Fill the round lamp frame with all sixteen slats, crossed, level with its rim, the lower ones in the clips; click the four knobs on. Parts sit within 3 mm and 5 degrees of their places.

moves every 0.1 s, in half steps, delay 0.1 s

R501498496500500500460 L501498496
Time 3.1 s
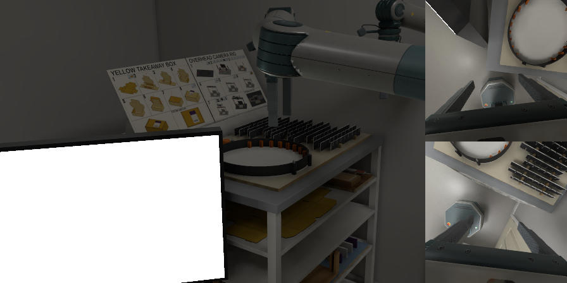C516 R640573621500600500542500591128e717529648 L544576560500600500542500591128e534520476

R501498496500500500460 L503498484
R501498496500500500460 L503498465
R501498498500500500460 L503498438
R501496496500500500460 L501498410
R501496496500500500468 L503498390
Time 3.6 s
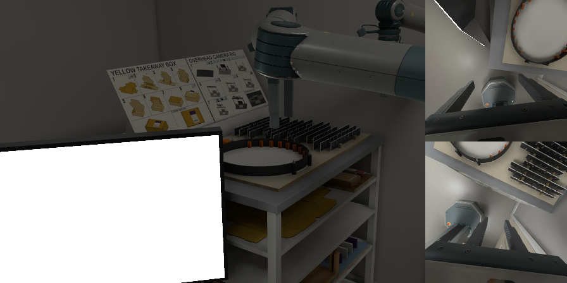C516 R640574621500600500542500591034e717529648 L544576554500600500542500591128e533520472

L503498377
L505498372e479502386
L504498369e485502382
L504498369e490502377
L504498369
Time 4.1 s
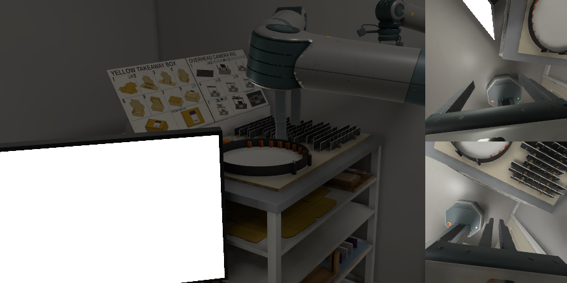C516 R640573621500600499542500591016e717529648 L545576527499600500542500591128e527520447

L504498369
L504498369
L504500367
L504498367
L504498369
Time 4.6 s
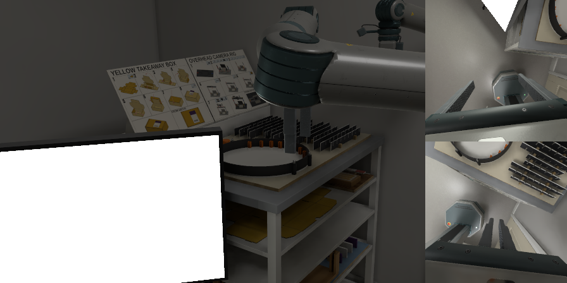C516 R640573621500600499542500591016e717529648 L546576498500600500542500591128e528522419

L504498369
L504500369
L504500369
L502500373e564510376
L502498379e568512385
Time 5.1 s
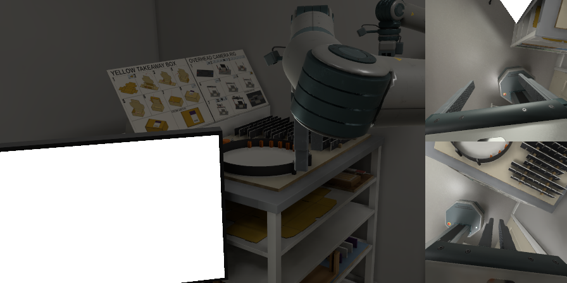C516 R640573621500600499542500591016e717529648 L546576470500600500542500591128e538526389

L503498396e563510407
L503498417
L502500446
L502500473
hold
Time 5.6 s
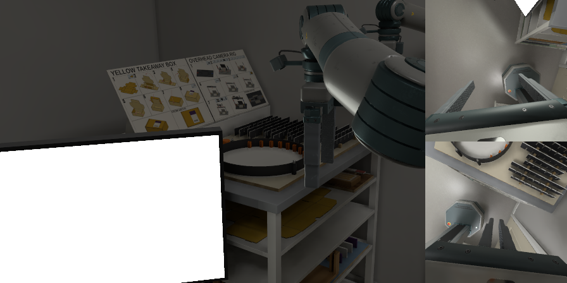C516 R640573621500600500542500591016e717529648 L547576450500600500542500591128e551528368

hold
L503498499
hold
hold
hold
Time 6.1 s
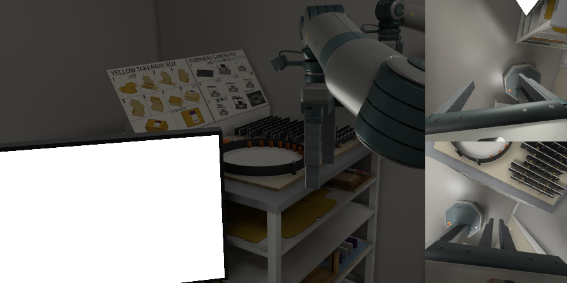C516 R640573621500600500542500591016e717529648 L547576450500600500542500591128e552529368

R503496497 L503496497
hold
hold
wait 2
R503498499 L501498498
R503490499e498488499 L501490498e500492500
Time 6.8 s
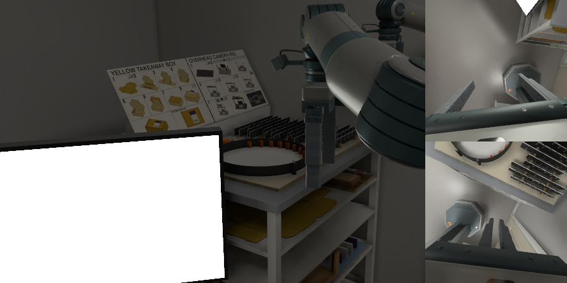C516 R640573621500600500542500591016e717529648 L547576450500600500542500591128e552528368

R503476499e498474499 L501476498e500478500
R501458498e496460501 L503458499e497464501
R503442499e496448501 L503444499e497452503
R503440499e496444501 L503440499e497448503
R503442499e497444501 L503442499e497446501
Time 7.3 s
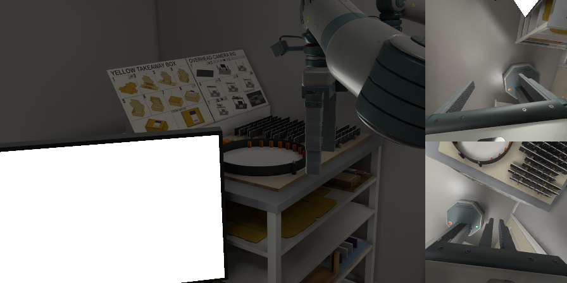C516 R640565621500600500542500591016e717523648 L547568450500600500542500591128e552523368

R501446498e497444501 L503446499e499446502
R501446498e497444501 L501446498e499448502
R501446498e498444499 L501448498e499448502
R503454499e498452499 L501454498e499456502
R503458499e498458499 L503458499e498460499
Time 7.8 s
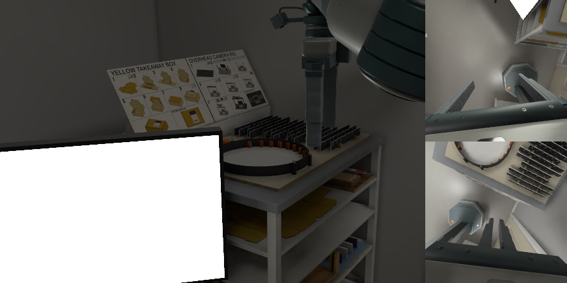C516 R640553621500600500542500591016e717511648 L547556450500600500542500591128e552511368

R503458499e497458501 L503458499e497458501
R503462499e500454500 L503460499e500456500
R503474499e500464500 L503474499e500466500
L503488499
hold
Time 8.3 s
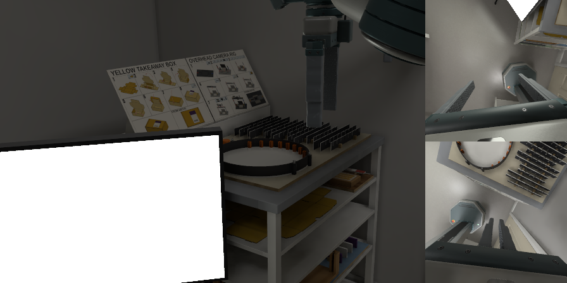C516 R640546621500600500542500591016e717502648 L547549450500600500542500591128e552502368

hold
hold
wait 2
B503499504
B509495515
B519490530
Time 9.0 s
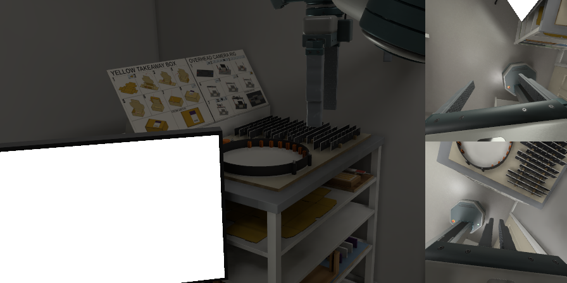C516 R640546621500600500542500591016e716502648 L547549450500600500542500591128e552501367

B529486544
B537482555
B543480564
B547478570
B549478574
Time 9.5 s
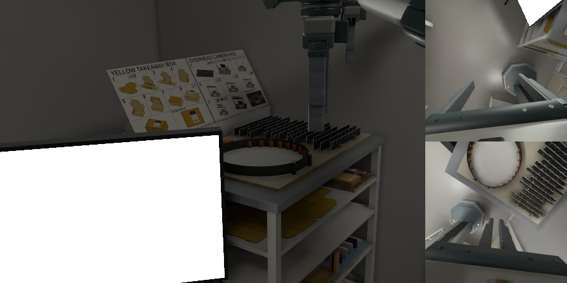C516 R605546626500600500525500597016e676501666 L543549442500600500525500597128e562501362

B548478574
B545480570
B540482562
B534484553
B527487541
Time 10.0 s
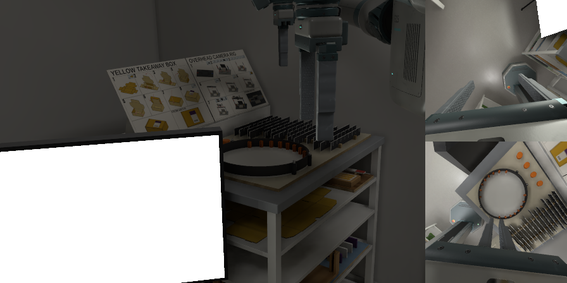C516 R552546623501600500500500600016e611502680 L539549429500600500500500600128e579501356

B517491527
B507496512
hold
hold
hold
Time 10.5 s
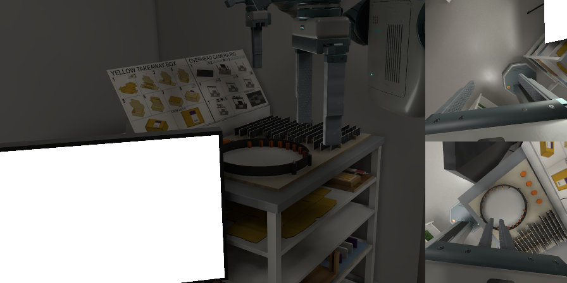C516 R535546619501600500491500600016e589502681 L539549424500600500491500600128e585501355

hold
hold
hold
hold
hold
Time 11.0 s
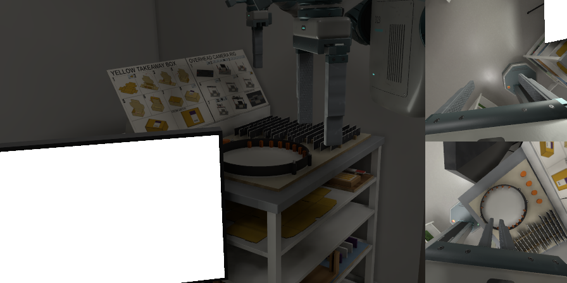C516 R535546619501600500491500600016e588502681 L539549424500600500491500600128e584501355

hold
hold
hold
hold
hold
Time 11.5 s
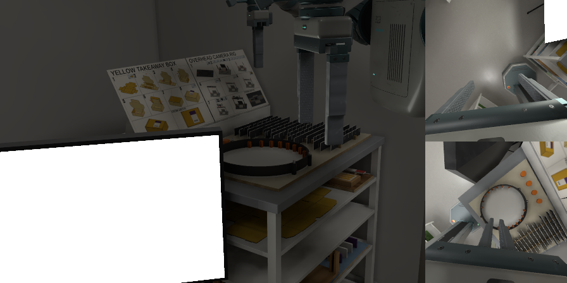C516 R535546619501600500491500600016e588502681 L539549424500600500491500600128e584501355

R503500499500502500500
R503502499500506500500
R501506498498508499500
R499510497498512499500
R497512497498514499500
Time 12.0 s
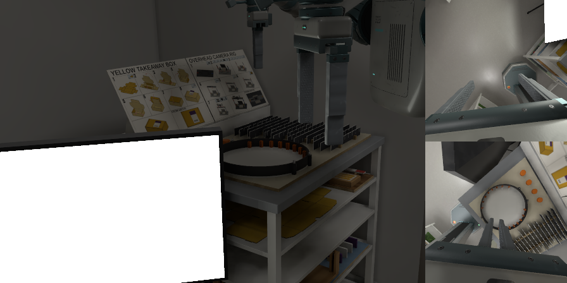C516 R535547619501600499494501600016e588502681 L539549424500600500491500600128e584501355

R496514499497518501500
R494518498496522501500
R497522497496524499500
R497524497494528498500
R494526498494530498500
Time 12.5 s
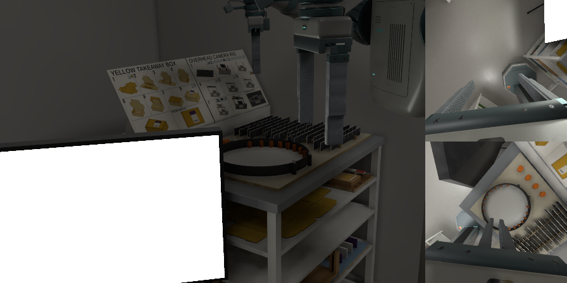C516 R534551618501600497510503599016e589504681 L539549424500600500491500600128e584501355

R494528498494534498500
R496530501496536499500
R496532499496538499500
R496534501497540497500
R495536503495544496500
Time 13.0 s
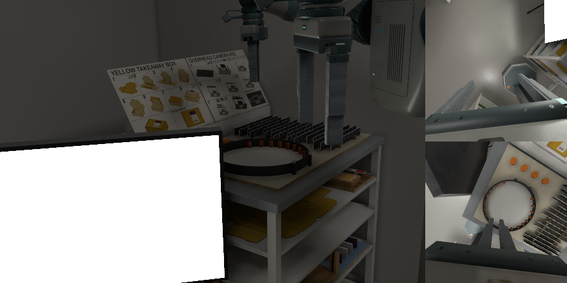C516 R532558618501600493536506593016e590507681 L539549424500600500491500600128e585501355

R496538505495546496500
R498538508497548497500
R499540508497548495500
R501540511497550495500
R501540511497550495500
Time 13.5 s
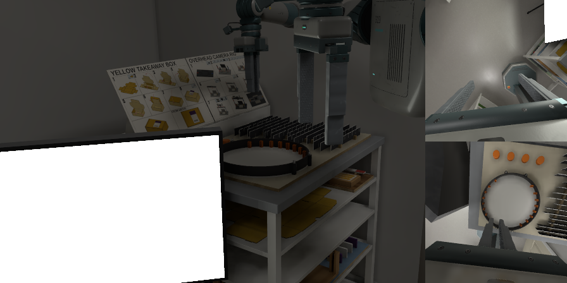C516 R531567620502599489567507574016e593511682 L539549424500600500491500600128e585501355

R502540513499552496500
R503540516499552496500
R505540518501554496500
R506538521502552494500
R507536523502552494500e518498504
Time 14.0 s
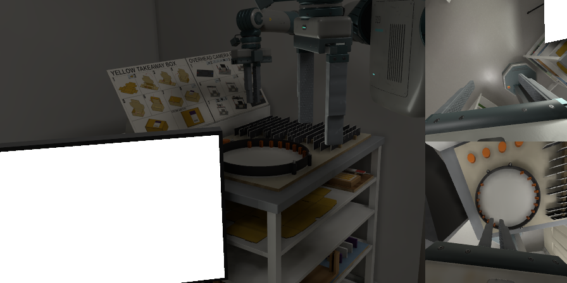C516 R531576623501599488591504541016e597516682 L539549424500600500491500600128e585501355

R507536523502552494500
R509536526503552497500
R511536526505550497500
R510532528505548497500
R511530526505546497500
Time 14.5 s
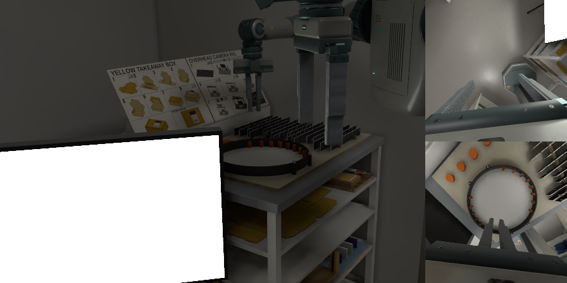C516 R533585629501599490600500503016e602517683 L539549424500600500491500600128e585501355

R511528526505544497500
R512524527505542497500
R512522527505540497500
R511520526505538497500
R511518524505534497500
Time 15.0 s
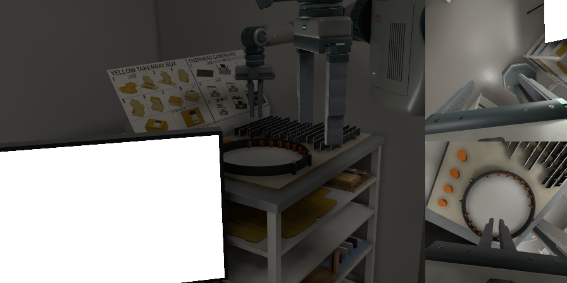C516 R535591635500600493595498469016e607519683 L539549424500600500491500600128e585501355

R511518524504532499500e506472502
R510516522506530500500
R510514520506528500500
R509512519504526499500
R507508517504522499500
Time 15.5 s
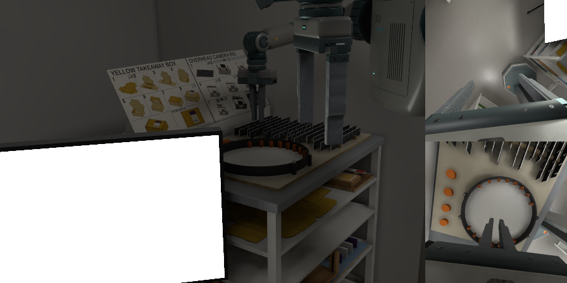C516 R536595640500600497585499448016e610516683 L539549424500600500491500600128e585501355

R506508514504518501500
R507506511504514501500
R506504508502512501500
R505502506502510501500
hold
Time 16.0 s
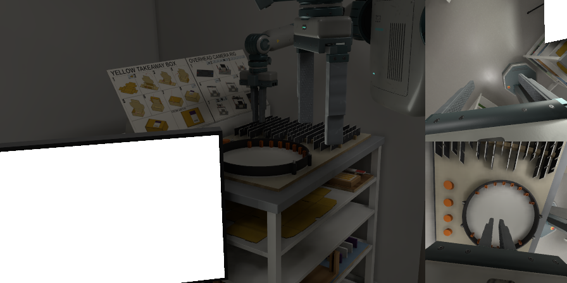C516 R537597643500600500579500438016e611516683 L539549424500600500491500600128e585501355

R501500503
Re487468502
hold
hold
R503498497500500500500
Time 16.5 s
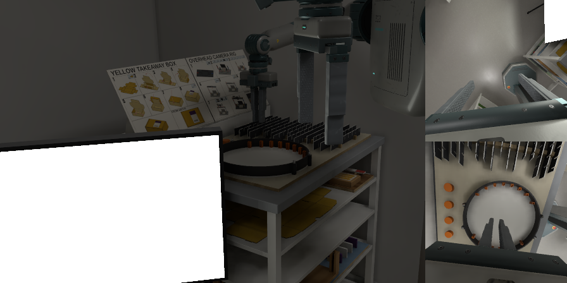C516 R537597643500600500577500436016e611513683 L539549424500600500491500600128e585501355

Re487472500
hold
hold
R504502520
R506506542
R509512570
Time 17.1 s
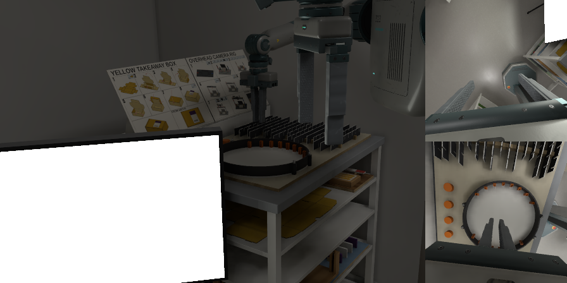C516 R538597644500600500577500436016e611512683 L539549424500600500491500600128e585501355

R511516592
R514520609
R513520619e534500498
R513522624e528502498
R513522624e519504500
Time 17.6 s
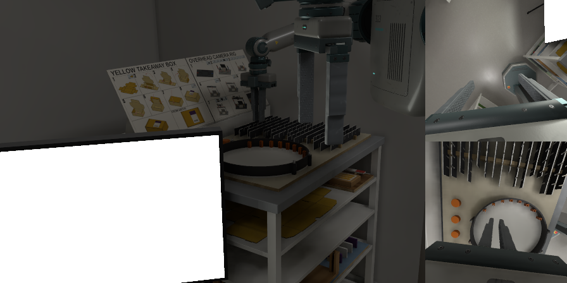C516 R539601664500600500577500436016e619510683 L539549424500600500491500600128e585501355

R515522624e510500501
R515522624e501500503
R513522624e494502500
R513520624e483504501
R513520624e476508503 Le497500501
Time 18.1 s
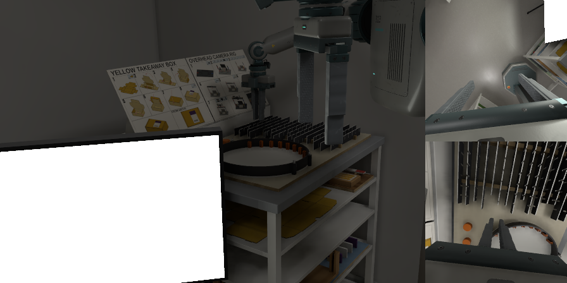C516 R542607692500600499577499436016e622511682 L539549424500600500491500600128e584501355

R515520624e468508502
R515522626e457510503
R513522624
R513520617
R510518608
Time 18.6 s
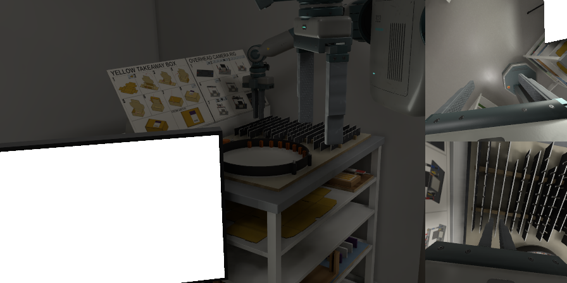C516 R545611718500600499577499436016e614513683 L539548424500600500491500600128e584501355

R510514589
R508510568
R504504539
hold
hold
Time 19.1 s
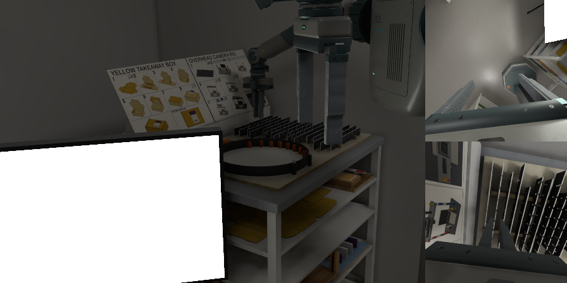C516 R547616739500600499577500436016e601514683 L539549424500600500491500600128e585501355

hold
hold
hold
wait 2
R501496498500502500500
hold
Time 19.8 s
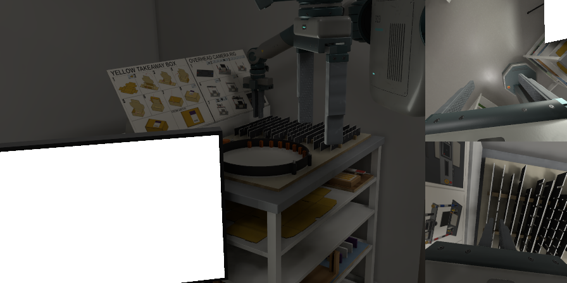C516 R546616740500600500577500436016e600514683 L539549424500600500491500600128e585501355

hold
hold
R503518499
R504536501
R504546501
R504542501
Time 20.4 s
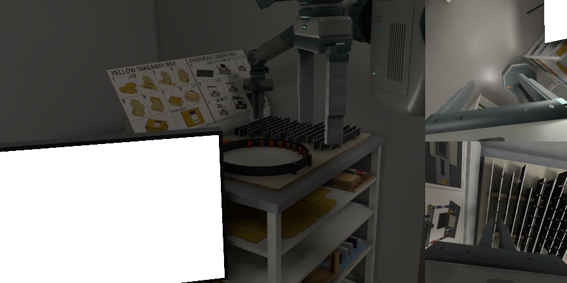C516 R546618740500600500576500435016e598515682 L539548424500600500491500600128e585501355

R503534499
R503524499
hold
hold
hold
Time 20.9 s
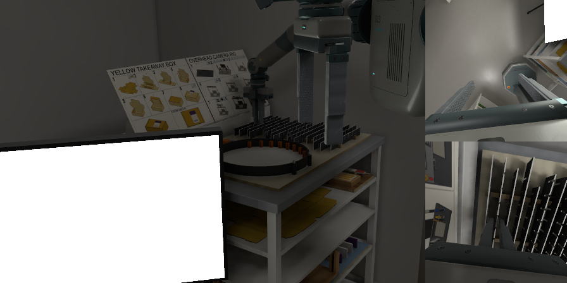C516 R547626740500600500576500435016e593517682 L539549424500600500491500600128e585501355

R503498499500500500484
hold
hold
hold
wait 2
R503484499
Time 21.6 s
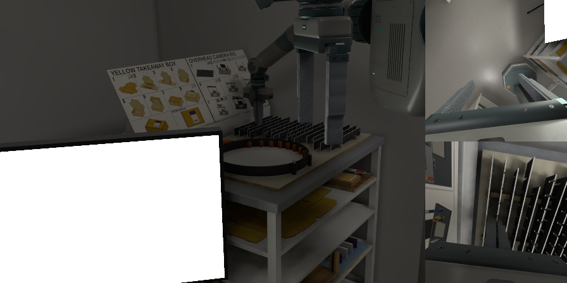C516 R547626740500600500576500435002e592517682 L539549424500600500491500600128e585501355

R501470498
R501450498
R500440494
R500438485
R497444470
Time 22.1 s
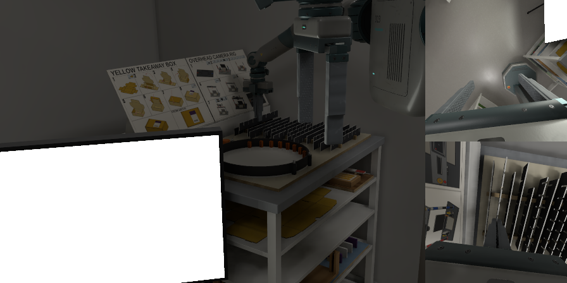C516 R546618740500600500576500435002e597515682 L539548424500600500491500600128e585501355

R492458447
R486470424
R483482402
R479490386500500500500
R477496380e530494499
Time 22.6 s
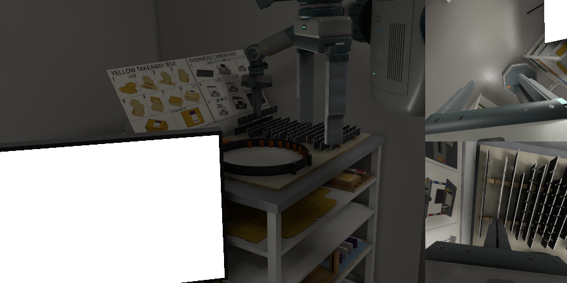C516 R544611725500600501576500435002e610512683 L539548424500600500491500600128e585501355

R478498378e520498498
R478498378498498499500e513502498
R478498378
R476498377501500498500
R478498378
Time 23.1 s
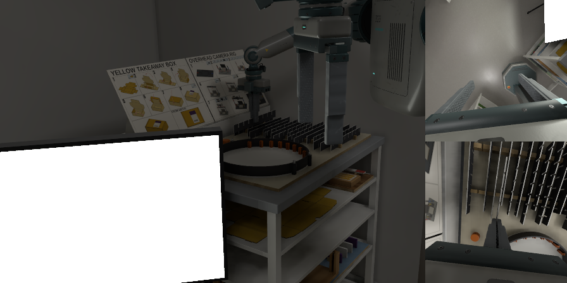C516 R538611699501600501577500436002e615511683 L539548424500600500491500600128e584501355

R476496377
R478496378
R478498378
R478498378
R478498378
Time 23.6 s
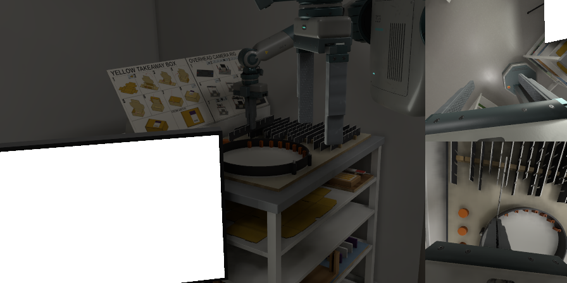C516 R533611672501600502576500435002e610511683 L539549424500600500491500600128e584501355

R479498380
R479500386
R482502398501500498500
R487506416
R489512436
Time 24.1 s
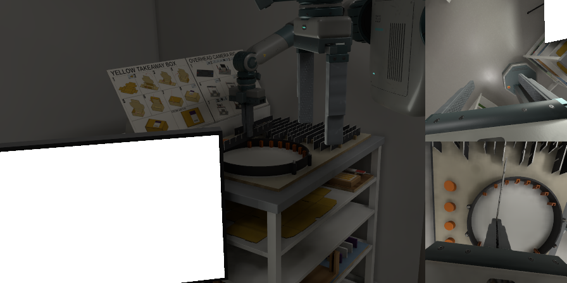C516 R528612647502600502576500435002e598512682 L539549424500600500491500600128e584501355

R494518458
R497522476
R501516490
R501508496
hold
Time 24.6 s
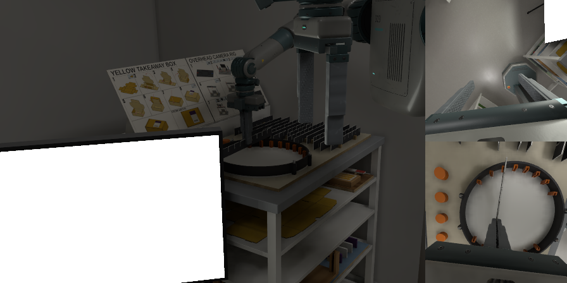C516 R526616639502600502576500435002e590515681 L539549424500600500491500600128e585501355

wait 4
R502498501
hold
hold
R502500501
R502506501
R502510501
R503512499
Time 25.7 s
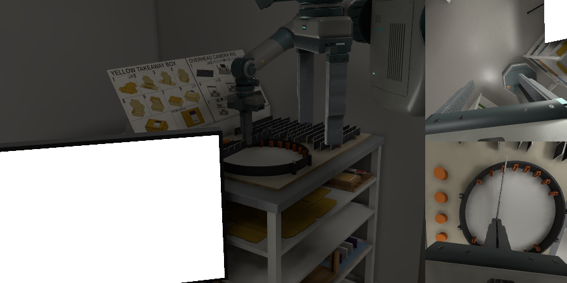C516 R526616639502600502576500435002e590515681 L539549424500600500491500600128e585501355

R503512499
R502512501
R500510500
R501510498
R499510496499500502500
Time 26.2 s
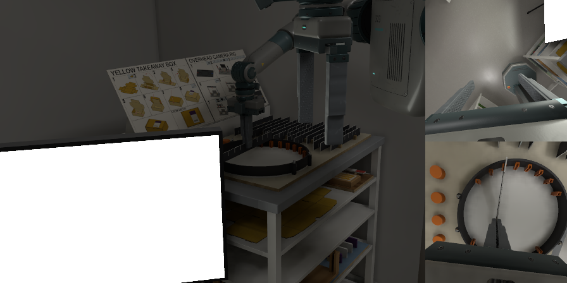C516 R526619640502600502576500435002e589515681 L539549424500600500491500600128e585501355

R501510498
R503510499497500503500
R502510501497500503500
R502510501497500503500
R502510501
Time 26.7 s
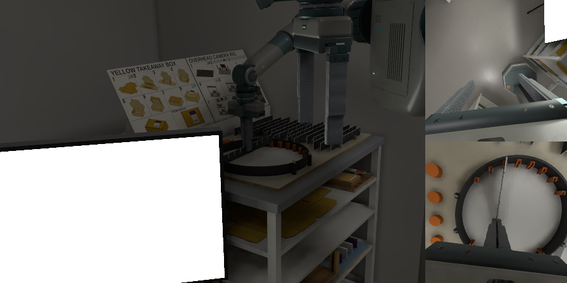C516 R526622639501600501576500435002e589516681 L539549424500600500491500600128e585501355

R503510499
R503512499
R503512499
R502512501500500500514
hold
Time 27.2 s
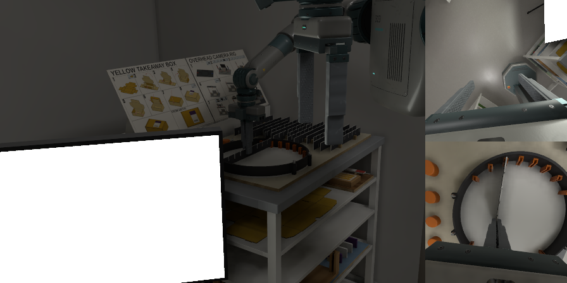C516 R526625639500600500576500435002e588516681 L539549424500600500491500600128e585501355

hold
hold
hold
hold
R503480499
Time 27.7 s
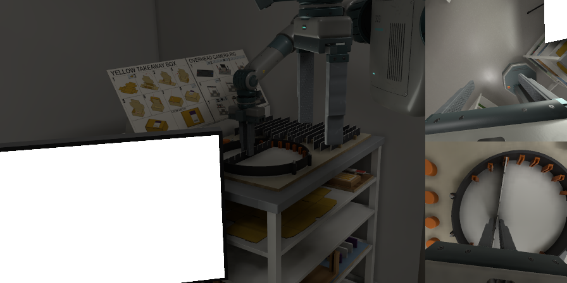C516 R526626639500600500576500435016e588517681 L539549424500600500491500600128e585501355

R503464499
R502448501
R506446506
R514456521
R523472541
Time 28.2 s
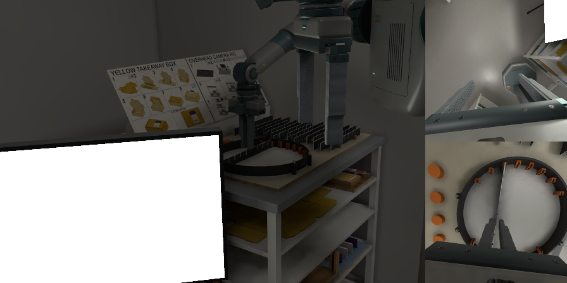C516 R527619640500600500576500435016e591515681 L539549424500600500491500600128e585501355

R535486563e563490507 Le496500501
R545494583
R553498597
R560498603
R559498607
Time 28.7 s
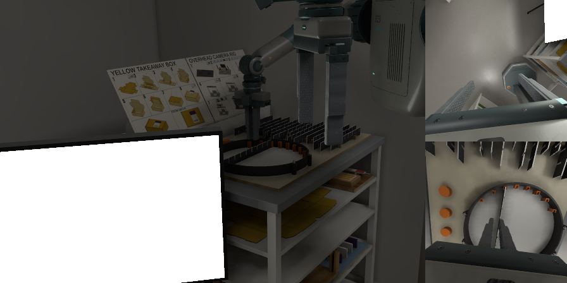C516 R534615654500600500576500435016e606512683 L539549424500600500491500600128e585501355

R559498607
R559498607e566494496
R559498607
R557498606
R559498607
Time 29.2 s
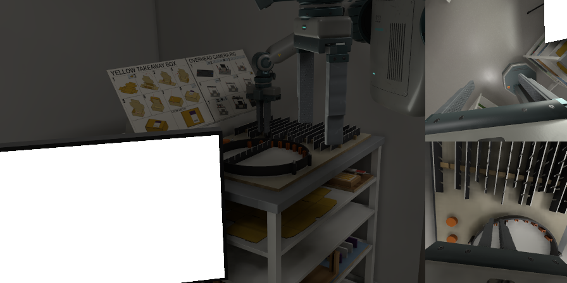C516 R547615678500600499576500435016e622509682 L539549424500600500491500600128e585501355

R559498607e540498494
R559498605
R559498605
R557498604
R555498599
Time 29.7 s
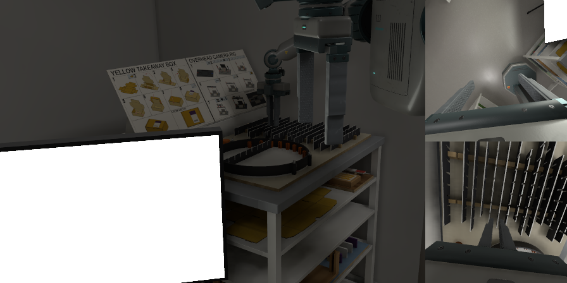C516 R559615702500600499576499435016e631508681 L539549424500600500491500600128e584501355

R548498588e509510499
R540498571
R529498553
R519498531
hold
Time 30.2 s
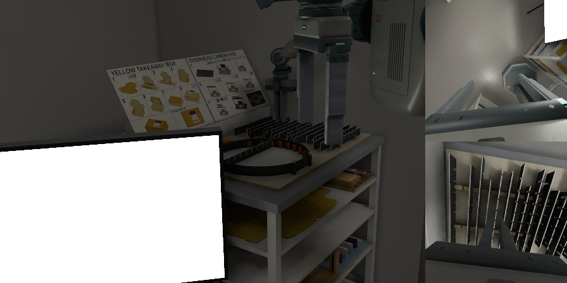C516 R569615721500600499576500435016e633509680 L539549424500600500491500600128e584501355

hold
hold
hold
hold
R502516501
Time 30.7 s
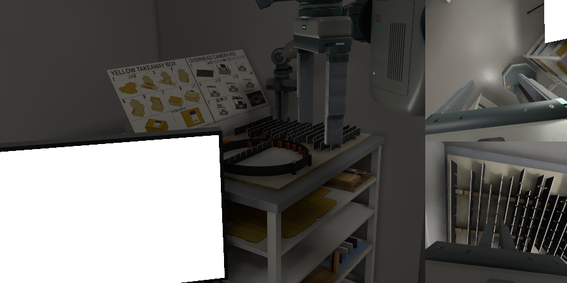C516 R570616722500600500576500435016e633509680 L539549424500600500491500600128e584501355

R503534503
R501546503
R502544501
R503534499
R503524499
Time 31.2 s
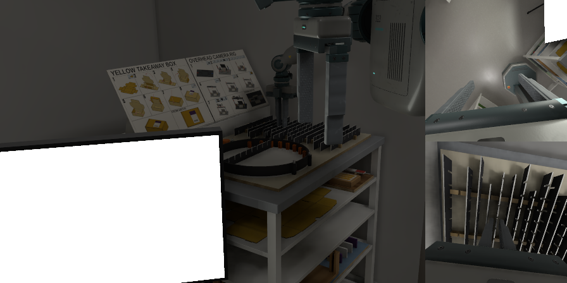C516 R570624723500600500576500435016e629511681 L539549424500600500491500600128e584501355

hold
hold
R501498498
R501498498500500500484
hold
hold
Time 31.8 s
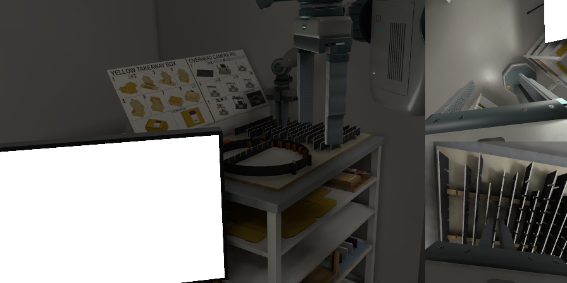C516 R570626723500600500576500435008e627512682 L539549424500600500491500600128e584501355

hold
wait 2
R501484498
R501470498
R503450499e526494496
R503440499
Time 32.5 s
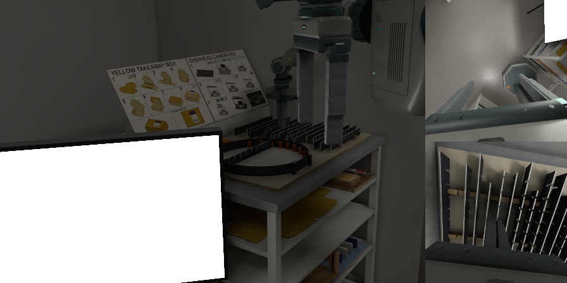C516 R570624723501600500576499436002e628511681 L539549424500600500491500600128e584501355

R497440489
R487446475
R473460454
R460472435
R449484417e496496501
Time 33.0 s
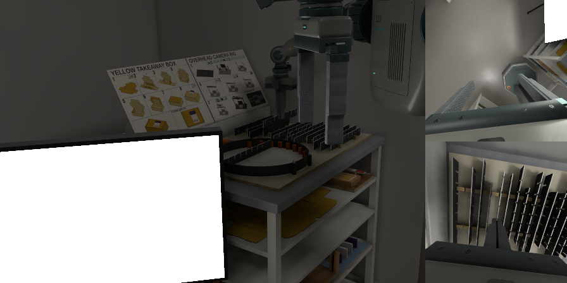C516 R568614721500600500576500435002e633508680 L539548424500600500491500600128e584501355

R442492404500500500500e484500503
R438496399e473504506
R436498396501500498500e464504508
R436498396
R436498396
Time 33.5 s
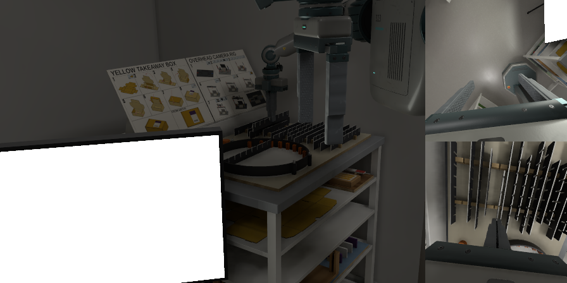C516 R555611699501600501576500435002e629508681 L539548424500600500491500600128e584500355

R436496396500500500500
R436496396
R436498396
R436498396500500500500
R436498396
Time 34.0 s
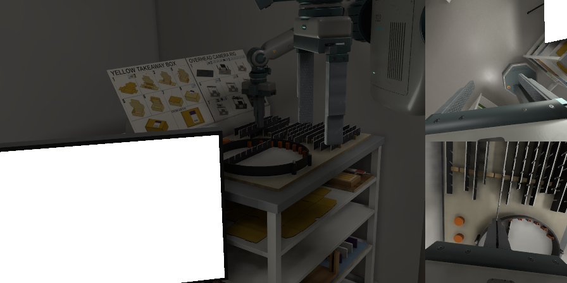C516 R540611676502600502576500435002e617509683 L539549424500600500491500600128e584501355

R438498397
R440500404500500500500
R445502414
R457506430
R469512446500500500500
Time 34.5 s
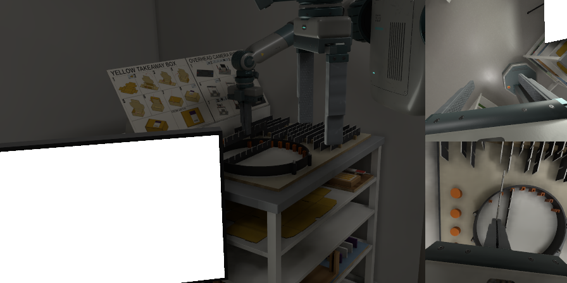C516 R526611654502600502576500435002e598512683 L539549424500600500491500600128e585500355

R482518465
R490522480
R497516491
hold
hold
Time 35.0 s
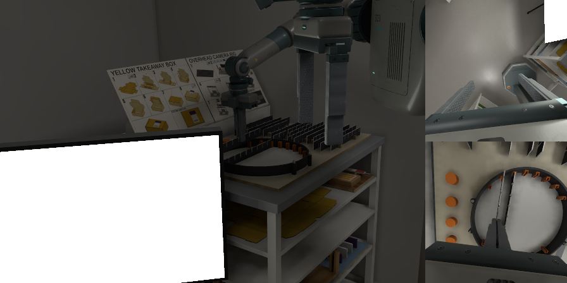C516 R521615647502600502576500435002e589514681 L539549424500600500491500600128e585500355

hold
hold
R502502501
R502508501
R503512499
R503512499502498501500
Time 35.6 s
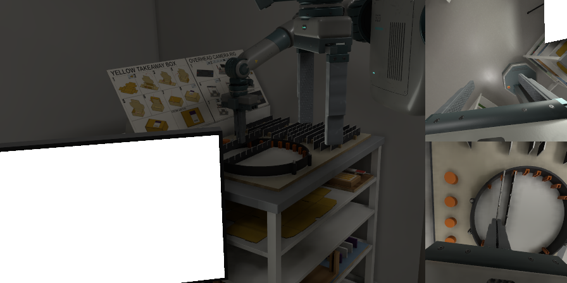C516 R521617647502600502576500435002e589514681 L539549424500600500491500600128e585500355

R503510499
R501510498
R499510497
R499510497
R501510498497500501500
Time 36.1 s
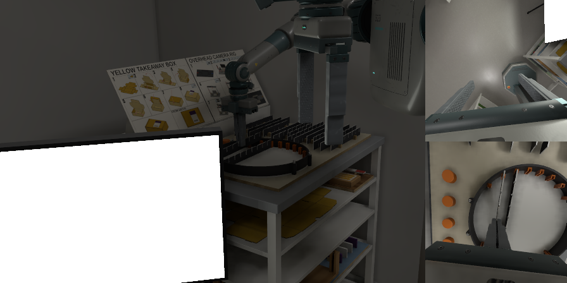C516 R521620646502600503577500436002e588515681 L539549424500600500491500600128e585500355

R501510498
R503510499495500503500
R503510499497500503500
R503510499
R503510499499500502500
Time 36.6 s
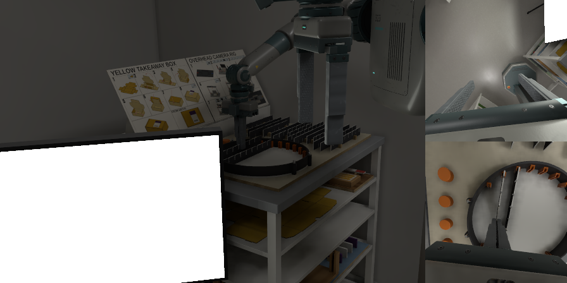C516 R521622646501600500577500436002e588515681 L539549424500600500491500600128e585500355

R501512498
R500512500
R501512498
R503510499500500500514
hold
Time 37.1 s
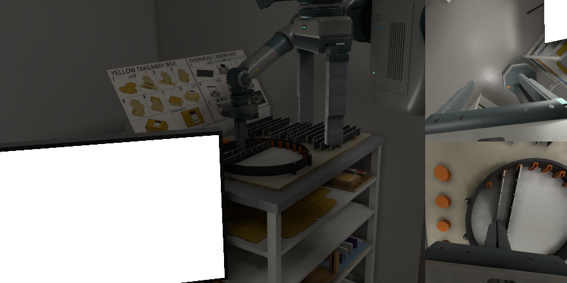C516 R521625646500600500577500436002e587516681 L539549424500600500491500600128e585500355

hold
hold
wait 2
R500480500
R502462501
R504448501
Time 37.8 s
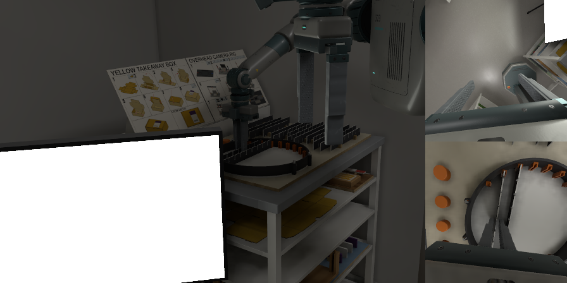C516 R521625646500600500577500436016e587516681 L539549424500600500491500600128e585500355

R509446505
R519456519
R533470534
R552486556e565488508
R568494572e582488507
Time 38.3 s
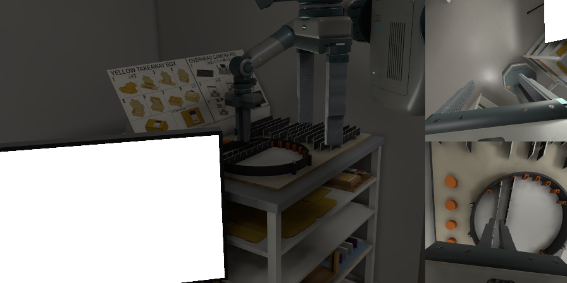C516 R524616649500600500577500436016e594513682 L539549424500600500491500600128e585500355

R579498583e593486504 Le496506501
R585498590e596482501
R584498592e593482498
R586500592
R586498592
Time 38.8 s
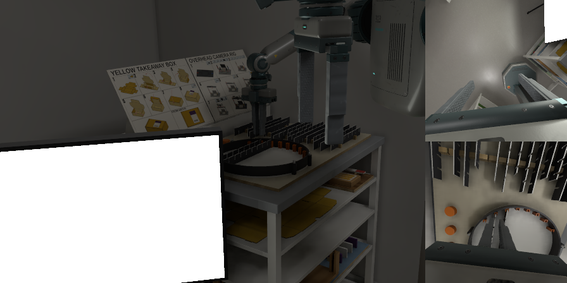C516 R542615670500600500577500436016e615509683 L539548424500600500491500600128e584501355

R586498592
R586498592
R586498592e567486486
R586498592e561492486
R585498590e555496486
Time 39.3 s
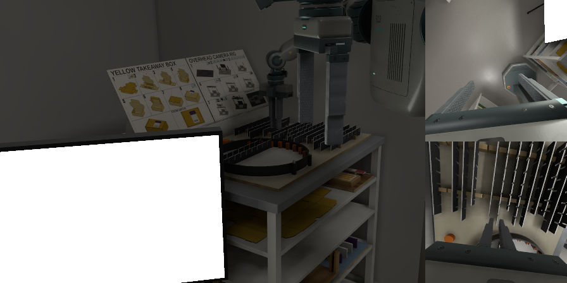C516 R561615690500600500577500436016e632505680 L539549424500600500491500600128e584501355

R580498586e546498487
R574498578
R559498560
R544498545
R526498525
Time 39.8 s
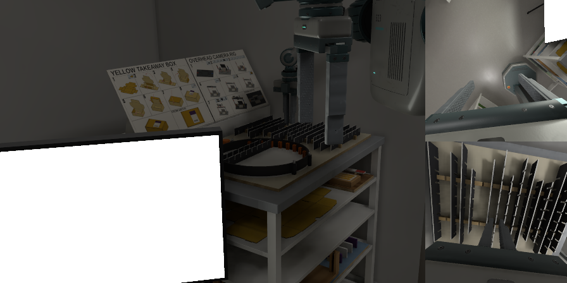C516 R576615708500600499577500436016e642504678 L539548424500600500491500600128e584501355

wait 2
R502498501
hold
R503502499500502500500
R501516498
R500534500
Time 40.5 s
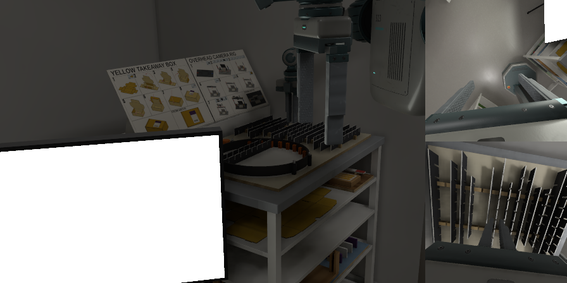C516 R579616710500600500576500436016e643504677 L539549424500600500491500600128e584501356

R500544500
R502546501e481518507
R502536501e484516505
R503524499e491512503
R503512499
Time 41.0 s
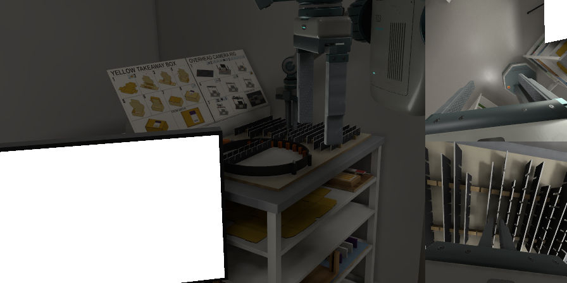C516 R578624711500600500576500435016e639507679 L539549424500600500491500600128e584501355

hold
hold
R501496498502500501484
hold
hold
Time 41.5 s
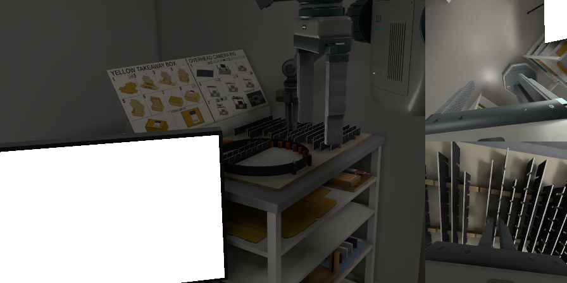C516 R578626711500600500576500435004e639508679 L539549424500600500491500600128e584501356

hold
hold
hold
hold
hold
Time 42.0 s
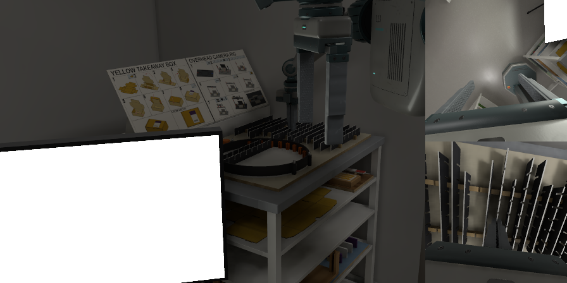C516 R579626710500600500576500435002e639508679 L539549424500600500491500600128e584501356

hold
R503486499
R503470499
R503452499
R501440496
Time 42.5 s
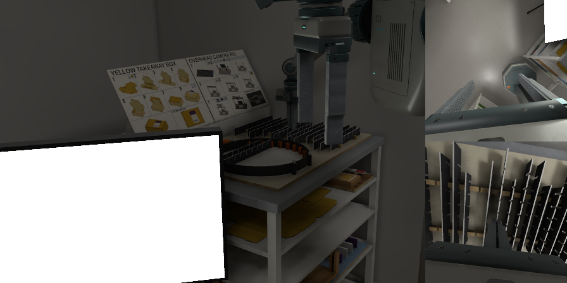C516 R578624710500600500576500435002e640507679 L539549424500600500491500600128e584501356

R497438489e526488491
R487444475e519490493
R475460454
R462474434
R449484415
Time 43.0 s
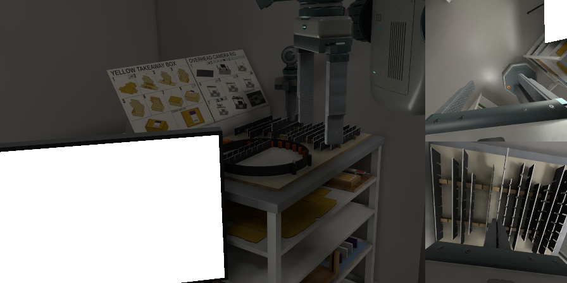C516 R576613707500600501576500435002e644503677 L539548424500600500491500600128e584501355

R443492402
R441496395e463506511
R441498393500500500500e454512513
R439498395e452516514
R439498395e441516515
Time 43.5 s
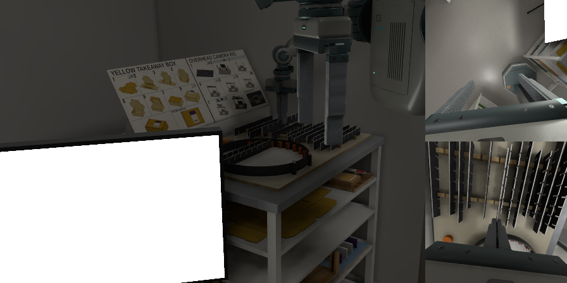C516 R564611686500600501576500435002e638503679 L539549424500600500491500600128e584501356

R439498395500500500500e434518515
R439498395
R439498395
R439498395
R439498395501498498500
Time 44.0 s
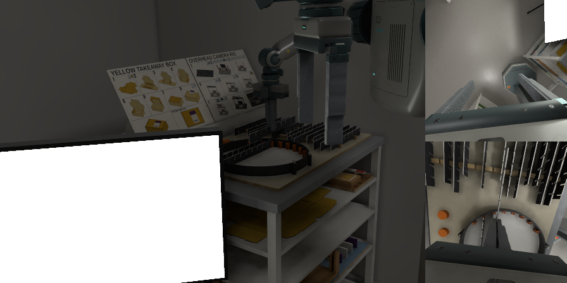C516 R550611663501600502576500435002e623506682 L539549424500600500491500600128e584502356

R441498395
R443500402
R449502410
R460508427
R469512444
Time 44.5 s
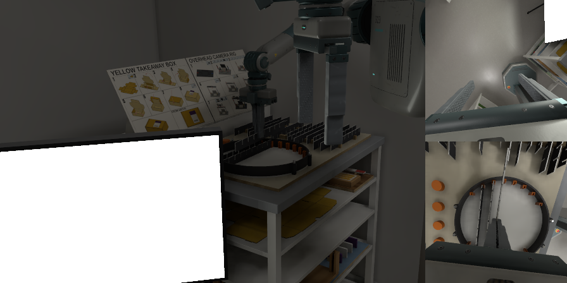C516 R537611643502600502577500436002e601512683 L539549424500600500491500600128e584502356

R480518464
R490522480
R497516491
hold
hold
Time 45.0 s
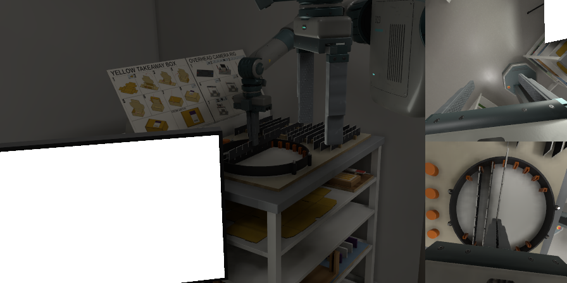C516 R532615632502600502577500436002e591515681 L539549424500600500491500600128e584502355

hold
R502502501
R502506501
R502510501
R503512499
R504512499
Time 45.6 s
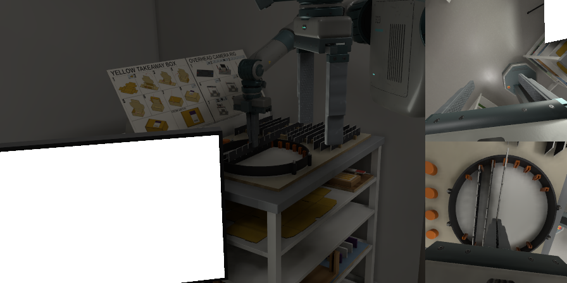C516 R531616632502600502577500436002e590515681 L539549424500600500491500600128e584502355

R503512499
R501510498
R499510497
R501510498
R501510498499500502500
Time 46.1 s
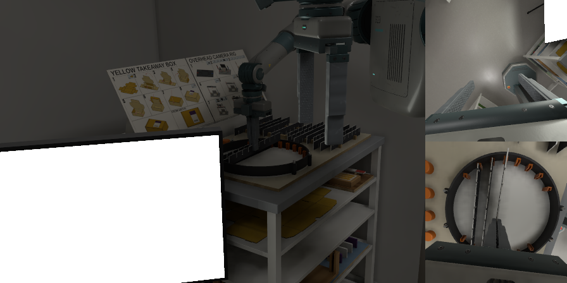C516 R531620632502600502577500436002e589516681 L539549424500600500491500600128e584502356

R503510499497500503500
R502510501
R502510501497500503500
R502510501
R503512499
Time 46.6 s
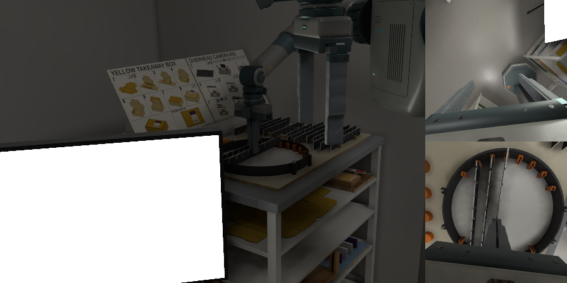C516 R531622632500600500577500436002e589517681 L539549424500600500491500600128e584502356

R503512499
R503512499
R502512501500500500514
hold
hold
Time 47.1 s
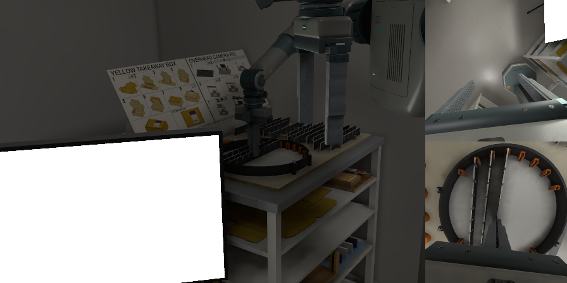C516 R532625632500600500577500436002e589517681 L539549424500600500491500600128e584502355

hold
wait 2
R503480499
R503462499
R504448501
R506448506
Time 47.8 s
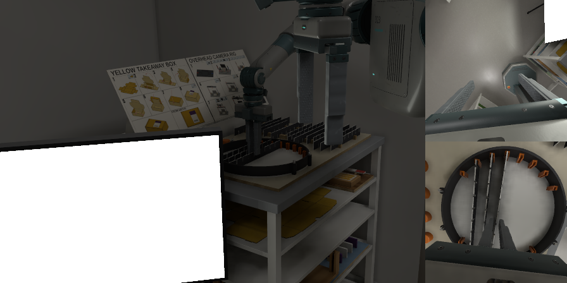C516 R532623632500600500576500436016e590517681 L539549424500600500491500600128e584502356

R517458520
R528472536
R545486558
R558494577e584478506 Le498500499
R566498590
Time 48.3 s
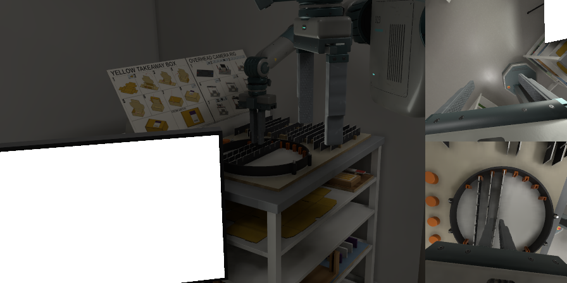C516 R537615640500600500577500436016e599512683 L539549424500600500491500600128e584502355

R571498594
R574500597
R574498599
R572498598e588478488
R572498598
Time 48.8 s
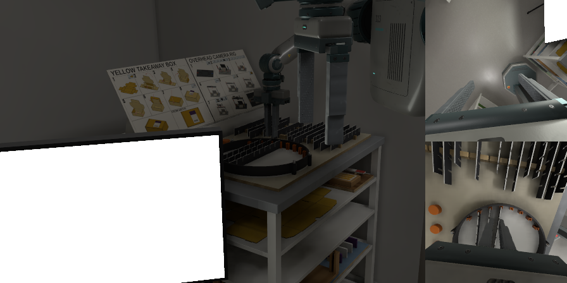C516 R551615659500600500577500436016e621506682 L539549424500600500491500600128e584502355

R574498597
R574498599
R574498599
R574498599e553488483
R574498597e549494484 Le499494502
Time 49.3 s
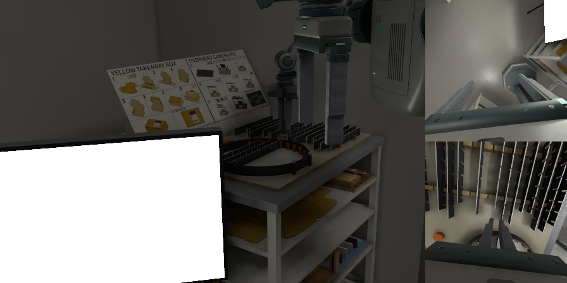C516 R568615684500600499577500436016e638501679 L539549424500600500491500600128e584502355

R572498596e542500486
R568498591
R562500582
R550498566
R537498547
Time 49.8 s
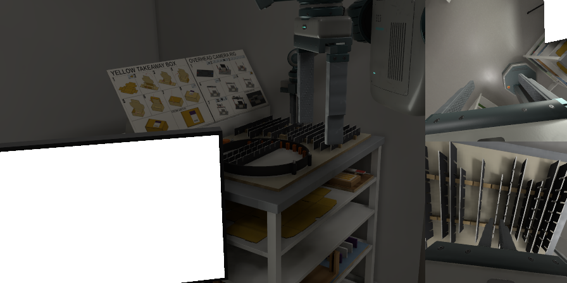C516 R582615702500600499577500436016e647500676 L539548424500600500491500600128e584501355

R521498527
R511498512
hold
hold
hold
R503516499
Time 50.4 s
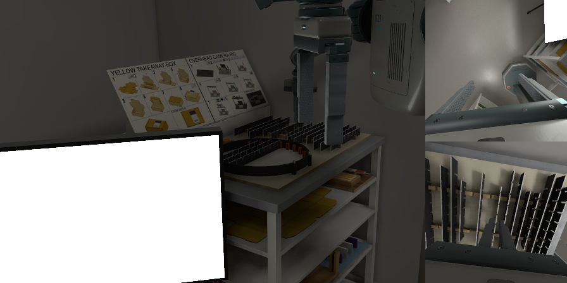C516 R587616709500600500577500436016e648500675 L539549424500600500491500600128e584501355

R503536499e487518507
R501548498e482524509
R500544500e481520509
R502534501e483514507
R504524499e488508505
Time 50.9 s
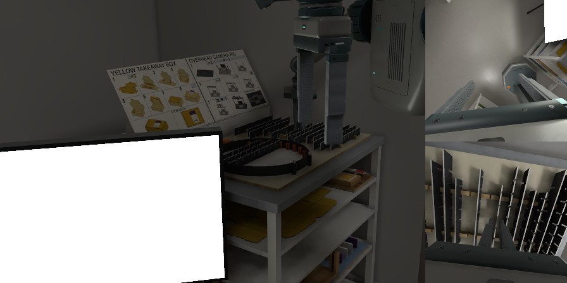C516 R587624709500600500577500436016e645503676 L539549424500600500491500600128e584501355

R503512499e495508503
hold
hold
R503498499500500500484
hold
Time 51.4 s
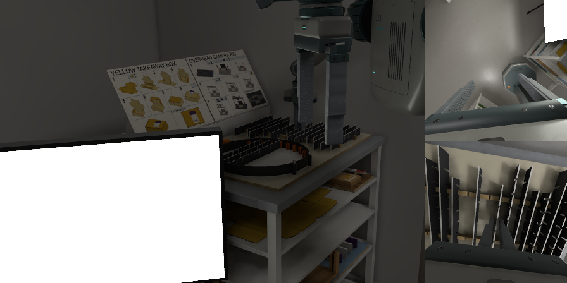C516 R587626709500600500577500436016e644505677 L539549424500600500491500600128e584500355

hold
hold
hold
hold
hold
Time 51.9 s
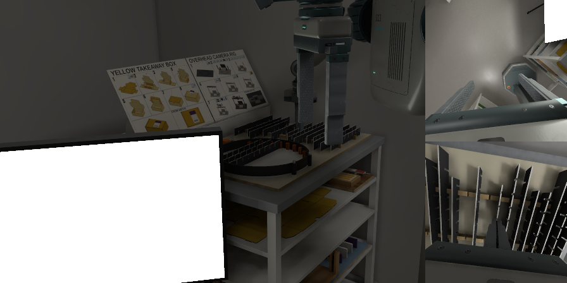C516 R587626709500600500577500436002e644505677 L539549424500600500491500600128e584501355

R501484498
R501470498
R503452499
R501440498
R492438491
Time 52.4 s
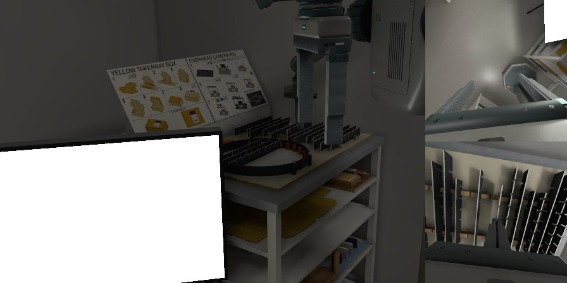C516 R587621709500600500577500436002e646503676 L539549424500600500491500600128e584501355

R479446481e508482494
R458460466501500498500e491488501
R442474452e474496509
R423484438e460500515
R413494429e448508519
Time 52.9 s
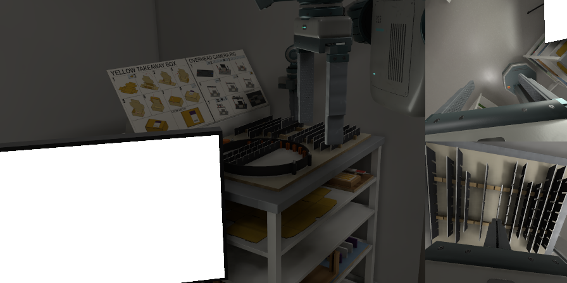C516 R579611703501600500576500436002e646499676 L539549424500600500491500600128e584501356

R406496424502500501500e439514521
R406498424e433518521
R405498422e423518520
R405498422500500500500e419524518
R405498422e413528517
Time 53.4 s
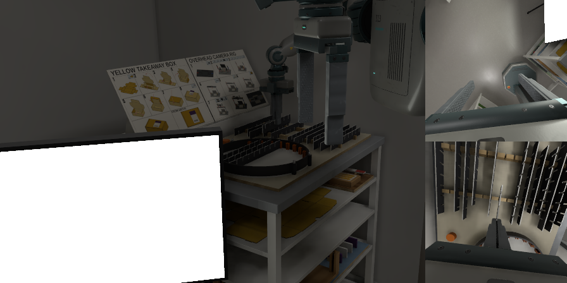C516 R558611686501600501576500436002e633501680 L539549424500600500491500600128e584501355

R405498424500500500500e412530514
R406498424502500501500
R406498424
R405496424503500499500
R407498422
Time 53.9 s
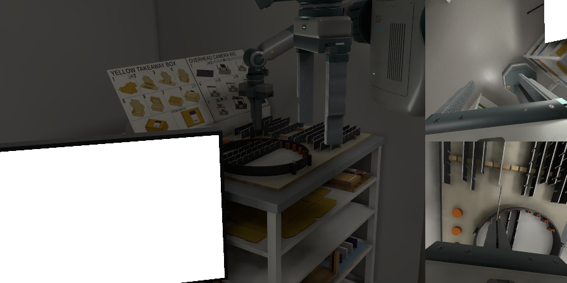C516 R536611669502600502576500435002e613507683 L539549424500600500491500600128e584501355

R412500428
R422502435
R437506449
R452512460
R470518474
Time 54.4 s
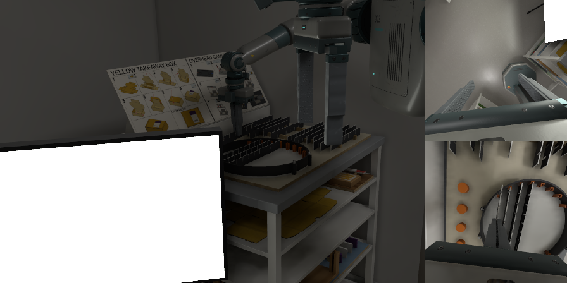C516 R518612655503600503576500435002e592514682 L539549424500600500491500600128e584501355

R484520484
R494516492
R499506496502500501500
R501500498
hold
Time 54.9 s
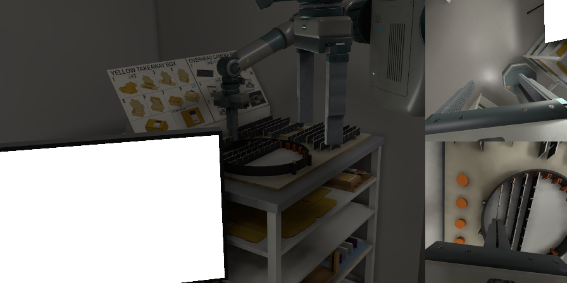C516 R515616652503600503576500435002e586516680 L539549424500600500491500600128e585501355

hold
R503500499
R503506499
R503510499
R502512501
R502512501
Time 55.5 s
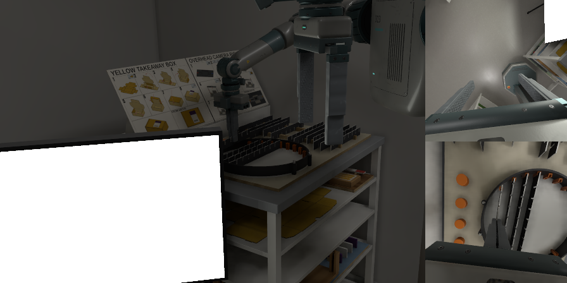C516 R515617652503600504576500435002e585516680 L539549424500600500491500600128e585501355

R503512499
R503510499
R501510496
R501510498497500501500
R501510498
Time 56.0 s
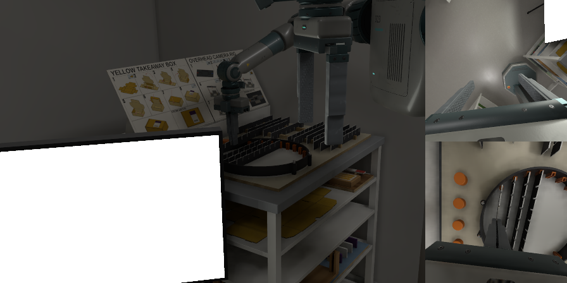C516 R515620652503600504576500436002e584517680 L539549424500600500491500600128e585501355

R502510501495500503500
R502510501494500505500
R502510501
R502510501
R503510499
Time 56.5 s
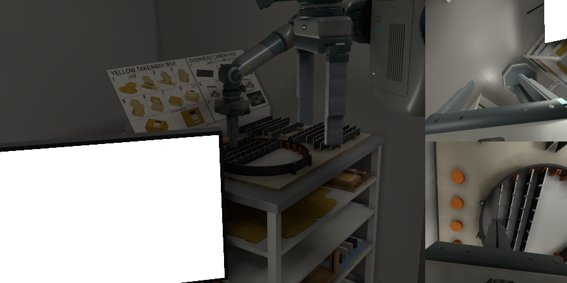C516 R515623652501600500576500436002e585517680 L539549424500600500491500600128e585501355

R503512499
R503512499
R502512501499500502514
hold
hold
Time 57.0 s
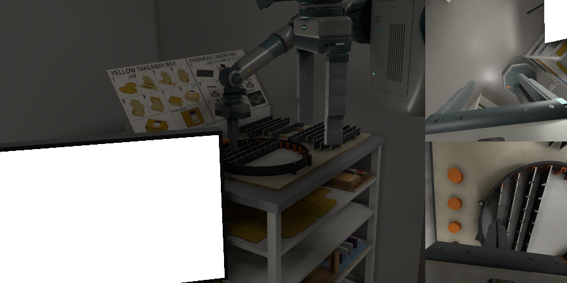C516 R515625652500600500576500436002e584518680 L539549424500600500491500600128e585501355

hold
hold
hold
R501480498
R503462499
R504448499
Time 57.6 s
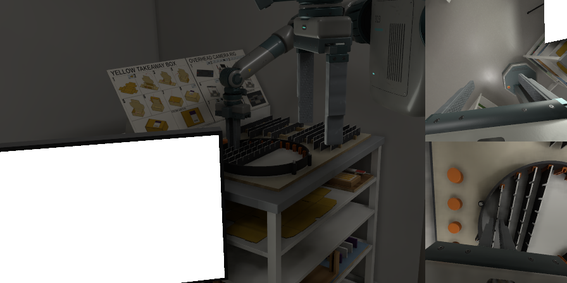C516 R515625652500600500576500436016e585518680 L539549424500600500491500600128e585501355

R510446503
R525456514
R543470528
R570486543
R589494555
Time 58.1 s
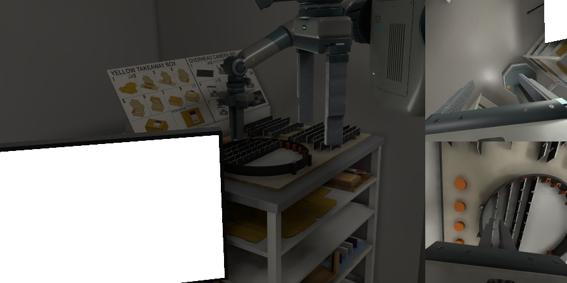C516 R519616655499600500576500436016e592514682 L539549424500600500491500600128e585501355

R603498566e596470507 Le497498501
R610498570e600472502
R612498571e606470498
R614498572e597466493
R614498572e596466488
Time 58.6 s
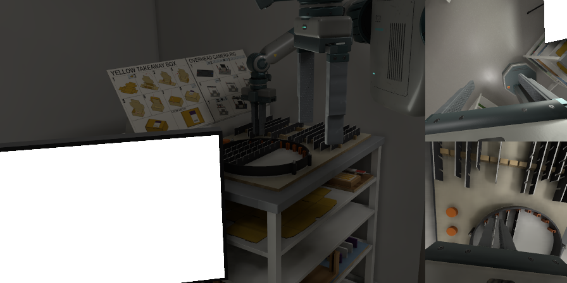C516 R542615670499600500577500436016e614507683 L539548424500600500491500600128e585501355

R613498573e591466485
R614498572e586468481
R613498573e584472478
R612498571e579474477
R611498573e570476476
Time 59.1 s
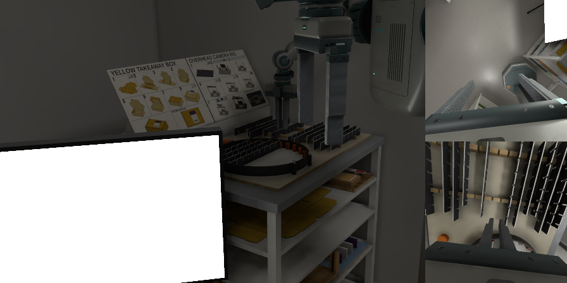C516 R567615687499600500577500436016e635499679 L539549424500600500491500600128e585501355

R605498567e562484478
R596498562e553486479
R577498547e541494484
R558500535e531496487
R533498521
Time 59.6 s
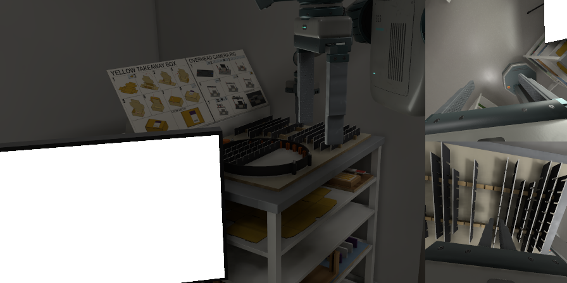C516 R588615701499600499576500436016e649495674 L539549424500600500491500600128e584501355

hold
hold
R503498499
hold
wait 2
R502518501
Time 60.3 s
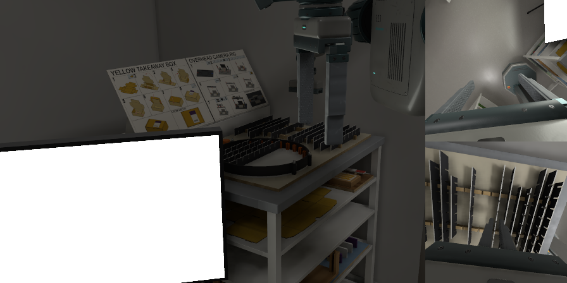C516 R591615703500600500576500436016e651495673 L539549424500600500491500600128e584501355

R504536501
R504548501
R504544501
R503534499
R503524499
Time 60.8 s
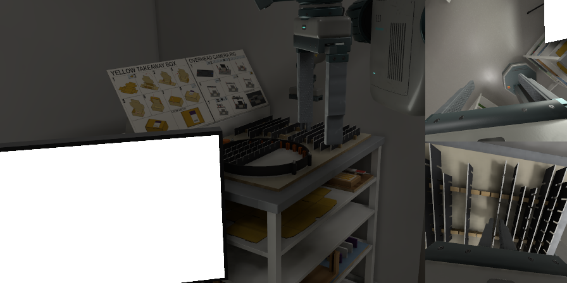C516 R591624703500600500576500436016e648498675 L539549424500600500491500600128e584501355

R501512498e495510503
Re497506501
hold
R503498499500500500484
R503498499
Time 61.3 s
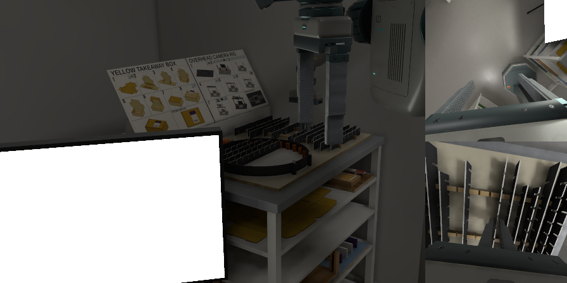C516 R591626703500600500576500436015e646500676 L539548424500600500491500600128e584501356

hold
hold
hold
hold
R503486499
R503470499
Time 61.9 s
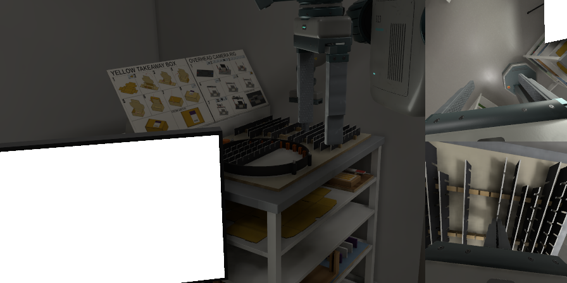C516 R591626703500600499576500436002e646500676 L539549424500600500491500600128e584501355

R503452499e520480490
R501440496e525478487
R495440488e525480487
R489446476
R475460452501500498500
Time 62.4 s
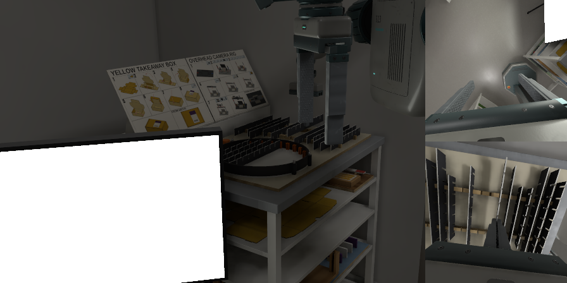C516 R591618703500600500576500436002e651496674 L539549424500600500491500600128e584501356

R464472434
R452484413e481490507
R445492401e474500511
R441498393500500500500e468508515
R442498392e457514518
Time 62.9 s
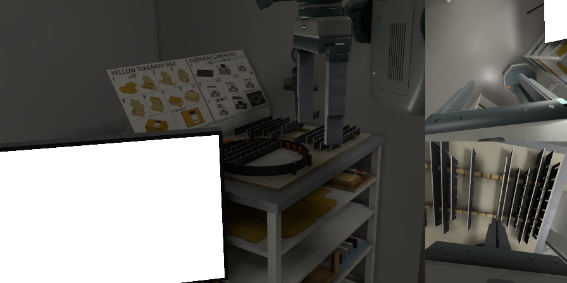C516 R583611690501600500576500435002e648492674 L539549424500600500491500600128e584501356

R442498392500500500500e450518520
R441498393500500500500e443524522
R441498393e432528523
R441498393500500500500e426536523
R441500393
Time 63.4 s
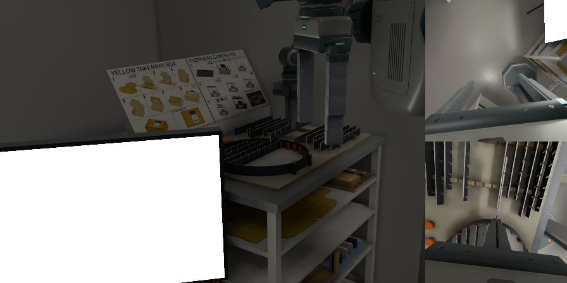C516 R569611664501600501576500435002e637497678 L539548424500600500491500600128e584500355

R441498393500500500500
R441498393
R441498393500500500500
R445500401
R451504409
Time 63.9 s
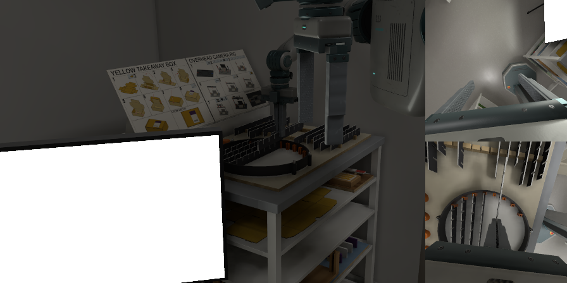C516 R555611640502600502576500435002e616505683 L539549424500600500491500600128e584501355

R460508427500500500500
R470512442
R482518463
R492522479
R499518491
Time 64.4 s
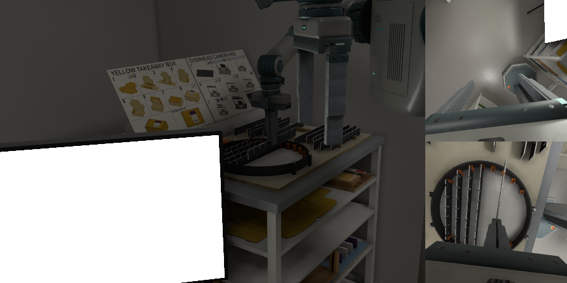C516 R547613625502600502576500435002e596513682 L539549424500600500491500600128e585501355

hold
hold
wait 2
R500502500
R500508500
R503512499
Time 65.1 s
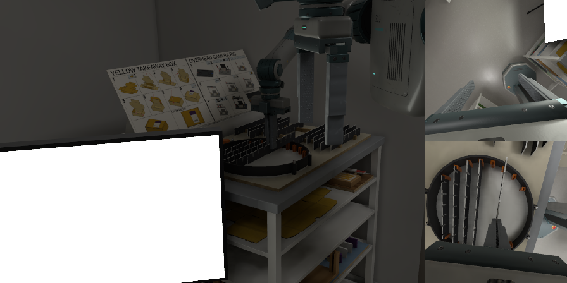C516 R546616623502600502576500435002e594514682 L539549424500600500491500600128e585501355

R503512499500498500500
R503512499
R503512499
R501510498
R499510496
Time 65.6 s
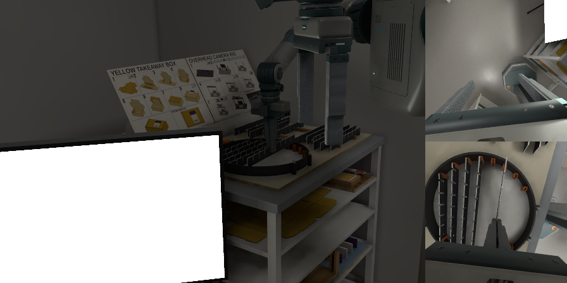C516 R546619623502600502577500436002e593515682 L539549424500600500491500600128e585501355

R499510497499500502500
R501510498
R501510498497500503500
R502510501497500503500
R502510501
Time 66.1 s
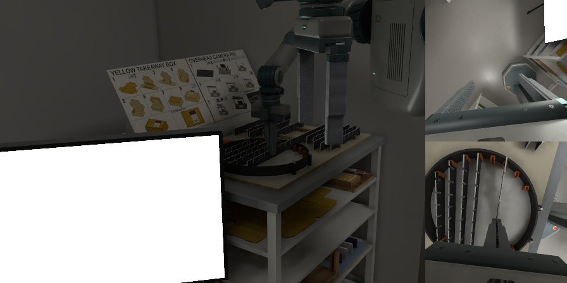C516 R546622623501600501577500436002e592516682 L539549424500600500491500600128e585501355

R502512501
R503512499
R503512499
R501512498
R500510500500500500514
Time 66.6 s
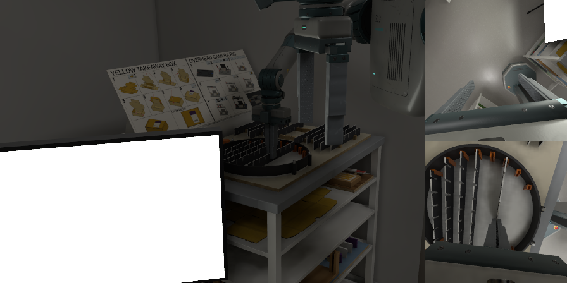C516 R546624623500600500577500436002e592516682 L539549424500600500491500600128e585501355

hold
hold
hold
hold
hold
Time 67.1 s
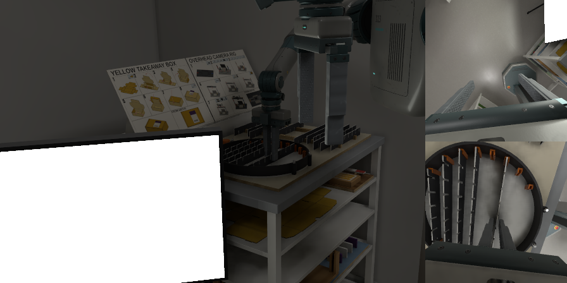C516 R546626623500600500577500436016e591517681 L539549424500600500491500600128e585501355

hold
hold
R503482499
R503464499
R504448501
R508446507
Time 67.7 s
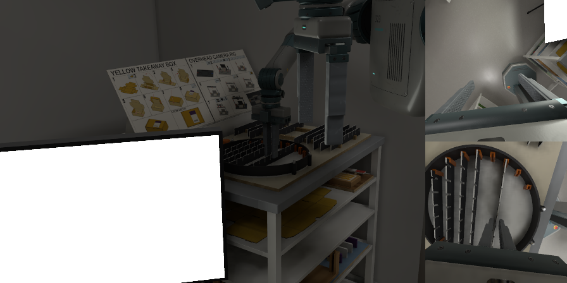C516 R546622623500600500577500436016e592516682 L539549424500600500491500600128e585501355

R521458519
R537472537
R557486558e592464506 Le497498501
R575494576
R586498588
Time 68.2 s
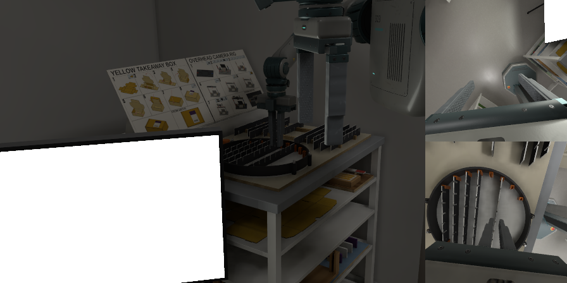C516 R553615631500600500577500436016e604510683 L539549424500600500491500600128e585501355

R592498594
R593498597
R593498597e613444473
R593498597
R595498597
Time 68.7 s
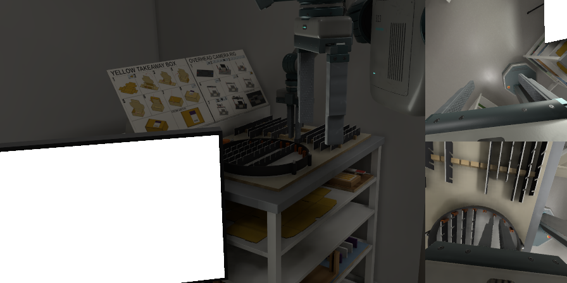C516 R570615649500600500577500436016e631497680 L539549424500600500491500600128e585500355

R595498597
R593498598
R593498598e561460467
R591498596
R587500590
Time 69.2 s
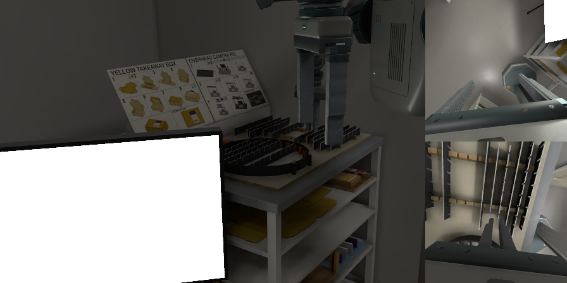C516 R593615673500600500577500436016e649485672 L539549424500600500491500600128e584500355

R579500582
R565498567
R548498549
R529498528
R513498511500502500500
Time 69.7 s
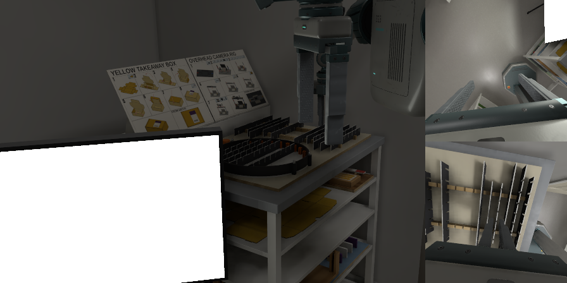C516 R608615689500600500577500436016e656482668 L539549424500600500491500600128e584501356

hold
hold
hold
hold
R504520501e496516507
R504538501e489526513
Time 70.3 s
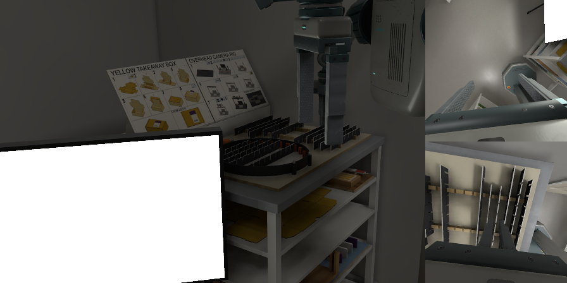C516 R608615690500600500576500435016e657482667 L539549424500600500491500600128e584501356

R504550501e486534517
R504546501e484530516
R502536501e488526513
R502524501e489516509
hold
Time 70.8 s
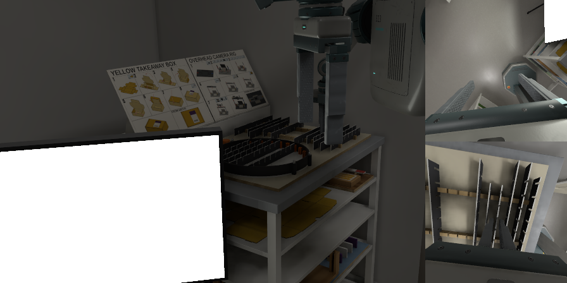C516 R609625690500600500576500435016e654488671 L539548424500600500491500600128e584500356

R503504499
hold
R501498498500498500484
hold
hold
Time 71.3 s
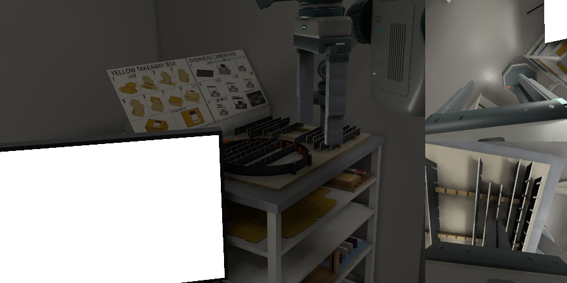C516 R609626690500600500577500436002e653489671 L539549424500600500491500600128e584501356

hold
hold
hold
R503494499502500501500e502496501 L503494499e500496500
R503482499e503482499 L503480499e500484500
R502462501e503466499 L503464499e500468500
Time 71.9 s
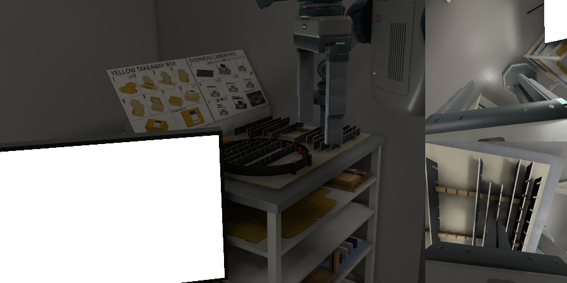C516 R609626690500600500577500436002e653489671 L539548424500600500491500600128e584501356

R502448501e503452499 L503448499e500454500
R502440501e501444498 L503442499e500446500
R503448499e500448500 L503448499e500448500
R503462499e497460503 L503462499e500456500
Re497478503
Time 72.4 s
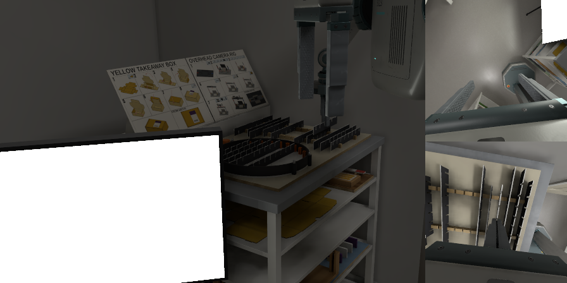C516 R609616690500600500577500436002e654479671 L539538424500600500491500600128e584491356

hold
L503498499
hold
R503496499
R503496499
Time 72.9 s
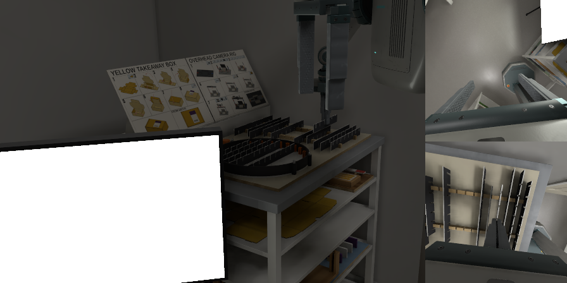C516 R609614690500600500577500436002e653476671 L539536424500600500491500600128e584488355

hold
R503494499
R503492499
R503490499
R499488496
R493488487
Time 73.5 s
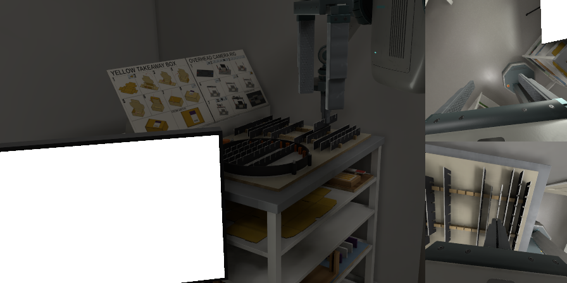C516 R609612690500600500577500436002e654475671 L539536424500600500491500600128e584488356

R484490472
R469492451
R457494432e485504508
R447496414e482514511
R442498404500500500500e479522514
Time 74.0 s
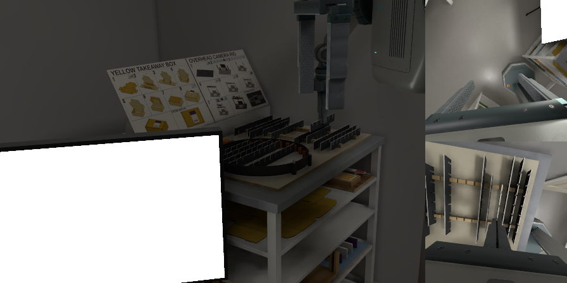C516 R603611681500600501577500436002e652474671 L539536424500600500491500600128e584488356

R438498399e474536517
R436498396500500500500
R436498396
R436498396501500498500
R436498396
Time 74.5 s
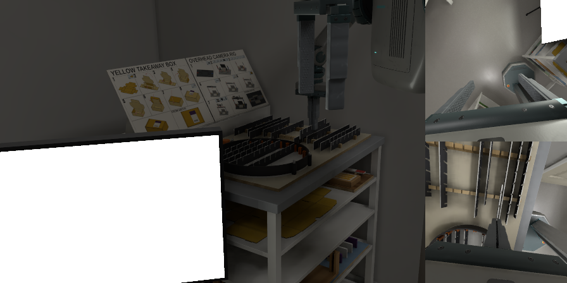C516 R589611658501600501577500436002e646481675 L539536424500600500491500600128e584488355

R436498398
R435498400e404560524
R435498402500500500500
R432496403
R431498407
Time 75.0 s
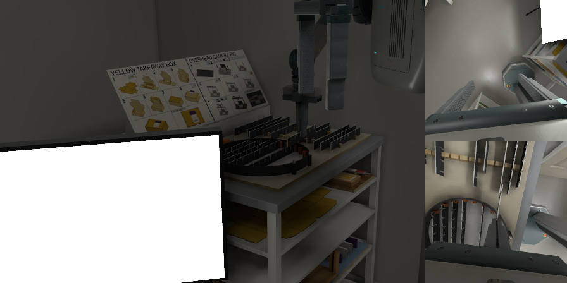C516 R574611636502600502577500436002e626493682 L539536424500600500491500600128e584488355

R431500413500500500500
R436504423
R453508435501500498500
R473514447
R494520458
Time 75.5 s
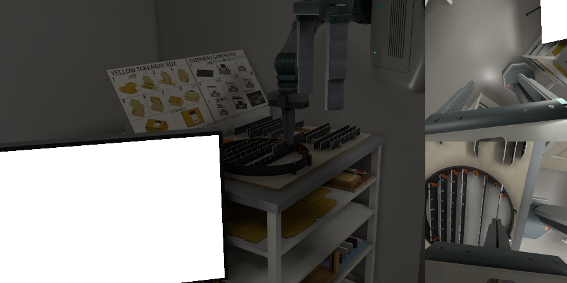C516 R560612619503600503577499436002e597503682 L539536424500600500491500600128e584488355

R508520469
R510514482499500502500
hold
hold
hold
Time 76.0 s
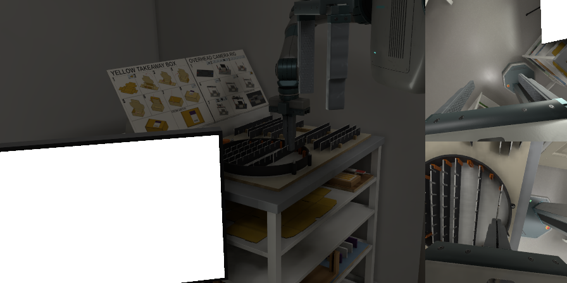C516 R560615614502600502577500436002e587506680 L539536424500600500491500600128e585488355

R502500501
R502504501
R502508501503500499500
R503512499
R503512499
R503512499
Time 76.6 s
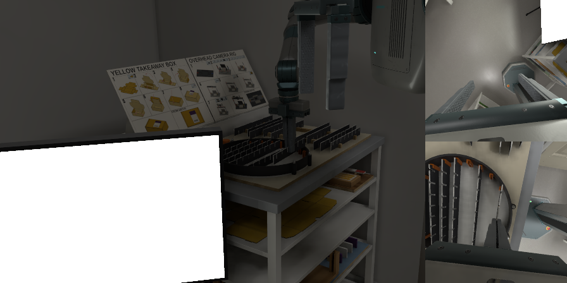C516 R560616614503600503577500436002e585507680 L539536424500600500491500600128e585488355

R502512501
R502512501
R501512498
R501510498499500502500
R501510498497500503500
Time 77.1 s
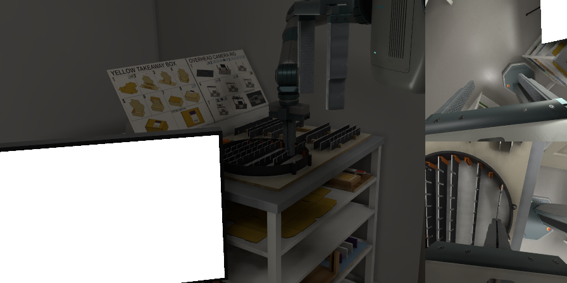C516 R560620614503600504577500436002e583508679 L539536424500600500491500600128e585488355

R502510501
R502510501494500505500
R504512501
R504512501497500503500
R502512501
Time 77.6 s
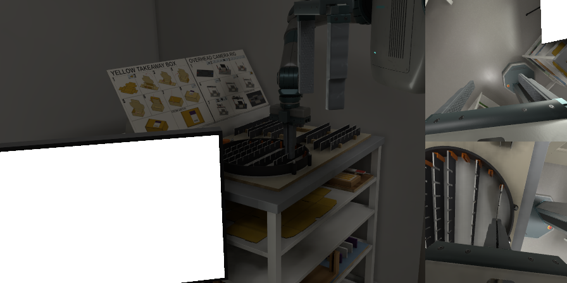C516 R560623614501600501577500436002e585509680 L539536424500600500491500600128e585488355

R502512501
R502512501
R503512499500500500514
R503508499
hold
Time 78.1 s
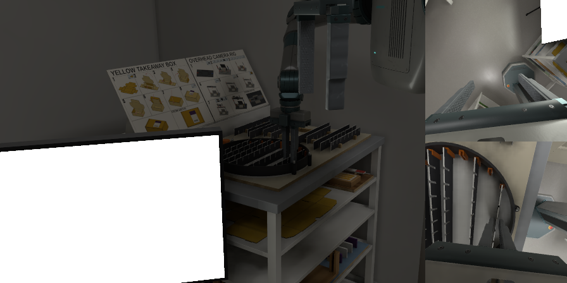C516 R560626614500600500577500436016e584510679 L539536424500600500491500600128e585488355

hold
hold
R500482500
R502464501
R504450501
R508448507
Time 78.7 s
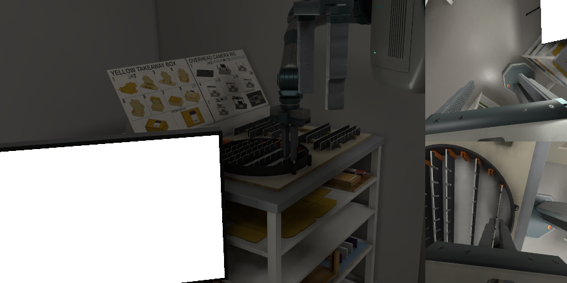C516 R560622614500600500577500436016e585509680 L539536424500600500491500600128e585488355

R516458522
R527472542
R548486559
R568494572
R584498581e635450505
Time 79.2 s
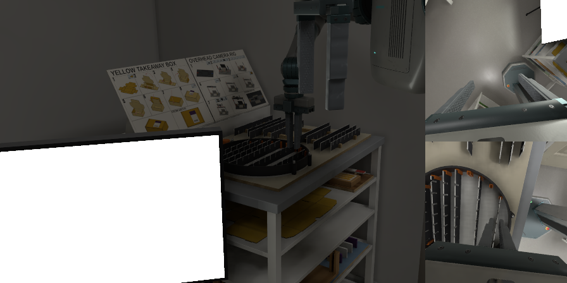C516 R566615621500600500577500436016e599502682 L539536424500600500491500600128e585488355

R588498587e638442495
R587498588e632440487
R587498590
R584498592
R584498594
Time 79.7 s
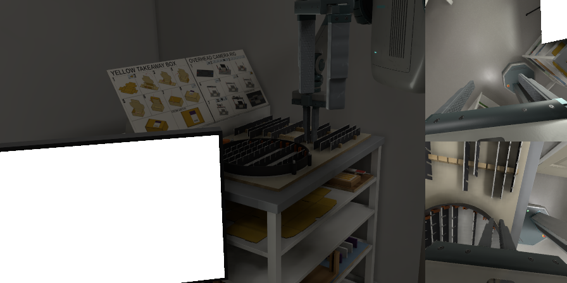C516 R585615641500600500577500436016e628490681 L539536424500600500491500600128e585488355

R584498594
R586498594
R586498592
R584498592
R580498586
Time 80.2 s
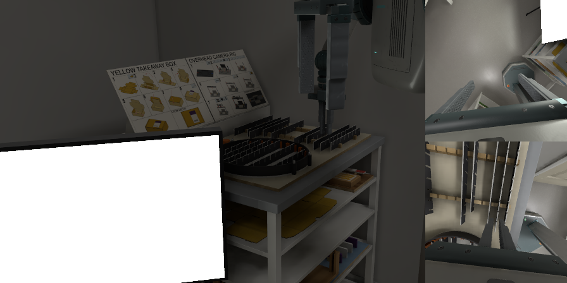C516 R603615662500600500577500436016e642475675 L539536424500600500491500600128e584488355

R571500579
R559500565
R546498548
R527498527
hold
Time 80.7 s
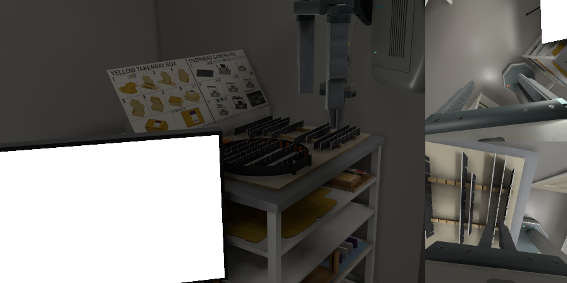C516 R617615677500600500577500436016e638466674 L539536424500600500491500600128e584488355

hold
hold
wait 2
R503500499
hold
R503500497
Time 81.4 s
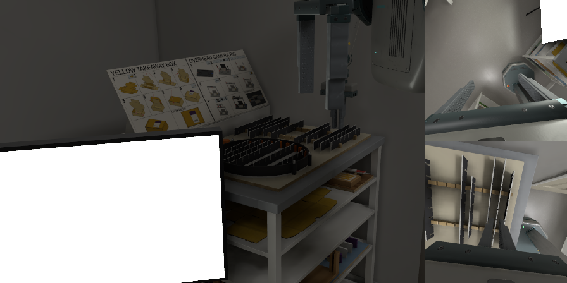C516 R617615678500600500577500436016e637465674 L539536424500600500491500600128e584488355

hold
hold
hold
R502518501
R502536501
R501548503
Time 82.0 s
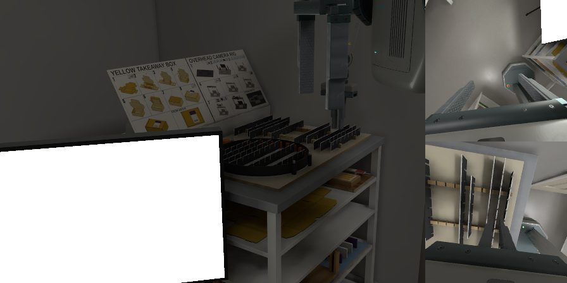C516 R617616677500600500576500436016e637466674 L539536424500600500491500600128e584488355

R504546501
R502536501
R503524499
R503512499
hold
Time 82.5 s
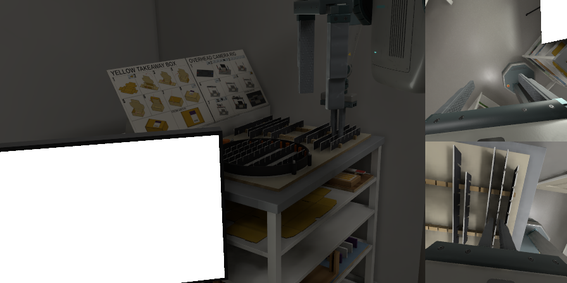C516 R617625678500600500577500436016e638476677 L539536424500600500491500600128e584488355

hold
R502498501500500500484
hold
hold
hold
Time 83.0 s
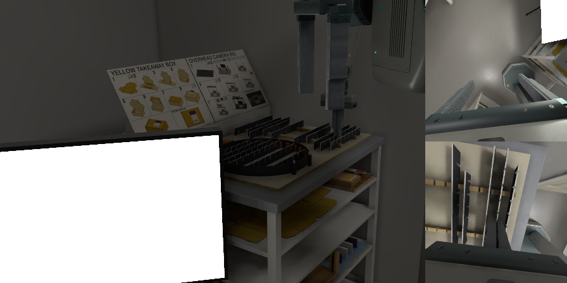C516 R617626678500600500577500436002e638476677 L539536424500600500491500600128e584488355

hold
hold
R503486499
R503472499
R503452499
R499440497
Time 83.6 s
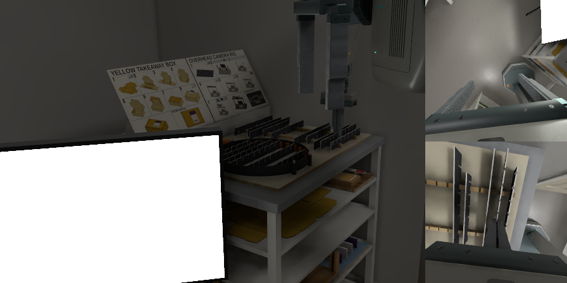C516 R617623678500600500576500436002e638474677 L539536424500600500491500600128e584488356

R490438491
R476446482
R457460470
R436474457
R416486446e513528504
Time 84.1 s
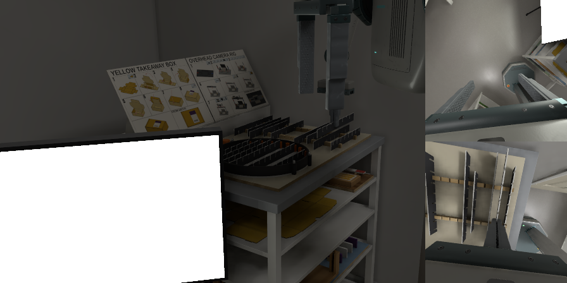C516 R612612674501600500576500436002e637464674 L539536424500600500491500600128e584488356

R404494438502500501500e502544513
R397498434e483554520
R396498431e461554525
R394498431e445558527
R394498431e437562526
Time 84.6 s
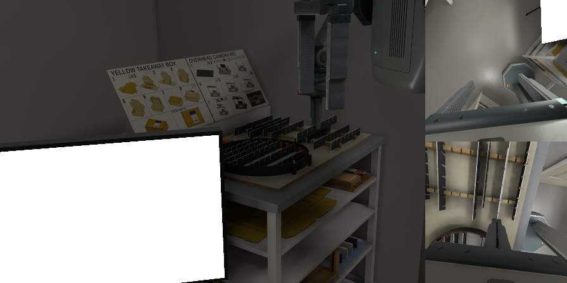C516 R590611660501600501576500436002e636472677 L539536424500600500491500600128e584488356

R396500431500500500500e429566526
R396498431
R396498431
R396498431
R396498431502500501500
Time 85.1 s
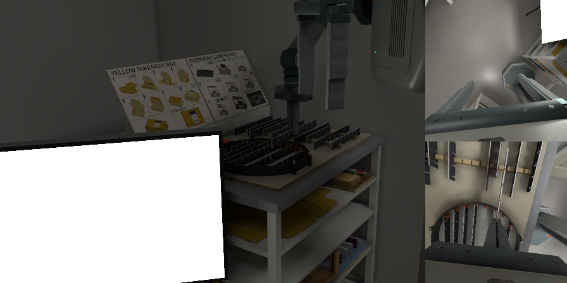C516 R569611647501600501576500435002e619486682 L539536424500600500491500600128e584488355

R398498432
R403500436
R411502443
R428508454
R446514464
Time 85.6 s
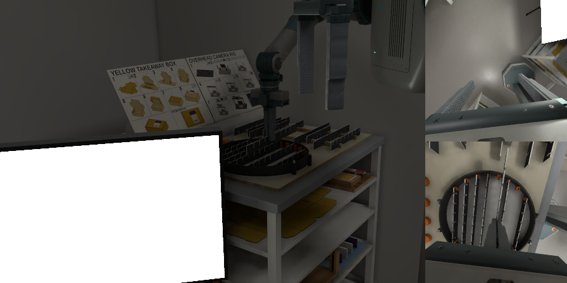C516 R544611631502600502576500435002e597500682 L539536424500600500491500600128e585488355

R467520477
R483522486
R494516494500500500500
hold
hold
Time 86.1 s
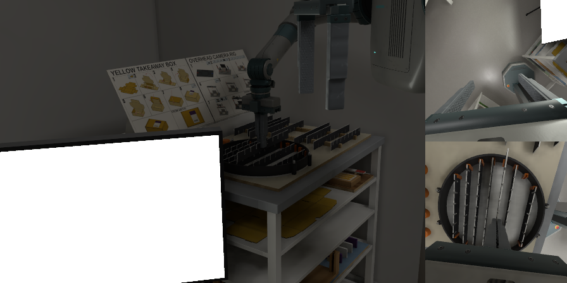C516 R538616627501600502576500435002e587506680 L539536424500600500491500600128e585488355

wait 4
R502498501
hold
hold
R502500501
R502504501
R502510501
R503512499
R503512499
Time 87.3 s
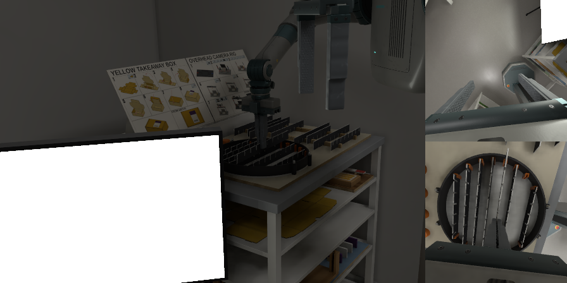C516 R538617627502600502576500435002e587507680 L539536424500600500491500600128e585488355

R503512499
R502512501
R501510498
R501510498
R501510498499500502500
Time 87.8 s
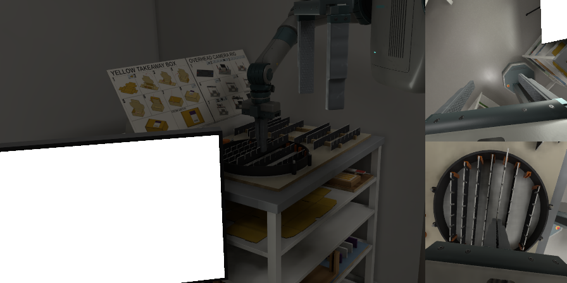C516 R538620627502600502576500436002e585508680 L539536424500600500491500600128e585488355

R503510499497500501500
R502510501497500503500
R502510501497500503500
R502510501
R502510501
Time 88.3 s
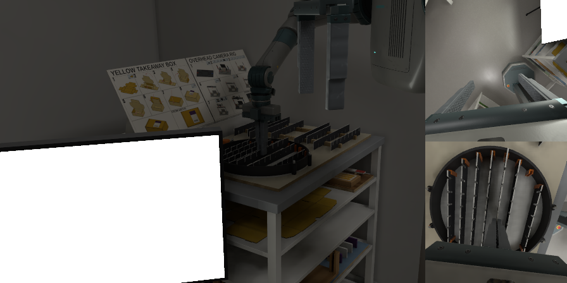C516 R538622627500600501576500436002e585509680 L539536424500600500491500600128e585488355

R502512501
R502512501
R503512499500500500514
hold
hold
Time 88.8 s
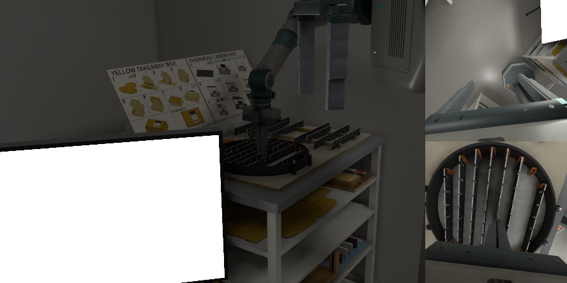C516 R538625627500600500576500436002e585510680 L539536424500600500491500600128e585488355

R502500501
hold
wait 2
R503480499
R503462499
R504448501
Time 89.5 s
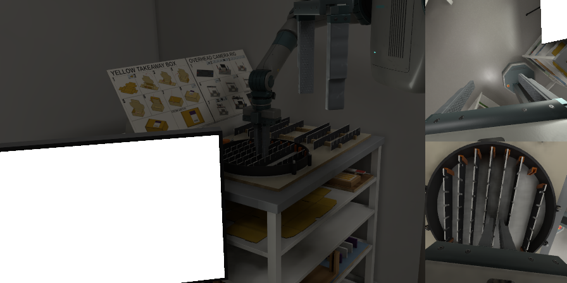C516 R538624627500600500576500436016e585510680 L539536424500600500491500600128e585488355

R510448503
R525458512
R545472523
R570486539
R589494549
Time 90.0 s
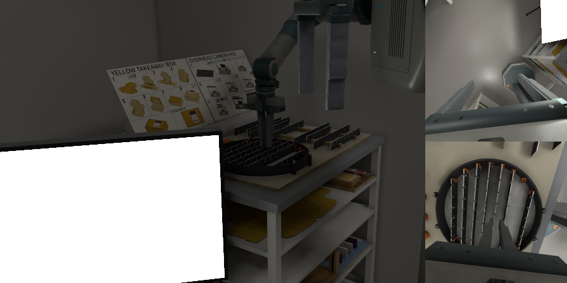C516 R542616629500600500577500436016e592504681 L539536424500600500491500600128e585488355

R604496556e592448508
R611498560
R613498561
R615498561
R617498562
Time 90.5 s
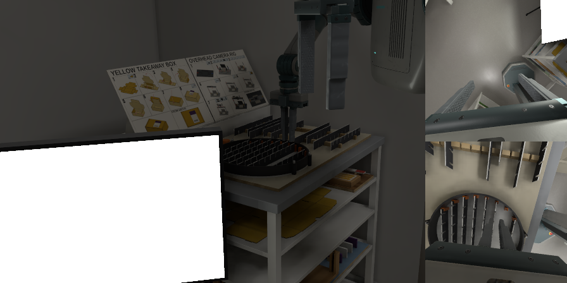C516 R566615643500600500576500436016e612491683 L539536424500600500491500600128e585488355

R615498561e581436484
R614498563e576440480
R614498563
R616500564
R615498561
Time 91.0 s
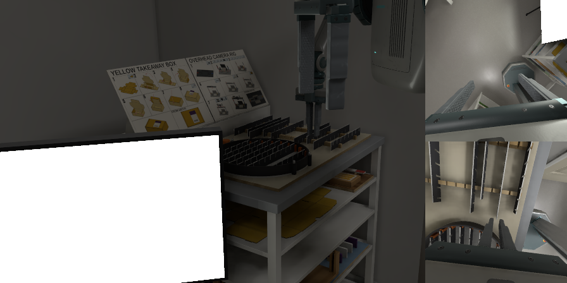C516 R591615657500600500577500436016e630477679 L539536424500600500491500600128e584488355

R615498561
R613498561
R607500559
R596500553
R579498544
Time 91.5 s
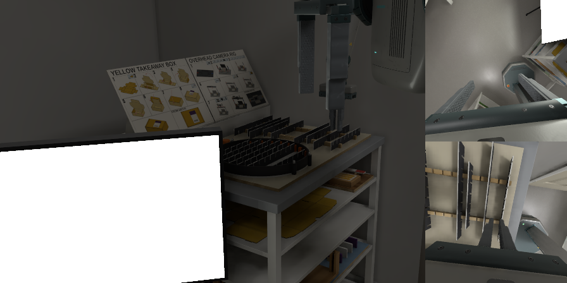C516 R616615671499600500576500436016e637466675 L539536424500600500491500600128e584488355

R559498531
R534498517
hold
hold
hold
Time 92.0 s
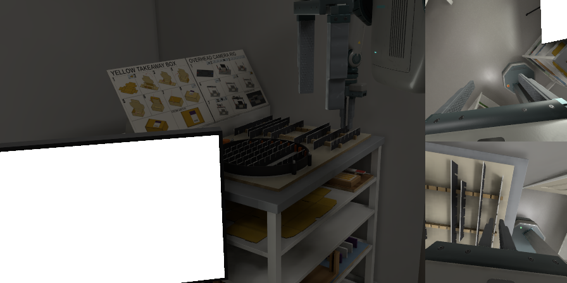C516 R625615676500600500576500436016e637464674 L539536424500600500491500600128e584488355

hold
hold
R501500498
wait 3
R502520501
R504538501
R504550501
R504546501
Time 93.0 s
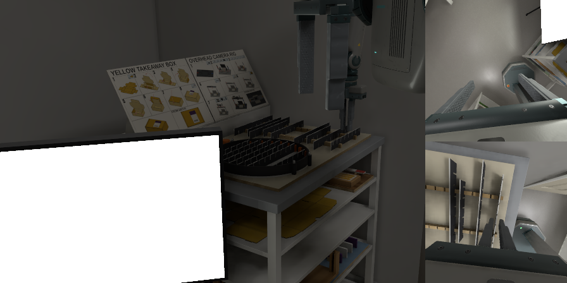C516 R625617676500600500576500436016e638467675 L539536424500600500491500600128e584488356

R502536501
R503524499
R501512498
hold
hold
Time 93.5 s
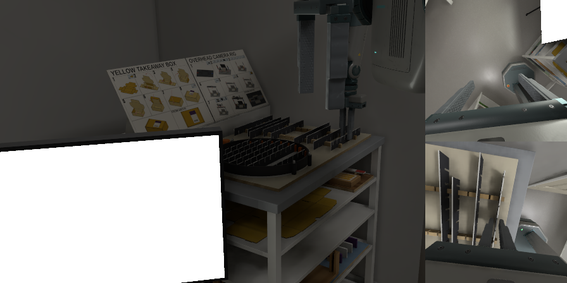C516 R625626676500600500576500436016e640475676 L539536424500600500491500600128e584488355

R502498501500500500484
hold
hold
hold
hold
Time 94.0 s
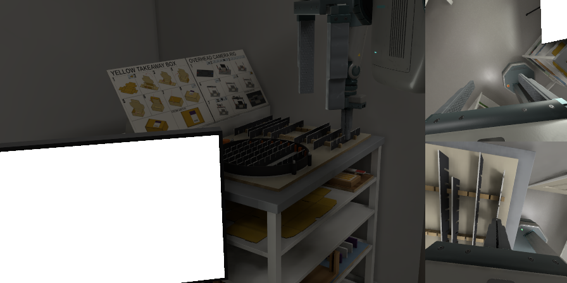C516 R625626676500600500576500436002e640475676 L539536424500600500491500600128e584488355

hold
R503486499
R503472499
R503452499
R501442498
R492440491
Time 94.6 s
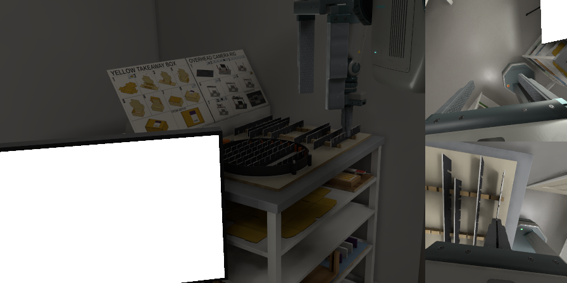C516 R626622676500600500576500436002e639471675 L539536424500600500491500600128e584488356

R479446481
R460460466
R442474452
R425486439500500500500
R413494429
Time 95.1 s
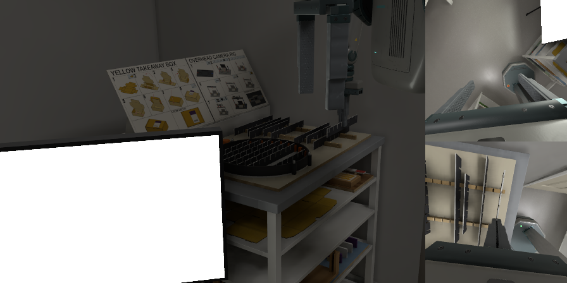C516 R619612671500600500576500436002e638462673 L539536424500600500491500600128e584488356

R406498424502500501500
R405498422e481554521
R405498424e461558525
R405498424500500500500e449562528
R405500424
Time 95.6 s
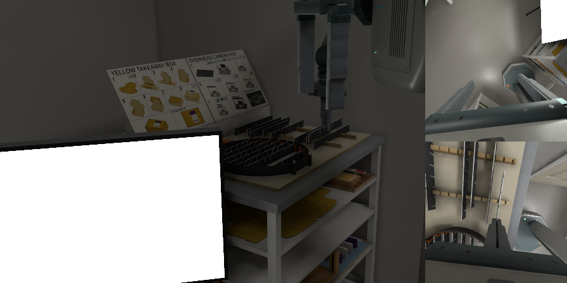C516 R599611655501600501576500436002e637471676 L539536424500600500491500600128e584488355

R405500422
R407498422500500500500
R405498422
R406498424
R406498424502500501500
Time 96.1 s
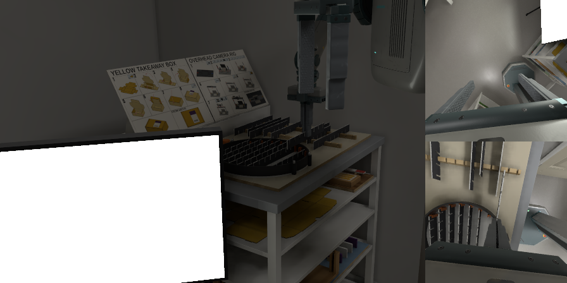C516 R577611638501600502576500435002e620487682 L539536424500600500491500600128e584488355

R412500428
R420502435
R435508446501500498500
R452514460
R470520474
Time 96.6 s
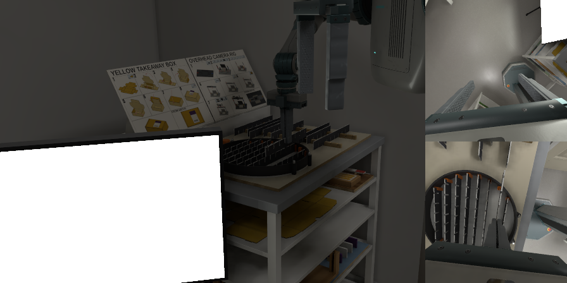C516 R558612623502600503576500435002e597501682 L539536424500600500491500600128e584488355

R483522486
R495516494
hold
hold
hold
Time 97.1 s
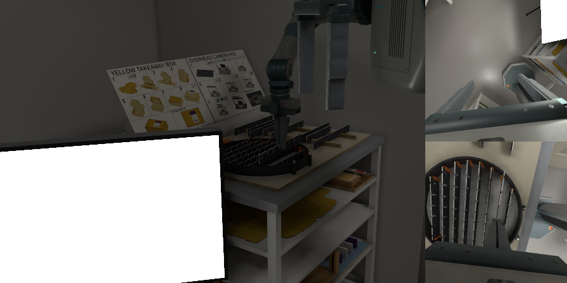C516 R554616619502600503576500435002e589506681 L539536424500600500491500600128e585488355

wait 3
R502498501
hold
hold
R502500501
R502504501
R502510501
R503512499
R503512499
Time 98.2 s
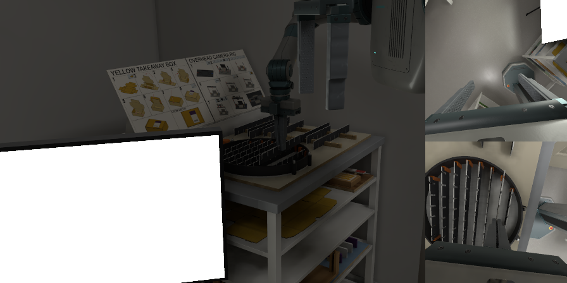C516 R554617619502600503576500435002e589506681 L539536424500600500491500600128e585488355

R503512499
R501512498
R499512496
R499510497499500502500
R501510498
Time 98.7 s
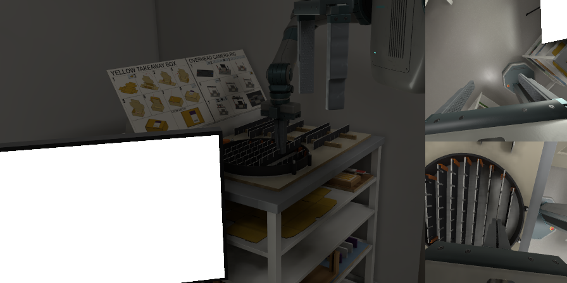C516 R554620619502600503576500435002e588508680 L539536424500600500491500600128e585488355

R502510501497500503500
R504510501497500503500
R504510501497500503500
R502512501
R502512501
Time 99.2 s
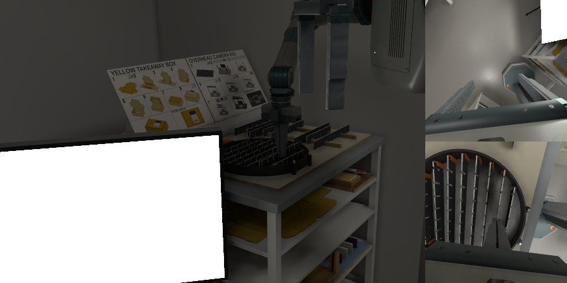C516 R554622619500600501576500435002e588508680 L539536424500600500491500600128e585488355

R502512501
R502512501
R502512501500500500514
hold
hold
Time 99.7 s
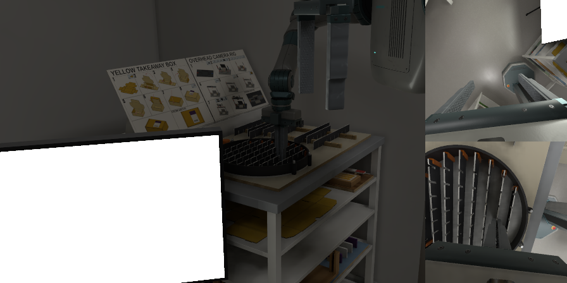C516 R554625619500600500576500435003e587509680 L539536424500600500491500600128e585488355

R501500498
hold
hold
hold
R502480501
R502462501
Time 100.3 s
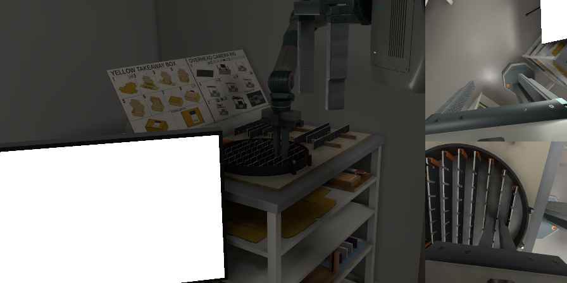C516 R554626619500600500576500435016e587510680 L539536424500600500491500600128e585488355

R501448503
R502448507
R498458525
R495472549
R493486575
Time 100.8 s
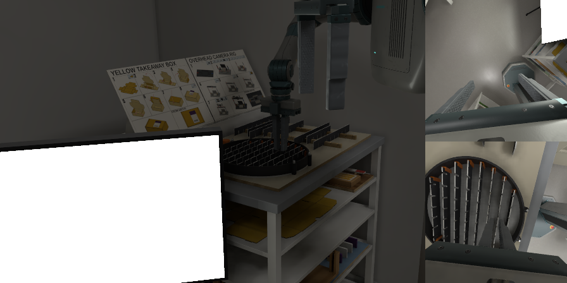C516 R553616622500600500576500435016e592505682 L539536424500600500491500600128e585488355

R490494598
R487496615
R484498623e555470505
R484498625e546478502
R484498625e539484502
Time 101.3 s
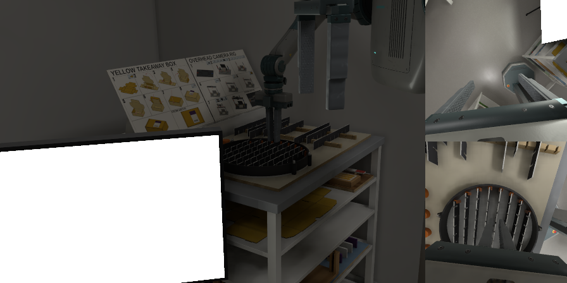C516 R550615645500600500576500435016e604496683 L539536424500600500491500600128e585488355

R485498627
R485498627
R485498627
R486498625
R484498625
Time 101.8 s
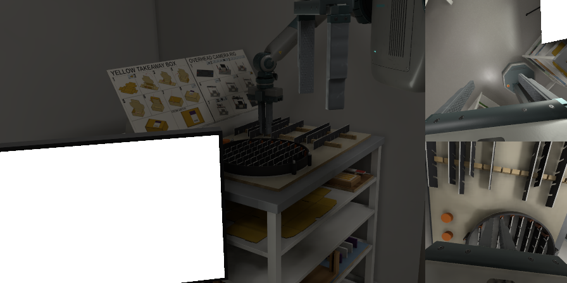C516 R546615673500600500576500435016e610493683 L539536424500600500491500600128e585488355

R484498625
R486496625
R486496625
R486496625
R484498625
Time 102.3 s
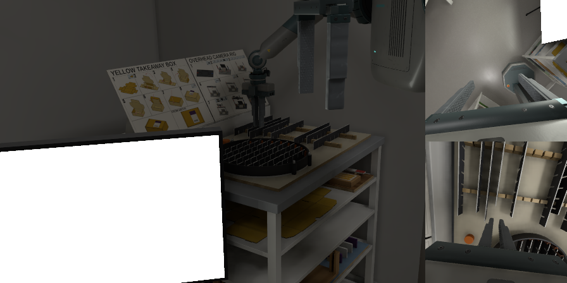C516 R542615701500600499576499435016e607494683 L539536424500600500491500600128e585488355

R483498627
R484498623
R486498617
R488498605
R490498585
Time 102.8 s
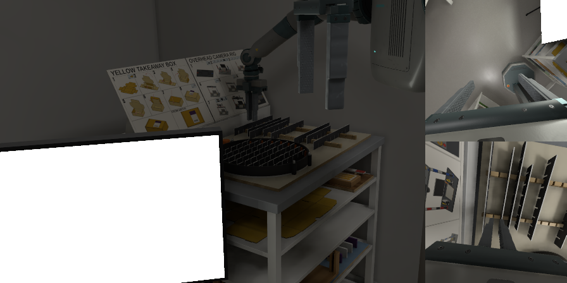C516 R538615729500600499576500435016e595502682 L539536424500600500491500600128e585488355

R493498563
R497498535
hold
hold
hold
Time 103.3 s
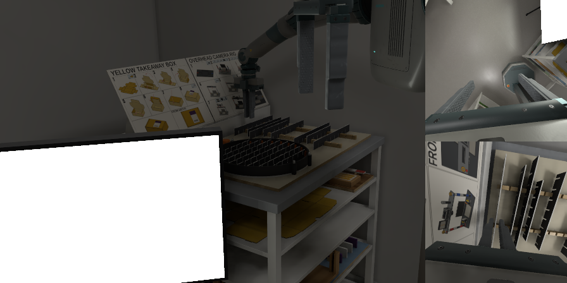C516 R537615739500600500576500435016e584510679 L539536424500600500491500600128e585488355

hold
hold
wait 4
R504516499
R504534501
R504546499
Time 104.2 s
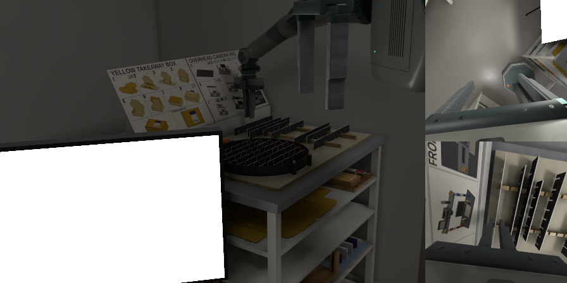C516 R537616740500600500576500435016e583510679 L539536424500600500491500600128e585488355

R503544499
R503534499
R503524499
hold
R503502499
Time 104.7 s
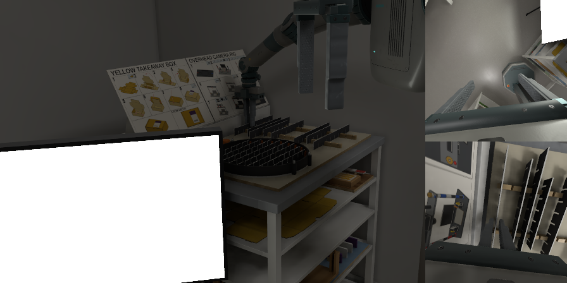C516 R537625740500600500576500435016e578518676 L539536424500600500491500600128e585488355

hold
R501498498500500500484
hold
hold
hold
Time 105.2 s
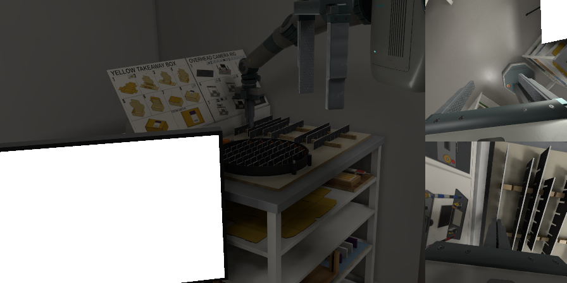C516 R537626740500600500576500435002e578519676 L539536424500600500491500600128e585488355

hold
hold
R501484498
R501470498
R503450499
R503438497
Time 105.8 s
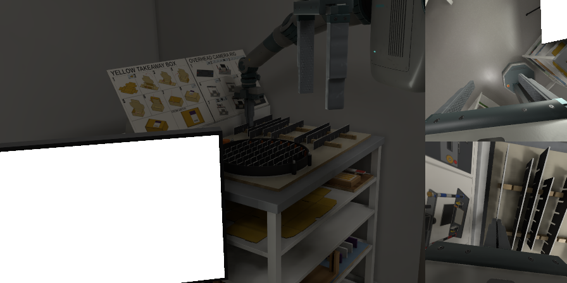C516 R537624740500600500576500436002e578517677 L539536424500600500491500600128e585488355

R506436487499496502500
R507442473499490502500
R508456454500480500500
R510470434500472500500
R514482416498464499500e568462511
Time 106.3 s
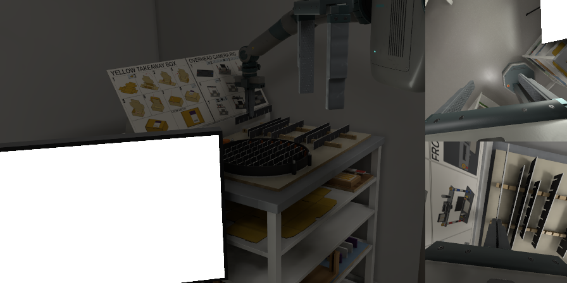C516 R537612736500600501580501440002e589505681 L539536424500600500491500600128e585488355

R516490404498460499500e568470509 Le496504501
R517496399498456499500
R516498396497456501500
R518498397498456499500
R518498397498456499500
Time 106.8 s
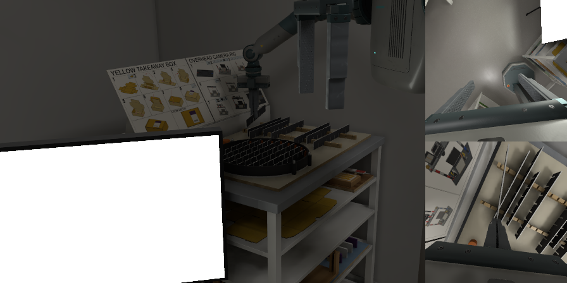C516 R540611716500600501594500467002e605497683 L539536424500600500491500600128e585488355

R516498396500456500500
R514498395500456500500
R515496398498456499500e525492500
R518496397498456499500
R517498399498456499500
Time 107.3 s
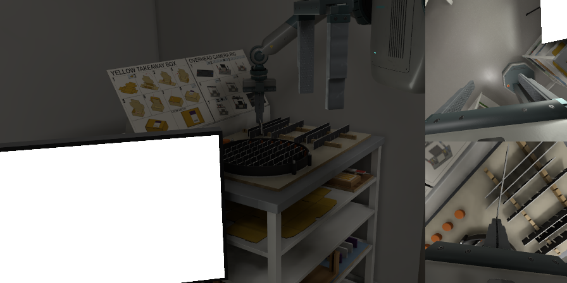C516 R544611694500600501600500501002e612493683 L539536424500600500491500600128e584488355

R518498397498456499500
R515498398498456499500
R516498396500456500500
R515498398500456500500
R516498396500456500500
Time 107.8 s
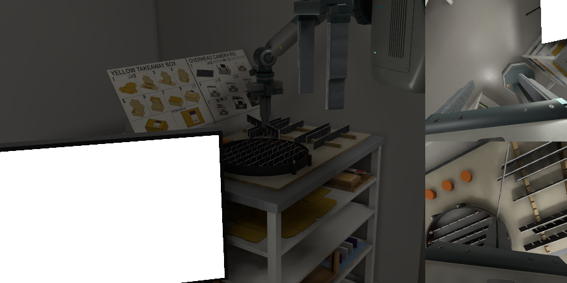C516 R547611671500600501594500534002e614492683 L539536424500600500491500600128e584488355

R517498399498456499500e485512502
R517498399498456499500e481518500
R515500406498458499500
R514504414500462500500
R512510430500470500500
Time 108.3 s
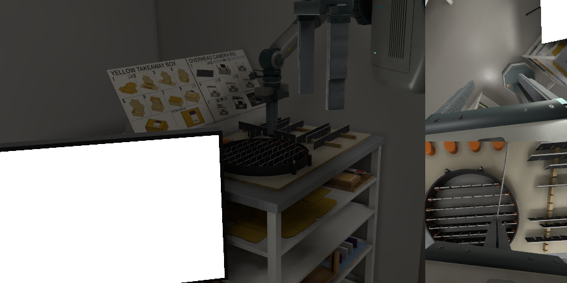C516 R550611651500600501579500561002e611494683 L539536424500600500491500600128e584488355

R509516446500476500500
R507524464498486499500
R505528478498492499500
R505522491
hold
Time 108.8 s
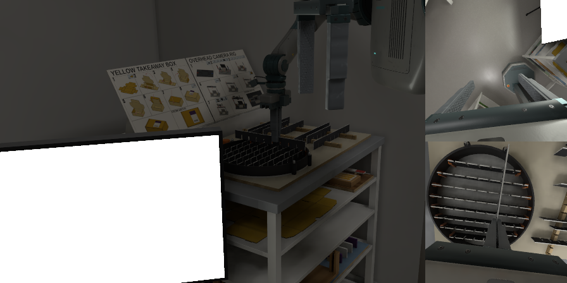C516 R552615637500600500565500576002e604498683 L539536424500600500491500600128e584488355

hold
hold
hold
R500504500
R500508500502498501500
R502512501
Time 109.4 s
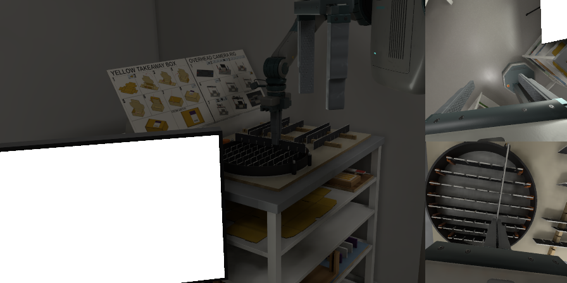C516 R552617637500600500565500576002e603498683 L539536424500600500491500600128e584488355

R503512499
R503512499
R503512499
R502512501
R502512501
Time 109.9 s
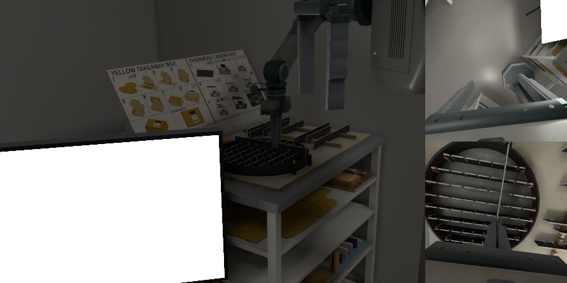C516 R552620637500600501564499577002e600500683 L539536424500600500491500600128e584488355

R502512501
R503512499
R503512499
R503512499
R502512501
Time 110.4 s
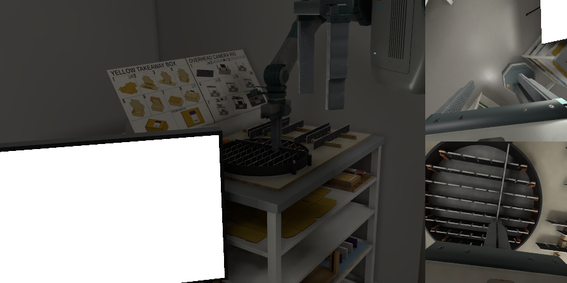C516 R552623637500600501564500577002e599501683 L539536424500600500491500600128e584488355

R502512501
R502512501500500500514
hold
hold
hold
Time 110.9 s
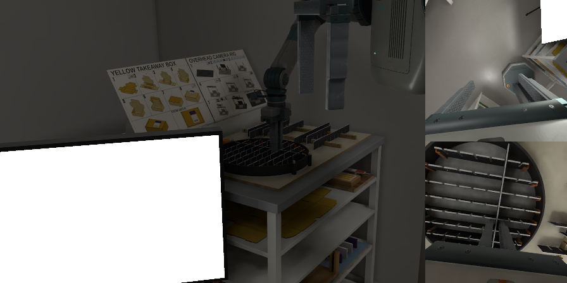C516 R552626637500600500564500577016e597502682 L539536424500600500491500600128e584488355

hold
hold
R501480498
R501464498
R502450501
R502448507499504502500
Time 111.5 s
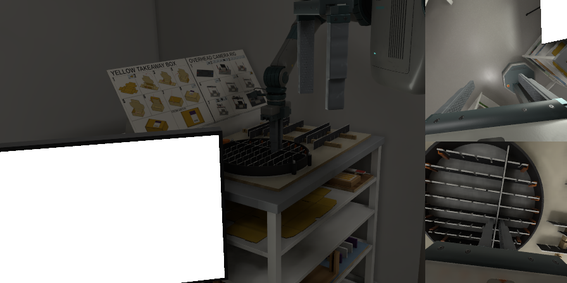C516 R552623637500600500564499577016e598501683 L539536424500600500491500600128e584488355

R502458520500510500500
R501472536500518500500
R503486556500526500500
R504494575500534500500
R502496587500538500500e539480502
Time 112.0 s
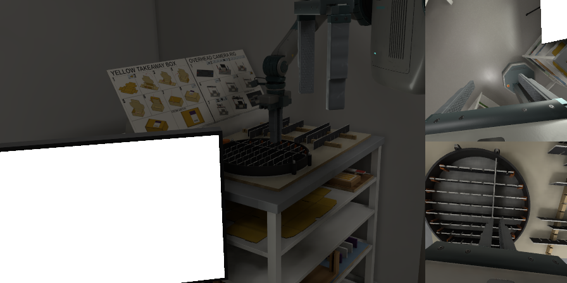C516 R552615643500600500571500570016e606496683 L539536424500600500491500600128e584488355

R502498593500542500500e540488500
R502498593499542502500e536490499
R504500594500544500500
R503498595500544500500
R503498595502544501500
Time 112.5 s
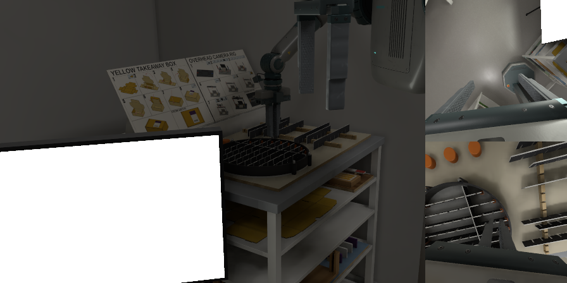C516 R552615663500600500589500545016e614493683 L539536424500600500491500600128e584488355

R503498595502542501500
R503496595502542501500
R503496595500544500500
R504496594500544500500
R504498594502544501500
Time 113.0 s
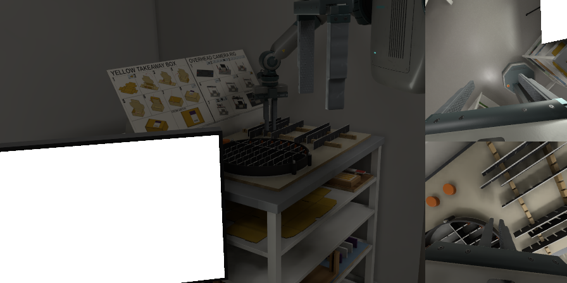C516 R553615684500600500599500513016e616491683 L539536424500600500491500600128e584488355

R504498594502542501500e497514501
R504498594502542501500e491516501
R504498594502544501500
R504498594502544501500
R504498594502544501500
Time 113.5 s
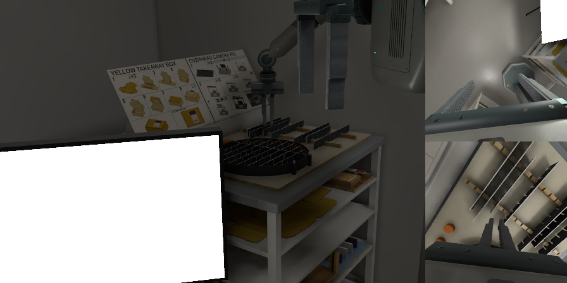C516 R553615703500600500598500482016e614493683 L539536424500600500491500600128e584488355

R502496595502542501500
R502496593502542501500
R502498587502540501500
R503498578502536501500
R503498564502530501500
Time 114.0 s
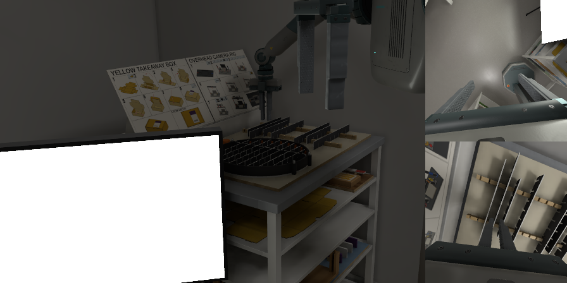C516 R553615725500600500587500451016e606497683 L539536424500600500491500600128e584488355

R504498547502522501500
R502498526
R503496511
R501496503500502500500
hold
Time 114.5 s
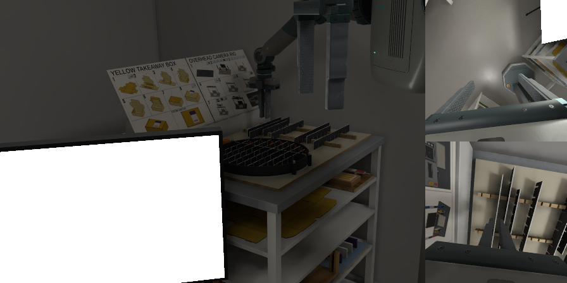C516 R553615736500600500577500436016e600501683 L539536424500600500491500600128e585488355

hold
hold
R504518499
R506536502
R506548502
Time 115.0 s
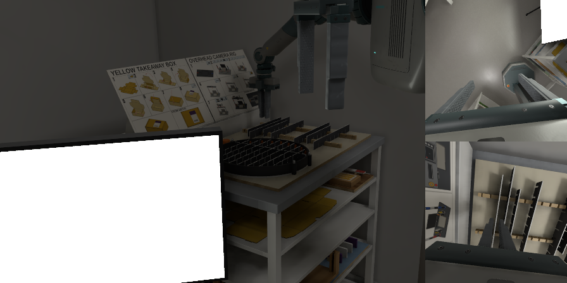C516 R553616737500600500576500435016e599501683 L539536424500600500491500600128e585488355

R504544501
R503534499
R503524499
hold
R503504499
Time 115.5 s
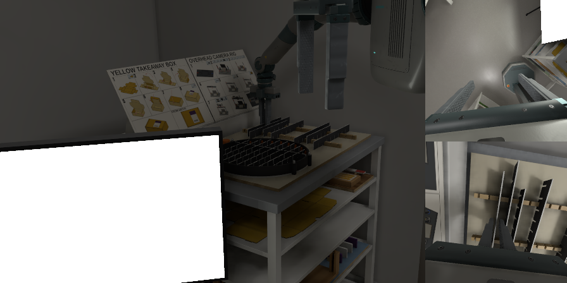C516 R554625737500600500576500435016e593506681 L539536424500600500491500600128e585488355

hold
R501498498500500500484
hold
hold
hold
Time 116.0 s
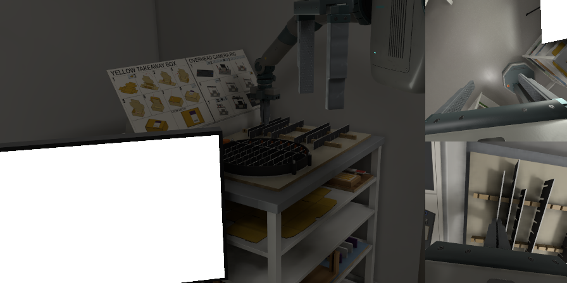C516 R554626737500600500576500435002e592507681 L539536424500600500491500600128e585488355

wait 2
R503484497
R503468497
R503450499
R503440497
R502438488500496500500
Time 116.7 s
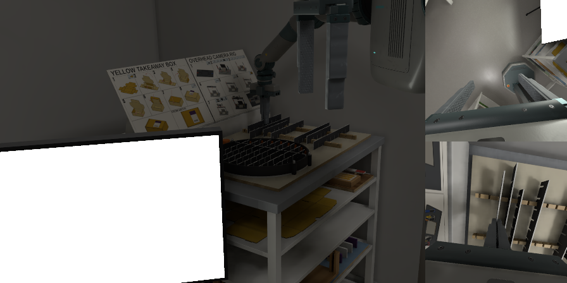C516 R554621737500600500576500435002e595504682 L539536424500600500491500600128e585488355

R501444477500490500500
R500458460500480500500
R500472446500472500500e553478504
R499484430499464502500
R498492420499460502500
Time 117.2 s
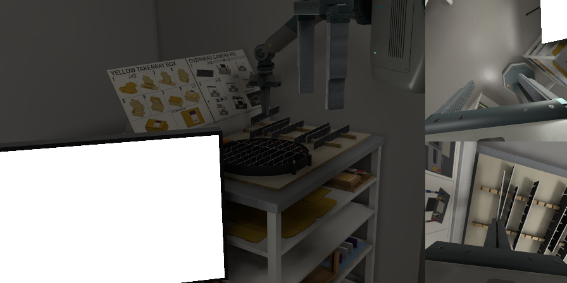C516 R554612730500600501584500446002e606497683 L539536424500600500491500600128e585488355

R500494414498456499500
R499496410498456499500
R499498410498456499500
R499498411500456500500e528492498
R499498411500456500500e521494498
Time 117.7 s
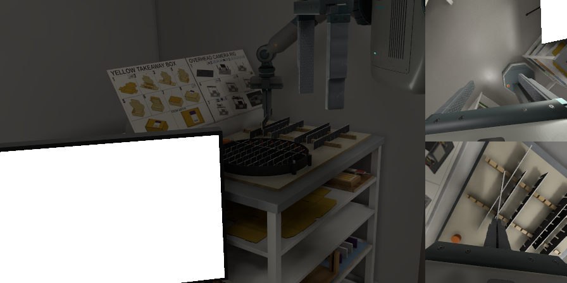C516 R553611711500600500597500476002e615493683 L539536424500600500491500600128e584488355

R499496411500456500500
R500498412498456499500
R499498411498456499500
R499498411498456499500
R499498411500456500500
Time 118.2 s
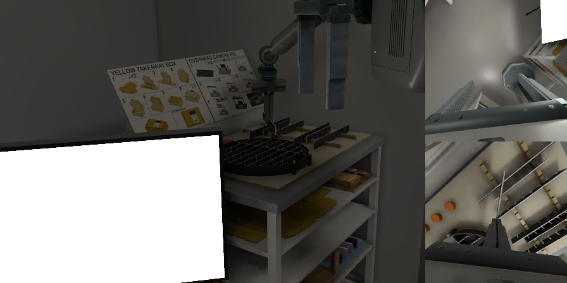C516 R552611692500600501599500511002e618491683 L539536424500600500491500600128e584488355

R499498411499454502500
R499498411497454501500
R500496412498456499500e496508501
R498496413498456499500
R498498413500456500500
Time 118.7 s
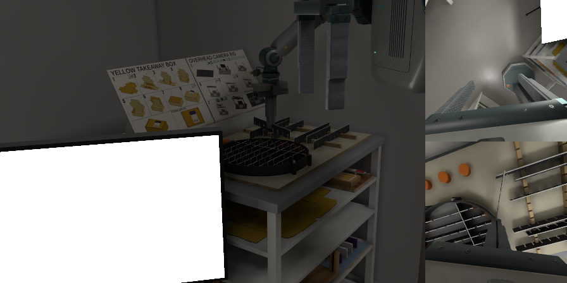C516 R552611672500600500590500544002e618490682 L539536424500600500491500600128e584488355

R498498413500456500500
R499502416500460500500
R501504425500464500500
R502510440498470499500
R502516454498476499500
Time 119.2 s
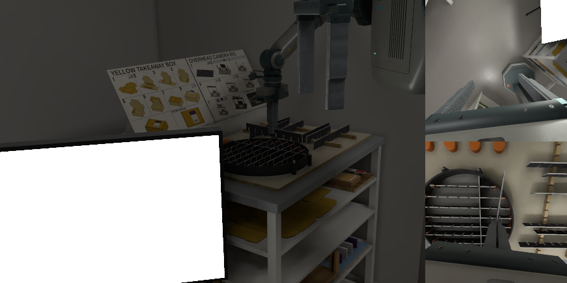C516 R551612654500600501572500570002e613492683 L539536424500600500491500600128e584488356

R501524471498484499500
R502528482
R502522492
hold
hold
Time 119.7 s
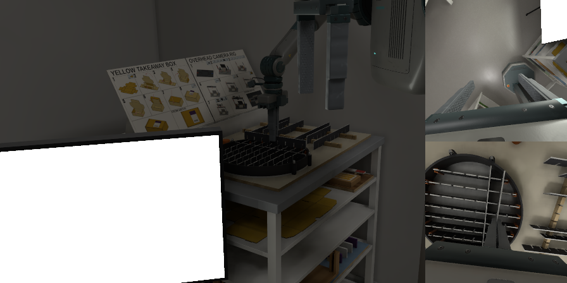C516 R551617649500600500565500576002e608495683 L539536424500600500491500600128e584488355

hold
R501498498502500501500
R501502498
R501506498
R502510501500498500500
R502512501
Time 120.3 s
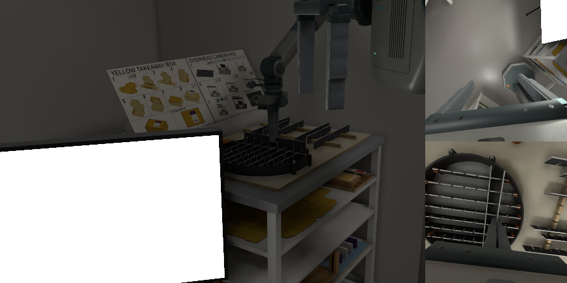C516 R551618649500600500565500576002e607496683 L539536424500600500491500600128e584488355

R502512501
R503512499
R503512499
R503512499
R503512499
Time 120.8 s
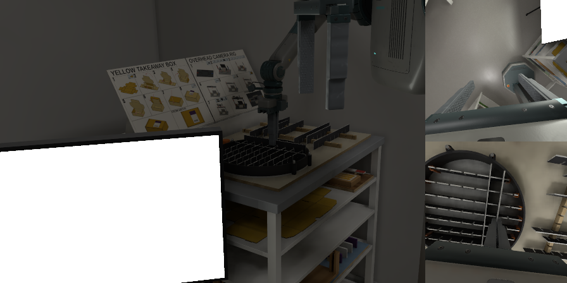C516 R551621649500600500564500577002e605497683 L539536424500600500491500600128e584488356

R503512499
R502512501
R502512501
R502512501
R501512498
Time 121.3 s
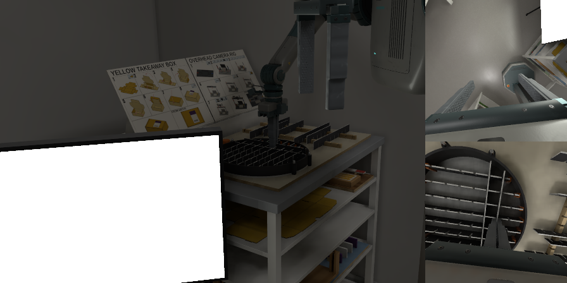C516 R551624649500600500564500577002e603498683 L539536424500600500491500600128e584488356

R501510498500500500514
R503506499
hold
hold
R503498499
hold
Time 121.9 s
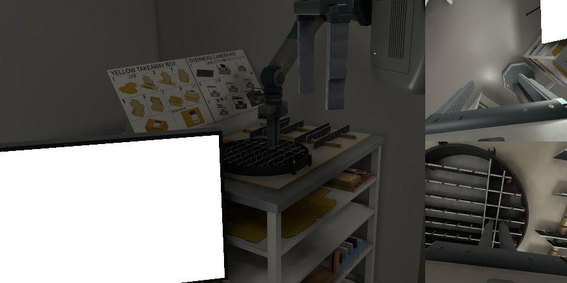C516 R551626649500600500564500577016e602499683 L539536424500600500491500600128e584488355

hold
R503480499
R502462501
R502448501499502502500
R501446504499504502500
R502458513500510500500
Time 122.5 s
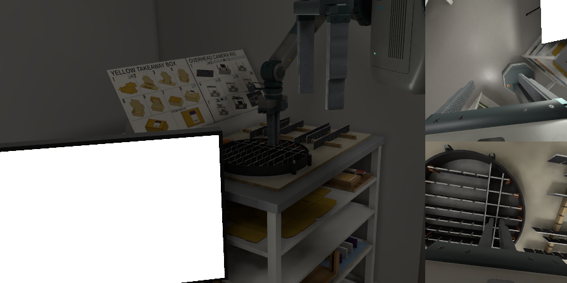C516 R551620649500600500565500576016e605497683 L539536424500600500491500600128e584488356

R502470528500516500500
R503486543500526500500e527494500
R503494558500534500500
R504498566500538500500
R505498571500542500500
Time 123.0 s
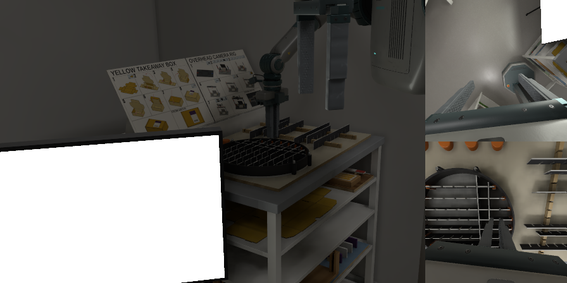C516 R551615657500600500577500564016e611494683 L539536424500600500491500600128e584488355

R504498573500542500500
R504498573500544500500
R504498573502544501500
R504498573502544501500
R504498573502542501500
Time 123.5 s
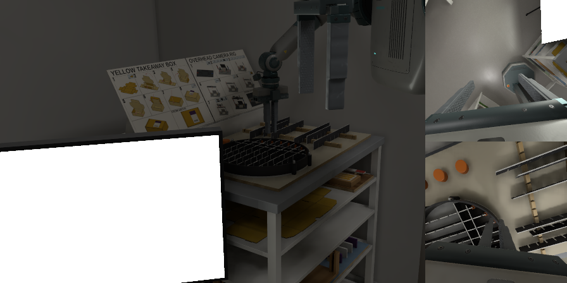C516 R552615674500600500594500535016e615492683 L539536424500600500491500600128e584488355

R504498573500542500500
R505498571500544500500e508506501
R505496571500544500500
R504498573502544501500
R504498573502542501500
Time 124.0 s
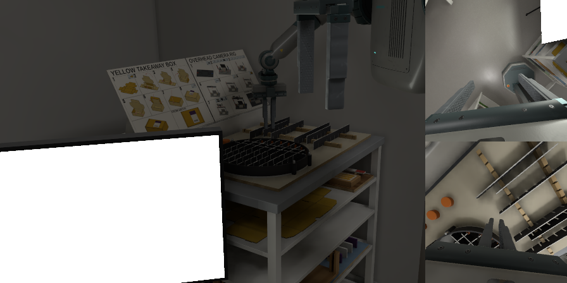C516 R552615690500600499600500502016e616492683 L539536424500600500491500600128e584488355

R504498573502542501500
R504496573500544500500
R505498571500544500500
R505498571502544501500
R505498571502542501500
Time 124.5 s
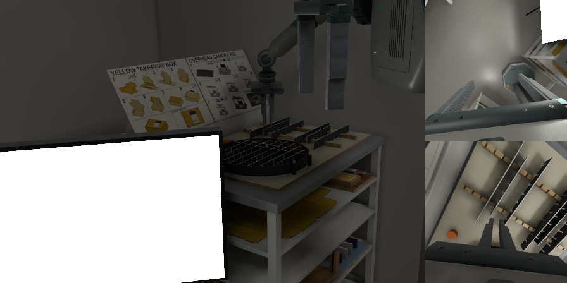C516 R553615706500600499595499469016e614493683 L539536424500600500491500600128e584488355

R504498573502542501500
R504498568502540501500
R502498559502536501500
R504496547502530501500
R504496535500522500500
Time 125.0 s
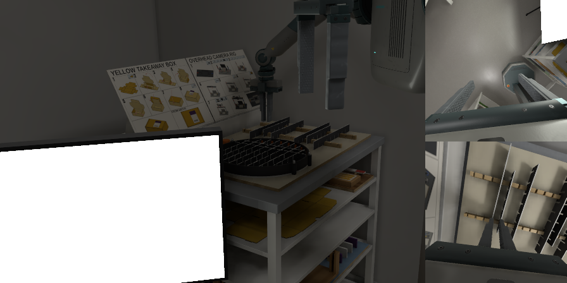C516 R553615722500600500581500441016e609496683 L539536424500600500491500600128e584488355

R504496520500512500500
R501498509
hold
hold
hold
R504516499
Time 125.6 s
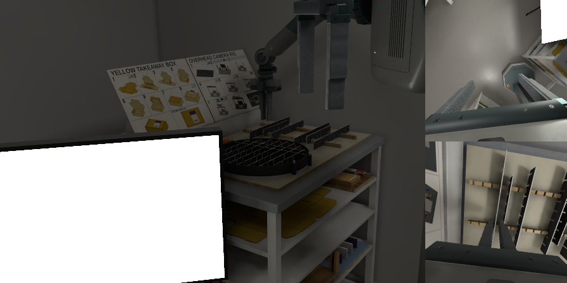C516 R553615725500600500576500435016e607497683 L539536424500600500491500600128e585488355

R506536502
R504548501
R502544501
R501534498
R503524499
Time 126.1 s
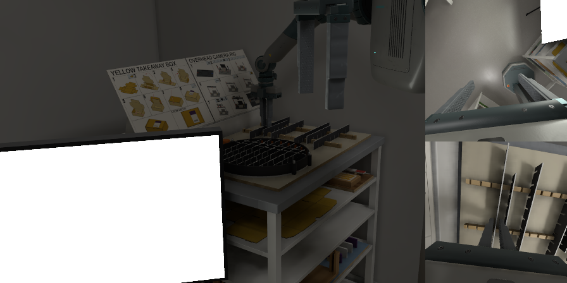C516 R554624726500600500576500436016e602500683 L539536424500600500491500600128e584488355

hold
hold
R503498499
R503498499502500501484
hold
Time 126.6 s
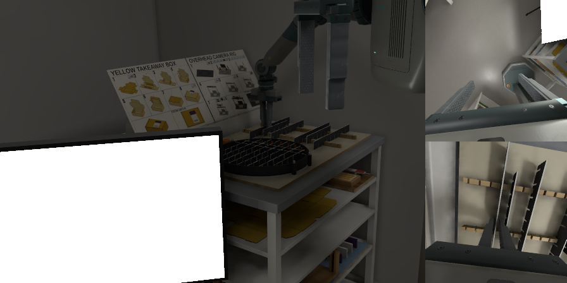C516 R554626726500600500576500436016e600501683 L539536424500600500491500600128e585488355

hold
hold
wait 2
R501484498
R501470498
R503450499
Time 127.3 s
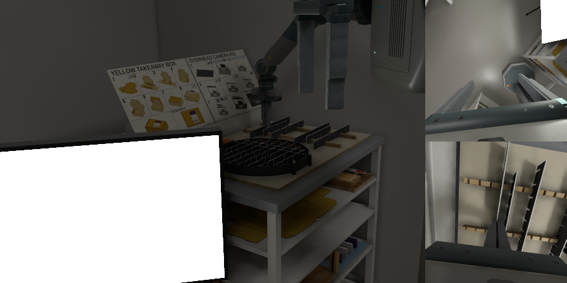C516 R554625726500600501576500436002e600501683 L539536424500600500491500600128e584488355

R503438497
R502436488500496500500e546480502
R501444477500490500500e543484503
R499460458498482499500
R495472442498472499500
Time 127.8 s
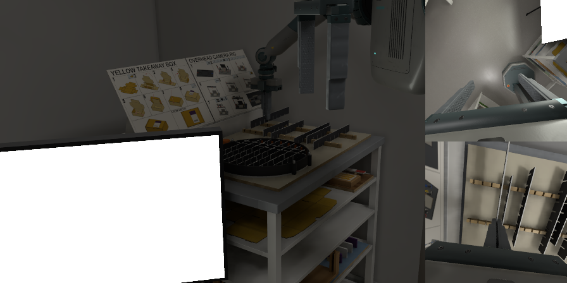C516 R554613724500600501579501438002e609496683 L539536424500600500491500600128e585488355

R495486423500464500500
R494492412500460500500
R496494406500458500500
R495496404498456499500
R495498404498454499500e515496498
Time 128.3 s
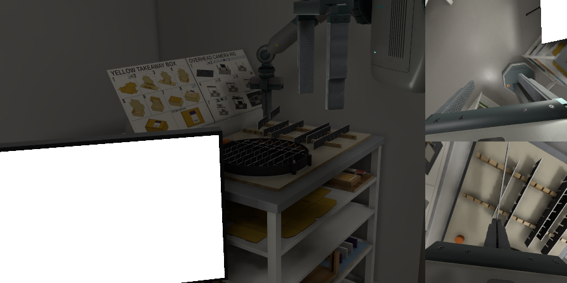C516 R552611706500600501593500463002e616492683 L539536424500600500491500600128e584488355

R495498404497454501500
R495498404497456501500
R495498404500456500500
R495498404500456500500
R495498404500456500500
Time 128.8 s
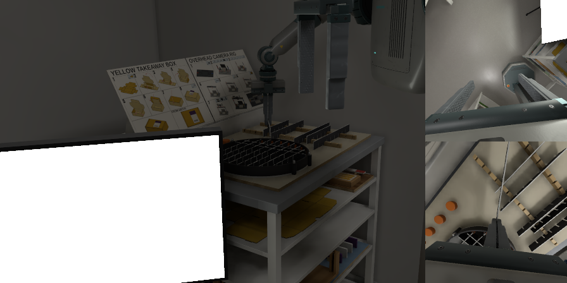C516 R551611685500600501600500497002e618491682 L539536424500600500491500600128e584488355

R495498404498456499500
R495498404498456499500
R494498406498456499500
R494498406500456500500
R494498406500456500500e472518504
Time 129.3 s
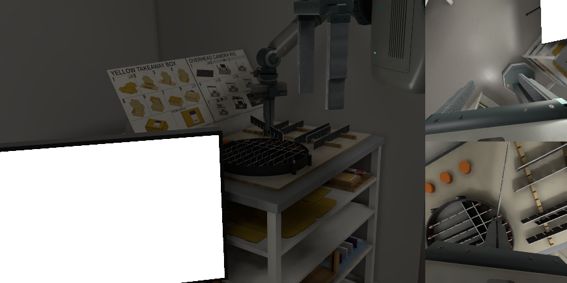C516 R549611664500600500595500531002e614491683 L539536424500600500491500600128e584488355

R495498404500456500500e470524503
R494496406498456499500
R496498406498456499500
R496500413500458500500
R496504419500464500500
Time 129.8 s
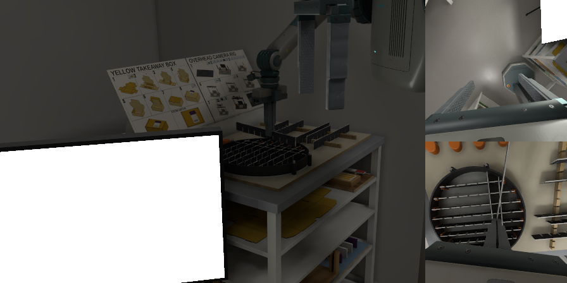C516 R547611643500600500579500561002e607496683 L539536424500600500491500600128e585488355

R496510434500470500500
R497516449498478499500
R499524468498484499500
R502528482
R502522492499496502500
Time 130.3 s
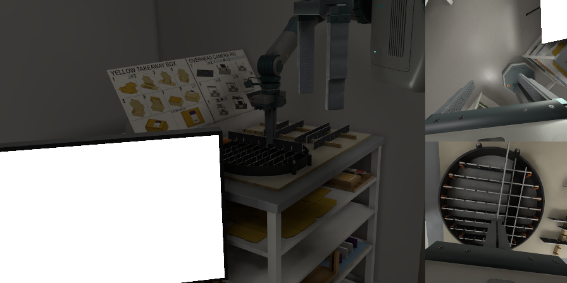C516 R547615631501600500565500576002e597501682 L539536424500600500491500600128e585488355

hold
hold
hold
hold
R502502501502500501500
R500508500
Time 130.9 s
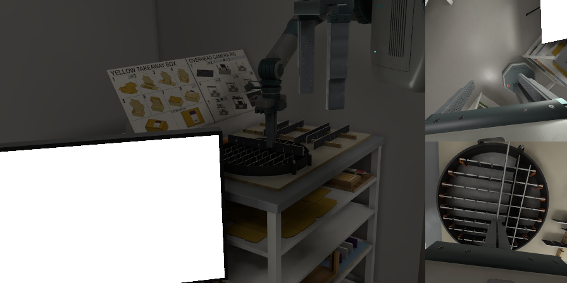C516 R547617630500600499565501576002e595502682 L539536424500600500491500600128e585488355

R502512501
R502512501
R502512501500500500500
R501512498
R501512498
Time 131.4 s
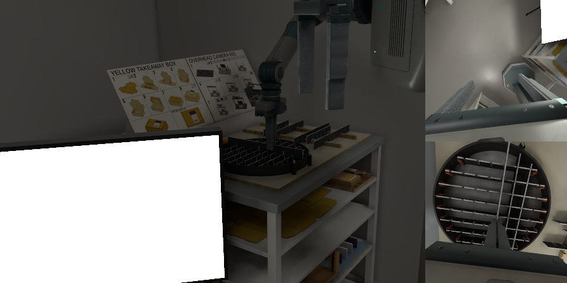C516 R547620631500600500565500576002e594503682 L539536424500600500491500600128e585488355

R503512499
R502512501
R502512501
R503512499
R503512499
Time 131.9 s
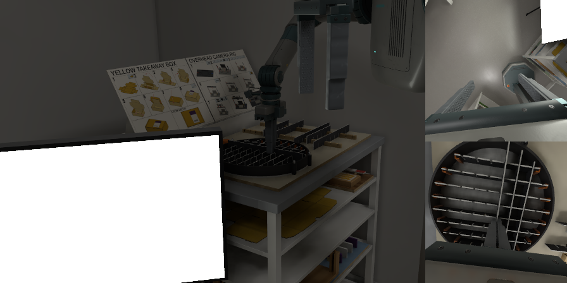C516 R546623631500600500564500576002e592504681 L539536424500600500491500600128e585488355

R503512499
R502512501
R502510501500500500514
R502506501
hold
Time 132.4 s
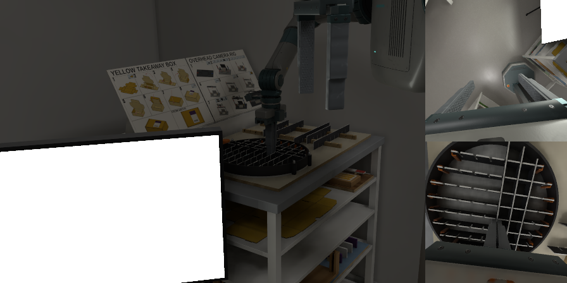C516 R547626631500600500565500576002e590506681 L539536424500600500491500600128e585488355

hold
hold
hold
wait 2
R501480498
R501464498
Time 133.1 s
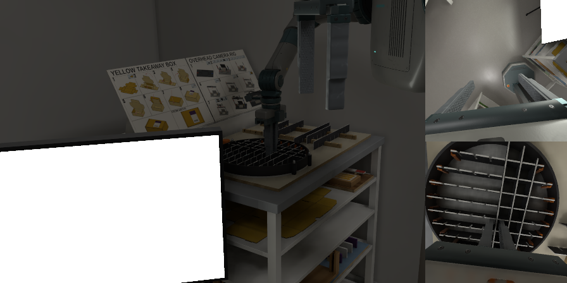C516 R547626631500600500565500576016e590506681 L539536424500600500491500600128e585488355

R502448501
R505448506500502500500
R507456519500510500500
R508472536500516500500
R512486556500526500500
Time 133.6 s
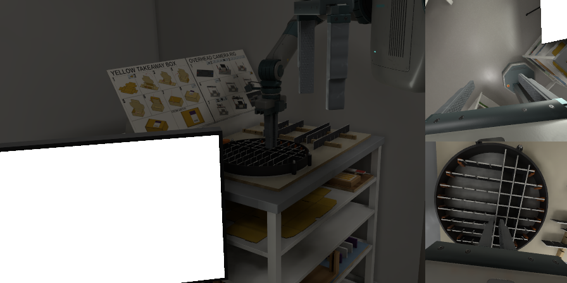C516 R547617632500600500566500575016e596501682 L539536424500600500491500600128e585488355

R515494572500534500500
R517498585500540500500
R520498590500542500500e554478502
R519498592500542500500
R519498592500544500500
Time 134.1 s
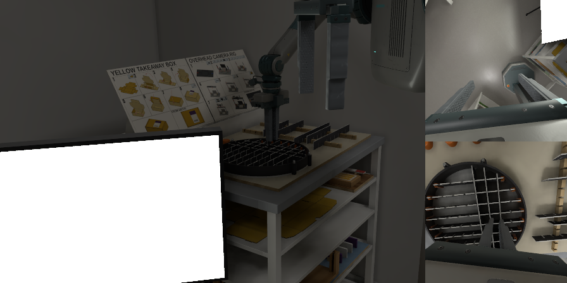C516 R549615645500600500581500559016e606495683 L539536424500600500491500600128e585488355

R519498592500544500500
R521498593502544501500
R519498592502542501500
R521498593502542501500
R519498592500542500500e521494498
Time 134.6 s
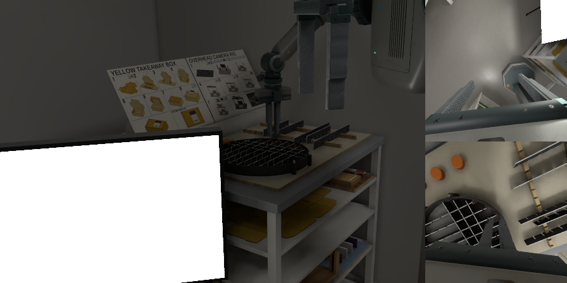C516 R554615668500600500597500525016e615491683 L539536424500600500491500600128e584488355

R521498593500544500500e521498498
R519498592500544500500e515498498
R519498592502544501500e511502499
R519496592502542501500
R519496592502542501500
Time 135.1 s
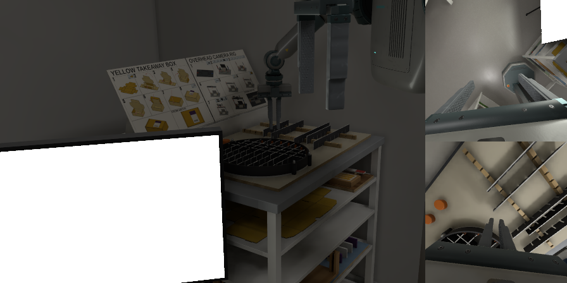C516 R557615687500600499600500495016e619490682 L539536424500600500491500600128e584488355

R521498593502542501500
R519498592502544501500
R519498592502544501500
R520498590500542500500
R519498586500540500500
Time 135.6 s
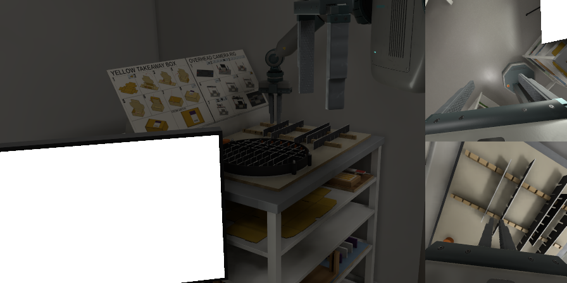C516 R561615710500600500591500459016e619491682 L539536424500600500491500600128e584488355

R516498576502536501500
R512498562502530501500
R511498545502522501500
R507498525e496512501
hold
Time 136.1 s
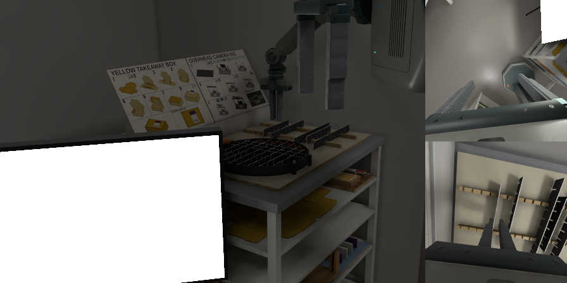C516 R564615726500600499578500437016e614494683 L539536424500600500491500600128e585488355

hold
R502496501
hold
hold
R501516498
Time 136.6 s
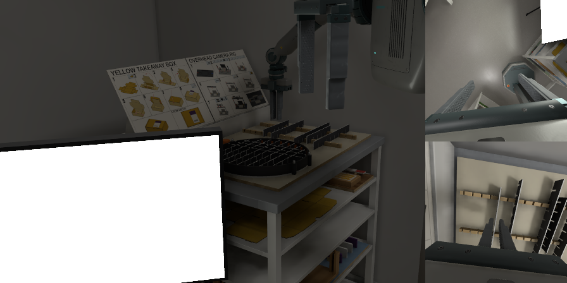C516 R565615728500600500577500436016e614495683 L539536424500600500491500600128e584488355

R501536498
R501548498
R501544498
R503534499
R503524499
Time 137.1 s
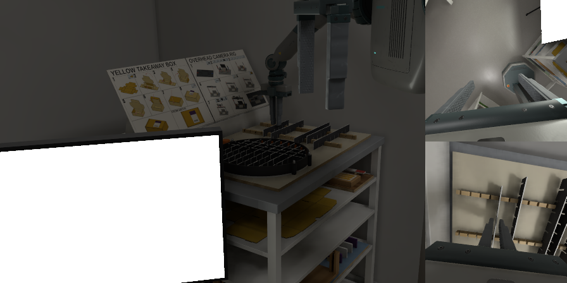C516 R564622728500600500577500436016e609498683 L539536424500600500491500600128e584488355

hold
hold
hold
R503498499500500500484
hold
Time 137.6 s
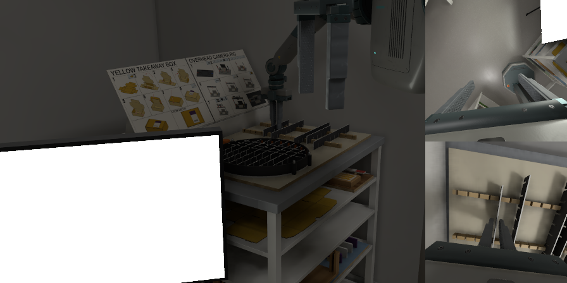C516 R565626728500600500577500436016e607499683 L539536424500600500491500600128e584488355

hold
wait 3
R501484498
R501470496
R503450497
R503440497
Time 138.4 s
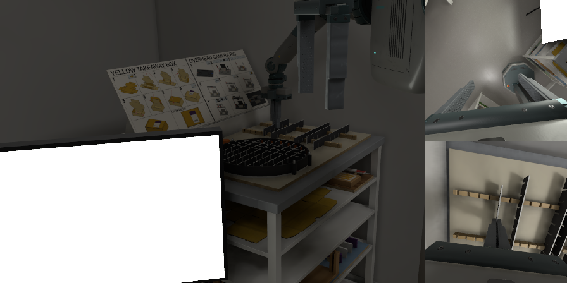C516 R564624728500600500577500436002e608498683 L539536424500600500491500600128e584488355

R502438492500496500500
R499444483500490500500
R498458468500482500500
R495470455500474500500e535482496
R495484442500464500500e530488497
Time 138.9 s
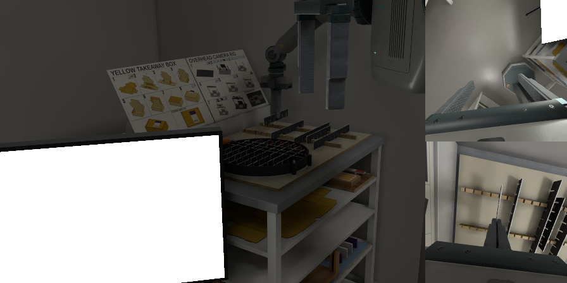C516 R564613725500600500580500440002e617493683 L539536424500600500491500600128e584488355

R494492433500458500500e524490497
R496498427500456500500e522490496
R494498427498456499500
R492496426498456499500
R493496429498456499500
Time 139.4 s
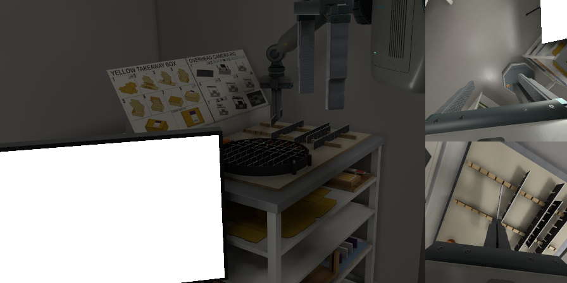C516 R563611711500600501594500467002e622490682 L539536424500600500491500600128e584488355

R494498427500456500500
R494498427499456502500
R494498427499456502500
R496498427498456499500
R494498427498456499500
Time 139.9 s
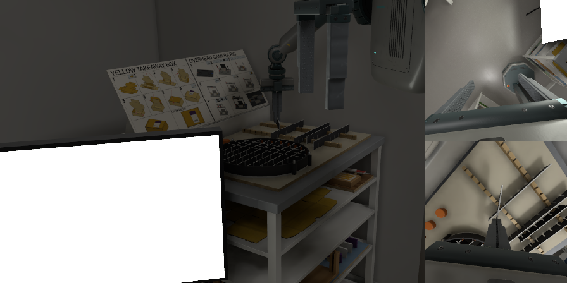C516 R561611695500600501600500501002e624487682 L539536424500600500491500600128e584488355

R494498427500456500500e496504501
R494498427500456500500e496506501
R493498429500456500500
R493498429498456499500
R493498429498456499500
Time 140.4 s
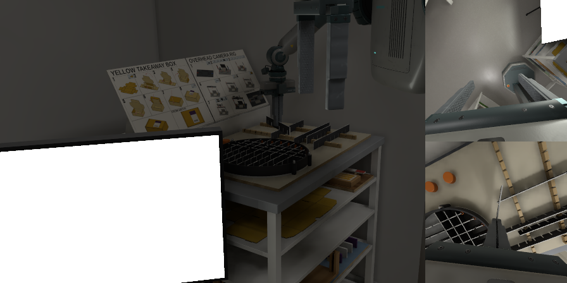C516 R559611679500600501594500535002e623487682 L539536424500600500491500600128e584488355

R494498427498456499500
R493498429500456500500
R494500433500460500500
R496504440500462500500
R497510451499470502500
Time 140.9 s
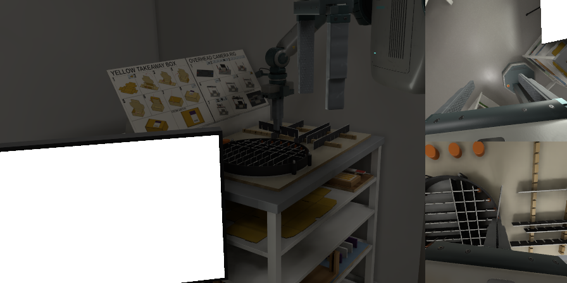C516 R557611664500600500577500564002e619488682 L539536424500600500491500600128e584488355

R497516461499476502500
R500524475498486499500
R500528485500492500500
R502520494500496500500
hold
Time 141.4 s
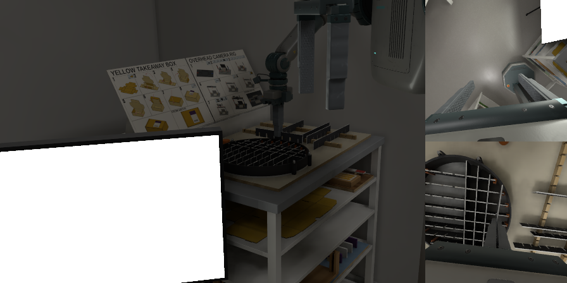C516 R556615656500600500565500576002e614491683 L539536424500600500491500600128e584488355

hold
R503498499
hold
R502500501
R502504501
R503508499
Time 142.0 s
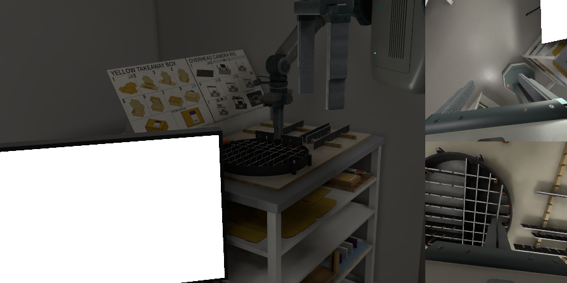C516 R556617656500600500564500576002e613491683 L539536424500600500491500600128e584488355

R503510499
R503512499
R502512501
R502512501
R502512501
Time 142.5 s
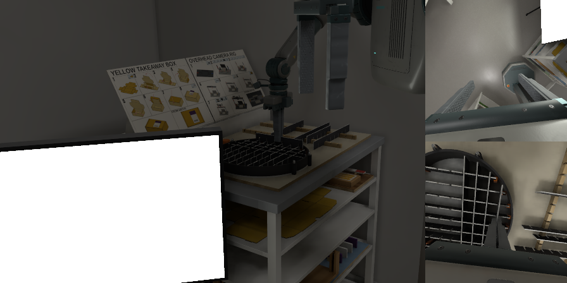C516 R557620656500600500564500576002e611493683 L539536424500600500491500600128e584488355

R501512498
R501512498
R503512499
R503512499
R503512499
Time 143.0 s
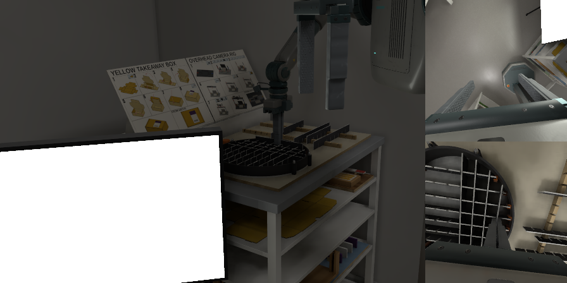C516 R557623656500600500564500576002e609494683 L539536424500600500491500600128e584488355

R503512499
R502512501
R502510501500500500514
hold
hold
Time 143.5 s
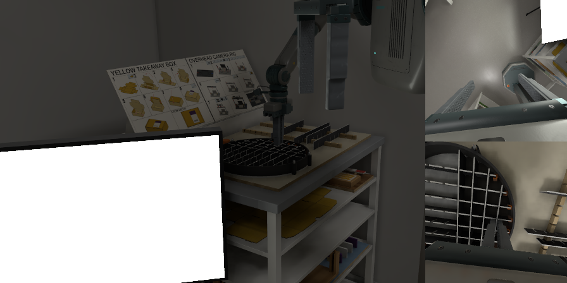C516 R557626656500600500564500576016e607495683 L539536424500600500491500600128e584488355

hold
R501498498
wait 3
R503482499
R503464499
R504448501e538486499
R503446503500502500500e539486497
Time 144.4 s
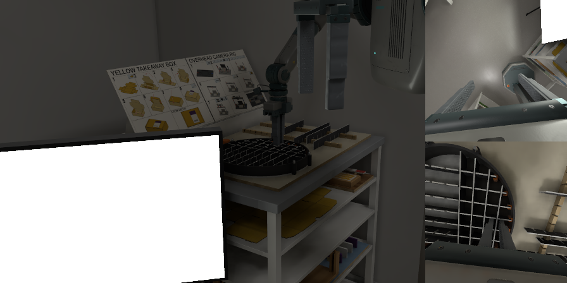C516 R556625656500600500564500576016e608494683 L539536424500600500491500600128e584488355

R507458513500510500500e534486498
R510474522500518500500
R512486535500526500500
R515494547500532500500
R519496554500538500500
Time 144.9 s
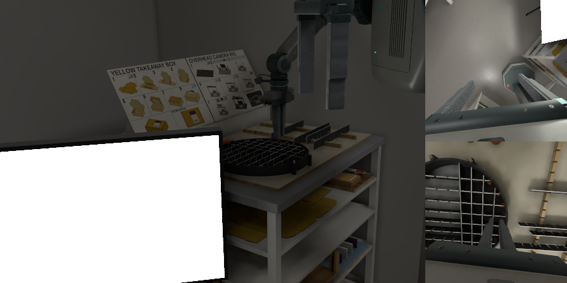C516 R558615659500600500571500570016e616491683 L539536424500600500491500600128e584488355

R520498557500542500500
R521498559502544501500
R521498559502544501500
R521498559500544500500
R519498559500542500500
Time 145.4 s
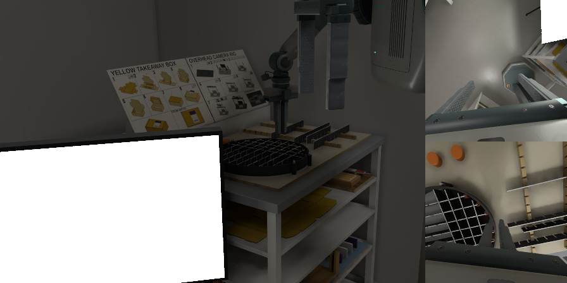C516 R562615672500600500590500544016e621488682 L539536424500600500491500600128e584488355

R519498559500544500500e518498497
R521498559502542501500e518500497
R521498559502544501500e520504498
R521498559500544500500e513498498
R521498559500544500500e509500499
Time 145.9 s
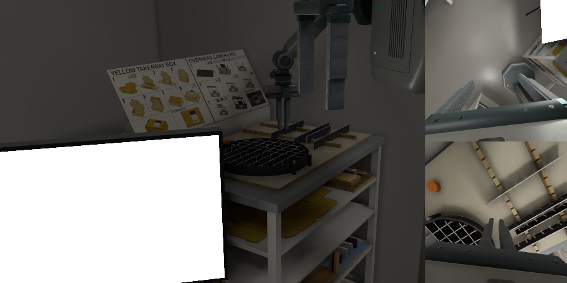C516 R566615685500600500599500512016e625487681 L539536424500600500491500600128e584488355

R521498559500542500500
R519496559502542501500
R519498559502542501500
R519498559500544500500
R519498559500544500500
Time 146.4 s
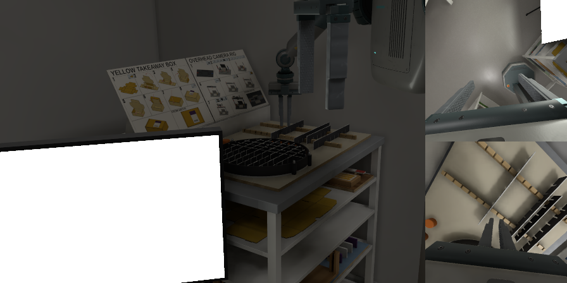C516 R570615699500600500598500479016e627487681 L539536424500600500491500600128e584488355

R519498559500544500500
R519498559502542501500
R519498554502540501500
R518498550502536501500
R515498538500528500500e497510501
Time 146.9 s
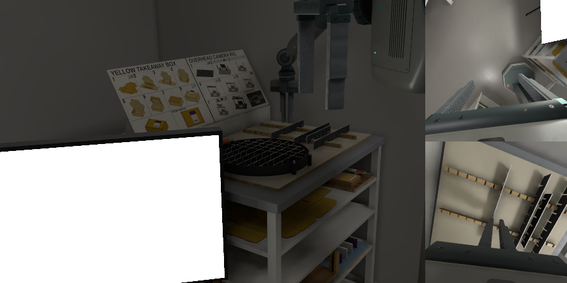C516 R574615712500600500585500448016e626488681 L539536424500600500491500600128e584488355

R512498529500522500500e502512501
R507498517e502510501
Re500504500
hold
hold
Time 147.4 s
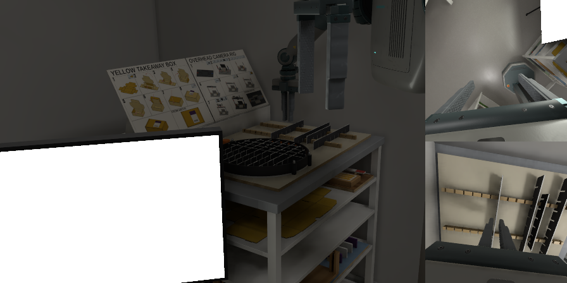C516 R576616718500600500576500435016e626490681 L539536424500600500491500600128e584488355

hold
R503516499
R503536499
R503548499
R500546500
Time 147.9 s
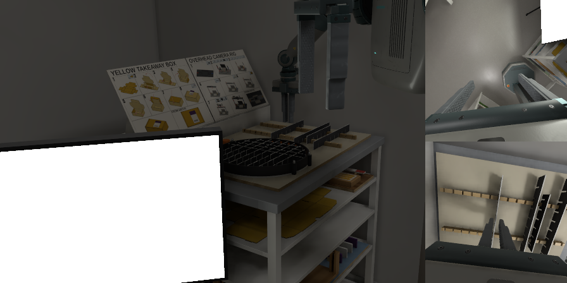C516 R576618718500600500576500436016e624491682 L539536424500600500491500600128e584488355

R502534501
R503524499
hold
hold
hold
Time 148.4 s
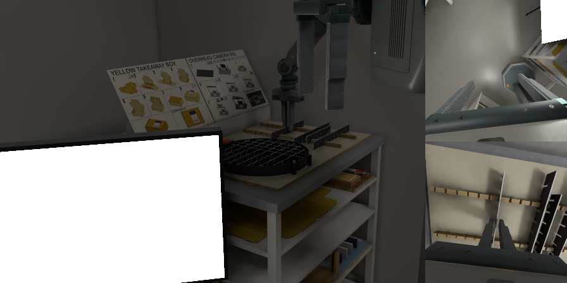C516 R576626718500600500576500436016e619494683 L539536424500600500491500600128e584488355

R501498498502500501484
hold
hold
hold
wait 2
R503484499
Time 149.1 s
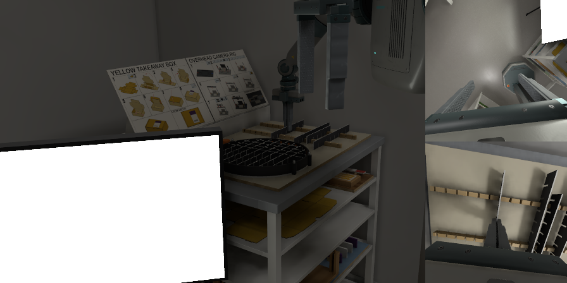C516 R576626718500600500577500436002e619494683 L539536424500600500491500600128e584488355

R503470499
R503450499
R501440496
R497438489500496500500
R491446476498490499500
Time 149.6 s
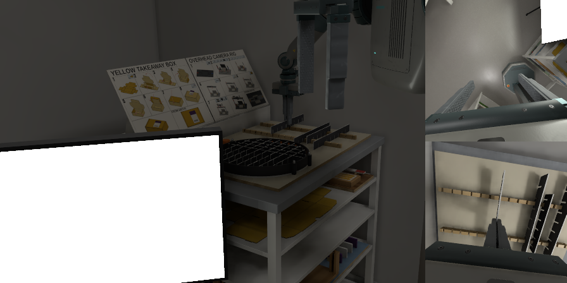C516 R576618718500600501577500436002e623491682 L539536424500600500491500600128e584488355

R478460455498480499500e523484495
R470472436500472500500
R459484418499464502500
R454492406500460500500
R452496399498458499500
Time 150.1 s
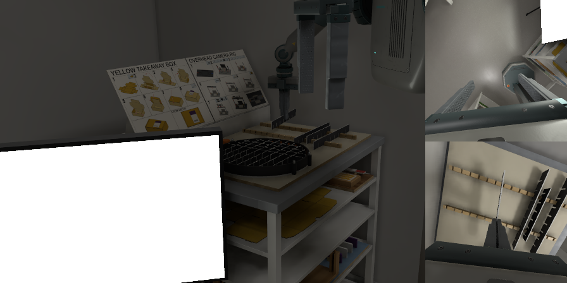C516 R569611706500600501587500451002e628486681 L539536424500600500491500600128e584488355

R450498398498456499500e480506504
R450498398500456500500e475512505
R450498398499456502500e475514505
R450498398499456502500
R450498398498456499500
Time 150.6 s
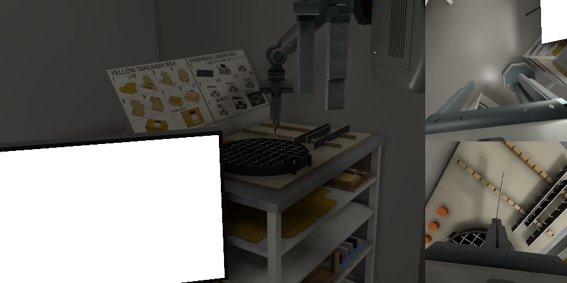C516 R558611684500600501599500483002e623487682 L539536424500600500491500600128e584488355

R450498398498456499500
R450498398500456500500
R450498398499456502500
R450498398500456500500
R450498398498456499500
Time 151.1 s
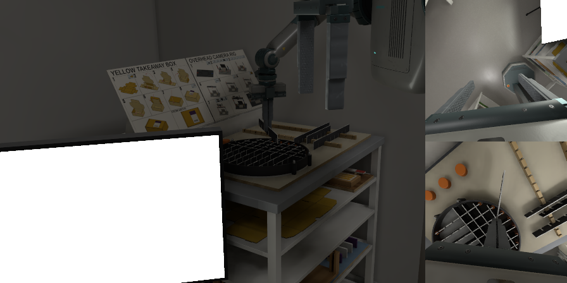C516 R546611661500600500598500517002e612492683 L539536424500600500491500600128e584488355

R450498398498456499500
R450498398500456500500
R452498399499454502500
R450498398499456502500
R452498401500456500500
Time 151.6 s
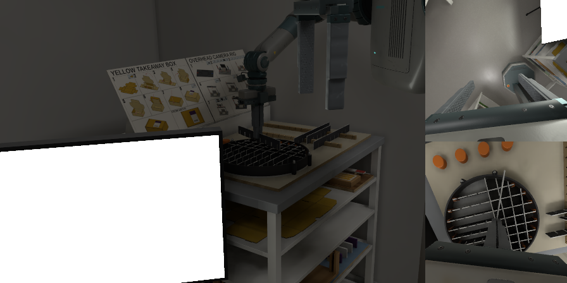C516 R535611639500600500587500550002e596500682 L539536424500600500491500600128e584488355

R454500406500460500500
R459504416500462500500e417534478
R467510431499470502500
R474516448499476502500
R486524466500486500500
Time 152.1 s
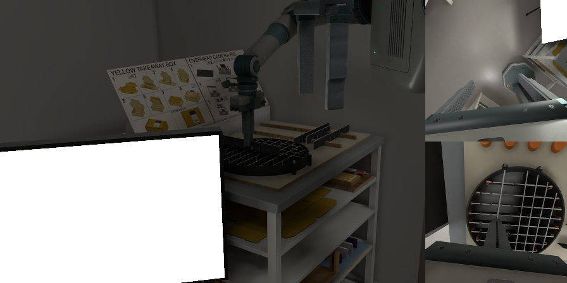C516 R525612620500600500569500573002e579509678 L539536424500600500491500600128e585488355

R491528481500492500500
R499520491500496500500
R501510498
hold
hold
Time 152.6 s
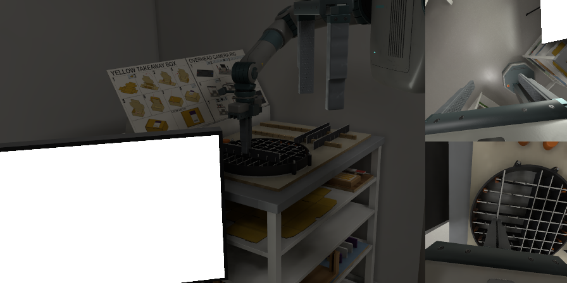C516 R524617616500600500565500576002e573513676 L539536424500600500491500600128e585488355

hold
R503500499
R502506501
R502510501
R502512501
R503512499
R503512499
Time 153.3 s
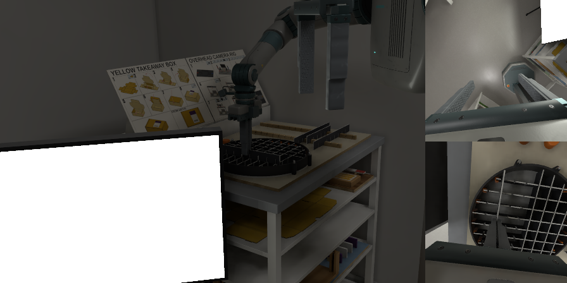C516 R524619617500600500565500576002e572513675 L539536424500600500491500600128e585488355

R503512499
R502512501
R502512501
R500512500
R500512500
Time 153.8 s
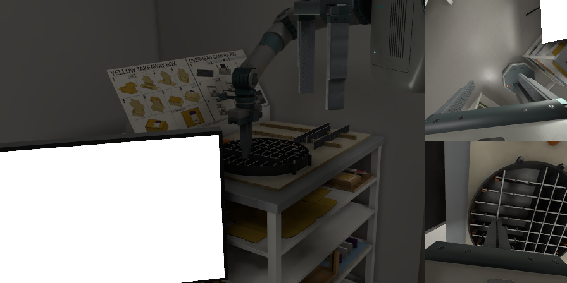C516 R524621616500600500565500576002e571515675 L539536424500600500491500600128e585488355

R502510501
R503510499
R503512499
R503512499500500500514
R502510501
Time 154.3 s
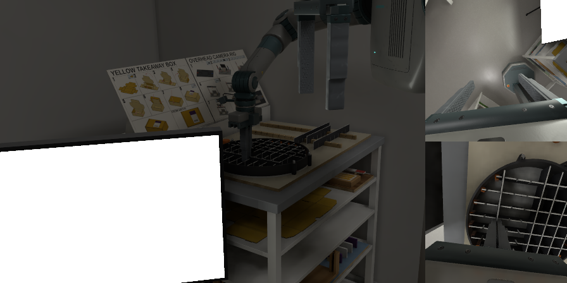C516 R524625616500600500565500576002e571516674 L539536424500600500491500600128e585488355

hold
hold
hold
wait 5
R502482501
R502464501
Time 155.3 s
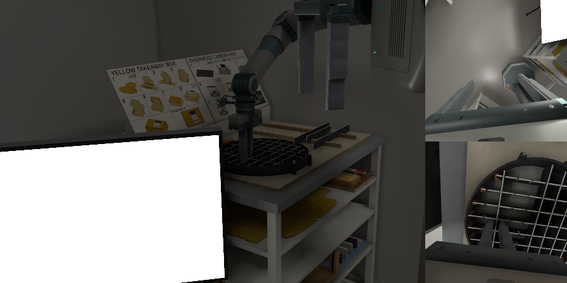C516 R524626617500600500565500576016e570517674 L539536424500600500491500600128e585488355

R502448501
R507446504500502500500
R516456516500510500500
R527472527500518500500
R541486544500526500500
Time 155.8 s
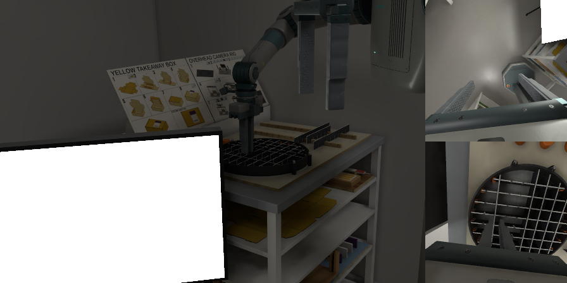C516 R525616618500600500567500574016e574512676 L539536424500600500491500600128e585488355

R553494557500534500500
R563498566500538500500
R566498569500542500500
R568498572500542500500
R568498572500544500500
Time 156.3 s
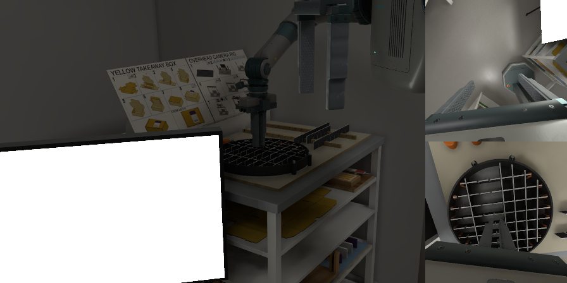C516 R537615632500600500585500553016e589505681 L539536424500600500491500600128e585488355

R569498572500544500500
R568498572500544500500
R567498574500542500500e574458505
R567498574500542500500e573464500
R567498574500542500500
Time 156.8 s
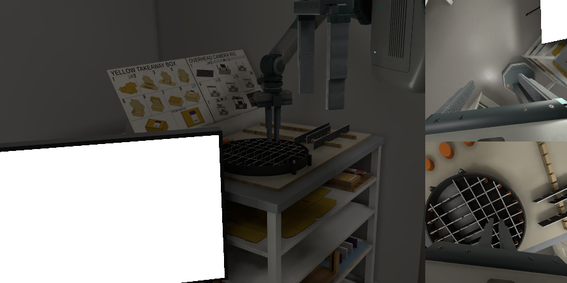C516 R552615648500600500597500522016e606495683 L539536424500600500491500600128e585488355

R569500572500544500500
R569498572500544500500
R568498572500544500500
R568498572500542500500
R567498574500542500500
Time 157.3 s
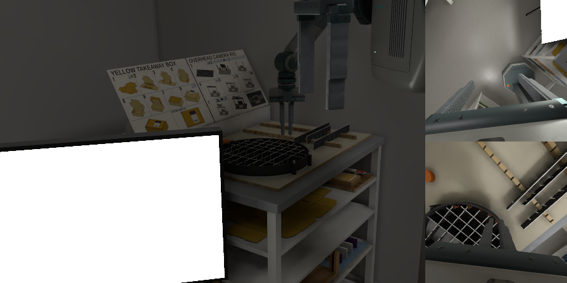C516 R567615664500600500599500489016e621486682 L539536424500600500491500600128e584488355

R568498572500542500500
R568498572500544500500e548478488
R568498572502544501500e542484488
R566498571502542501500e542486488
R562498568500540500500
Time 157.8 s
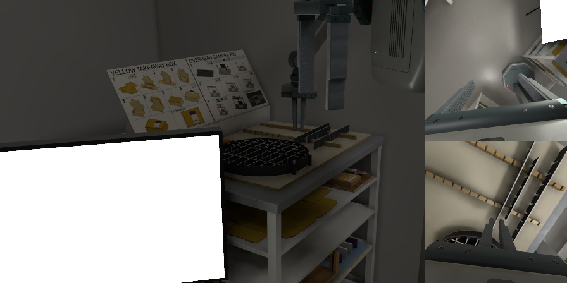C516 R580615679500600500591500459016e631480679 L539536424500600500491500600128e584488355

R556498562500536500500
R546500548500530500500
R535500536500522500500
R521498521
hold
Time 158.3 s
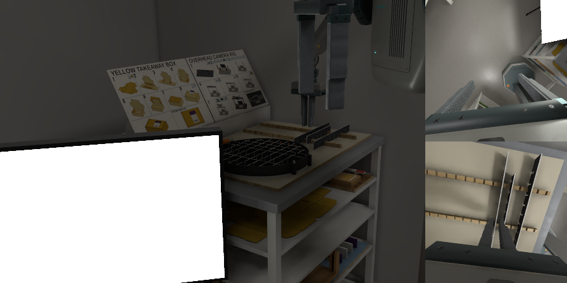C516 R592616692500600500577500436016e637478677 L539536424500600500491500600128e584488355

hold
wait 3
R503498497
hold
hold
hold
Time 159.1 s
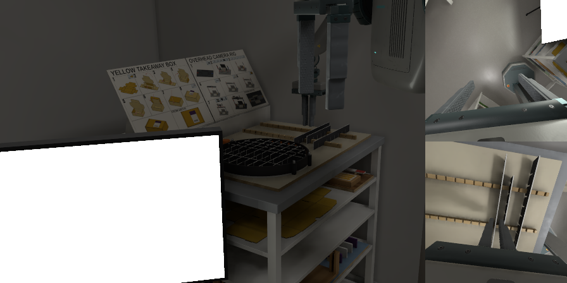C516 R592615693500600500577500436016e638478677 L539536424500600500491500600128e584488355

R503518499
R504538499
R503550499e473532512
R502546501
R502534501502502501500
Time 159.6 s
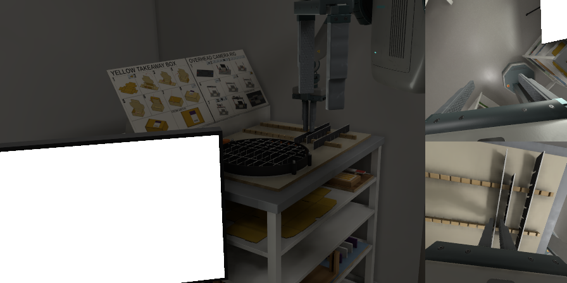C516 R592622693500600500577500436016e635481679 L539536424500600500491500600128e584488355

R502524501
hold
R503504499500500500500
hold
R501498498500500500484
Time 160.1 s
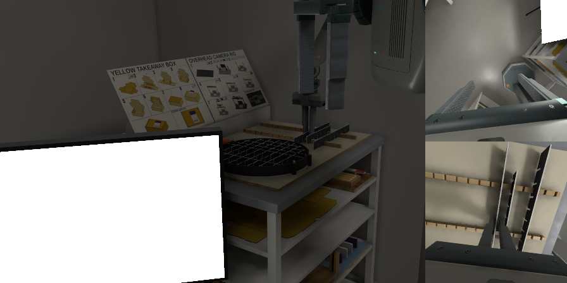C516 R593626693500600500576500435016e631484680 L539536424500600500491500600128e584488355

hold
hold
R503498499
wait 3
R503486499
R503470499
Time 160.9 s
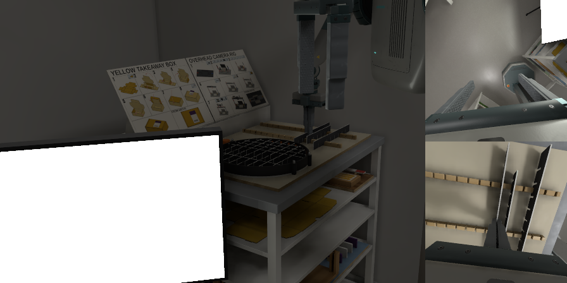C516 R592626693500600500576500435002e631484680 L539536424500600500491500600128e584488355

R503452499
R501440498
R495440490500494500500e534468486
R489446482500488500500e527474488
R477460466500480500500e513484493
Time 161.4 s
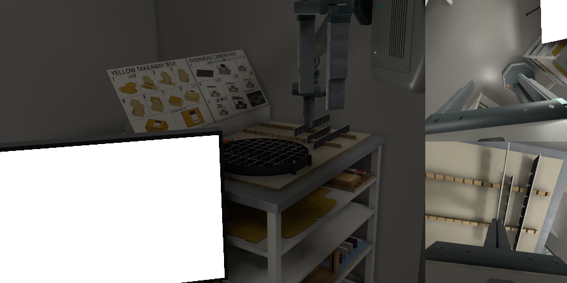C516 R592616692500600500577500437002e637478678 L539536424500600500491500600128e584488356

R466472454500474500500e496488499
R456486440500466500500e484500505
R450494432500460500500
R448498427500456500500
R446498424498456499500
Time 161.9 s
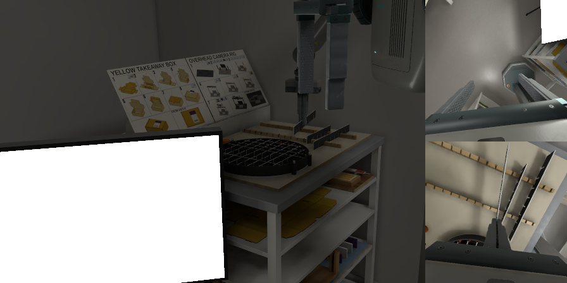C516 R583611681500600501590500457002e636477678 L539536424500600500491500600128e584488356

R446498424498456499500
R446498424500456500500
R446498424499456502500
R444498424499456502500
R446498424500456500500e452536512
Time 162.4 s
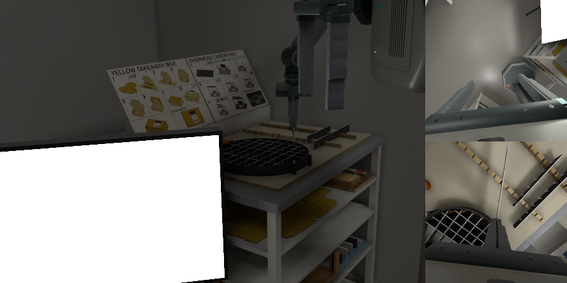C516 R571611664500600500599500490002e627481680 L539536424500600500491500600128e584488355

R446498424500454500500
R446498424500456500500
R446498424500456500500
R446500424500456500500
R444498426499456502500
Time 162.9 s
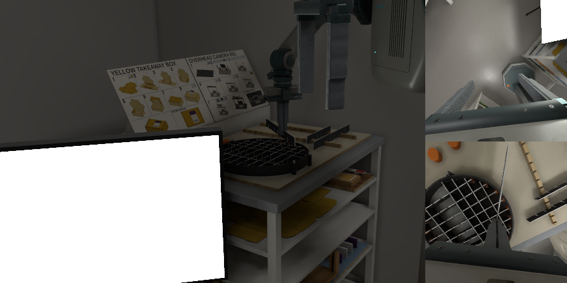C516 R558611647500600500597500524002e615489683 L539536424500600500491500600128e584488355

R446498424499456502500
R446498424500456500500
R446498424500456500500
R446498426500456500500
R449500429500458500500
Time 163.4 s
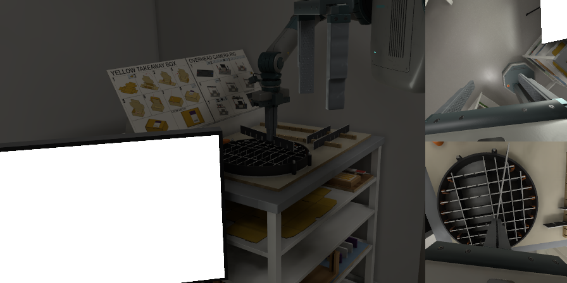C516 R546611631500600500583500556002e598499683 L539536424500600500491500600128e585488355

R455504436500462500500
R464510449499470502500
R472516462499478502500
R484524476499486502500
R492528485500490500500
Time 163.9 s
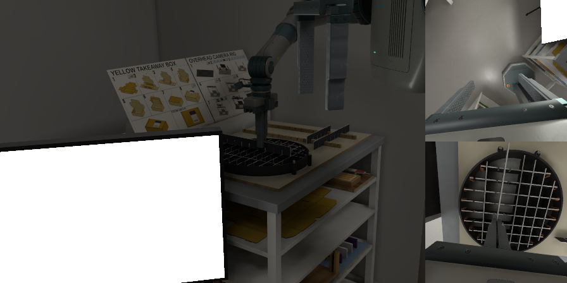C516 R537614618500600500567500574002e584508680 L539536424500600500491500600128e585488355

R498522493
hold
hold
R502498501
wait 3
R502498501
R501498503
hold
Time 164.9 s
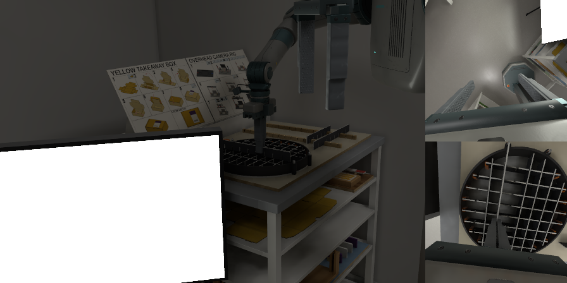C516 R536617617500600500564500576002e581511678 L539536424500600500491500600128e585488355

hold
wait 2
R503502499
R503506499
R503510499
R502512501
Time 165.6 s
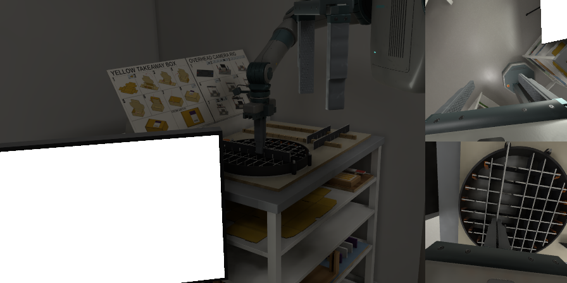C516 R536618618500600500564500576002e581511678 L539536424500600500491500600128e585488355

R502514501
R502514501
R503512499
R503512499
R503512499
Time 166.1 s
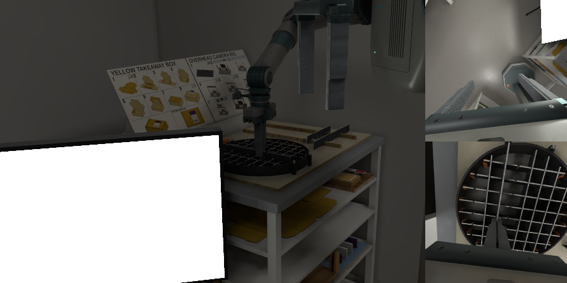C516 R536621618500600500564500576002e580513678 L539536424500600500491500600128e585488355

R500512500
R500512500
R502512501
R502512501
R502512501
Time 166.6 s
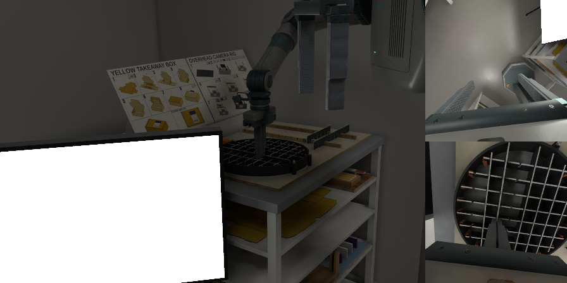C516 R536624618500600500564500576002e579514677 L539536424500600500491500600128e585488355

R503510499500500500514
R503506499
hold
hold
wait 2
R502480501
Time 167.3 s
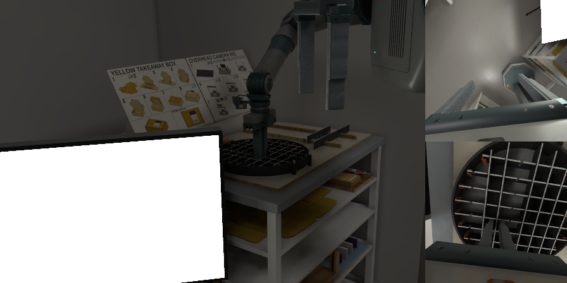C516 R536626618500600500564500576016e578515677 L539536424500600500491500600128e585488355

R502462501
R504448501
R507446504500504500500
R514456515500510500500
R527472527500516500500
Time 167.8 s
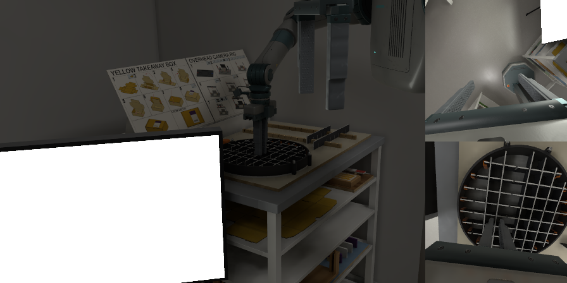C516 R536618618500600500565500576016e581512678 L539536424500600500491500600128e585488355

R541486544500526500500
R553494557500534500500
R561498567500540500500
R566498571500542500500
R567498574500542500500e577450510
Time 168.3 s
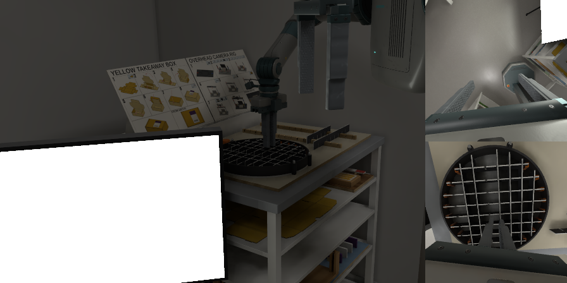C516 R545615628500600500579500561016e593503682 L539536424500600500491500600128e585488355

R567498574500542500500e577452508
R565498573500542500500
R565498573500544500500
R567500574500544500500
R569498572500544500500
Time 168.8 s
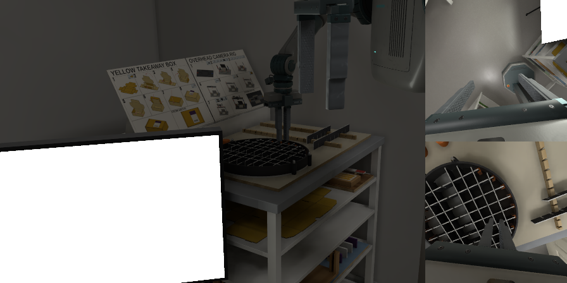C516 R560615646500600500596500529016e610492683 L539536424500600500491500600128e585488355

R567498574500542500500
R567498574500542500500
R565498573500542500500
R567498574500544500500
R567498574500544500500
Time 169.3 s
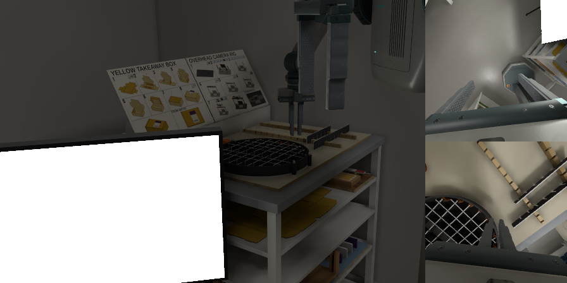C516 R575615662500600500600500496016e623482681 L539536424500600500491500600128e585488355

R567498574500544500500e544474487
R568498572500544500500
R568498572502544501500
R567498574503542499500
R565498573501542498500
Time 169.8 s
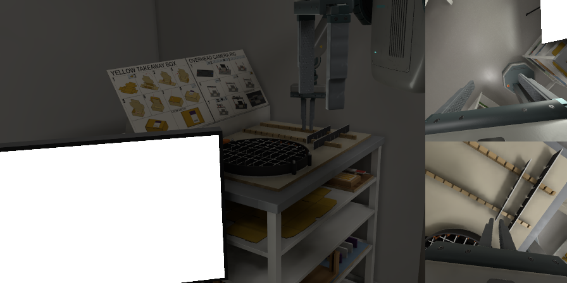C516 R589615679499600500593500462016e633475678 L539536424500600500491500600128e584488355

R560498569500540500500e526494491
R556500562500536500500
R546500548500528500500
R537498537500522500500
R521498521
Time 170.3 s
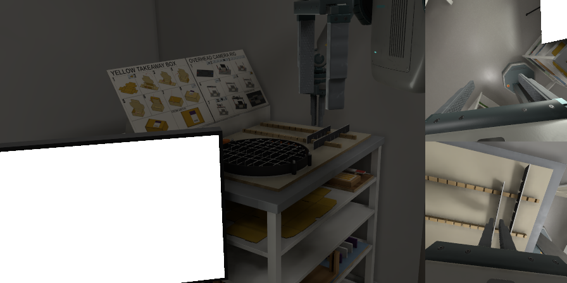C516 R601616693500600499579500439016e638473676 L539536424500600500491500600128e584488355

R510498509502506501500
hold
hold
hold
hold
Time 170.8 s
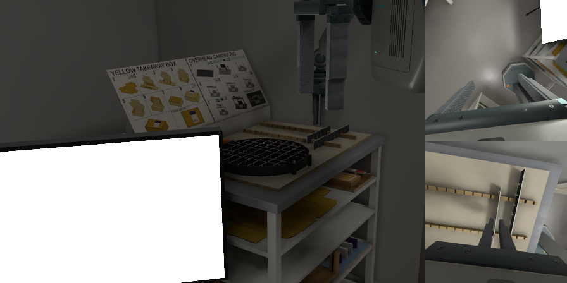C516 R603616695500600500576500435016e639473676 L539536424500600500491500600128e584488355

hold
R503518499
R504536501
R504548501
R503544503
R503536499e482526509
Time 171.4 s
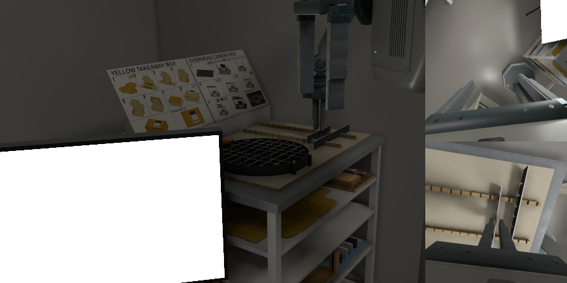C516 R603622695500600500576500435016e636477678 L539536424500600500491500600128e584488355

R503524499
R501512498
hold
hold
R503498499500500500484
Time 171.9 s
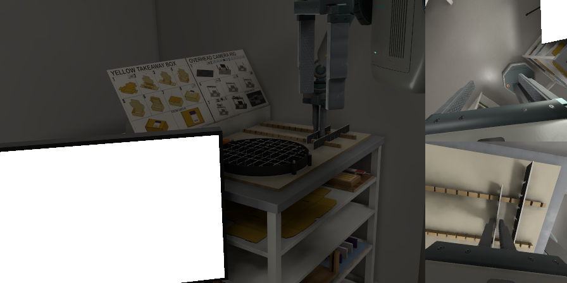C516 R603626695500600500576500435016e633481679 L539536424500600500491500600128e584488355

hold
hold
hold
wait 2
R503486499
R503470499
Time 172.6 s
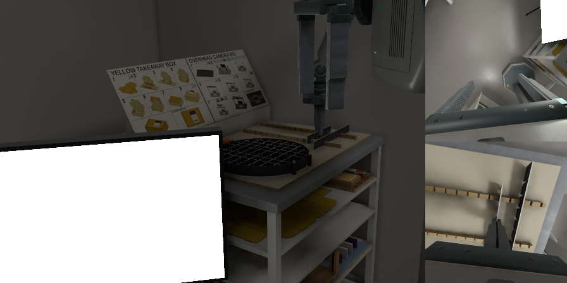C516 R603626695500600500576500435002e633481679 L539536424500600500491500600128e584488355

R503452499
R501440498
R493440489500496500500
R483446480500490500500
R465460464500480500500e504478493
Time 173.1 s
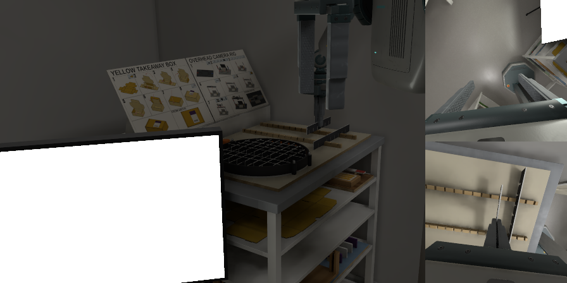C516 R603616694500600500577500436002e638474676 L539536424500600500491500600128e584488356

R449472448500472500500e492488499
R434486431500464500500e477500507
R424494422500460500500e467510513
R420498416500456500500
R418498415500456500500
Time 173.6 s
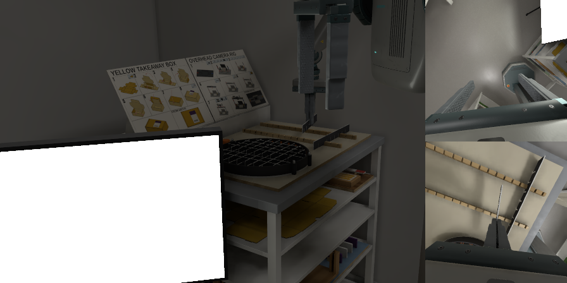C516 R589611681500600501590500457002e636471676 L539536424500600500491500600128e584488356

R418498415497456501500
R418498415497456501500
R418498415497456501500
R418498415500456500500
R418498415500456500500
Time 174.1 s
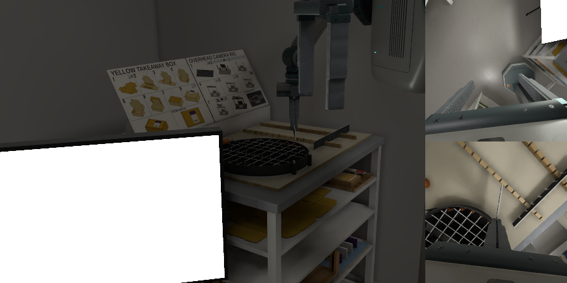C516 R571611662500600500600500490002e625478680 L539536424500600500491500600128e584488355

R418500415500456500500
R418500415499456502500
R417498417499456502500
R420498416499456502500
R418498415500454500500
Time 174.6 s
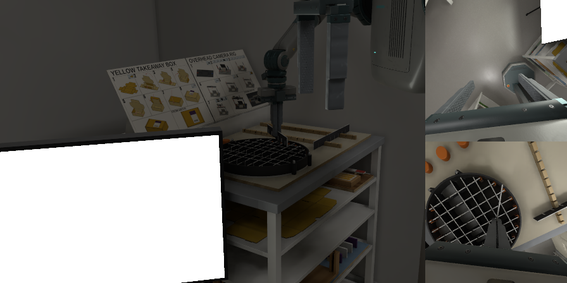C516 R552611644500600500597500524002e608490683 L539536424500600500491500600128e584488355

R418498415500454500500
R417498417502456501500
R417498417499456502500
R419498418499456502500
R424500422499458502500e401556467
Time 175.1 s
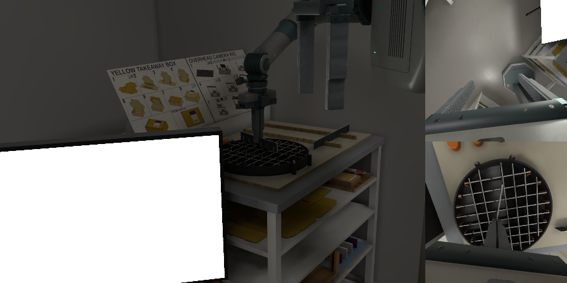C516 R533611625500600500583500556002e589506681 L539536424500600500491500600128e584488355

R431502428502464501500e406548466
R443510442502470501500e420536468
R458516455500478500500e439532473
R475524473499484502500
R486528485
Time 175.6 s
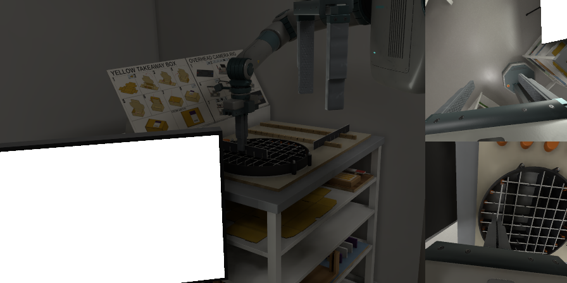C516 R519614611500600500567500575002e570516674 L539536424500600500491500600128e585488355

R495520494
hold
R503502499500500500500
hold
hold
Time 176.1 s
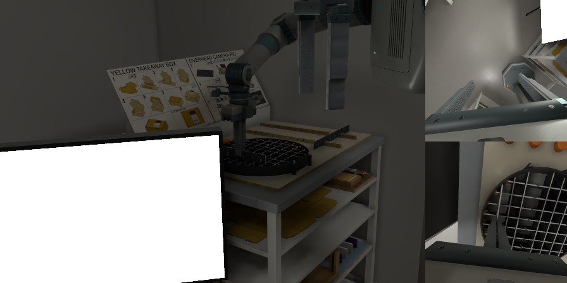C516 R518617610499600500565500576002e567518672 L539536424500600500491500600128e585488355

hold
R502502501
R502506501500498500500
R503510499
R503512499
R503512499
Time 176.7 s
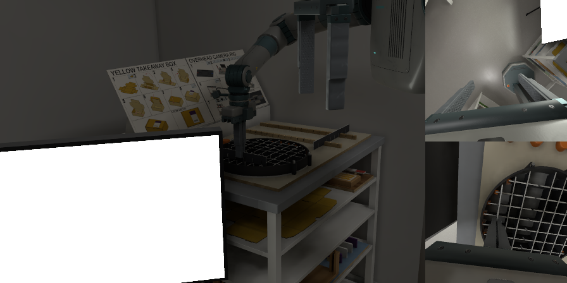C516 R518619610500600500564500577002e567519672 L539536424500600500491500600128e585488355

R502512501
R502512501
R502512501
R503512499
R503512499
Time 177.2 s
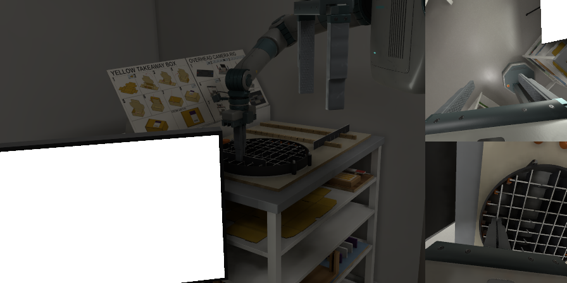C516 R518622610500600500564500577002e567520672 L539536424500600500491500600128e585488355

R502512501
R502512501
R502512501
R502512501
R502512501500500500514
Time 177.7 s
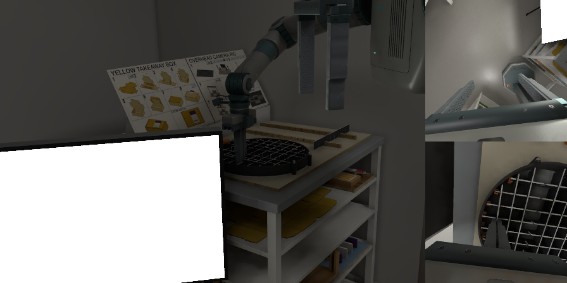C516 R518625610500600500564500577002e566522671 L539536424500600500491500600128e585488355

hold
hold
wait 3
R501480498
R503462499
R504448501500502500500
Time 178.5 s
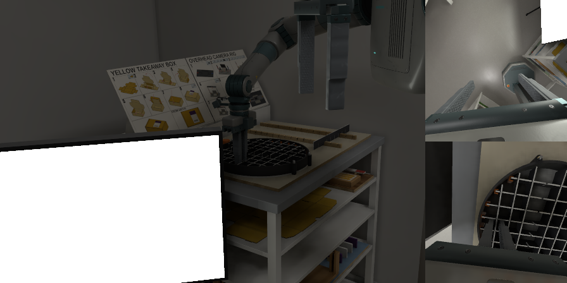C516 R518626610500600500564500577016e566522671 L539536424500600500491500600128e585488355

R509446505
R519458514500508500500
R534472525500516500500
R553486538500528500500
R570494551500534500500
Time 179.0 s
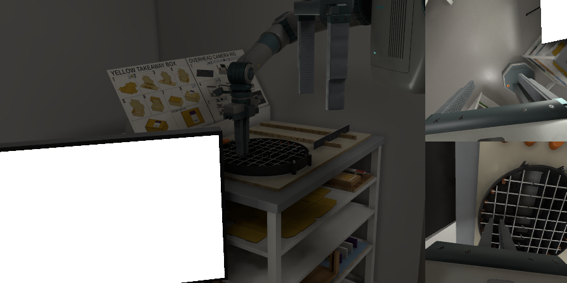C516 R520616612500600500566500575016e570517674 L539536424500600500491500600128e585488355

R582498559500540500500
R587498563500542500500
R589498564500542500500
R588498566500542500500
R588498566500544500500
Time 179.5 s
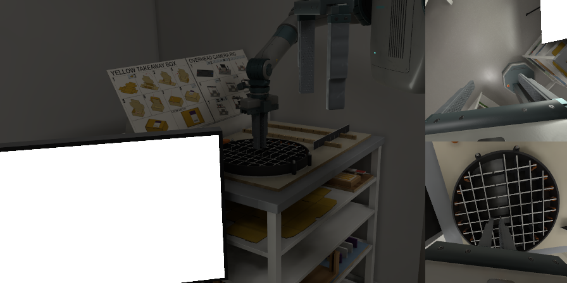C516 R538615625500600500586500551016e588507681 L539536424500600500491500600128e585488355

R588498566498544499500
R588498566498544499500
R588498566500544500500
R589498564500544500500e574442498
R591498564501542498500
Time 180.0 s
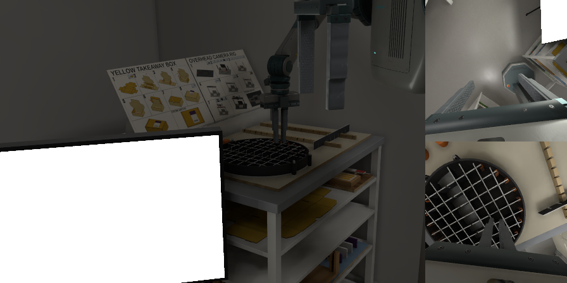C516 R557615640499600500598501519016e605492683 L539536424500600500491500600128e584488355

R588498566500542500500
R588500566500542500500
R588500566500544500500
R589498564500544500500
R589498564501544498500e557460485
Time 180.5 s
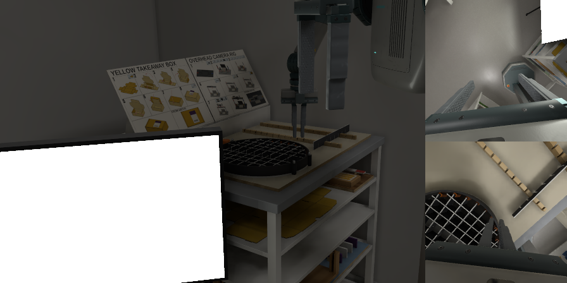C516 R575615653500600500599500489016e620480681 L539536424500600500491500600128e584488355

R589498564500544500500e553464483
R589498564500542500500e545466483
R588498566500542500500e535466484
R583500562500540500500e528472486
R575498555500536500500
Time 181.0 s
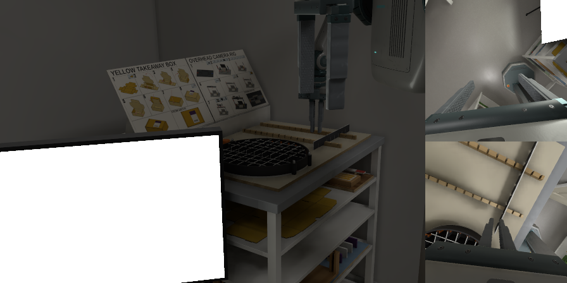C516 R596615669500600500589500454016e631471677 L539536424500600500491500600128e584488355

R560498544500530500500
R546498533501522498500
R528500519
hold
R504498501502502501500
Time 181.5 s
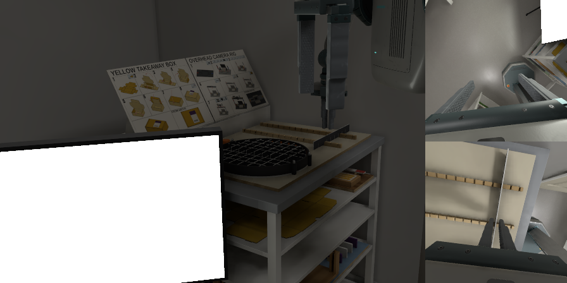C516 R608615679500600500577500436016e634467676 L539536424500600500491500600128e584488355

hold
hold
hold
R503518499
R502538501
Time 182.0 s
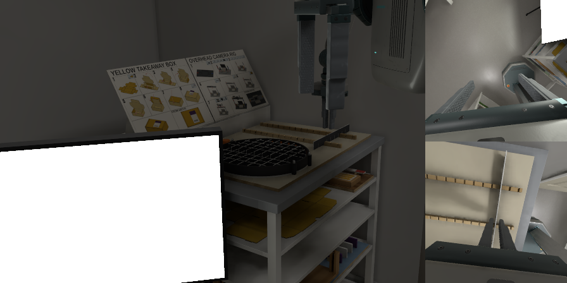C516 R609615679500600500576500435016e635467675 L539536424500600500491500600128e584488355

R502550501
R502546501
R502536501
R503524499
R503512499
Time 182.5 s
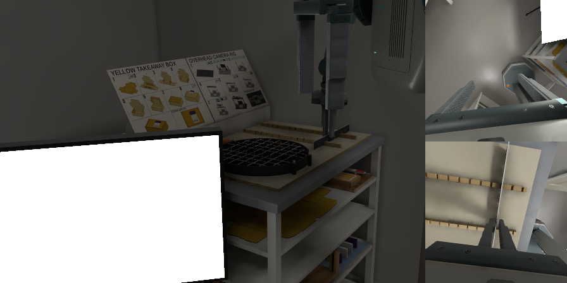C516 R609624679500600500576500435016e633476678 L539536424500600500491500600128e584488355

R503504499
hold
R503498499500500500484
hold
hold
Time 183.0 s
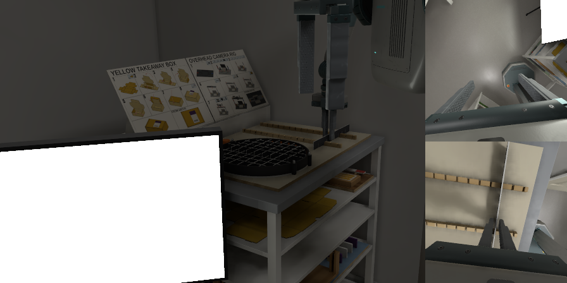C516 R609626679500600500576500435016e633477678 L539536424500600500491500600128e584488355

hold
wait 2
R502486501
R502470501
R503452499
R501440498500498500500
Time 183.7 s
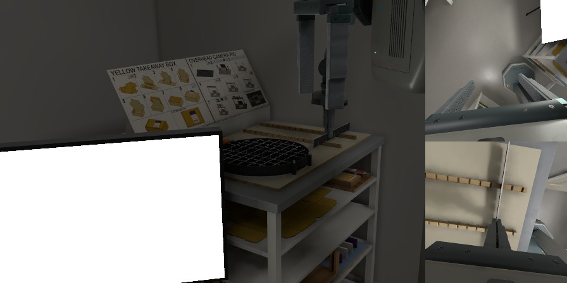C516 R609623679500600500576500435002e633475678 L539536424500600500491500600128e584488355

R494440492500494500500
R485446487499490502500
R472460475499482502500
R460472466500474500500
R449486457500464500500
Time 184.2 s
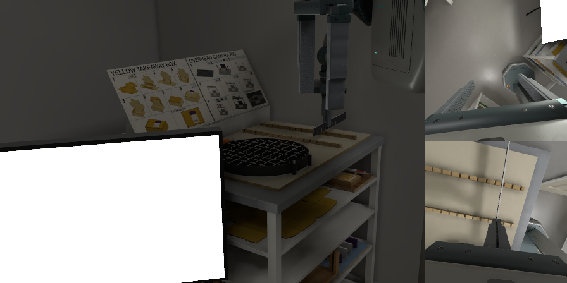C516 R606612676500600500581500441002e634465675 L539536424500600500491500600128e584488356

R440494450500458500500
R435498446500456500500
R433498445500456500500e477530514
R434498444499456502500e470530514
R436498444499456502500e466530514
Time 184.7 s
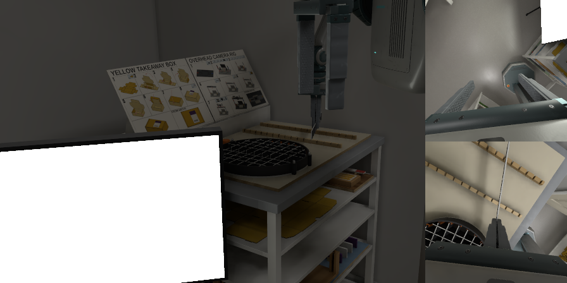C516 R592611665500600501595500470002e630467677 L539536424500600500491500600128e584488355

R436500444500456500500e457532516
R435500446500456500500e455536515
R433498445500456500500e453536515
R435498446499456502500e457542511
R436498444500456500500
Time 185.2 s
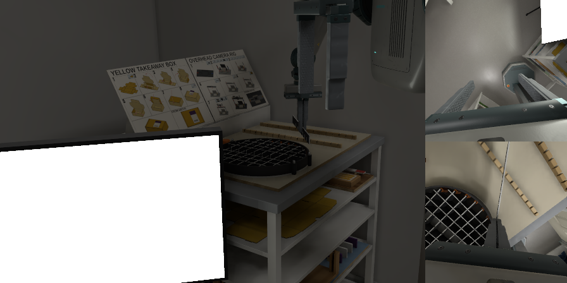C516 R577611653500600500600500504002e621475680 L539536424500600500491500600128e584488355

R436498444500456500500
R436498444500456500500
R435498446499456502500
R435498446499456502500
R435498446500456500500
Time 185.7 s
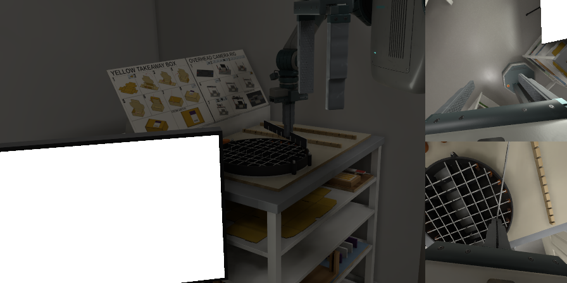C516 R562611641500600500593500538002e610485682 L539536424500600500491500600128e584488355

R436498444500456500500
R435500446500456500500
R438500449499458502500
R445504453500462500500
R457510463502470501500
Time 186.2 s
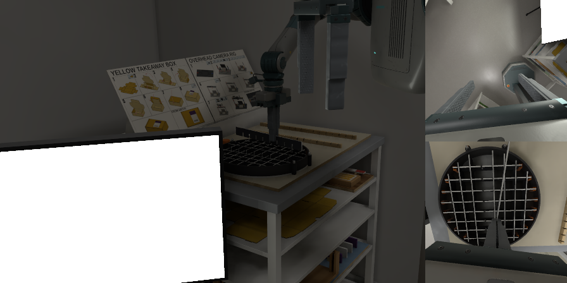C516 R547611629500600500575500566002e598498682 L539536424500600500491500600128e584488355

R467516473502478501500
R478524483499486502500
R488528490499492502500
R497522495
hold
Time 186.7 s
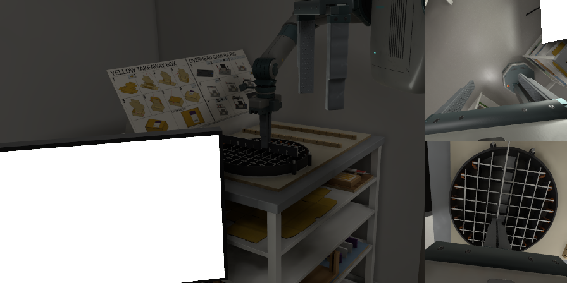C516 R541616624500600500565500576002e590507681 L539536424500600500491500600128e585488355

hold
R503498499
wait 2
R502502501500498500500
R502508501
R502512501
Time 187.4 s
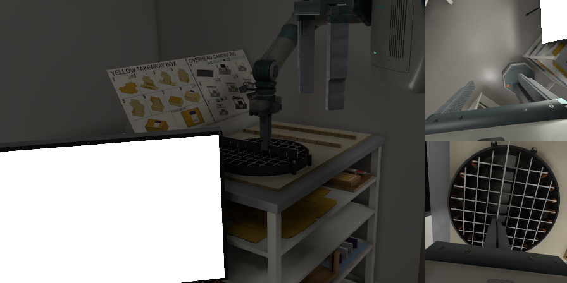C516 R541617624500600500564500576002e589508681 L539536424500600500491500600128e585488355

R503512499
R503512499
R503512499
R502512501
R502512501
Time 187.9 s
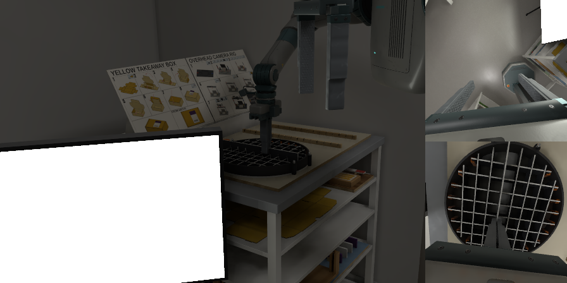C516 R541620624500600500564500577002e588509680 L539536424500600500491500600128e585488355

R502512501
R503512499
R503512499
R503512499
R500512500
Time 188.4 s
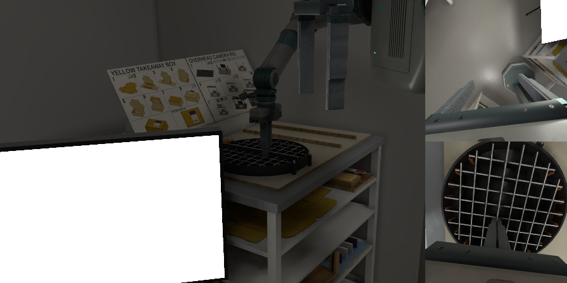C516 R541623624500600500564500577002e587511680 L539536424500600500491500600128e585488355

R500512500
R502510501500500500514
R502506501
hold
hold
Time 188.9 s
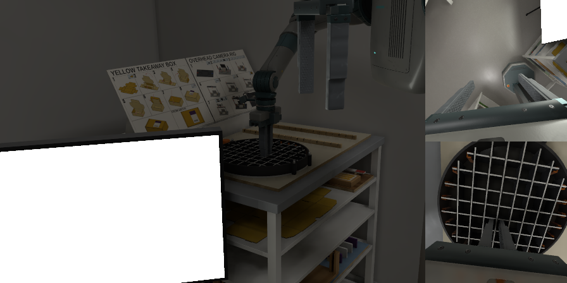C516 R541626624500600500564500577016e587513680 L539536424500600500491500600128e585488355

hold
hold
R503482499
R503464499
R500448500
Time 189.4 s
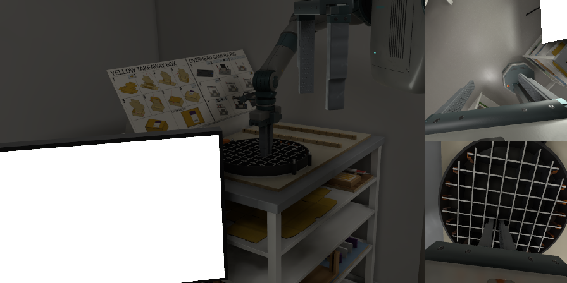C516 R541625624500600500564500577016e587512680 L539536424500600500491500600128e585488355

R497446503500500500536
R481456513
R464472527
R443486541
R426494554
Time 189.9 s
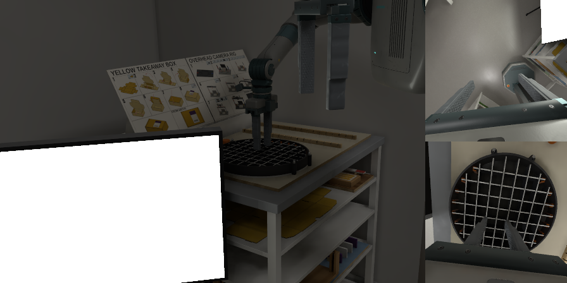C516 R537616627500600500564500577052e589507681 L539536424500600500491500600128e585488355

R416498561
R408498565
R407498567
R407496569e458520487
R407496569e454518486
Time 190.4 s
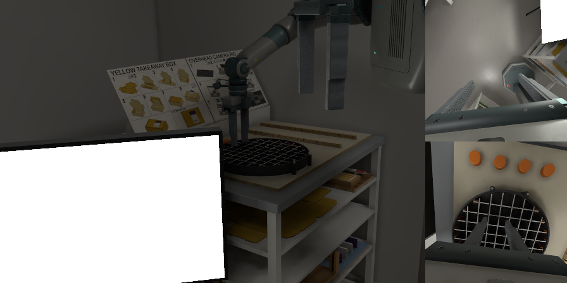C516 R517615641500600499564500577052e585510680 L539536424500600500491500600128e585488355

R407498569e453524483
R407500569e450530480
R407500567e445532476
R413500563
R421500557
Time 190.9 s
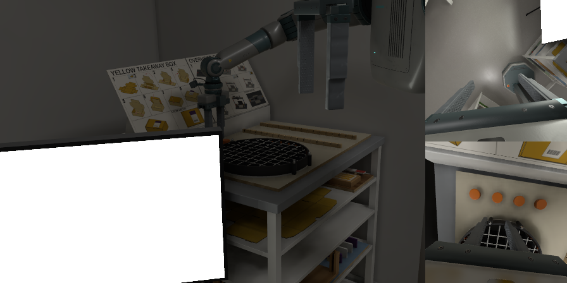C516 R496616656500600499564500577052e574515676 L539536424500600500491500600128e585488355

R437502545
R454500534
R475500519
hold
hold
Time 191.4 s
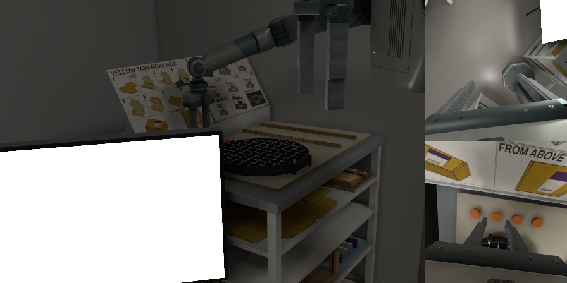C516 R484616665500600499564500577052e565520671 L539536424500600500491500600128e585488355

hold
hold
hold
R501514498
R501532498
R503546499
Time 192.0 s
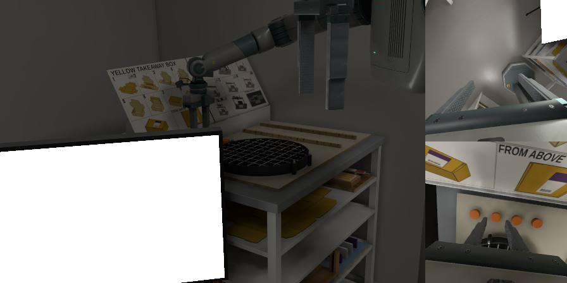C516 R484617665500600500564500577052e565520671 L539536424500600500491500600128e585488355

R503546499
R503542499
R503534499
R503526499
R501516498
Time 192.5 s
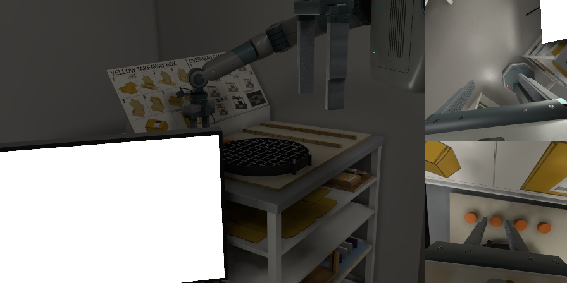C516 R484627665500600500564500577052e563525669 L539536424500600500491500600128e585488355

R503508499
hold
hold
R502498501500500500460
R503498499500500500460
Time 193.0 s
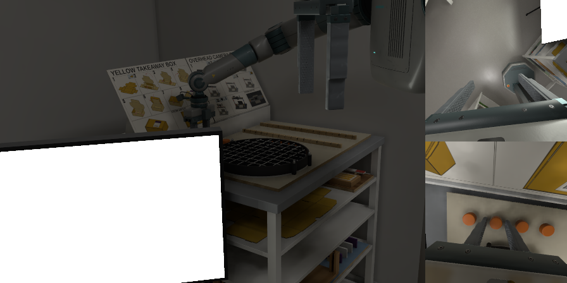C516 R484629665500600500564500577052e562526668 L539536424500600500491500600128e585488355

R503498499500500500460
R501496498500500500490
R502496501500500500490
R503498499500500500490
R503498499
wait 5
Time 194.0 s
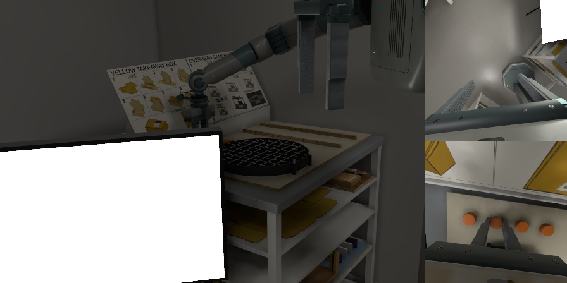C516 R484629665500600500564500577035e562526668 L539536424500600500491500600128e585488355

hold
R503496499
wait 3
R503476499
R503452499
R503430499
R504424495
R512432489
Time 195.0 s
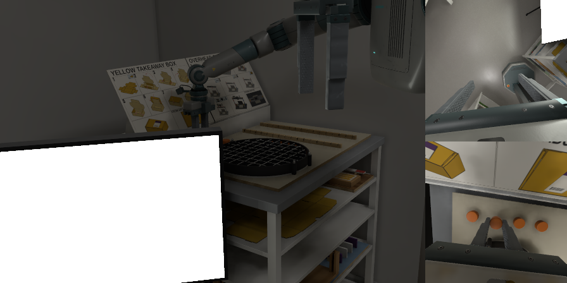C516 R484621664500600500564500577035e564523670 L539536424500600500491500600128e585488355

R519448479
R532470466
R542486453
R548498446
R550502447
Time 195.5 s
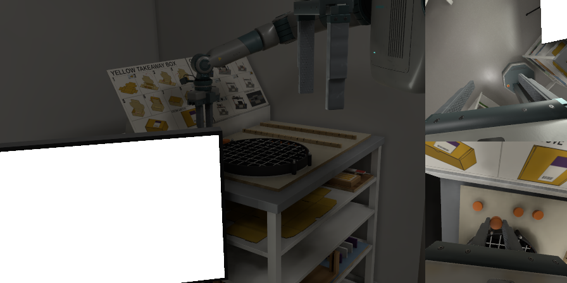C516 R490613658500600500564500577035e569518673 L539536424500600500491500600128e585488355

R542506454
R532510464
R522514476
R515516486
hold
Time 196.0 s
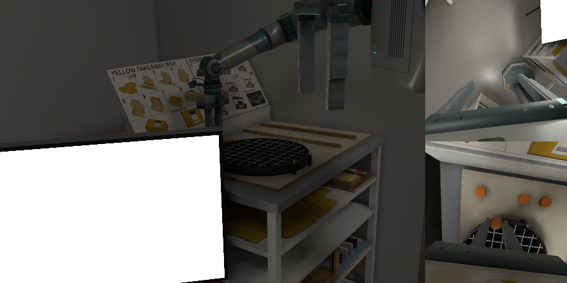C516 R498615650500600500564500577035e573516675 L539536424500600500491500600128e585488355

R503504497
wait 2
R502500501
R500502500
R500504500
R501508498
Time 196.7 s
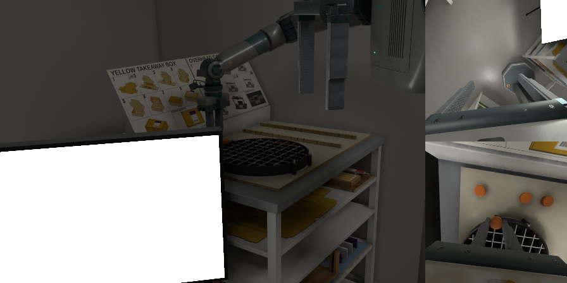C516 R498617649500600500564500577035e573517675 L539536424500600500491500600128e585488355

R503510499
R503512499
R503512499
R502512501
R502512501
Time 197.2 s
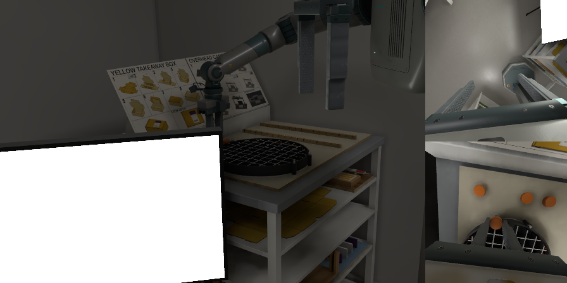C516 R498619649500600500564500577035e572518674 L539536424500600500491500600128e585488355

R502514501
R503520499
R503524499
R503526499
R503526499
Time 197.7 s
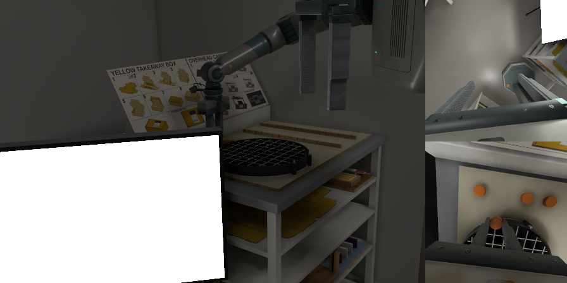C516 R498620649500600500564500577035e572519674 L540536424500600500491500600128e585488355

R503524499
hold
hold
R503508499
R503500499500500500510
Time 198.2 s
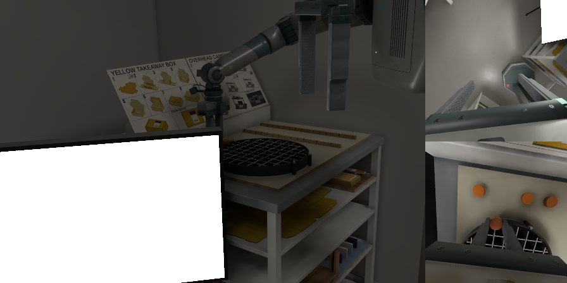C516 R498621649500600500564500577035e572519674 L539536424500600500491500600128e584488355

R503498499500500500509
R502490501
R503472499
R503452499
R503458499
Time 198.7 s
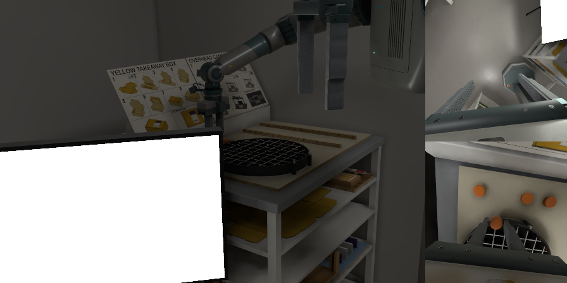C516 R498620649500600500564499577044e572519674 L539536424500600500491500600128e585488355

R503476499
hold
hold
hold
R485494502500500500508
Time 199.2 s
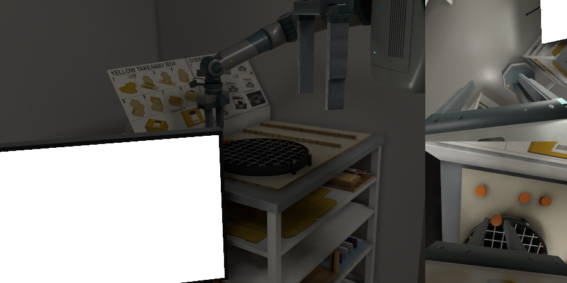C516 R498615649500600500564500577044e573516675 L539536424500600500491500600128e585488355

R466490502e468504488
R439492502e449518476
R418500501e433524466
R410508501e425532458
R409510503e423534453
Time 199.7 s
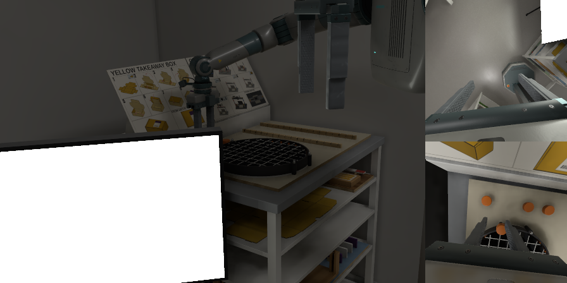C516 R489614650500600500564500577052e566519672 L539535424500600500491500600128e585488355

R422506503
R441504500
R468502501
R487500500
hold
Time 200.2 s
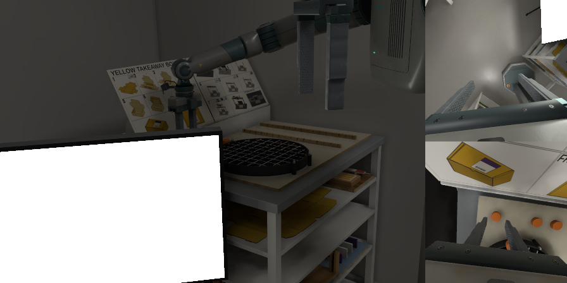C516 R473616650501600500564500577052e553524664 L539536424500600500491500600128e585488355

hold
hold
R503516499
R503532499
R503546499
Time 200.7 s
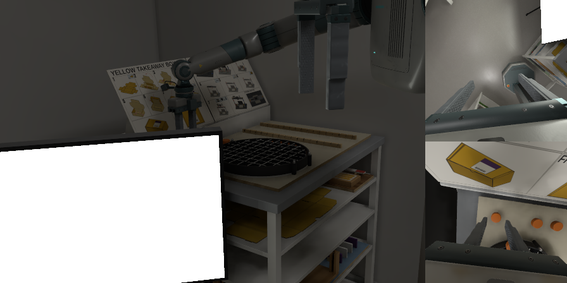C516 R472618650500600500564500577052e553524663 L539536424500600500491500600128e585488355

R503548499
R503542499
R502534501
R503526499
R503518499
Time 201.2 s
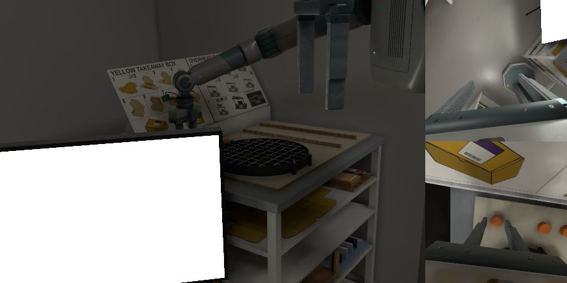C516 R472627650500600500564500577052e551529661 L539536424500600500491500600128e585488355

hold
hold
hold
R503498499500500500460
R503498499500500500460
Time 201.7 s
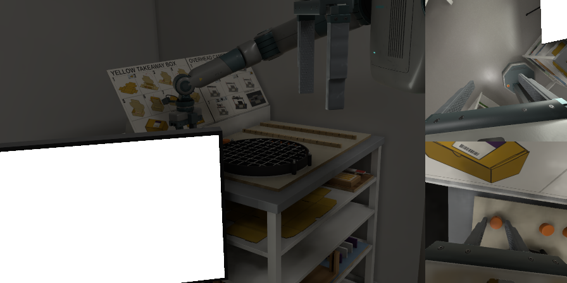C516 R472629650500600500564500577049e551530660 L539536424500600500491500600128e585488355

R503498499500500500465
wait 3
R502494501 L502494501
R502480501e495484496 L502482501e497482501
R500462500e495466496 L503464499e497464501
R500444500e497452497 L503446499e497450501
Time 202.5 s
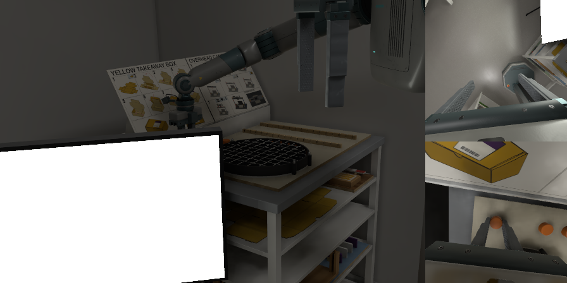C516 R472629650500600500564500577035e551530660 L539535424500600500491500600128e585487355

R503438499e496448499 L504440499e496448501
R503442499e498450499 L504444499e495450503
R503450499e497456497 L503452499e496454501
R503456499e495458494 L503456499e497456501
R503464499e494462492 L502464501e498458499
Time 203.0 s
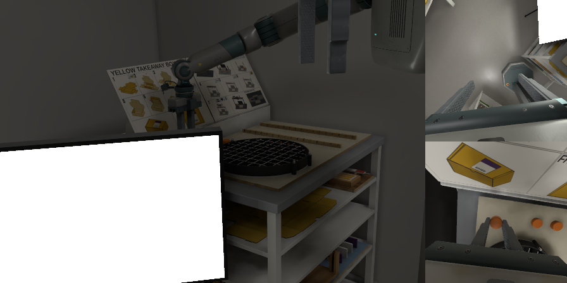C516 R472615650500600500564500577035e551518661 L539522424500600500491500600128e585476356

Re494476492
hold
hold
R500496500
hold
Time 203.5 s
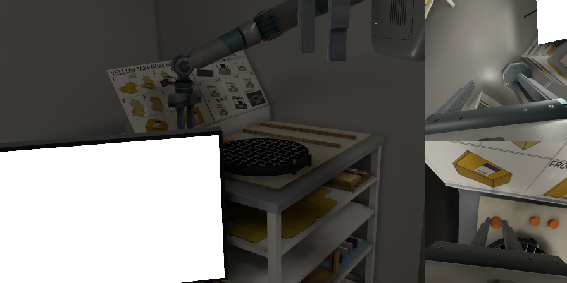C516 R472612650500600500564500577035e551513660 L539519424500600500491500600128e585471355

hold
R518496491
R534496479 L503498499
R557498466
R573498456
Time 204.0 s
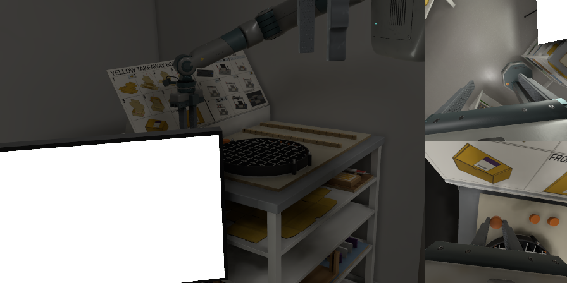C516 R475612648500600501564500577035e553513661 L539519424500600500491500600128e585471355

R590498447
R601498440498500499500
R606498437 L503498499
R606498435
R606498435
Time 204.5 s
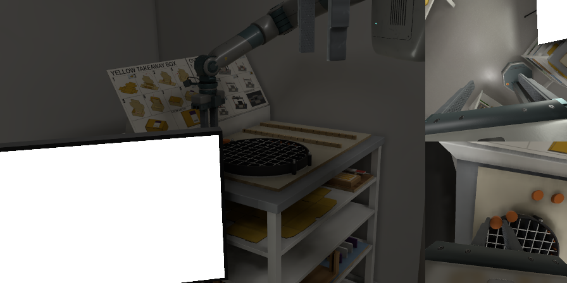C516 R496612636499600501564500577035e564509669 L539519424500600500491500600128e585471355

R606498435
R604498436
R605498434
R606500435
R606500435
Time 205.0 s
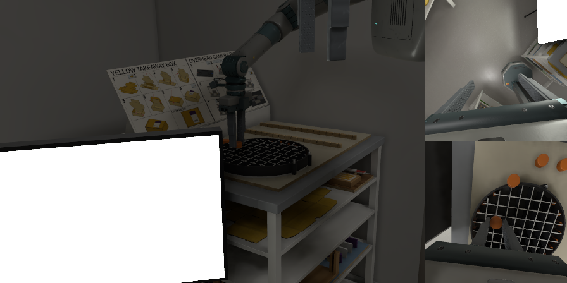C516 R519612622500600500564500577035e573506674 L539519424500600500491500600128e585471355

R606498437
R606498437
R606498437
R606500437
R599500439498500499500e502522494
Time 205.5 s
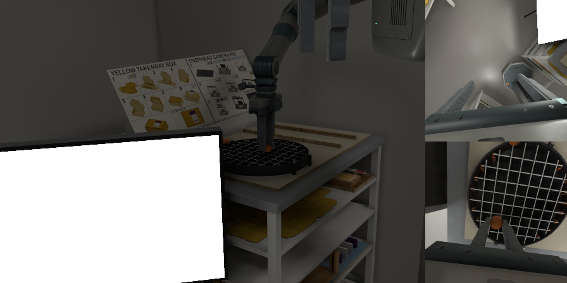C516 R542612608500600500564500577035e578507675 L539519424500600500491500600128e585471355

R588504446
R573508456
R556514467
R538520479
R523522488
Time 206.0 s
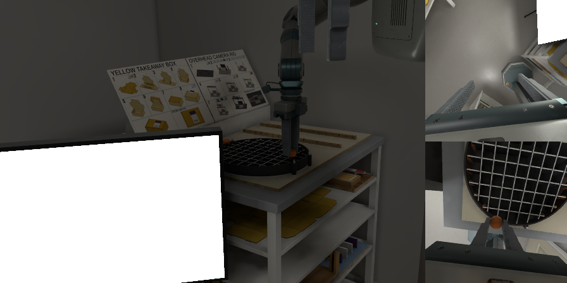C516 R559614597500600500564500577035e579513673 L539519424500600500491500600128e585471355

R510514495
R505506497
hold
hold
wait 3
R499500502
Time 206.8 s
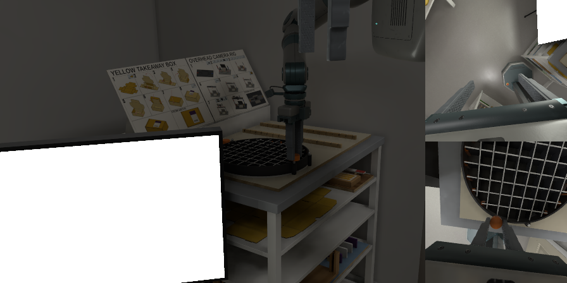C516 R561617596500600500564500577035e579516672 L539519424500600500491500600128e585471355

hold
hold
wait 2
R502500501
R504504501
R504508501
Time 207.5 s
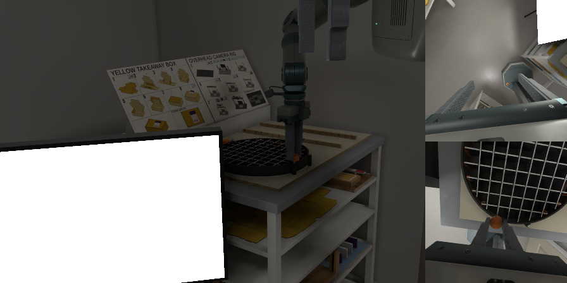C516 R560617597500600500564500577035e579516673 L539519424500600500491500600128e585471355

R503510499
R503512499
R502512501
R502512501
R502512501
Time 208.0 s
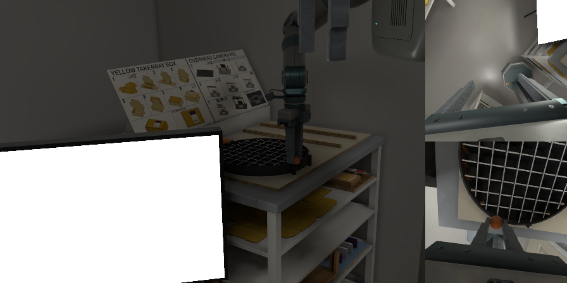C516 R561619596500600500564500577035e579517672 L539519424500600500491500600128e585471355

R502516501
R502520501
R502526501
R502528501
R502526501
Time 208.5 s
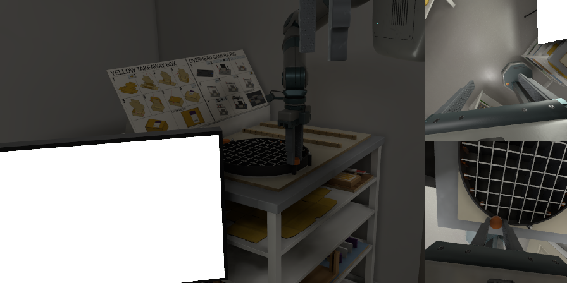C516 R561621596500600500564500577036e579518672 L539519424500600500491500600128e585471355

hold
hold
R502510501
R502502501497500501510
R502500501499500502509
R505500504500500500500
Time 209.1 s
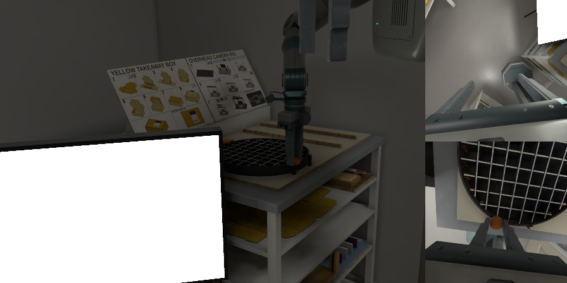C516 R560621596500600500564500577044e578519671 L539519424500600500491500600128e585471355

R503500503
R503496503
R503476503
R502456501
R500458500
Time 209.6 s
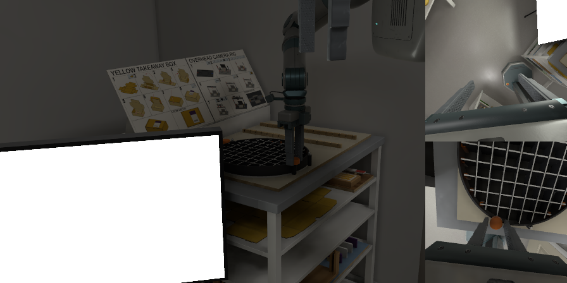C516 R561620597500600500564500577044e579518672 L539518424500600500491500600128e585471355

hold
hold
hold
hold
R491494514500500500508
R478488529
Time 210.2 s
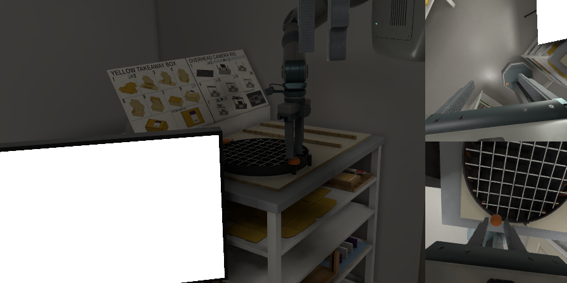C516 R561615597500600500564500577044e579515673 L539519424500600500491500600128e585471355

R463488551
R450492566
R438498583
R429498593
R427498599
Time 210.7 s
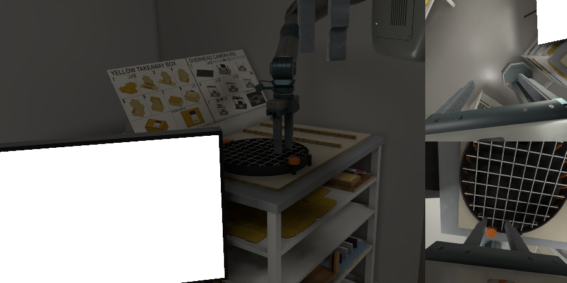C516 R552613608500600500564500577052e582506676 L539519424500600500491500600128e585471355

R424498600
R425498598
R425498598
R425498598
R427498599
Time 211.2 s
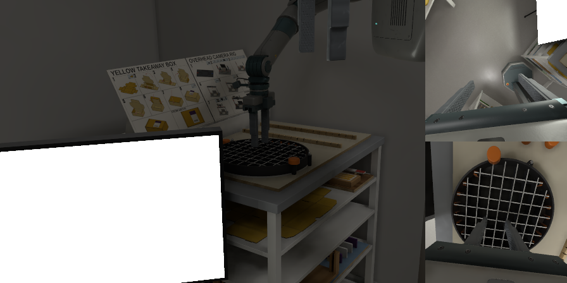C516 R537613627500600499564500577052e585498679 L539519424500600500491500600128e585471355

R427498599
R425498598
R425498598
R425500598e468510490
R427502599e464518487
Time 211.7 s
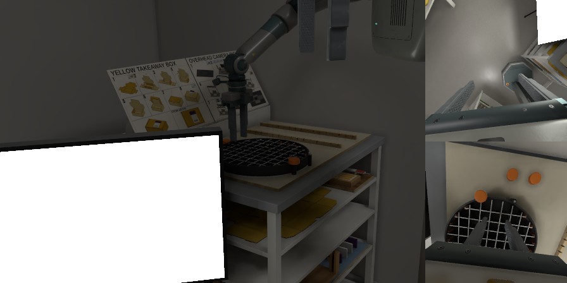C516 R518613652500600499564500577052e583498678 L539518424500600500491500600128e585471355

R426506596e457526482
R432508590
R439510581
R452508565
R463506549
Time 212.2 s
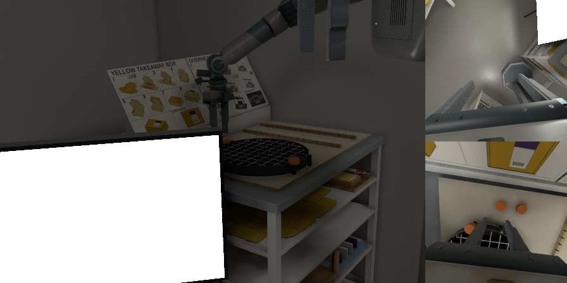C516 R501615672500600499564501577052e574503675 L539518424500600500491500600128e585471355

R481502528
hold
R501498503
hold
hold
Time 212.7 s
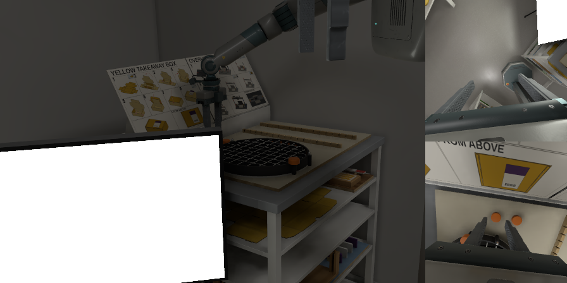C516 R496616679500600499564500577052e570506672 L539519424500600500491500600128e585471355

R503514499
R503532499
R503546497
R501546496
R501540498
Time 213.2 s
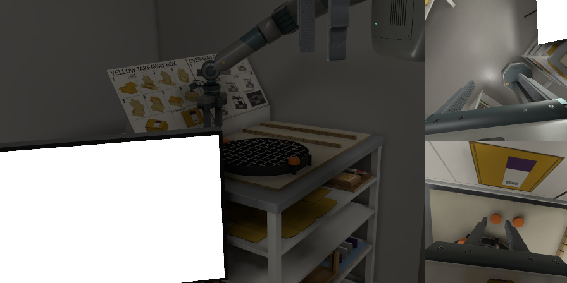C516 R497621679500600500564500577052e569509671 L539518424500600500491500600128e585471355

R503534499
R503526499
R502516501
R501508498
hold
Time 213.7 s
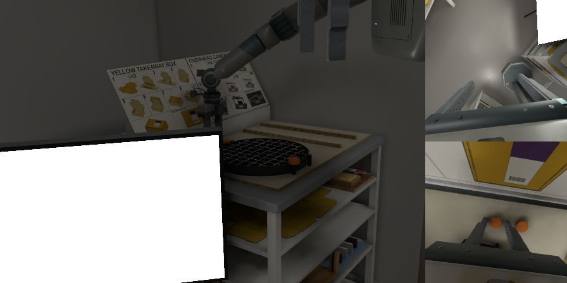C516 R496629679500600500564500577052e567514669 L539518424500600500491500600128e585471355

hold
R502498501502500501460
R503498499500500500460
R503498499500500500460
hold
hold
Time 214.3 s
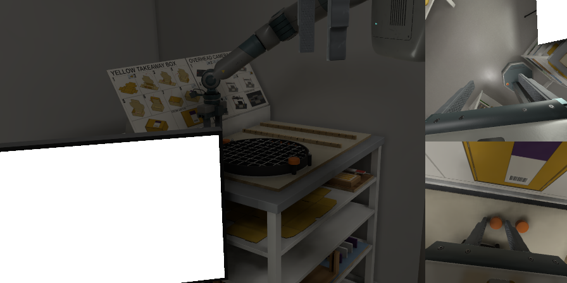C516 R496630679500600500564500577052e566514668 L539518424500600500491500600128e585471355

hold
R502496501500500500465
hold
hold
R503498499
hold
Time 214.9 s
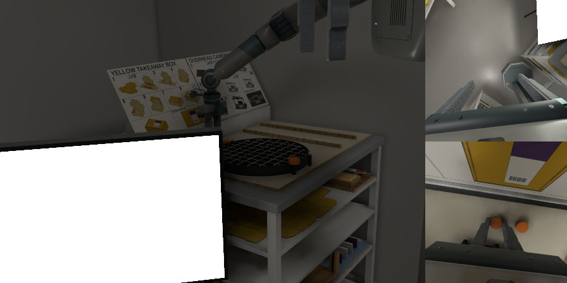C516 R496629679500600500564500577035e566514668 L539519424500600500491500600128e585471355

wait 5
R503496499
hold
hold
R503474499
R503452497
R503430499
R504424495
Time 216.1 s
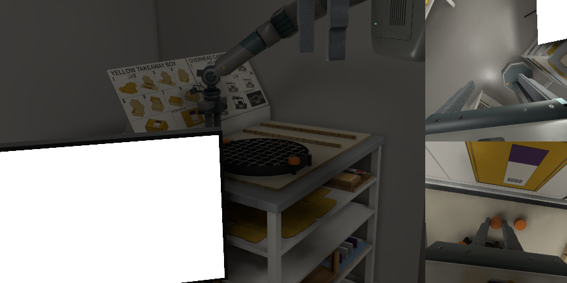C516 R497625679500600500564500577035e568512670 L539519424500600500491500600128e585471355

R513434492
R526450485
R541470475
R554486469
R563496465
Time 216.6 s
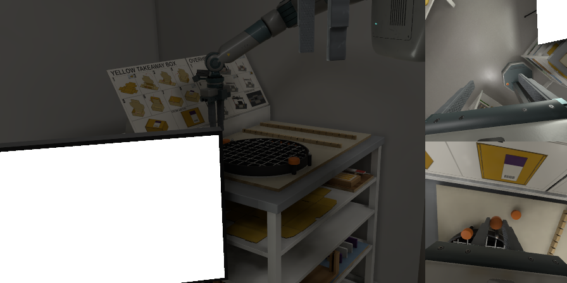C516 R501613676500600500564500577035e574503675 L539519424500600500491500600128e585471355

R565502466
R556506469
R544510474
R528514484
R516516490
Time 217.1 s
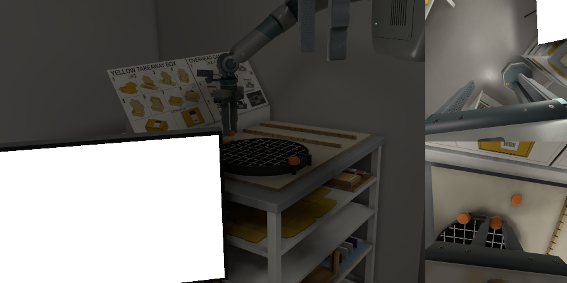C516 R513614670500600500564500577035e582498678 L539518424500600500491500600128e585471355

R508512494
hold
hold
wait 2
R503498499
R502502501
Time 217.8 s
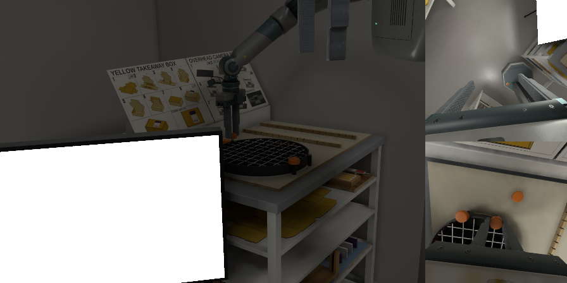C516 R514617669500600500564500577035e582498678 L539518424500600500491500600128e585471355

R502506501
R503510499
R501510498
R501510498
R502510501
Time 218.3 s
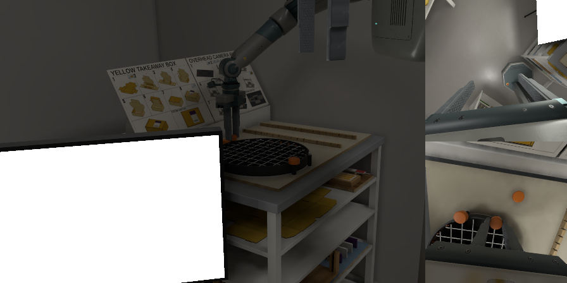C516 R514619669500600500564500577035e582499678 L539518424500600500491500600128e585471355

R502512501
R503512499
R503516499
R503522499
R503526499
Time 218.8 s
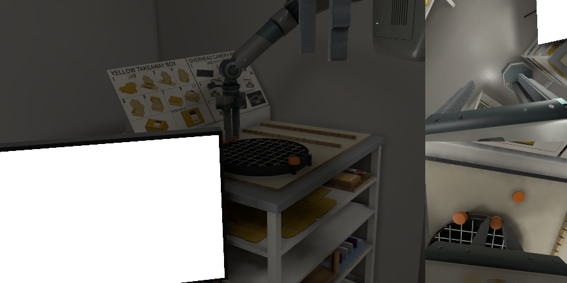C516 R514620669500600500564500576035e581500677 L540519424500600500491500600128e585471355

R503526499
hold
hold
hold
hold
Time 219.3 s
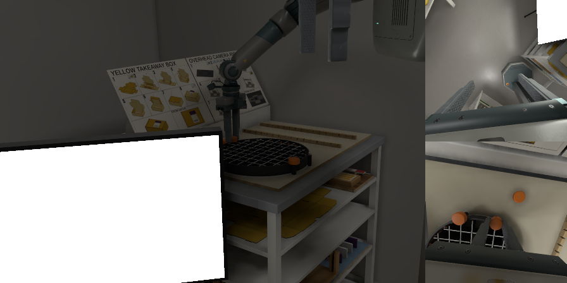C516 R514621669500600500564500576035e581501677 L539519424500600500491500600128e584471355

R503508499
R503500499500500500510
R503498499500500500509
R503496499
hold
R503492499
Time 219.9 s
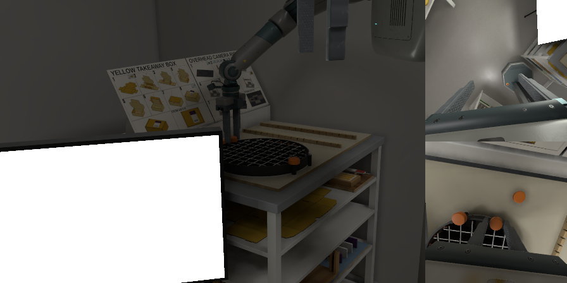C516 R514621669500600500564500577045e581501677 L539518425500600500491500600128e585471355

R503472499
R503454499
R502458501
R503476499
hold
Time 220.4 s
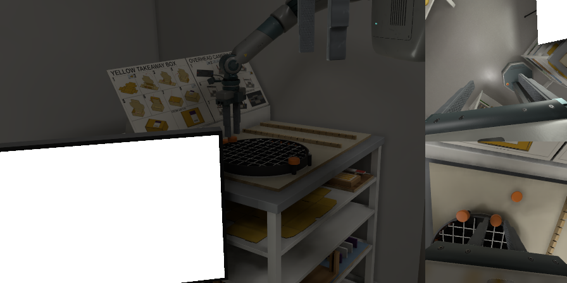C516 R515615669500600500564500576044e583497678 L539518424500600500491500600128e585471355

hold
hold
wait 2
R497492516500500500508
R494490534
R488494559
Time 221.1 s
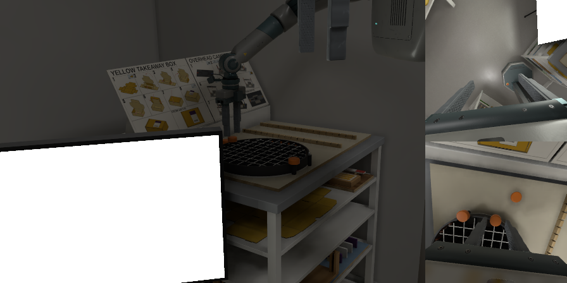C516 R514614670500600500564500576052e583497679 L539518424500600500491500600128e585471355

R485502575
R481508586
R481510586
R485508573
R489504555
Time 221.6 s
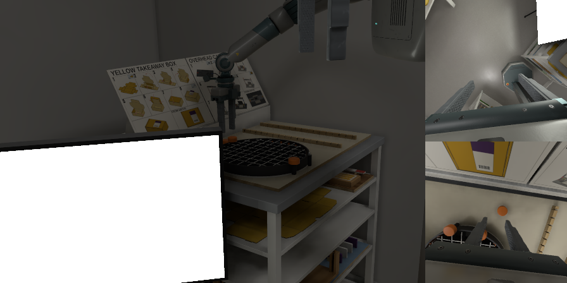C516 R510615687500600500564500576052e580500677 L539518424500600500491500600128e585471355

R494502532
hold
hold
hold
R503514499e485506495
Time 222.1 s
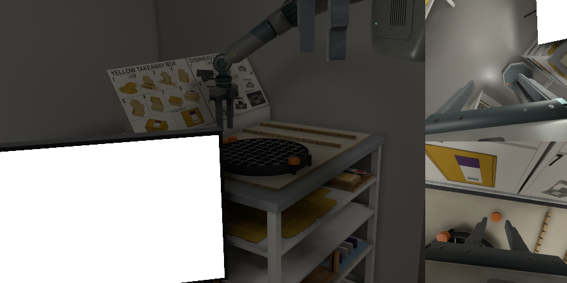C516 R509616693500600500564500576052e578502676 L539518424500600500491500600128e585471355

R503532499
R501546498
R501546498
R502542501
R503534499
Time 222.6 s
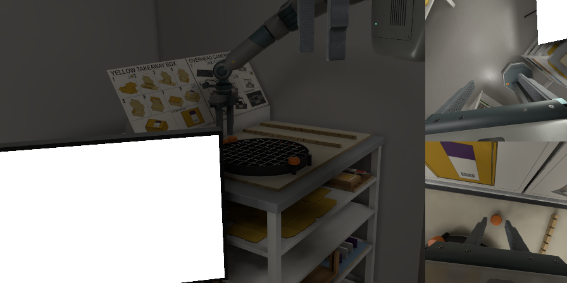C516 R508624693500600500564500576052e575506674 L539518424500600500491500600128e585471355

R503524499
R503516499
R503508499
hold
hold
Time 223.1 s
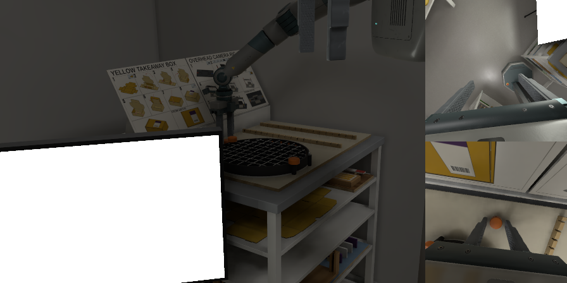C516 R509629693500600500564500576052e573510673 L539518424500600500491500600128e585471355

R501496498500500500460
R501496498500500500460
R501496498500500500460
R503498499500500500490
R503498499500500500490
R503498499500500500490
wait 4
R503476499
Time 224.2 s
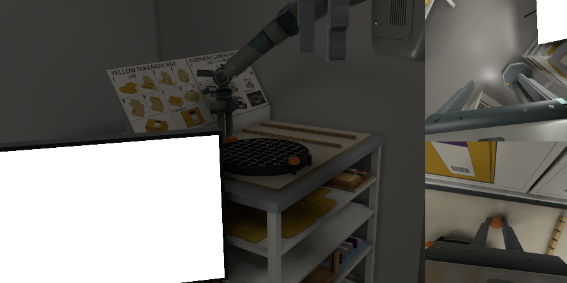C516 R509629693500600500564500576035e573510672 L539518424500600500491500600128e585471355

R503452499
R502430501
R506422495
R516432482
R529448467
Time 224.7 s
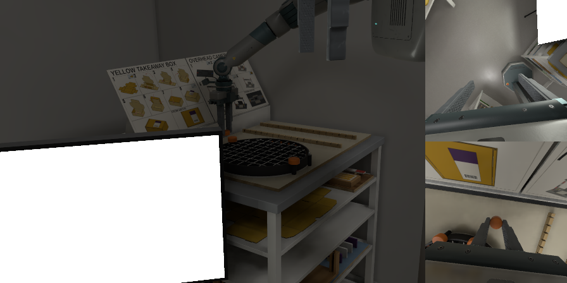C516 R509620693500600500564500576035e577503675 L539518424500600500491500600128e585471355

R548472446
R564486430
R578496413
R585496403
R591498397
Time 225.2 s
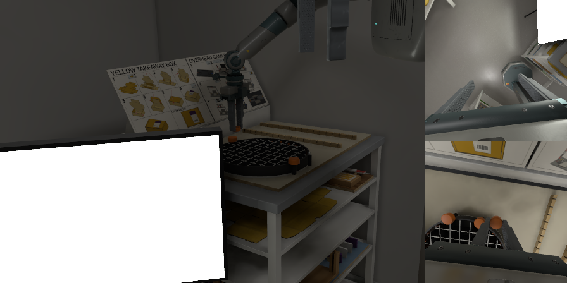C516 R521613679500600501564499576035e586493680 L539518424500600500491500600128e585471355

R591498397
R594498395
R591498397
R591498397
R591500397
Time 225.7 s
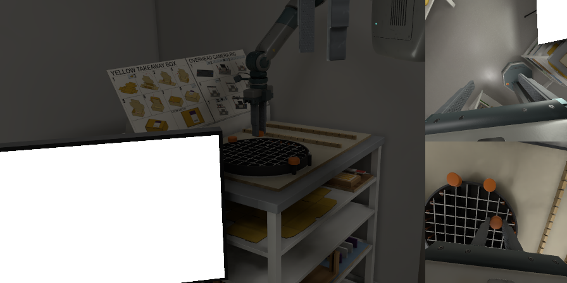C516 R541613657500600501564500576035e595485682 L539519424500600500491500600128e585471355

R591498397
R593498397
R593498397
R591500399
R585502403
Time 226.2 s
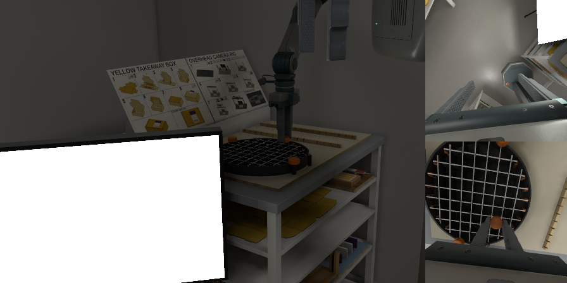C516 R561613634500600500564500577035e596485682 L539519424500600500491500600128e585471355

R578502413
R562506429
R548510446
R532516464
R519516481
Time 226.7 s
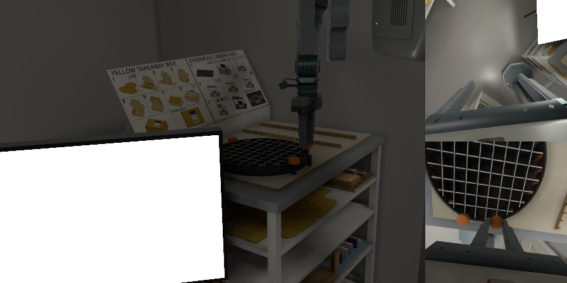C516 R576615618500600500564500576035e594493681 L539519424500600500491500600128e585471355

R511512491
R505506497
hold
hold
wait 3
R502500501
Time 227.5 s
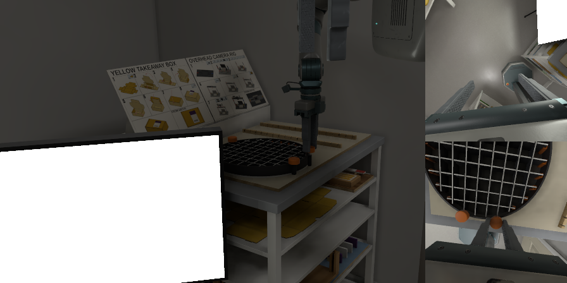C516 R577617616500600500564500576035e593497681 L539519424500600500491500600128e585471355

hold
R502500501
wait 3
R502502501
R502504501
R502508501
R500510500
R500512500
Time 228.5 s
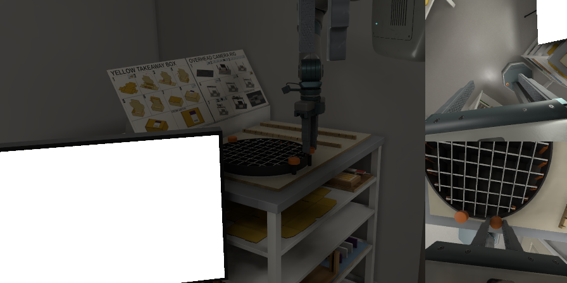C516 R577618616500600500564500576035e593497680 L539519424500600500491500600128e585471355

R503514499
R502514501
R502514501
R500516500
R500522500
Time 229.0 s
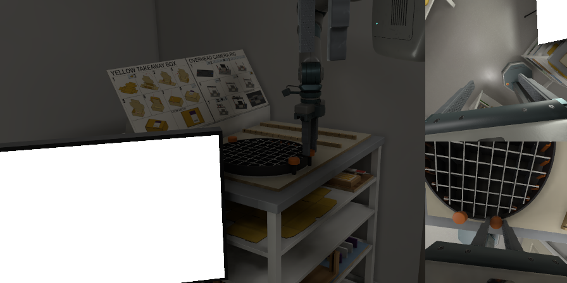C516 R577620616500600500564500576035e592499680 L539518424500600500491500600128e585471355

R500526500
R502528501e489518494
Re487512496
R501500503e500500500
hold
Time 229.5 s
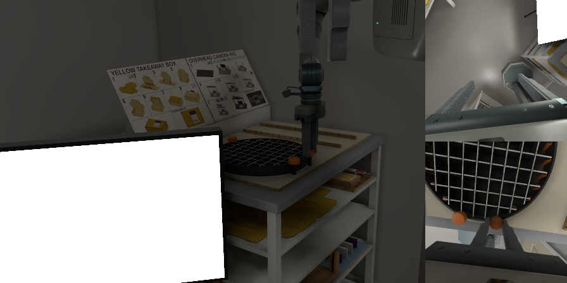C516 R577621616500600500565500576035e592500680 L539519424500600500491500600128e584470355

hold
R500500500
hold
hold
R500500500500500500510
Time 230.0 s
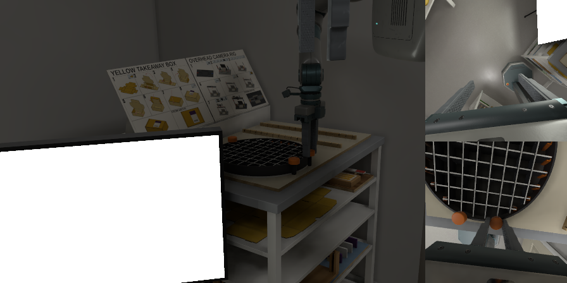C516 R577621616500600500565500576035e592500680 L539518424500600500491500600128e585471355

R500500500500498500509
hold
hold
R502496501
R502476501
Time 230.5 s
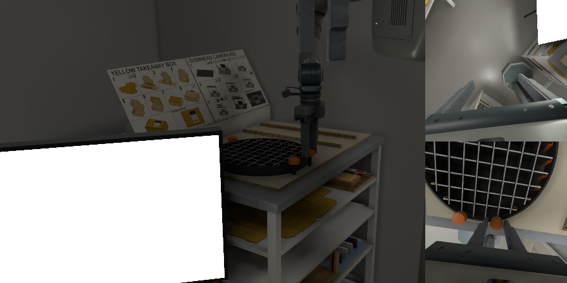C516 R577621616500600500564500577044e592500680 L539519424500600500491500600128e585471355

R502456501
R502460501
R503478499
hold
hold
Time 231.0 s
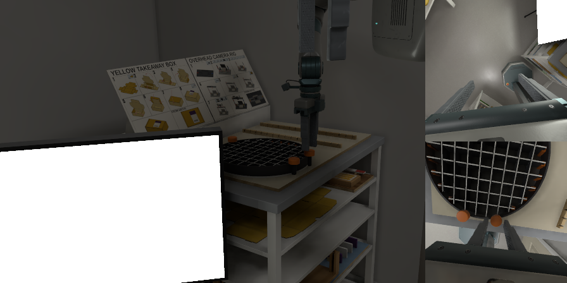C516 R577615616500600500564500577044e593495681 L539518424500600500491500600128e585471355

L502500501
R503496499
R503484499
R505470506500500500516
R514462534
R524460562
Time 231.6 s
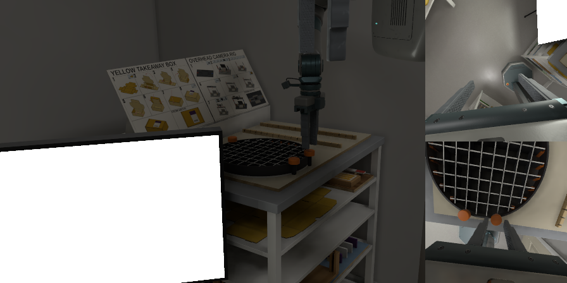C516 R577614616500600500564500577044e594493681 L539519424500600500491500600128e585471355

R534462584
R536462591
R536462593
R536462593
R535464595
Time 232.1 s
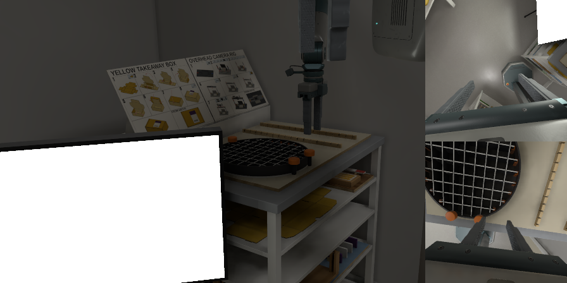C516 R583604633500600500564500577060e604471683 L539519424500600500491500600128e585471355

R536462593
R536462593
R533464588
R523474560
R512486529
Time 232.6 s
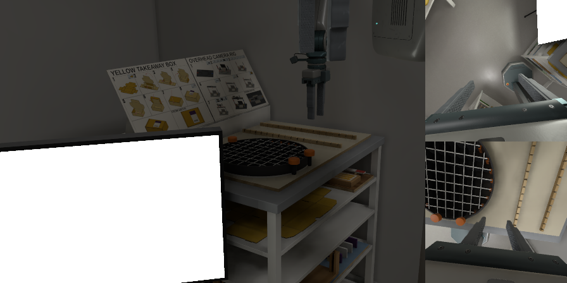C516 R591596654500600500564500577060e609450679 L539519424500600500491500600128e584471355

hold
R502500501
hold
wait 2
R503500497
hold
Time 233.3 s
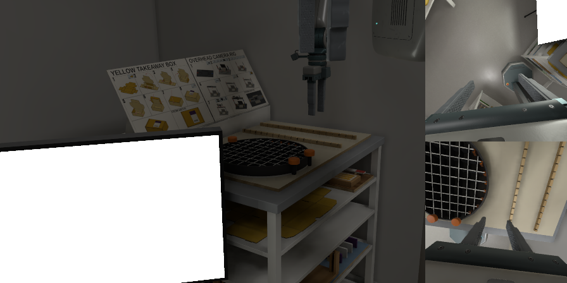C516 R592595658500600500564500577060e609447678 L539519424500600500491500600128e584471355

hold
R504498499
hold
hold
hold
hold
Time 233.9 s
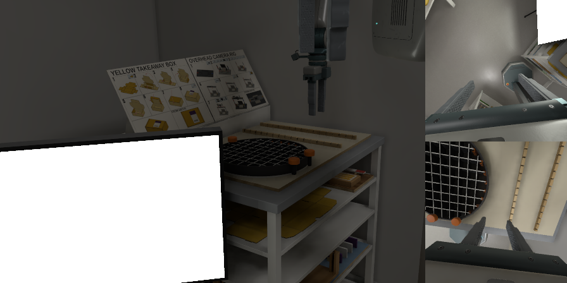C516 R592595658500600500564500577060e609447678 L539519424500600500491500600128e584471355

hold
hold
hold
hold
hold
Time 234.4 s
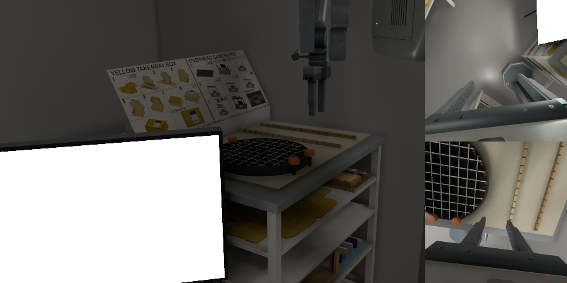C516 R592595658500600500564500577060e609447678 L539519424500600500491500600128e584471355

done
